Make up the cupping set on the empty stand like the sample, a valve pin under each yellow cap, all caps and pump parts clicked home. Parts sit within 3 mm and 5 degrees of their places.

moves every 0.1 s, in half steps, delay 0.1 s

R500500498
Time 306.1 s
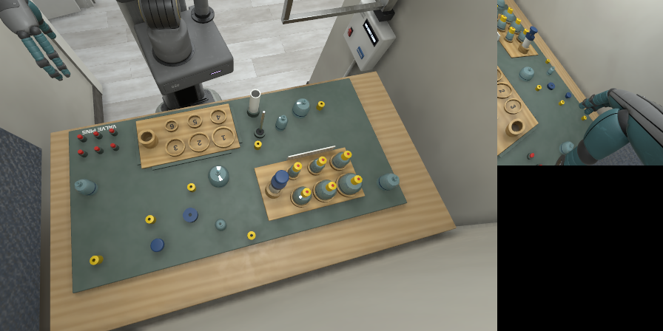C571 R413594337500600500542500409080t513490603i520589604m505590605e433570426

hold
Ri501500500
Rm501500500
Ri502500500m502500500
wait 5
B498498494
B492495479
B484491460
B478488448
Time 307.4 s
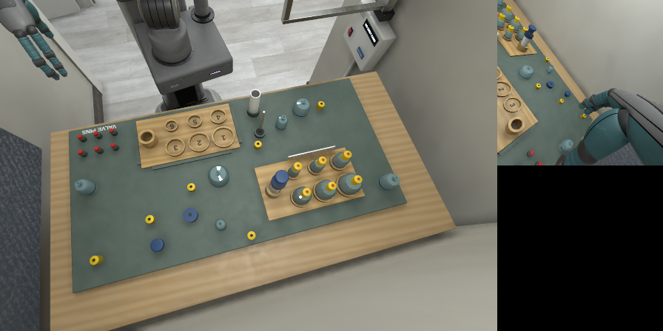C571 R408594338500600500538500408080t513490603i520589604m505590605e430570428

B478487446
B482489454
B489493472
hold
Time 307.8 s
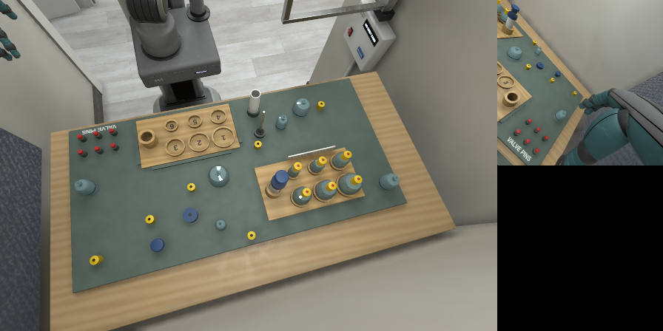C571 R386594349500600500525500403080t513490603i520589604m505590605e422570433

hold
hold
hold
hold
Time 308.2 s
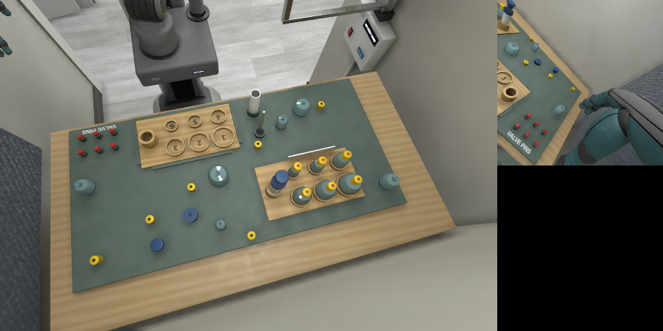C571 R386594349500600500525500403080t513490603i520589604m505590605e422570433

hold
hold
R518510490t500505501i500492501m500494500
R538522479t500511501i500486501m500489500
R569538463500498500500t500512501i500487501m500488500
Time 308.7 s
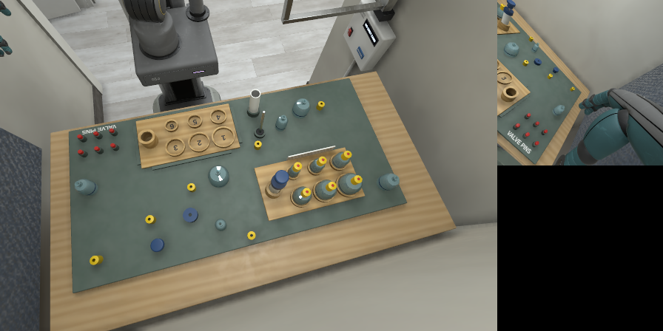C571 R387595349500600500525500403080t513492604i520584605m505586605e422570434

R591548451t500512500i500489500m500488500
R608558445500496500500t500511500i500489500m500488500
R616562441t500511500m500489500
R617564441500496500500t500513499m500494499
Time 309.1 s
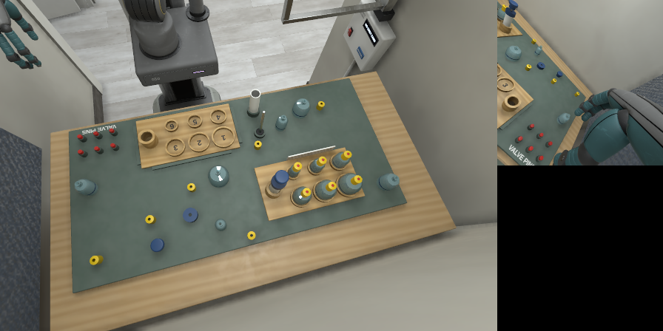C571 R400602342500600500526500403050t513507605i520568606m505571605e423570436

R617564441t500501500m500499500
R617564441500496500500t500502500i500497500m500498500
R619564439t501517497i499490498m500489498
R619564439500496500500t500501500i500500499m500498500
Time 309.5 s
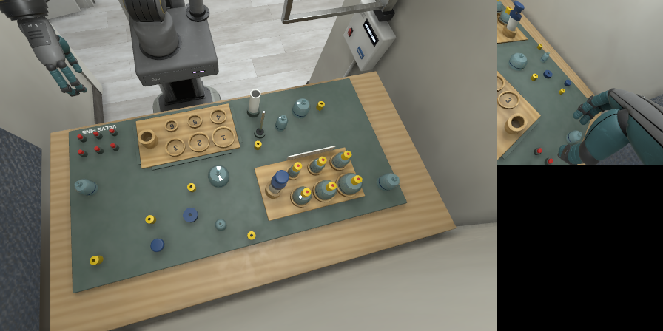C571 R418612333500600500527500404039t513514604i520564606m505566605e424570433

R617564439i500503500
R617566441500496498500
R617566441500496498500
R619566441t500498500
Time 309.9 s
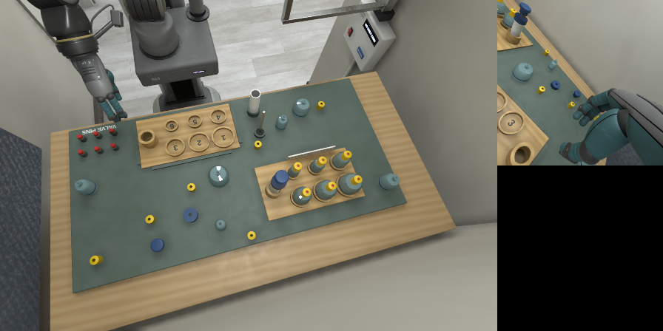C571 R437622324500600501529501404037t513515604i520565605m505565605e426570424

R619566441498496500500
R617566441498496500500
R617566441
R616566441500496498500
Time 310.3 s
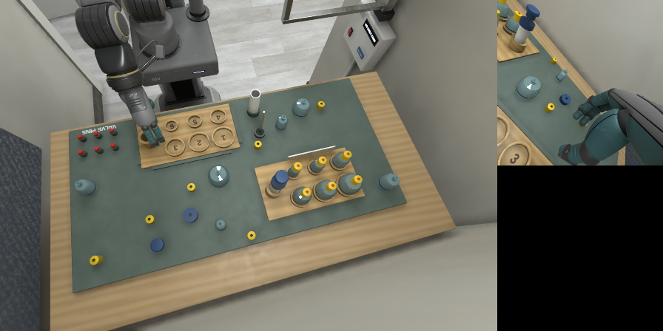C571 R455632314499600500531501405038t513514604i520565605m505565605e430571412

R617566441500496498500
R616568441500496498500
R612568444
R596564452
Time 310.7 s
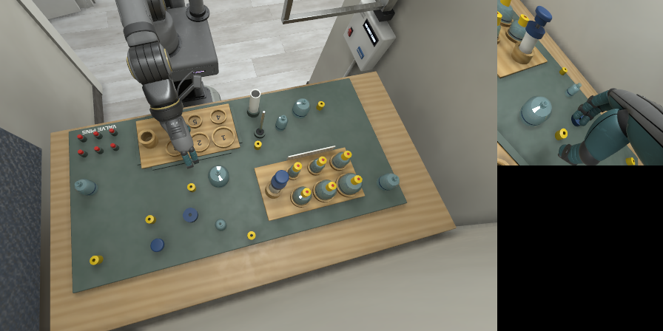C571 R473643305500600501533501406038t513514604i520565605m505565605e437577398

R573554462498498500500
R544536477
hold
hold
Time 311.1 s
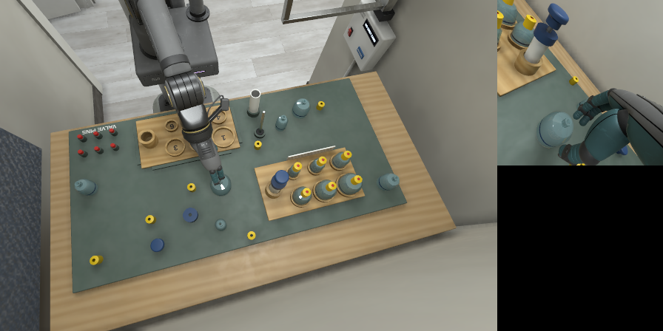C571 R484651300499600501534501406038t513514604i520565605m505565605e442582392

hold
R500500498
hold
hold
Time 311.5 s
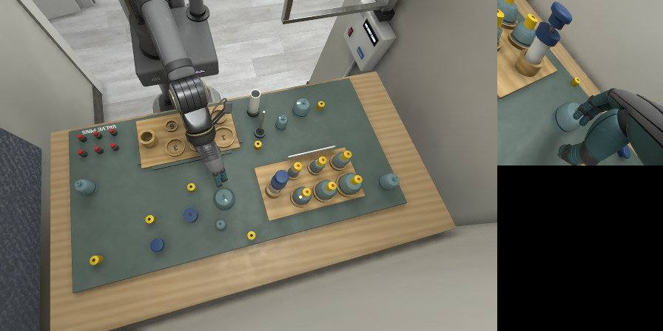C571 R485651299499600500534500406038t513514604i520565605m505565605e443582391

hold
R504494481
R509490459
R517488426
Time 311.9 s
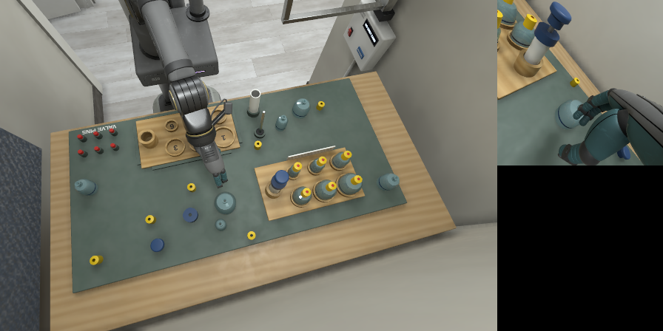C571 R486651297499600500534500406038t513514604i520565605m505565605e443584390

R523488406
R523496406
R519506424500500498500
R511508452
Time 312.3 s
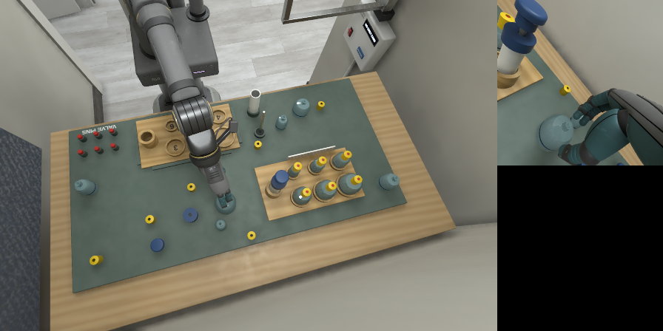C571 R489650284499600501534501406038t513514604i520565605m505565605e447595379

hold
hold
hold
hold
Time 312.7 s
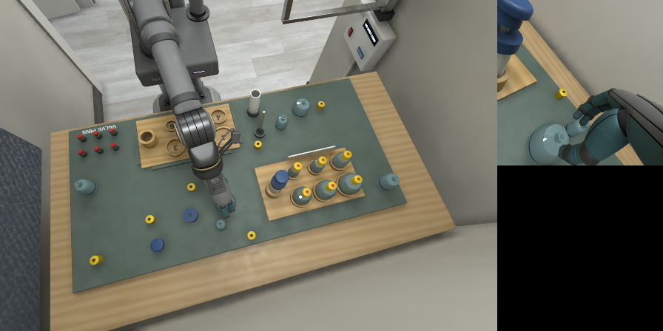C571 R490651281500600500534500406038t513514604i520565605m505565605e447599376

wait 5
R498516500t500506500i500495500m500495500
R498534500t500511500i500489500m500489500
R498542500t500512500i500488500m500488500
R498538500t500511500i500488500m500488500
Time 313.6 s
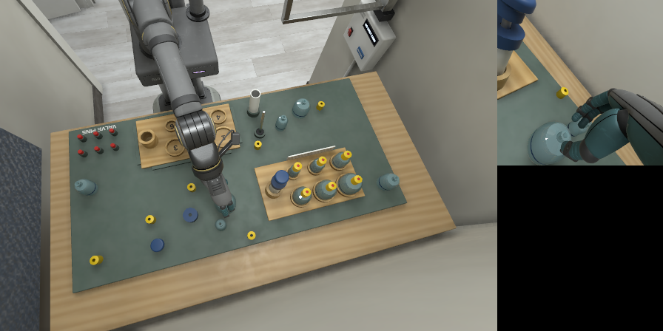C571 R490654281500600500534500406020t513523604i520556605m505556605e447599376

Rt500502500i500499500m500499500
R498512500t501506498i500497499m500497499
Rt501511497i499495498m500495498
Ri499494498
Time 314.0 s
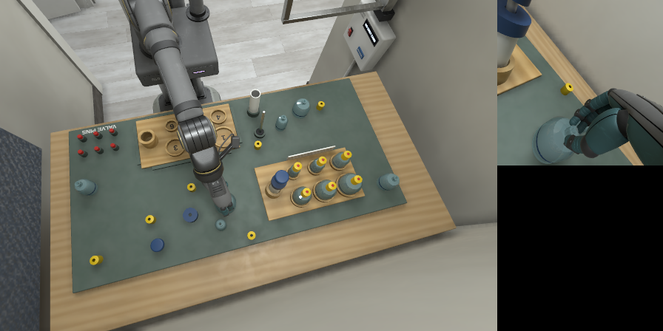C571 R490657281500600500534500406008t513529603i520551605m505550605e447600376

Rt501508498i499494499
hold
Rt501506498
R499498502t501504499i500496499m500499500
R499488513
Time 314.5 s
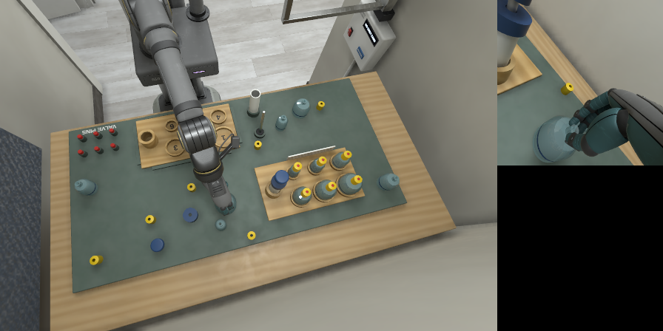C571 R490657281500600500534500406007t513530604i520550605m505548604e447600376

R497476532500498500500
R495466565500496500500t500506498i499495498m500498499
R494466596500494500500
R492470621500494500500
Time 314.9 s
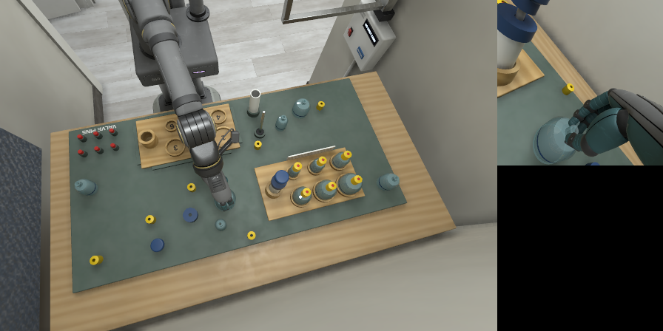C571 R490655284500600500534500406007t513529604i520550605m505549605e447595379

R491474634500494500500t501508498m500497499
R488478639500494500500t502509498i499495499
R488480641502492501500t502510497i499494499m500496499
R488484641502492501500i499494498
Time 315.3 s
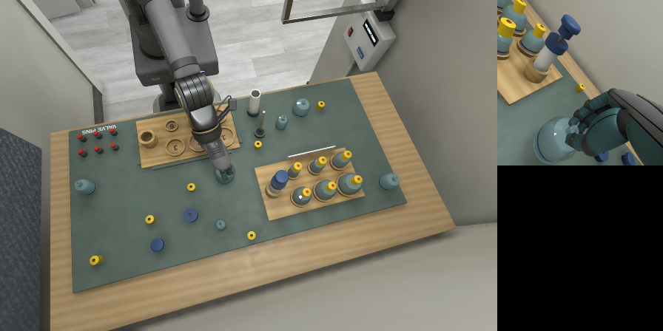C571 R488650306500600499538499407006t513530604i520550605m506548605e441578398

R489488636502492501500i498493497
R491496617
R493504592502496500500
R495508557
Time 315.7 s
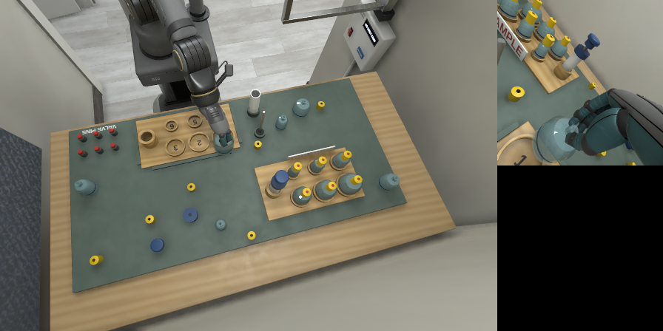C571 R487649327500600499541500409006t513530604i520550605m506548605e435572412

R497506530t501508498i499494499m499498499
Rt501506498i499495499
hold
hold
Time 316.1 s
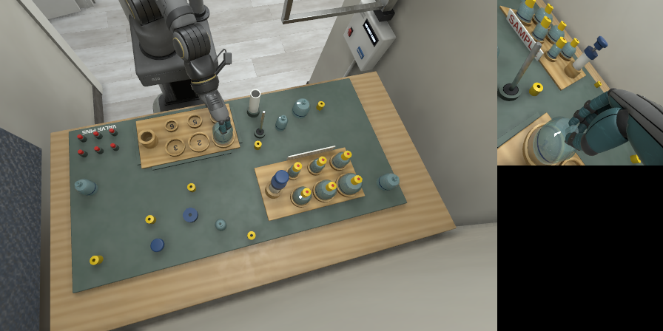C571 R487650332500600500542500409006t513530604i520550606m505548605e434571415

Rm500499499
hold
hold
hold
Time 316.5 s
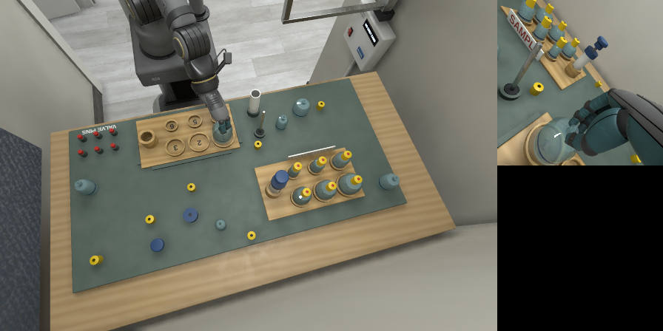C571 R487650332500600500542500409007t513530604i520550606m505548605e434571415

R500500498
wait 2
R496508499498500492500
R494516499496500484500
R492522502496500484500
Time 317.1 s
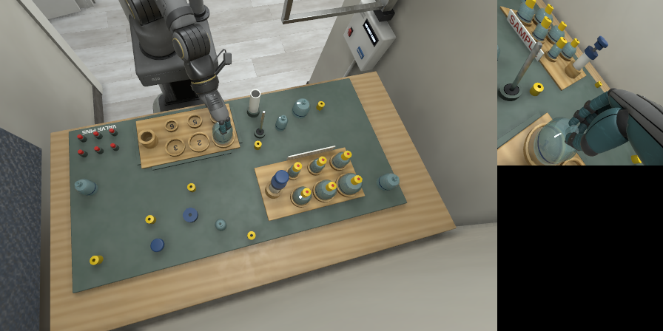C571 R487651332503600500542499409007t513530604i520550606m505548605e434571415

R494522501
R498522500
R498522499
R500516498
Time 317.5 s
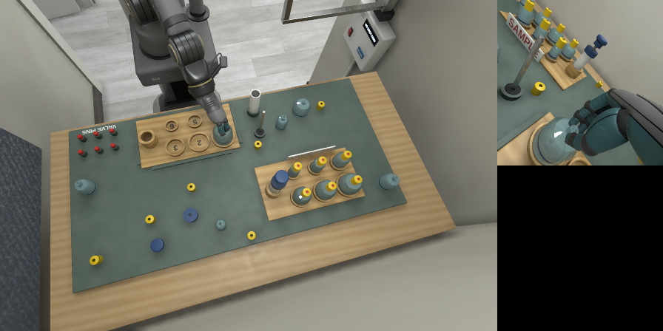C571 R486654332507600499542496409007t513530604i520550606m505548604e434571414

hold
hold
hold
Rt501504499i500496499
R498500500500498500500t500501500i500498500m500499500
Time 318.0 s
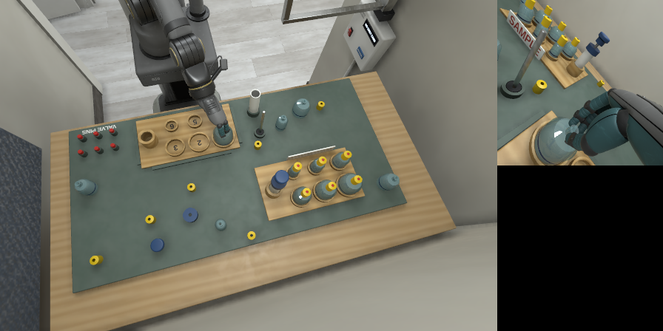C571 R486655332507600498542496409007t513530604i520550606m505548604e434571414

Rt500499500i500501500m500501500
R500496498t500499500i499501500m500502500
R500480500t500498500i499502500m500503500
R502454500500498500500t500498500i500503500m500503500
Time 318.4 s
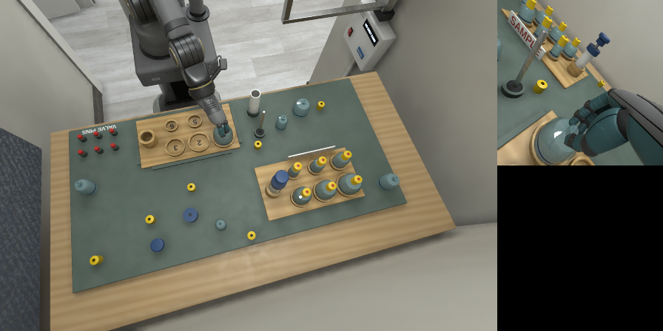C571 R486655332507600499543496410010t513528604i519552606m505550605e434571414

R514422505500492500500t500495500i500506499m500506500
R527398510500486502500t500489500i500510499m500511500
R555396522501482504500t500488500i500511499m500512500
R580410532501480504500i500508500m500509501
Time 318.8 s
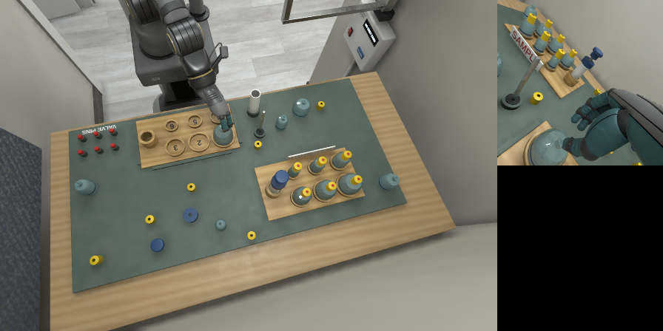C571 R490642334507600499548496412029t513519604i519561605m505560605e432570418

R605436543501478504500t500495500
R618462548499478504500
R626486552499478504500
R628502554499478504500
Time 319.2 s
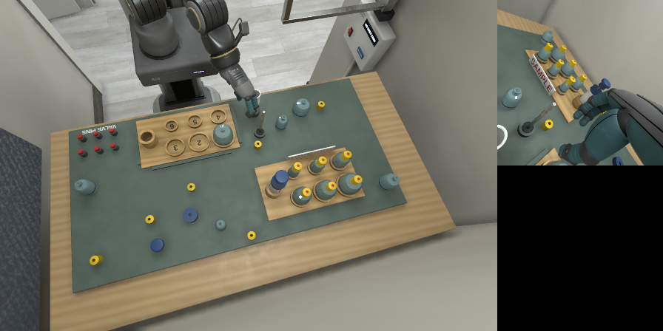C571 R507634341504600499558497418038t512514604i520565605m505565606e435571416

R628516554500478502500
R628524554500478502500
R628532554500478502500
R626538552500478502500
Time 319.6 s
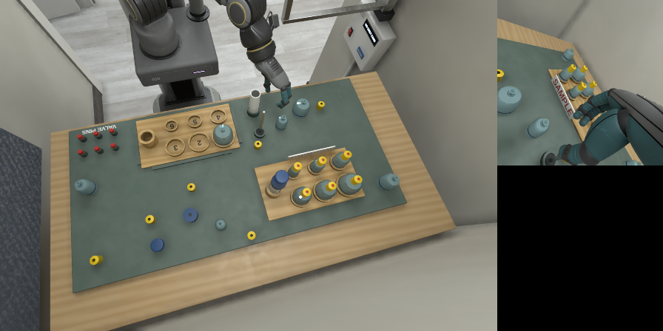C571 R527637349502600500567499426038t512514604i520565605m505565606e443574411

R621548551500478502500
R612558547500480502500
R587564537499484502500
R559562525499488502500
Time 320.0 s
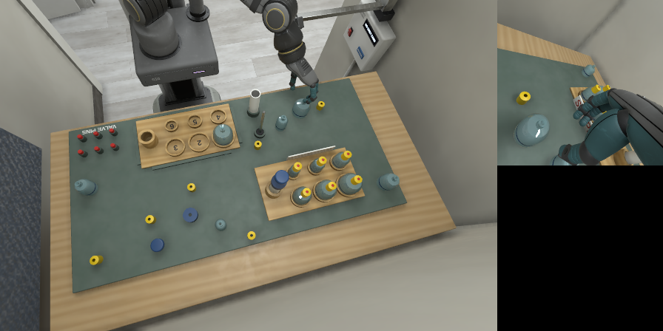C571 R545645356500600500574500433038t512514604i520565605m505565606e455580406

R530544513
R514524505
hold
hold
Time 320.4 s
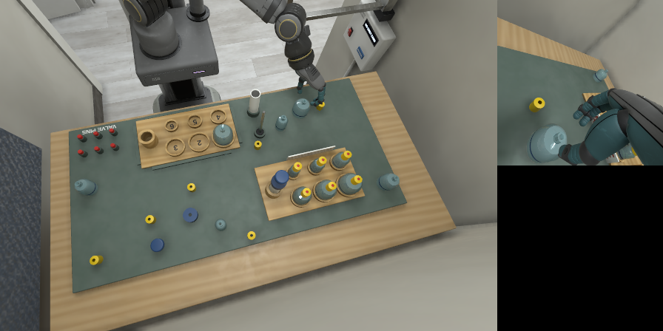C571 R549651358499600500576500435038t512514604i520565605m505565606e458582405

hold
hold
R496516501501500498500t500503500i500497500m501497500
R494532501t500509500i500492500m501491500
R494540499t500512500i500488500m500487500
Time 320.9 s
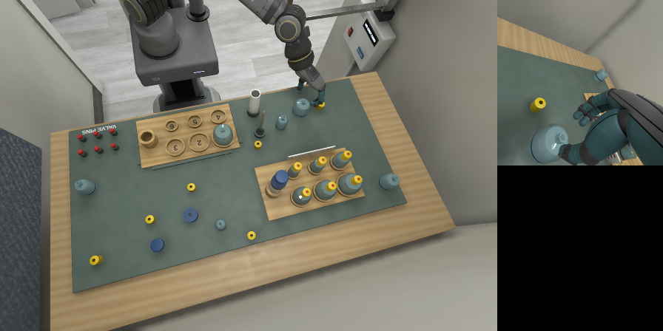C571 R549653358500600500576500436032t513517604i520562605m506561606e459583405

R496536499t500512500i500488500m500487500
R498524499t500510500m500494499
Rt500503500i500494500m500495499
Ri500499500m500498500
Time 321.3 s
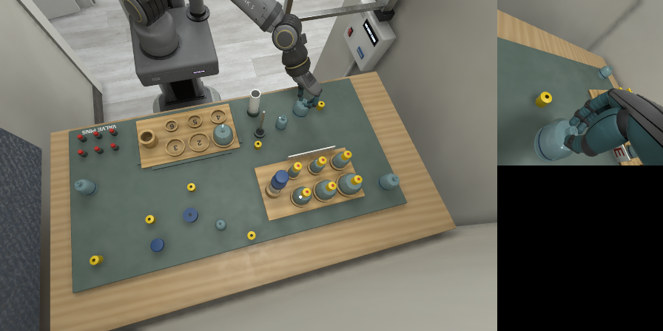C571 R548657358500600500576500436010t512528605i520551606m506550605e460583404

Rt501503498i500498499m500497499
Rt501508497i500497498m500496498
Rt501510497i499496499m500496498
Ri499496499
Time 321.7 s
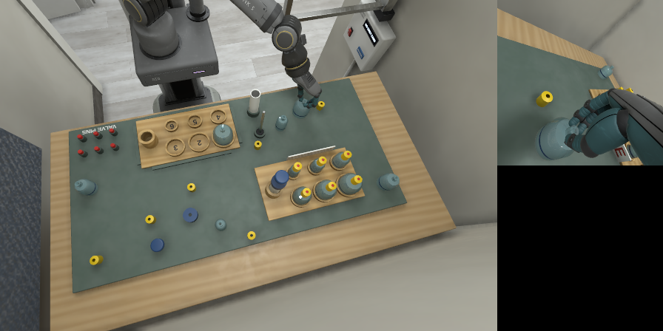C571 R548658358500600500576500436007t513529604i520550605m506548605e460583404

R498494499m499496499
R496476499500502500500i499495498
R495450497
R486416495500508500500t501509497i499494498m500495498
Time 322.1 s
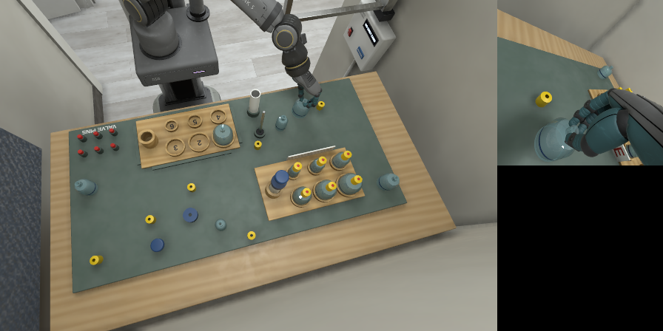C571 R548656358500600500576500435006t513530604i520550605m505548605e459583404

R475390490500512500500
R457376484500516500500
R437378476500518500500
R416390469500518500500
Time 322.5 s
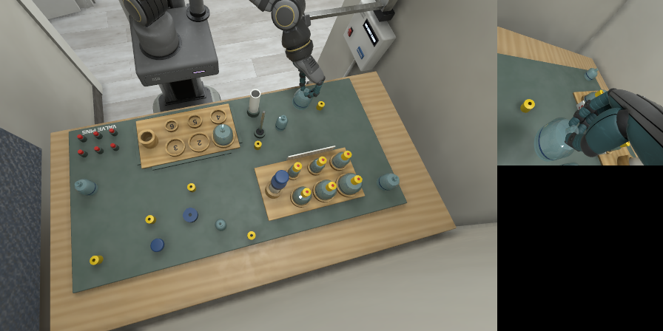C571 R544640357500600500572500431006t513530604i520549605m505547605e455580407

R400406460500518500500
R384424456500518500500
R375438452500518502500
R369454449500520502500
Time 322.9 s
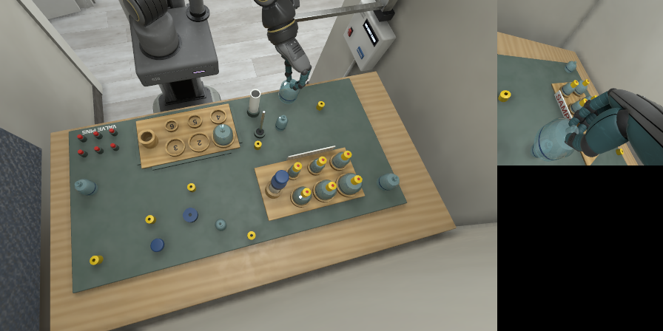C571 R527625350501600500564499423006t513530604i520550605m505547605e443573412

R366466448500520502500
R364478446500520500500
R364486446500518500500
R362496447500518500500
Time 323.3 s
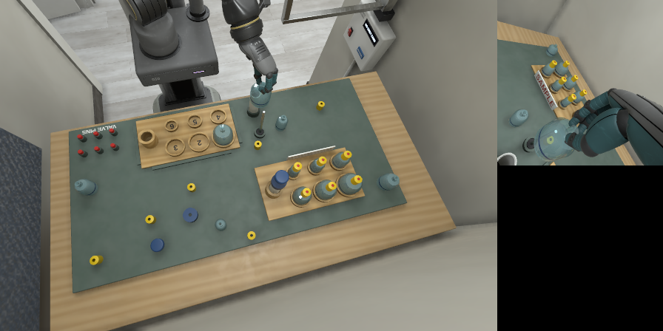C571 R506620342500600500556500417006t513530604i520550605m505547605e434571418

R364506446502518500500t500509497m500496498
R364522446502520500500
R369538449500520502500
R380560453500520502500
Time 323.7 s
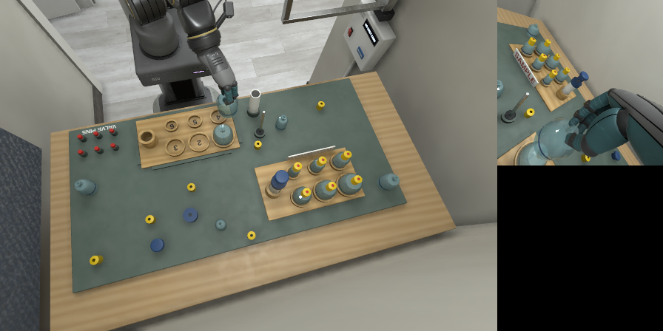C571 R485623334501600500547500412006t513530604i520549605m505547605e429570422

R394582460500518502500
R416604467500518500500
R437616476500518500500
R461612485500514500500
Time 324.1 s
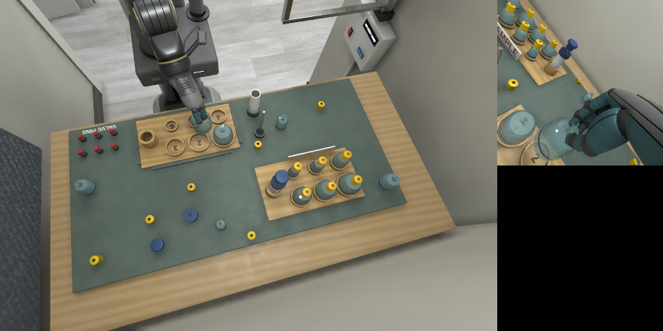C571 R471637328500600500538500408006t513530604i520549605m505547605e429570421

R478594493500510500500
R491562496500506500500
hold
hold
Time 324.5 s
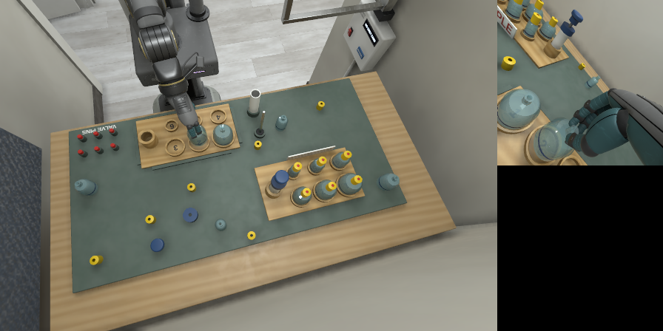C571 R468649327500600500534500406006t512530604i520549605m505547605e430570417

hold
hold
hold
R498510500494500501500
R499520502488500503500
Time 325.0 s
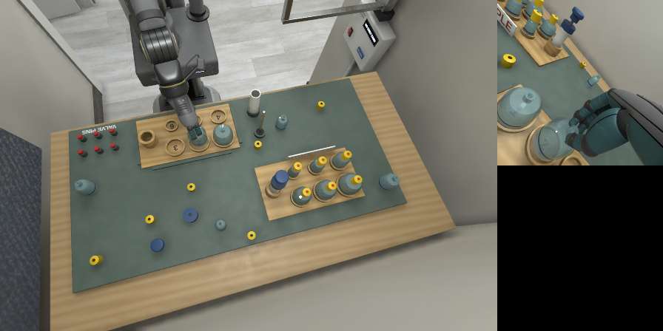C571 R468649327500600500534500406006t512530604i520549605m505547605e430570417

R499524502
R500524502
R500522500
R498522500
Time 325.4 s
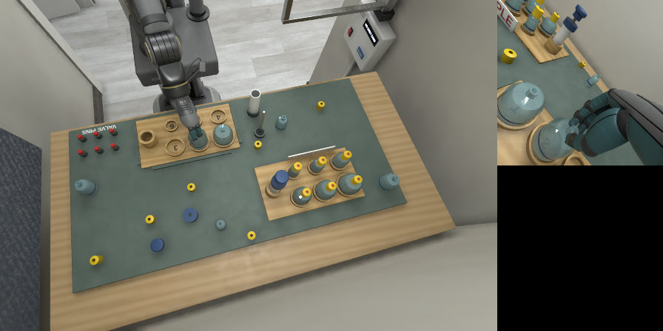C571 R468653328499600495534496406006t512530604i520549605m505547605e430570417

R498516499
hold
hold
hold
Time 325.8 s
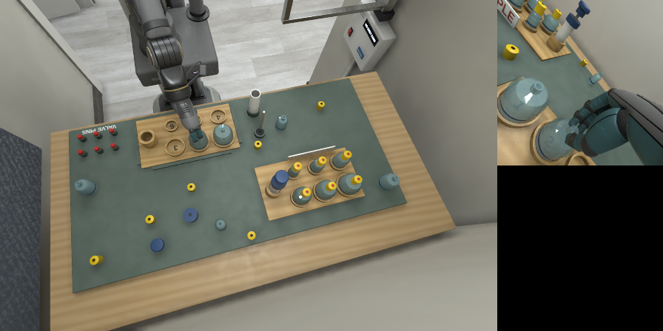C571 R468656328499600495534496406006t512530604i520549605m505547605e431571416

hold
Rt500504499i500497499m500498499
R500500500500502500500t500501500i500499500m500499500
Rt500499500i500501500m500501500
R498498499t500499500i500502500m500502500
R493488496t500498500i500503500m500502500
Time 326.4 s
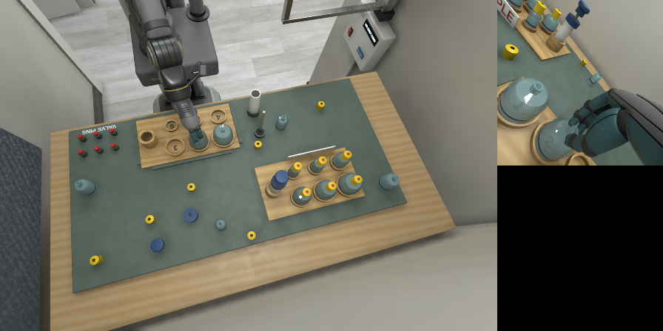C571 R468655328499600495533496406009t512528604i520550605m505548605e431571416

R481476490500502500500t500497500i500503500m500503500
R453472476500508500500t500491500i500508500m500511500
R423474461501516498500t500487500i500512500m500515500
R397480447501524498500
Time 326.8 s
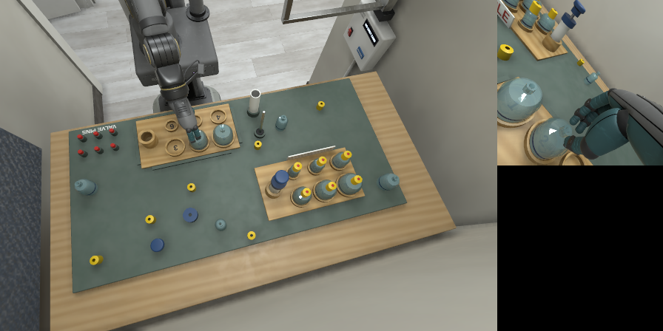C571 R465652326499600495531496405021t512522604i520556605m506556605e430570417

R383484440501528498500
R376488437502530500500
R372490436502532500500i500501500
R369494435502532500500
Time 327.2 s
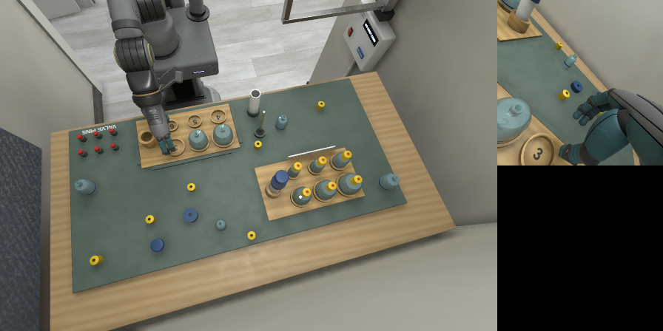C571 R447650317499600496517496402038t512514604i520564605m506565605e429571413

R371494434502532500500
R371496434502532500500
R372496436502532500500
R372496436502532500500
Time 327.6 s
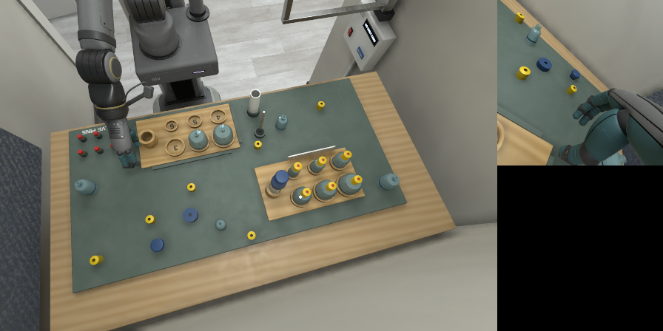C571 R427649307499600498500498400039t512513604i520565605m506565605e428573405

R372498436502532500500
R372500436502532500500
R376502437502530500500
R395508447502524500500
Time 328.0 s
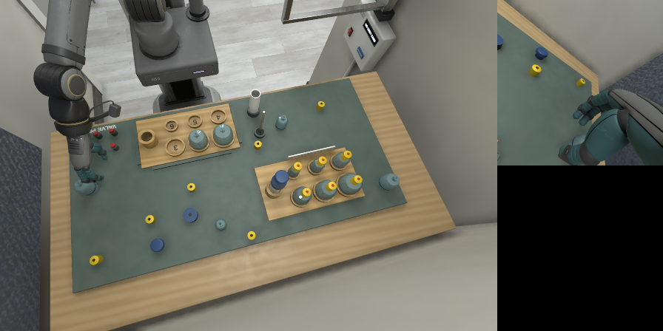C571 R408649297500600500483500401039t512513604i520565605m506565605e426578395

R416512458500516500500
R449512475500510500500
R472506486
hold
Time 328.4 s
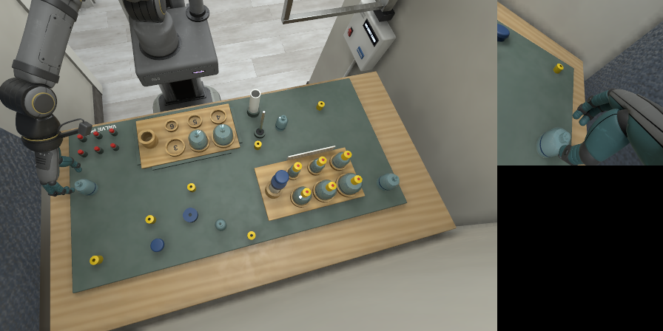C571 R396650291500600500474500403039t512513604i520565605m506565605e423582389

hold
hold
R500500500
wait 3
R502500500
hold
hold
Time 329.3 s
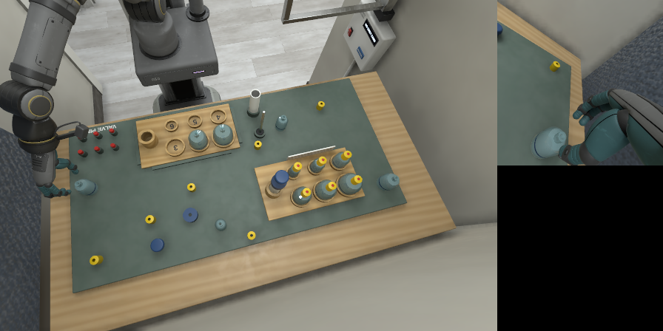C571 R394651291500600500474500404039t512513604i520565605m506565605e423582388

hold
R500518502t501503500i500497500m500497500
R500534502t501508500i500492500m500492500
R500542502t500512500i500488500m500488500
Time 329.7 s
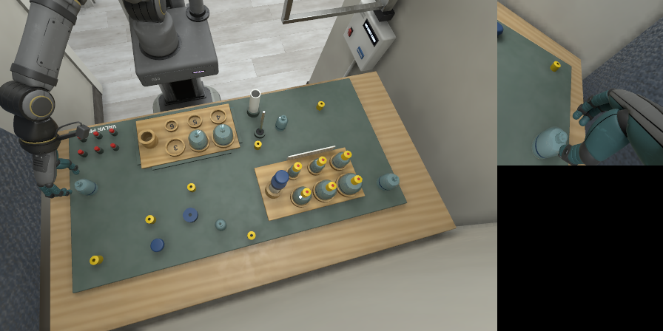C571 R395652291500600500474500404033t513516604i520562605m506562605e423583388

R500538502t500511500i500488500m500488500
R500524500t500510500i500494500m500495500
Rt500502500i500494500m500494500
Rt500503500
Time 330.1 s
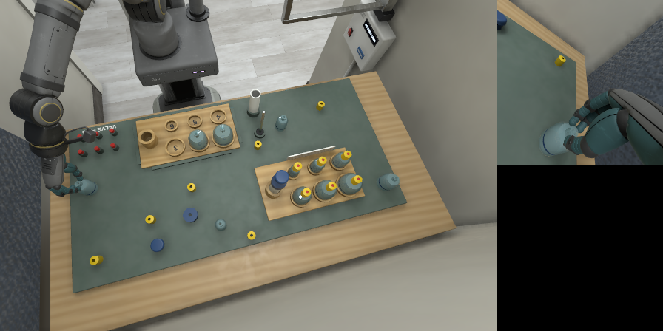C571 R395657291500600500473500404011t513528604i520551606m506552605e422584387

Rt500501500i500498500m500498500
Rt501506499i499498499m500498499
Rt501510497i499497498m499497498
Rt501510496i499496498
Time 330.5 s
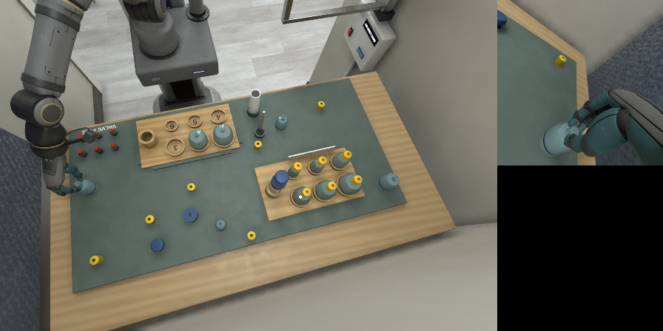C571 R395657291500600500474500404008t513529604i520549605m505549605e422584386

R502498501t501510497i499494498m500495498
R510482508500498500500i499493498
R525466517500494500500
R554452536500488500500
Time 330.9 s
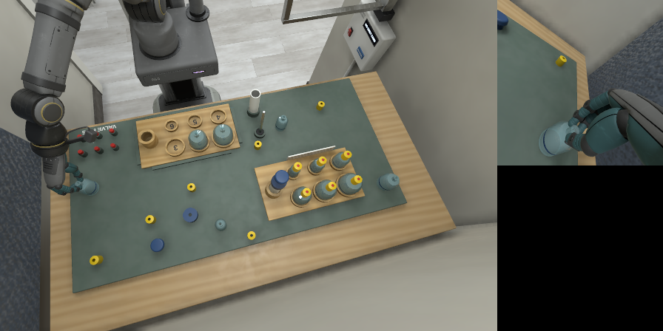C571 R396656292500600500474500403006t513529604i520548605m506548605e423582388

R581448555500482500500
R603450570500476500500
R613454578500474500500
R619460583500474500500
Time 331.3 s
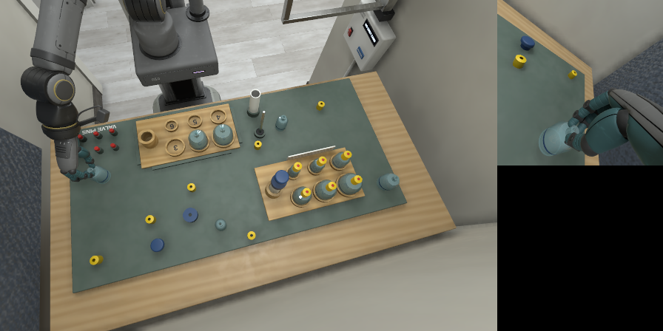C571 R410648301500600500485500401006t513529604i521548605m506548605e426575400

R621464584502474500500
R621466584502472500500
R623468584502472500500
R622470582502472500500
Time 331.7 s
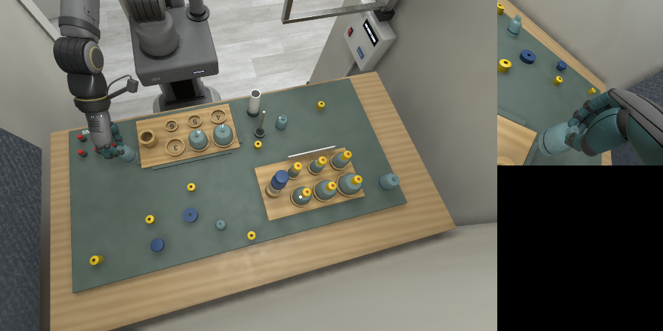C571 R429642314500600500499500400006t513529604i521548605m506548605e427571415

R623472584502472500500
R621476584502472500500
R621478584500472500500
R623482584500472500500
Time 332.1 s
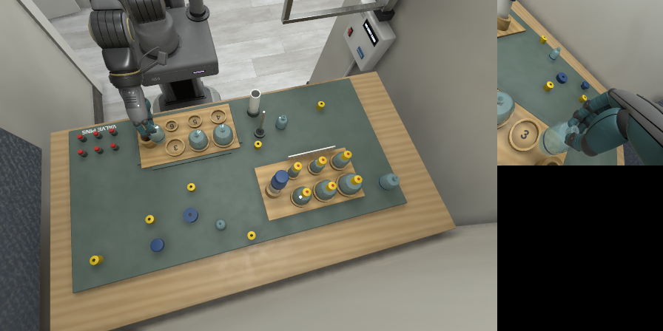C571 R448638327500600500514500401006t513529604i521548605m506548605e425570426

R623488584502472500500
R623496584502472500500
R622506582502472500500
R616528579501474498500
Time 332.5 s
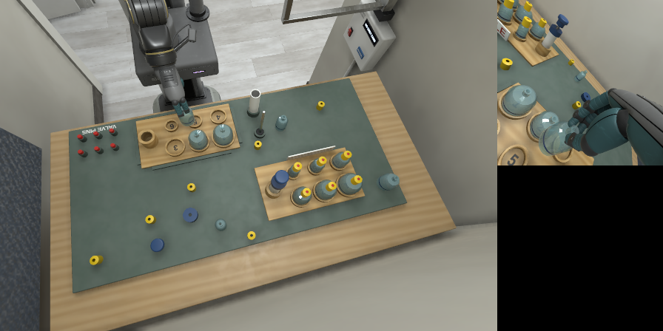C571 R467637340499600500529500404006t513529604i521548605m506548605e424570432

R604550572500474498500
R577566554501478498500
R549570533502484500500
R525552517
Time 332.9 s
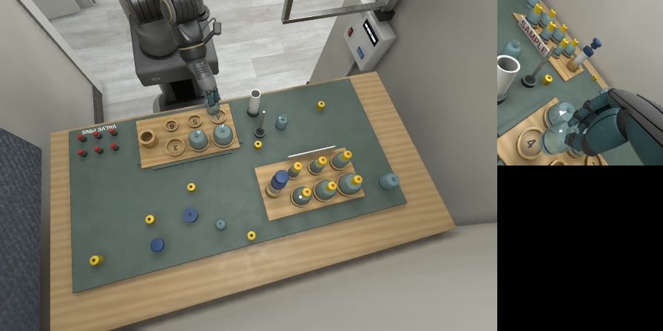C571 R481646349500600500540500408006t513529604i521548605m506548605e425570432

hold
R502512501
hold
hold
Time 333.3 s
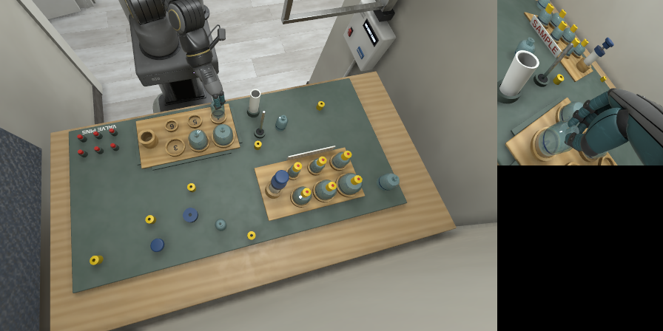C571 R482650351500600500542500409006t513529604i521548605m506548605e426570430

hold
hold
hold
R497500497
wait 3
R497510497496500501500
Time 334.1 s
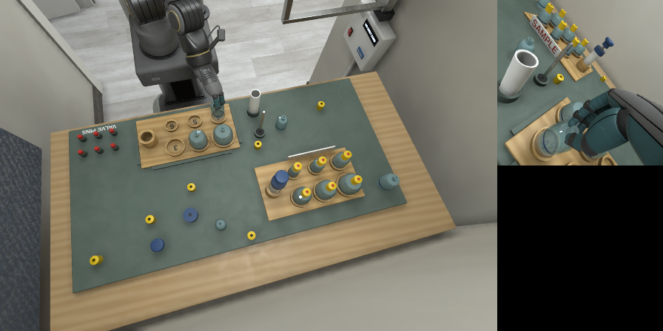C571 R482650350500600500542500409006t513529604i521548605m506548605e426570430

R498518499494500499500t500510497i498495499
R498524499
R500524500
R500522500
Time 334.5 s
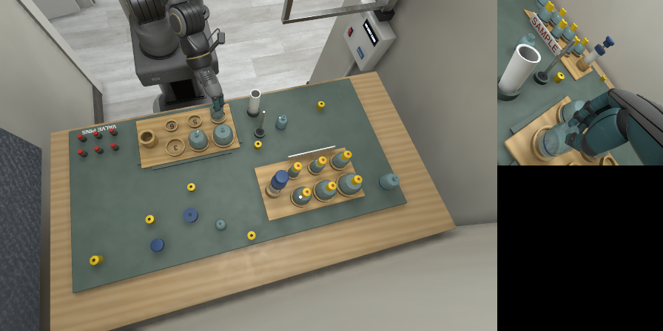C571 R482653350500600498542498409006t512530604i520549606m506548605e427570430

R500522500
hold
hold
hold
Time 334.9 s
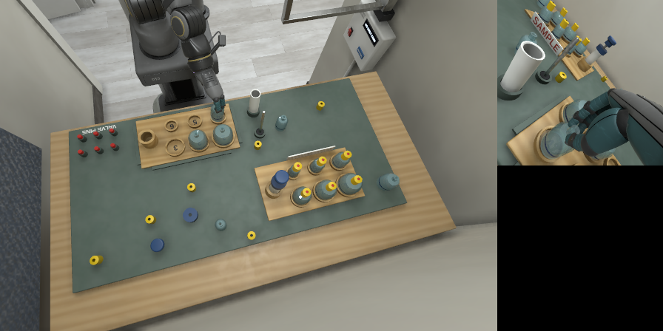C571 R482654350501600497542497409006t512529604i520549606m506548604e428570429

hold
R495498497
R495484497i499494498m499497500
R495470497
R498462499
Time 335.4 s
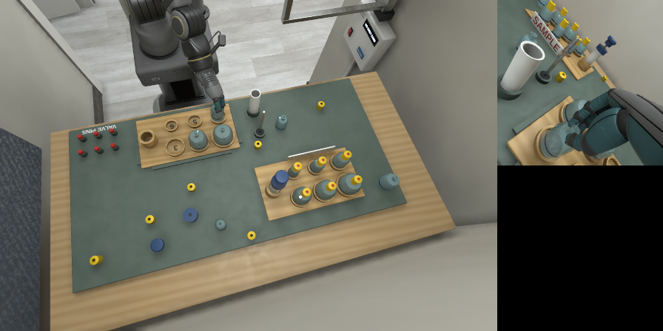C571 R482653350500600498542498409006t512530604i520549606m505548605e427570430

R498468499
Rt502509497i499495498m500496498
Rt502508498m500497498
Rt502507498
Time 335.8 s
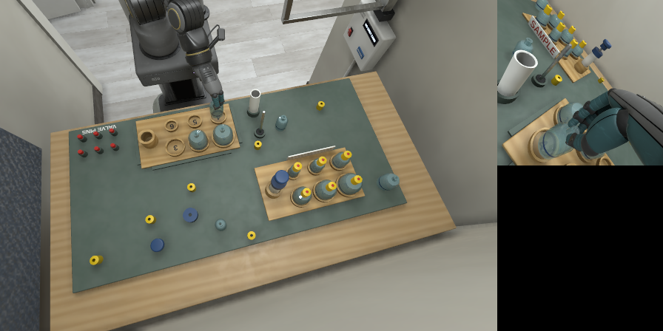C571 R482649350500600498542498409006t512530604i520549606m505549606e426570431

Rt502508497
Rt501510497i499494498
R500502500m500497499
R498512500499500494500
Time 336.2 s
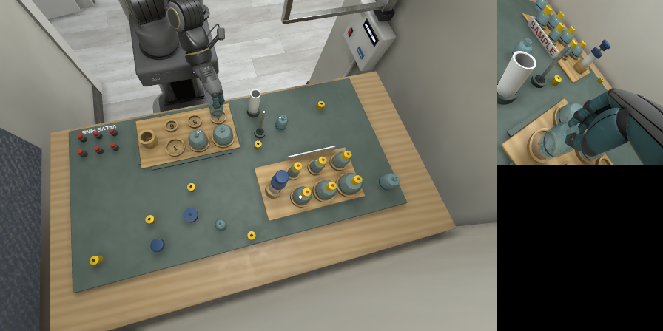C571 R482649350500600498542498409006t512530604i520549606m505548605e426570431

R498524500497500488500
R498528500
R498528500498500492500
R500526500
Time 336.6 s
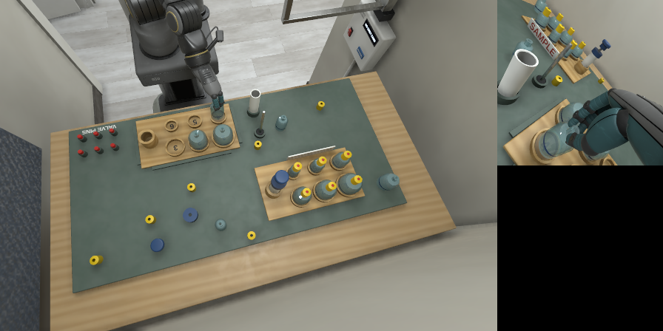C571 R482652350505600496541495409006t512530604i520549606m505549605e426570431

R500524500
R500518498
hold
hold
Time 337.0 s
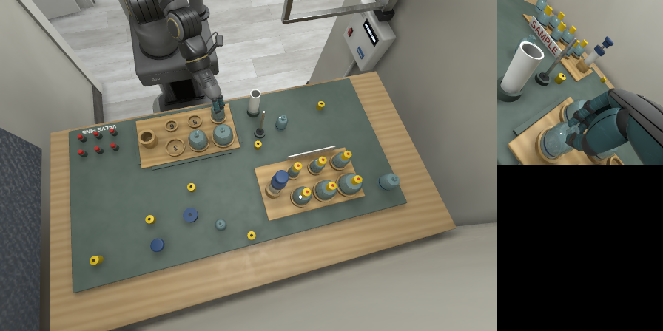C571 R482655350505600496541494409006t512530604i520549606m505549605e427570430

hold
hold
R498500499500498500500t501505499i499497499m500498499
Rt500501500i500499500m500499500
Rt500499500i500501500m500501500
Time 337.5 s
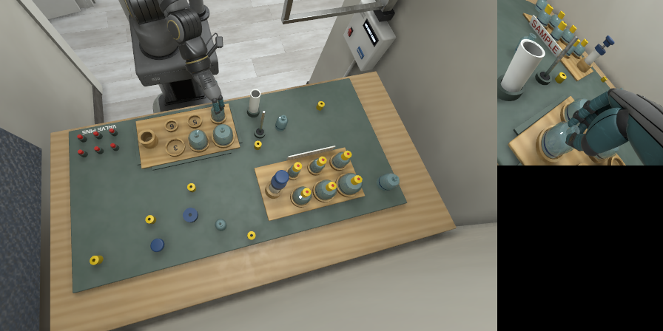C571 R482656350505600496542494409007t512529604i520549606m505549605e427570429

R500496498t500499500i500502500m500502500
R501476498500498500500t500498500i500503500m500503500
R507452496t500497500i500503500m500503500
R532424494500490502500t501492500i500509500m500508500
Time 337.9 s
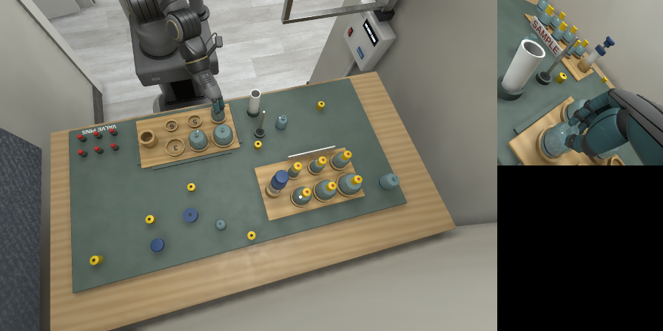C571 R482654350505600496543494410011t511527605i520551606m505551606e426570430

R560408492500484502500t501487500i500513500m500513500
R594410488501480504500
R618424484503478503500
R636444482503478503500
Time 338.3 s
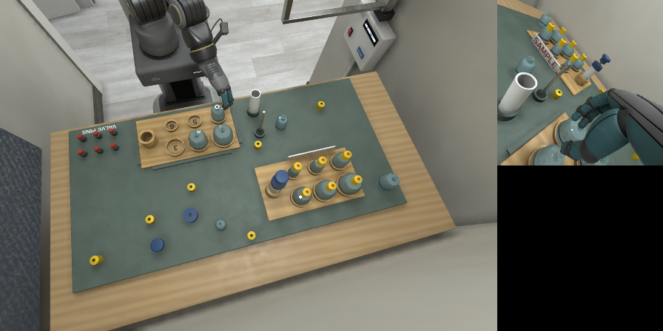C571 R491641349504600497549495413035t512516605i520564606m505563606e427570428

R646462482503476503500
R648482481503476503500
R646504482501476504500
R631538481500476502500
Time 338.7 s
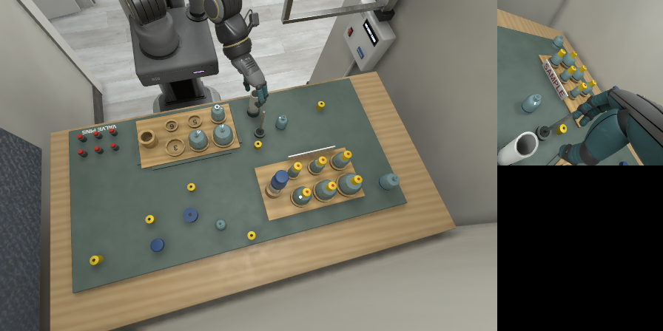C571 R513635346502600499560498420038t512514605i520565606m505565606e438572414

R611570484500478502500
R577586488500482502500
R546584493500486502500
R518560498500492500500
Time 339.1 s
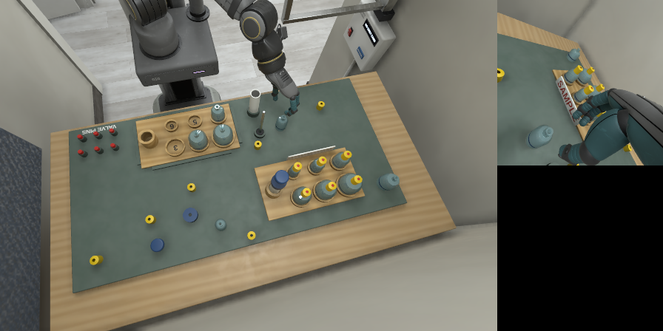C571 R530645344500600500569500427038t512514605i520565606m505565606e448578403

R506534499
hold
hold
hold
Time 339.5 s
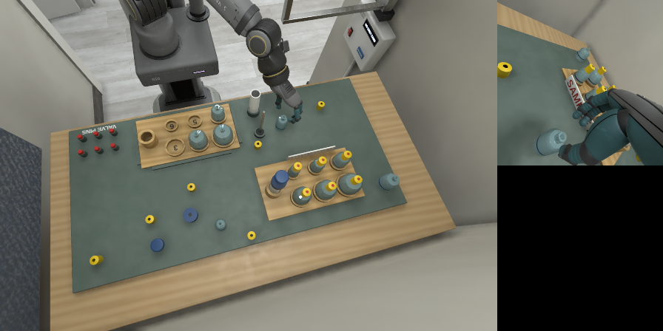C571 R532651344500600500570500429038t512514605i520565606m505565606e450579402

hold
R498516499t501504500i500496500m501497500
R496532499t501509500i500490500m501491500
R496540501t500513500i500486500m500487500
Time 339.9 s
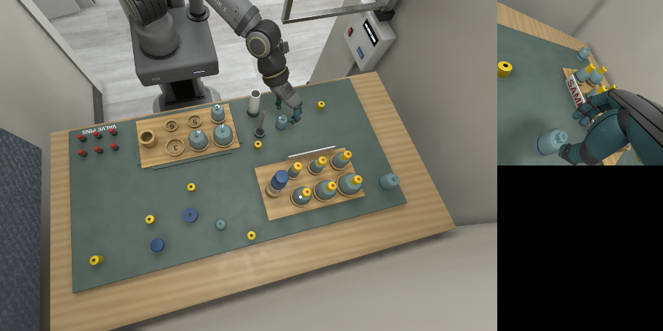C571 R532652344500600500570500429034t512516605i520563606m505563606e450579402

R498536500t500512500i499487500m500487500
R498524500t500507500i499492499m500494499
Rt500504500m500495499
Rt500501499i500497499m500498499
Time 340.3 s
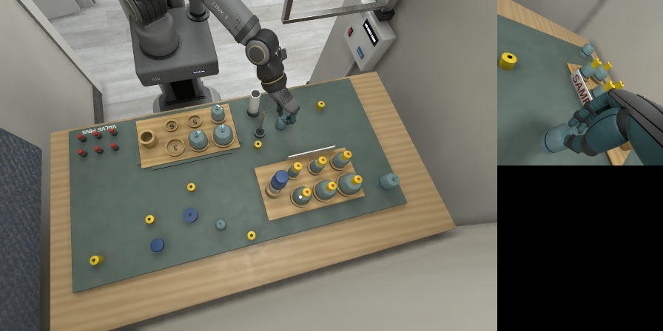C571 R532657344500600500570500429009t513527605i520549605m506550605e451580401

Rt501506498i500496499m500497499
Rt501509497i499495499m500496499
Rt501507498i499496499m500497499
hold
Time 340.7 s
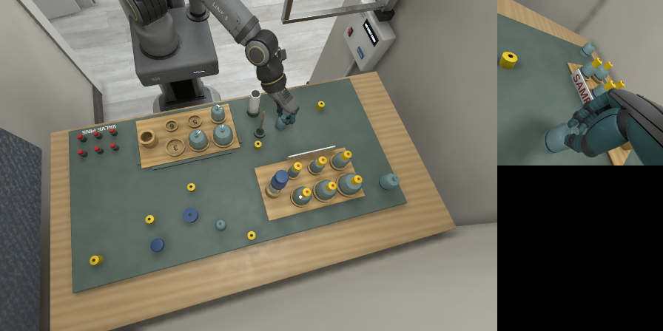C571 R532657344500600500570500429007t513528604i520548605m506548605e451580401

R500496498
R500478498
R498454499500502500500
R496418499500506500500
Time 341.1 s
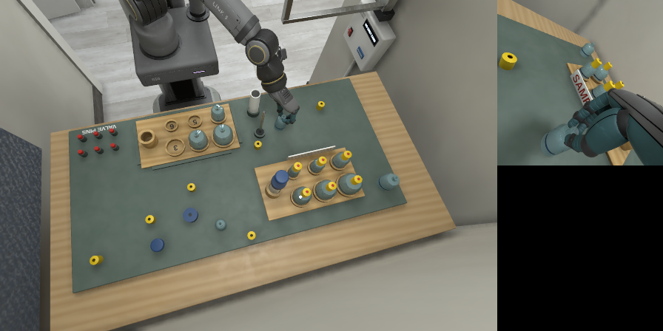C571 R532655344500600500570500429007t513528604i520548606m506548605e450580402

R489390498500510500500
R483370498500512500500
R475362500502512500500
R461364501502512500500
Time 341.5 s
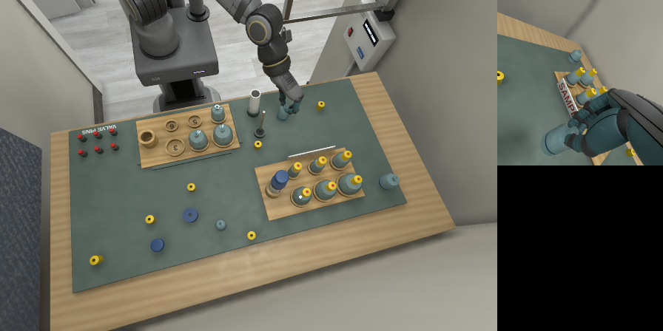C571 R530637344500600500566500425007t513528604i520548606m506548605e447577406

R443372501502514500500
R416396502500514500500
R391424501500514500500
R373464502500514500500
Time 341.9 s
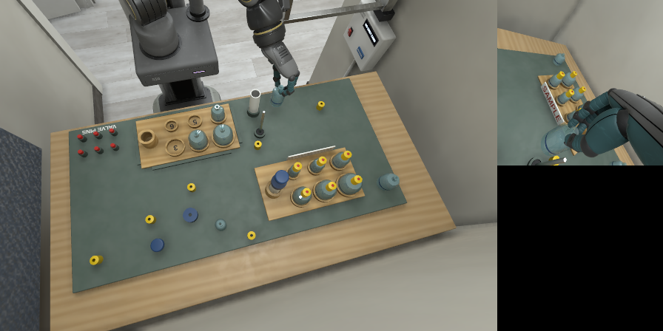C571 R519620344500600500561500421007t513528604i520548606m506548605e439573412

R365498502500514500500t500508498i499495499m499497499
R363526502500514502500t500509497i499495498m499496498
R365546502500514502500t501510497i499494498
R369558501500514502500
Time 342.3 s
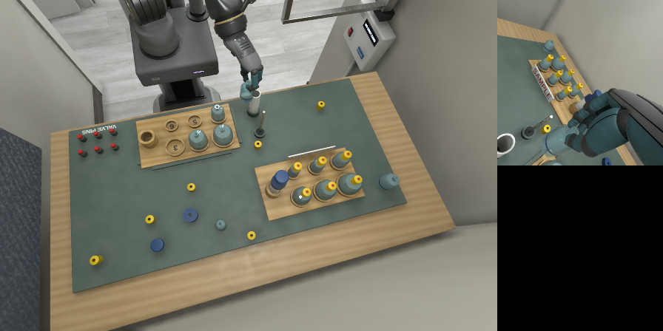C571 R499621345500600500555500416006t512529604i520548606m505548605e430570424

R372566500500514500500
R375574501500514500500
R379580502502514500500t501508497i499495498
R385588503502514501500t501507498m500497499
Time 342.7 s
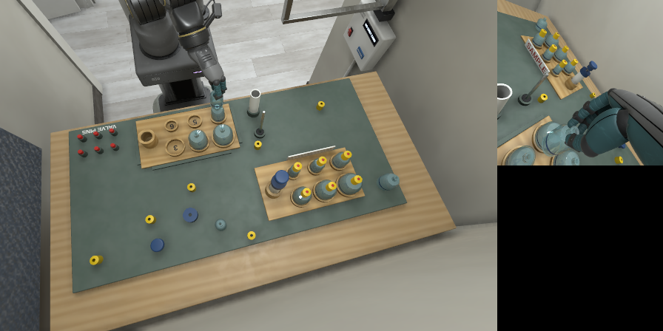C571 R479632345500600499548499413006t512529604i520548606m505548605e424570433

R397592500500514502500t501508497
R420588501t501507498
R445576501500508500500t501506498i499496499
R469552501
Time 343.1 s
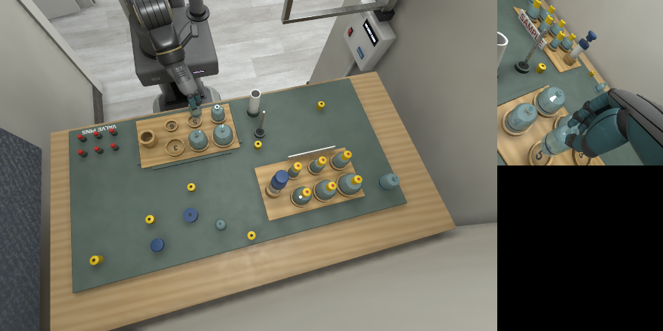C571 R465646345500600500543500410006t512529604i520548605m505548605e422570435

R485528499
hold
hold
hold
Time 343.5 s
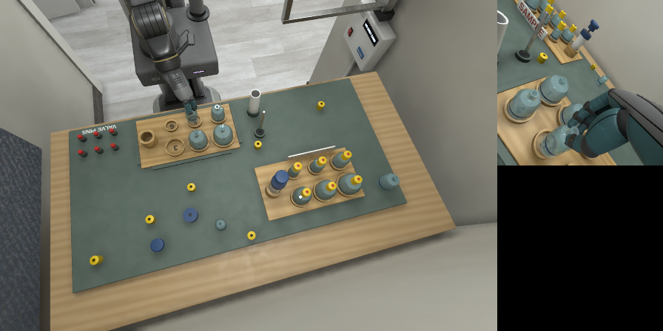C571 R464650346500600500542500409007t512528604i520547606m505548605e422570434

hold
R500508498496500493500
R500518498492500485500
R498522499492500485500
R498522499
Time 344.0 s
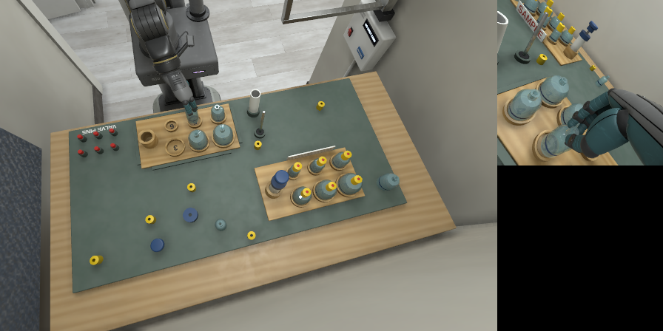C571 R464652345505600497542495409007t512528604i520547606m505548605e421570434

R498522499
R498524500
hold
hold
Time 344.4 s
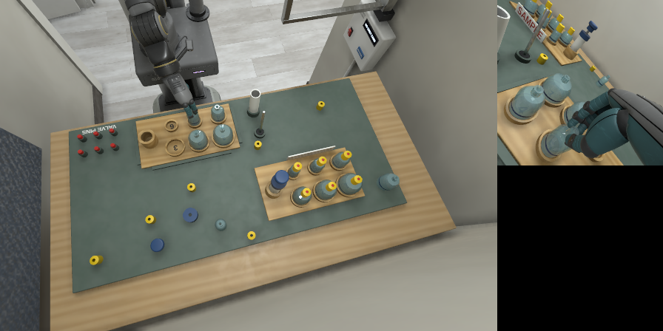C571 R464655345507600496542494409007t512528604i520547606m505548605e421570432

R500504498
hold
hold
hold
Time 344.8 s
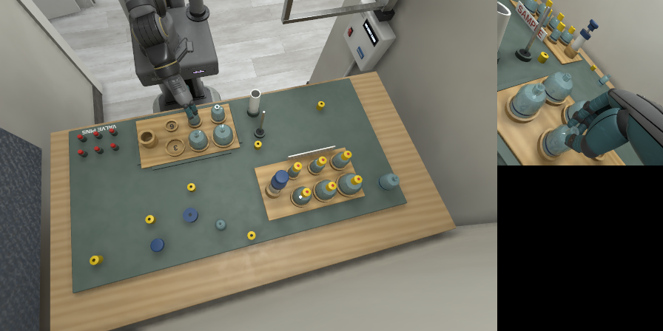C571 R464655345507600496542493409007t512528604i520547606m505548605e421570432

Rt501505499m500498499
R500500500500502500500t500502500i500499500m500499500
Rt500499500i500501500m500501500
R498498499t500499500i500502500m500502500
R488488495t500498500i500502500m500502500
R475478490500504500500t500498500i500503500m500503500
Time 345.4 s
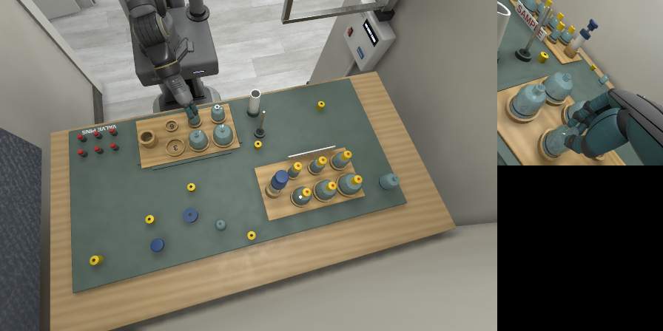C571 R464655345507600496541493409010t512527604i521549606m505550605e421570432

R445478476502518501500t500494500i500507500m500506500
R415484463502532501500t501489500i500513499m500511500
R390496452505544503500t501490500i500512499m500512500
R377504449505550503500
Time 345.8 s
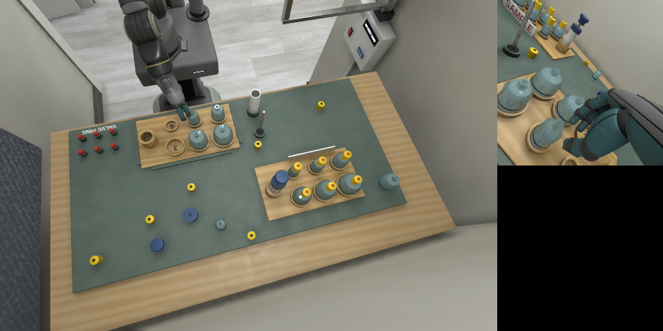C571 R455652342506600496532494405026t512519604i521558605m505558605e422570433

R370510449505554505500
R370512447503554505500
R370514447503554505500
R370514445503554505500
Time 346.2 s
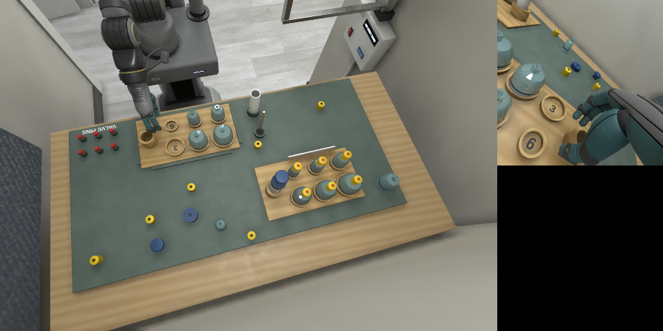C571 R436654334503600498505497400037t513515604i521564605m505564605e425570429

R370518447505554505500
R372520448505552505500
R386524455503544503500
R407526463501532504500
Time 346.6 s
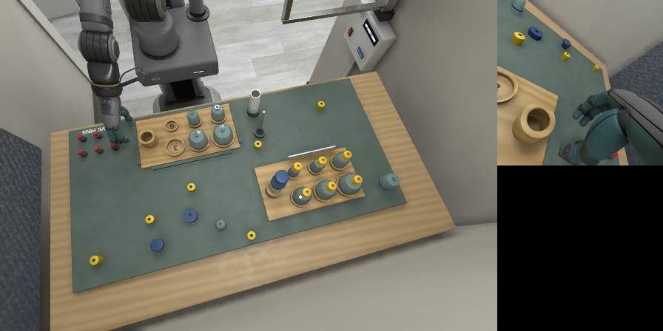C571 R418656327501600500480500402037t513514604i521564605m505564605e426570421

R439520476500520502500
hold
hold
hold
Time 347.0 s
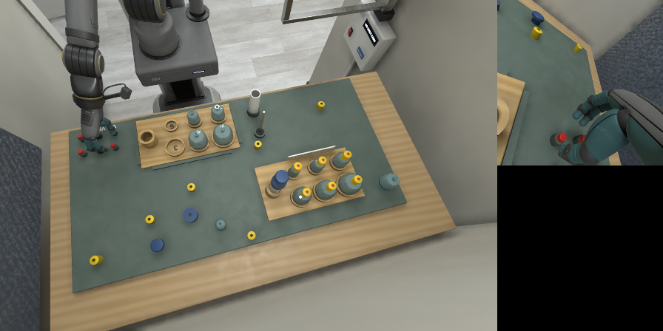C571 R406659322500600500466500406037t513514604i521564605m505564605e424571413

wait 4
R502500500
hold
hold
R500500500
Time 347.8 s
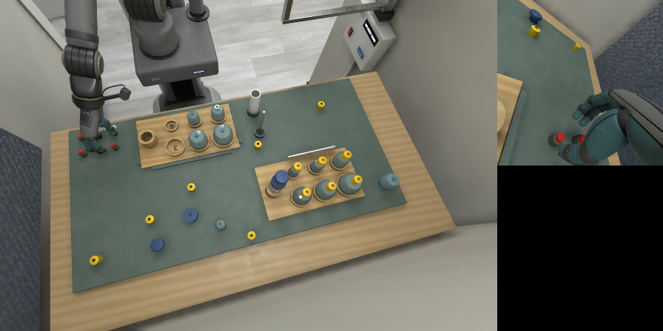C571 R406659322500600500466500406037t513514604i521564605m505564605e425571413

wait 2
R500518500t500506500i499495500m500495500
R500536500t500511500i499490500m500489500
R500544500t500512500i500489500m500488500
R500538498t500511500i500489500m500489500
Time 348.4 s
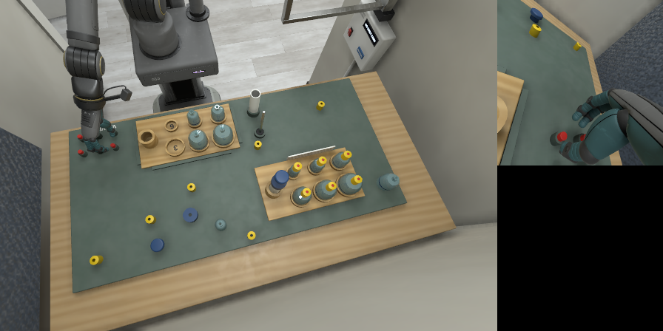C571 R407662323500600500465500406023t513521604i520557605m505557605e424572411

R500524498t500501500i499500500m500499500
Rt500505499i499498500m500497499
R500506500t500502500i500497500m500497500
R500502500t500502500i500499500m500498500
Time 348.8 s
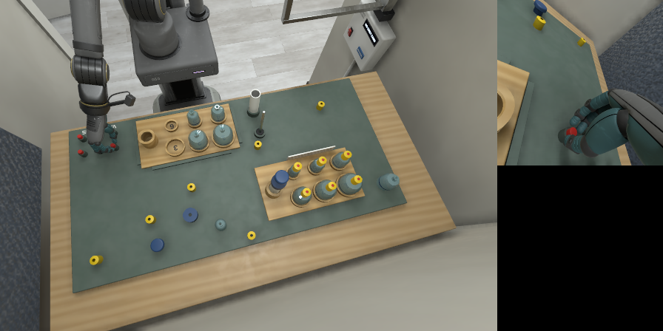C571 R407666322500600500465500406011t513528604i519552605m505551605e425572409

Rt500505498i500497499m500497499
Rt501506498
Rt501507498i500496499m500496498
R500498498t500505499
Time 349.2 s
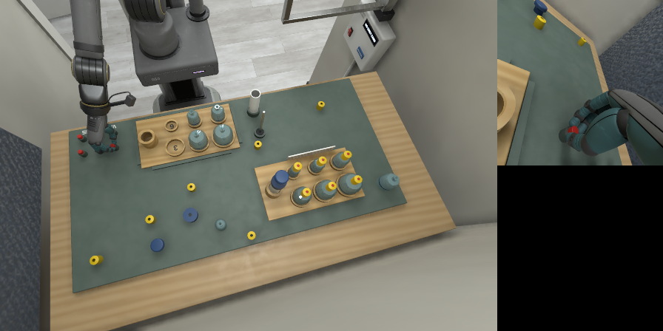C571 R407667323500600500466500406006t513531603i520550605m505549605e425572409

R500484498
R504466499
R521444501500494500500m500497499
R545430506500488500500t501506498
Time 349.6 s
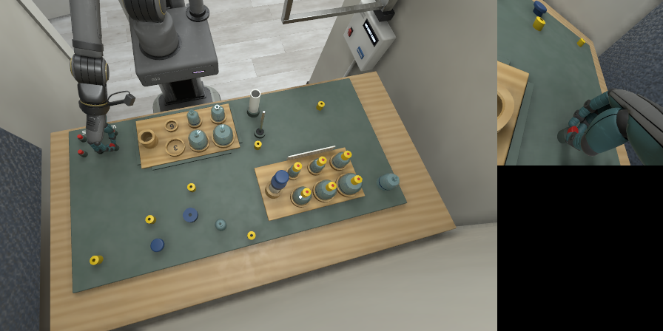C571 R407664323500600500465500406005t513531604i520549605m505548604e425571412

R580428510500478500500
R612436514500470500500
R633448515500464500500
R642458517500462500500
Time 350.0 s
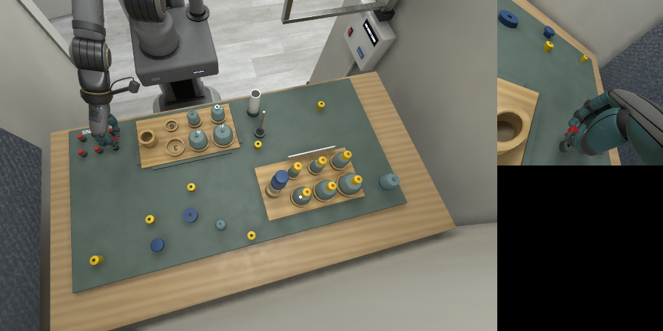C571 R419653324500600500476500403005t513531604i520549605m505548605e426570420

R646464518500462500500
R650468517502462500500
R651472519502462500500
R652476517502462500500
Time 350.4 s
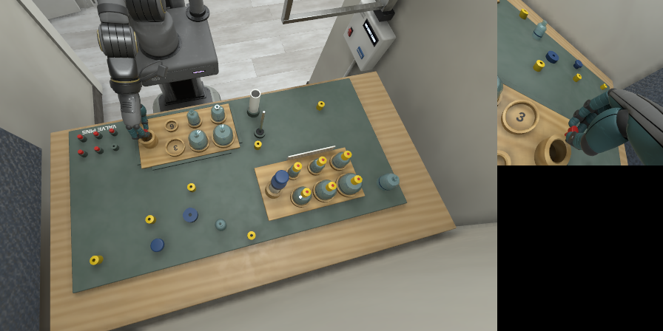C571 R439648326499600500494500400005t513531604i520549605m505548605e427570424

R653480519500462498500
R652482517500462498500
R653486519500462498500
R646492518500464498500
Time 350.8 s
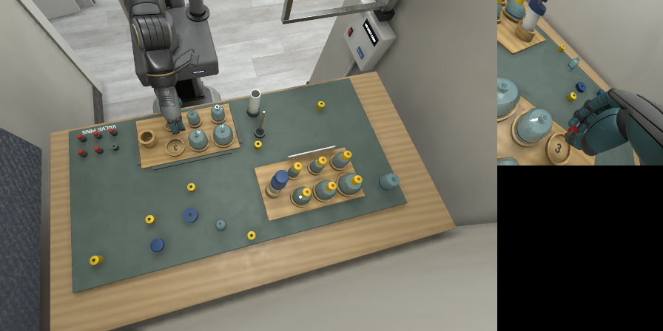C571 R465644330499600500517500401005t513531604i520549605m505548605e429570422

R625506515500470500500
R595518512500478500500
R559518506
R532512503
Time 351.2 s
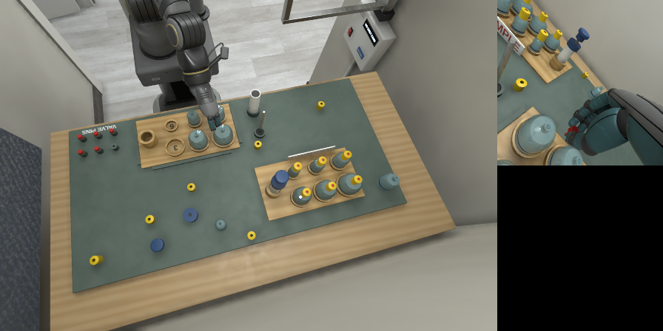C571 R484645332499600500532500405005t513531604i520549605m505548605e432571416

hold
R502502500500498498500
hold
hold
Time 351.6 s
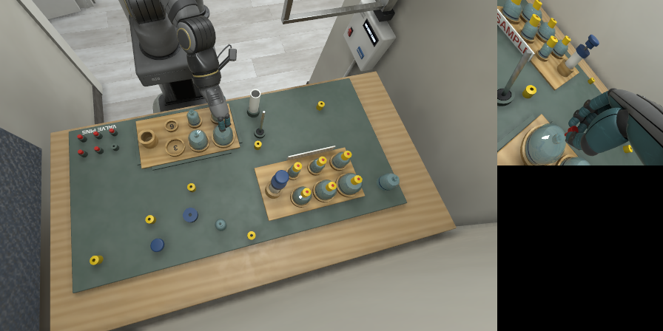C571 R487646332500600500534500406005t513531604i520549605m505548605e433571415

hold
R498510499497500497500
R496520499495500495500
R496526501
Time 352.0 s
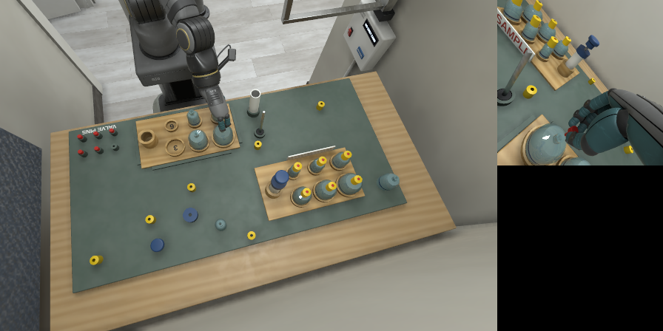C571 R487647332500600499534499406005t513531604i520549605m505548605e433571416

R496528501497500497500
R498528500
R498526500
R500520500t501505499i499496499
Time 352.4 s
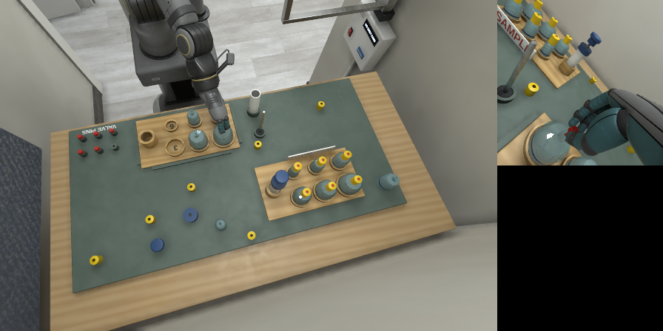C571 R486651332502600497534497406005t513531604i520549605m505548605e433571415

hold
hold
Rt500505499m500498500
Rt500506498
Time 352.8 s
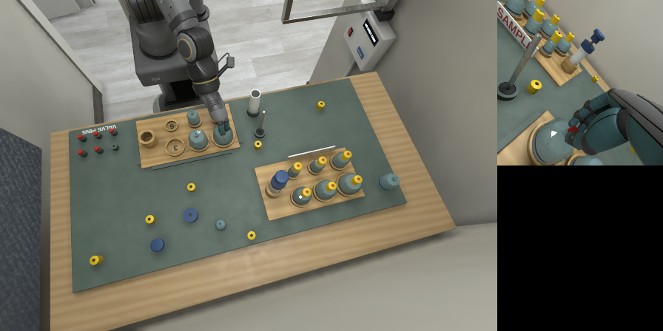C571 R487653333502600497534496406005t513531604i520549605m505547604e433571414

hold
Rt500505498i499497499
Rt500502500i500499500m500499500
R498502499500502500500t500499500i500501500m500501500
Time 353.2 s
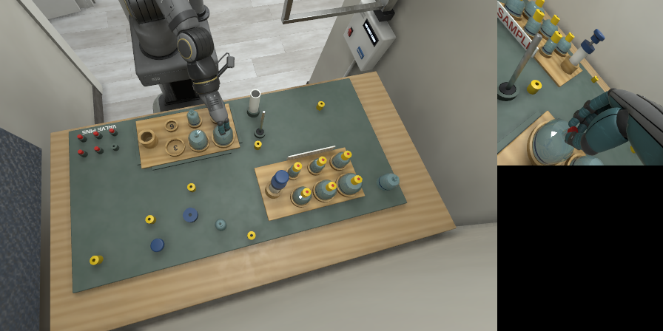C571 R487653333502600497534496406005t513530604i520549605m505547604e433571414

Rt500499500i500501500m500502500
R495498497t500498500i500502500m500503500
R489484496500502500500t500498500i500503500m500504500
R472470494500504500500t500494500i500506500m500508501
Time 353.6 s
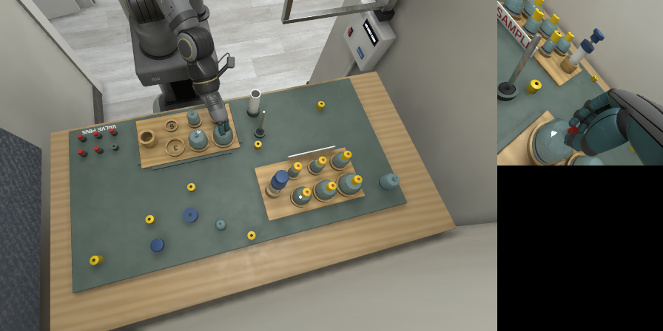C571 R486653333502600497533496406009t513528604i520550605m505549604e433571414

R436468489502512500500t500489500i500511500m500512501
R398476485502522500500t500488500i500511500m500512501
R368488480502530500500
R353498480502532501500i500504500
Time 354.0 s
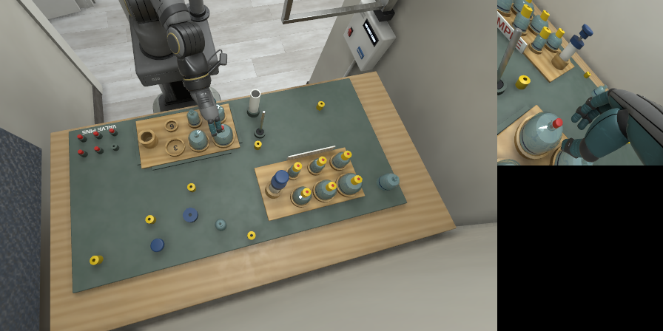C571 R476649331502600497527497404031t513518605i520561605m505561605e430570420

R346506477502534501500
R346512477502534501500m500501500
R345514478502536501500
R345516478502536501500
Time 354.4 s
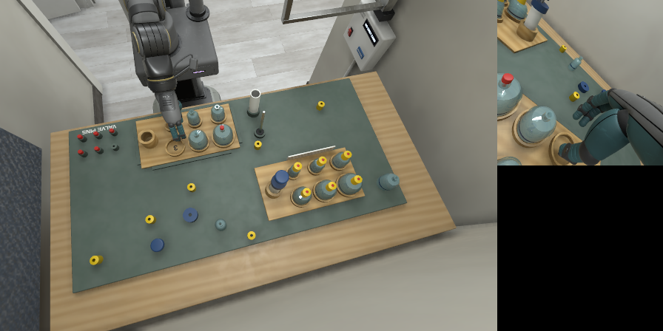C571 R453650328502600498509498400036t513515604i520564605m505564605e428570422

R345518478502536501500
R346520477502534501500
R347520479502534501500
R347522479502534501500
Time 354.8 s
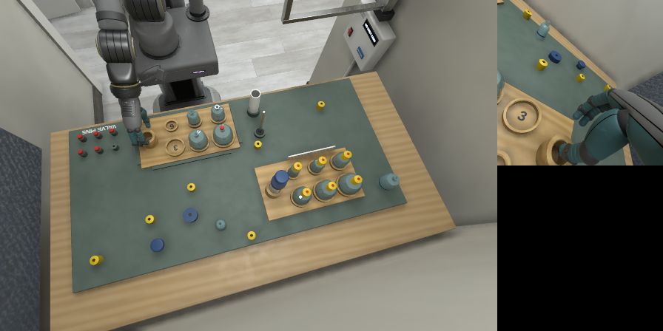C571 R432652325501600499492499400037t513515604i520564605m505564605e427570421

R347524479500534502500
R351526478500534502500
R370528482500528502500
R396528486500522502500
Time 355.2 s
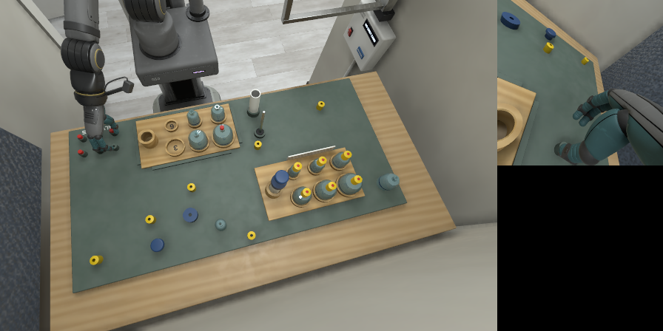C571 R406656321501600500472500404037t513515604i520564605m505564605e424571413

R432522492
R464512494
hold
hold
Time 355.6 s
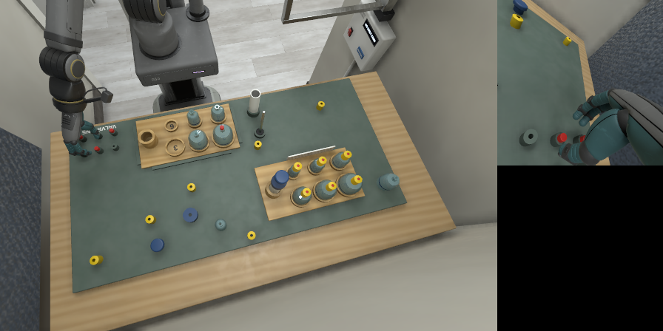C571 R396659320500600500465500406037t513515604i520564605m505564605e423572409

hold
hold
R502518500t500503500i500498500m500497500
R502536500t500509500i500492500m500491500
R502544500t500512500i500489500m500488500
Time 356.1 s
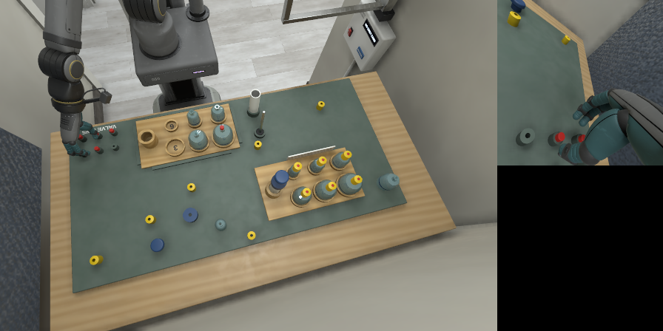C571 R395661320500600500465500406034t513516604i520563605m505563605e422573408

R500538498t500511500i500489500m500488500
R500524498t500501500i500499500m500499500
Rt500505498i500497499m500497498
R500506500t500503500i500496500m500497500
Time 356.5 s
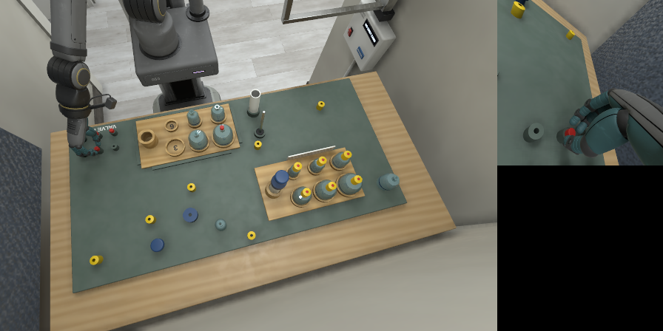C571 R395666320500600500465500406015t513526604i520554605m505553605e422573405

Ri500496500
Rt500502501i500496501
Rt500501500i500499500m500499500
Rt500505498i499497499m500497498
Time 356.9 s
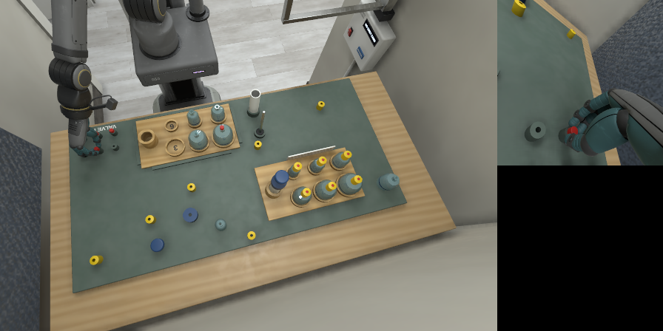C571 R396667320500600500465500406008t513529605i520549606m505549606e422573405

R500498500t500506497
R500486498t500503499i500499499m500499499
R504472499t500504499i500497499m500497499
R521458501500496500500
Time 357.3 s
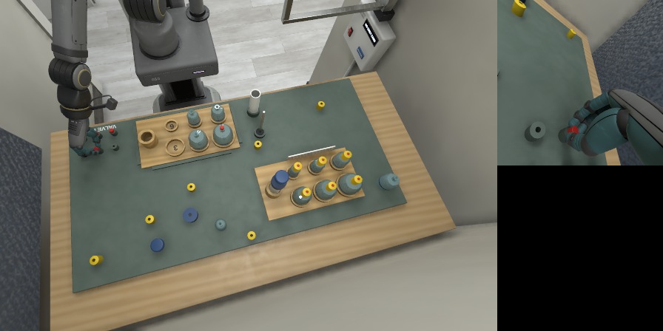C571 R396666320500600500465500406006t513530604i520549605m505548605e422573406

R544454504500492500500
R576452508502484500500
R603454510502476500500t501505499
R622456512502470500500
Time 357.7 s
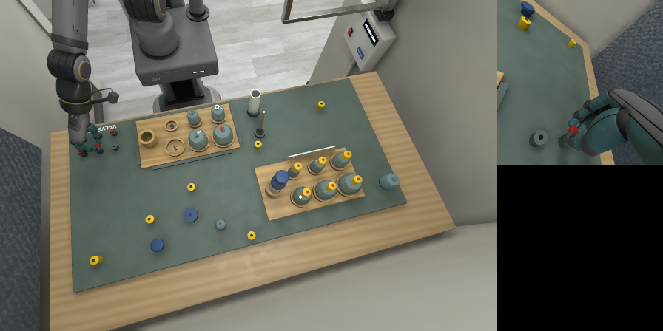C571 R403659320500600500470500405005t513530604i520548605m505547605e424571412

R631458514500466500500
R635462515500466500500
R635464515500464500500i499497499m500497499
R635464515500466500500t500506498
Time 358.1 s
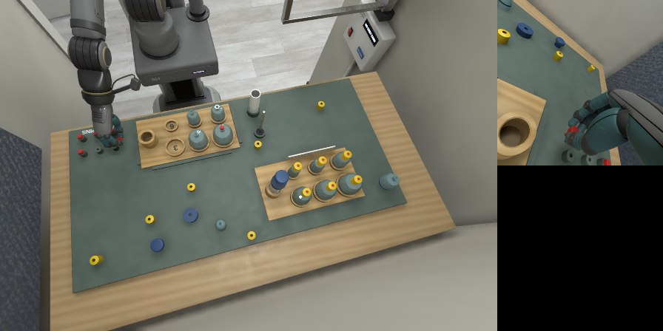C571 R423653323500600500487500401005t513530604i520549605m505547605e426570419

R637466514500464500500t500507498i499496499
R637466514500466498500
R639470514501466498500
R637474514501466498500
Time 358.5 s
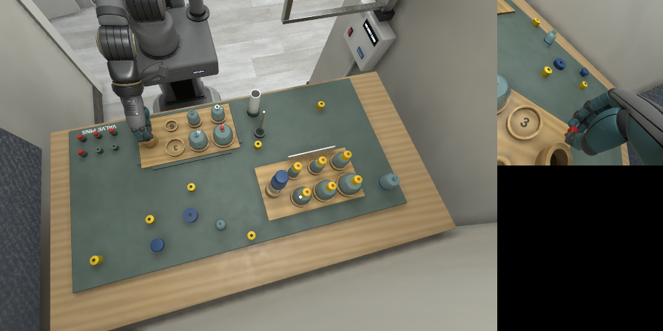C571 R444647325499600500506500400005t513531604i520548605m505547605e427570422

R633482513502466500500
R612496512500472500500
R586510508500480500500
R553514506
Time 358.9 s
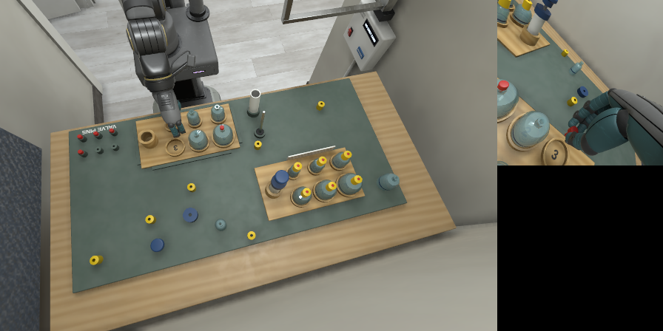C571 R462645327499600500521501402005t513531604i520548605m505547605e429570420

hold
hold
hold
hold
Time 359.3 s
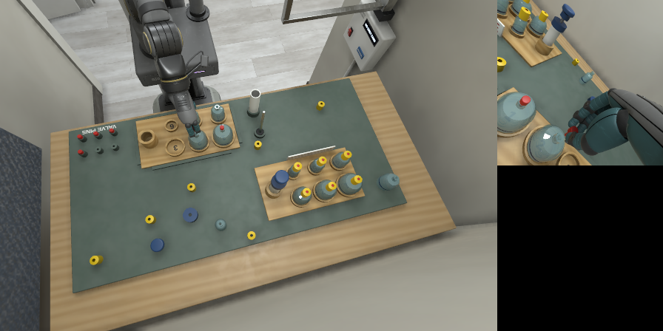C571 R469646328499600500526500403005t513531604i520548605m505547605e430570419

hold
hold
hold
R498498499
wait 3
R498510499497500497500
R496520499497500495500
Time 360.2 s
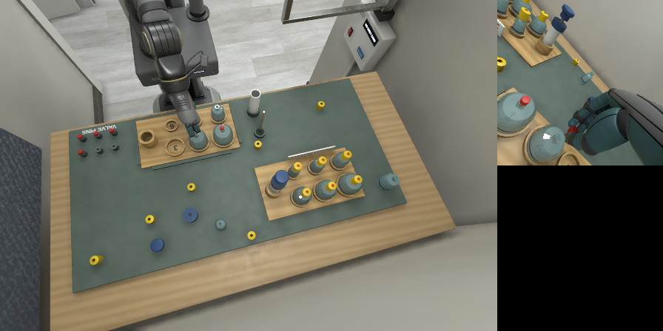C571 R468646328500600500526500403005t513531604i520548605m505547605e430570419

R496528501
R496528501
R498528500
R500528498
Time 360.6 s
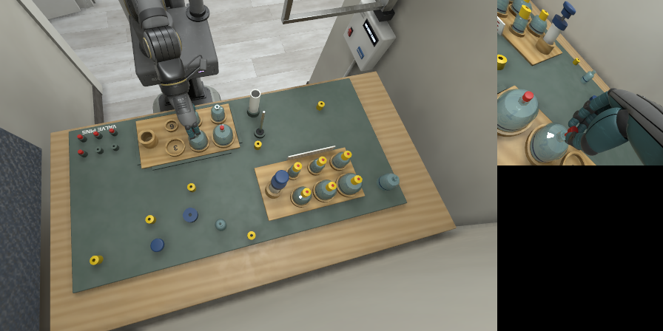C571 R468651328502600499525498403005t513531604i520548605m505547605e430570418

R500522498
hold
hold
hold
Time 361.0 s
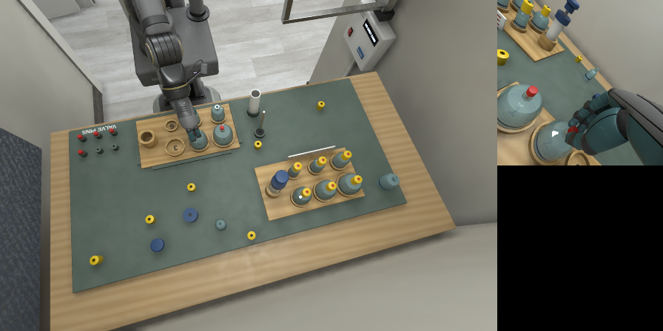C571 R468653328502600499525498403005t513531604i520548605m505547605e430571417

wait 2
Rt501503499i500498499m500498499
R500500500500502500500t500501500i500500501m500499500
Rt500499500i500501500m500501500
R498498499t500498500i500502500m500502500
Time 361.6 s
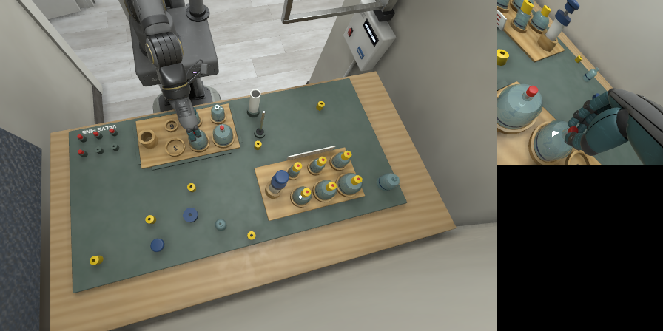C571 R468653328502600499525498403006t513530604i520549606m505547605e430571417

R490484500500502500500t500498500i500502499m500503500
R474468502500504500500t500497500i500503500m500504500
R439466504500512500500t500492500i500508500m500509500
R401478509500522500500t500487500i500513500m500514500
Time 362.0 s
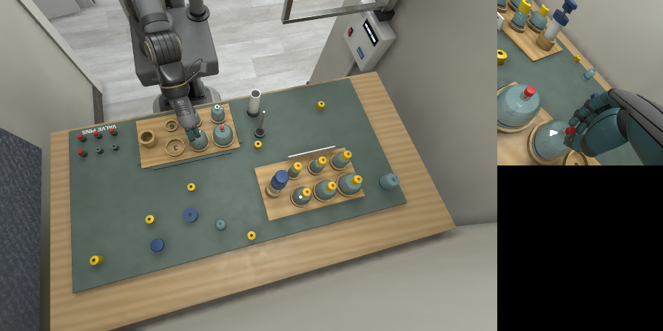C571 R466651328502600499524498403012t513527604i520552605m505551605e429570419

R371494512502530501500
R355506514502534501500
R351516515502534501500
R349520516502536501500
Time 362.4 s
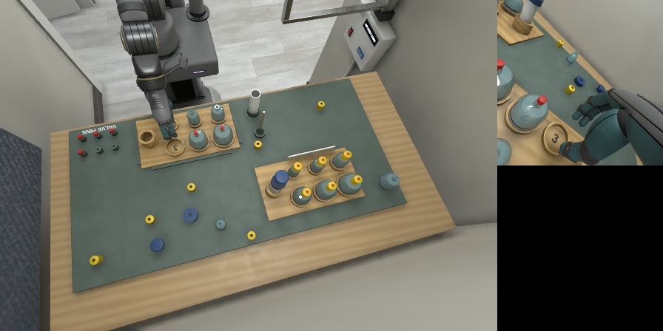C571 R447649330501600499509499400036t513515604i520564605m505564605e426570426

R349524516502536501500
R349526516502536501500
R351530515502536501500
R356532516502534501500
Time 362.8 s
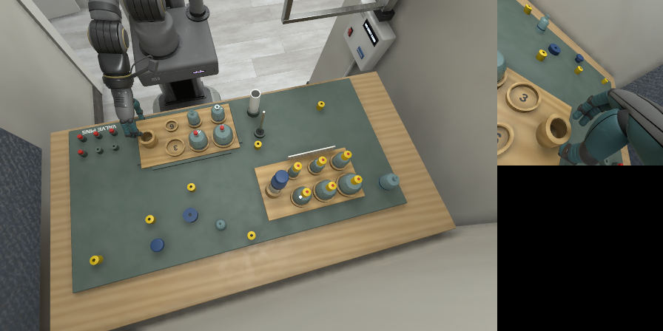C571 R424653332501600500490500401037t513515604i520564605m505564605e425570428

R376534513500528502500
R402534511500520502500
R438526507500512502500
hold
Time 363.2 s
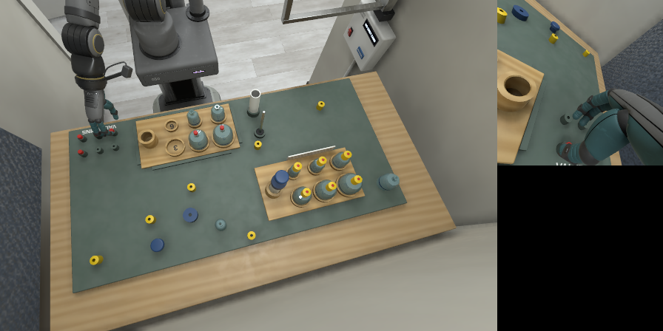C571 R406658334501600500476500403037t513515604i520564605m505564605e424570425

R485506499
hold
hold
hold
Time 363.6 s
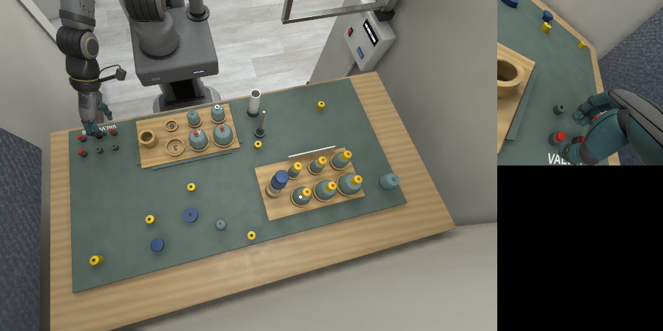C571 R403660335500600500474500403037t513515604i520564605m505564605e424570424

R501518498t500503500i500497500m500498500
R501534498t500509500i500492500m500492500
R501544498t500512500i500488500m500488500
R500538498t500511500i500488500m500488500
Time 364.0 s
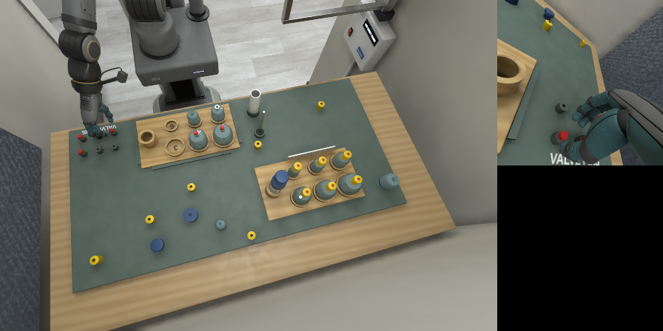C571 R403663334500600500474500403023t513522604i520557605m505557605e424570421

R500526500t500502500i500498500m500499500
Rt500505499i499497499m500498499
Rt500503500i500496500m500496500
Ri500496500m500496500
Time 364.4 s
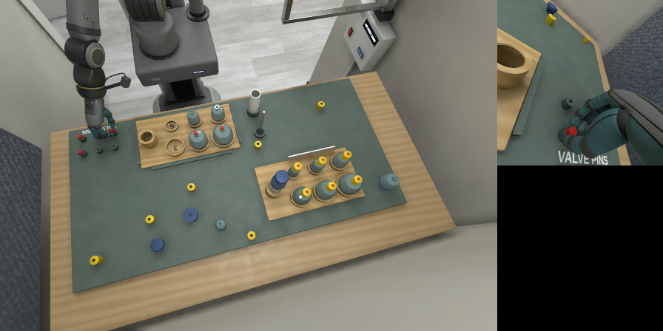C571 R403667335500600500474500403011t513528604i520551605m506552605e424570419

Ri500499500
Rt500503499i499499499
hold
R500496498t500504499i500498499m500499499
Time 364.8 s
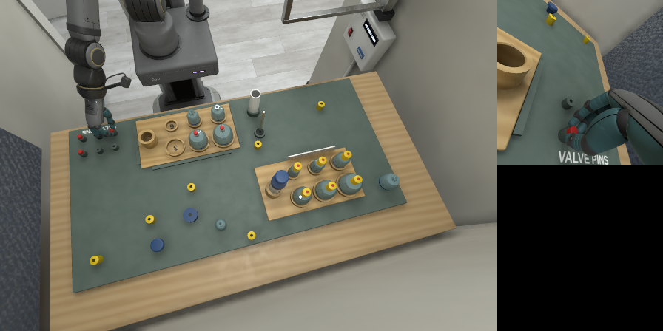C571 R403667335500600500474500403008t513529604i520550605m505550605e424570419

R500484498
R504468499t500502500
R525452502500494500500
R551442508500488500500
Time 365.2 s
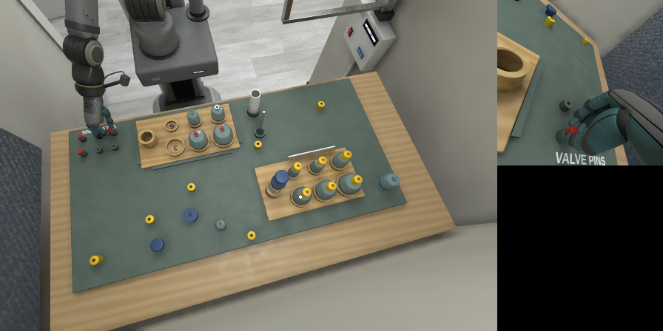C571 R404663335500600500474500403007t513530604i520549605m505549604e424570422

R586440516500478500500t501503499i499498500
R612446522500470500500
R632454526500466500500
R638460528500464500500i500497499m500499500
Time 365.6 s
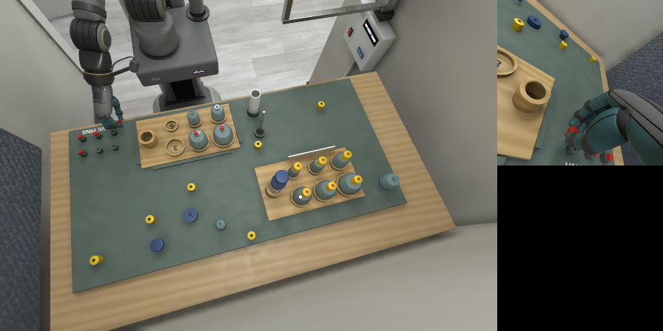C571 R419654337500600500488500401006t513530604i520549605m505549604e424570432

R643464530502462500500t501504499m500498500
R645466529502462500500t501505499i499496499
R645468529502462500500t501506498
R647470529500462500500i499496499m500498499
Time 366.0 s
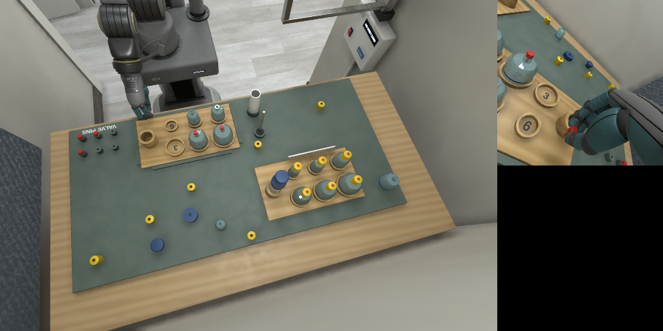C571 R441649342499600500508500400005t513531604i520549605m506548605e424571439

R647474529500462498500t501506498
R647476529500462498500t501506498i499495498m499497498
R646482527501462498500m499497499
R642488528502462500500
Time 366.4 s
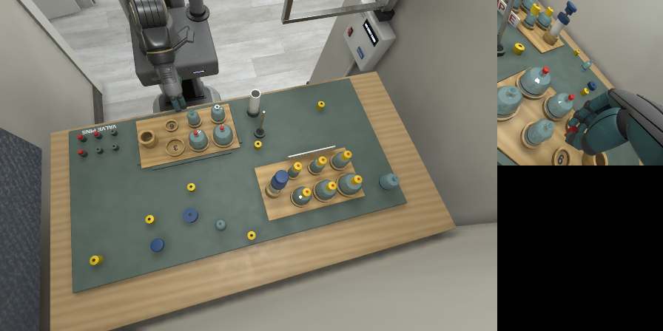C571 R464645346499600500527500404005t513531604i520549605m505548604e424571438

R621502524502468500500
R595514518500478498500
R558516511500486498500
hold
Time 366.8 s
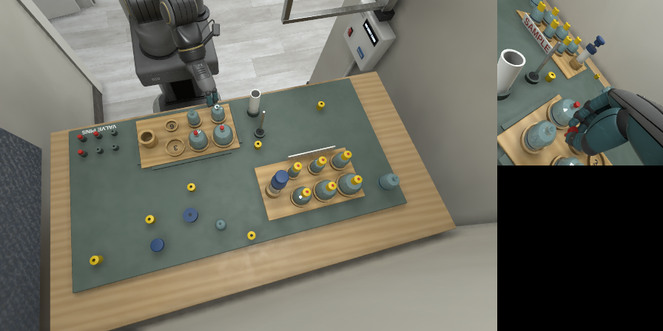C571 R479645350499600500540500408004t513531604i520549605m505547604e426570434

Rt501504499i500497499m501500500
hold
hold
Rm500499499
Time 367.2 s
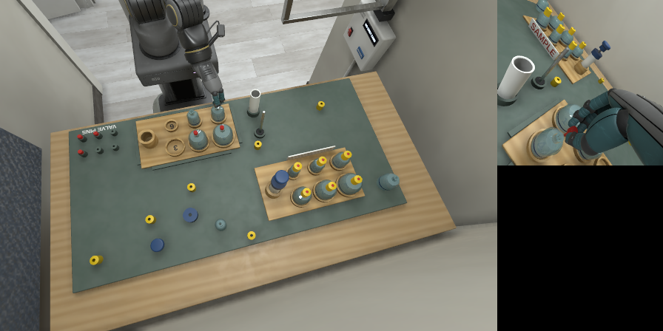C571 R482646350500600500542500409005t513530604i520549605m506548604e427570432

R498502499
R498510499495500497500
R498520499491500496500
R498526499491500496500
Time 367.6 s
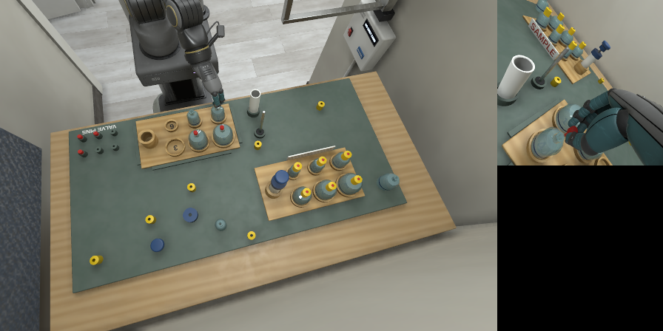C571 R482647350500600499542499409005t513530604i520549605m505548604e427570432

R498526500493500498500
R498528500
R498526500
R500520498
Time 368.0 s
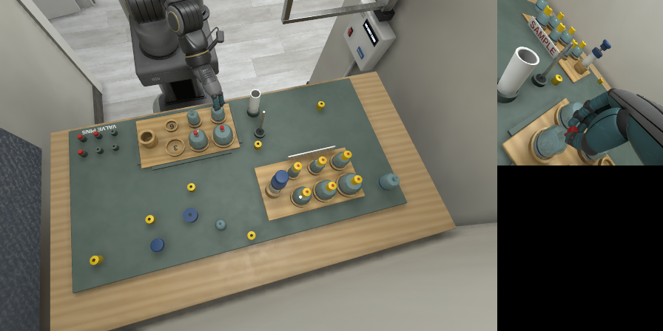C571 R482652350502600495542495409005t513530604i520549605m505548604e428570432

hold
R500504498
hold
hold
Rt501503499i499498500
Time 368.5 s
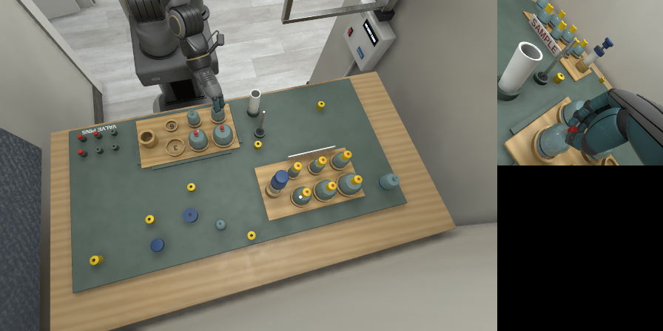C571 R482653350502600495542495409005t513530604i520549605m505548604e428570431

R498502499500502500500t500501500i500499500
Rt500499500i500501500m500501500
R498500499t500499500m500502500
R489488496t500498500i500502500m500503500
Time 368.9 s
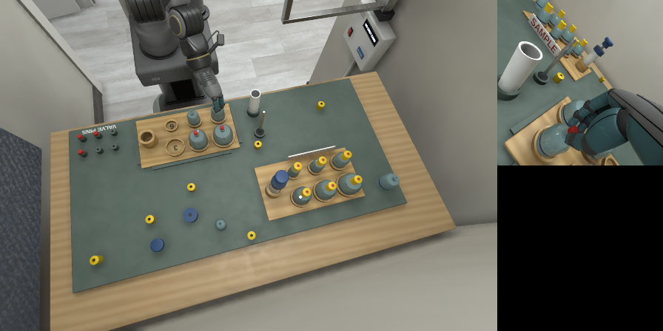C571 R482653350502600495541495409007t513529604i520550605m505549604e428570431

R473478492500504500500t500497500i500503500m500503500
R439476486502512500500t500494500i500506500m500506501
R402482478502522500500t500489500i500511500m500511501
R372492473502532500500t500488500i500511500m500511501
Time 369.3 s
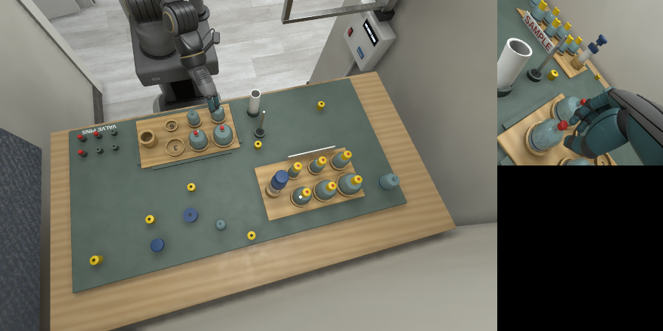C571 R474650349501600495537495407020t513523604i520556605m506556605e426570435

R355498469502536500500m500508500
R348502468504540499500m500504500
R346504467504540501500
R347506469504540501500
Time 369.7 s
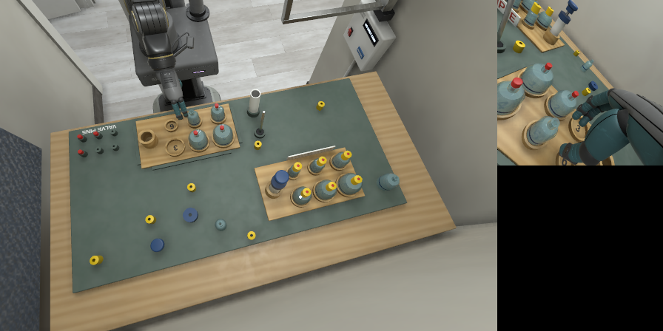C571 R452650344502600497518497402036t513515604i520564605m506563605e424571438

R344508467502540501500
R344510467502540501500
R344512467502540501500
R346514467502540501500
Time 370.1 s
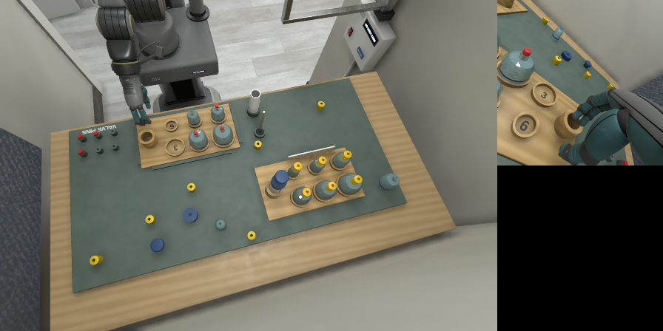C571 R428652339501600498497498400036t512515604i520564605m506564605e424570436

R346516467502540501500
R346520467502540501500
R350524468502540501500
R372532473502532501500
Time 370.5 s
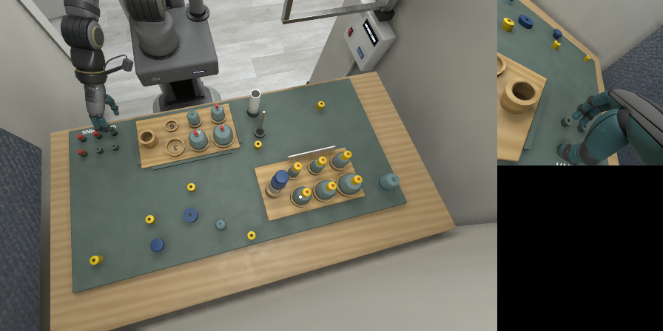C571 R405655334501600500476500403036t513515604i520564605m506564605e423570427

R403536480502524501500
R439530488500514502500
R468518493
hold
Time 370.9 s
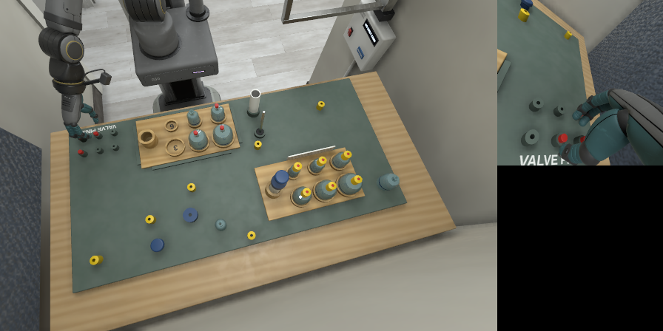C571 R393659332501600500466501406036t512515604i520564605m506564605e423570419

hold
hold
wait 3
R502500500
hold
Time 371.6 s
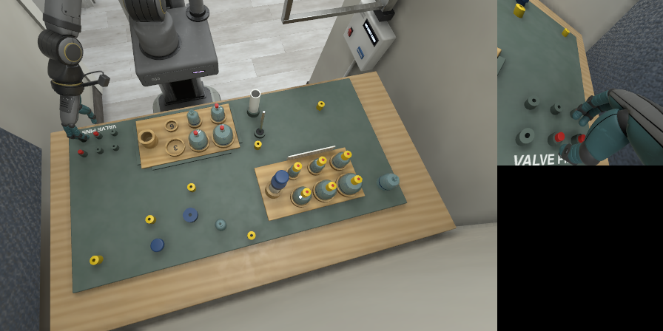C571 R392660332500600500465500406036t513515604i520564605m506564605e423570418

hold
R502500500
hold
hold
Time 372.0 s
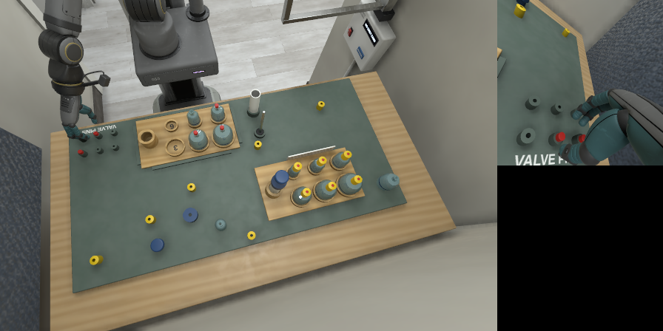C571 R392660332500600500465500406036t513515604i520564605m506564605e423570419

hold
R500518498t500503500i500497500m500498500
R500536498t500509500i500492500m500492500
R500544498t500512500i500488500m500489500
R500540498t500511500i499488500m500488500
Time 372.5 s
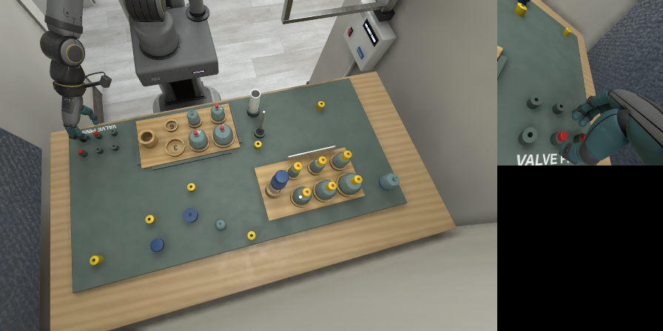C571 R392662332500600500465500406027t513520604i521559605m506559605e423571416

Rt500509500i499494500m500495500
R500514500t500502500i500495500m500495500
Rt500503500
Rt500502499i500497499m500498499
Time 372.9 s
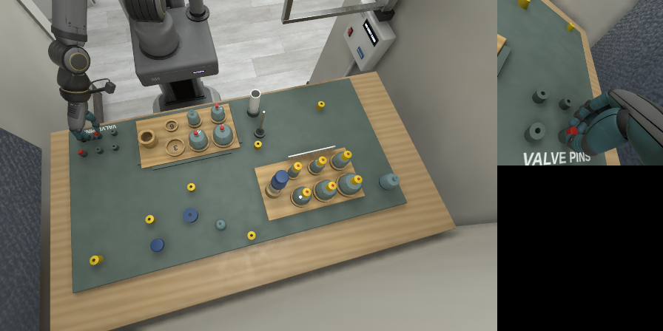C571 R392667332500600500465500406009t513528604i520549606m506550605e423571414

Rt501508497i499495498m500496498
Rt501507498
hold
R500496498
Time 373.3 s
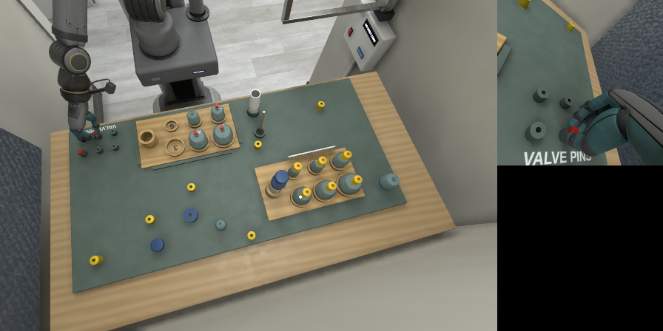C571 R392667332500600500465500406005t513530604i520548605m506549605e423571414

R500484498
R506468499500498500500
R528456504500494500500m499496499
R558452511500486500500
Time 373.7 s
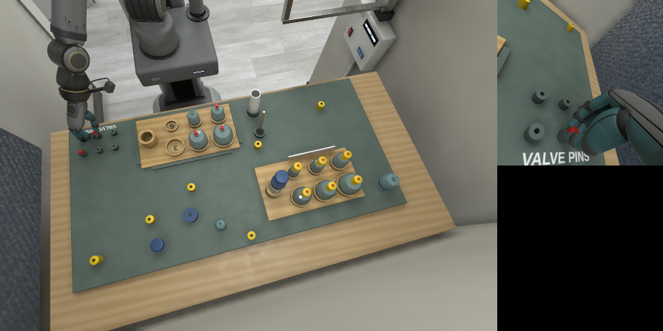C571 R393664332500600500466500406005t513530604i520548605m506548604e423571416

R593454519500476500500
R621456524500466500500
R638458527500460500500
R646460527500456500500
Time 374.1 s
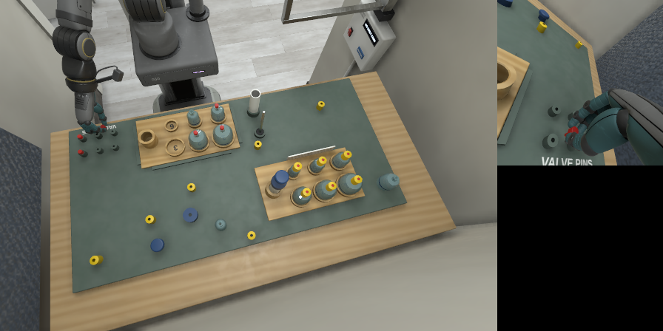C571 R407657334500600500478500402005t513530604i520548605m505547605e423570428

R649464528502454500500e487504557
R651466530502454500500e484506545
R651468530502456500500
R651468530500456500500
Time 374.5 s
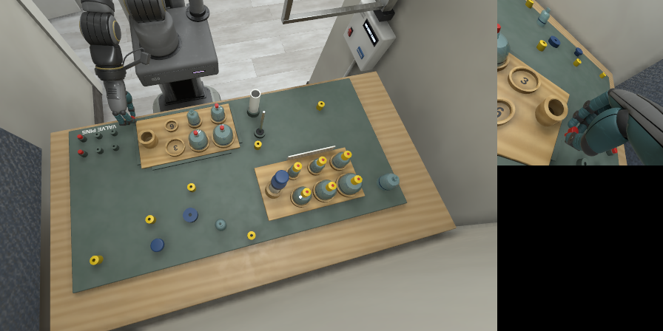C571 R430651339500600500502500400005t513530604i520548605m505547605e422570436

R651470528500456500500t500507498i499496499
R647474529500456498500
R629484525501464498500
R604494520501472498500
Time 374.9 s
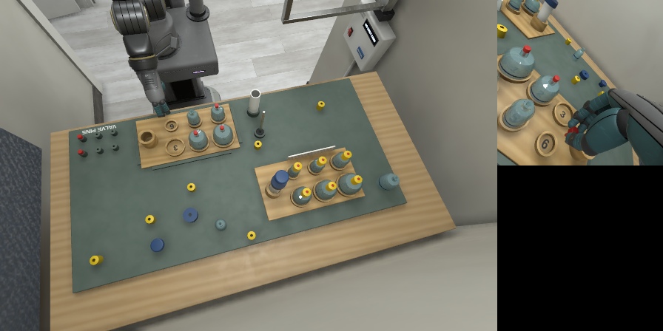C571 R453647343499600500525500403004t513530604i520548605m505547605e421571437

R567500513
hold
hold
hold
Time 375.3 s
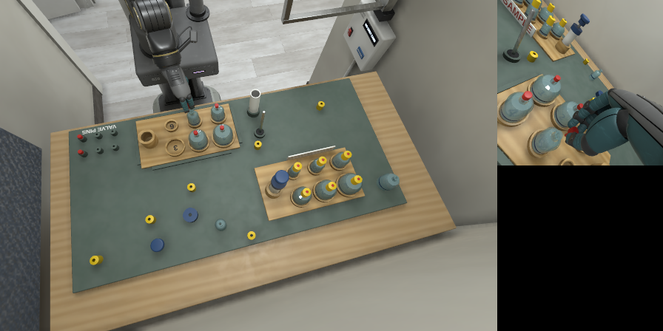C571 R464646346500600500533500406004t512530604i520547605m505547605e422570435

hold
R500500498
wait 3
R497500497
hold
hold
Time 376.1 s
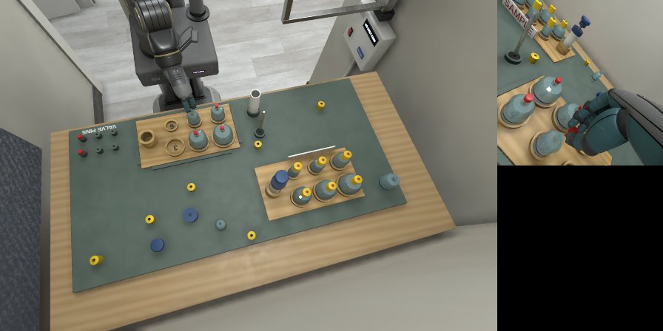C571 R464646345500600500534500406004t512530604i520547605m505547605e422570435

hold
R500510500498500499500
R500520500
R500526500498500499500
R500528498498500499500
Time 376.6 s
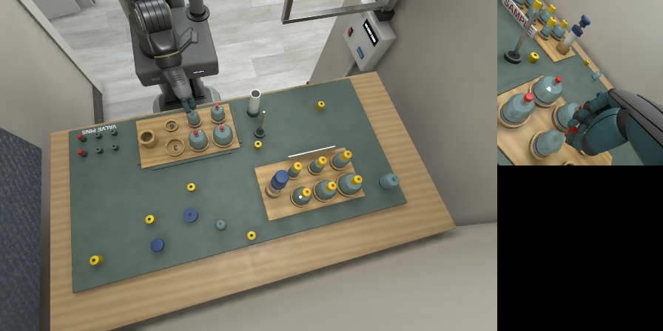C571 R464648345501600499534499406004t512530604i520547605m505547605e422570435

R500528498
R500526498
R500520498
hold
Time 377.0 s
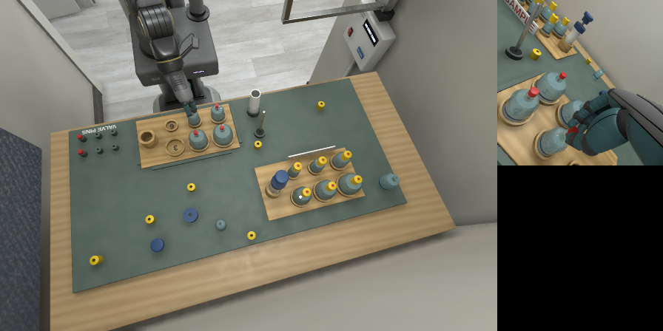C571 R464652345501600498533498406004t512530604i520547605m505547605e423570433

hold
hold
hold
Rt500503499i500498499m500499499
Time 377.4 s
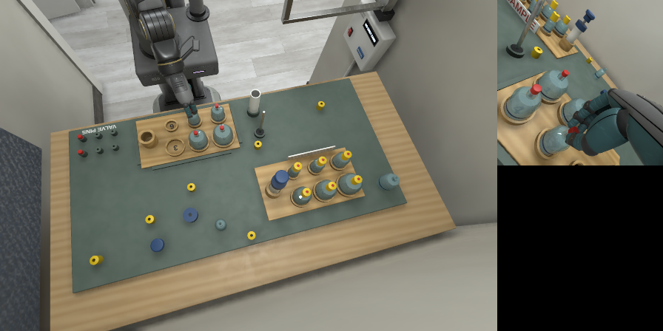C571 R464653345501600498534498406004t512530604i520547605m505547605e423570433

R500500500500498500500t500499500i500500501m500499500
Ri500501500m500501500
R500498498t500499500i500502500m500502500
R501480498t500498500i500503499m500503500
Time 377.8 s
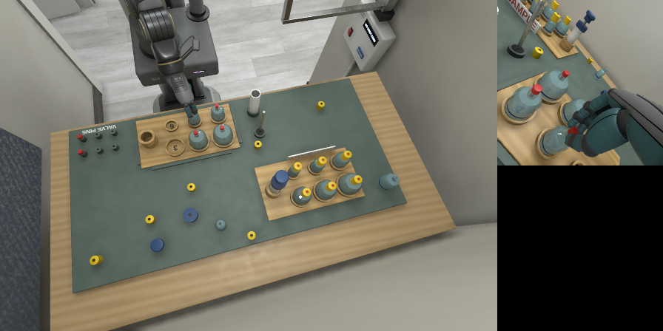C571 R464653345501600498534498406007t512529604i520549606m505549605e423570433

R509462494500498500500t500497500i500503500m500503500
R537452483500490500500t500491500i500509500m500509500
R569454471500482502500t500486500i500514500m500514500
R601470457502474501500t500484500i500516500m500517500
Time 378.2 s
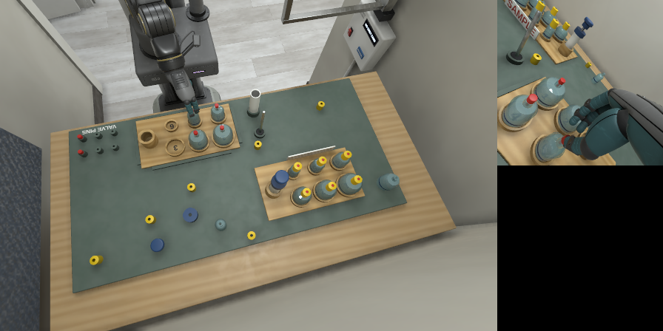C571 R468647344501600498538498407024t512521604i520557605m505557605e423570432

R618488451502472501500i500512500
R626506449502470500500
R628516449500470500500
R628526449500470500500
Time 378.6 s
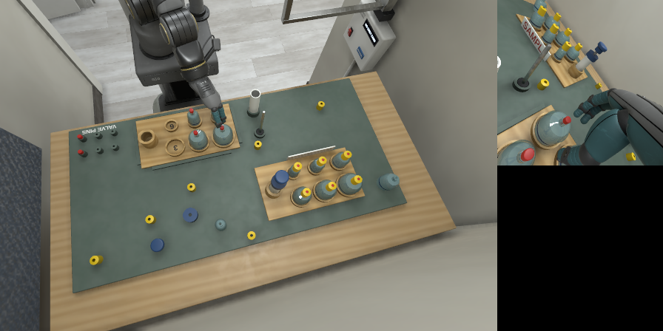C571 R487646336500600500552500414047t512510604i520569605m505569605e431570418

R626534451500470500500
R620546453500470500500
R611556457500470498500
R586562465500476498500
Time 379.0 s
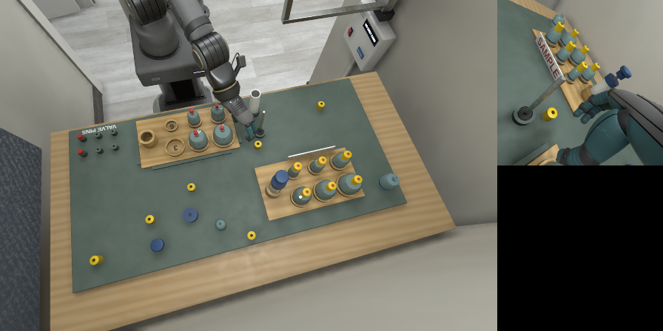C571 R506653329499600500565501424047t512509604i520569605m505569605e442576404

R556560476500484498500
R528544487
R511524493500496498500
R503510497
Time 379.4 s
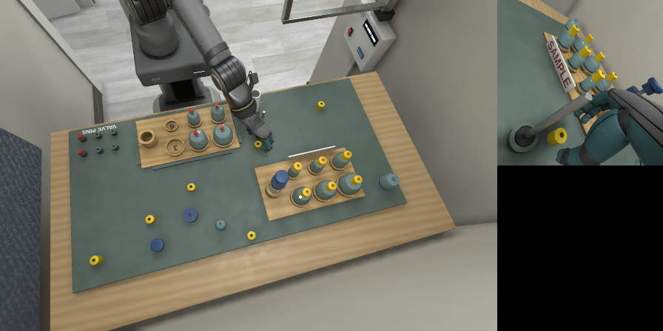C571 R513660326499600500570500429047t512509604i520569605m505569605e447580397

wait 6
R498498500
hold
hold
R498500500
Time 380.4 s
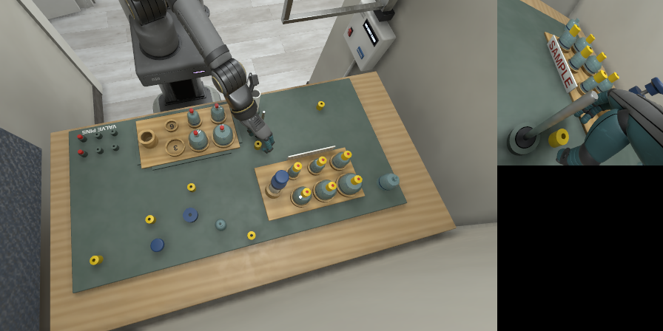C571 R513661326500600500570500429047t512509604i520569605m505569605e447581397

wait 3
R498520499t501507500i500494500m500495500
R498540499t501512500i500489500m500489500
R498550499t500513500i500488500m500489500
R498542500t500511500i500488500m500489500
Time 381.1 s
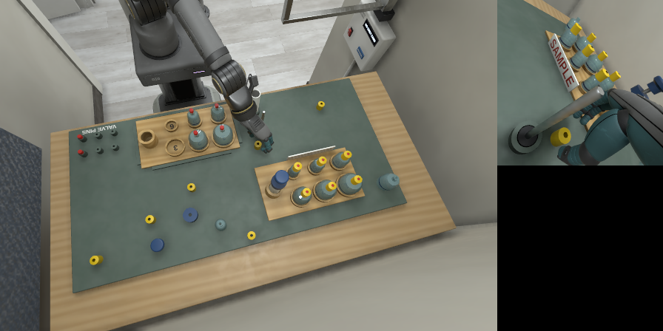C571 R513664326500600500570500429033t513517604i520562605m505562605e447582395

R498526500t500508500i500494500m500496500
Rt500502500i500495500m500496500
Rt500498500i499499500
Rt500501499i499497499
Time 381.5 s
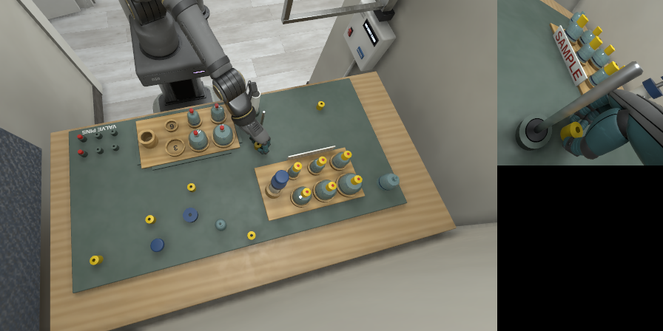C571 R513668326500600500570500429017t513524604i521554606m505555605e448583394

Rt501503499
Rt501505499i500496499m500499499
hold
R498496499
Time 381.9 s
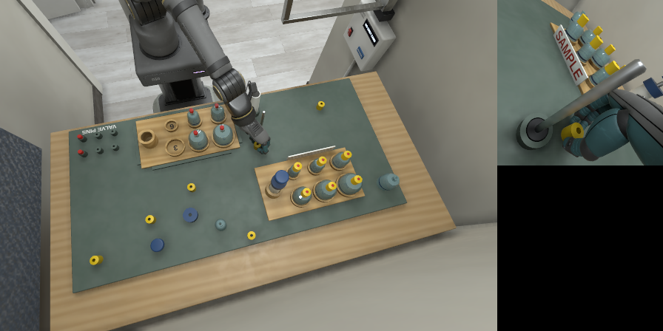C571 R513669326500600500570500429016t513524604i520552605m505554605e448583394

R492482500t500505499m500498500
R482464502500504500500t500506499i499496499
R461440509500510500500
R438422515500518500500t501507499i499495499m500497499
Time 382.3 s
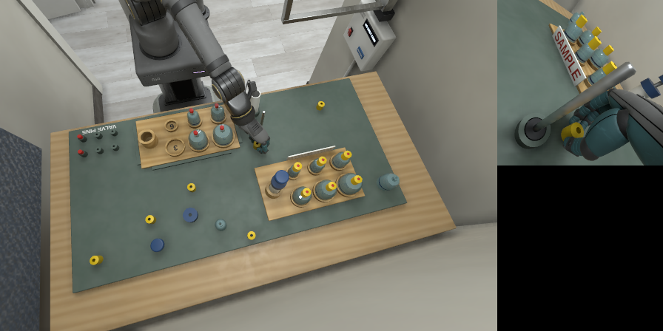C571 R512666326500600500570500428015t512525604i520552605m505553605e446581396

R420410519500526500500t501507498
R409408522502528500500m500496499
R404414521502530500500t502509498i499494498
R404424521502528500500t502510498
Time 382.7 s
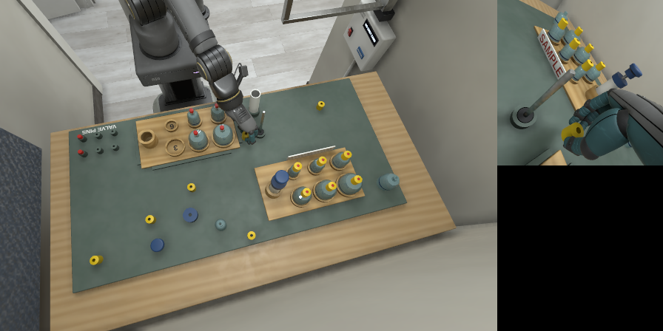C571 R500652329500600500560500420015t512525604i520552606m505553605e439574408

R420452517500522502500t502510497i499493498m500496498
R437480513500514502500
R463498507500508502500t501509498i499494499m500497499
Rt501507498i499495498m500498499
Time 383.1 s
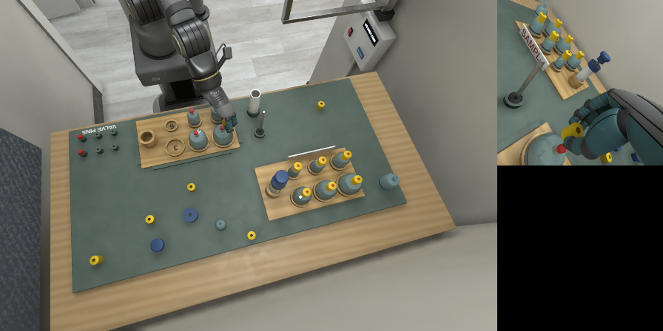C571 R488645332500600500551500414014t513525604i521551606m505552605e433571416

hold
hold
hold
hold
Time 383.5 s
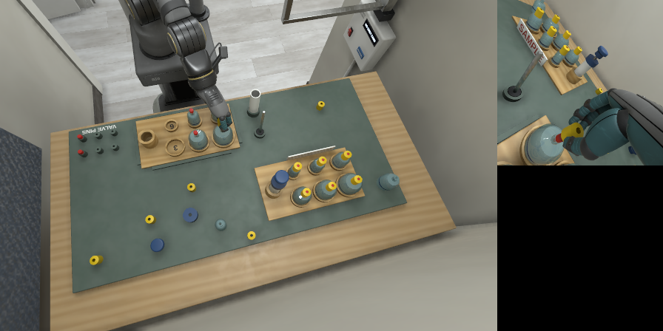C571 R487646332500600500550500413015t513525604i521551605m505553605e433571416

R500510498501500498500
R500522498
R498532499
R498534499
R498536499
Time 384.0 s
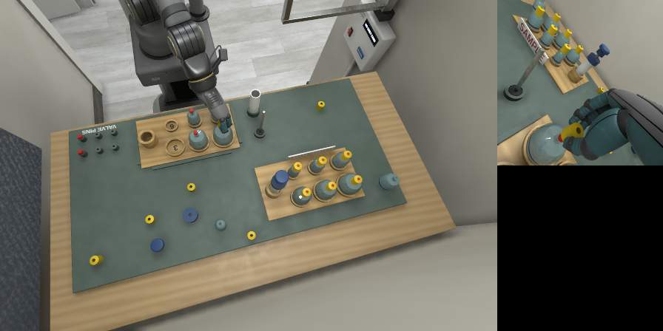C571 R487648332500600501550500413015t513525604i521551605m505553605e433571415

R500534498
R500524500
R500514500
hold
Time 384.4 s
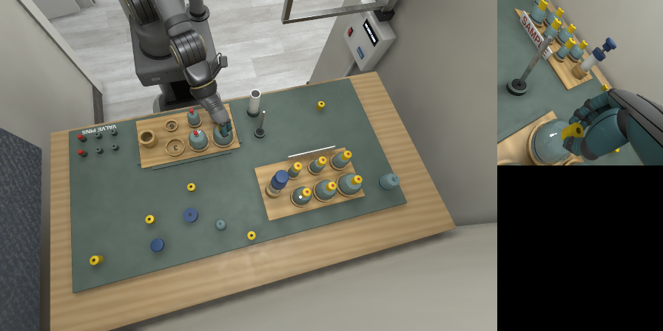C571 R487654332500600501550500413015t513525604i521551605m505553605e435572413

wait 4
R500502498
hold
hold
Rt501506499i499497500m500498500
R500502498500498500500t500502500i500499500m500499500
Rt500499500i500501500m500501500
R500498498t500499500m500502500
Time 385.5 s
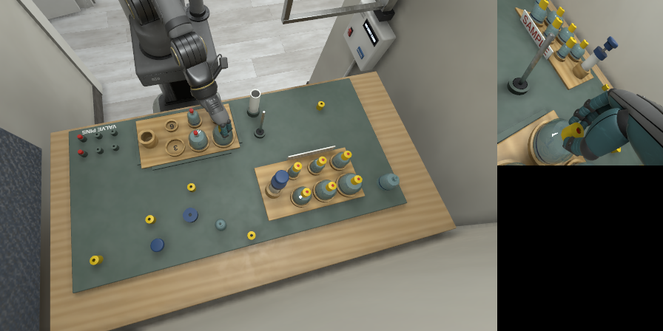C571 R487654332501600501550500413016t512524604i521552606m505553605e435572413

R500486498t500498500i500502500m500503500
R500470498t500498500i500503500m500503500
R500466500t500497500i500504500m500503500
R498470500498502500500i500505500m500503500
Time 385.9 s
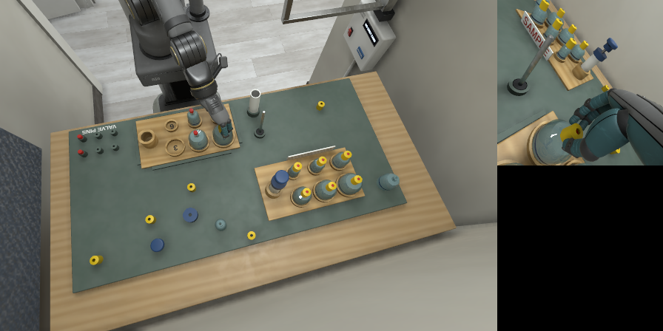C571 R487652332501600501550500414021t512522604i521554605m505556605e434571414

hold
hold
Ri499501500
Rm500501501
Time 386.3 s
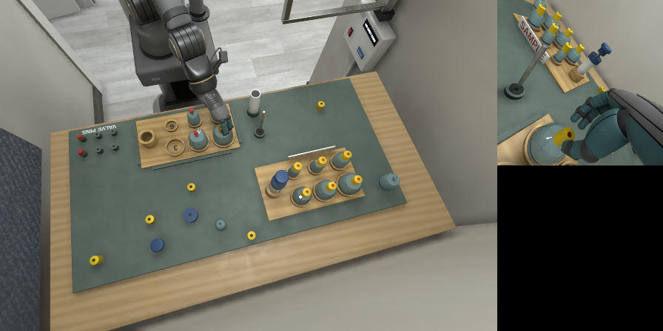C571 R487649332500600500550500413026t512520604i521558605m505558605e433571415

hold
hold
Rt502513500i498489500m498487500
hold
Ri498489500m499489499
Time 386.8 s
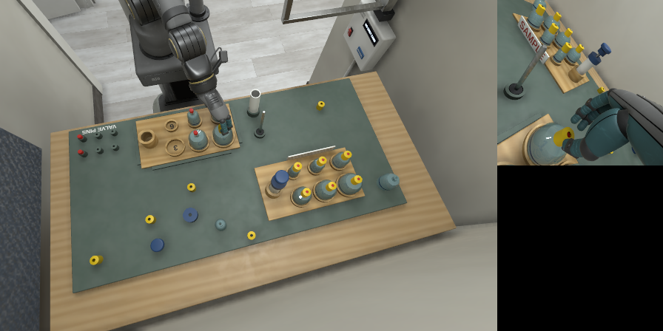C571 R487649332500600500550500413010t513528605i518551606m503550606e433571415

hold
Rt500502500
hold
hold
hold
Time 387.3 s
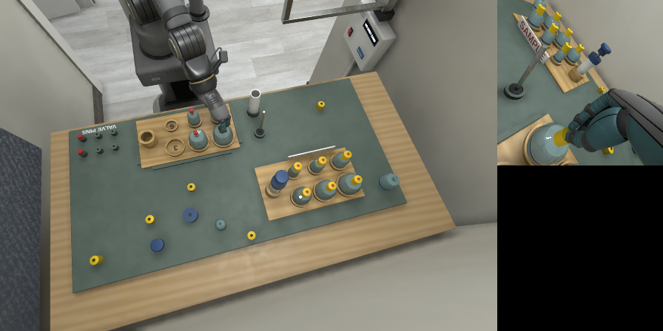C571 R487649332500600500550500413001t514533605i517546606m503546605e433571415

hold
R500504498
R500510498
R500516498
R500518500
R498520500
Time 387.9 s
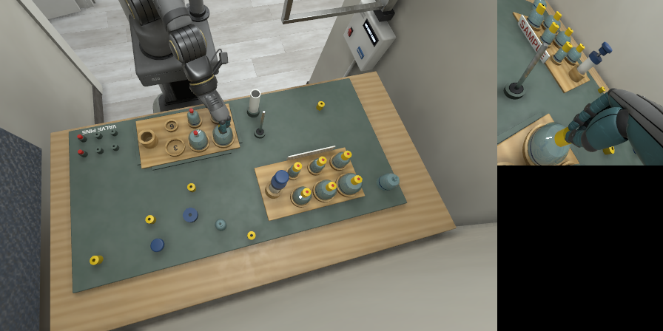C571 R487650332501600499550499413001t514532605i517546606m503546605e434571414

R498526500502500501500t499501500i501500499m500500501
R498528500
Rt498502500
Rt498504499i501502500m500502503
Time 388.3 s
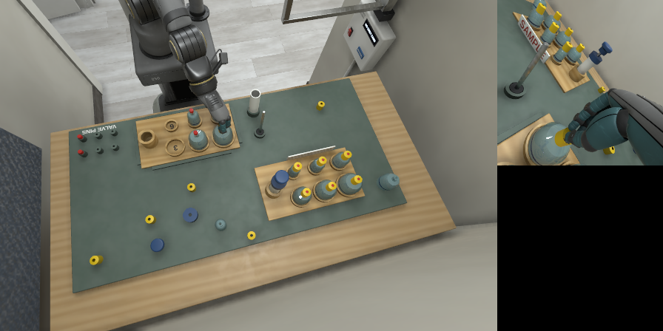C571 R487650332500600499550499413001t514532605i518545605m503545605e434571414

Rt498505498i500501501m500503503
hold
Rt498502499m500502501
R498518500t497503499i499499500m500503501
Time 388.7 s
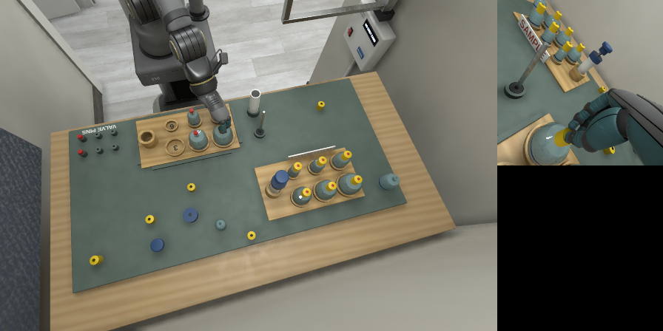C571 R487650332500600499550499413001t514532605i518547606m503545605e434571414

R498510500t497505499m500504502
R498500499t496505499i499497499m500504502
R500490498t496506498i499495498
Ri499493497m500503503
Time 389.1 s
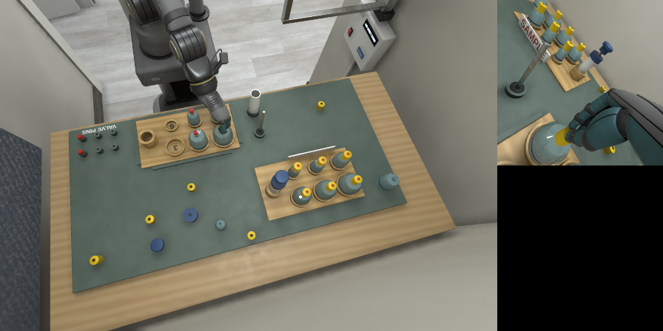C571 R487650332500600500550500413000t511535604i517546605m504547605e434571414

R500490498
Rt500497501i501502501m500497499
Ri501502501
hold
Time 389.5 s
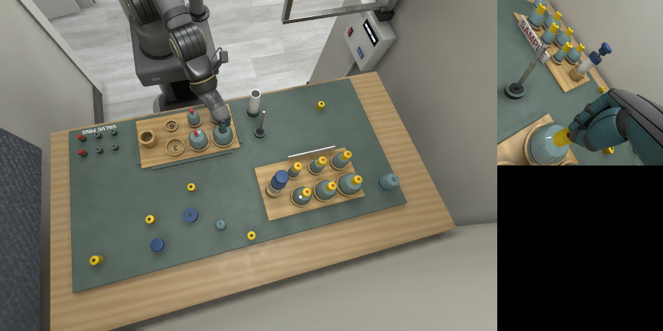C571 R487649332500600500550500413000t510535604i518545605m503547606e434571415

Rt500499500m500499499
R497500497t503496500i502503500m502502499
R489498480500502500500t503491500i502509500m502508500
R475498457500506500500t502486500i502514500m502514500
R459506423500512500500t501483500i501517500m501517500
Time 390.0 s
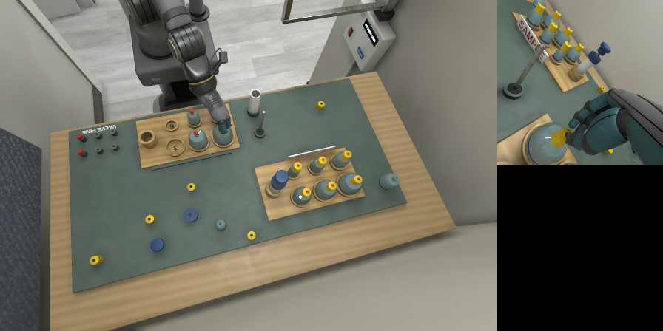C571 R486648330500600500549500413014t512526604i520553605m505553605e434571414

R444516396500520500500t500483500i500516500m500516500
R436528378500524500500
R429536369500526500500
R429542367500526500500i500502500
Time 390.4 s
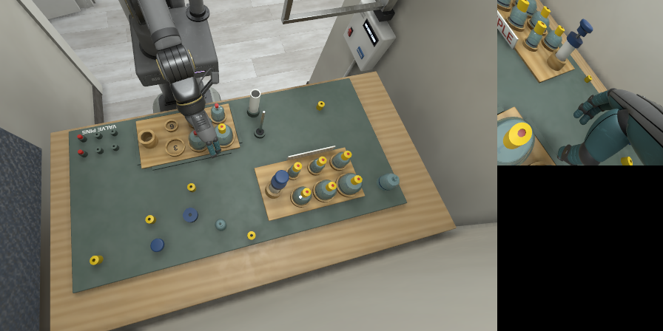C571 R477652313500600501539501408045t512510604i520568605m505568605e437575403

R430544373498526500500
R441546391498522500500
R453544417498516499500
R471532447
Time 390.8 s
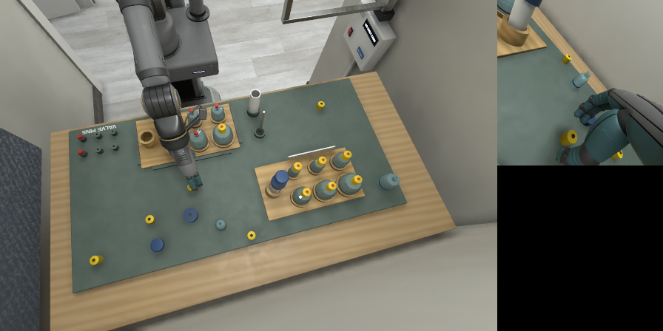C571 R468659295500600501527501404047t512509604i520569605m505569605e439583390

hold
R493506489498502500500
hold
hold
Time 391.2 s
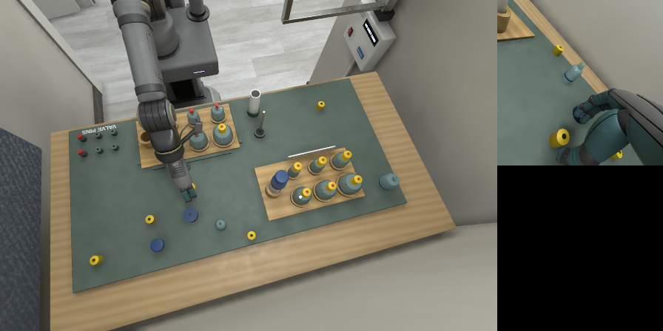C571 R466661292500600500526500403047t512509604i520569605m505569605e439585387

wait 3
R500498500
hold
hold
R500520500t500507500i500494500m500494500
R500540500t500512500i500489500m500489500
R499550502t500513500i500488500m500488500
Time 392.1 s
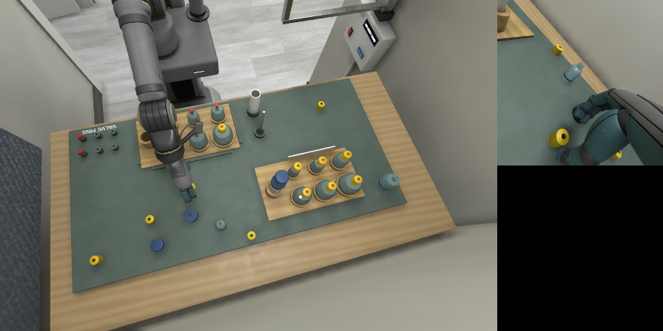C571 R466661292500600500525500403045t512510604i520568605m505568605e439585387

R498542500t500511500i500488500m500488500
R498526500t500505500i500495500m500495500
Rt500503500i500496500m500496500
Rt500499500i500499500m500499500
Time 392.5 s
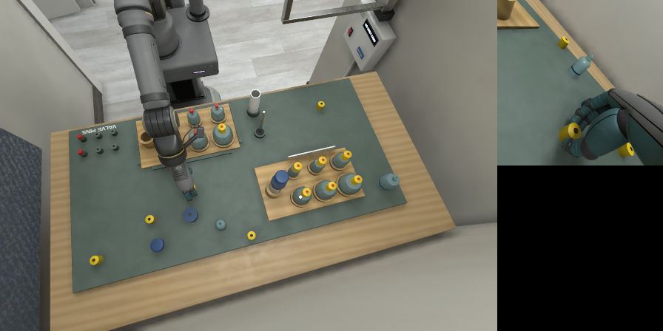C571 R466668292500600500525500403018t512523605i520554605m505554605e440586385

R500502500t501504499i500497499m500497499
Rt501508497i499496498m500496498
Rt501510497i499495498m500496498
Rt501510497i499495499m500495498
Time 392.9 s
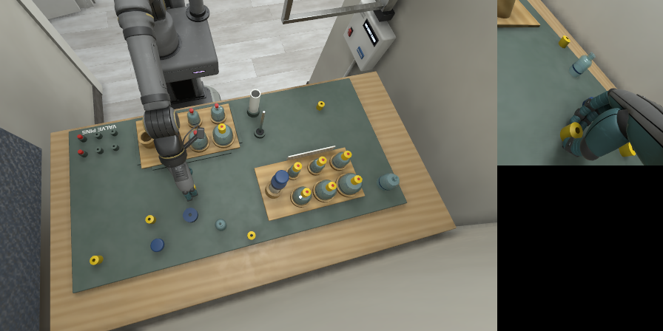C571 R466668292500600500525500403015t513524604i520553605m505552605e440587385

R498496500t501509498
R499480506
R500458518500496500500
R503436547500492500500
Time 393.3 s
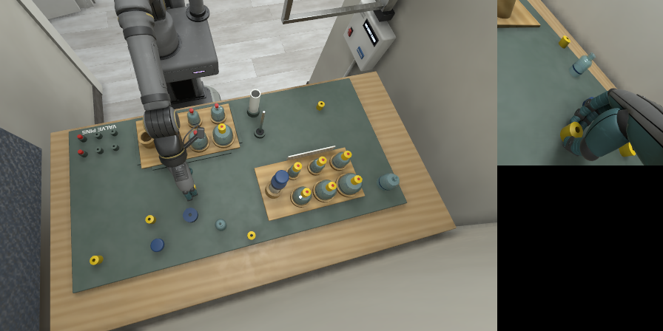C571 R466667292500600500525500403015t513525604i520553605m506552605e439585386

R506422575500488500500
R508420601502484500500
R509422615502482500500
R509428625502482500500
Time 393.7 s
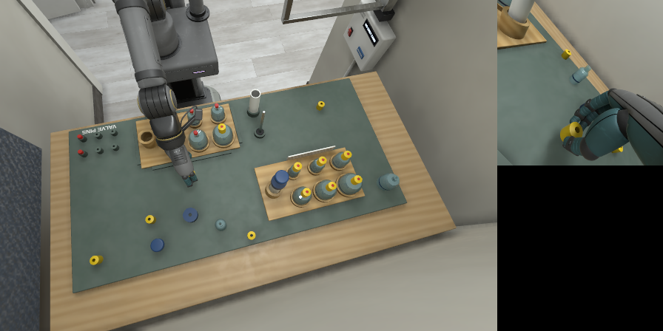C571 R467656304500600500531500405015t513525604i520553605m506552605e435577399

R508436626500482500500
R506452612500484500500
R505470589
R503486557
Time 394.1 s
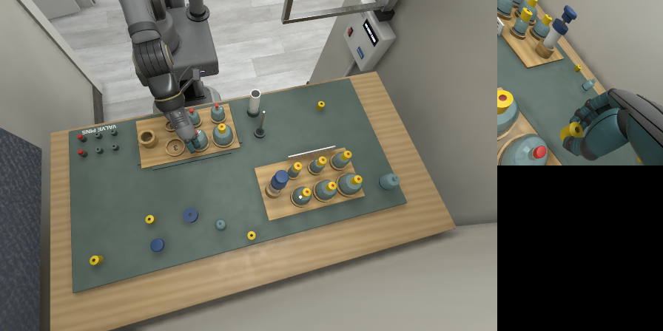C571 R468647322500600499540499408015t513525604i520553605m506552605e430571415

R503496530
R500498510502498501500
hold
hold
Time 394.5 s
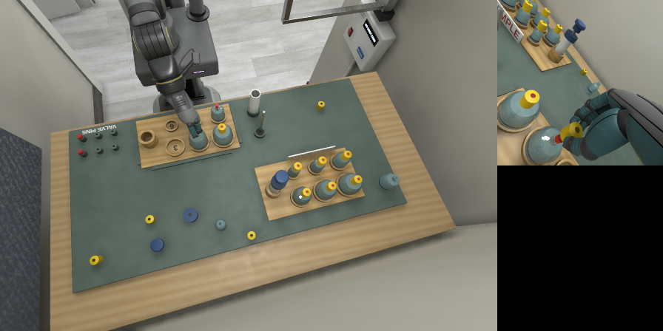C571 R469646328500600500542500409015t513525604i520553605m506552605e429570418

hold
R498512499501500496500
R498522499501500494500
R496532499501500494500
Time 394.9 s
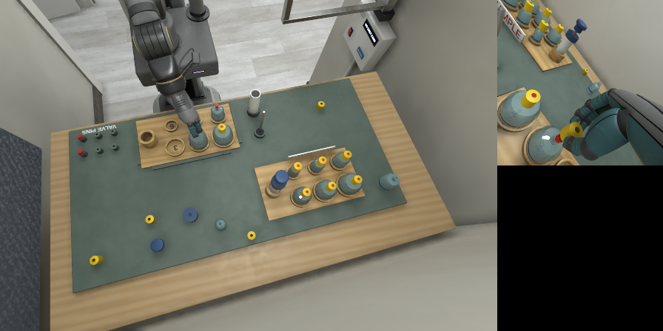C571 R469646328500600500542500409015t513525604i520553605m506552605e429570418

R498534499t499509497m500496499
R498534499
R498532500
R500524500
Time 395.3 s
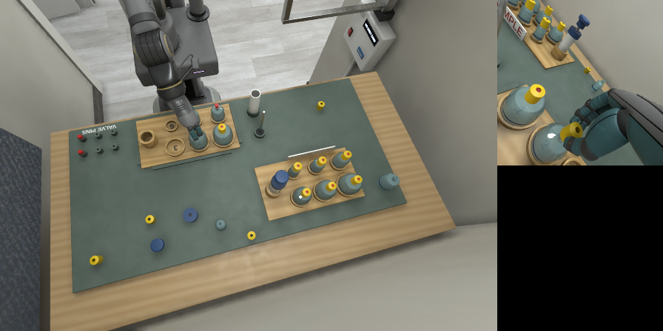C571 R468651327503600500542499409015t512525604i520553605m506552605e430571416

hold
hold
hold
Rt501509498m499495498
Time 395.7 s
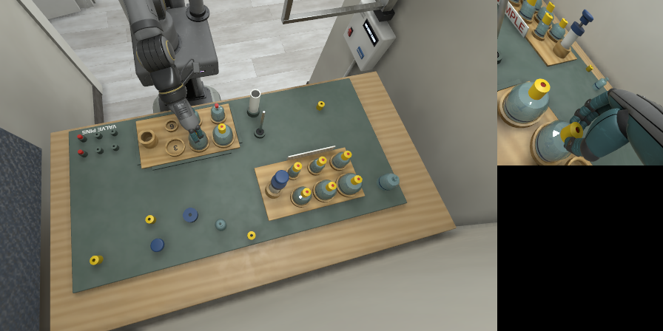C571 R468654328503600500542499409015t512525604i520553605m506552605e430571415

hold
hold
hold
hold
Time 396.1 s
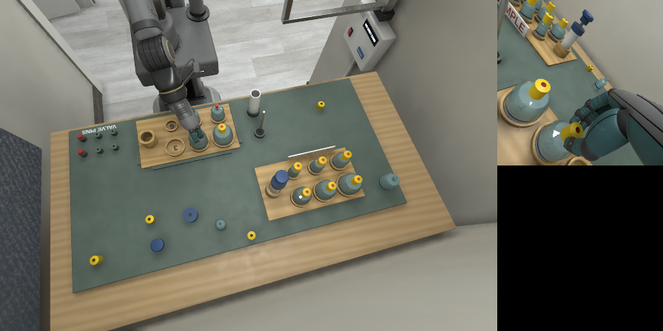C571 R468654328503600500542499409015t512525604i520553605m505552605e430571415

R500502498
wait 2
Rt501507499i500496499m500497499
Rt500502500i500499500m500499500
R500500498500498500500t500499500i500501500m500501500
R500498498i500502500m500502500
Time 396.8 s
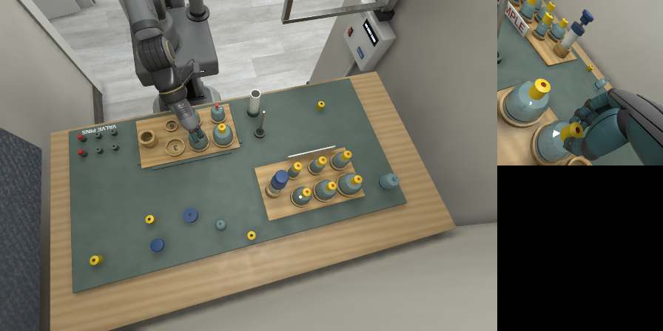C571 R468654328503600500542499409015t512524604i520553605m505552605e430571415

R498486499t500498500i500502500m500502500
R500472498t500498500i500503500m500503500
R500468500500502502500t500497500i500503500m500503500
R502472500499502504500i500504500m500504500
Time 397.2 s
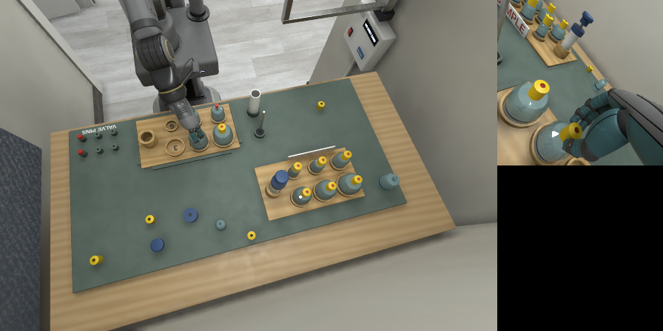C571 R468652327503600500543499410021t512522604i520556605m505555605e430571416

R502482500t501499500
R502490500t501499500m500502500
R500496500500500502500
Rm500501500
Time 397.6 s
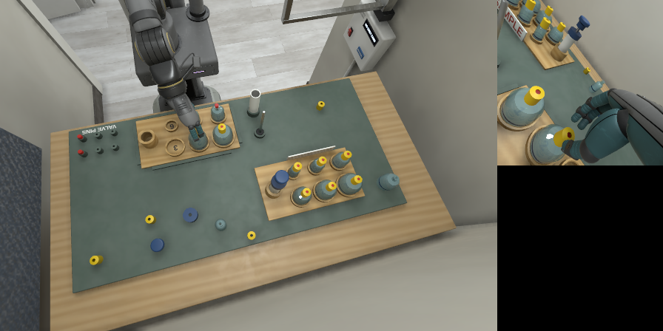C571 R469649328501600500542500409026t512520604i520559605m505558605e430570417

hold
hold
Rt501505500i498494500m498493500
Rt501513500i498489500m498487500
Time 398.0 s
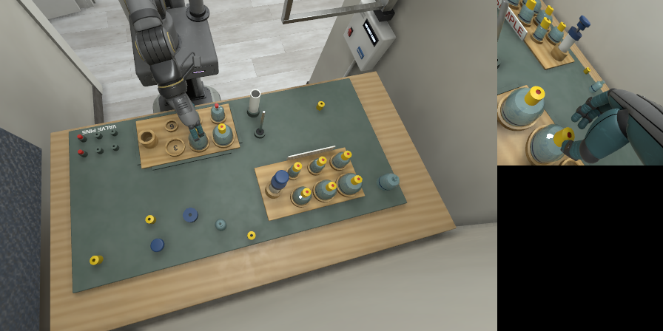C571 R469649328500600500542500409025t513521604i520558605m505558605e430570417

Ri498489500m499488500
Ri499491500
hold
hold
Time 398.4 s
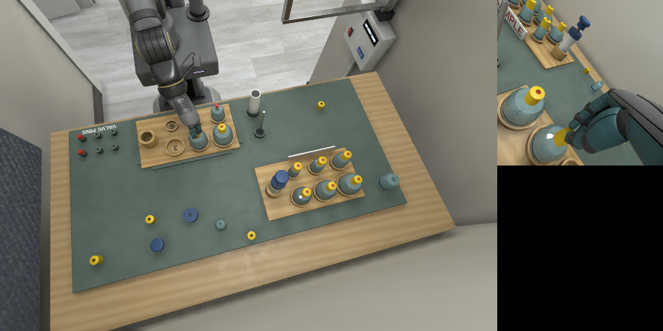C571 R469649328500600500542500409001t514532604i518546606m503546605e430570417

hold
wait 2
R500506498
R500510498
R500516498
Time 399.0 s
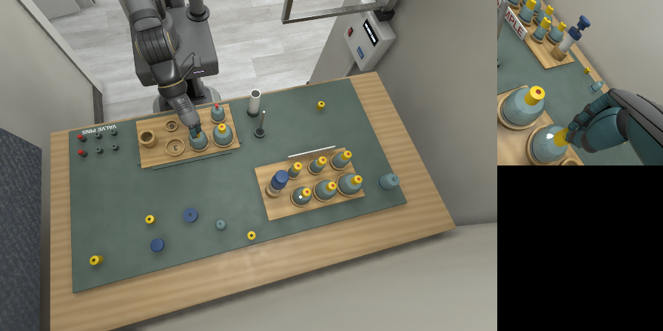C571 R469649328500600500542500409000t514533604i518545606m503546605e430571417

R498518499
R498520500i500501499
R498524500
R498526500t499501501m500501501
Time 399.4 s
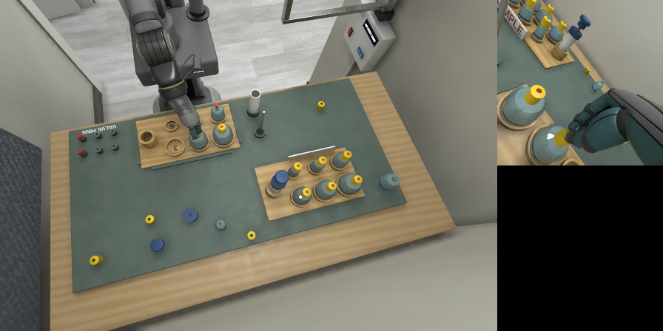C571 R469650328500600499542499409000t514532604i518545605m504545605e430571416

R500526500t499502501i501502500m500502502
Ri500500501m499503503
Rt498502500
hold
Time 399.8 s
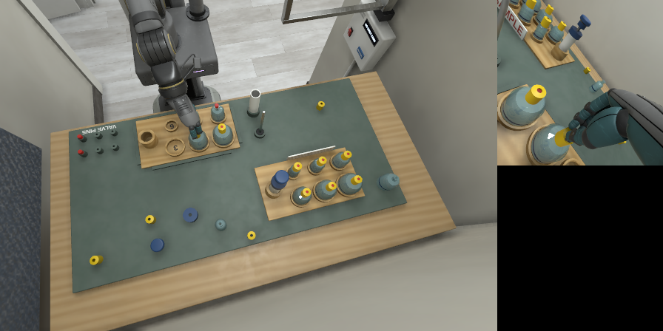C571 R469650328500600499542499409000t513533605i518547606m503545605e430571416

R498526499
R498518499
R498510499
R498500499
R498492499t498500499m501501500
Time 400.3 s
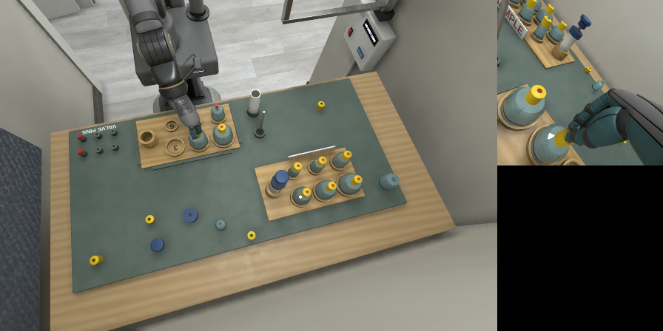C571 R469650328500600500542500409000t513533605i518546606m503545606e430571417

R498490500t498499497m501502499
Rm501502499
Rt500499500m500501500
Rm500499500
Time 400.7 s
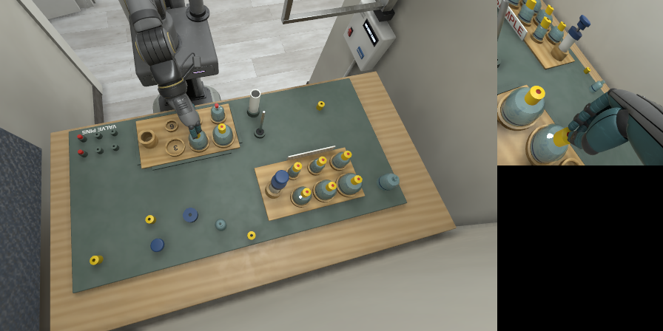C571 R469649328500600500542500409001t511533603i518546606m504547605e430571417

hold
R498500499
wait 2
R504476499500498500500t501497500i502503499m501504500
R515452505500496500500t501491500i502509499m501509500
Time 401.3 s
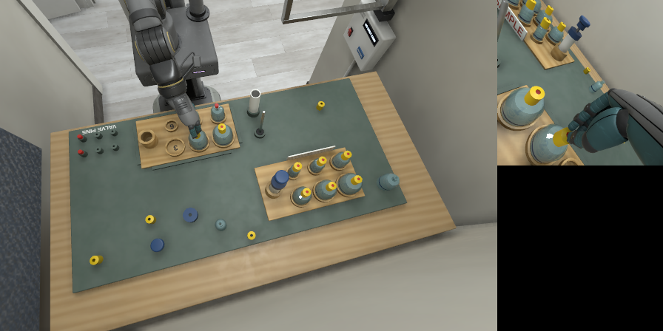C571 R469649328500600500542500409000t511533604i518546606m504546605e430570418

R544428514500490500500t501486500i502514500m501514500
R576420527500486500500t501483500i501517500m501517500
R608432538500482500500t500484500i501516500m501515500
R626450546500482500500t500489500i500510500
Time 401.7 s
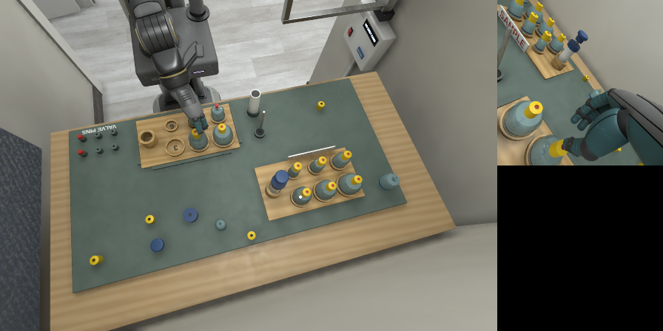C571 R476638330500600500547500412031t513518604i520562605m505562605e429570420

R638472551500480500500
R644486552500480500500
R646498553500480500500
R646504553500480498500
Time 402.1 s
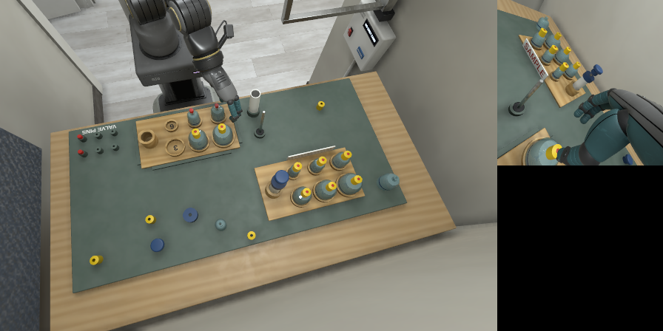C571 R497634338499600500556500417046t512510604i520569605m506569605e433571417

R645510554500480498500
R645516554500480498500
R645520554502480500500
R645526554502480500500e576532463
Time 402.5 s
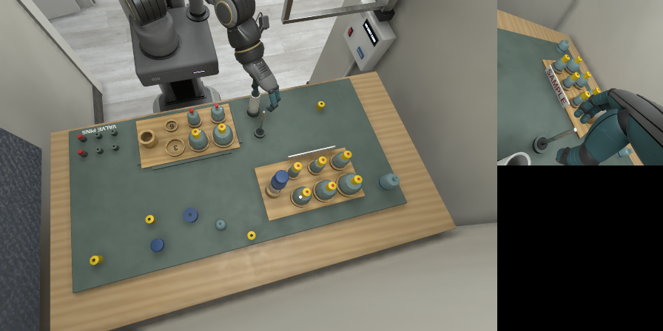C571 R520635346499600500564500423047t512509604i520569605m506569605e442573411

R642530552500480498500
R642536550500480498500
R638544551500480498500
R633556548500480498500
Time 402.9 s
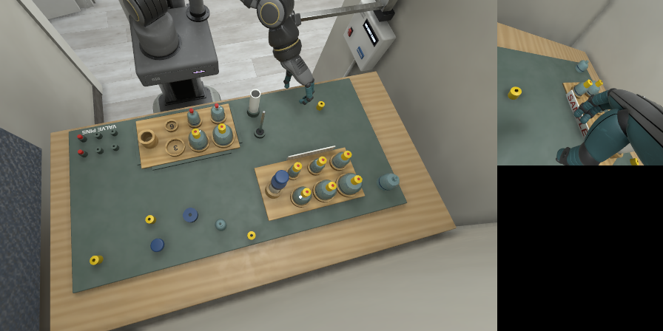C571 R542640354499600500572501431047t512509604i520569605m506569605e455580406

R622574545500480498500
R608588540500480498500
R579592528500484498500
R547586517500488498500
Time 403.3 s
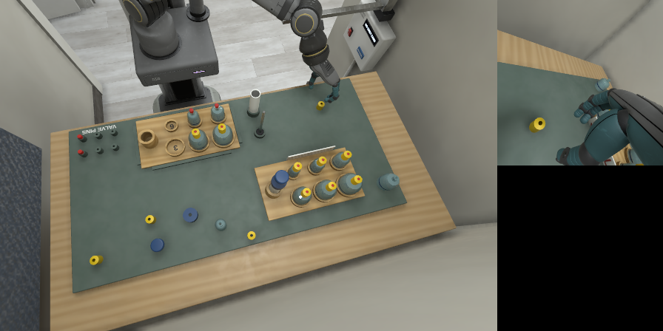C571 R561651361499600500579501439047t512509604i520569605m506569605e468591402

R523560509500492498500
hold
hold
hold
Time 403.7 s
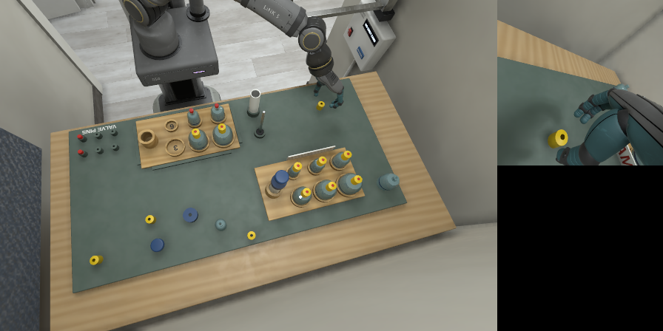C571 R566661363500600500582500442047t512509604i520569605m506569605e471594402

R498500499
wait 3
R498498499
R496496499
hold
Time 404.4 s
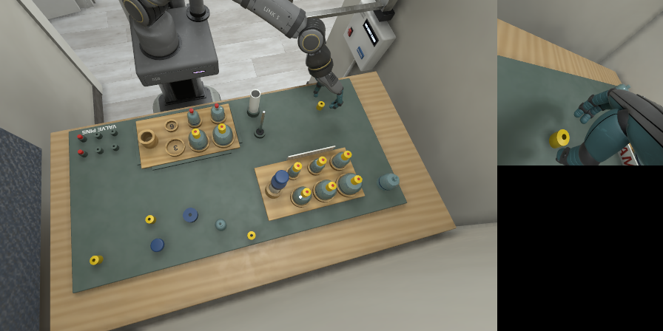C571 R566661363500600500582500442047t512509604i520569605m506569605e471594402

hold
hold
hold
R498520499t500506500i500494500m500495500
R498540499t500512500i500489500m500489500
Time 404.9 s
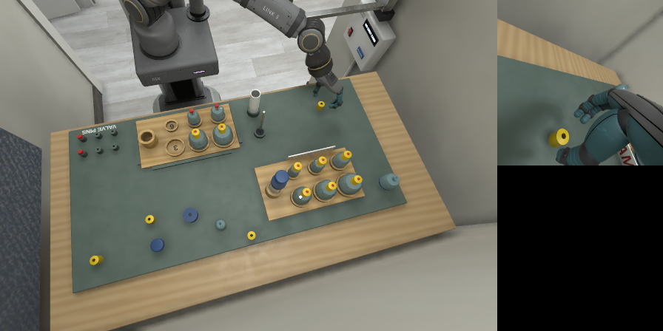C571 R565661363500600500582500442045t513510604i520568605m506568605e471594402

R498550499t500512500i500488500m500489500
R498544499t500511500i500488500m500489500
R498526500t500506500i500495500m500496500
Ri500496500m500496500
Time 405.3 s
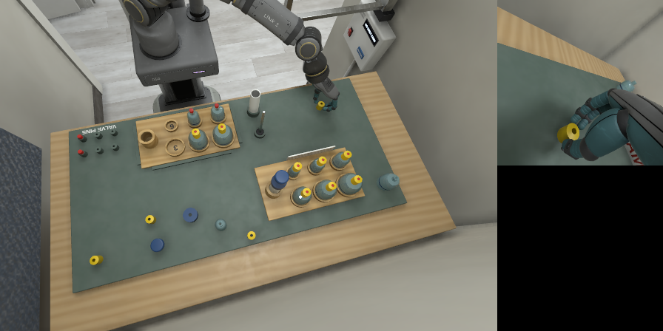C571 R565668363500600500582500442019t513523605i520554605m506555605e472596401

Rt500499500i500499500m499500500
R498502499t501503499i500497499m499498500
Rt501508498i499495499m500497499
Rt501510497i499495498m500496498
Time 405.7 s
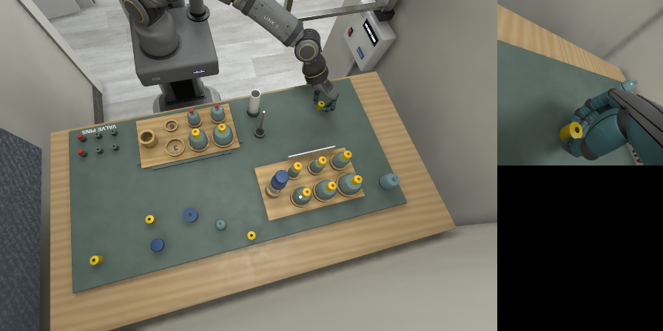C571 R565668363500600500582500442016t513524604i520553605m505553605e472596401

Rm500497499
R498496499t501510497i499493498m500496499
R491478498t501507499i499494499m500497500
R481456496t501505499m500498500
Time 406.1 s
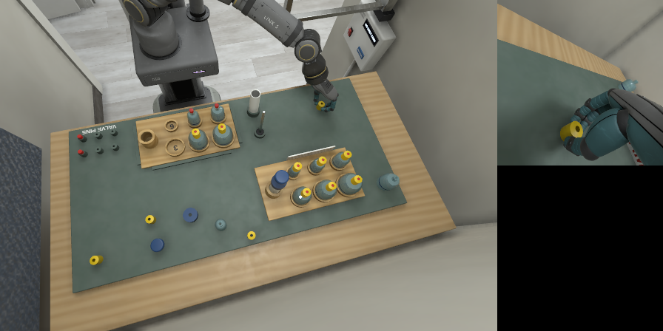C571 R565668363500600500582500442015t512525604i520553605m505552604e472596401

R453434493500502500500
R425420487
R397418483500504500500t502507498
R382422481
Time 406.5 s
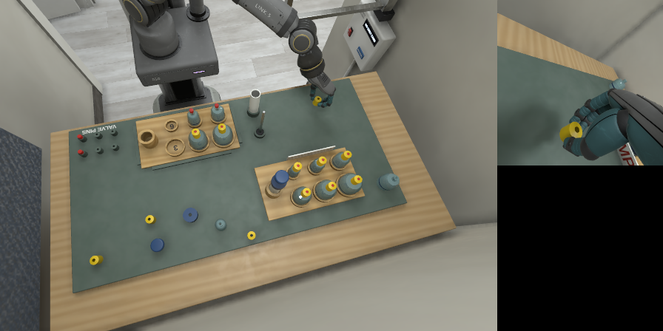C571 R556657361500600500581500441015t512524604i520553605m505552605e463587403

R372430481500504502500t502509498m500498499
R368436480500504502500i499494498
R365440479500504502500t501510497m500497498
R363444479500504502500
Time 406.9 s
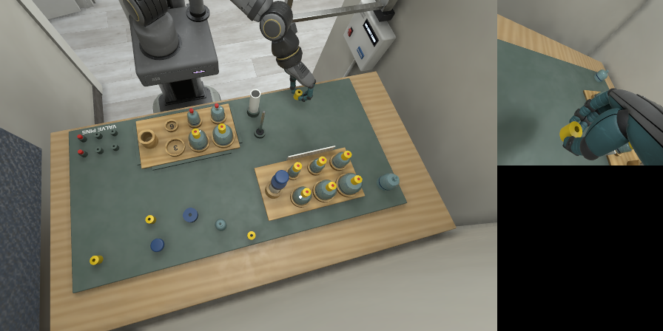C571 R536647358500600500580500440015t513525604i520553605m505552604e448576408

R363446477
R361450478502504501500i499493498m500498499
R361454478502504500500
R359458478502504500500
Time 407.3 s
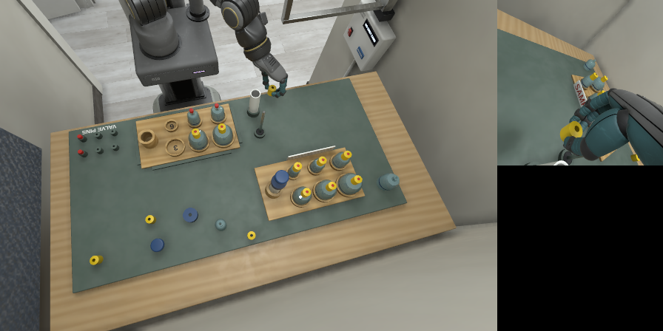C571 R518640355500600500579500438015t512525604i520553605m505552604e438572414

R359466476500504500500
R359478476500504502500
R365506477500504502500
R378534480
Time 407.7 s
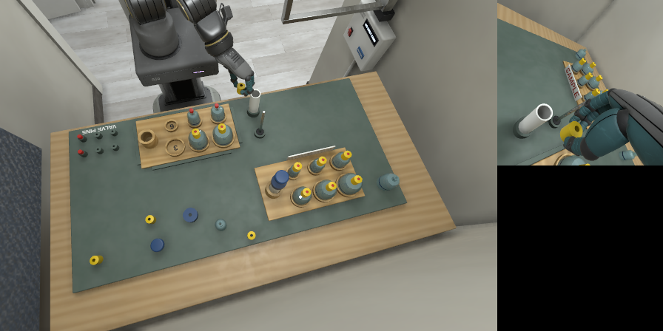C571 R494635352500600500577500437015t512525604i520553605m505552604e428570428

R410556487500504500500t502507498i499494498
R442562491t502506499m500498500
R472550494i499495499m500499500
R487530497
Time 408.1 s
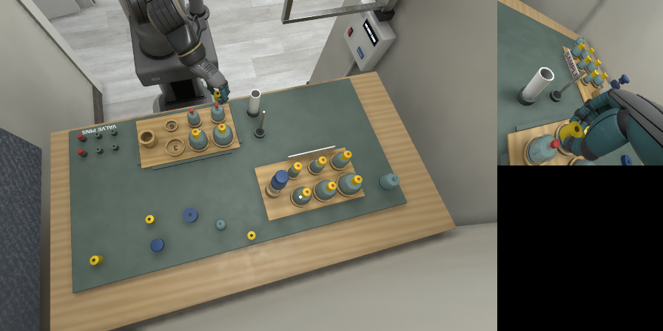C571 R482644350500600500576500435015t513524604i520553605m505552604e426570430

hold
hold
hold
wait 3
R501500498
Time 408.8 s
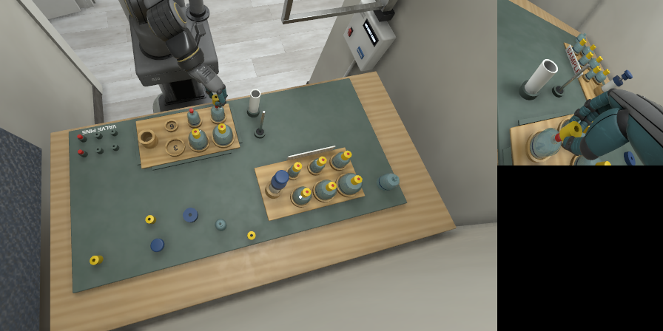C571 R482645350500600500576500435015t513525604i520553606m505552605e426570429

hold
hold
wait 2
R498510499503500495500
R497522497506500490500
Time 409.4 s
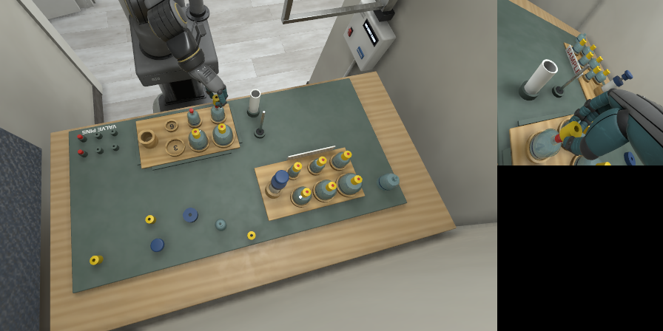C571 R482646350500600500576500435015t513525604i520553606m505552605e426570429

R497530497
R497534497
R498534499
R498532499
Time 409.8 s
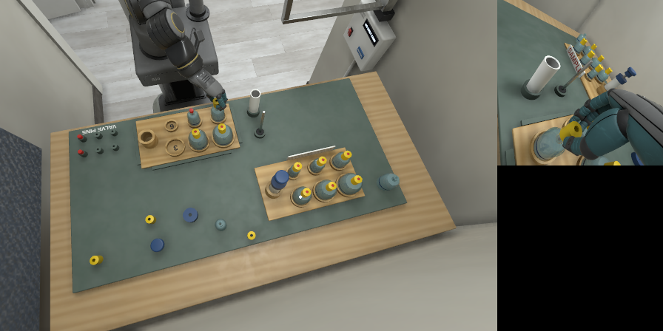C571 R482651350504600502576499435015t513525604i520553606m505552605e427570426

R498524499
hold
hold
hold
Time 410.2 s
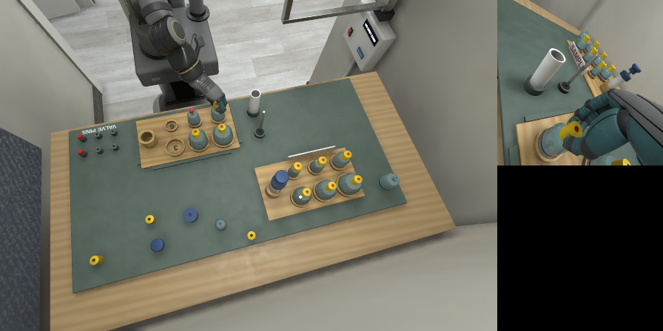C571 R482654350504600502576499435015t513525604i520553606m505552605e427570425

hold
Rt500503499i500497499m500499500
R500500498500498500500t500499500i500499500m500499500
Ri500501500m500501500
R500498498t500499500i500502500m500502500
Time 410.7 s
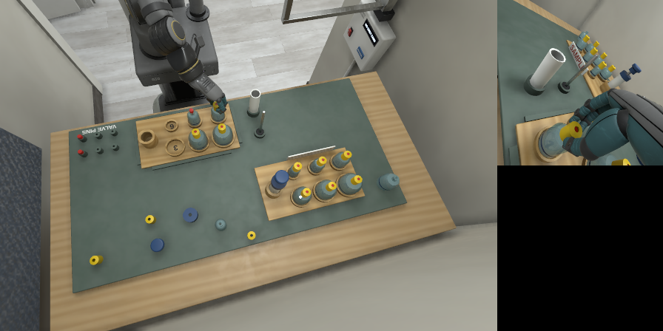C571 R482654350504600502576498436017t513523604i520554606m505552605e427570425

R500486498t500498500i500503500m500503500
R500472500t500497500i500503500m500504500
R502468501499500504500t500497500i500505500m500504500
R503472503496502509500m500504500
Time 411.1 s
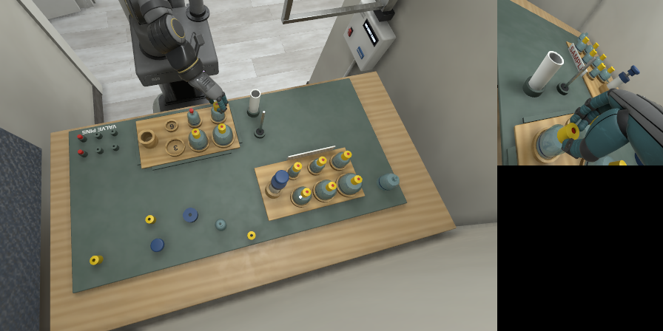C571 R482651350504600502577499436024t513521604i520557606m505556605e427570426

R503482503
R502490501i500500499
hold
hold
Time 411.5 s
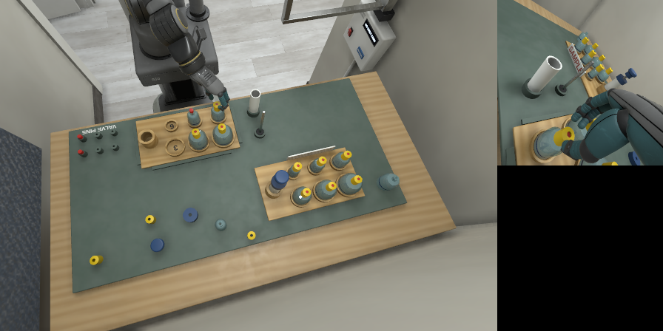C571 R482649350500600500576500435027t512520604i520559605m505559605e427570428

hold
hold
Rt501513500i498489500m498487500
hold
Rt501511500i498489500m499489500
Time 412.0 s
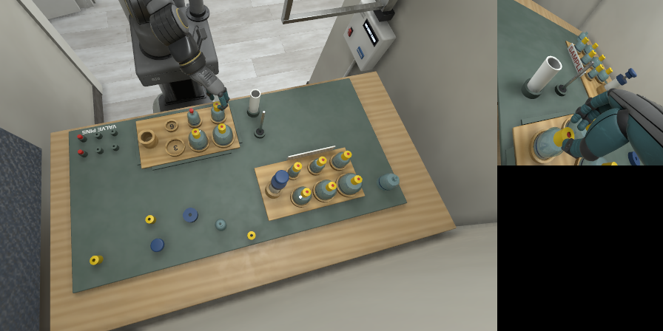C571 R482649350500600500576500435010t513528605i519552605m504550605e427570428

Ri499494500
hold
hold
hold
hold
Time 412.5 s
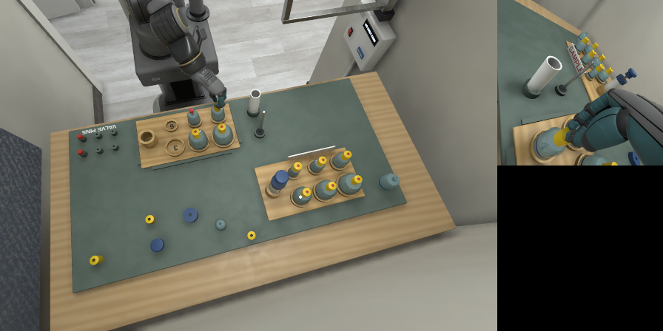C571 R482649350500600500576500435000t514533605i518546605m504545605e427570428

hold
R500506498
R500512498
R500516498
R500518498
R500520498
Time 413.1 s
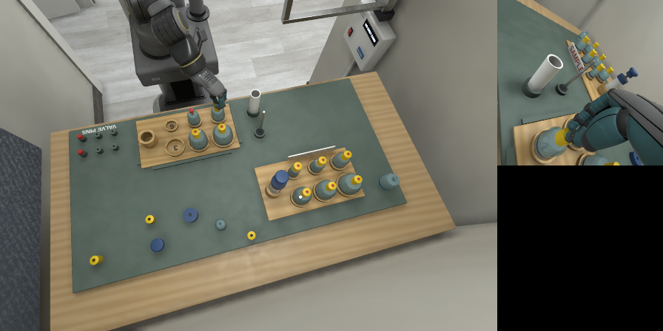C571 R482650350500600500576500435000t514532605i518545605m504545605e427570427

R500524498m499502501
R500526498t499501500i499500500m499503502
R500526498t499502500i499501501m498504503
Rt499503500
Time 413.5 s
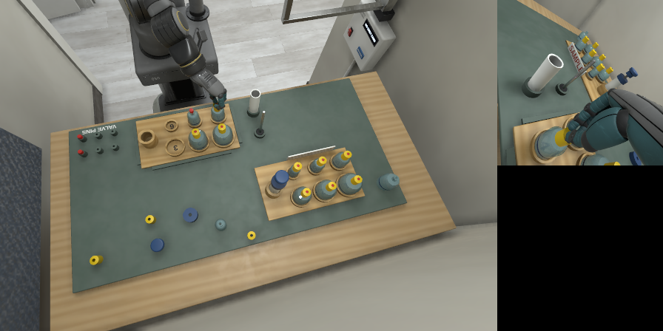C571 R482650350500600500576500435000t513532605i517545605m503545605e427570426

R500526498t499503499m499505503
hold
R500524498
R500518500t498501499i501501499m502501500
R498508500i502503499m503502500
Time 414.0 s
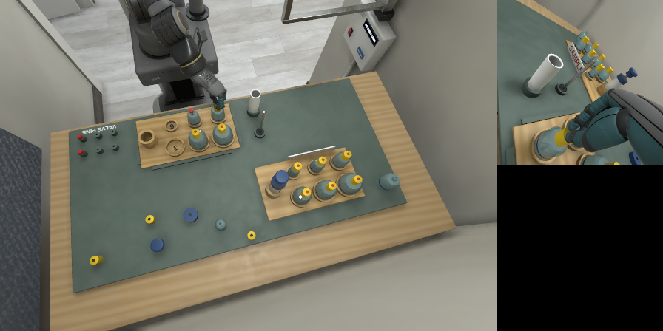C571 R482650350500600500576500435000t514532605i517545606m503545605e427570426

R498498500t497502499i503504499
R500490500t496503500i502502500m502502502
R500488500t495503500i500499500m500502502
Rt498501500m498501502
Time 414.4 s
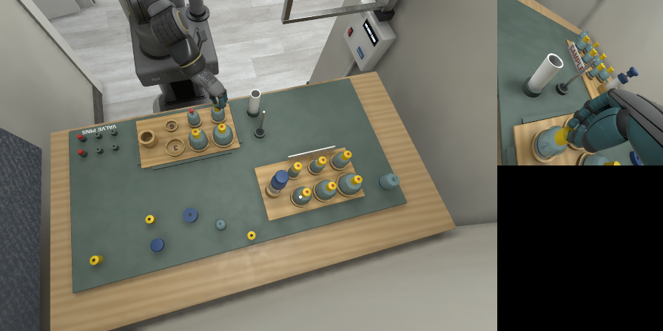C571 R482649350500600501576500435001t510534604i520548605m506547606e427570427

Rt501499500i498498500m497499500
Rm498498499
Rm500498499
Rt501499500
R497498497t502496500i502503500m502503499
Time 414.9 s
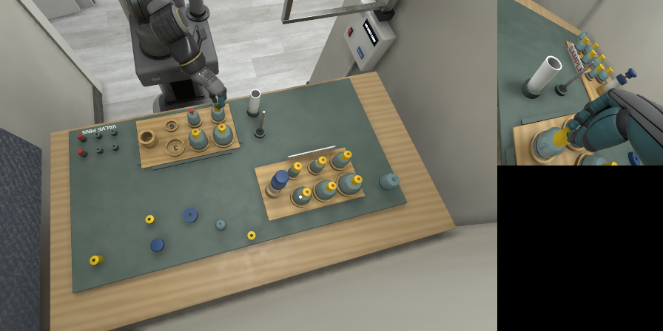C571 R482649350500600500576500435000t511534604i518546605m503546606e427570428

R491488480500504500500t501490500i502509500m502509499
R480478460500508500500t501485500i502514500m502514500
R461478425500518500500t500483500i501517500m501517500
R447482398500526500500t500484500i500515500m500516500
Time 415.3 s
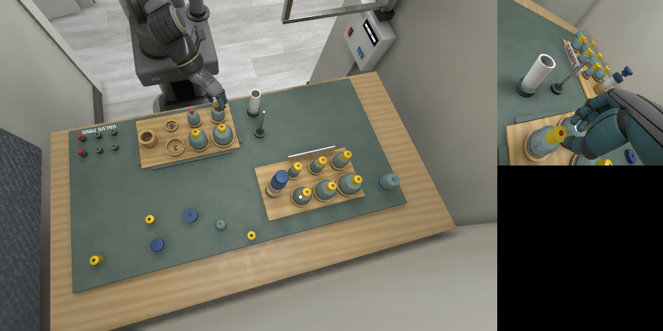C571 R480646345500600501574500433027t513520604i520559605m506559605e427570426

R433492376500534500500m500510500
R429500367500538500500
R426506362498538500500
R426510362498538500500
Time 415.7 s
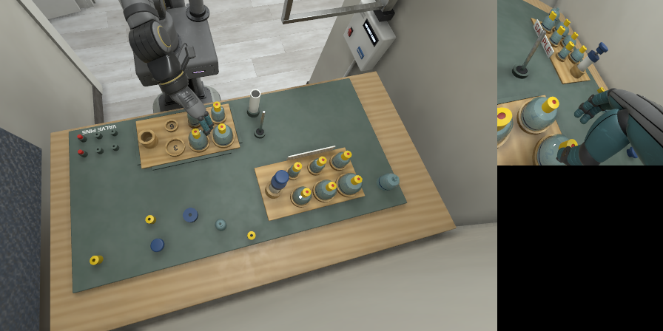C571 R470645326500600501560501420046t512510604i520569605m506569605e430571415

R426514362498538500500
R426516363498538500500
R428518363498538500500
R428520363498538500500
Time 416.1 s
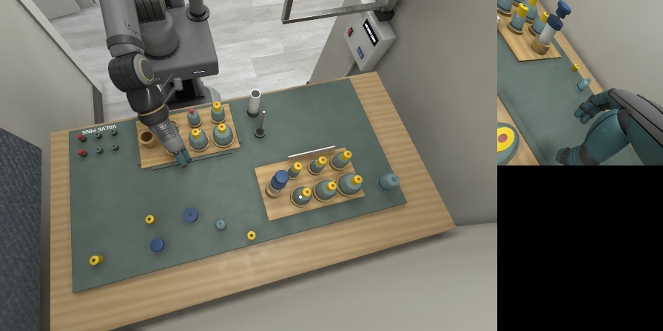C571 R459648305500600501543501410047t512509604i520569605m506569605e433576400

R428522363498538500500
R429526365498540500500
R429534367498540500500
R433544374498538500500
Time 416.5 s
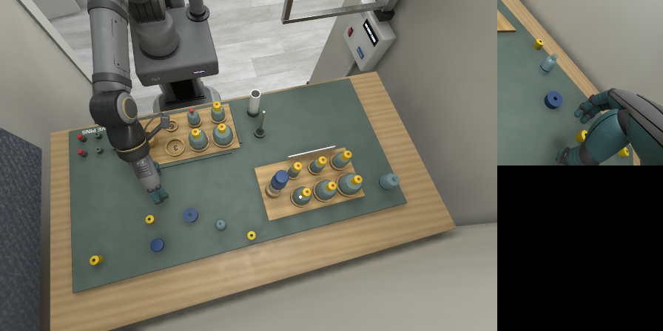C571 R448651284500600501523501403047t512509604i520569605m506569605e435586384

R447552398498530500500
R462556427498522500500
R480544458
hold
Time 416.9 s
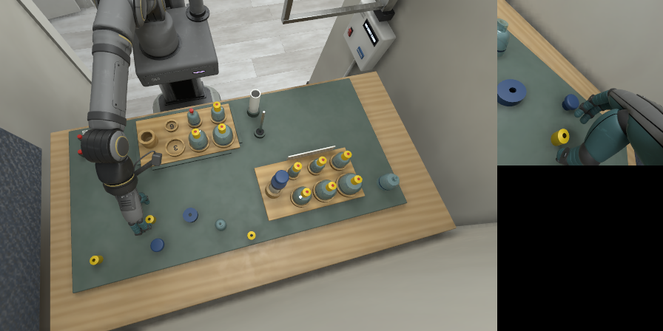C571 R441659270500600501509501400047t512509604i520569605m506569605e435599373

hold
hold
hold
R500522500t500504500i500497500m500497500
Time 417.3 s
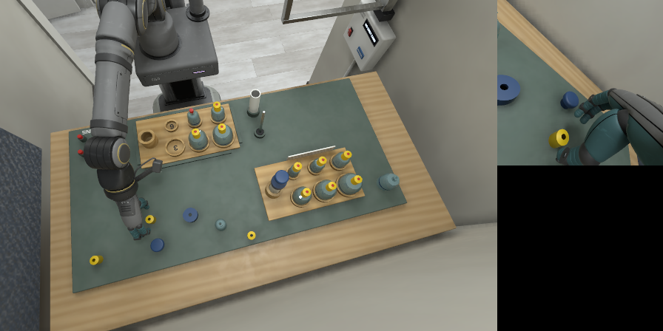C571 R440661269500600500508500400047t512509604i520569605m506569605e435600372

R498540500t500509500i500492500m500492500
R498550500t500513500i500488500m500488500
R498542500t500511500i500489500m500488500
Rt500510500i500490500
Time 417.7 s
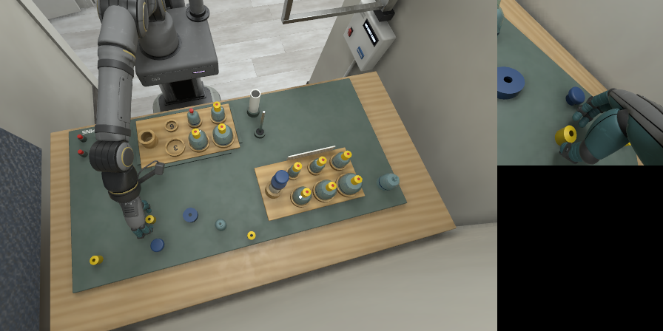C571 R440667269500600500509500400025t513520604i520558605m506558605e435601371

Rt500502499i500499500m500498499
R500504500t500499500i500500501m500498500
Rt501500500i500499500
Rt501505499i500496499m500497499
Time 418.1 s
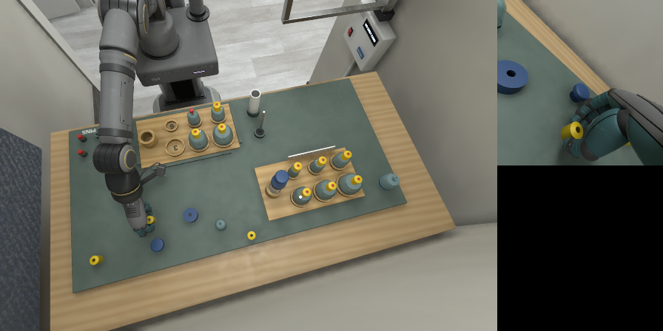C571 R440669269500600500509500400019t513523604i520555606m506554605e435602371

Rt501508498i500495498m500496498
Rt500501500i500499500m500499500
R500496502t500504499i500498500m500498500
R503486514t500507498i499496499m500497499
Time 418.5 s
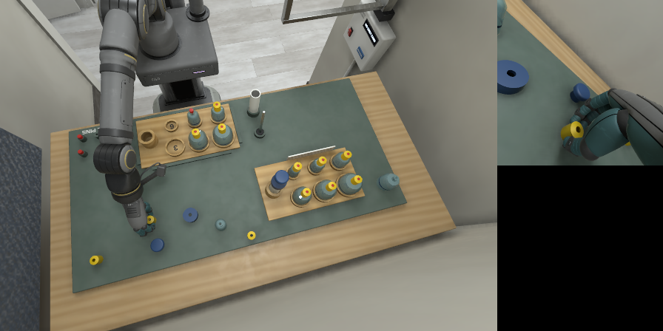C571 R440669269500600500509500400017t513524604i520554605m506553605e435602371

R509472529t500508498
R518460557500496500500t501508498i499495499m499496499
R527452586500492500500
R532450608500488500500t501508498
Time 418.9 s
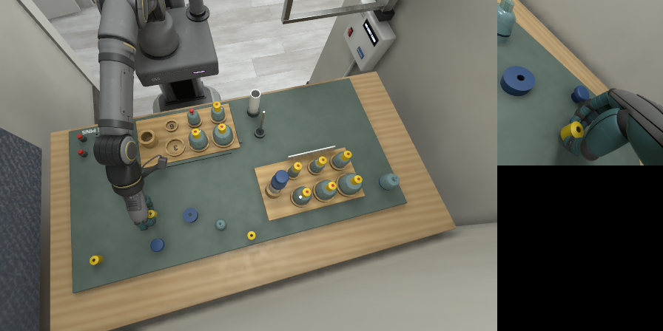C571 R442664276500600500510500400015t513525604i520553605m505552605e436594377

R535452621502486500500t501509498
R539454626502486500500m500496498
R539456628502486500500i499495498m500495498
R539456628502486500500i499494498
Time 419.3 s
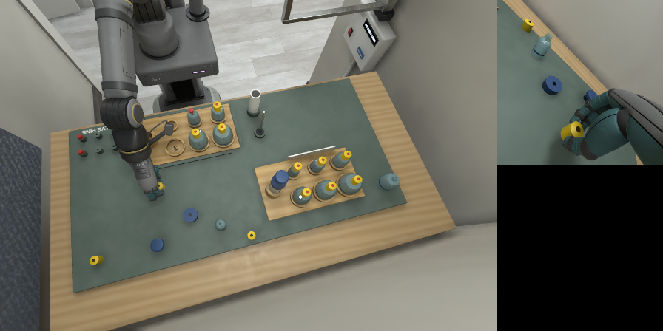C571 R448656295500600499517499401014t513525604i520553605m505552605e435580393

R539458628502486500500
R539458628502486500500
R539460628502486500500
R539462630502488500500
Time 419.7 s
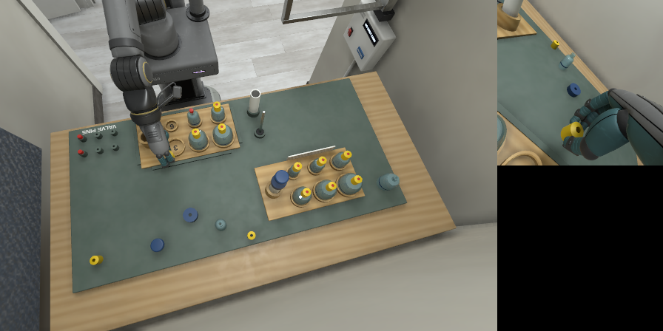C571 R454650315500600499524499403014t513525604i520552605m505551605e432572410

R539464630502488500500
R541468628502488500500t500510498m500496499
R538474625502488501500
R531490606502490501500
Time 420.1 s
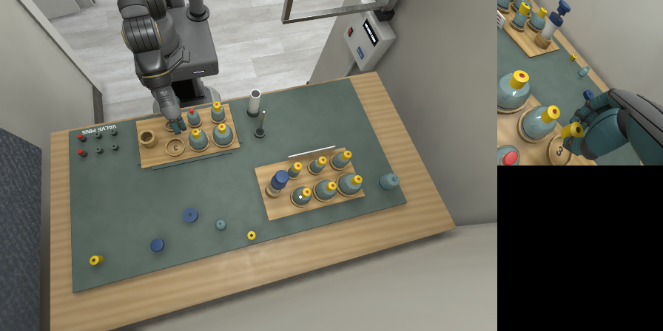C571 R461645335500600500530499405014t513525604i520552605m505552605e424570427

R523504581502492501500
R516510548
R508508523
hold
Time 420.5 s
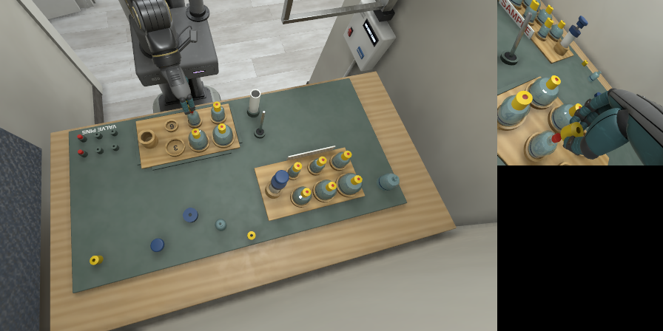C571 R464645345500600500534500406014t512525605i520552605m505552605e421570435

hold
R500500500
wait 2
R500510498499500502500
R500522498
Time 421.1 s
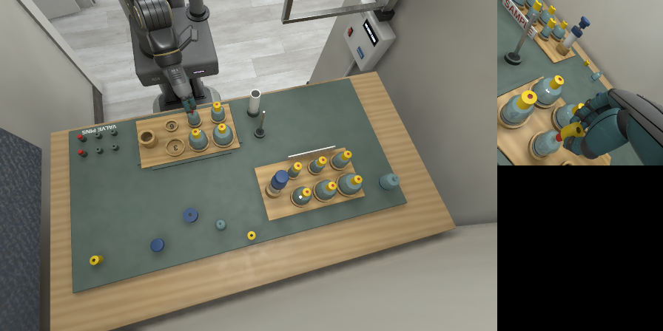C571 R464646345500600500534500406014t512525605i520552605m505552605e421570435

R500532498499500504500
R502536500
R500536498
R500534498
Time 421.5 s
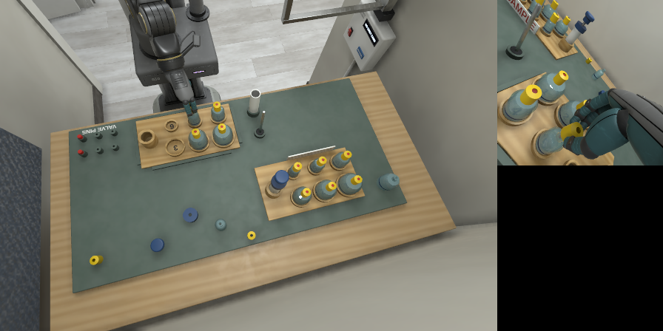C571 R464651345498600500534501406014t512525605i520552605m505552605e422570433

R500524498
R500514500
hold
hold
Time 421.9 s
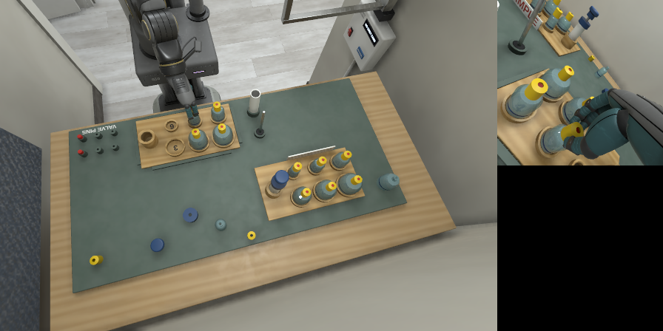C571 R464654345498600500534501406014t512525605i520552605m505552605e423570431

hold
Rt501508498i500496499m500496498
R500502498500498500500t500503500i500499500m500499500
Rt500499500i500501500m500501500
R500498498t500499500i500501500m500501500
R500484498t500498500i500502500m500502500
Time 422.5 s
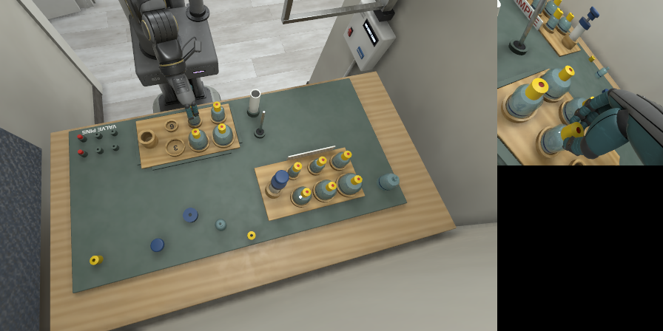C571 R464654345498600500534500406017t512523605i520554605m505553605e423570431

R500470498t500498500i500503500m500503500
R500466498499500496500t500496500i500505500m500506500
R500470500501502496500
R500482500501502496500t501498500
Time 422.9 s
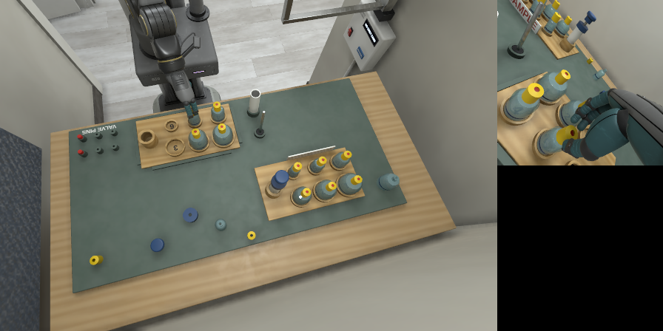C571 R464650345499600500534500406025t512520605i520558605m505558605e422570433

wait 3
R500500498
hold
Rt501508500i498494500m499494500
Rt501513500i498489500m499486500
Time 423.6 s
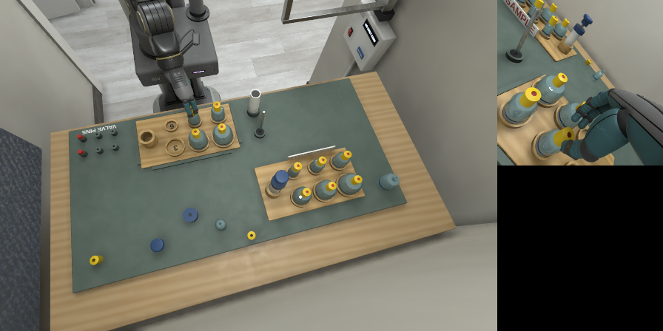C571 R464649345500600500534500406027t513520605i520559605m505559605e422570434

Ri498489500
Ri499491500
hold
hold
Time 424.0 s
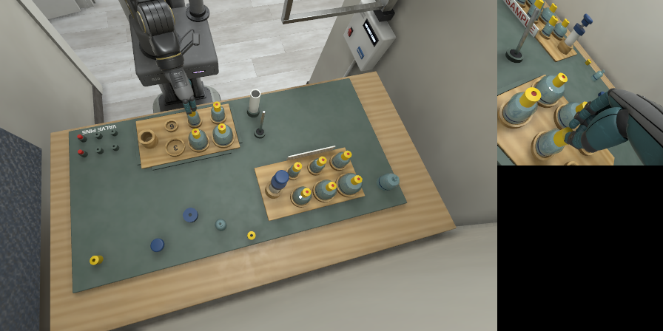C571 R464649345500600500534500406003t514531605i518548606m504546606e422570434

hold
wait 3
R500506498
R500512498
R498516499
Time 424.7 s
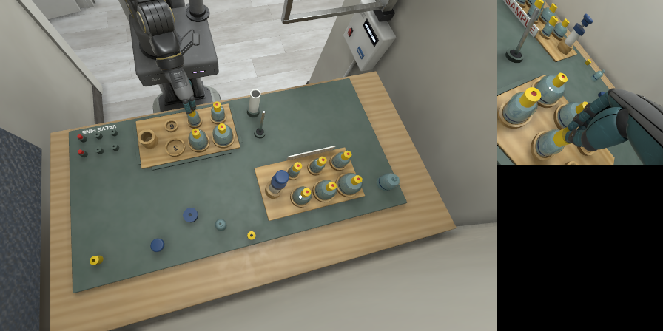C571 R464649345500600500534500406000t514532605i518545606m504545605e422570433

R498518499
R498520500m499501501
R498524500t500501499i500501499m499502501
R498526499t499502499i500502499m498503501
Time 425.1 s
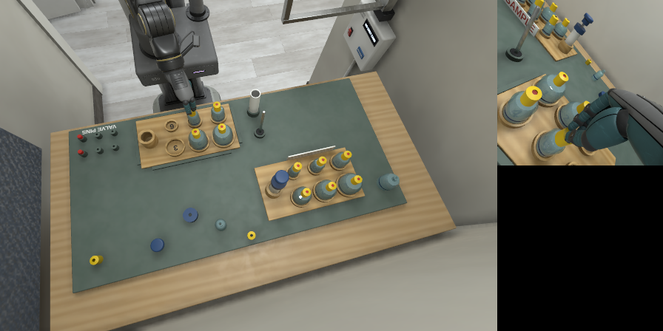C571 R464650345500600499534499406000t514532605i518545605m504545605e422570433

R498526499m499504502
Rt499503499m499505502
Ri500500501m501506504
Rt499504500i500499501
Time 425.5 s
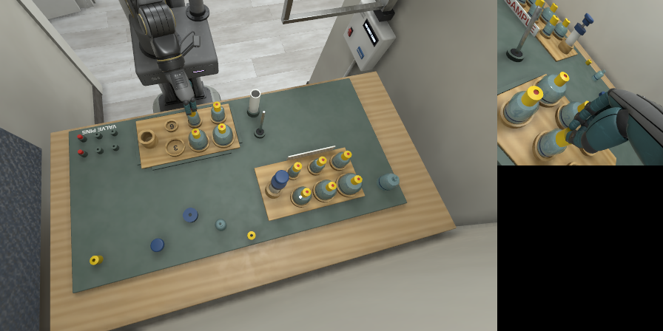C571 R465650345500600499534499406001t513533604i518547605m503545604e422570433

hold
R498518499t498501500i500498500m500501501
R498508499t497501500m500501502
R498500499t496501499i500498499
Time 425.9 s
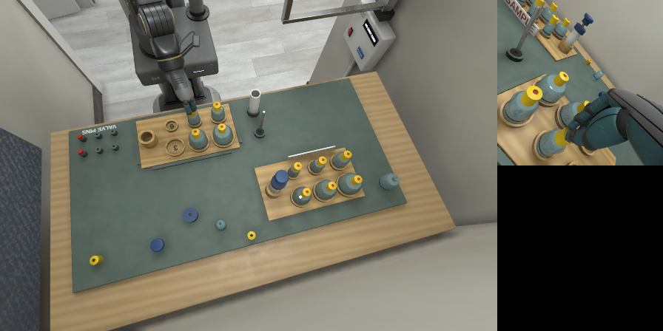C571 R464650345500600499534499406000t514533605i518546606m504545605e422570433

R498492499502500500500i500498499m500503502
R498490500t496502498i500500499m500504502
Rt499500500i500501501m499505502
Rt501499500i500502501m500501500
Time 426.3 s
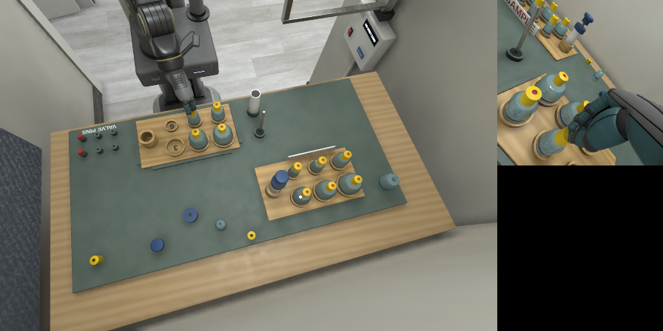C571 R464649345500600500534500406000t510534604i518544605m504547606e422570433

Rm500498499
hold
Rm500498499
R501498496t502496501i502503500m502502499
R515486486500500498500t502491501i502509500m502508500
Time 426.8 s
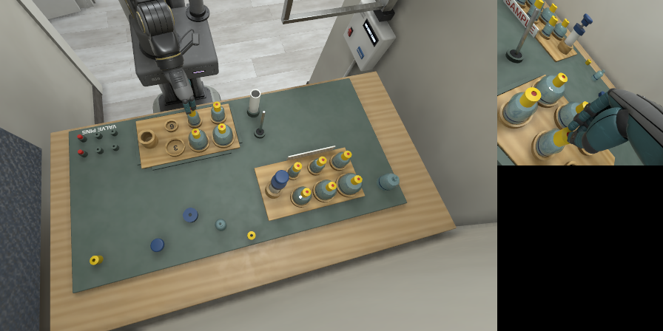C571 R464649345500600500534500406000t511533604i518546606m503546606e421570434

R533474474499500496500t501486501i502514500m502514500
R561464453496500493500t500484500i501516500m501516500
R585462434495500489500
R604464420492500485500
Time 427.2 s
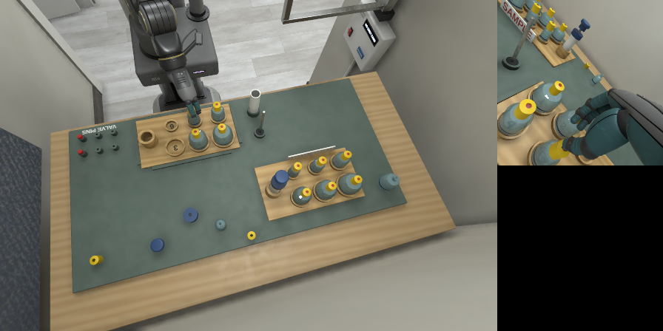C571 R470645341502600499534499406030t512518605i520561606m506561606e425570429

R611472416492500485500
R599484425493500487500i500501500
R580498440495500489500
R550504461
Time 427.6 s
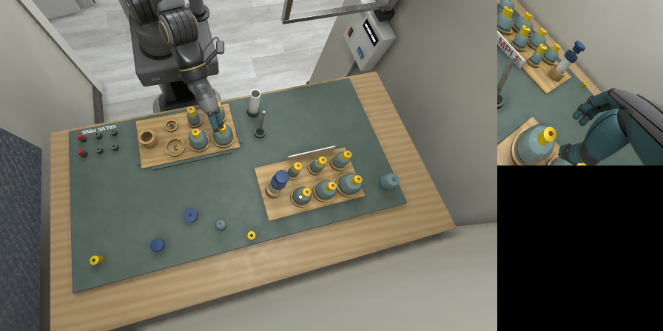C571 R486641329509600496533493406038t512514605i520565605m506565605e433571417

hold
hold
hold
R500500498
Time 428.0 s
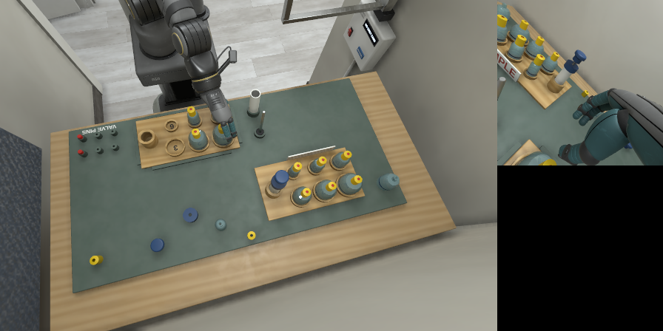C571 R491641325511599495533492406038t512514605i520565605m506565605e434572414

hold
R498498499
R498490499e502490501
R498474499e502474501
R500454498e502458501
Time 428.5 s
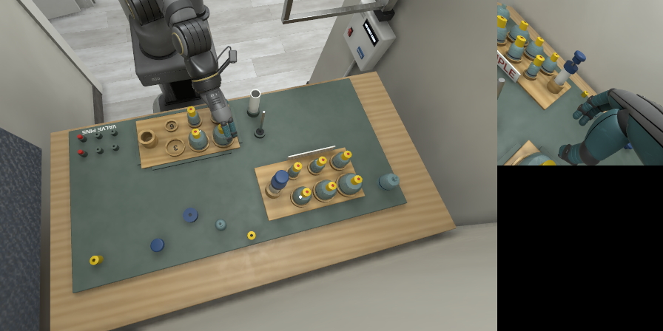C571 R491640325512599495533492406038t512514605i520565605m506565605e435570414

R500438498e499446502
R500432498e499442502
R498434499e499440502
R498438499e500440502
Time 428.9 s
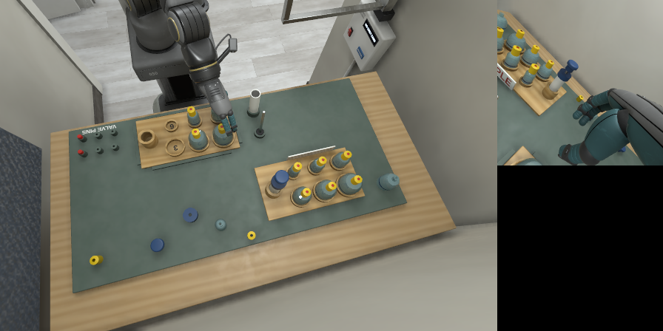C571 R491632325512599495533491406038t512514605i520565605m506565605e435564414

R498444500e500440500
R500454500e501444498
Re501462498
hold
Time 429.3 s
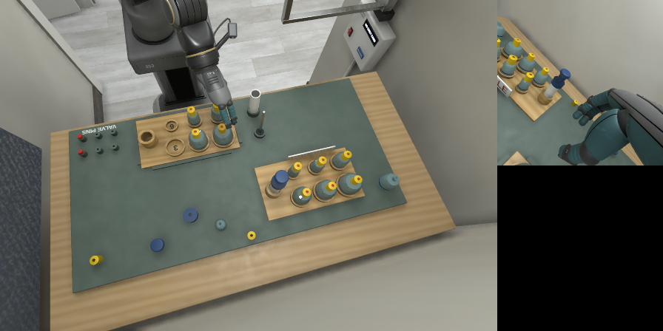C571 R491623325512599495533491406038t512514605i520565605m506565605e435553414

hold
hold
hold
B502504501
B506514505
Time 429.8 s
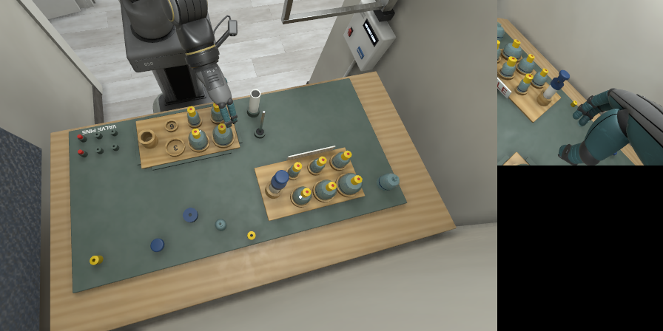C571 R491622325512599495533491406038t512514605i520565605m506565605e435553414

B513527511
B518540516
B523550520
B525556522
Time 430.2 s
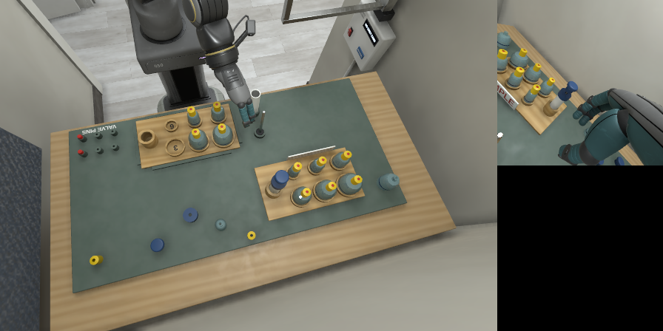C571 R508622325512599495536491407038t512514605i520565605m506565605e452553412

B526557523
B524555522
B522549520
B518539516
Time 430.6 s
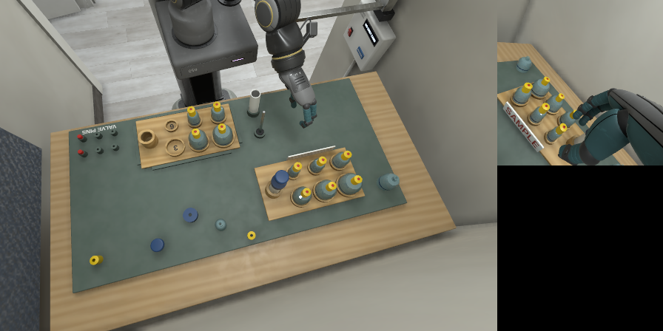C571 R541622327512599496542492410038t512514605i520565605m506565605e479553410

B513527511
B506513505
hold
hold
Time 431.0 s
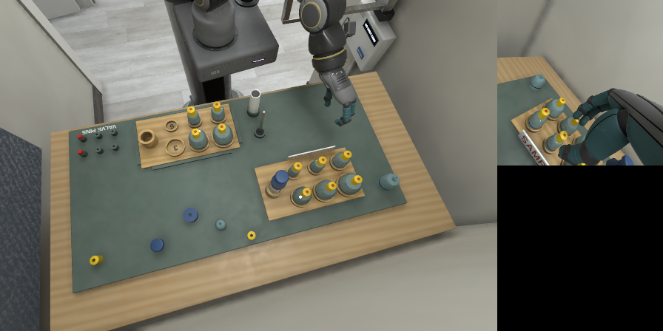C571 R555622328512599497545492411038t512514605i520565605m506565605e487553409

hold
hold
hold
hold
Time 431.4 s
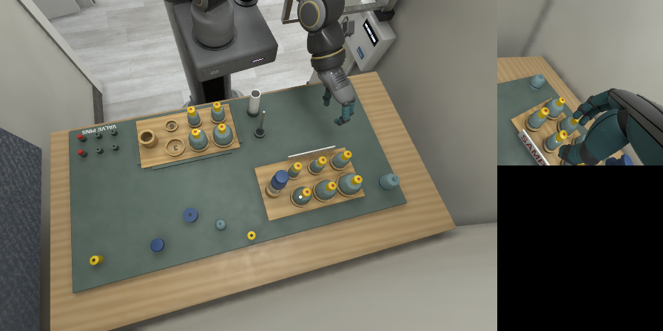C571 R554622328512599497545491411038t512514605i520565605m506565605e487553409

R518508488500500498500
R540518476499500496500
R569534461499500494500
R592544447498500490500
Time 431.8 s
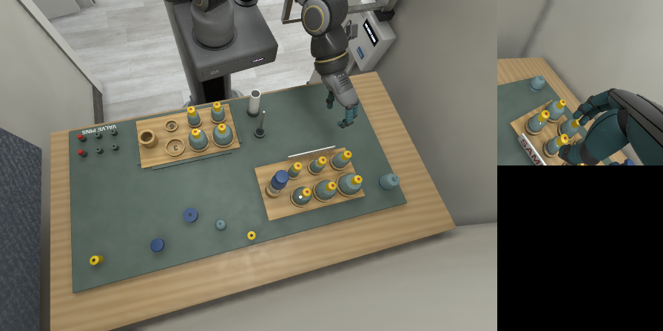C571 R559624326513599496545491411038t512514605i520565605m506565605e491554406

R607552439495500487500
R614556434494500485500
R616556433494500485500
R618558433494500485500
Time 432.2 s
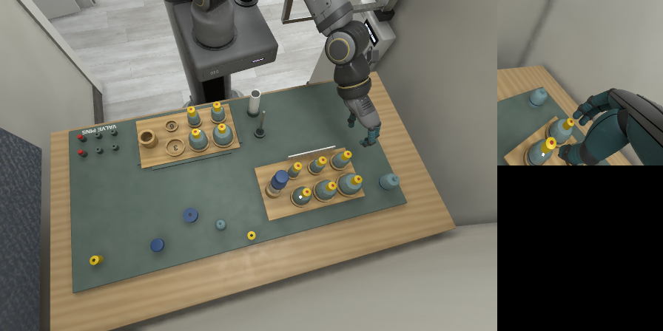C571 R576632316520598494544486411038t512514605i520565605m506565605e503562395

R618558435494500483500
R618560435494500483500
R616560433494500483500
R612562436494500485500
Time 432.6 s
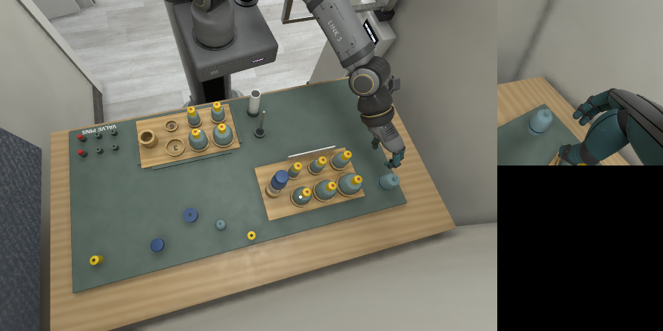C571 R594641306527596492542481412038t512514605i520565605m506565605e516578385

R596558446495500487500
R572552458
R543534475498500492500
R521518487
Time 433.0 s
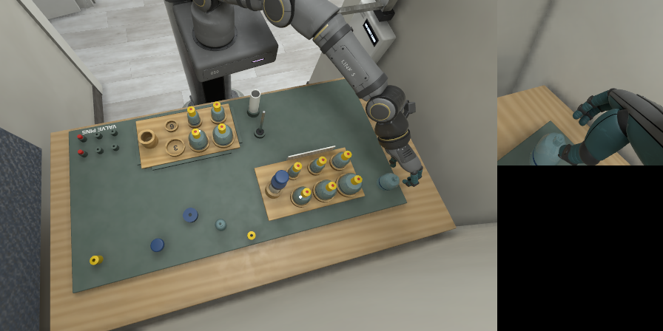C571 R607649299531594490542477412038t512514605i520565605m506565605e522594379

hold
hold
hold
hold
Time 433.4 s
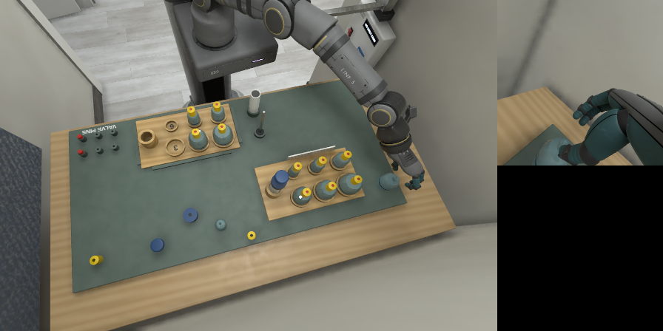C571 R609651298533594490541476412038t512514605i520565605m506565605e524601378

hold
hold
hold
R496498501
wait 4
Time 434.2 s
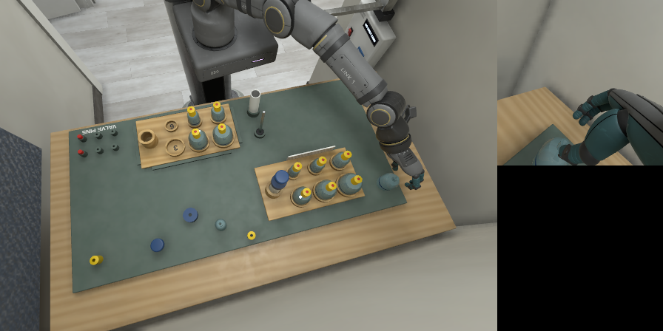C571 R609651298533594490541476412038t512514605i520565605m506565605e524600378

R496516499t500503500i500497500m500497500
R494532499t500509500i500491500m500491500
R494542499t500512500i500488500m500488500
R496536499t500512500i500487500m500487500
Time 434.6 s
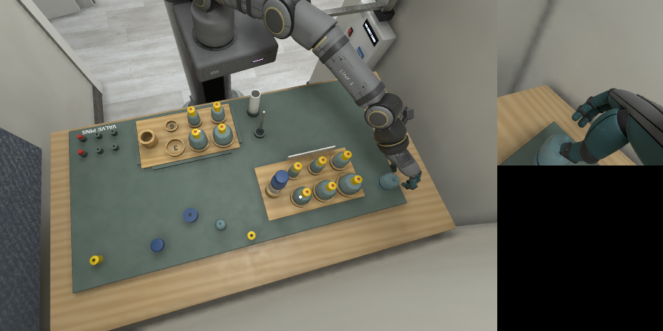C571 R608654298533594490541476412024t512521605i520557606m506557606e524601378

R498524500t501502500i500498500m499498500
Rt501506499i499496499m499497499
Rt500503500i500496500m500497500
Rt500504500
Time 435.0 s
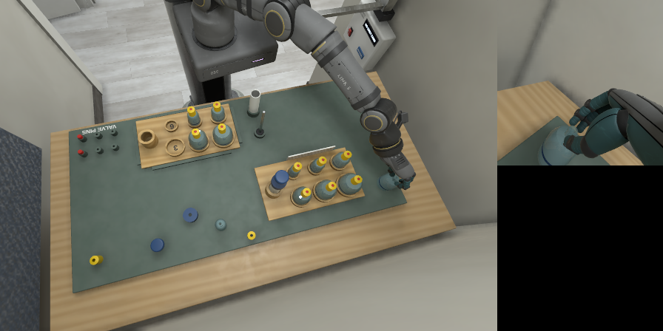C571 R608657298533594490541476412011t513528604i520552606m505551605e524602377

Rt500500499i500499499m500500499
Rt500504498i499497498m500499498
Rt501508497i499495498m500497498
R498496499i499495498
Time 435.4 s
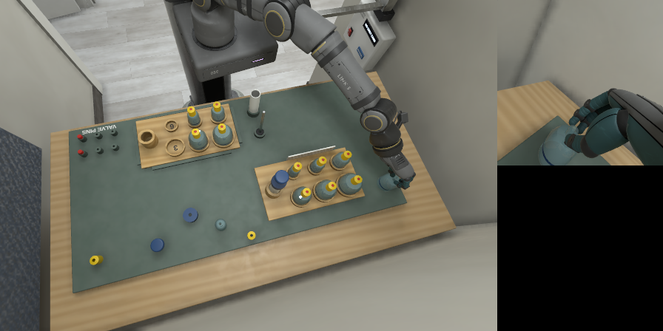C571 R608657298533594490541476412008t513529603i520551605m505549604e524603377

R496474499500502500500t501506498
R492448500t500504499m500499499
R476412504500506500500i499497499
R456392506502508500500
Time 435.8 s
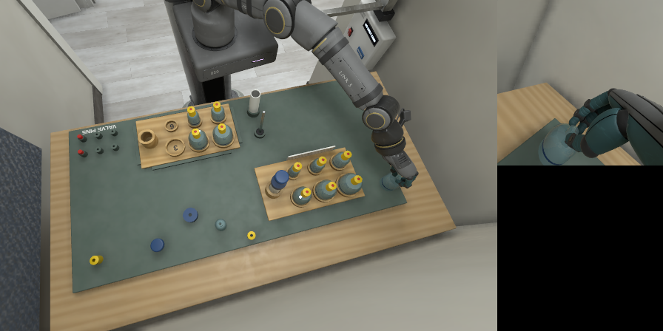C571 R607652298533594490540476412008t513529604i520550605m506549604e524598378

R427384511502510501500t501505499
R403390515504510501500
R381406518504510501500
R369422521504510501500t501507498i499496499m499498500
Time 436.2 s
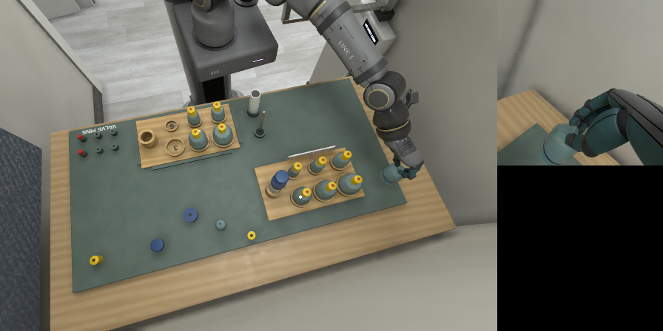C571 R595635300532594489535477409008t513529604i520551605m506549604e516579384

R359438521504510501500t501508498
R356448524504510501500m500497499
R351458523504510501500i499494499m500497499
R349466524502510501500t501508497
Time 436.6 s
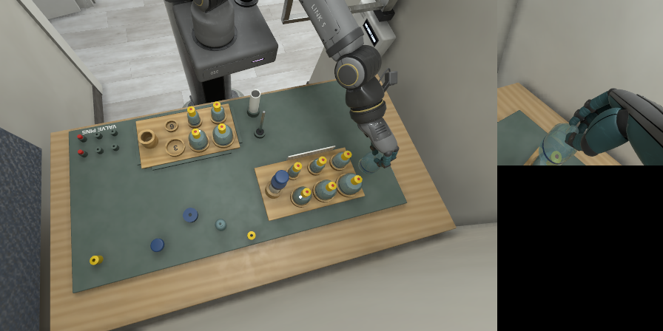C571 R573626304532594489530479407007t513530604i520551605m505548604e502564391

R347472524503510503500i499493498m500496498
R347476524505510503500m500496499
R347480524505510503500
R347484522504510501500
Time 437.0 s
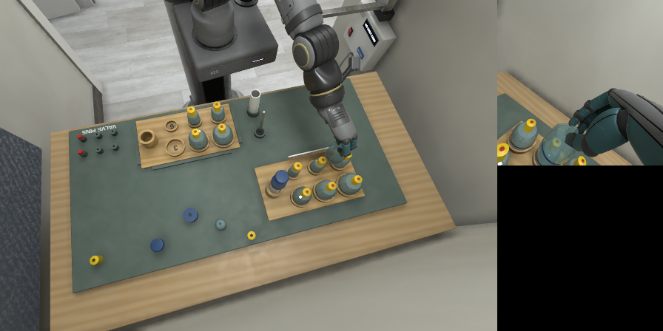C571 R550622307531595489525481405006t513530604i520550605m505548604e488556399

R347488522504510501500
R347490522504510501500
R347494524504510501500
R347496524502510501500
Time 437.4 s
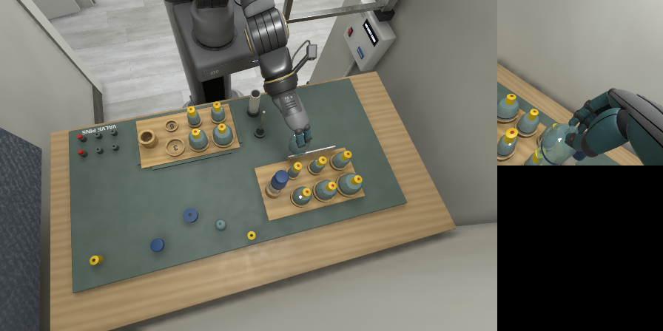C571 R526620311530595489520483404006t513530604i520550605m505547604e480552409

R347500524502510501500
R347502522502510501500
R347506522504510501500
R349510522504510501500
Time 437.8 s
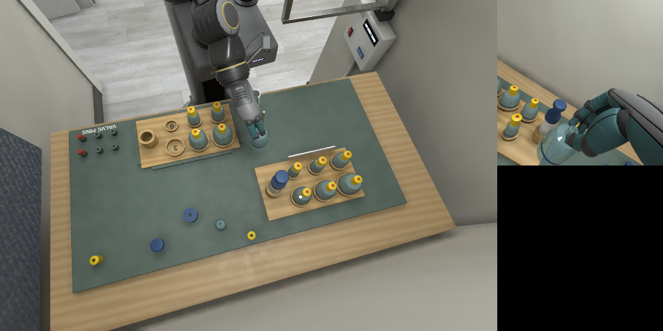C571 R503620315529595489515484402006t513530604i520550605m505547604e478551417

R349516524504510501500t500509497i499495498m500497498
R351520523504510501500
R351530523504510501500
R353538523502512501500
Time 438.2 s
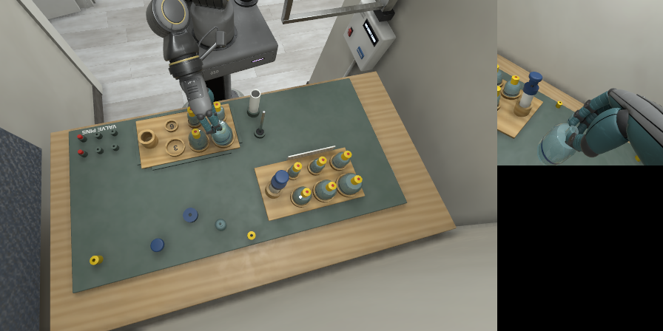C571 R480623318528595489509486401006t512530604i520550605m505548604e476551419

R359554521502512501500
R369570519502512501500
R387590517505510503500
R407606514505510503500
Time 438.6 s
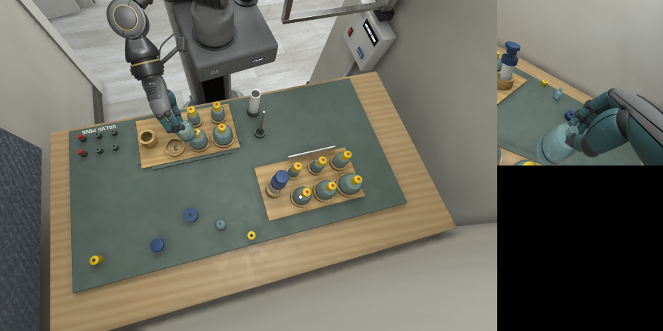C571 R459633322527596489504487401006t512530604i520550605m505548604e473552412

R436606509
R462596505502506501500
R482564502
R492536502t501507498i500496499
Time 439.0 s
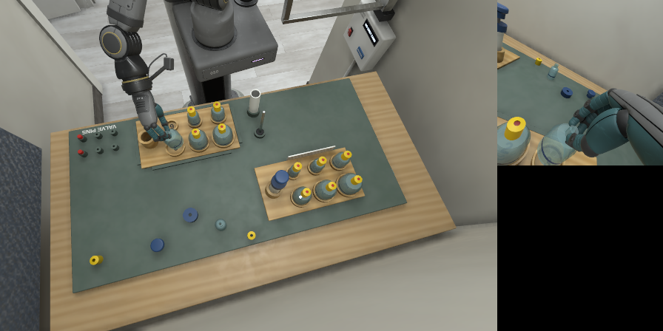C571 R451647323526596490500489401006t512530604i520550605m505548604e469554404

Rt501505499i500497500m500497499
R500504500
Ri499497499
hold
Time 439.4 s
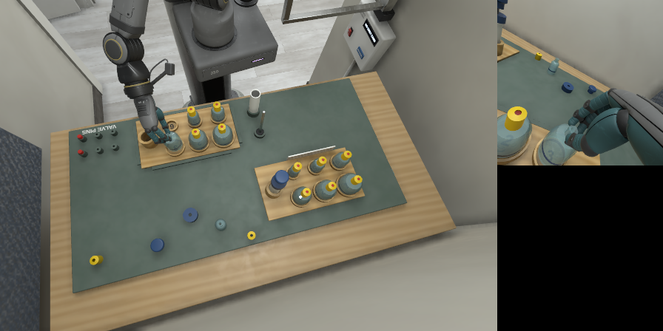C571 R450650323526596489500489401007t513529604i520550606m505548604e468555401

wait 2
R501500498
hold
R503500497
hold
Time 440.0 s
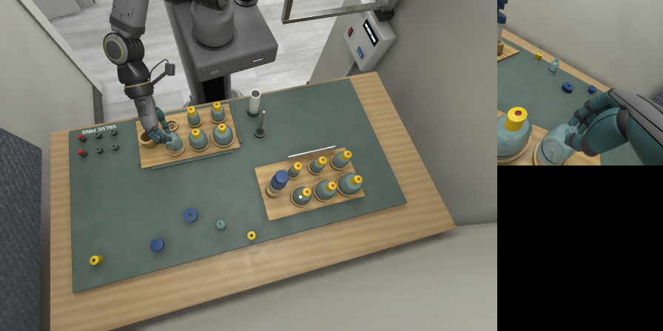C571 R450650323526596489500489401007t513529604i520550605m505547604e468555401

hold
R500500500
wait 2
R500508500496500509500
R502516500492500516500
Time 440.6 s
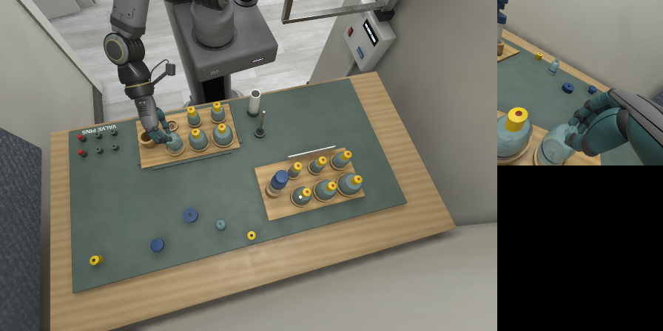C571 R450650323525596489500489401007t513529604i520550605m505547604e468555401

R502522501492500516500
R502522500
R500524500
R500522500
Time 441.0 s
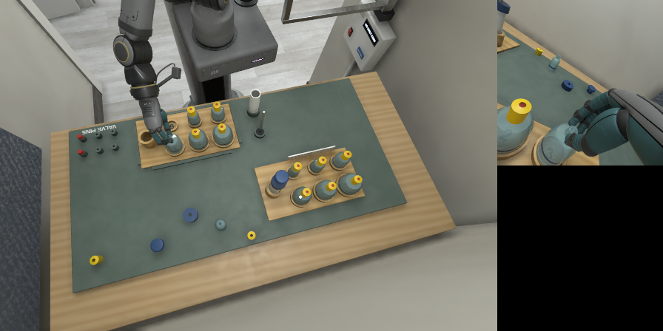C571 R451653323518597486501485401007t513529604i520550605m505547604e468555400

R500516500500500502500
R500510500
hold
hold
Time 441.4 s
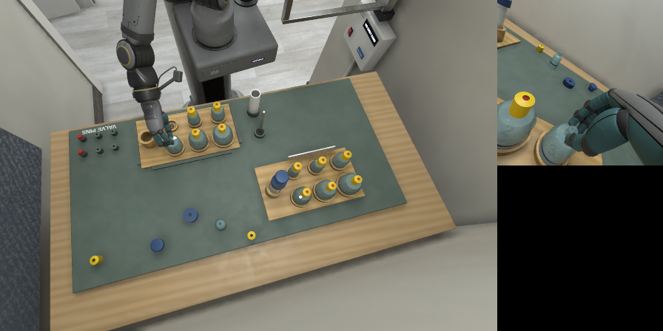C571 R451655323518597486501485401007t513529604i520550605m505547604e467555399

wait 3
Rt500503499i500499500m500499499
R500500498500498500500t499500500i500499500m500499500
Rt500499500i500501500m500501500
R500498498t500498500i500502500m500502500
R503482495t500498500i500503500m500503500
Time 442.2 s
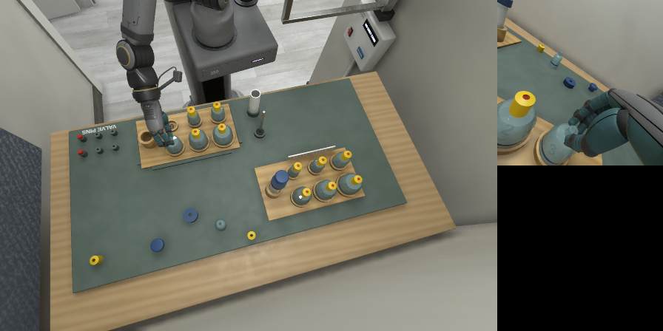C571 R450655323518597486502485401010t513527604i520551606m505549604e467555399

R507462488t500497500i500503500m500503500
R524448461503496503500t500492500i500508500m500509501
R542448434506492507500t500487500i500512500m500514501
R560460407506488509500t500490500
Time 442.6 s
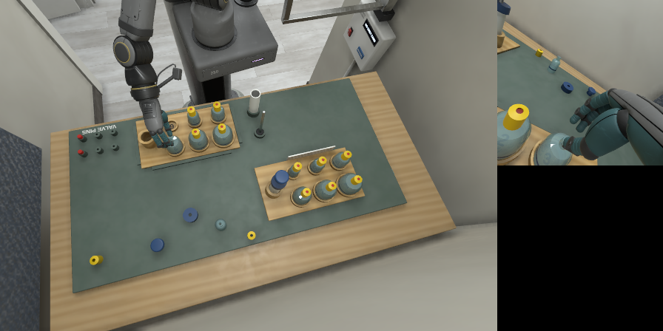C571 R453649319517598487504487401026t512520604i520559606m505558605e469554401

R571474393507488511500
R575486385505488511500t500497500m500503500
R576492381505488513500
R578498380505486511500
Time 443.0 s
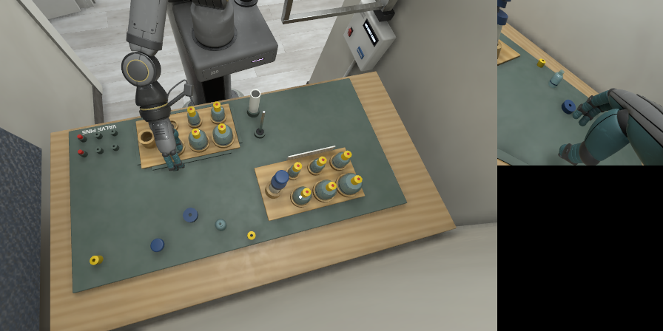C571 R464646302512599492511491401038t512514604i520565606m505565605e472557393

R578502380507486511500
R579506382507488511500
R579508382507488513500
R577512385505488513500
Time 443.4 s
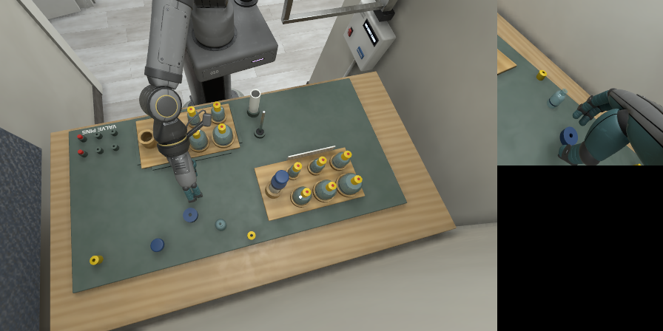C571 R475647284506600497519496402039t512513604i520565606m506565605e478566379

R574516388505488511500
R563520405504490509500
R548522427
R531516456501496504500
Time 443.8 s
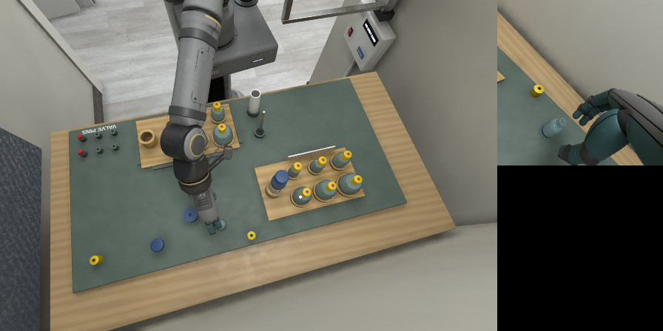C571 R486649269500600500524500403039t512513604i520565606m506565605e485579367

R513510478
hold
hold
hold
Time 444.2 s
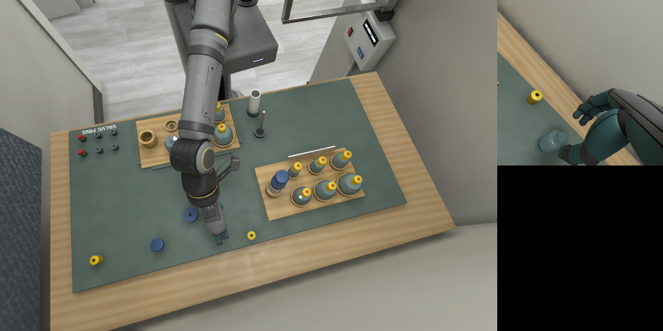C571 R487651266500600500525500403039t512513604i520565606m506565605e486582365

hold
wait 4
R499516502t500506500i500493500m500494500
R499532502t500512500i500488500m500489500
R499542502t500512500i500487500m500488500
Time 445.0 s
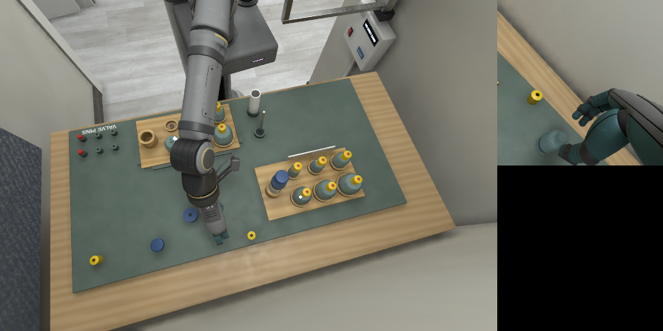C571 R487653266500600500525500403028t512518605i521559606m506560606e485583365

R498536500t500511500i499492500m500488500
R498524500t500503500i499493500m500494500
Rt500504500m500496500
Rt500502499i500497499m500498499
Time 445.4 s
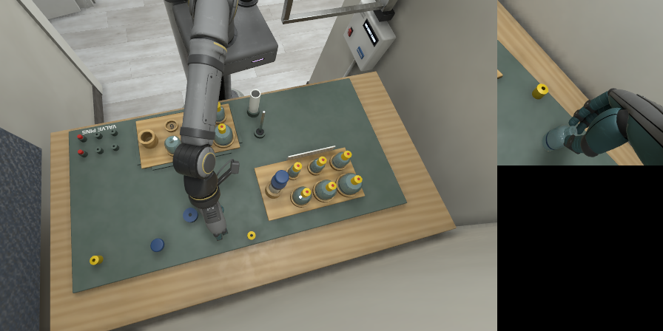C571 R487657266500600500525500403010t512527605i520550606m506549606e485584364

Rt501506498i500496498m500497498
Rt501509497i499495498m500495498
hold
hold
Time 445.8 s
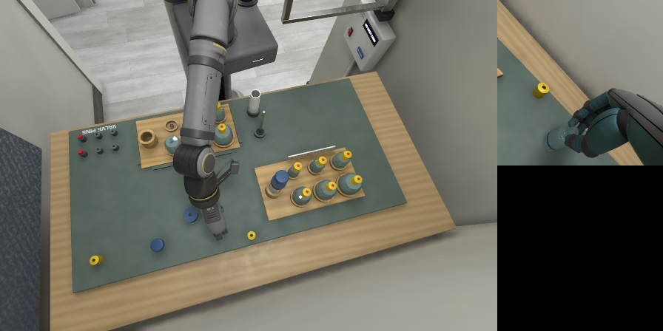C571 R487657266500600500525500403007t512528604i520549605m506547605e485584364

R499498502t501506498i499496499m499498499
R495486512
R486470528
R468454557500502500500
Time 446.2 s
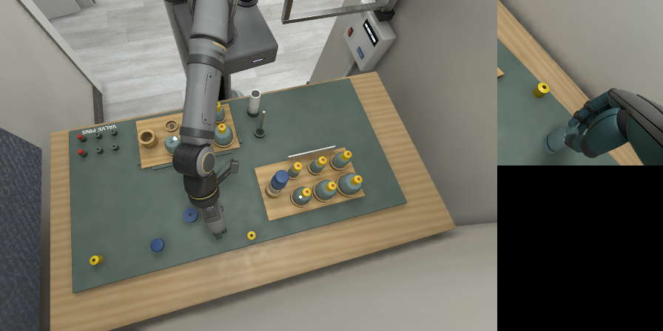C571 R487656268500600500525500403007t512529604i520549606m505547605e485582365

R454446583500504500500
R442444602500506500500
R439444613502508500500t501507498
R436446618502508500500t501508498i499495498m500497499
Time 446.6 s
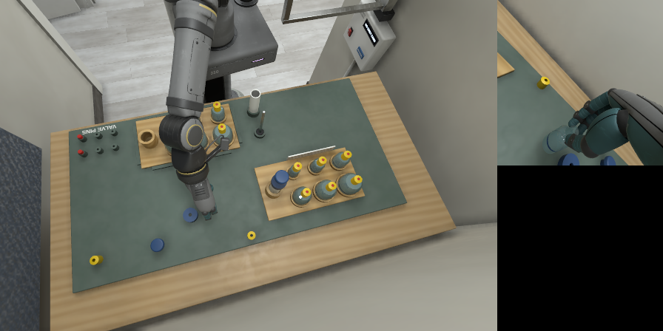C571 R479648281500600499523499403007t512529604i520549606m505547605e481568376

R434450621502508500500t501509498i499494498
R433452623502508500500
R431454624502508500500t501509497m500496498
R431458624502508500500
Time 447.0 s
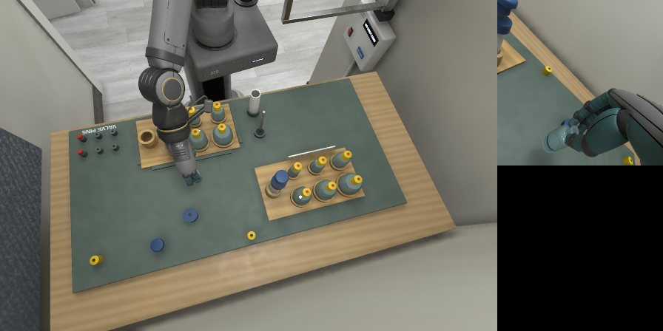C571 R469640300500600499518499402006t512529604i520549606m505547605e477557393

R431462624502508500500
R431468625502508500500
R431474625
R431490625502506500500
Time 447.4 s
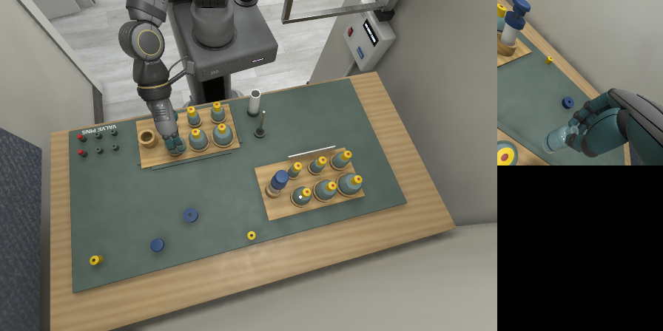C571 R458635319500600499514499401006t512529604i520549606m505547605e474552410

R433510623502508501500
R440542609502508500500
R449572588502508500500
R467586559
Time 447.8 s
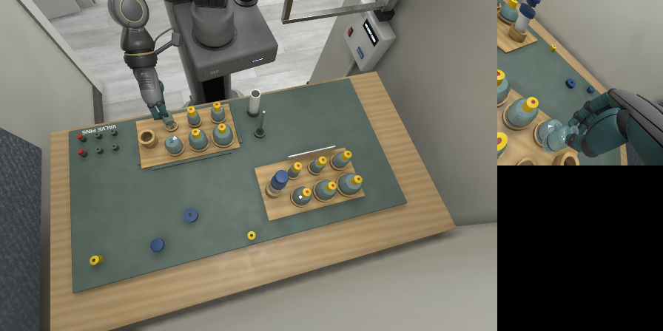C571 R449639337501600499510499401006t512529604i520549606m505547605e473551422

R479582534t501506498i499495498m500498499
R491558514500502502500
R495532505500502502500
hold
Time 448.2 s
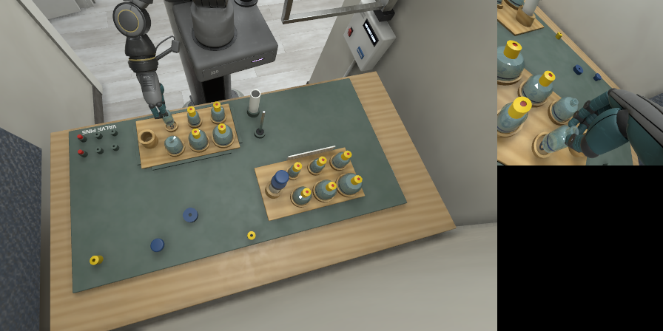C571 R446649341500600500509500400007t512529604i520548605m505547605e472551417

hold
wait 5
R501500496
hold
hold
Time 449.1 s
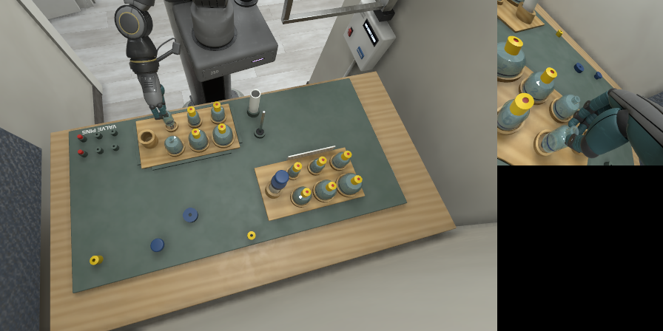C571 R446650341500600500508500400007t512529604i520548605m505547605e472551417

hold
hold
R502510500498500499500
R500518500493500498500
R500524500
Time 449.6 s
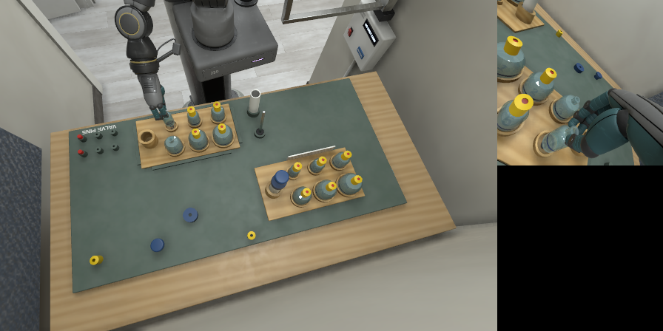C571 R446650341500600499508499400007t512529604i520548605m505547605e472551416

R498524499
R500524498
R500522498
hold
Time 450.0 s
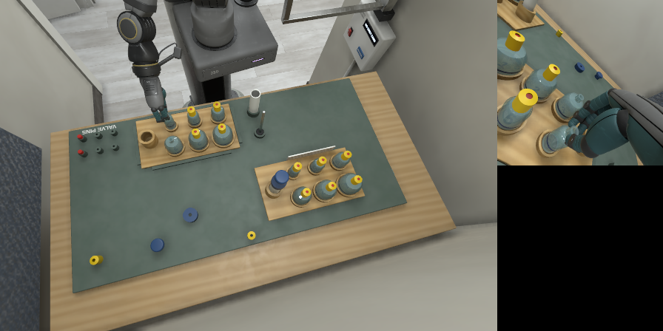C571 R446654341501600497508497400007t512529604i520548605m505547605e472552412

hold
hold
hold
hold
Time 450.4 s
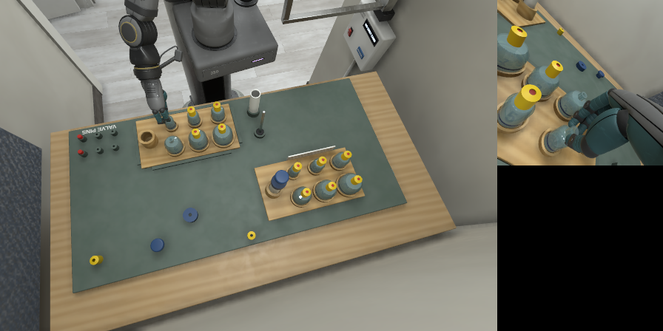C571 R446655341501600497508497400007t512529604i520548605m505547605e472552410

R500500500500502500500t501503499i500498499m500499499
Rt501500500i500499500m500499500
Rt500499500i500501500m500501500
R500498498t500499500i500502500m500502500
R492488494t500498500i500503500m500503500
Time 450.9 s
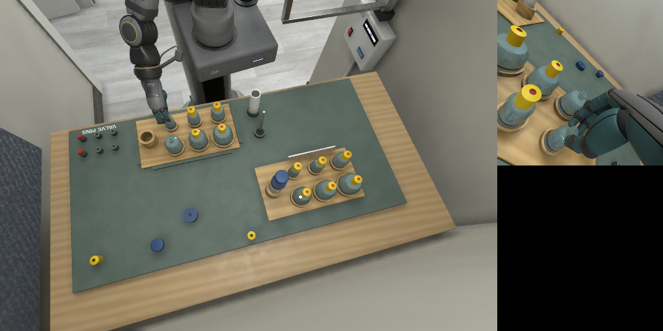C571 R446655341501600497507497400010t512527604i520550605m505549605e472552411

R477478489500504500500t500497500i500503500m500503500
R445478476500514500500t500491500i500509500m500510500
R409486464502528500500t500489500i500512500m500513500e500510447
R382496452502538500500e498520414
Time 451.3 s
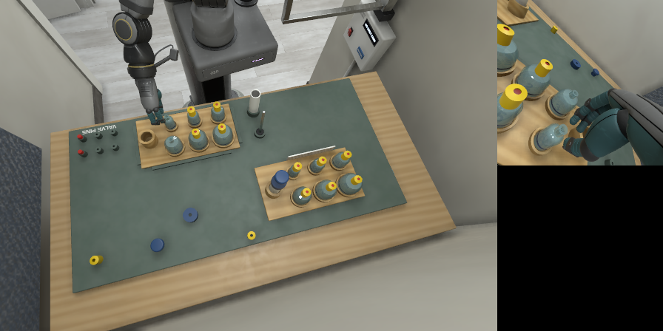C571 R440653338501600497502497400026t512519604i520558605m505558605e472552409

R368504445502544500500i500506500m500506500
R361508443502548501500
R357510444502550501500
R357512444502550501500
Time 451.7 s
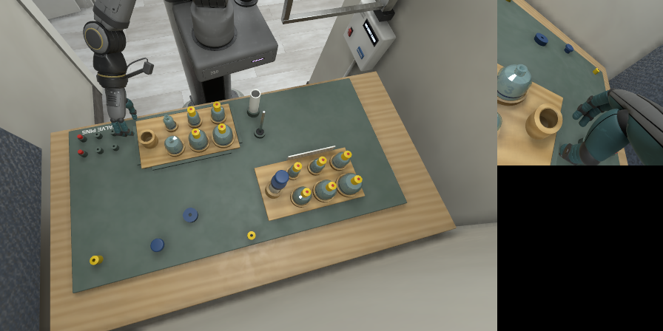C571 R419653330501600499478499403036t512515604i520564605m505564605e470557392

R357514444502550501500
R359518443502548501500
R363522444500546502500
R382526452500538502500
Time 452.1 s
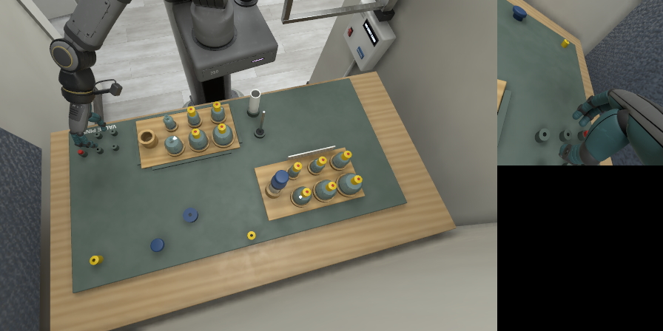C571 R397656322501600500453501411036t512515604i520564605m505564605e465568378

R406526461500530502500
R441520475
hold
R488504495
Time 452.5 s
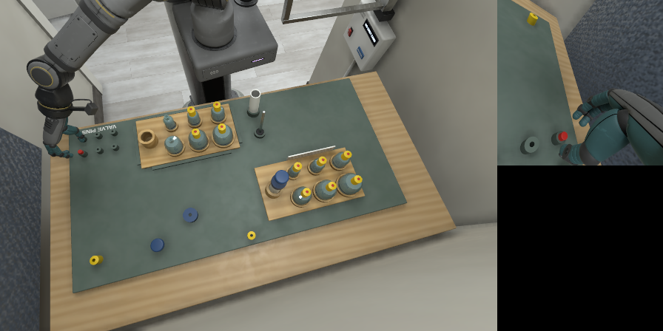C571 R385659317500600501443501418036t512515604i520564605m505564605e460577371

hold
hold
hold
R500518500t501503501i500497500m500498501e499510494
R502536500t501509501i500491500m500492501e494516491
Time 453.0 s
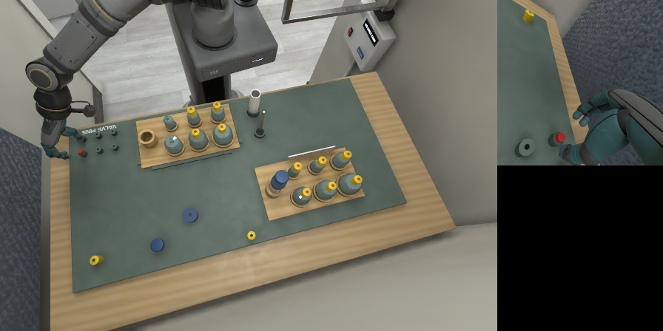C571 R384660317500600500442500418036t512515604i520564605m505563605e460578371

R502544500t501512500i500488500m500488500e491518490
R502538500t500512500i500487500m500487500e490514492
R500524500t500503499i499498499m500498499e495510495
R500512500t500507498i499497499m500497498
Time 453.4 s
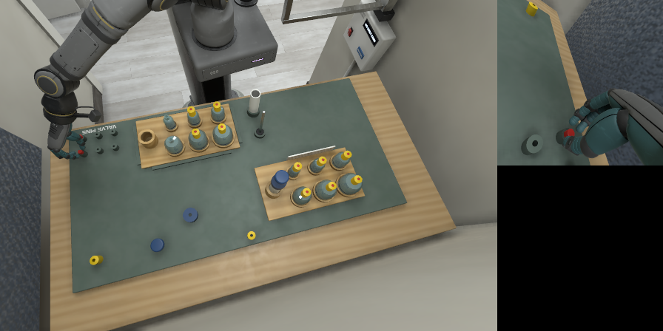C571 R385666317500600500442500418011t513527605i520551605m505551606e459580369

Rt500503500i500497500m500497500
Rt500501500i500498500m500498500
Rt500504499i500498499m500498499
Rt501505498i499498499m500498499
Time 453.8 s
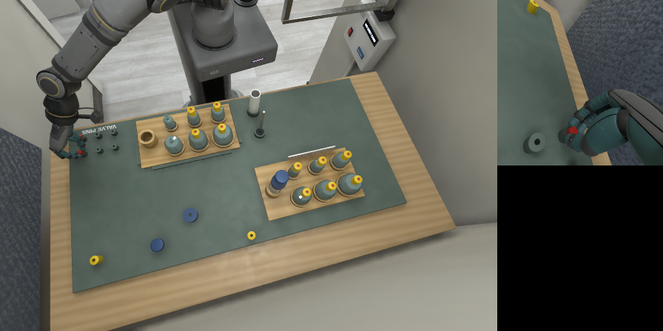C571 R384667317500600500442500418008t513529604i520549605m505549605e458581369

Rt501506498i499497499m500497499
R502498500
R500484500i500496499
R504470499t500505499
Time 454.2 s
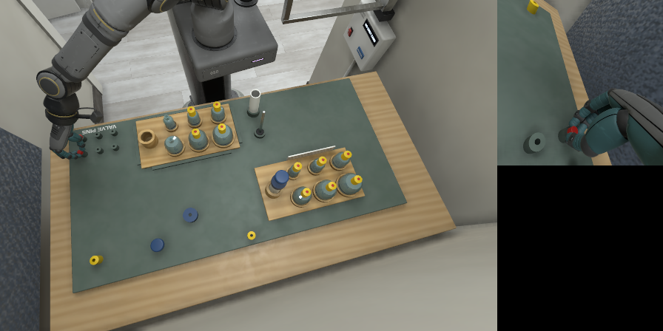C571 R385666317500600500442500418005t513530603i520549605m505548604e459580369

R523458501500496500500
R550452502500490500500
R584452509500480500500
R611454510500470500500
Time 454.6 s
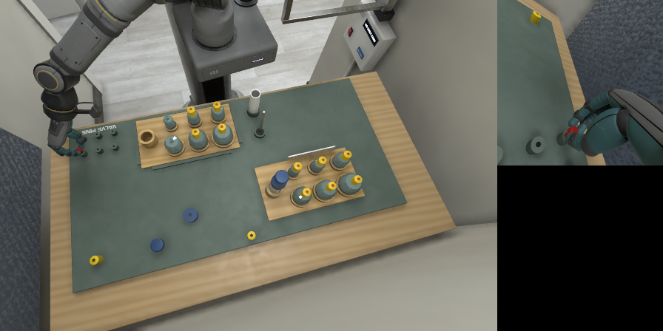C571 R390660317500600500446500416005t513530604i520549605m505548604e463575372

R630458512500464500500
R641462512500460500500
R643464513500460498500
R645466513501458498500e545444578
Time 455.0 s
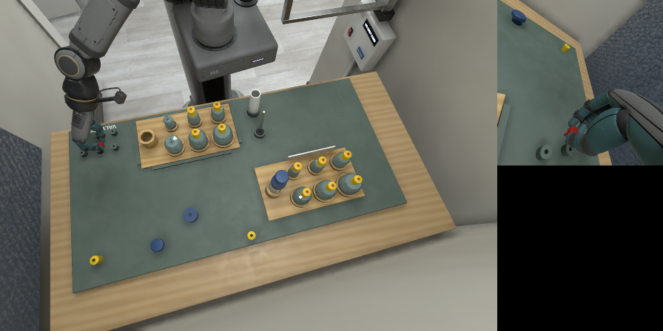C571 R411653319499600500463499407005t512530604i520549605m505548604e471563383

R643466515501460498500e540450579
R645468513502460500500
R643470513500460500500
R639474512500460500500
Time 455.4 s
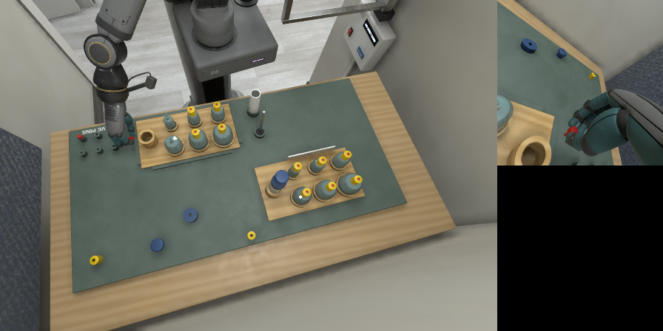C571 R433648321499600500484500401005t512530604i520549605m505548604e476556396

R622484512500468498500
R597494510501476498500
R563500505
hold
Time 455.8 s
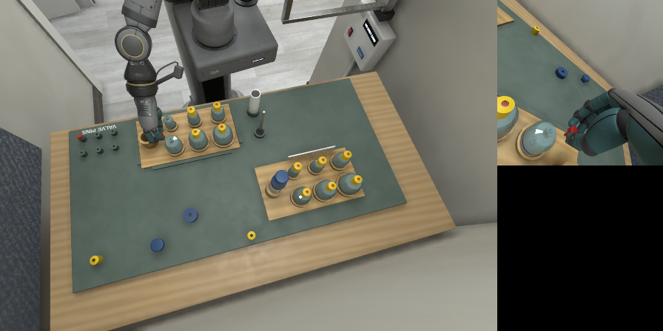C571 R449646323500600500498500400005t512530604i520549605m505548604e476553404

Rt502505498i499496499m500497499
hold
hold
hold
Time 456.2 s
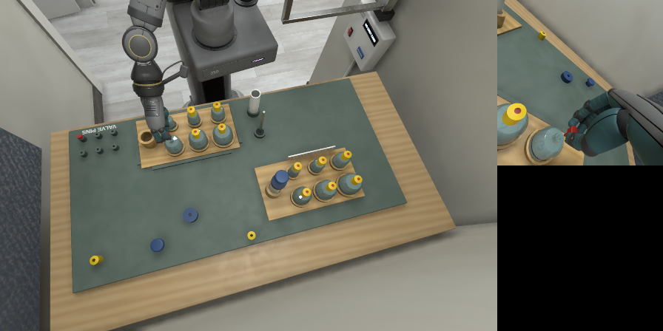C571 R451646323500600500499500400005t513530604i520549605m505547604e477553405

R500510500495500497500
R498522500491500496500
R498528500
R498528499
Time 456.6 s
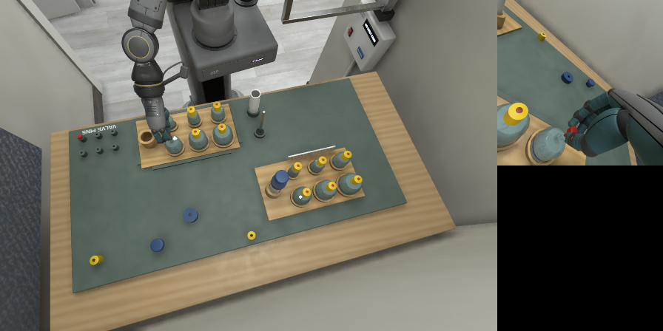C571 R451649323502600497499497400005t514530603i520548605m505547604e476553404

R498526499
R500526500
R500520500
hold
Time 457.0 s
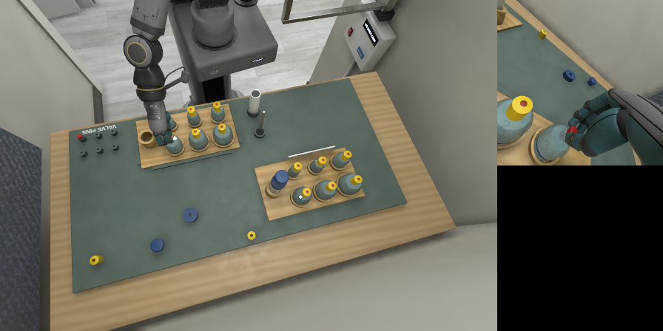C571 R451653323502600496500496400005t514530603i520548605m505547604e477554400

hold
Rt500505499m500499500
hold
hold
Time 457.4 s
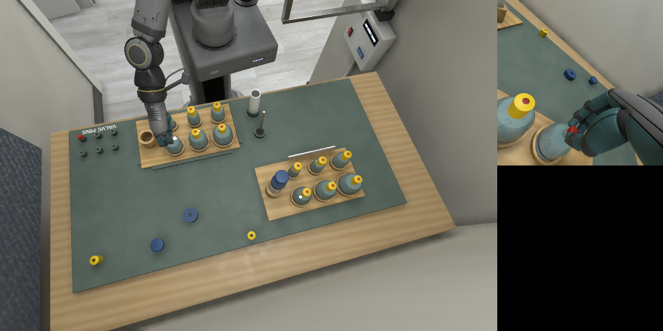C571 R451653323502600496499496400005t513530604i520548605m505547604e477554400

hold
Ri499496499
Rt500503500i500498500
R500502498500502500500t500499500i500501500m500501500
hold
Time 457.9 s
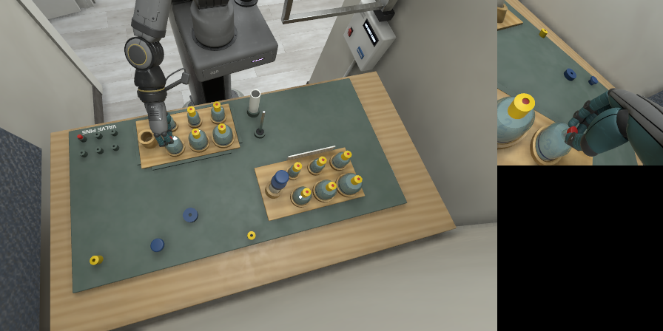C571 R451653323502600496499496400005t513529604i520548605m505547604e477554400

R500500498t500498500i500502500m500502500
R494490499t500498500i500503500m500503500
R482480500500502500500t500497500i500504500m500505501
R450478504500510500500t500491500i500509500m500511501
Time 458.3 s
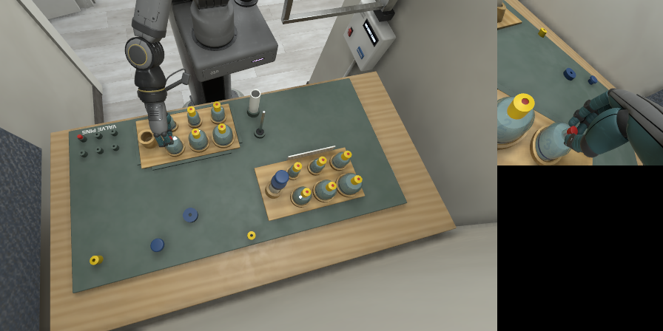C571 R450653323502600496498496400010t513527604i520551605m505549604e476554401

R417486506502518500500t500488500i500512500m500514501
R387496509502528501500
R373504510502532501500
R365510512502536501500
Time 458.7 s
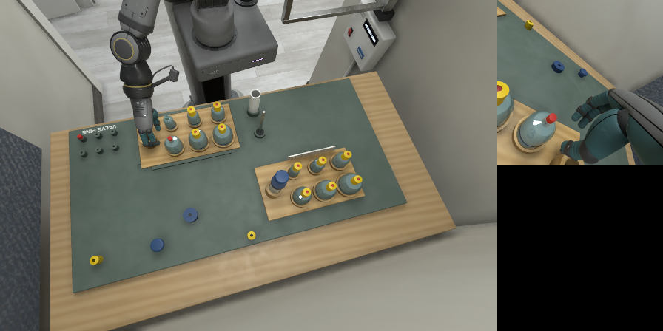C571 R438651324502600497489497401034t513516604i520563605m505563605e475555398

R363514512502536501500
R361516511502536501500
R361516511502538501500
R361518511502538501500e467546432
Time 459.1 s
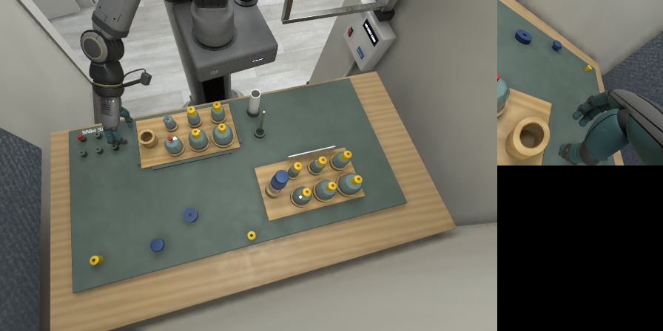C571 R417653326501600498470498405036t513515604i520564605m505564605e471560388

R361518511502538501500e461552433
R363520512502536501500e456558437
R367522511502534501500
R389526510502528501500
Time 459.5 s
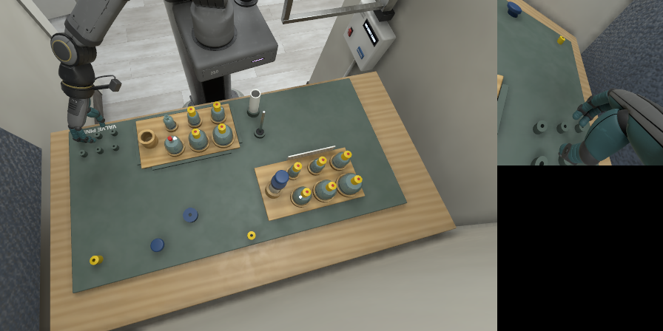C571 R398655327500600499454499411036t513515604i520564605m505564605e467566380

R413526506502520501500
R448520504
hold
hold
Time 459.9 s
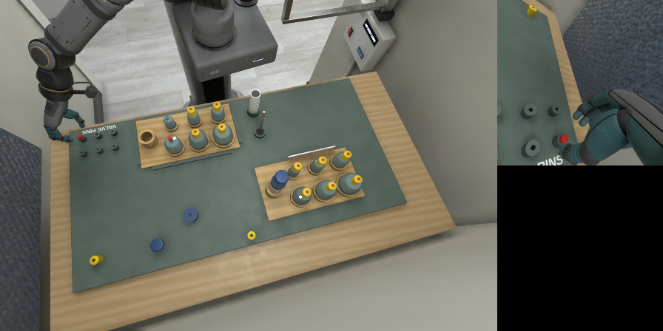C571 R382659329500600500443500418036t513515604i520564605m505564605e459574374

hold
hold
R500518500t500503500i500497500m500497500
R501534498t500508500i500492500m500492500
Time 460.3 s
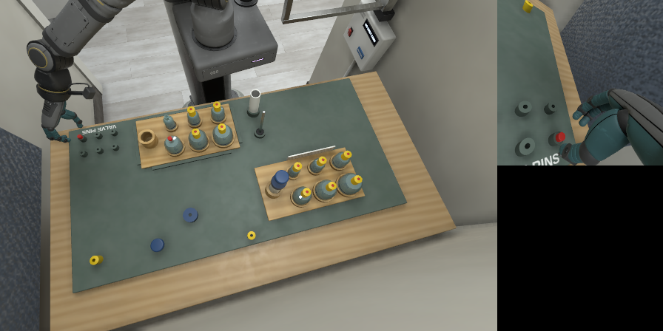C571 R381660329500600500443500418035t513515604i520563605m505563605e459574374

R502544500t500512500i500488500m500488500
R501538498t500511500i500488500m500488500
R500526500t500503500i500499500m500499500
Rt500504499i499498499m500498499
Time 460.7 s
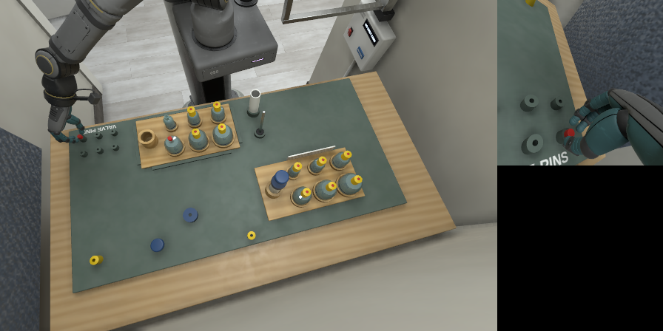C571 R381666329500600500442500418012t513527604i520552605m505552605e457577373

Rt500500501i500497500m500497500
Rt500503500
Rt500503500i500497500
Rt500505499m500498499
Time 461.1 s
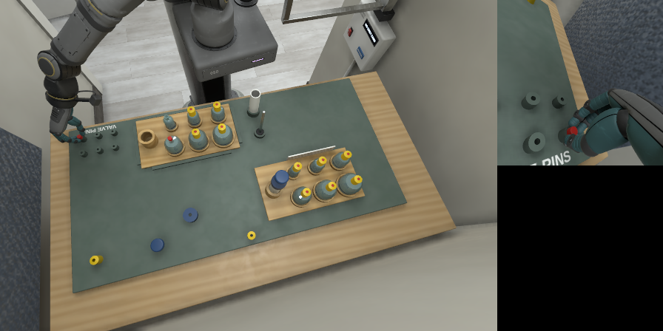C571 R381667329500600500443500418008t513528605i520549606m505549605e456577372

Rt501508497i499496498m500496498
R502496500t501508497
R502484500t501507498
R506470499
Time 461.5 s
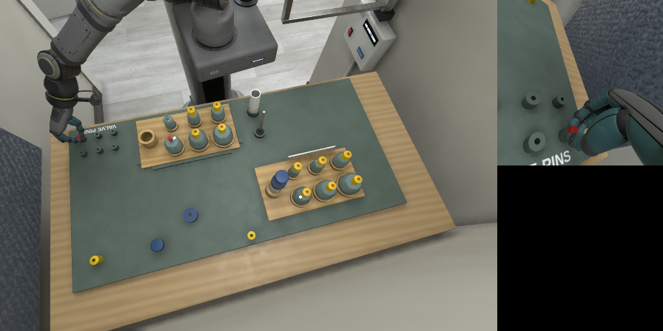C571 R381666329500600500443500418005t513531604i520549605m505548605e457577373

R523458503500496500500
R547454507500490500500i499496499
R582452515500480500500
R608454521500472500500
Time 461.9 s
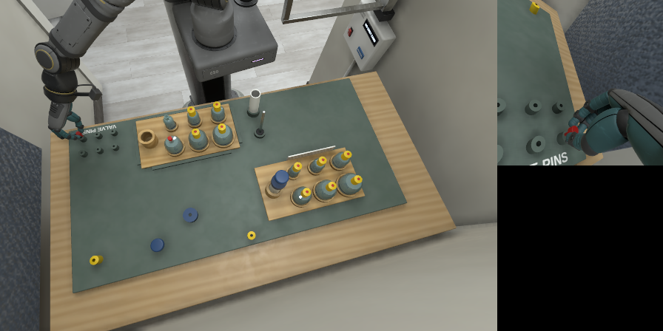C571 R387660330500600500446500416005t513531604i520549605m505547604e461571376

R627458523500464500500e557428573
R636462525500460498500e555432583
R639464524500460498500e547436594
R642466526501460498500
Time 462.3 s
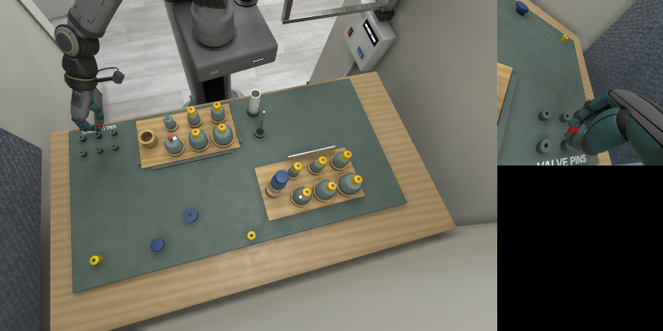C571 R407653333499600499463499407005t513531604i520549605m505547604e469560389

R642466526502460500500
R642468526502458500500
R642470526502458500500
R638474525500460498500
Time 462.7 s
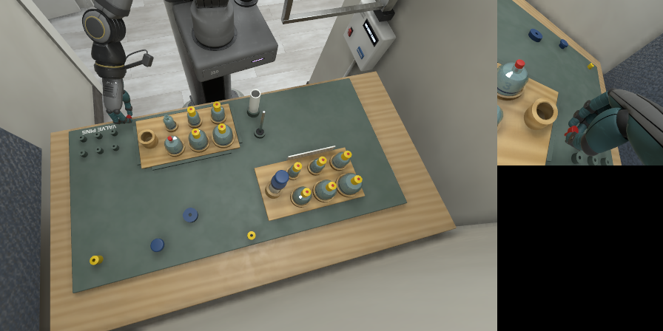C571 R428648338499600500484500401005t513531604i520549605m505547604e473552408

R618484521500468498500
R594494516500476500500
R560498508
R532500505
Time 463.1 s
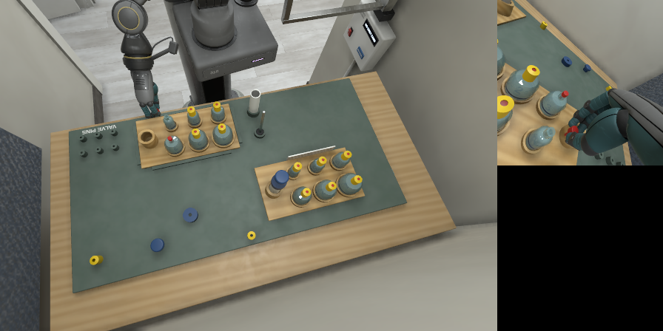C571 R445646341499600500498500400005t513531604i520549605m505547604e470551422

hold
hold
hold
hold
R501510498495500497500
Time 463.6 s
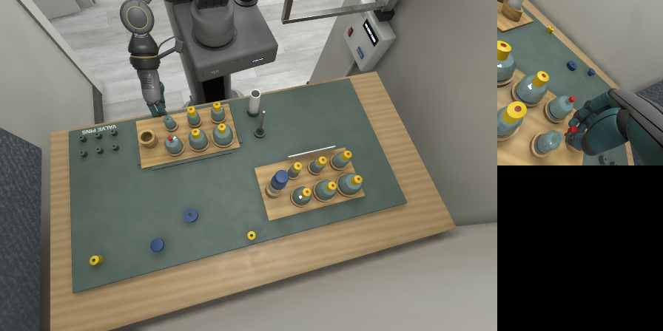C571 R446646341499600500499500400005t513531604i520549605m505547604e470551423

R500522498491500498500
R500530500
R498530500
R498528500
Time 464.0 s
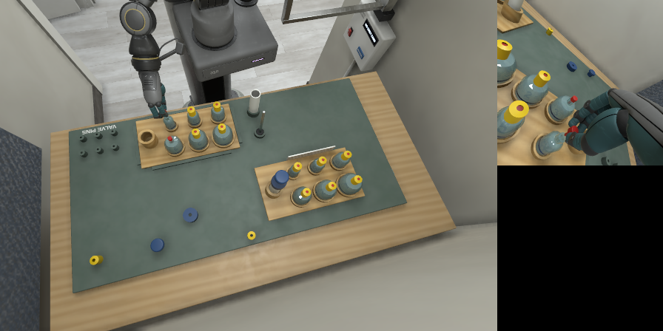C571 R446649341500600496500496400005t513531604i520549605m505547604e469551420

R498526499
R500520498
hold
hold
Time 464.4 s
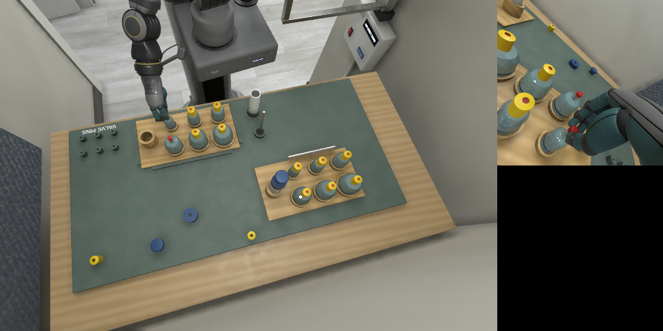C571 R446653341500600496499496400005t513531604i520549605m505547604e471551415

R500502500
hold
hold
Rt500503499i500498499m500499500
R500502500500498500500t500501500i500499500m500499500
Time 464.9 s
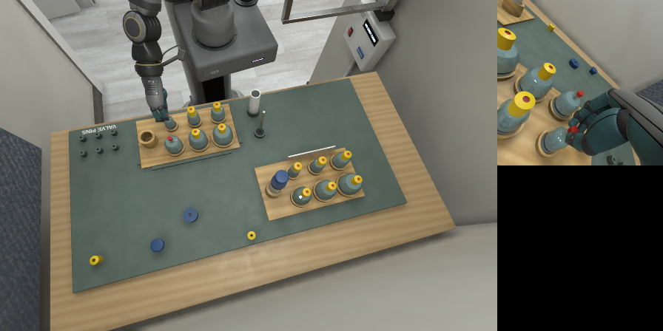C571 R446653341500600496499496400005t513530604i520549605m505547604e471551415

Rt500499500i500501500m500501500
R501498498t500498500i500502500m500502500
R506482492502498500500t500498500i500503500m500503500
R514462480t500497500i500503500m500504501
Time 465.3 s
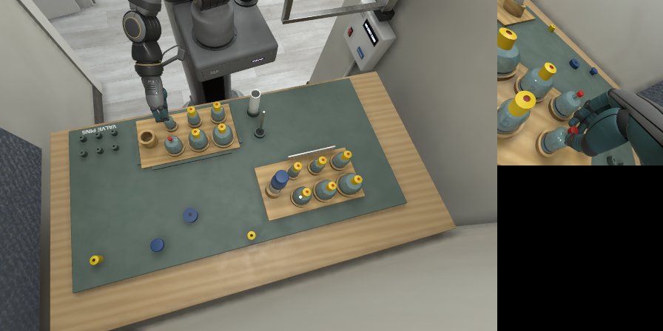C571 R446653341500600496500496400008t513528604i520550605m505548603e471551416

R535454450500494500500t500492500i500508500m500510501
R559458418500488500500t500487500i500513500m500515501
R579472393500484500500t500485500i500515500m500516501
R590488380502482501500i500511500
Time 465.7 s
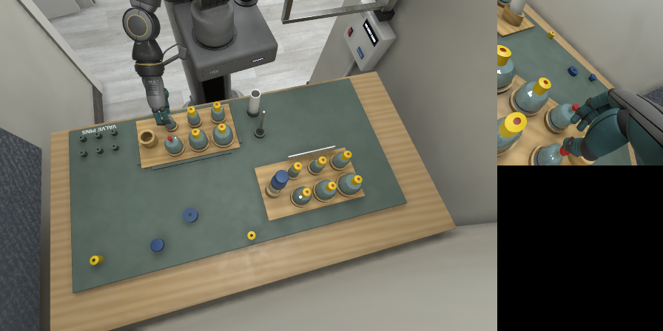C571 R452647333500600496504496400029t512519604i520561605m505560605e473551414

R596498376502482500500t500493500m500506500
R595506374502480500500
R597510374500480500500e576544395
R597514374500480500500
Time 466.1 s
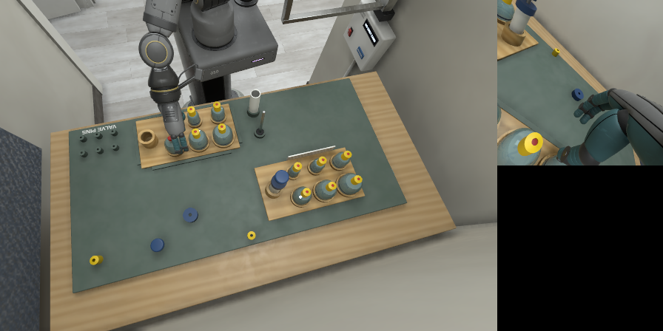C571 R466647314500600498514498401046t512510604i520569605m506569605e484555398

R597518374500480500500
R595518374500482500500
R593520375500482500500
R594522377500482500500
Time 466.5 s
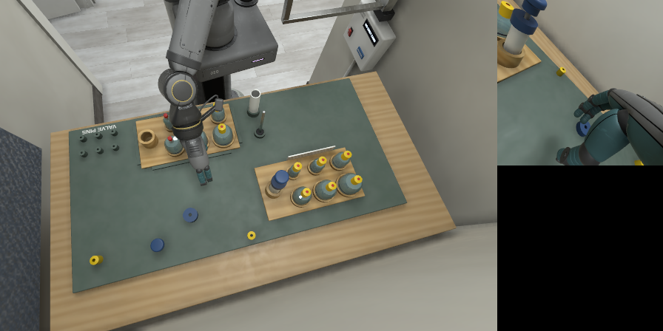C571 R481649295500600499524499403047t512510604i520569605m506569605e493565383

R594524377500480500500
R594526377500480500500
R592530377500480500500
R587536382500482500500
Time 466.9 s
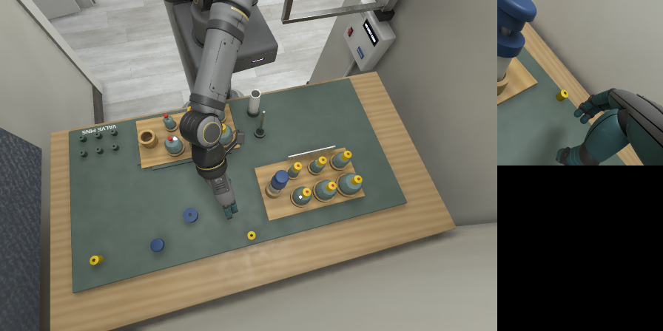C571 R495653276500600500534500406047t512509604i520569605m506569605e498581370

R573542400500486498500
R556544425500490498500
R534534455
hold
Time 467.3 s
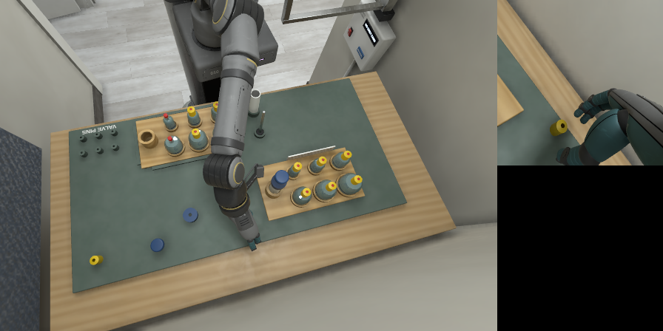C571 R507659261500600501541501409047t512509604i520569605m506569605e495600360

hold
hold
hold
hold
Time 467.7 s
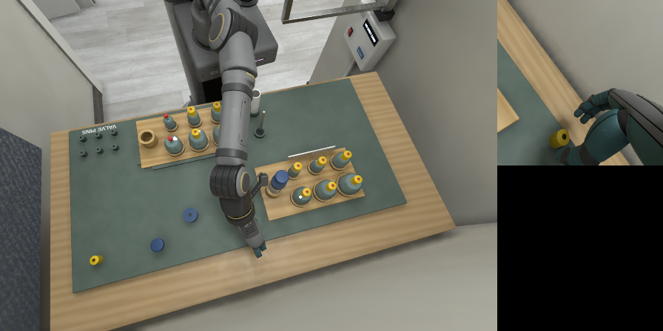C571 R508661259500600500541500409047t512509604i520569605m506569605e494602359

hold
hold
R498498500
hold
R498498500
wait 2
R498520500t500507500i500494500m500495500
R499542502t500512500i500489500m500489500
R499550502t500512500i500488500m500488500
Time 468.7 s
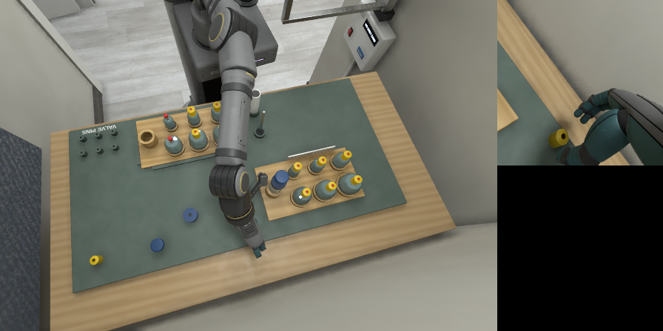C571 R508662259500600500541500409041t512513604i520566605m505566605e494603359

R499542502t500511500i500488500m500488500
R498526500t500502500i500499500m500499500
R498514500500498500500t501506498i499497499m500497499
Rt500503500i500497500m500497500
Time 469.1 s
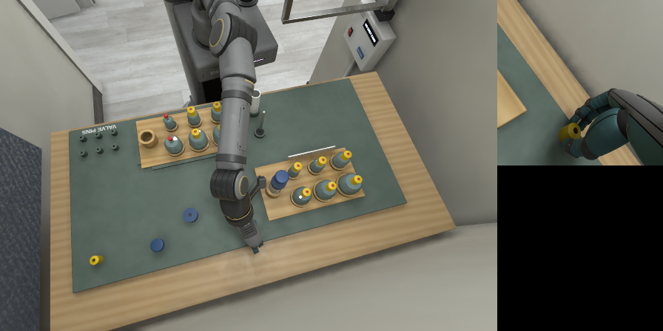C571 R508668260500600500541500409020t512523605i520556605m506556605e494605359

hold
Rt500499500i500501500m500501500
Rt501505498i499499499m500500499
Rt501509497i499498498m500498498
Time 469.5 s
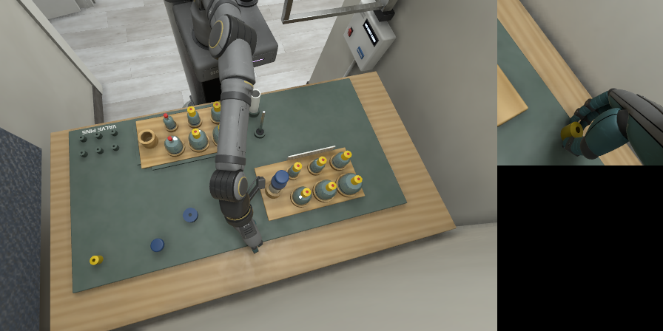C571 R508669259500600500542500409018t513524604i520554605m506555605e494605358

R499496502i499497499m500496499
R490486511500502500500t501508498i500495499m500495499e514478509
R479472524500504500500
R454460548500510500500
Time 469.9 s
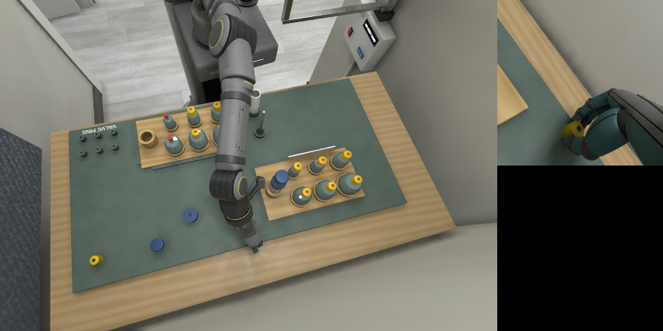C571 R507668260500600500542500409015t513526603i520554605m506554605e495602359

R435454571500514500500t501508498i499495499
R417454592500518500500
R412458603500520502500
R409460608502520501500
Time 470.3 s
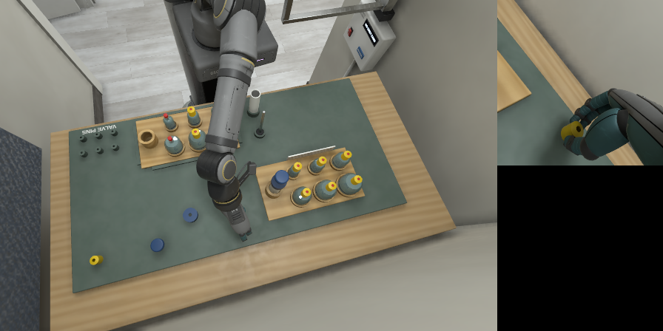C571 R497661270500600499535499406015t513526604i520554605m506554605e497584368

R407462609502522501500e484402572
R407464609502522500500e478412571
R406464607502522500500e475420574
R404464607502522500500e466428574
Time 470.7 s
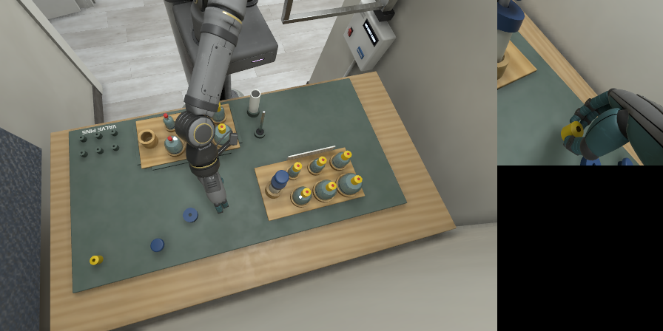C571 R483655287500600499524499403015t513526604i520554605m506554605e494569379

R404464607502522500500e463434577
R402466608502522501500
R404466607502522501500
R404470605502522501500
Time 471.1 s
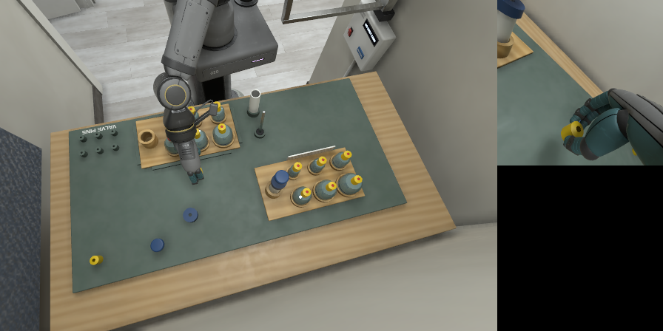C571 R469649303500600499512499401015t513526604i520554605m506554605e488559391

R407472602502520500500
R419482589502518500500
R435492571
R457498545
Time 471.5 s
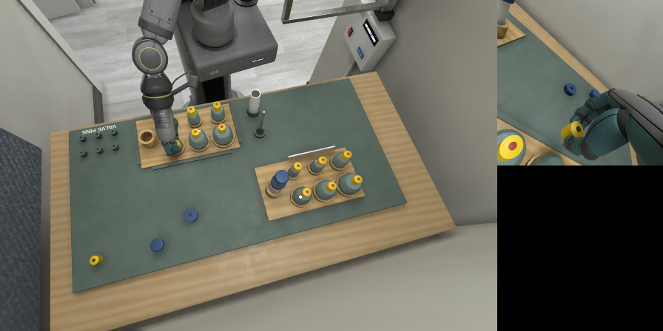C571 R455645319500600500502500400015t513526604i520554605m506554605e480553403

hold
R490500509500502500500
hold
hold
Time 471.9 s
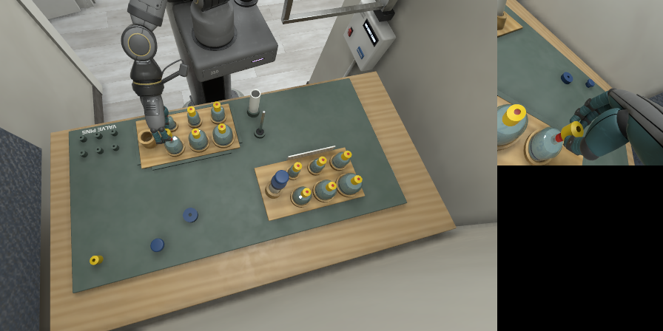C571 R451645323500600500500500400015t513526604i520554605m506554605e478553405

hold
hold
hold
R501502498
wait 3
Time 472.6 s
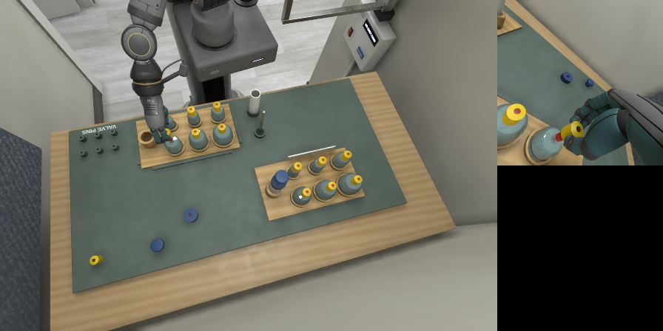C571 R451646323500600500500500400015t513526604i520554605m506554605e478553405

hold
R500510498498500500500
R500522498496500499500
R500532500
R500536500
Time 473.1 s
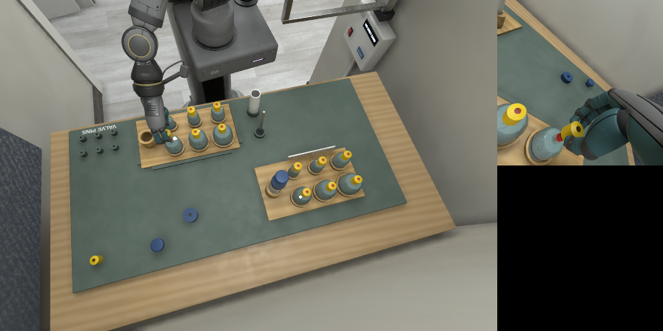C571 R451647323500600499500499400015t513526604i520554605m506554605e479553403

R500536500
R500534498
R500524498
hold
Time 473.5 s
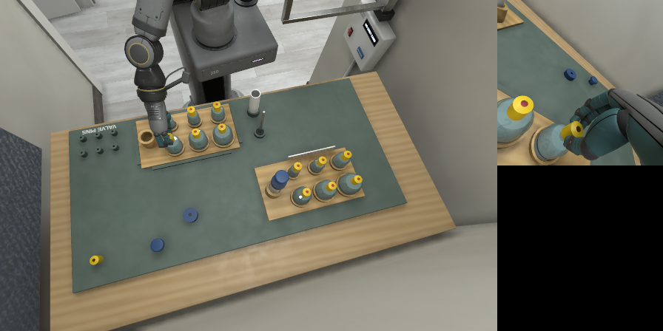C571 R451653323501600498500498400015t513526604i520554605m506554605e479555399

R500506500
R500502500
hold
hold
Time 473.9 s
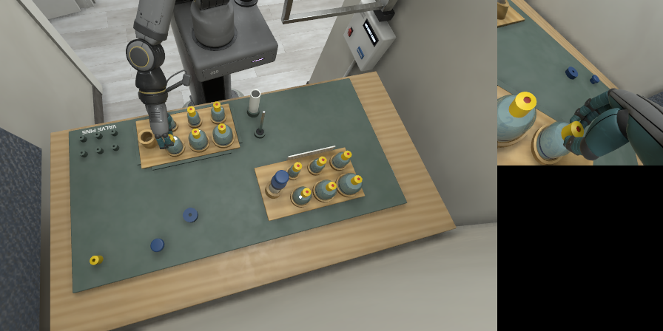C571 R451654323501600498500498400015t513525604i520554605m506554605e480555398

Rt501504499i500497499m500498499
R500500500500498500500t500501500i500499500m500499500
Rt500499500i500501500m500501500
R500498500t500498500i500502500m500502500
R500486498t500498500i500503500m500503500
R500472498t500497500i500503500m500503500
R501466498502500501500t500498500i500503500m500503500
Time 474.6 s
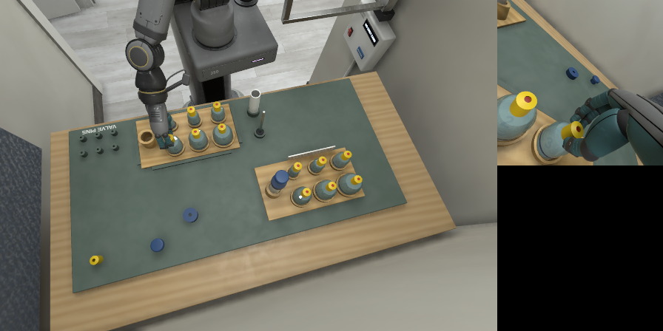C571 R451653323501600498501498400020t513523604i520556605m506556605e479554399

R503470497504502501500t500498500
R501482496504502501500t500498500
R501490496m500501500
hold
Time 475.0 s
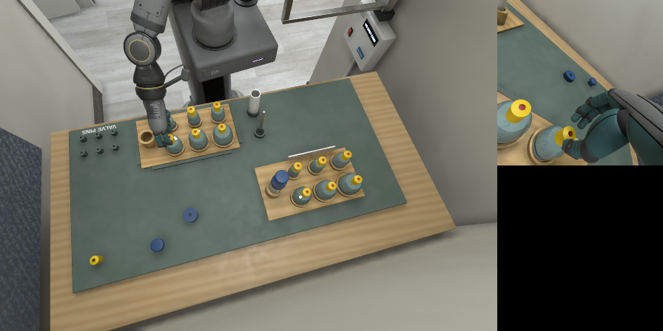C571 R451649323500600500500500400025t512521604i520558605m506558605e479554402

hold
hold
hold
Rt501505501i497494500m498494500
Rt501513501i498489500m498487500
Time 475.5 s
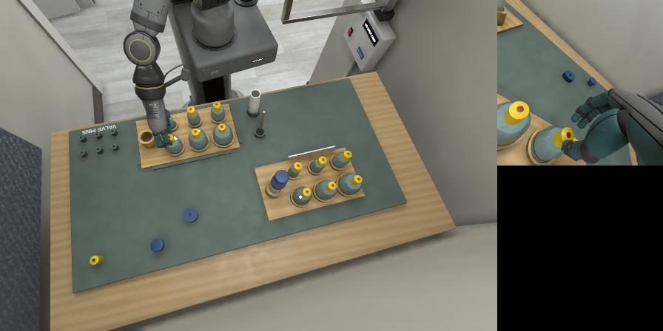C571 R451649323500600500500500400026t512520604i520558605m506559605e479554402

Ri498489500m498488500
Ri499492500
hold
Ri500498500
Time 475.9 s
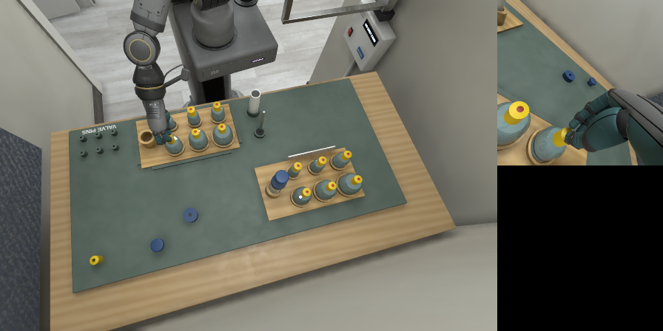C571 R451649323500600500500500400002t513532605i518547606m503546605e479554402

hold
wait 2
R500506500
R500512500
R500518500
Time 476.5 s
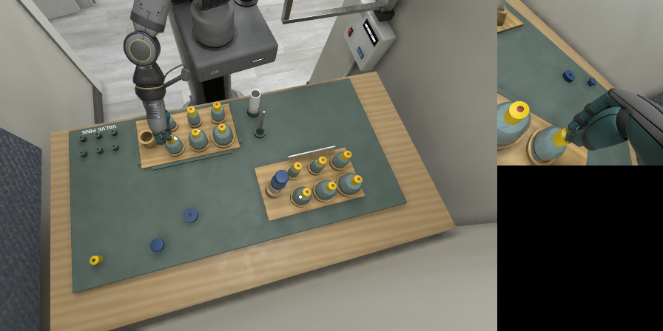C571 R451649323500600500500500400000t513533605i518546606m503546605e479554402

R500518498
R500520500t500500499
R500524498
R500526500m500500501
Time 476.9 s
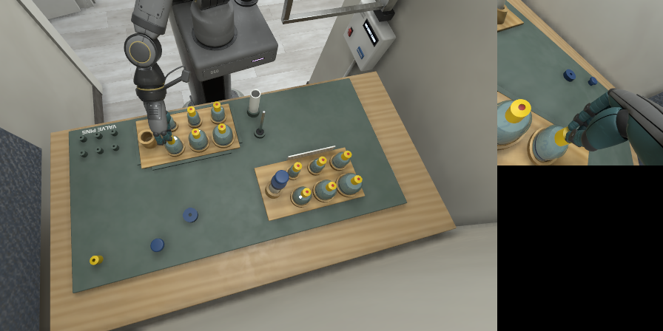C571 R451650322500600499500499400001t513532604i518545605m503545605e479554400

R500526500t499502499i500501499
Ri500502499m500501502
Rt499504500i500503500
hold
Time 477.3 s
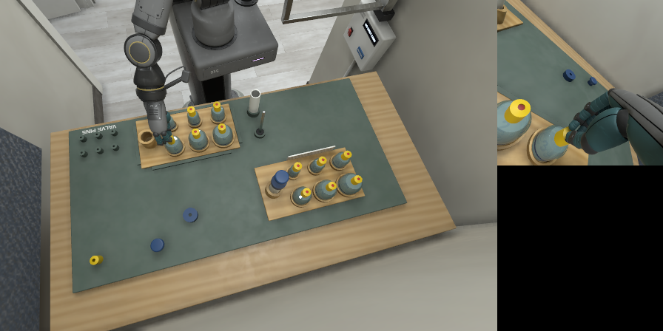C571 R451650322500600499500499400001t514532604i518547604m503545605e479554400

hold
R502518500
R500510500
R500500500
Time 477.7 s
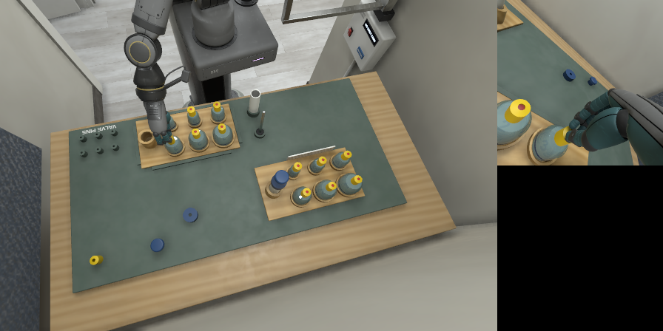C571 R451650323500600499500499400001t514533605i518548605m503545605e479554400

R500492500
R500490500t498501499i500498500m500501500
hold
hold
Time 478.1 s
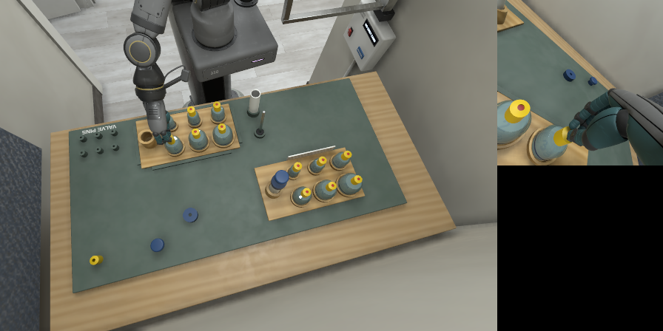C571 R451649323500600500500500400000t512534604i518547605m503546605e479554402

hold
hold
hold
R520496487t501492500i502507500m502506500
R541494474500496500500t501487500i502512500m502512500
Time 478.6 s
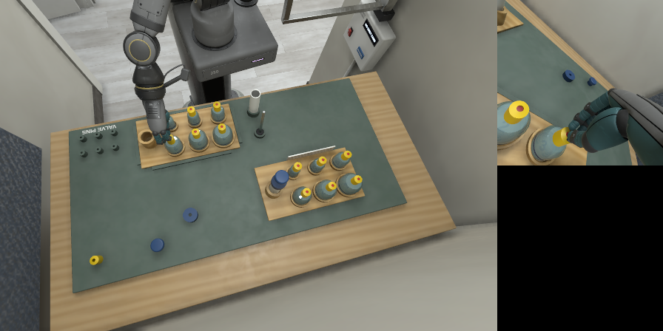C571 R451649323500600500500500400000t512533604i518546605m504546605e479554402

R573490452500492500500t501483500i502517500m502516500
R596488438500486500500t500482500i501518500m501518500
R612484428500484500500e550516469
R621484422500482500500m500507500
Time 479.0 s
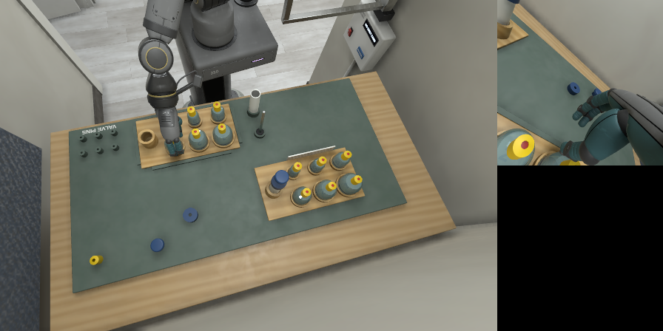C571 R464647314500600500505500400041t513513604i520567605m506567605e483555399

R623482421500482500500
R625484421500482500500
R625484421500482500500
R625486421500482500500
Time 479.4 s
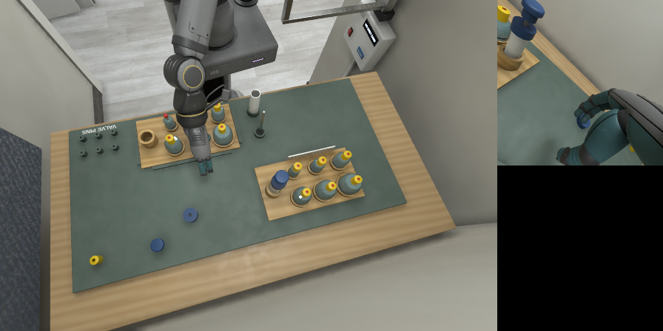C571 R481645303500600500514500401047t512510604i520569605m506569605e491558395

R623488421500482500500
R620492424500482498500
R603500434500486498500
R580506448498490499500
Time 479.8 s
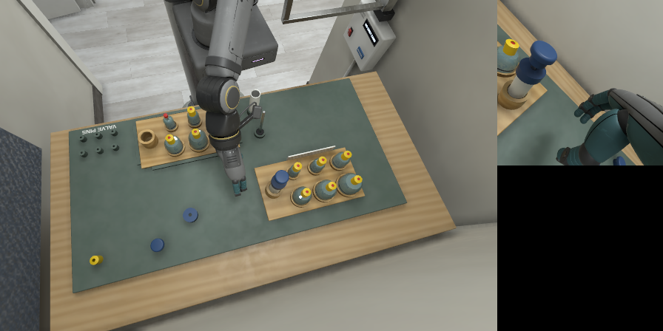C571 R500643291499600501523501403047t512510604i520569605m506569605e500564388

R552508467
hold
hold
hold
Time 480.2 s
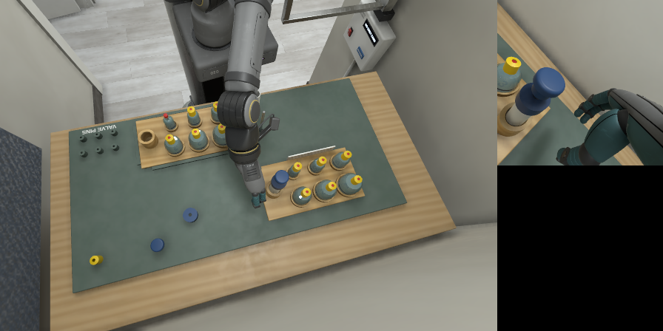C571 R508644286500600500526500404047t513510604i520569605m506569605e504569384

hold
hold
B499495499
B498486497
B497476496
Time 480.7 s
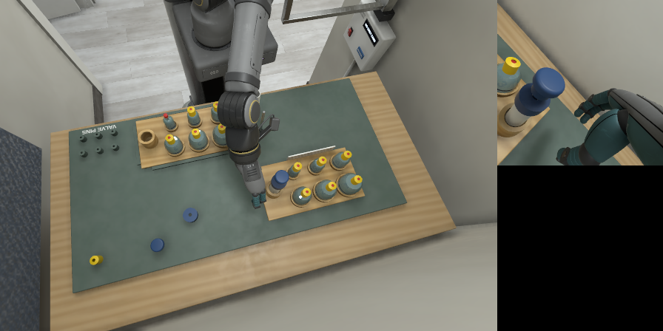C571 R507644286500600500526500403047t513510604i520569605m506569605e503569384

B496466494
B495457492
B494449491
B493443490
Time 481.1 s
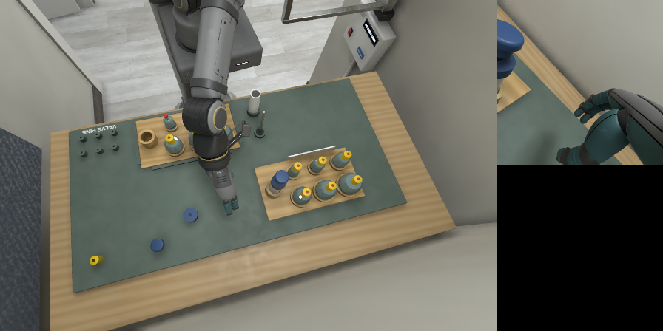C571 R486644280500600500524500403047t513510604i520569605m506569605e484569378

B492437488
B491433487
B491430487
B491429487
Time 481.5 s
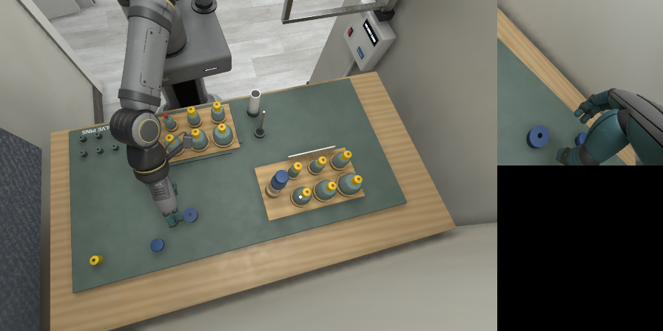C571 R454644274500600500521500402047t513510604i520569605m506569605e455569371

B491428487
B491430487
B491433488
B492438489
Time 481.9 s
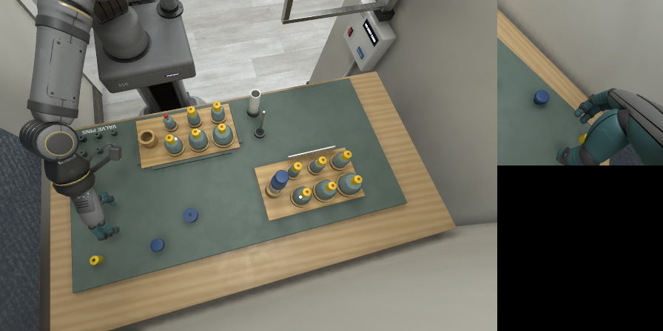C571 R419644267500600500517500401047t513510604i520569605m506569605e425569365

B493444490
B494451491
B495459492
B496468494
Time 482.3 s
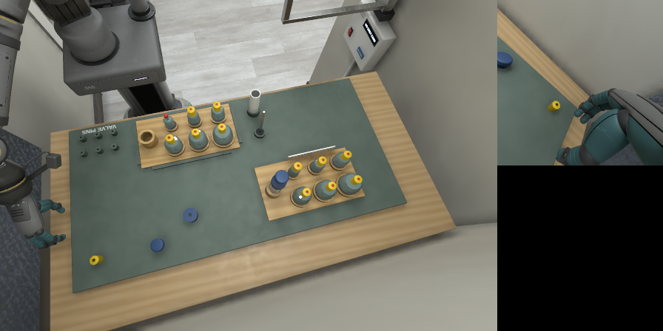C571 R394644264500600500514500401047t513510604i520569605m506569605e402569361

B497478496
B498488498
hold
hold
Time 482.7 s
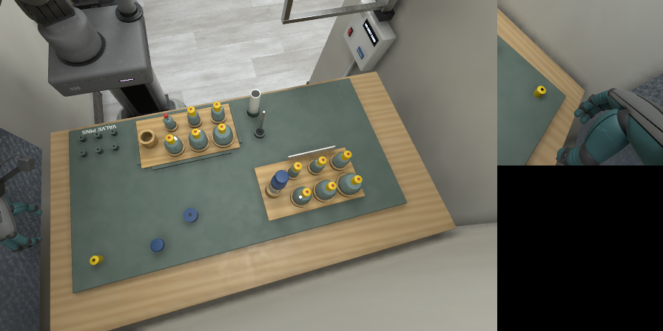C571 R387644263500600500514500401047t513510604i520569605m506569605e396569360

hold
hold
hold
R513510487500498500500
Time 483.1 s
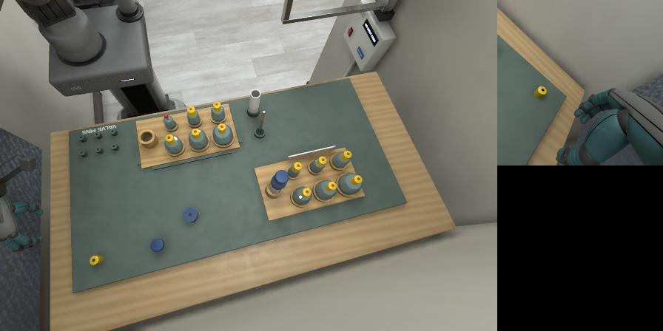C571 R387644263500600500514500401047t513510604i520569605m506569605e396569360

R532520472500494500500
R558536449500486500500
R576550432500478500500
R586560422500474500500
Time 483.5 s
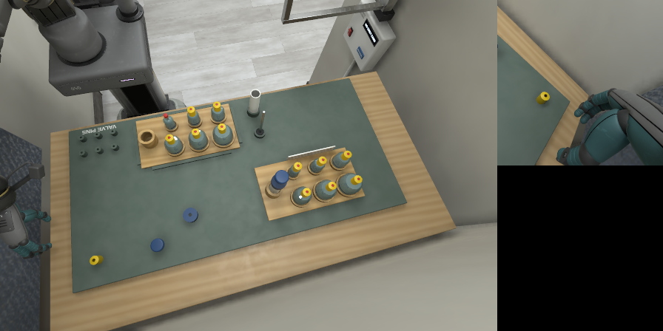C571 R394648257500600500519500402047t513510604i520569605m506569605e398575355

R588564419500472500500
R576564432500476498500
R558558449500482498500
R536540469
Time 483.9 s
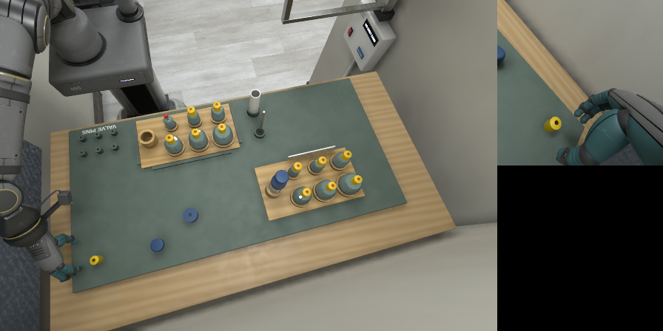C571 R407658246500600501532501405047t513510604i520569605m506569605e397590345

hold
hold
hold
hold
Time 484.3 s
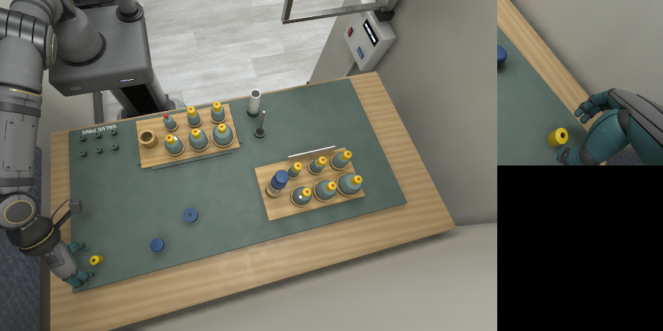C571 R409661244500600500534500406047t513510604i520569605m506569605e397594343

hold
R500522502t500507501i500494501m500494500
R500542502t500512501i500489501m500489500
R500550502t500512500i500488500m500488500
R500542500t500511500i500488500m500488500
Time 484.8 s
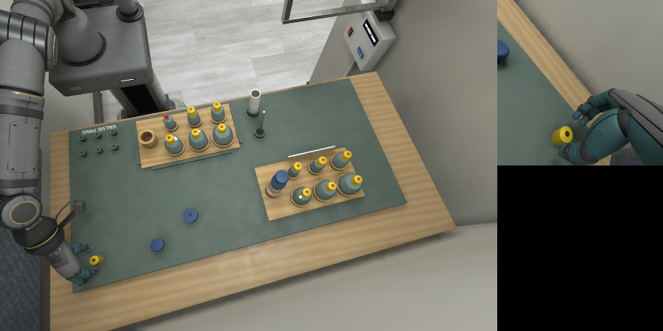C571 R409665244500600500534500406028t513519605i520560606m506560605e397596343

R498526500t500504499i500497499m500498499
Rt500501500i500498500m500498500
Rt500499500i500499500m500499500
Rt500503499i500496499m500497499
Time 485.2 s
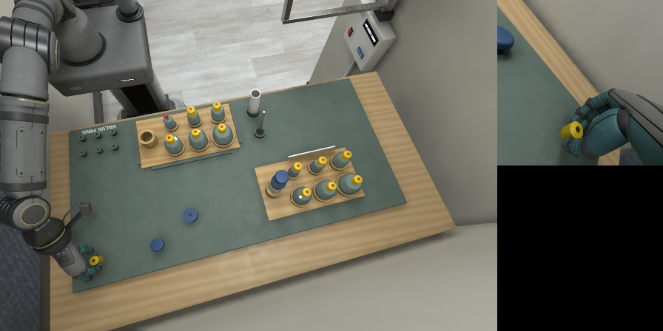C571 R409669244500600500534500406019t513523605i520555606m506555605e397597342

Rt501508498i499494499m500495499
Rt501511497i499494498m499494498
hold
R500496502i499494499
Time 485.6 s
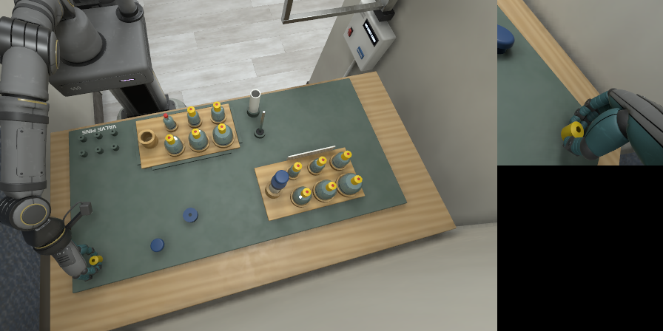C571 R409669244500600500534500406015t513525604i520553605m505552605e397597342

R506486515500498500500i499495499
R512472534500496500500
R527462568500488500500e523420546
R538458600500482500500e522396565
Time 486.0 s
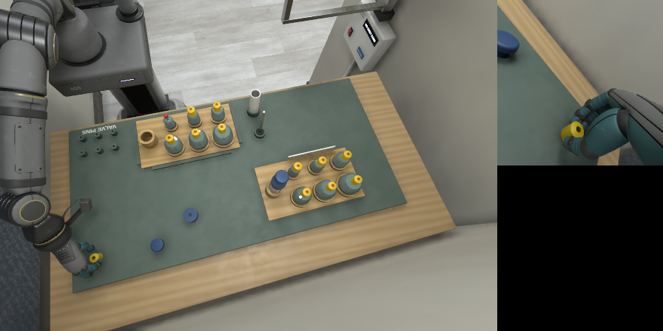C571 R411666248500600500535500407015t513525604i520553605m505552605e398591345

R546460625500476500500e513386579
R550462638500474500500
R552464642502474500500
R553464644502472500500
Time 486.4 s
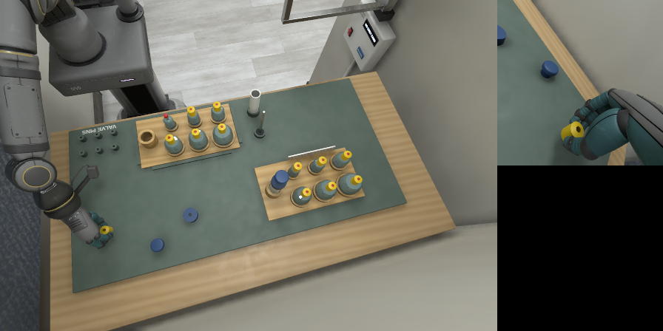C571 R418660267500600499547499412015t513525604i520553605m505552605e399574357

R553466644502472501500
R553466644502472501500
R553468644502472501500
R553468644502472500500
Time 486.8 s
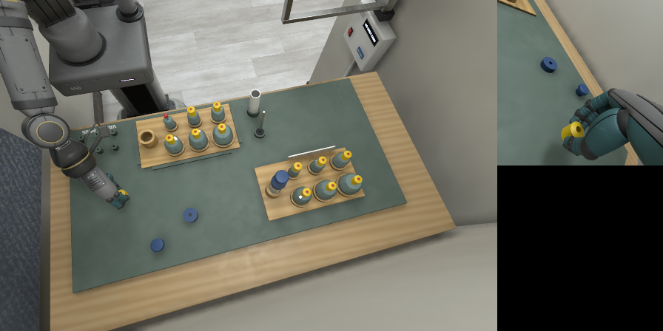C571 R427654289500600499559500419015t513525604i520553605m505552605e395562371

R552468642502472500500
R552470642502472500500t500509498
R552470642502474500500
R552472642500474500500
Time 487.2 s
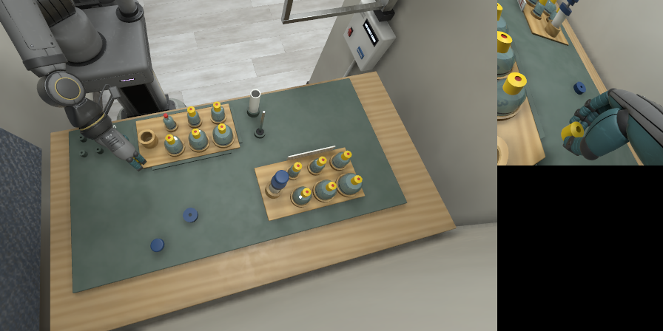C571 R435650311500600500570500429015t512525604i520553605m505552605e388555384

R552472642500474500500
R551476636500474500500
R543484619502478500500
R535492596502484500500
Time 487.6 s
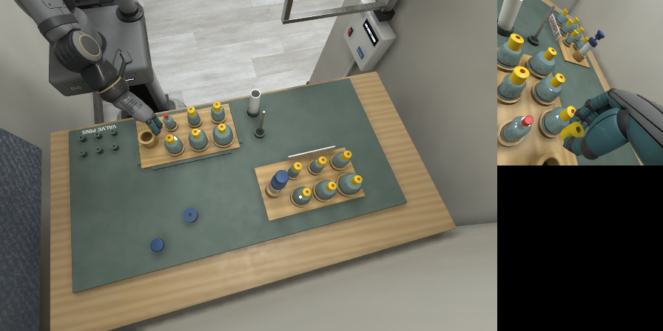C571 R442646331500600499578499438015t512525604i520553605m505552605e382552392

R523498560502490500500
R512498532
hold
hold
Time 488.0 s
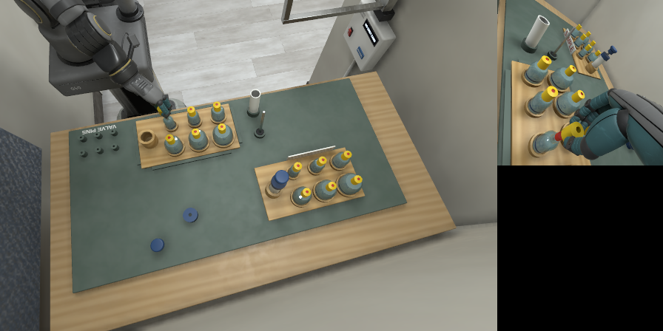C571 R446646341500600499582500442015t512525604i520553605m505552605e377551396

hold
hold
R500512500503500497500
R501524498505500495500
R500532498
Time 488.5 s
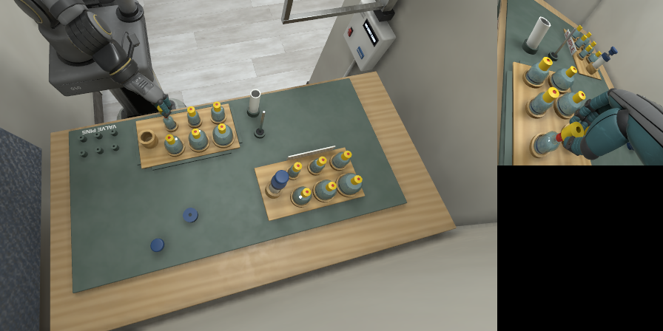C571 R446646341501600500582500443015t512525604i520553605m505552605e378551395

R499534496t499509497
R497536497
R497534497
R497526497
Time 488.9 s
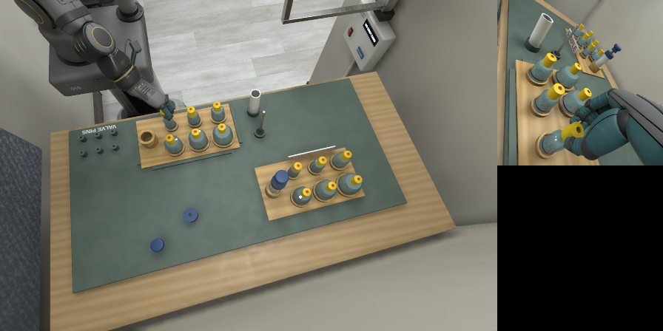C571 R446652341502600502582499443015t511525604i520552605m505552605e382552393

hold
hold
hold
hold
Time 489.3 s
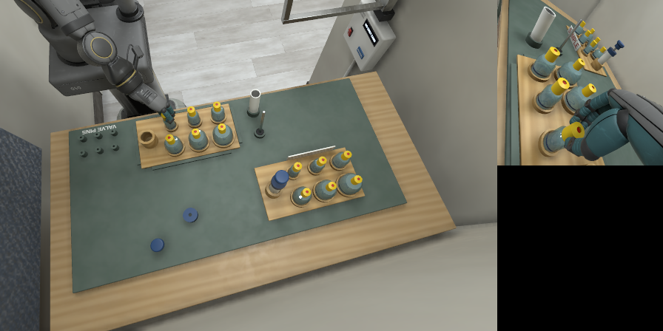C571 R446654341502600502582499443014t511525604i520552605m505552605e384552392

hold
Rt501507499i500496499m500497499
R500500498500498500500t500502500i500499500m500499500
Rt500499500i500501500m500501500
R500498498i500502500
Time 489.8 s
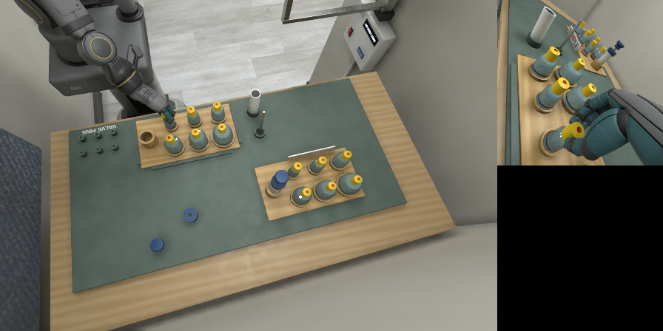C571 R446654341502600502582499443016t511524604i520553605m505553605e384552392

R500484500t500498500i500502500m500502500
R500470500t500498500i500503500m500503500
R500464500499500502500t500497500i500503500m500504500
R500470500497502505500i500504500
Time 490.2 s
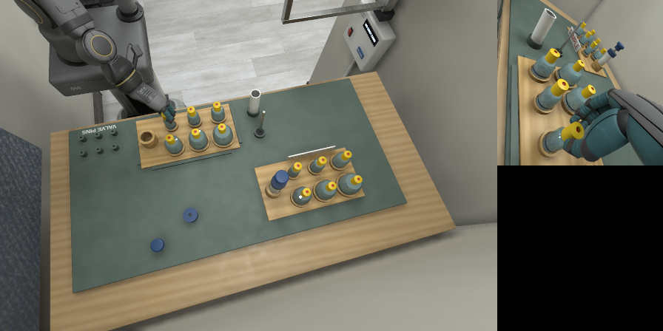C571 R446653341502600502582499443020t511523604i520555605m505555605e383552393

R500480498t501498500m500503500
R500490498
Rt501499500
Rt501499500
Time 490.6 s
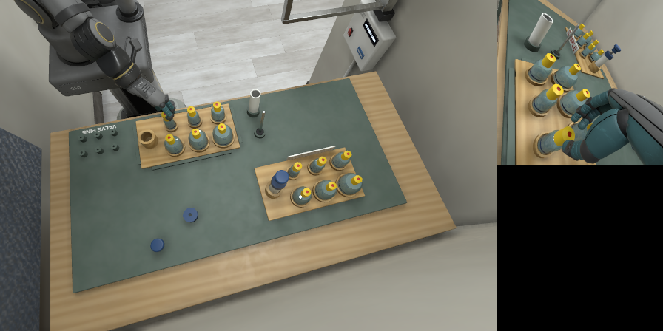C571 R446649341500600500582500443026t512520604i520559605m505559605e380551395

Rm501500500
hold
Rt501506501i498494500m498493501
Rt501513500i498489500m498487500
Ri498489500
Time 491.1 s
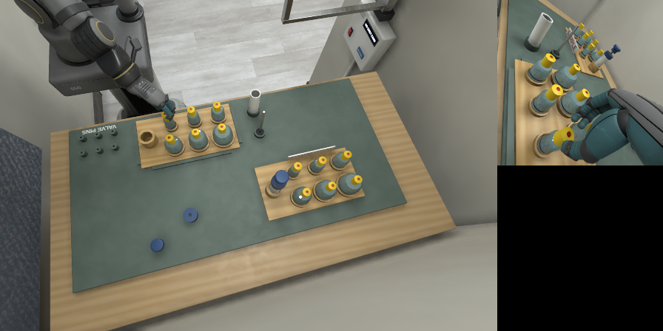C571 R446649341500600500582500443021t513522605i519556606m504556606e380551395

Ri499492500
Rm500497500
hold
hold
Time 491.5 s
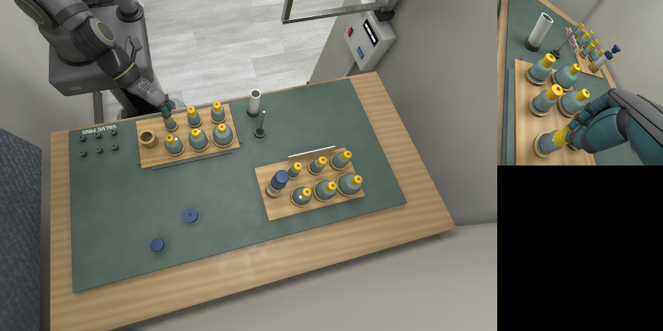C571 R446649341500600500582500443001t513532604i518547606m503546605e380551395

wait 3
R500506498
R498510499
R498516499
R498518499
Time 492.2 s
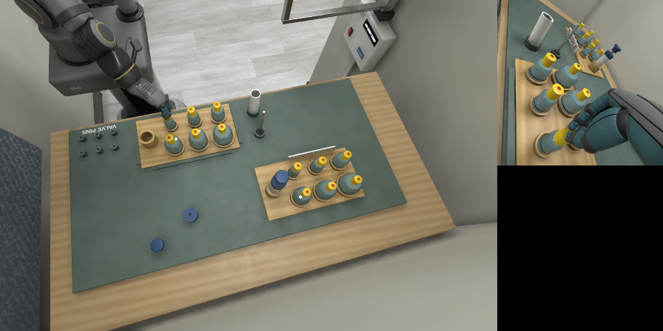C571 R446650341500600500582500443001t513532604i518546606m504545605e381551394

R498520500i500500499
R498524500500500502500t500501501m500502501
R498524500t500502501i500500499
R500526500t499502501m500503502
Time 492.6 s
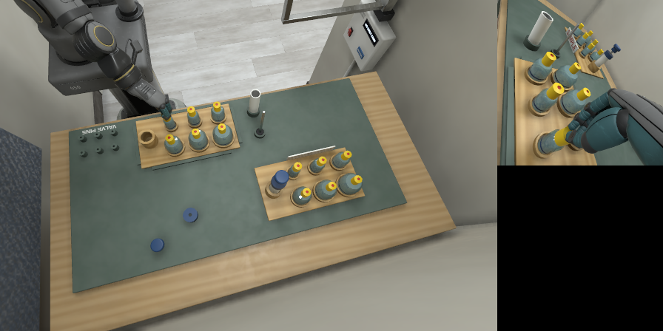C571 R446650341501600500582499443000t514533604i518546605m504546605e382551394

R503502495500500500500m499503502
R505502495t497499501i500500501m499502502
Rt496497500m499501502
hold
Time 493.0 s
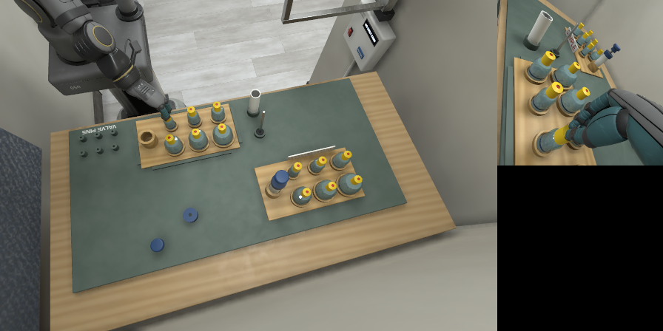C571 R446650340501600500582499442001t515533605i518546605m503547606e381552394

Rt496499498m501497498
Rt495500497m502497497
R500502500t494501497m502497496
R500498500t494503498m501499498
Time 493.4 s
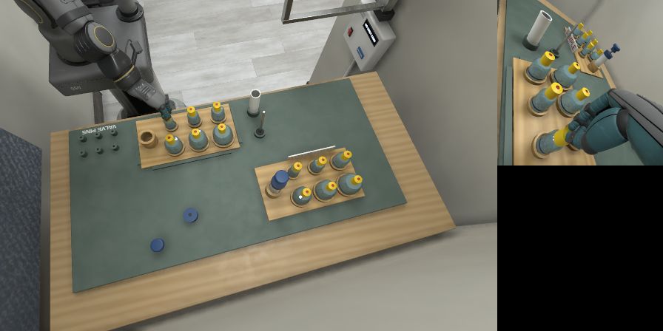C571 R447650340501600500582499443000t511532603i518545605m504544603e381552394

Rt496504500m499501501
R498494500t500502502i500501500m499502503
R499490504500500502500t502500502
R498488507501500504500t503499501
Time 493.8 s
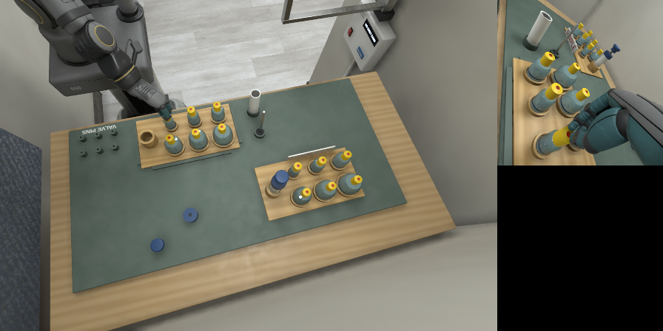C571 R447649340501600500582499442000t509534604i518546605m504546605e381552394

R497490505
hold
hold
hold
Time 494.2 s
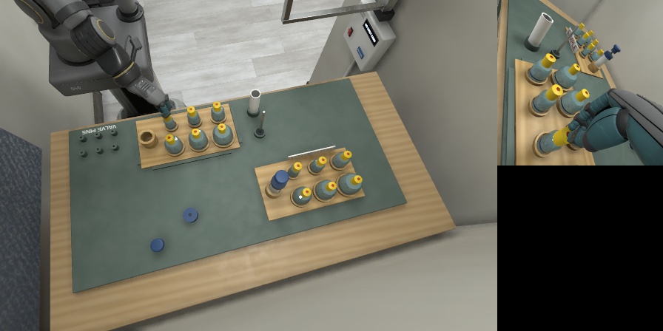C571 R446648341500600500582500443000t511533604i518546605m504546606e379551395

hold
hold
R517490504t502496500i502503500m502504500
R539482509500498500500t502490500i502509500m502509500
R575476519500494500500t501485500i502514500m501514500
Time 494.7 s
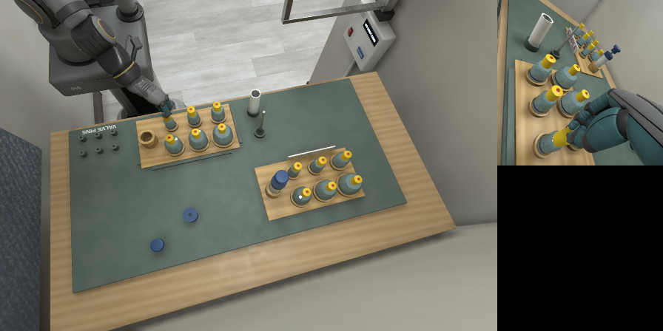C571 R448647342500600500582500443007t512530604i519549605m505549605e380551395

R603474525500492500500t500483500i501517500m500517500
R624476530500490500500t500482500i500518500m500518500
R634478534502490500500t500486500i500514500m500514500
R638482537501488498500
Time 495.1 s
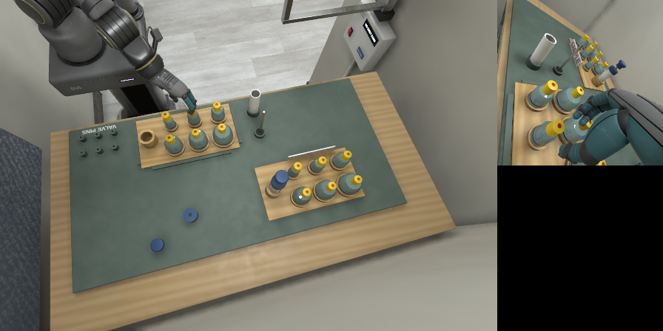C571 R465644346499600500585501447047t513510605i520570605m505570606e388553393

R638482537500488498500e586524500
R638486537500488498500e589530503
R638486537500488498500e590538507
R636490535500488498500e589546503
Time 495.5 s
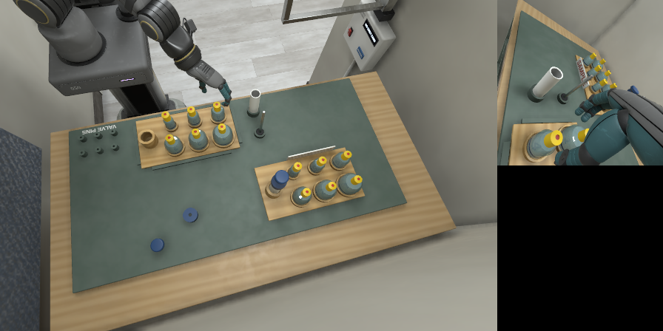C571 R487641351499600500588501452054t512506604i520573605m505573606e402557393

R632492534500490498500
R614500528500492498500
R590506524500494498500
R555508514
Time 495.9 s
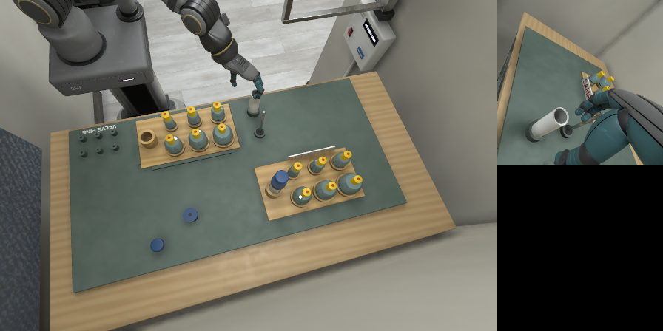C571 R506641356499600500590501457054t512506604i520573605m505573606e414565394

R529504508
hold
hold
hold
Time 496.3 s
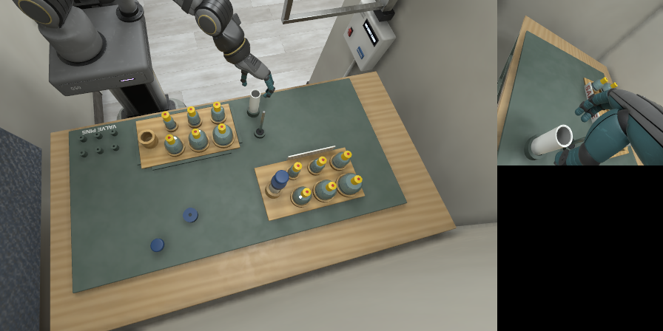C571 R510642357500600500590500457054t512506604i520573605m505573606e417567394

hold
hold
hold
hold
R497496497
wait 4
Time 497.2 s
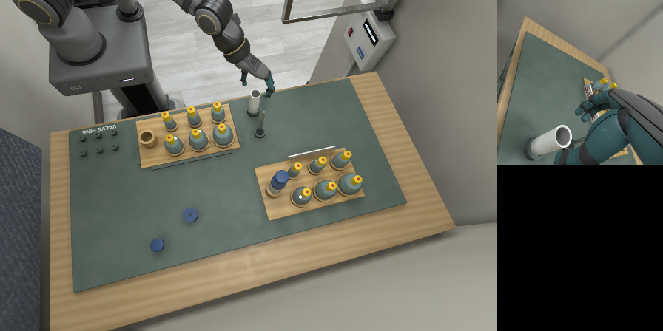C571 R510641357500600500590500457054t512506604i520573605m505573606e417567394

R498524499t500506500i500494500m500494500
R500546498t500512500i500489500m500489500
R500554498t500512500i500488500m500488500
R500544498502500500500t500511500i500488500m500488500
R498526499t500503500i500495500m500494500
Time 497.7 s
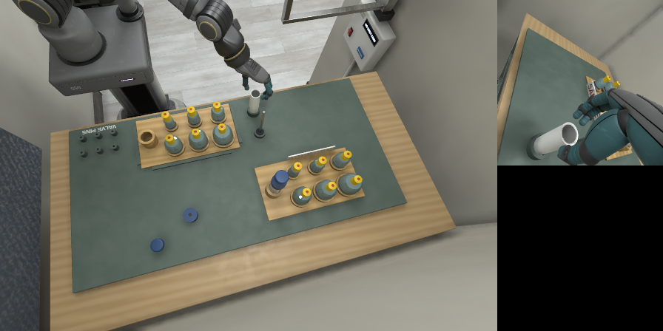C571 R510646357500600500590500457036t513515605i520564605m505564606e418568393

Rt500503500i500496500m500496500
R498506499t500501499i500499499m500499499
Rt501505499i500497500m500497499
Rt501509498i499496499m500495498
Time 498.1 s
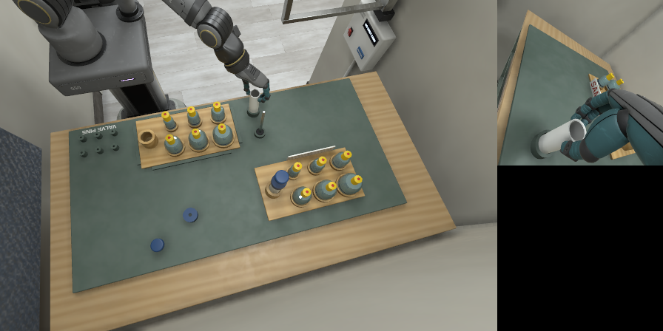C571 R510650357500600500590500457026t513519604i520558605m505557605e419569392

Rt501510498i499495499
Rt501511498i499494499m500494499
R498498500
R498484500
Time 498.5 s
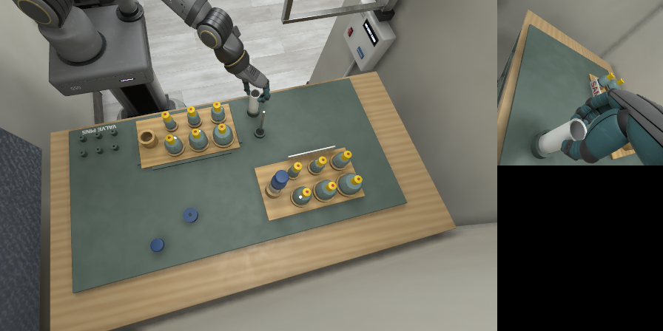C571 R510650357500600500590500457024t513520604i520557605m505556605e419569392

R498468500m500495498
R498450499
R493434496
R477416489500504500500
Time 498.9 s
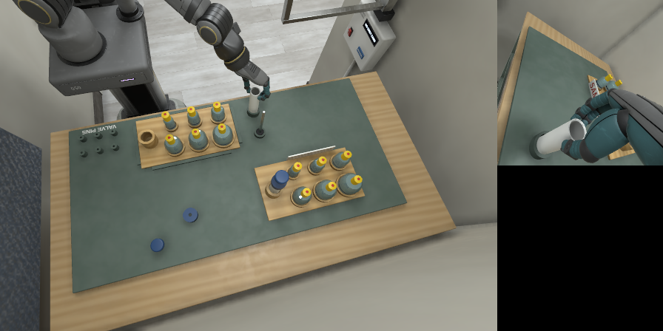C571 R510645357500600500590500457024t513520604i520557606m505556605e417567393

R455402482500508500500
R425404471500510500500
R400416460500510500500
R380438455500512502500
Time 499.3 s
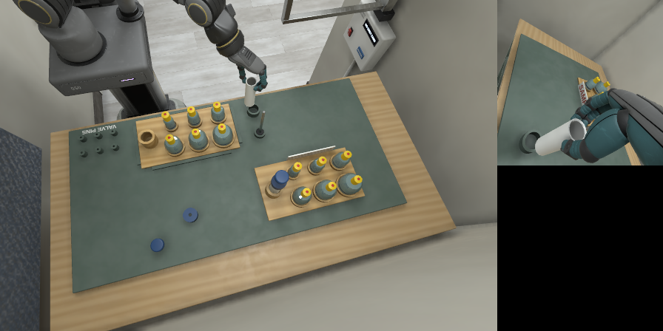C571 R503631355500600500589500454024t513520604i520557606m505556605e407560394

R371454451500512502500
R365470450500512502500
R362478449500512502500
R362486447500512500500
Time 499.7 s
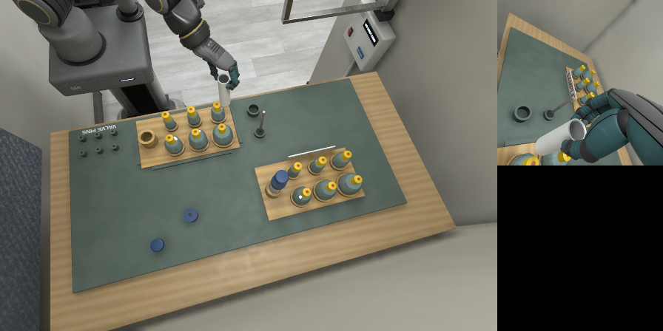C571 R483624347500600500586500449024t513520604i520557606m505556605e392553395

R362492447500512500500
R362498447500512500500
R362504447500512502500
R362510449500512502500
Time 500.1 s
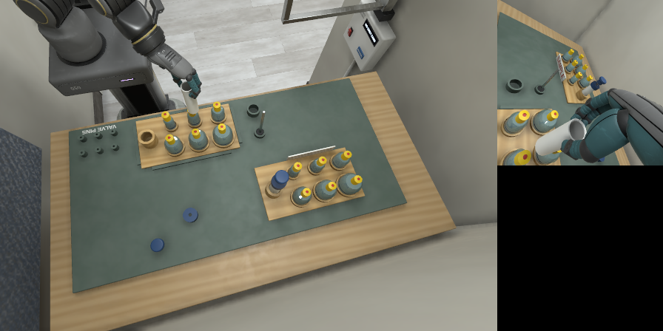C571 R462623339501600500582500443024t513520604i520557606m505556605e377551396

R364518448500512502500
R369534451500512502500t500510497
R380550455500510502500e455502501
R408562467500508502500
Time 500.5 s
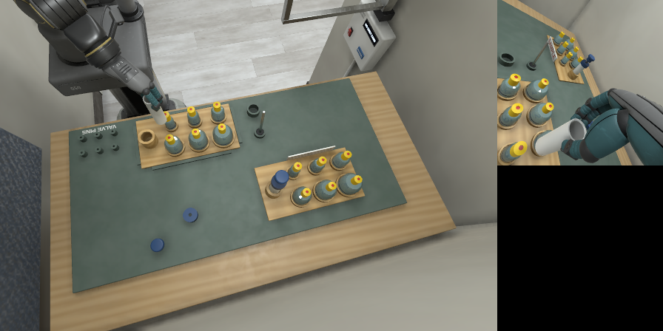C571 R441626331500600500579500438024t513520604i520557606m505556605e368551398

R441564477500506500500
R468548487
hold
hold
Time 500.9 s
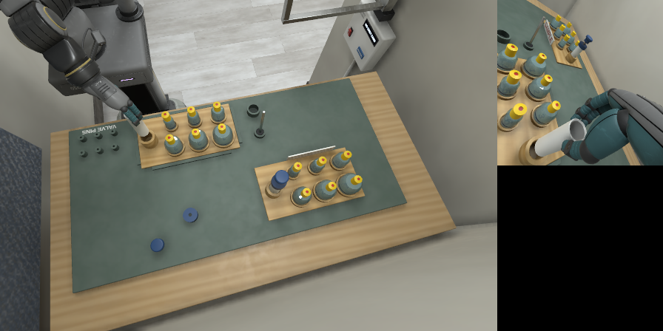C571 R432635328500600500577500436024t513520604i520556606m505556605e367551396

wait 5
R500500500
hold
hold
R500500498
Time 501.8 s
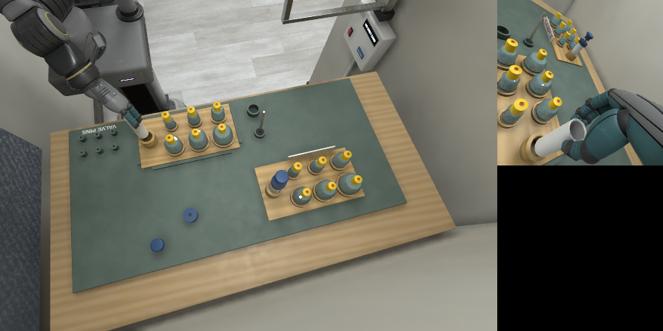C571 R432636328500600500576500435024t513520604i520556606m505556605e367551396

hold
R500500498
hold
R500502500
R502510500501500498500
R501520498501500494500
R501528498
R500534498
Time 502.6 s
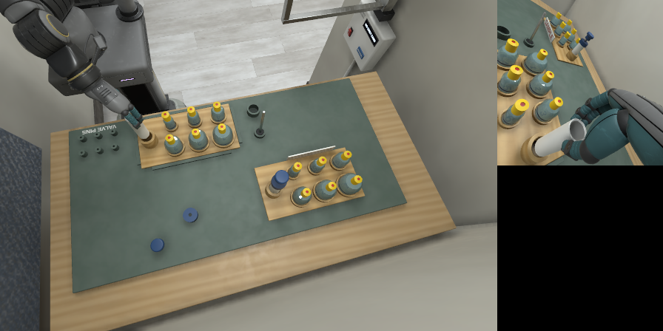C571 R432638328502600500576499436024t513520604i520556606m505556605e368551395

R500538498
R498544499
R498542499
R498536499
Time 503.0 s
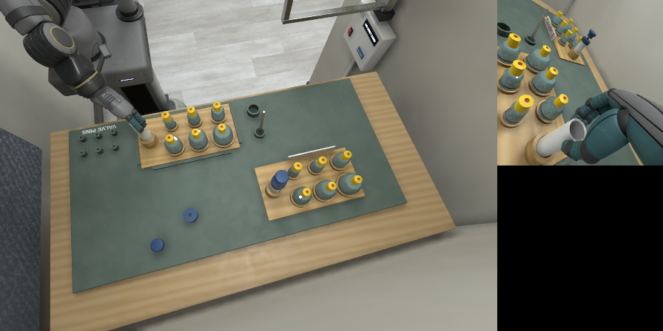C571 R432644328503600501576498436024t513520604i520556606m505556605e373551393

R499522496
R499512496
hold
hold
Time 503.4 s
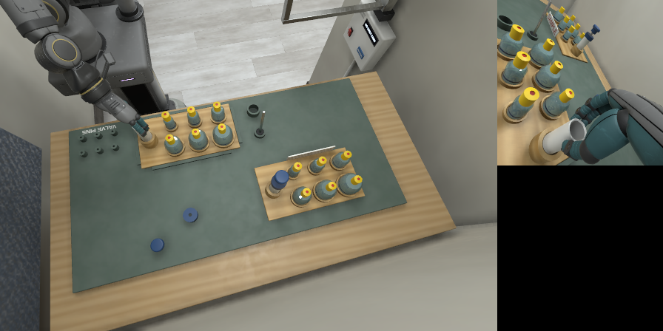C571 R432648328503600500576498435024t513520604i520556606m505556605e377551393

hold
hold
R500500500500498500500t500507499i500496499m500497499
Rt500502500i500499500m500499500
Rt500499500i500501500m500501500
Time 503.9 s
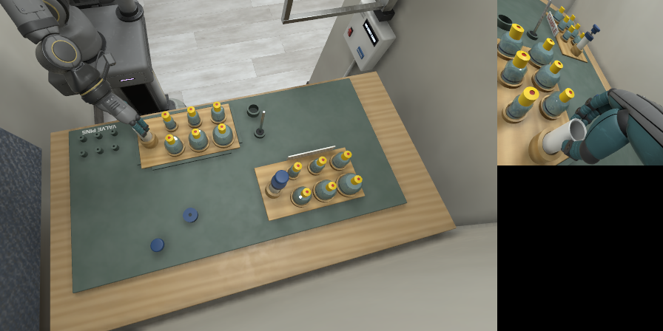C571 R432648328503600500577498436024t513520604i520556606m505556605e377551393

R498498500t500499500i500502500
R502486500t500498500i500502500m500502500
R511470502t500498500i500503500m500503500
R542458502500498500500t500495500i500507500m500507500
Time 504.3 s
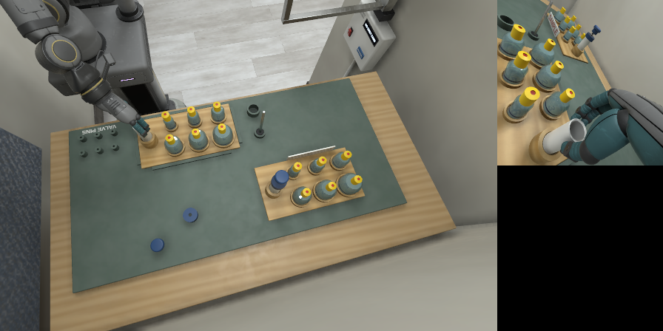C571 R432647328502600500577498436027t512518604i520558606m505558605e376551393

R575456505500496500500t500496500
R608462511500494502500t500498501i500504500
R629468514500492502500
R640472518500492500500
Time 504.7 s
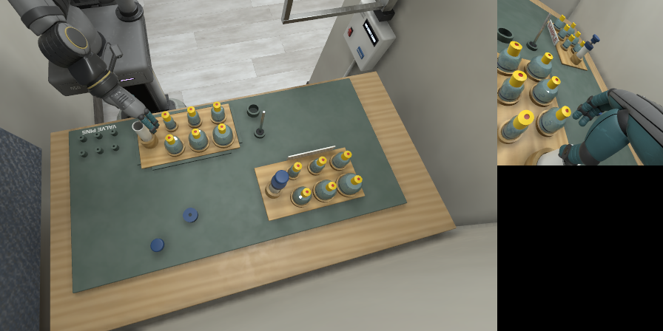C571 R443641329502600500578499438038t512514605i520565606m506565606e382551394

R644474519500492500500
R647476520500492500500
R647478520500490500500e608540521
R646480518500490500500
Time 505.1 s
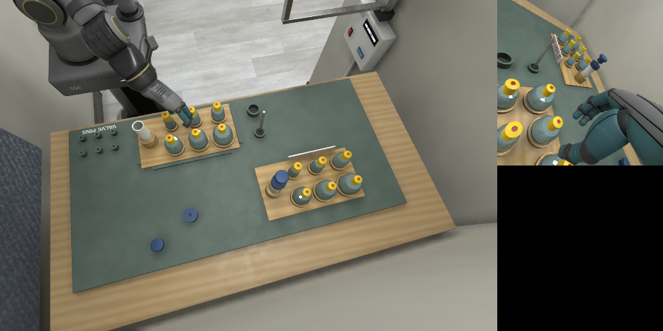C571 R466637331501600500581500441038t512514605i520565606m506565606e398555397

R646480518500490500500
R646480518500490500500
R646484518500492500500
R646488518500492500500
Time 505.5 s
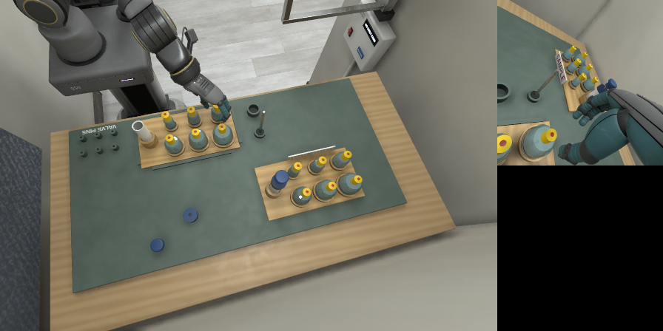C571 R489633334500600501584500445038t512514605i520565606m506565606e414564399

R642496517500492500500
R619508515
R591518509500494498500
R555518505
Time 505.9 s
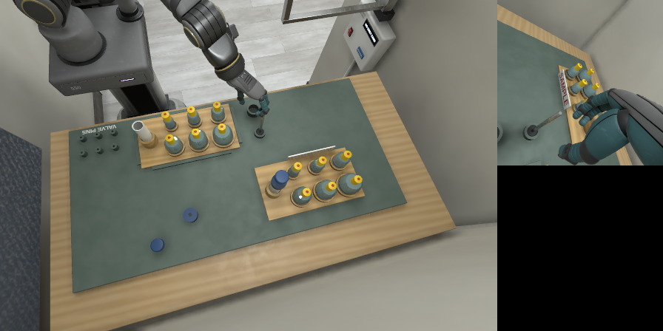C571 R510633337499600501586501449038t512514605i520565606m506565606e426577395

hold
hold
hold
hold
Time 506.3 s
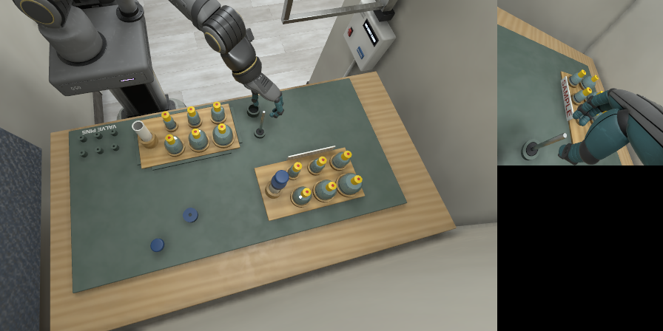C571 R515635338499600501586501450038t512514605i520565606m506565606e428580394

hold
Rt500507500i500494500m500494500
hold
Rt500507500i500494500m500494500
Rt501506498i499496499m500497499
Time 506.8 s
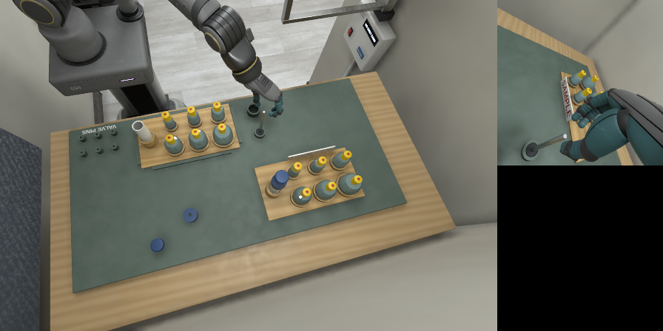C571 R515635338500600500587500450026t512520605i520559606m505559606e428580394

Rt502516495i499492498m500493497
Rt500500499i500499500m500498500
R498510499t499496501m500500501
R498530499
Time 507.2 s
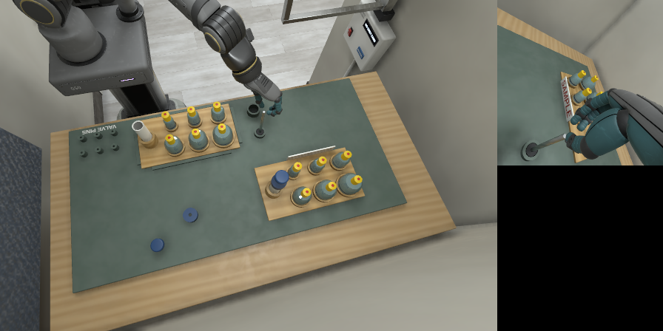C571 R515635338500600500587500450017t513526603i520556605m506556605e428580394

R498544499e510514508
R498546499e510514508
R498534500t500499500e508512506
hold
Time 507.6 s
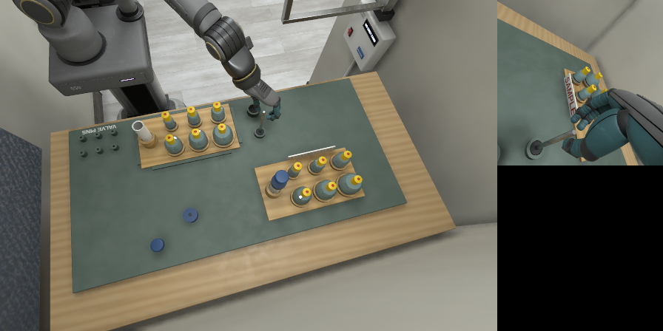C571 R515642338500600500587500450021t512522604i520557605m506556605e429581395

hold
hold
hold
hold
Re495494489
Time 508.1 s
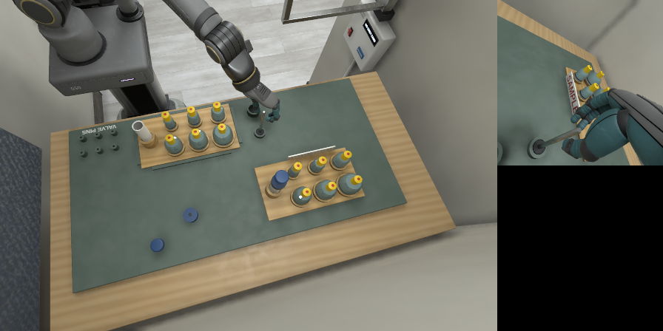C571 R515643338500600500587500450022t512522604i520557605m506556605e429582395

Re489486478
Re484480467
Re481480463
R500498498e481482463
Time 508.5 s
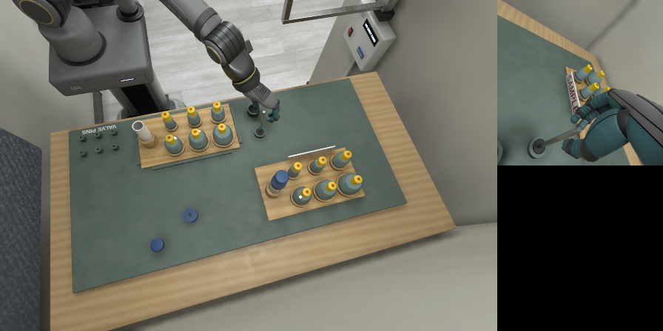C571 R515643338500600500586500450022t512522604i520557605m506556605e427579391

Re484488467
hold
hold
hold
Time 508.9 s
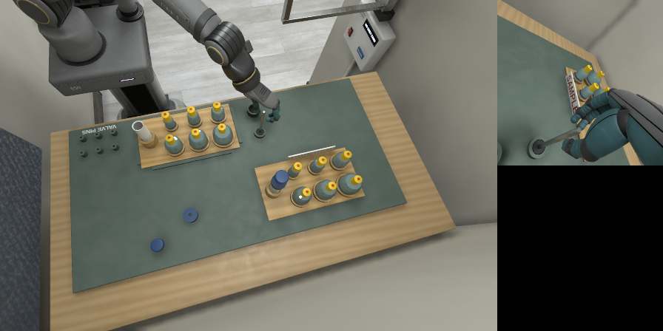C571 R515643338500600500586500450022t512522604i520557605m506556605e425578387

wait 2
Rt500502500i500497500m500497500
Rt500505500i500494500m500495500
Rm500495500
Rt500504500i500494500m500495500
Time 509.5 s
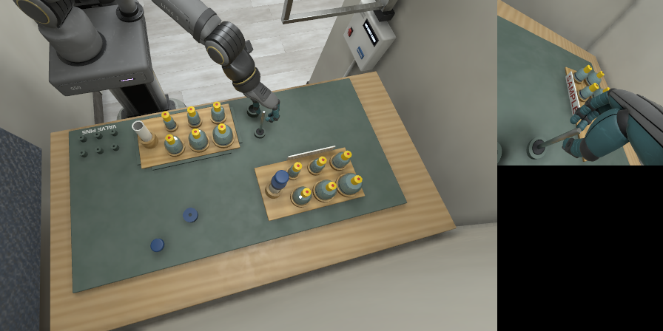C571 R515643338500600500587500450018t512524604i520554606m506554605e425578387

Rt500504500i500494500m500495500
Rt500504500i500494500m500495500
Rt500504500i500494500m500494500
Rt500504500i500494499m500494499
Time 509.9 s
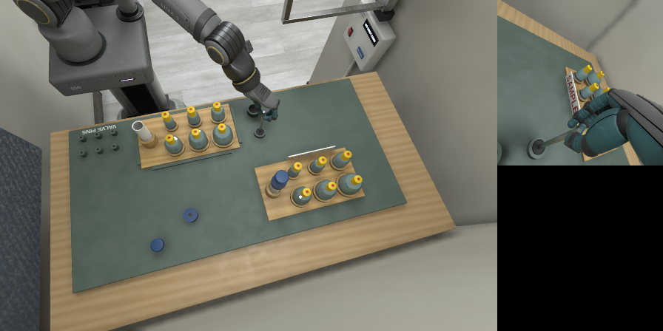C571 R515643338500600500587500450005t513529604i520546606m506547606e425578387

Rt500504500
Rt500503499i499498499m500499499
Rt501507497i499497498m499498498
Ri499497499
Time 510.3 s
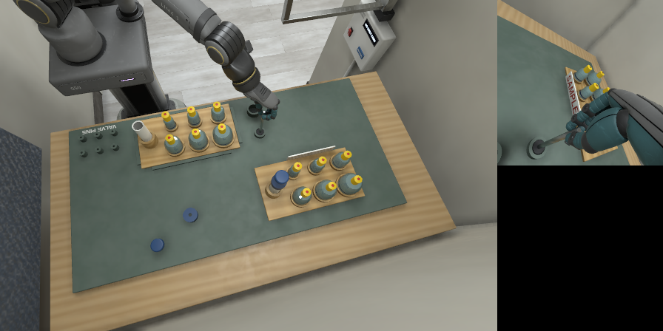C571 R515643338500600500587500450001t512531605i520543605m506544605e425578387

R498496499i499495499m500496499
R498482499t501504499i499496499m500497499
R496464499t500504499
R489436498500504500500t500505499
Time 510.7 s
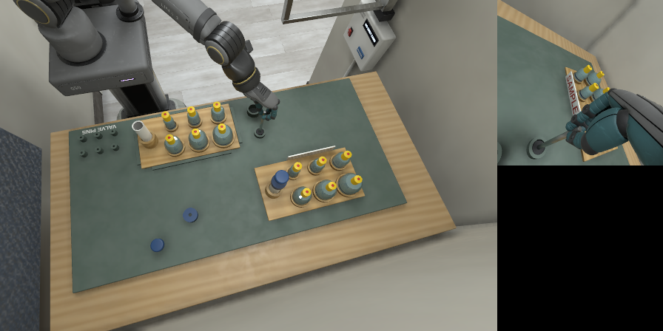C571 R515642338500600500587500450000t513532604i521542605m505543605e425577387

R479414497500508500500
R452402495500514500500
R423398490500516500500
R394410486500520500500
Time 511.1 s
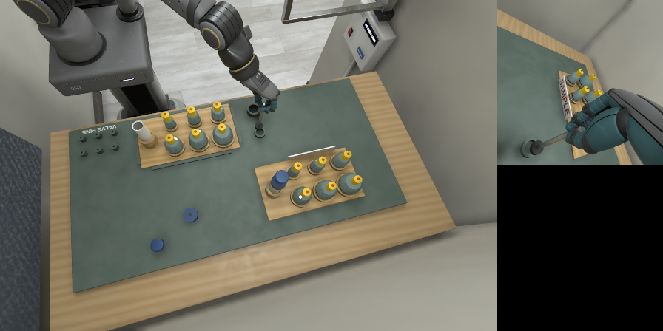C571 R513632337500600500585500447000t513532604i521542605m505543605e422573389

R375426485500520500500
R364442483500520502500t501506498m500497499
R358454483500520502500
R354464482500520502500
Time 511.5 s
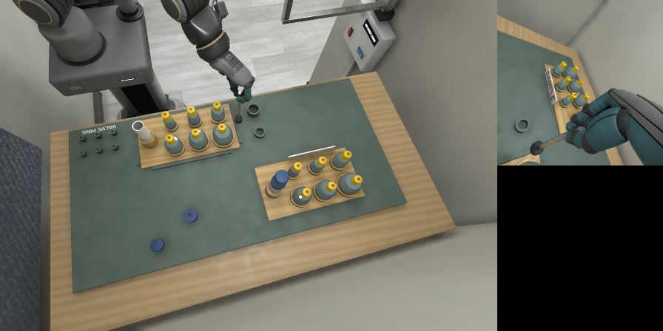C571 R493618335500600500578500438000t513532604i521542605m505543605e405559394

R352470482500522502500
R352476482502522501500
R352480482500522502500
R351482480500520500500
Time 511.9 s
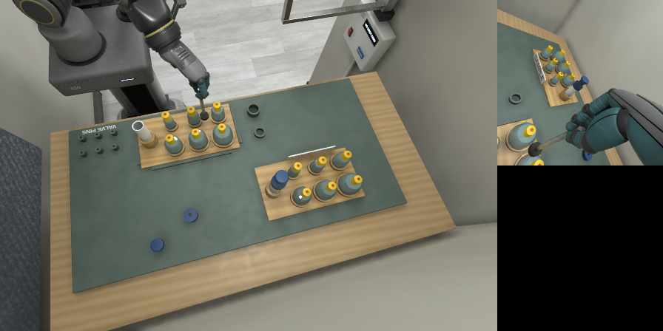C571 R471613332500600500570500429000t513532604i521542605m505543605e386552396

R349484481500520500500
R349488481500520500500
R354492482500520502500
R375498485500516502500
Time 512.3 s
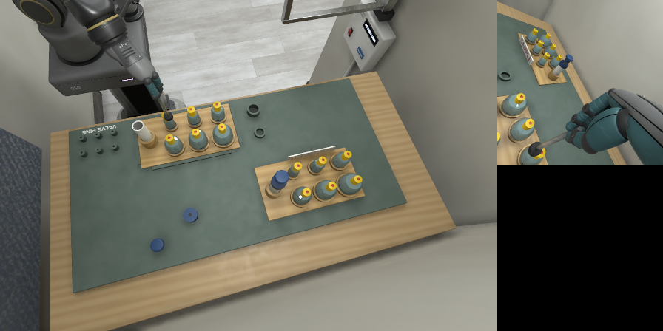C571 R448611330501600500563500422000t513532604i521542605m505543605e365551396

R400504487500512502500
R437506493e452512507
R466504494
hold
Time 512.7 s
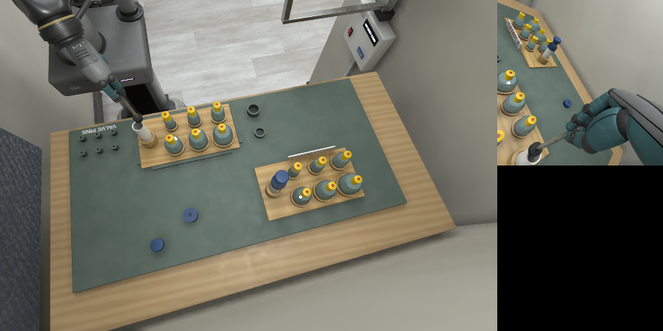C571 R433611328500600500558500418000t513532604i521542605m505543605e357553398

hold
hold
hold
R500514500495500497500
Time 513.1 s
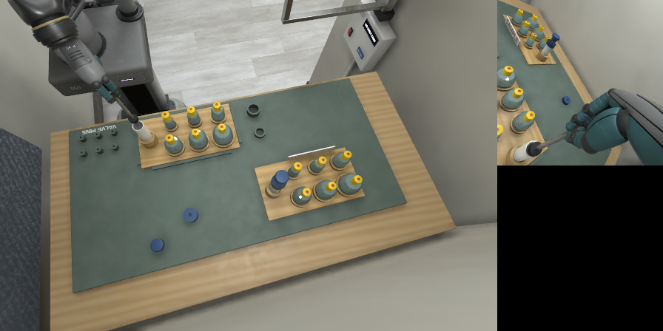C571 R432612328500600500557500418000t513532604i521542605m505543605e355553398

R500530500491500496500
R498544500
R498550499
R498562499498500499500
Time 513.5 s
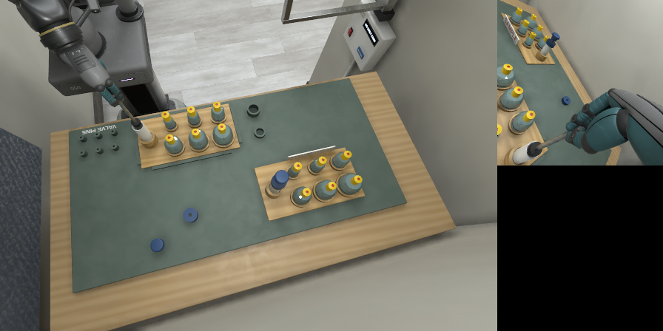C571 R432617328501600496557496418000t513532604i521542605m505543605e355553399

R500574498
R500580498
R500580498
R500572498
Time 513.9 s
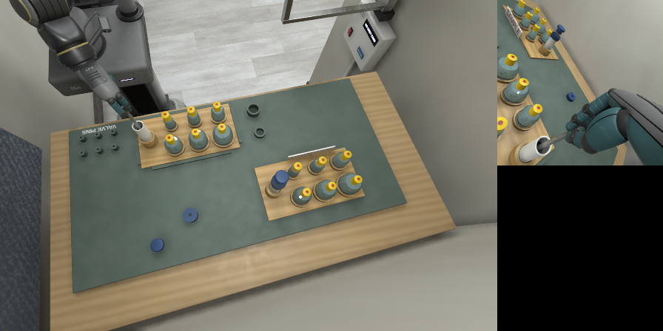C571 R432629328502600496557496418000t513532604i521542605m505543605e361552398

R498566499
R498556499
R498546500
R498530500
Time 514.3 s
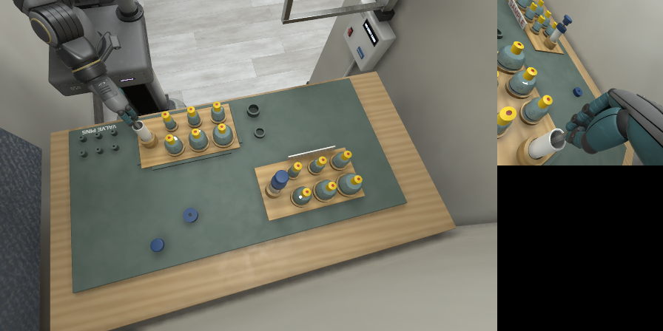C571 R432638328502600496557496418000t513532604i521542605m505543605e367551397

hold
hold
hold
R500500498
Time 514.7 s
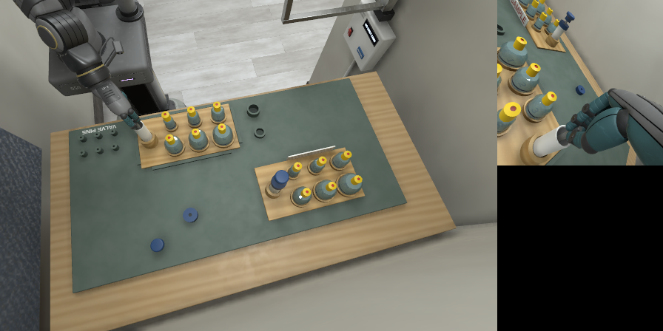C571 R432640328502600496557495418000t513532604i521542605m505543605e369551397

hold
Rm500498499
Rt500497500i500505501m500506500
R500500498500502500500t499480502i502521503m501523502
Rt499470501i500533500m501532500
R500496498t500473500i499527499m500527500
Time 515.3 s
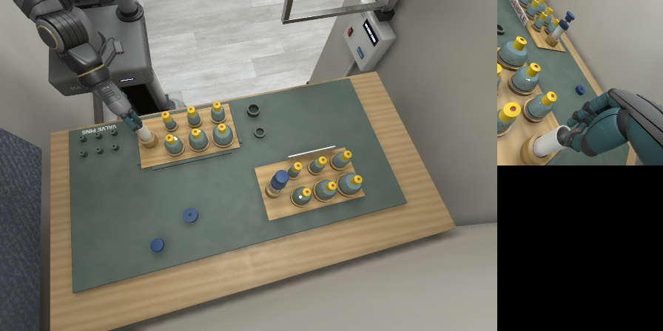C571 R432640328502600496557495418032t512517606i522561608m506563607e369551397

R500478498i498517497m499515498
R502456493m499506499
R516444472
R532446445502502500500
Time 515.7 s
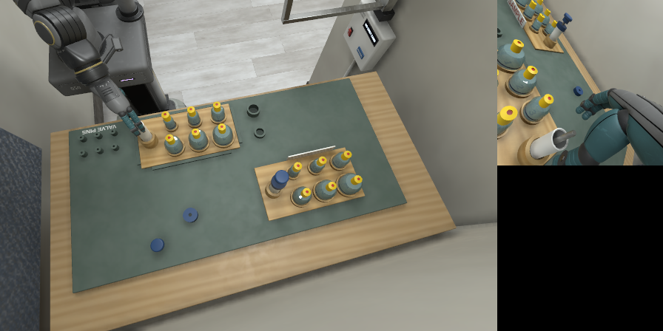C571 R432635327502600496556495417064t513501605i520577605m505578605e367551397

R547470423504504501500
R556494408502504501500
R562518399500504502500
R568536391498504500500
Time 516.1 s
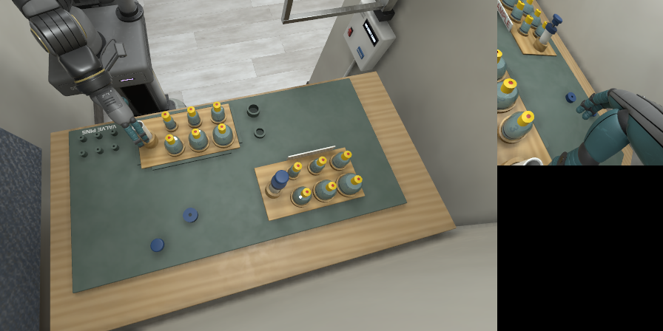C571 R440633315501600498555498416065t513501605i520578605m505578605e383552393

R571552382500504500500
R572566380502504500500
R572574380504506499500
R571578382
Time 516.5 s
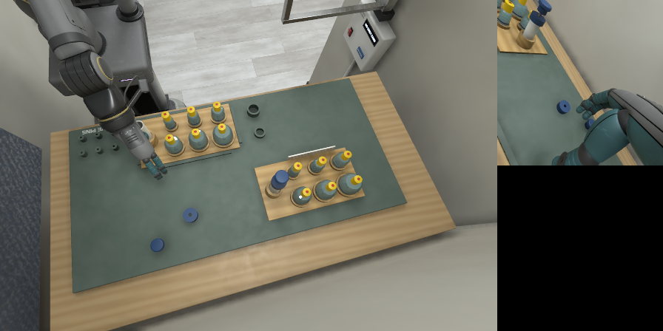C571 R451641297499600498553499415065t513501605i520578605m505578605e404561382

R569582387501506498500
R568584389501506498500
R561586401
R547582421501504498500
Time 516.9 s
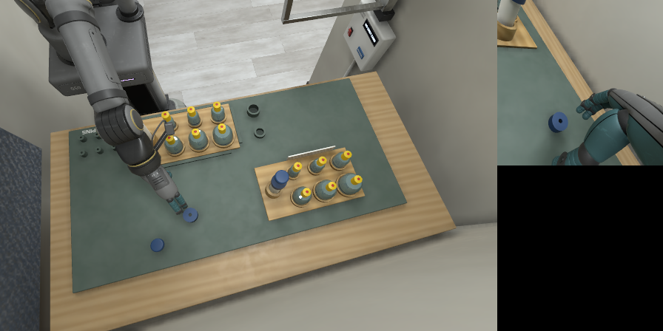C571 R461652281499600500551500414065t513501605i520578605m505578605e413573370

R530566445
R515542470
R505520486
hold
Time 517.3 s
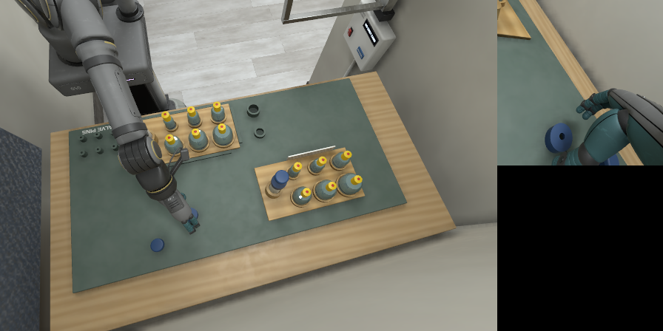C571 R466662273500600500550500413065t513501605i520578605m505578605e418589360

hold
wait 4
R496498501
hold
hold
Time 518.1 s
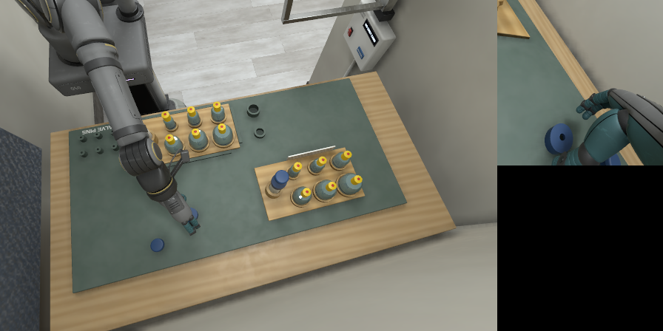C571 R466662273500600500550500413065t513501605i520578605m505578605e418589360

hold
R498520500t500502500i500496500m500498500
R498540500t500508500i500491500m500492500
R498550500t500512500i500487500m500488500
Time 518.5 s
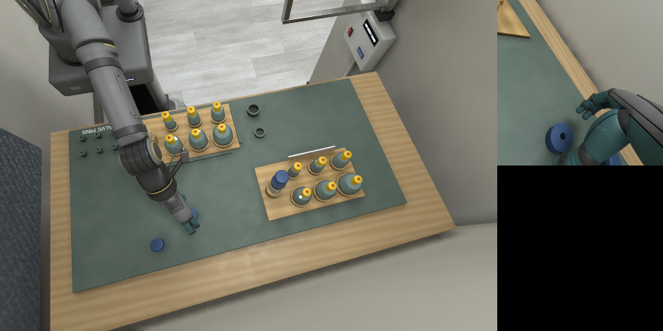C571 R466664273500600500550500413059t513503605i520574605m505576605e418590360

R500542500t500511500i500487500m500488500
R498526500t500511500i500495500m500489500
Rt500503500i500495500m500495500
Rt500503500m500496500
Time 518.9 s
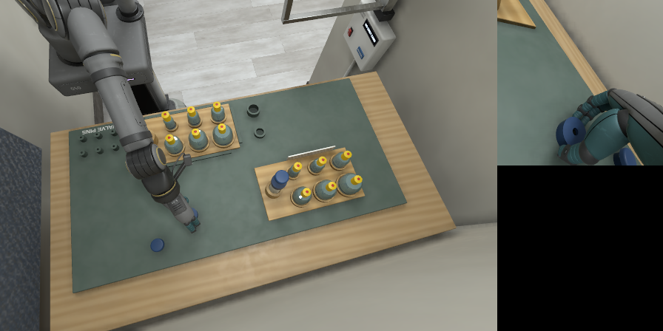C571 R466669273500600500550500413036t513515605i520563605m505562605e418592359

Rt500501500i500499500m500499500
Rt500506499i500499500m500498499
Rt500510498i499497499m500496498
Ri499496499
R498496500t501511498i499494499m500493499
R492482508
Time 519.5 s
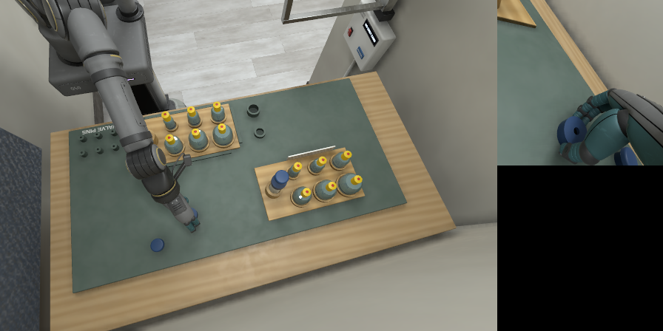C571 R466670273500600500550500413033t513516604i520562605m505562605e418592359

R485462522500496502500m500494499
R470440546500492500500
R455426570500486500500
R443418590500482500500
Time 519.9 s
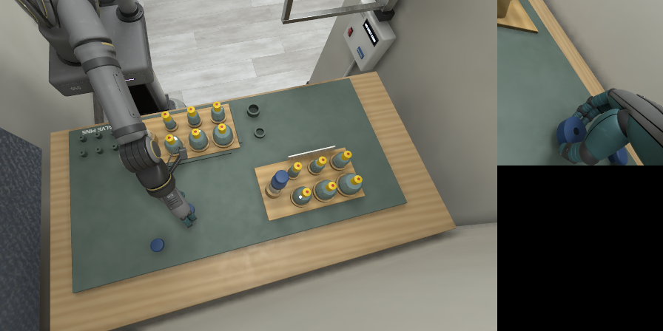C571 R464664277500600500551500414033t513516604i520561605m505561605e417587361

R437416599502480501500
R434416602502480501500
R433418605502480501500
R431420605502480500500
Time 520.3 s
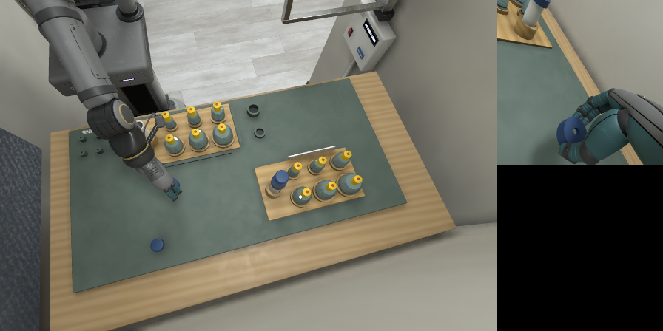C571 R453650293500600500561500421033t513516604i520561605m505561605e403564373

R431420605502480500500
R431420605502480500500
R433420605502480501500
R433424605502480501500
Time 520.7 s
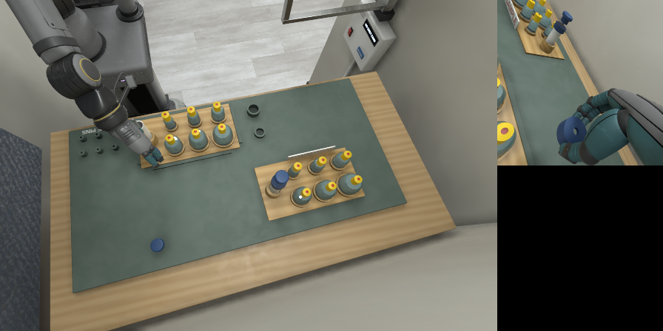C571 R443637310500600500569500427033t513516604i520561605m505561605e388554386

R432428603500480502500
R439442591500484502500
R450460574500488502500
R468478547
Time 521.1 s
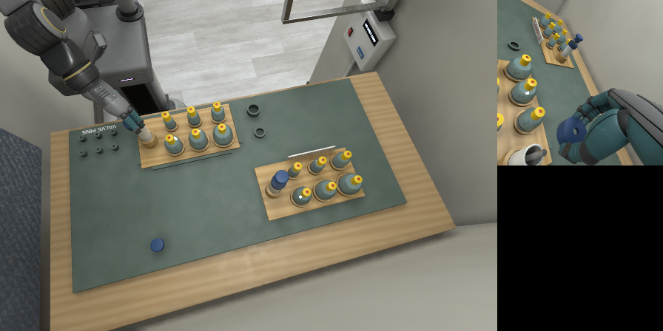C571 R434628325500600499575500434033t513516604i520561605m505561605e371551399

Rt500510498
R492496508
hold
R498498499502500500500
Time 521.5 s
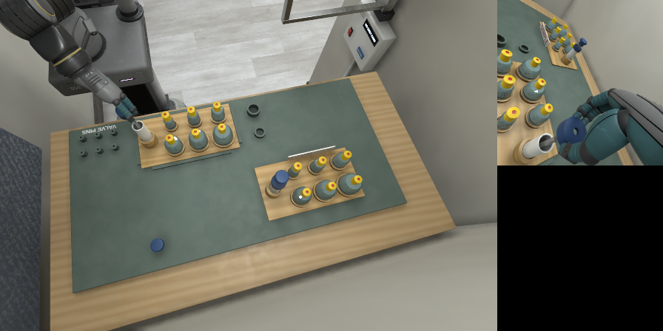C571 R432627328499600500576500435033t513516604i520561605m505561605e368551402

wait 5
R500500498
R501500498
hold
hold
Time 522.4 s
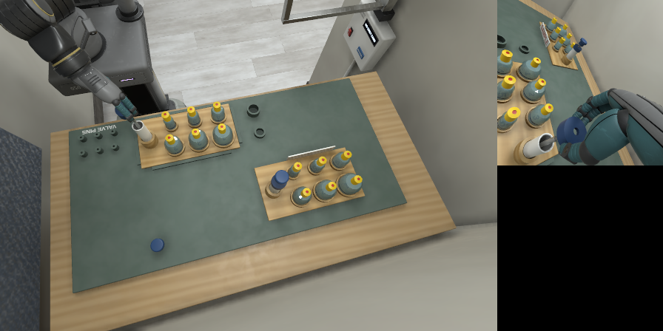C571 R432627328500600500576500435033t513516604i520561605m505561605e368551402

hold
hold
R498518500498500500500
R498534500
R498546500498500499500
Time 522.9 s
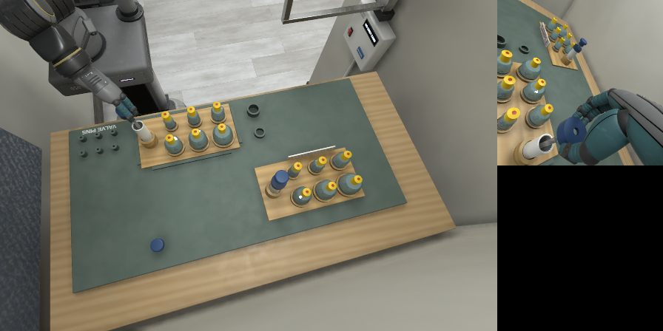C571 R432628328500600500576500435033t513516604i520561605m505561605e368551401

R500546500498500499500
R500544500
R500546500
R500548498
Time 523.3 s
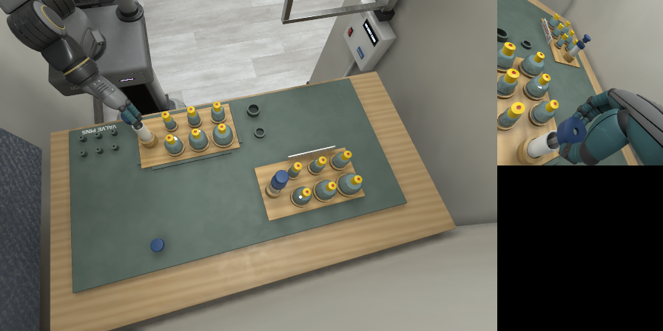C571 R432635328500600499576499435033t513516604i520561605m505561605e370551399

R500550498
R500548498
R498540499
R498528499
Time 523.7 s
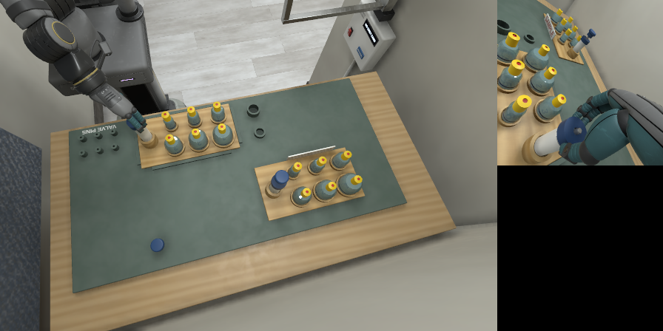C571 R432642328500600499576499435033t513516604i520561605m505561605e374551396

hold
hold
hold
hold
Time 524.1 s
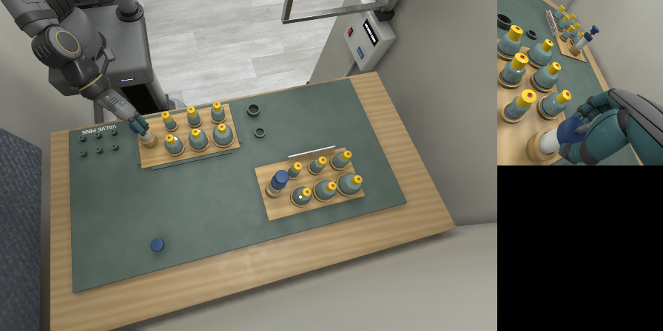C571 R432645328500600498576499435033t513516604i520561605m505561605e375551395

hold
Rt500505499i500498499m500497499
R500500498500498500500t500501500i500500501m500499500
Rt500499500i500501500m500501500
R500498498t500499500i500502500m500502500
R500486500t500498500i500502500m500503500
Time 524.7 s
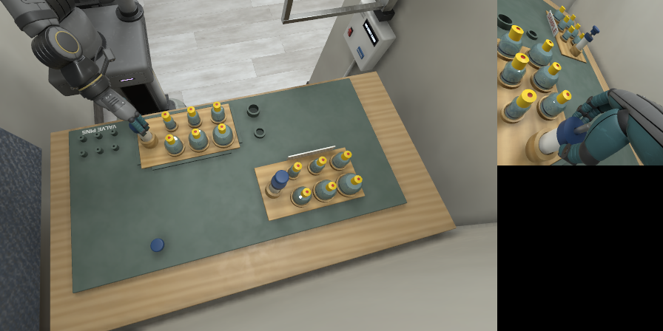C571 R432645328500600498577499436036t513514604i520563605m505562605e375551395

R498476499t500497500i500503500m500503500
R500472498502502500500t500496500i500504500m500504500
R497476497504502501500t500498500m500504500
hold
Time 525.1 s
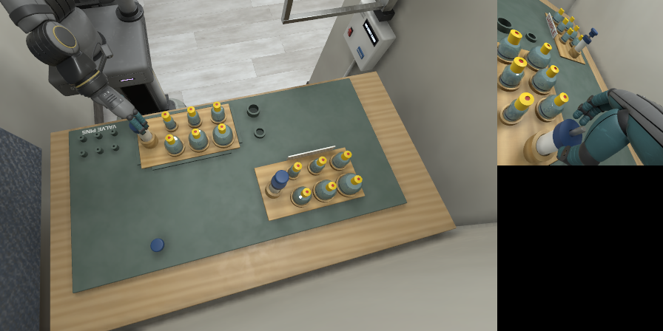C571 R432642328500600499576499435042t513511604i520566605m505566605e374551396

R500492498i500501500
Ri500501500
hold
hold
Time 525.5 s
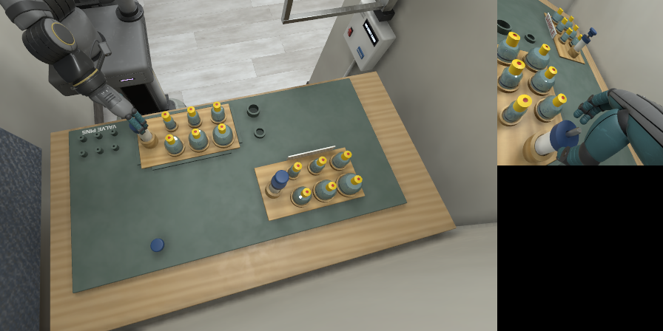C571 R432640328499600500576501435045t513511604i520568605m505568605e373551397

hold
Rt500506500i500494500m500494500
Rt500512500i500489500m500489500
Rt500512500i500488500m500488500
Rt501511498i499495499m500495498
Rt500499500i500499500m500498500
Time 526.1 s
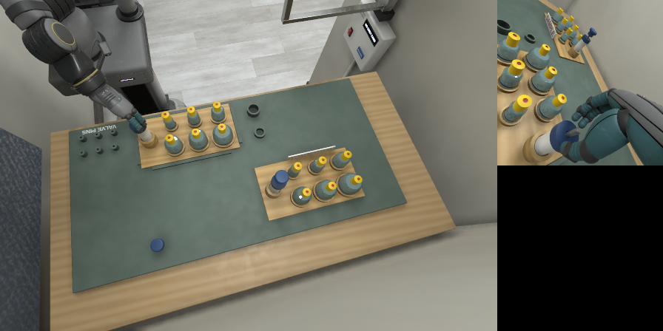C571 R432640328499600500576501435023t513521604i520557605m505557605e373551397

Rt499500500i500500501
Rt501515496i499491498m500491498
Rt500500501i500498500m500498500
Rt500505499i500496499m500497499
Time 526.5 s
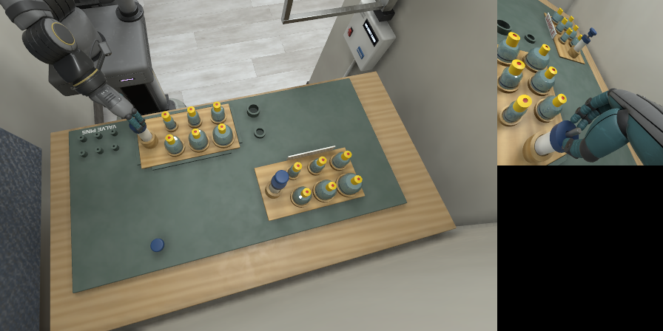C571 R432640328499600500576501435011t513529603i519553604m505553604e373551397

Rt499494502i501503501m500503501
R500502498
R500508498
R500514498
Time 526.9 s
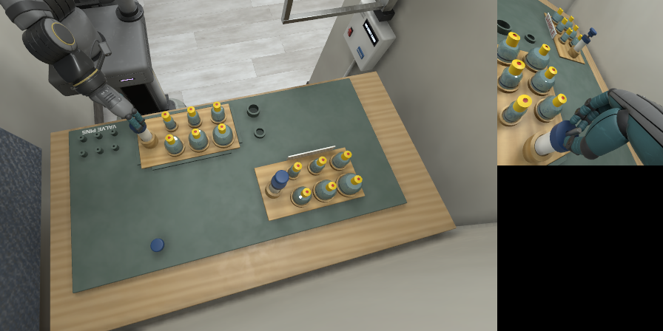C571 R432641328499600500576500435017t513525604i520554605m505554605e373551396

R500518498
R500520498
R498526499t500499500
R498528500
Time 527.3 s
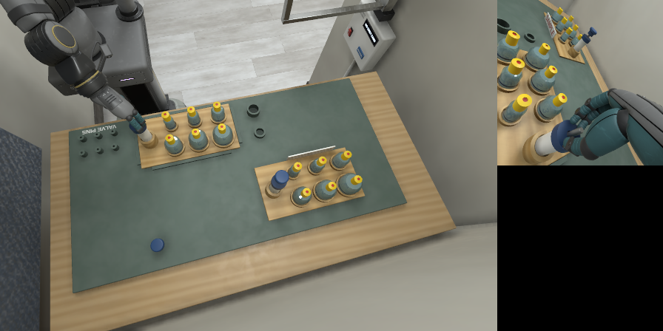C571 R432642327500600500576500435018t512524604i520554605m505554605e375551395

R498530500i500501501m500501501
Ri500502501
Rt500500501
hold
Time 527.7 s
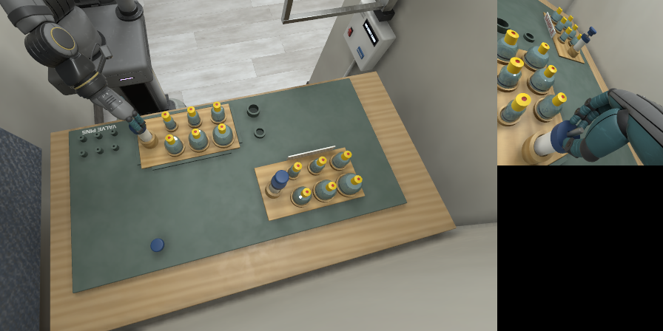C571 R432642327500600500576500435018t513523604i520554605m505554605e376551395

Ri499503501
R501524504
R501502496500500500500t500500501i499505501m500503501
hold
hold
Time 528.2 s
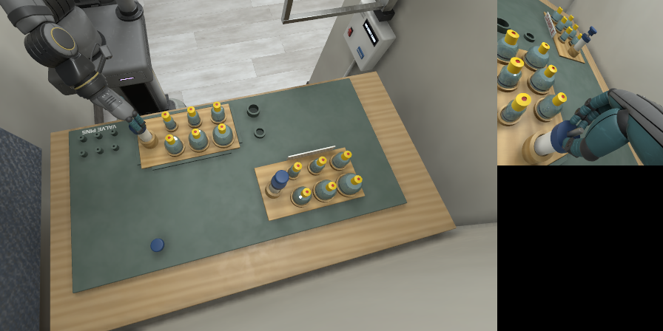C571 R432642327500600501576501435019t513523605i520554605m505555605e375551395

R501504498m501503500
Ri501499500m500501500
R500502500t498502500i501498500m500499500
hold
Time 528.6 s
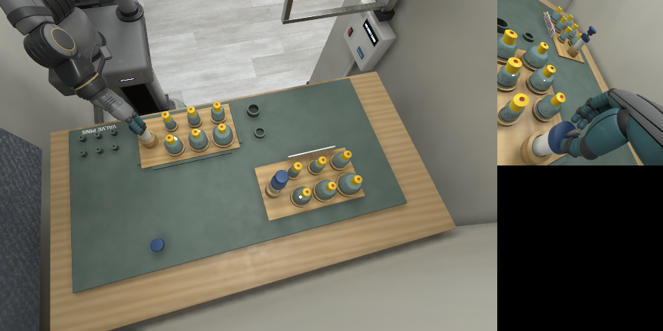C571 R432642326500600501576500435024t514521605i520557606m505557606e375551395

R500498500t497503499
R498498500t497503499
R498496500t497503499
R498494507t500501500
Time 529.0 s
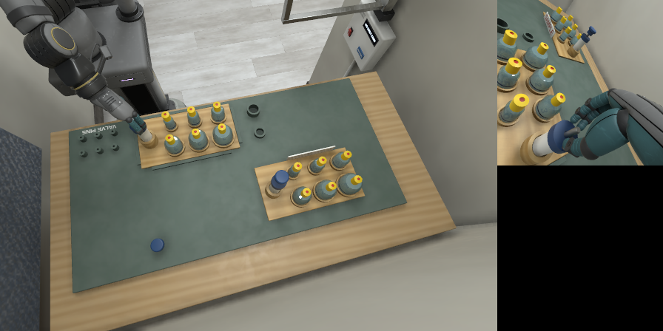C571 R432641326500600500576500435020t511523605i520556606m505556606e375551395

R498490509t501500500
R498492509t501499500
Rt501499500
hold
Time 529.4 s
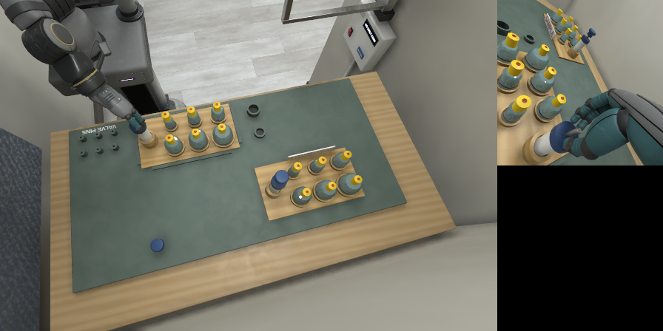C571 R432640328500600500576500435020t512523605i520556606m505556606e373551397

hold
hold
R501480494t500495500i500504500m500505500
R504462481500502500500t500490500i500510500m500510500
R508454449500506500500t500485500i500515500m500515500
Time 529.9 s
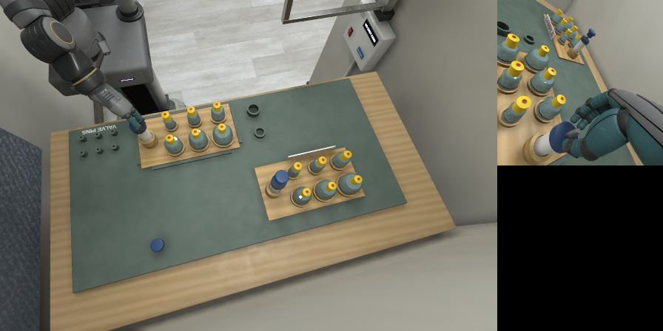C571 R432638327500600500576500435029t512519605i520560606m505561606e372551397

R515464416500512500500t500485500i500515500m500514500
R522484386500516500500i500510499
R525504371500516500500
R527522366500516500500
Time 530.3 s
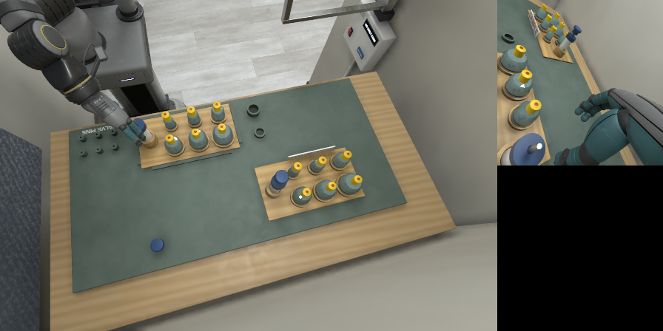C571 R435634315500600500572500431056t512505605i520574605m505574606e378551393

R525532364498518500500
R526540366498518500500
R526544366498518499500
R526548368500518498500
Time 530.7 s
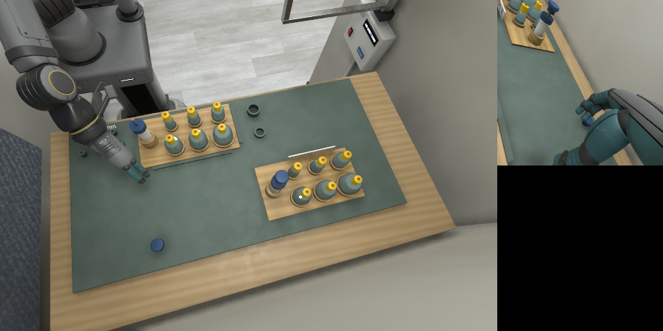C571 R439639292499600501565501424059t512504605i520575605m505574606e396559377

R526552368500518498500
R525554371498516499500
R525556371498516499500
R523560373498516499500
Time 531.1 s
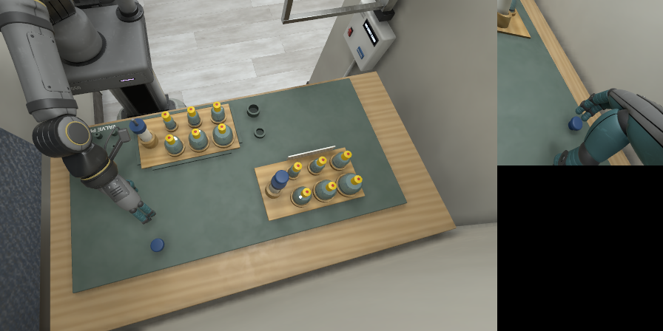C571 R443647272500600501558501418059t512504605i520575605m505575606e405573362

R521562380498518499500
R518564403498514499500
R512558431498510499500
R507542459
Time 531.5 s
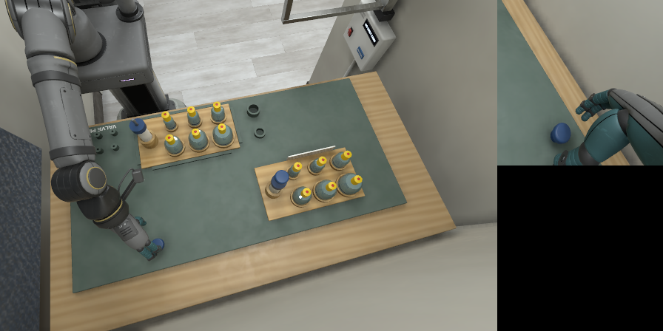C571 R446656256500600500551500414059t512504605i520575605m505575606e407592350

hold
hold
hold
R500500500500500500500
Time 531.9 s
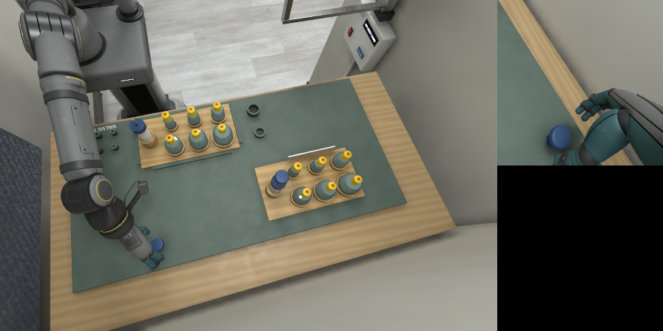C571 R447659253500600500550500413059t512504605i520575605m505575606e407597347

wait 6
R498498500
hold
hold
R499518502t500502500i500496501m500497500
R499538502t500507500i500490501m500492500
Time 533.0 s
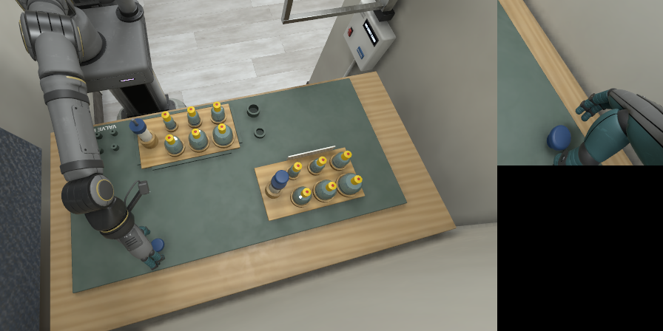C571 R447660253500600500550500413058t512504605i520575605m505574606e407597347

R499546502t500511500i500487500m500488500
R498540500t500511500i500489500m500488500
R498526500t500510500m500494500
Rt500508500i500495500m500494500
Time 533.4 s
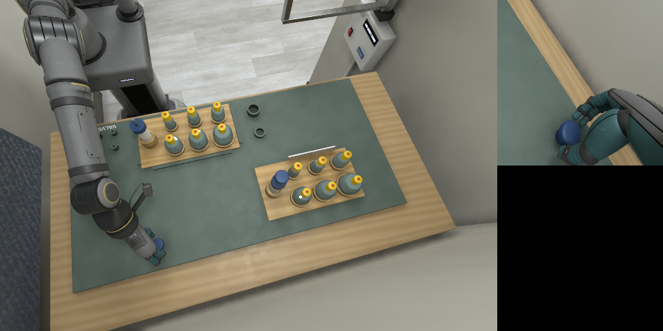C571 R447666254500600500550500413033t513516605i520561606m505561606e407599347

Rt500502499i499496499m500496499
Rt501506498i499493498m500493498
Rt501509498i499493499m500493498
Rt501510498
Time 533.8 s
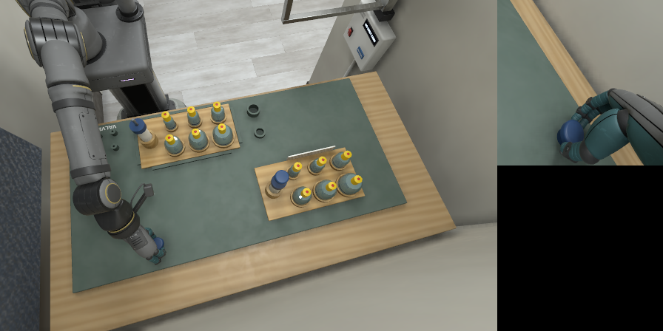C571 R447667254500600500550500413027t513518604i520557605m506557605e407600347

Rt501511498
R498496500
R496482511
R492466527e510448526
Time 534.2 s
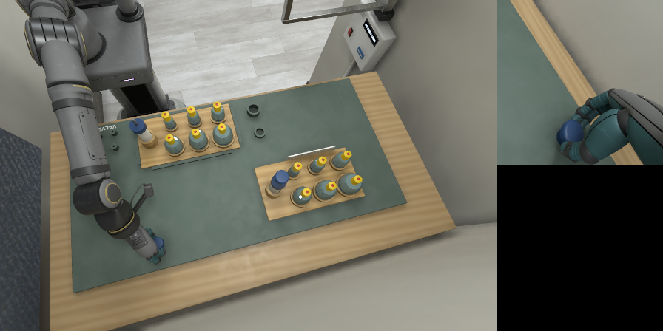C571 R447667254500600500550500413027t513518604i520557606m506557605e408599347

R487448557500496500500e509408547
R481436583500492500500
R476430605500488500500
R475430617500486500500
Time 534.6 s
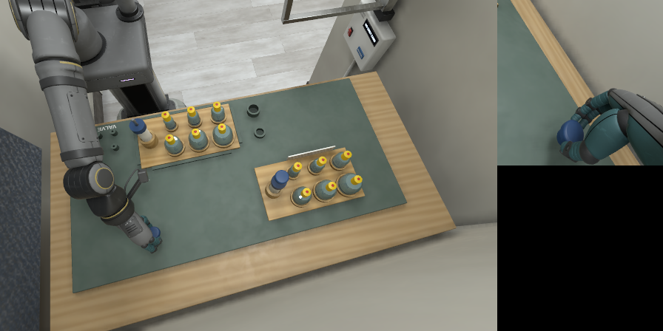C571 R445658264500600499553499415027t513518604i520557606m506557605e408583355

R474432623502486501500
R475432625502486501500
R473434626502486501500
R473434626502486500500
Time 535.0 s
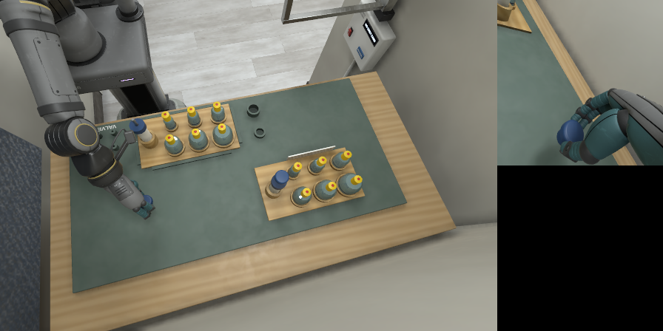C571 R441647283500600499559499419027t513518604i520557606m506557605e401565369

R473434626502486500500
R473434626502488500500
R473436626502488501500
R472438624502488501500
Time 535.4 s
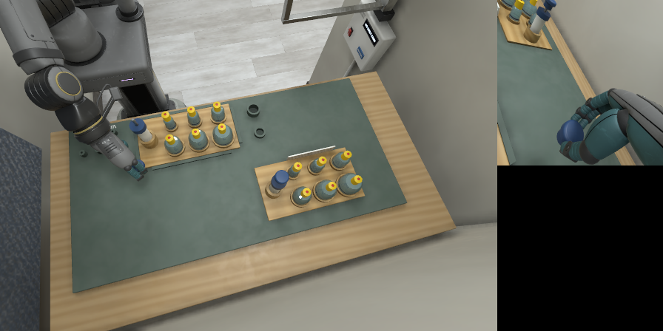C571 R437637302500600499564499423027t513518604i520557606m506557605e389554384

R472440624502486501500
R471444620502486500500t500510498
R474456605
R479468583500494502500
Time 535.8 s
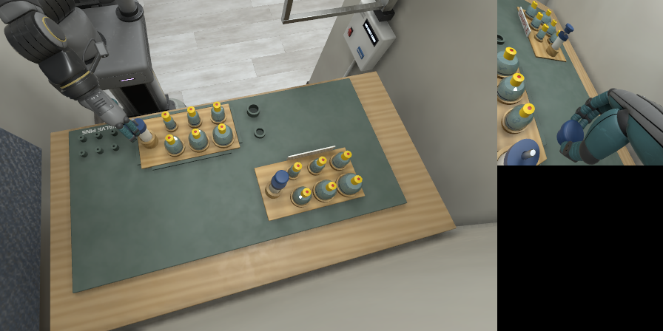C571 R433629321501600500569499428027t513518604i520557606m506557605e372551397

R488482552500496502500
hold
hold
hold
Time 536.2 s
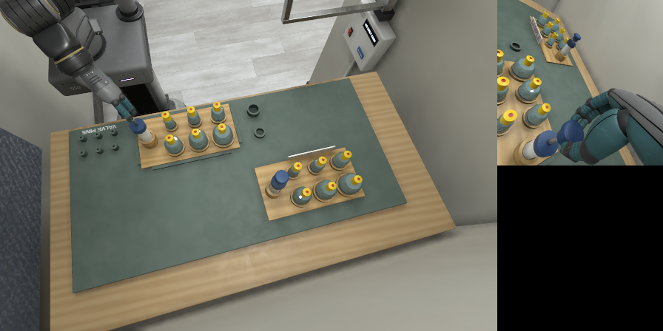C571 R432627328500600500570500429027t513518604i520557606m506557605e366551402

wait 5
R500500498
hold
hold
R499514496501500498500
R501528494501500496500
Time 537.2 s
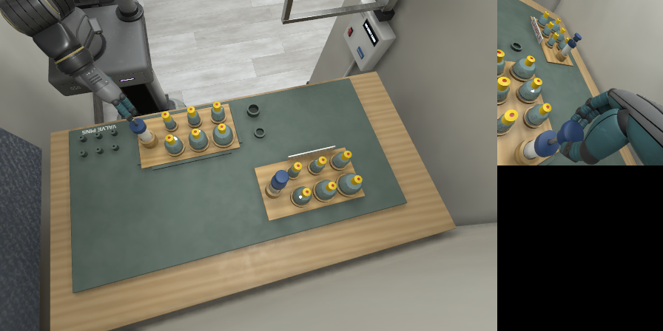C571 R432627328500600500571500429027t513518604i520557606m506557605e366551401

R501536494
R499532494
R499530496
R498526499
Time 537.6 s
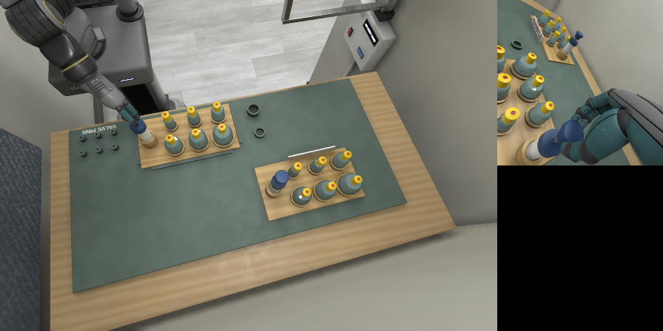C571 R432632327502600500571499429027t513518604i520557606m506557605e368551399

R498520499
hold
hold
hold
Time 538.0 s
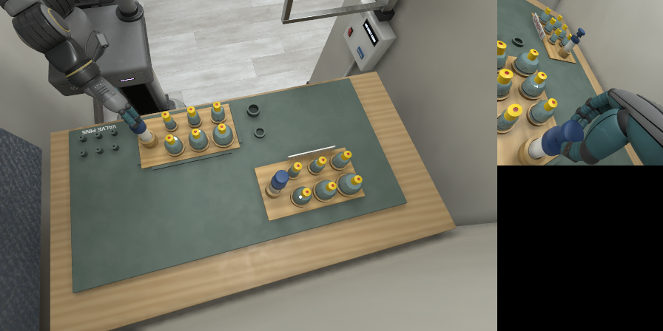C571 R432635327502600500571499429027t512518604i520557606m506557605e369551399

R500500498
hold
Rt500508499i500496499m500496499
Rt500503500i500499500m500499500
R500500498500498500500t500499500i500501500m500501500
Rt500499500i500502500m500501500
R500498498t500498500i500502500m500502500
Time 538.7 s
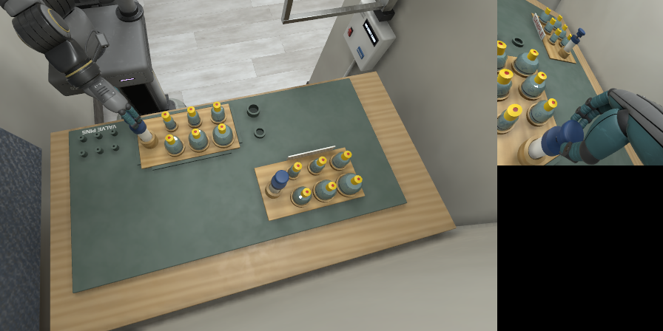C571 R432635327502600500571499430030t512516604i520558606m506559606e369551398

R500488500t500498500i500503500m500503500
R500478500t500495500i500507500m500507500
R498474500500502502500t500496500
R498478500499502504500t500499500
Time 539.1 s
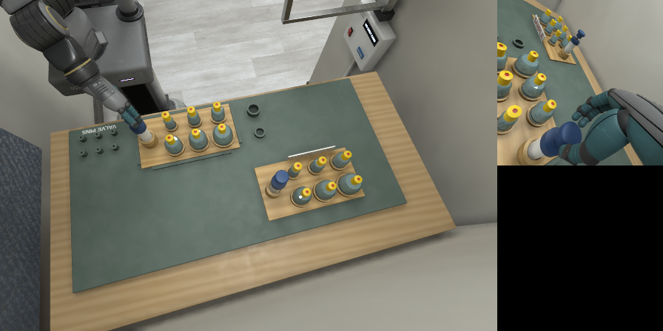C571 R432633327502600500571499430037t512513604i520563606m506563606e368551399

hold
hold
hold
hold
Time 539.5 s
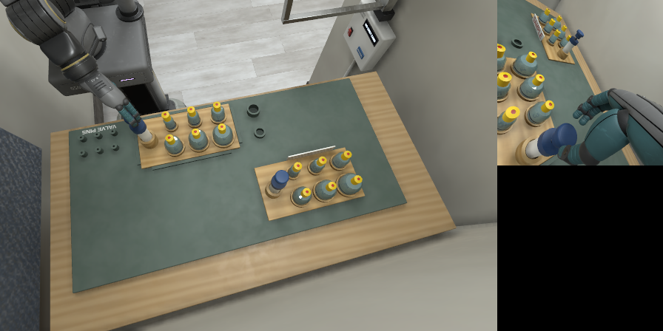C571 R432631328500600500570500429040t512513604i520566606m506566606e368551400

hold
Rt502514500i497487500m498487500
Rt502520500i498489501m497486501
Ri499489501m498486500
Ri500488499m500489499
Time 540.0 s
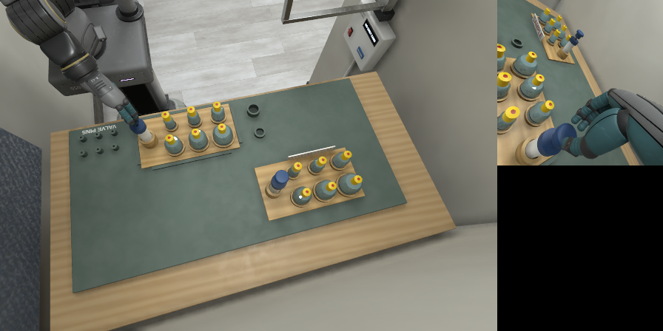C571 R432631328500600500570500429013t514529605i518555607m503553607e368551400

hold
Rm500496499
hold
hold
hold
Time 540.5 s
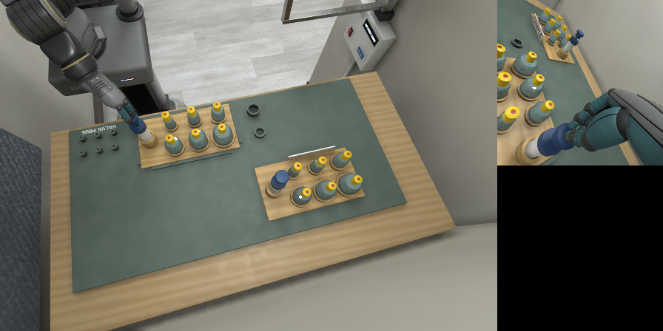C571 R432631328500600500571500429000t514533605i518546605m503546605e368551400

R500504498
R500510498
R500516500
R500518500
R498522500i499500500
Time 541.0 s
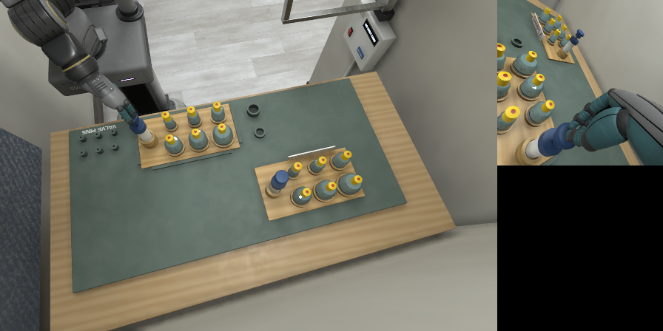C571 R432632327500600499570500429000t515533604i518546605m503546605e368551400

R498526499t499498501
R498528499t498498501i499499500
Rt498497501
R498528500t497495501m501500501
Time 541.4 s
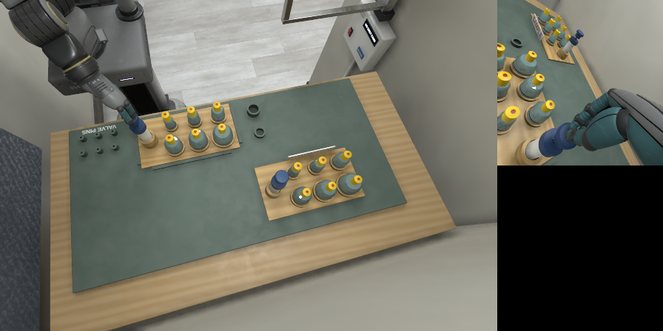C571 R432632327501600499570499429000t514535604i517545605m503545605e369551399

R498528500t496493501m501501502
hold
R498526500t497499500i501502500m499502501
R498518500t497499501i502505501m498505502
R498510500t496499501i503506501m497507502
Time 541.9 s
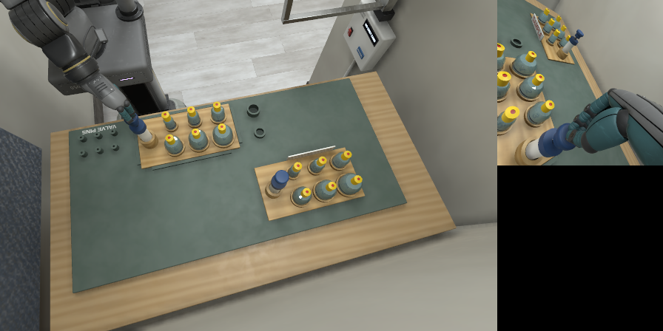C571 R432632327501600499570499429000t514533604i517544605m504543604e369551399

R498500500t495498502i502507502m497509503
R498492500t494495502m499509503
R498490500t494492502i499503502m501507503
hold
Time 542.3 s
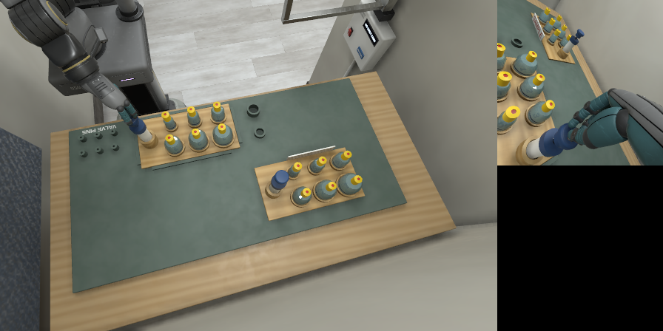C571 R432631328500600500570500429004t510533605i520550606m502550606e368551400

Rt500502498i498495498m502490497
Rm501490497
Rm501494497
Ri500499500m500500499
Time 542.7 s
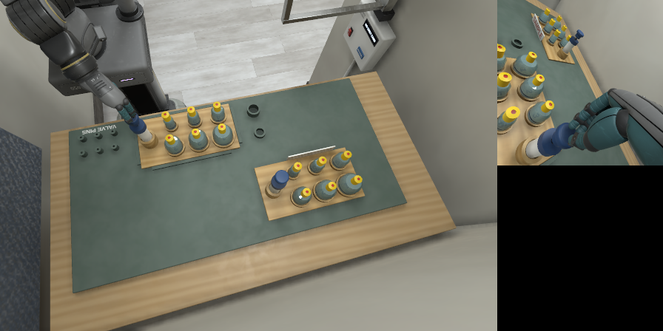C571 R432631328500600500570500429000t508533604i517546605m504544605e368551400

Rm500501500
hold
Rt504497501i501501500m501501501
R494488499t504491501i502508500m502508500
R488470501500502500500t503486501i502513500m502514500
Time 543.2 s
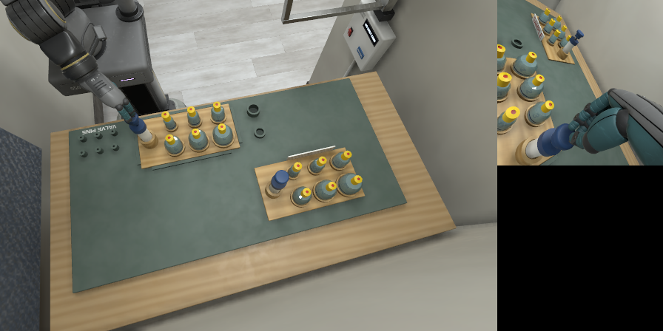C571 R432631328500600500571500429001t510532604i518546605m504546605e368551400

R478442503500506500500t501483500i502517500m501517500e460506524
R468416506500510500500t501482500i501518500m500518500
R461398507500512500500t500481500i500518500m500518500
R456390506500514500500t500481500i500518500m500518500
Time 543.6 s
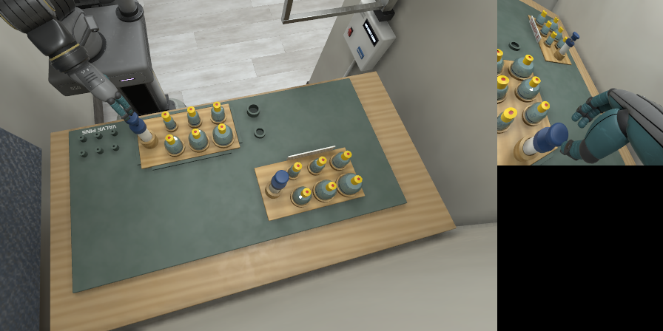C571 R429622328500600500568500427041t513513605i520566606m505566605e361552405

R458404506500512500500t500481499i500518499m500518500
R465426506t500485498i500512499m500515500
R476454504i500508499
R486476501502502500500
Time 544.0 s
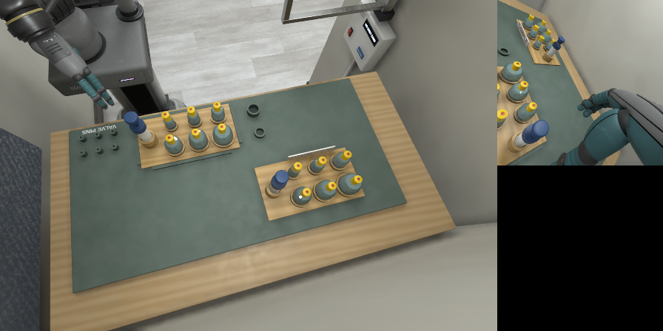C571 R423607330500600499564499423080t512492604i520587605m506587606e356554410

hold
hold
hold
hold
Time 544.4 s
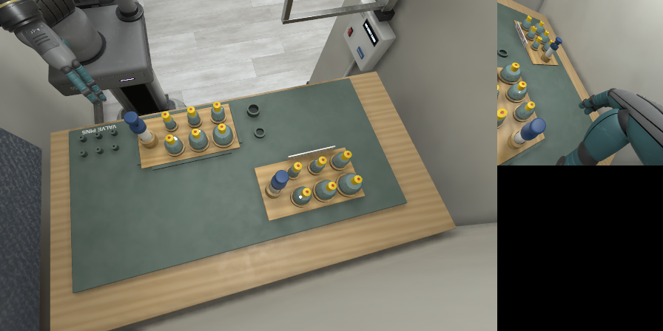C571 R422606330500600500564500423080t512489603i520589604m506590605e355554411

hold
hold
hold
hold
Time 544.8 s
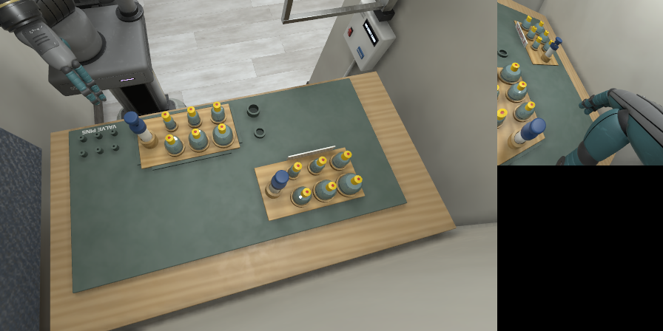C571 R422606330500600500564500423080t512489603i520589604m506590605e355554410

hold
hold
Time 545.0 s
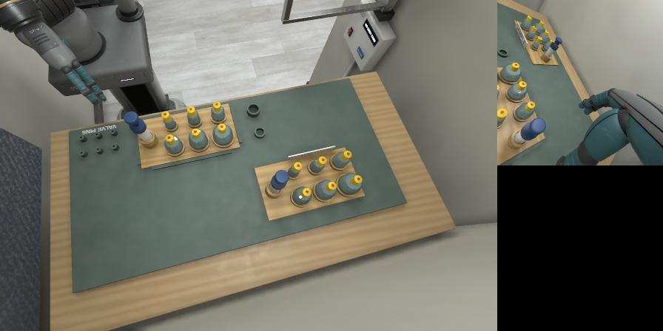C571 R422606330500600500564500423080t512489603i520589604m506590605e355554410

hold
hold
hold
hold
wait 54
done
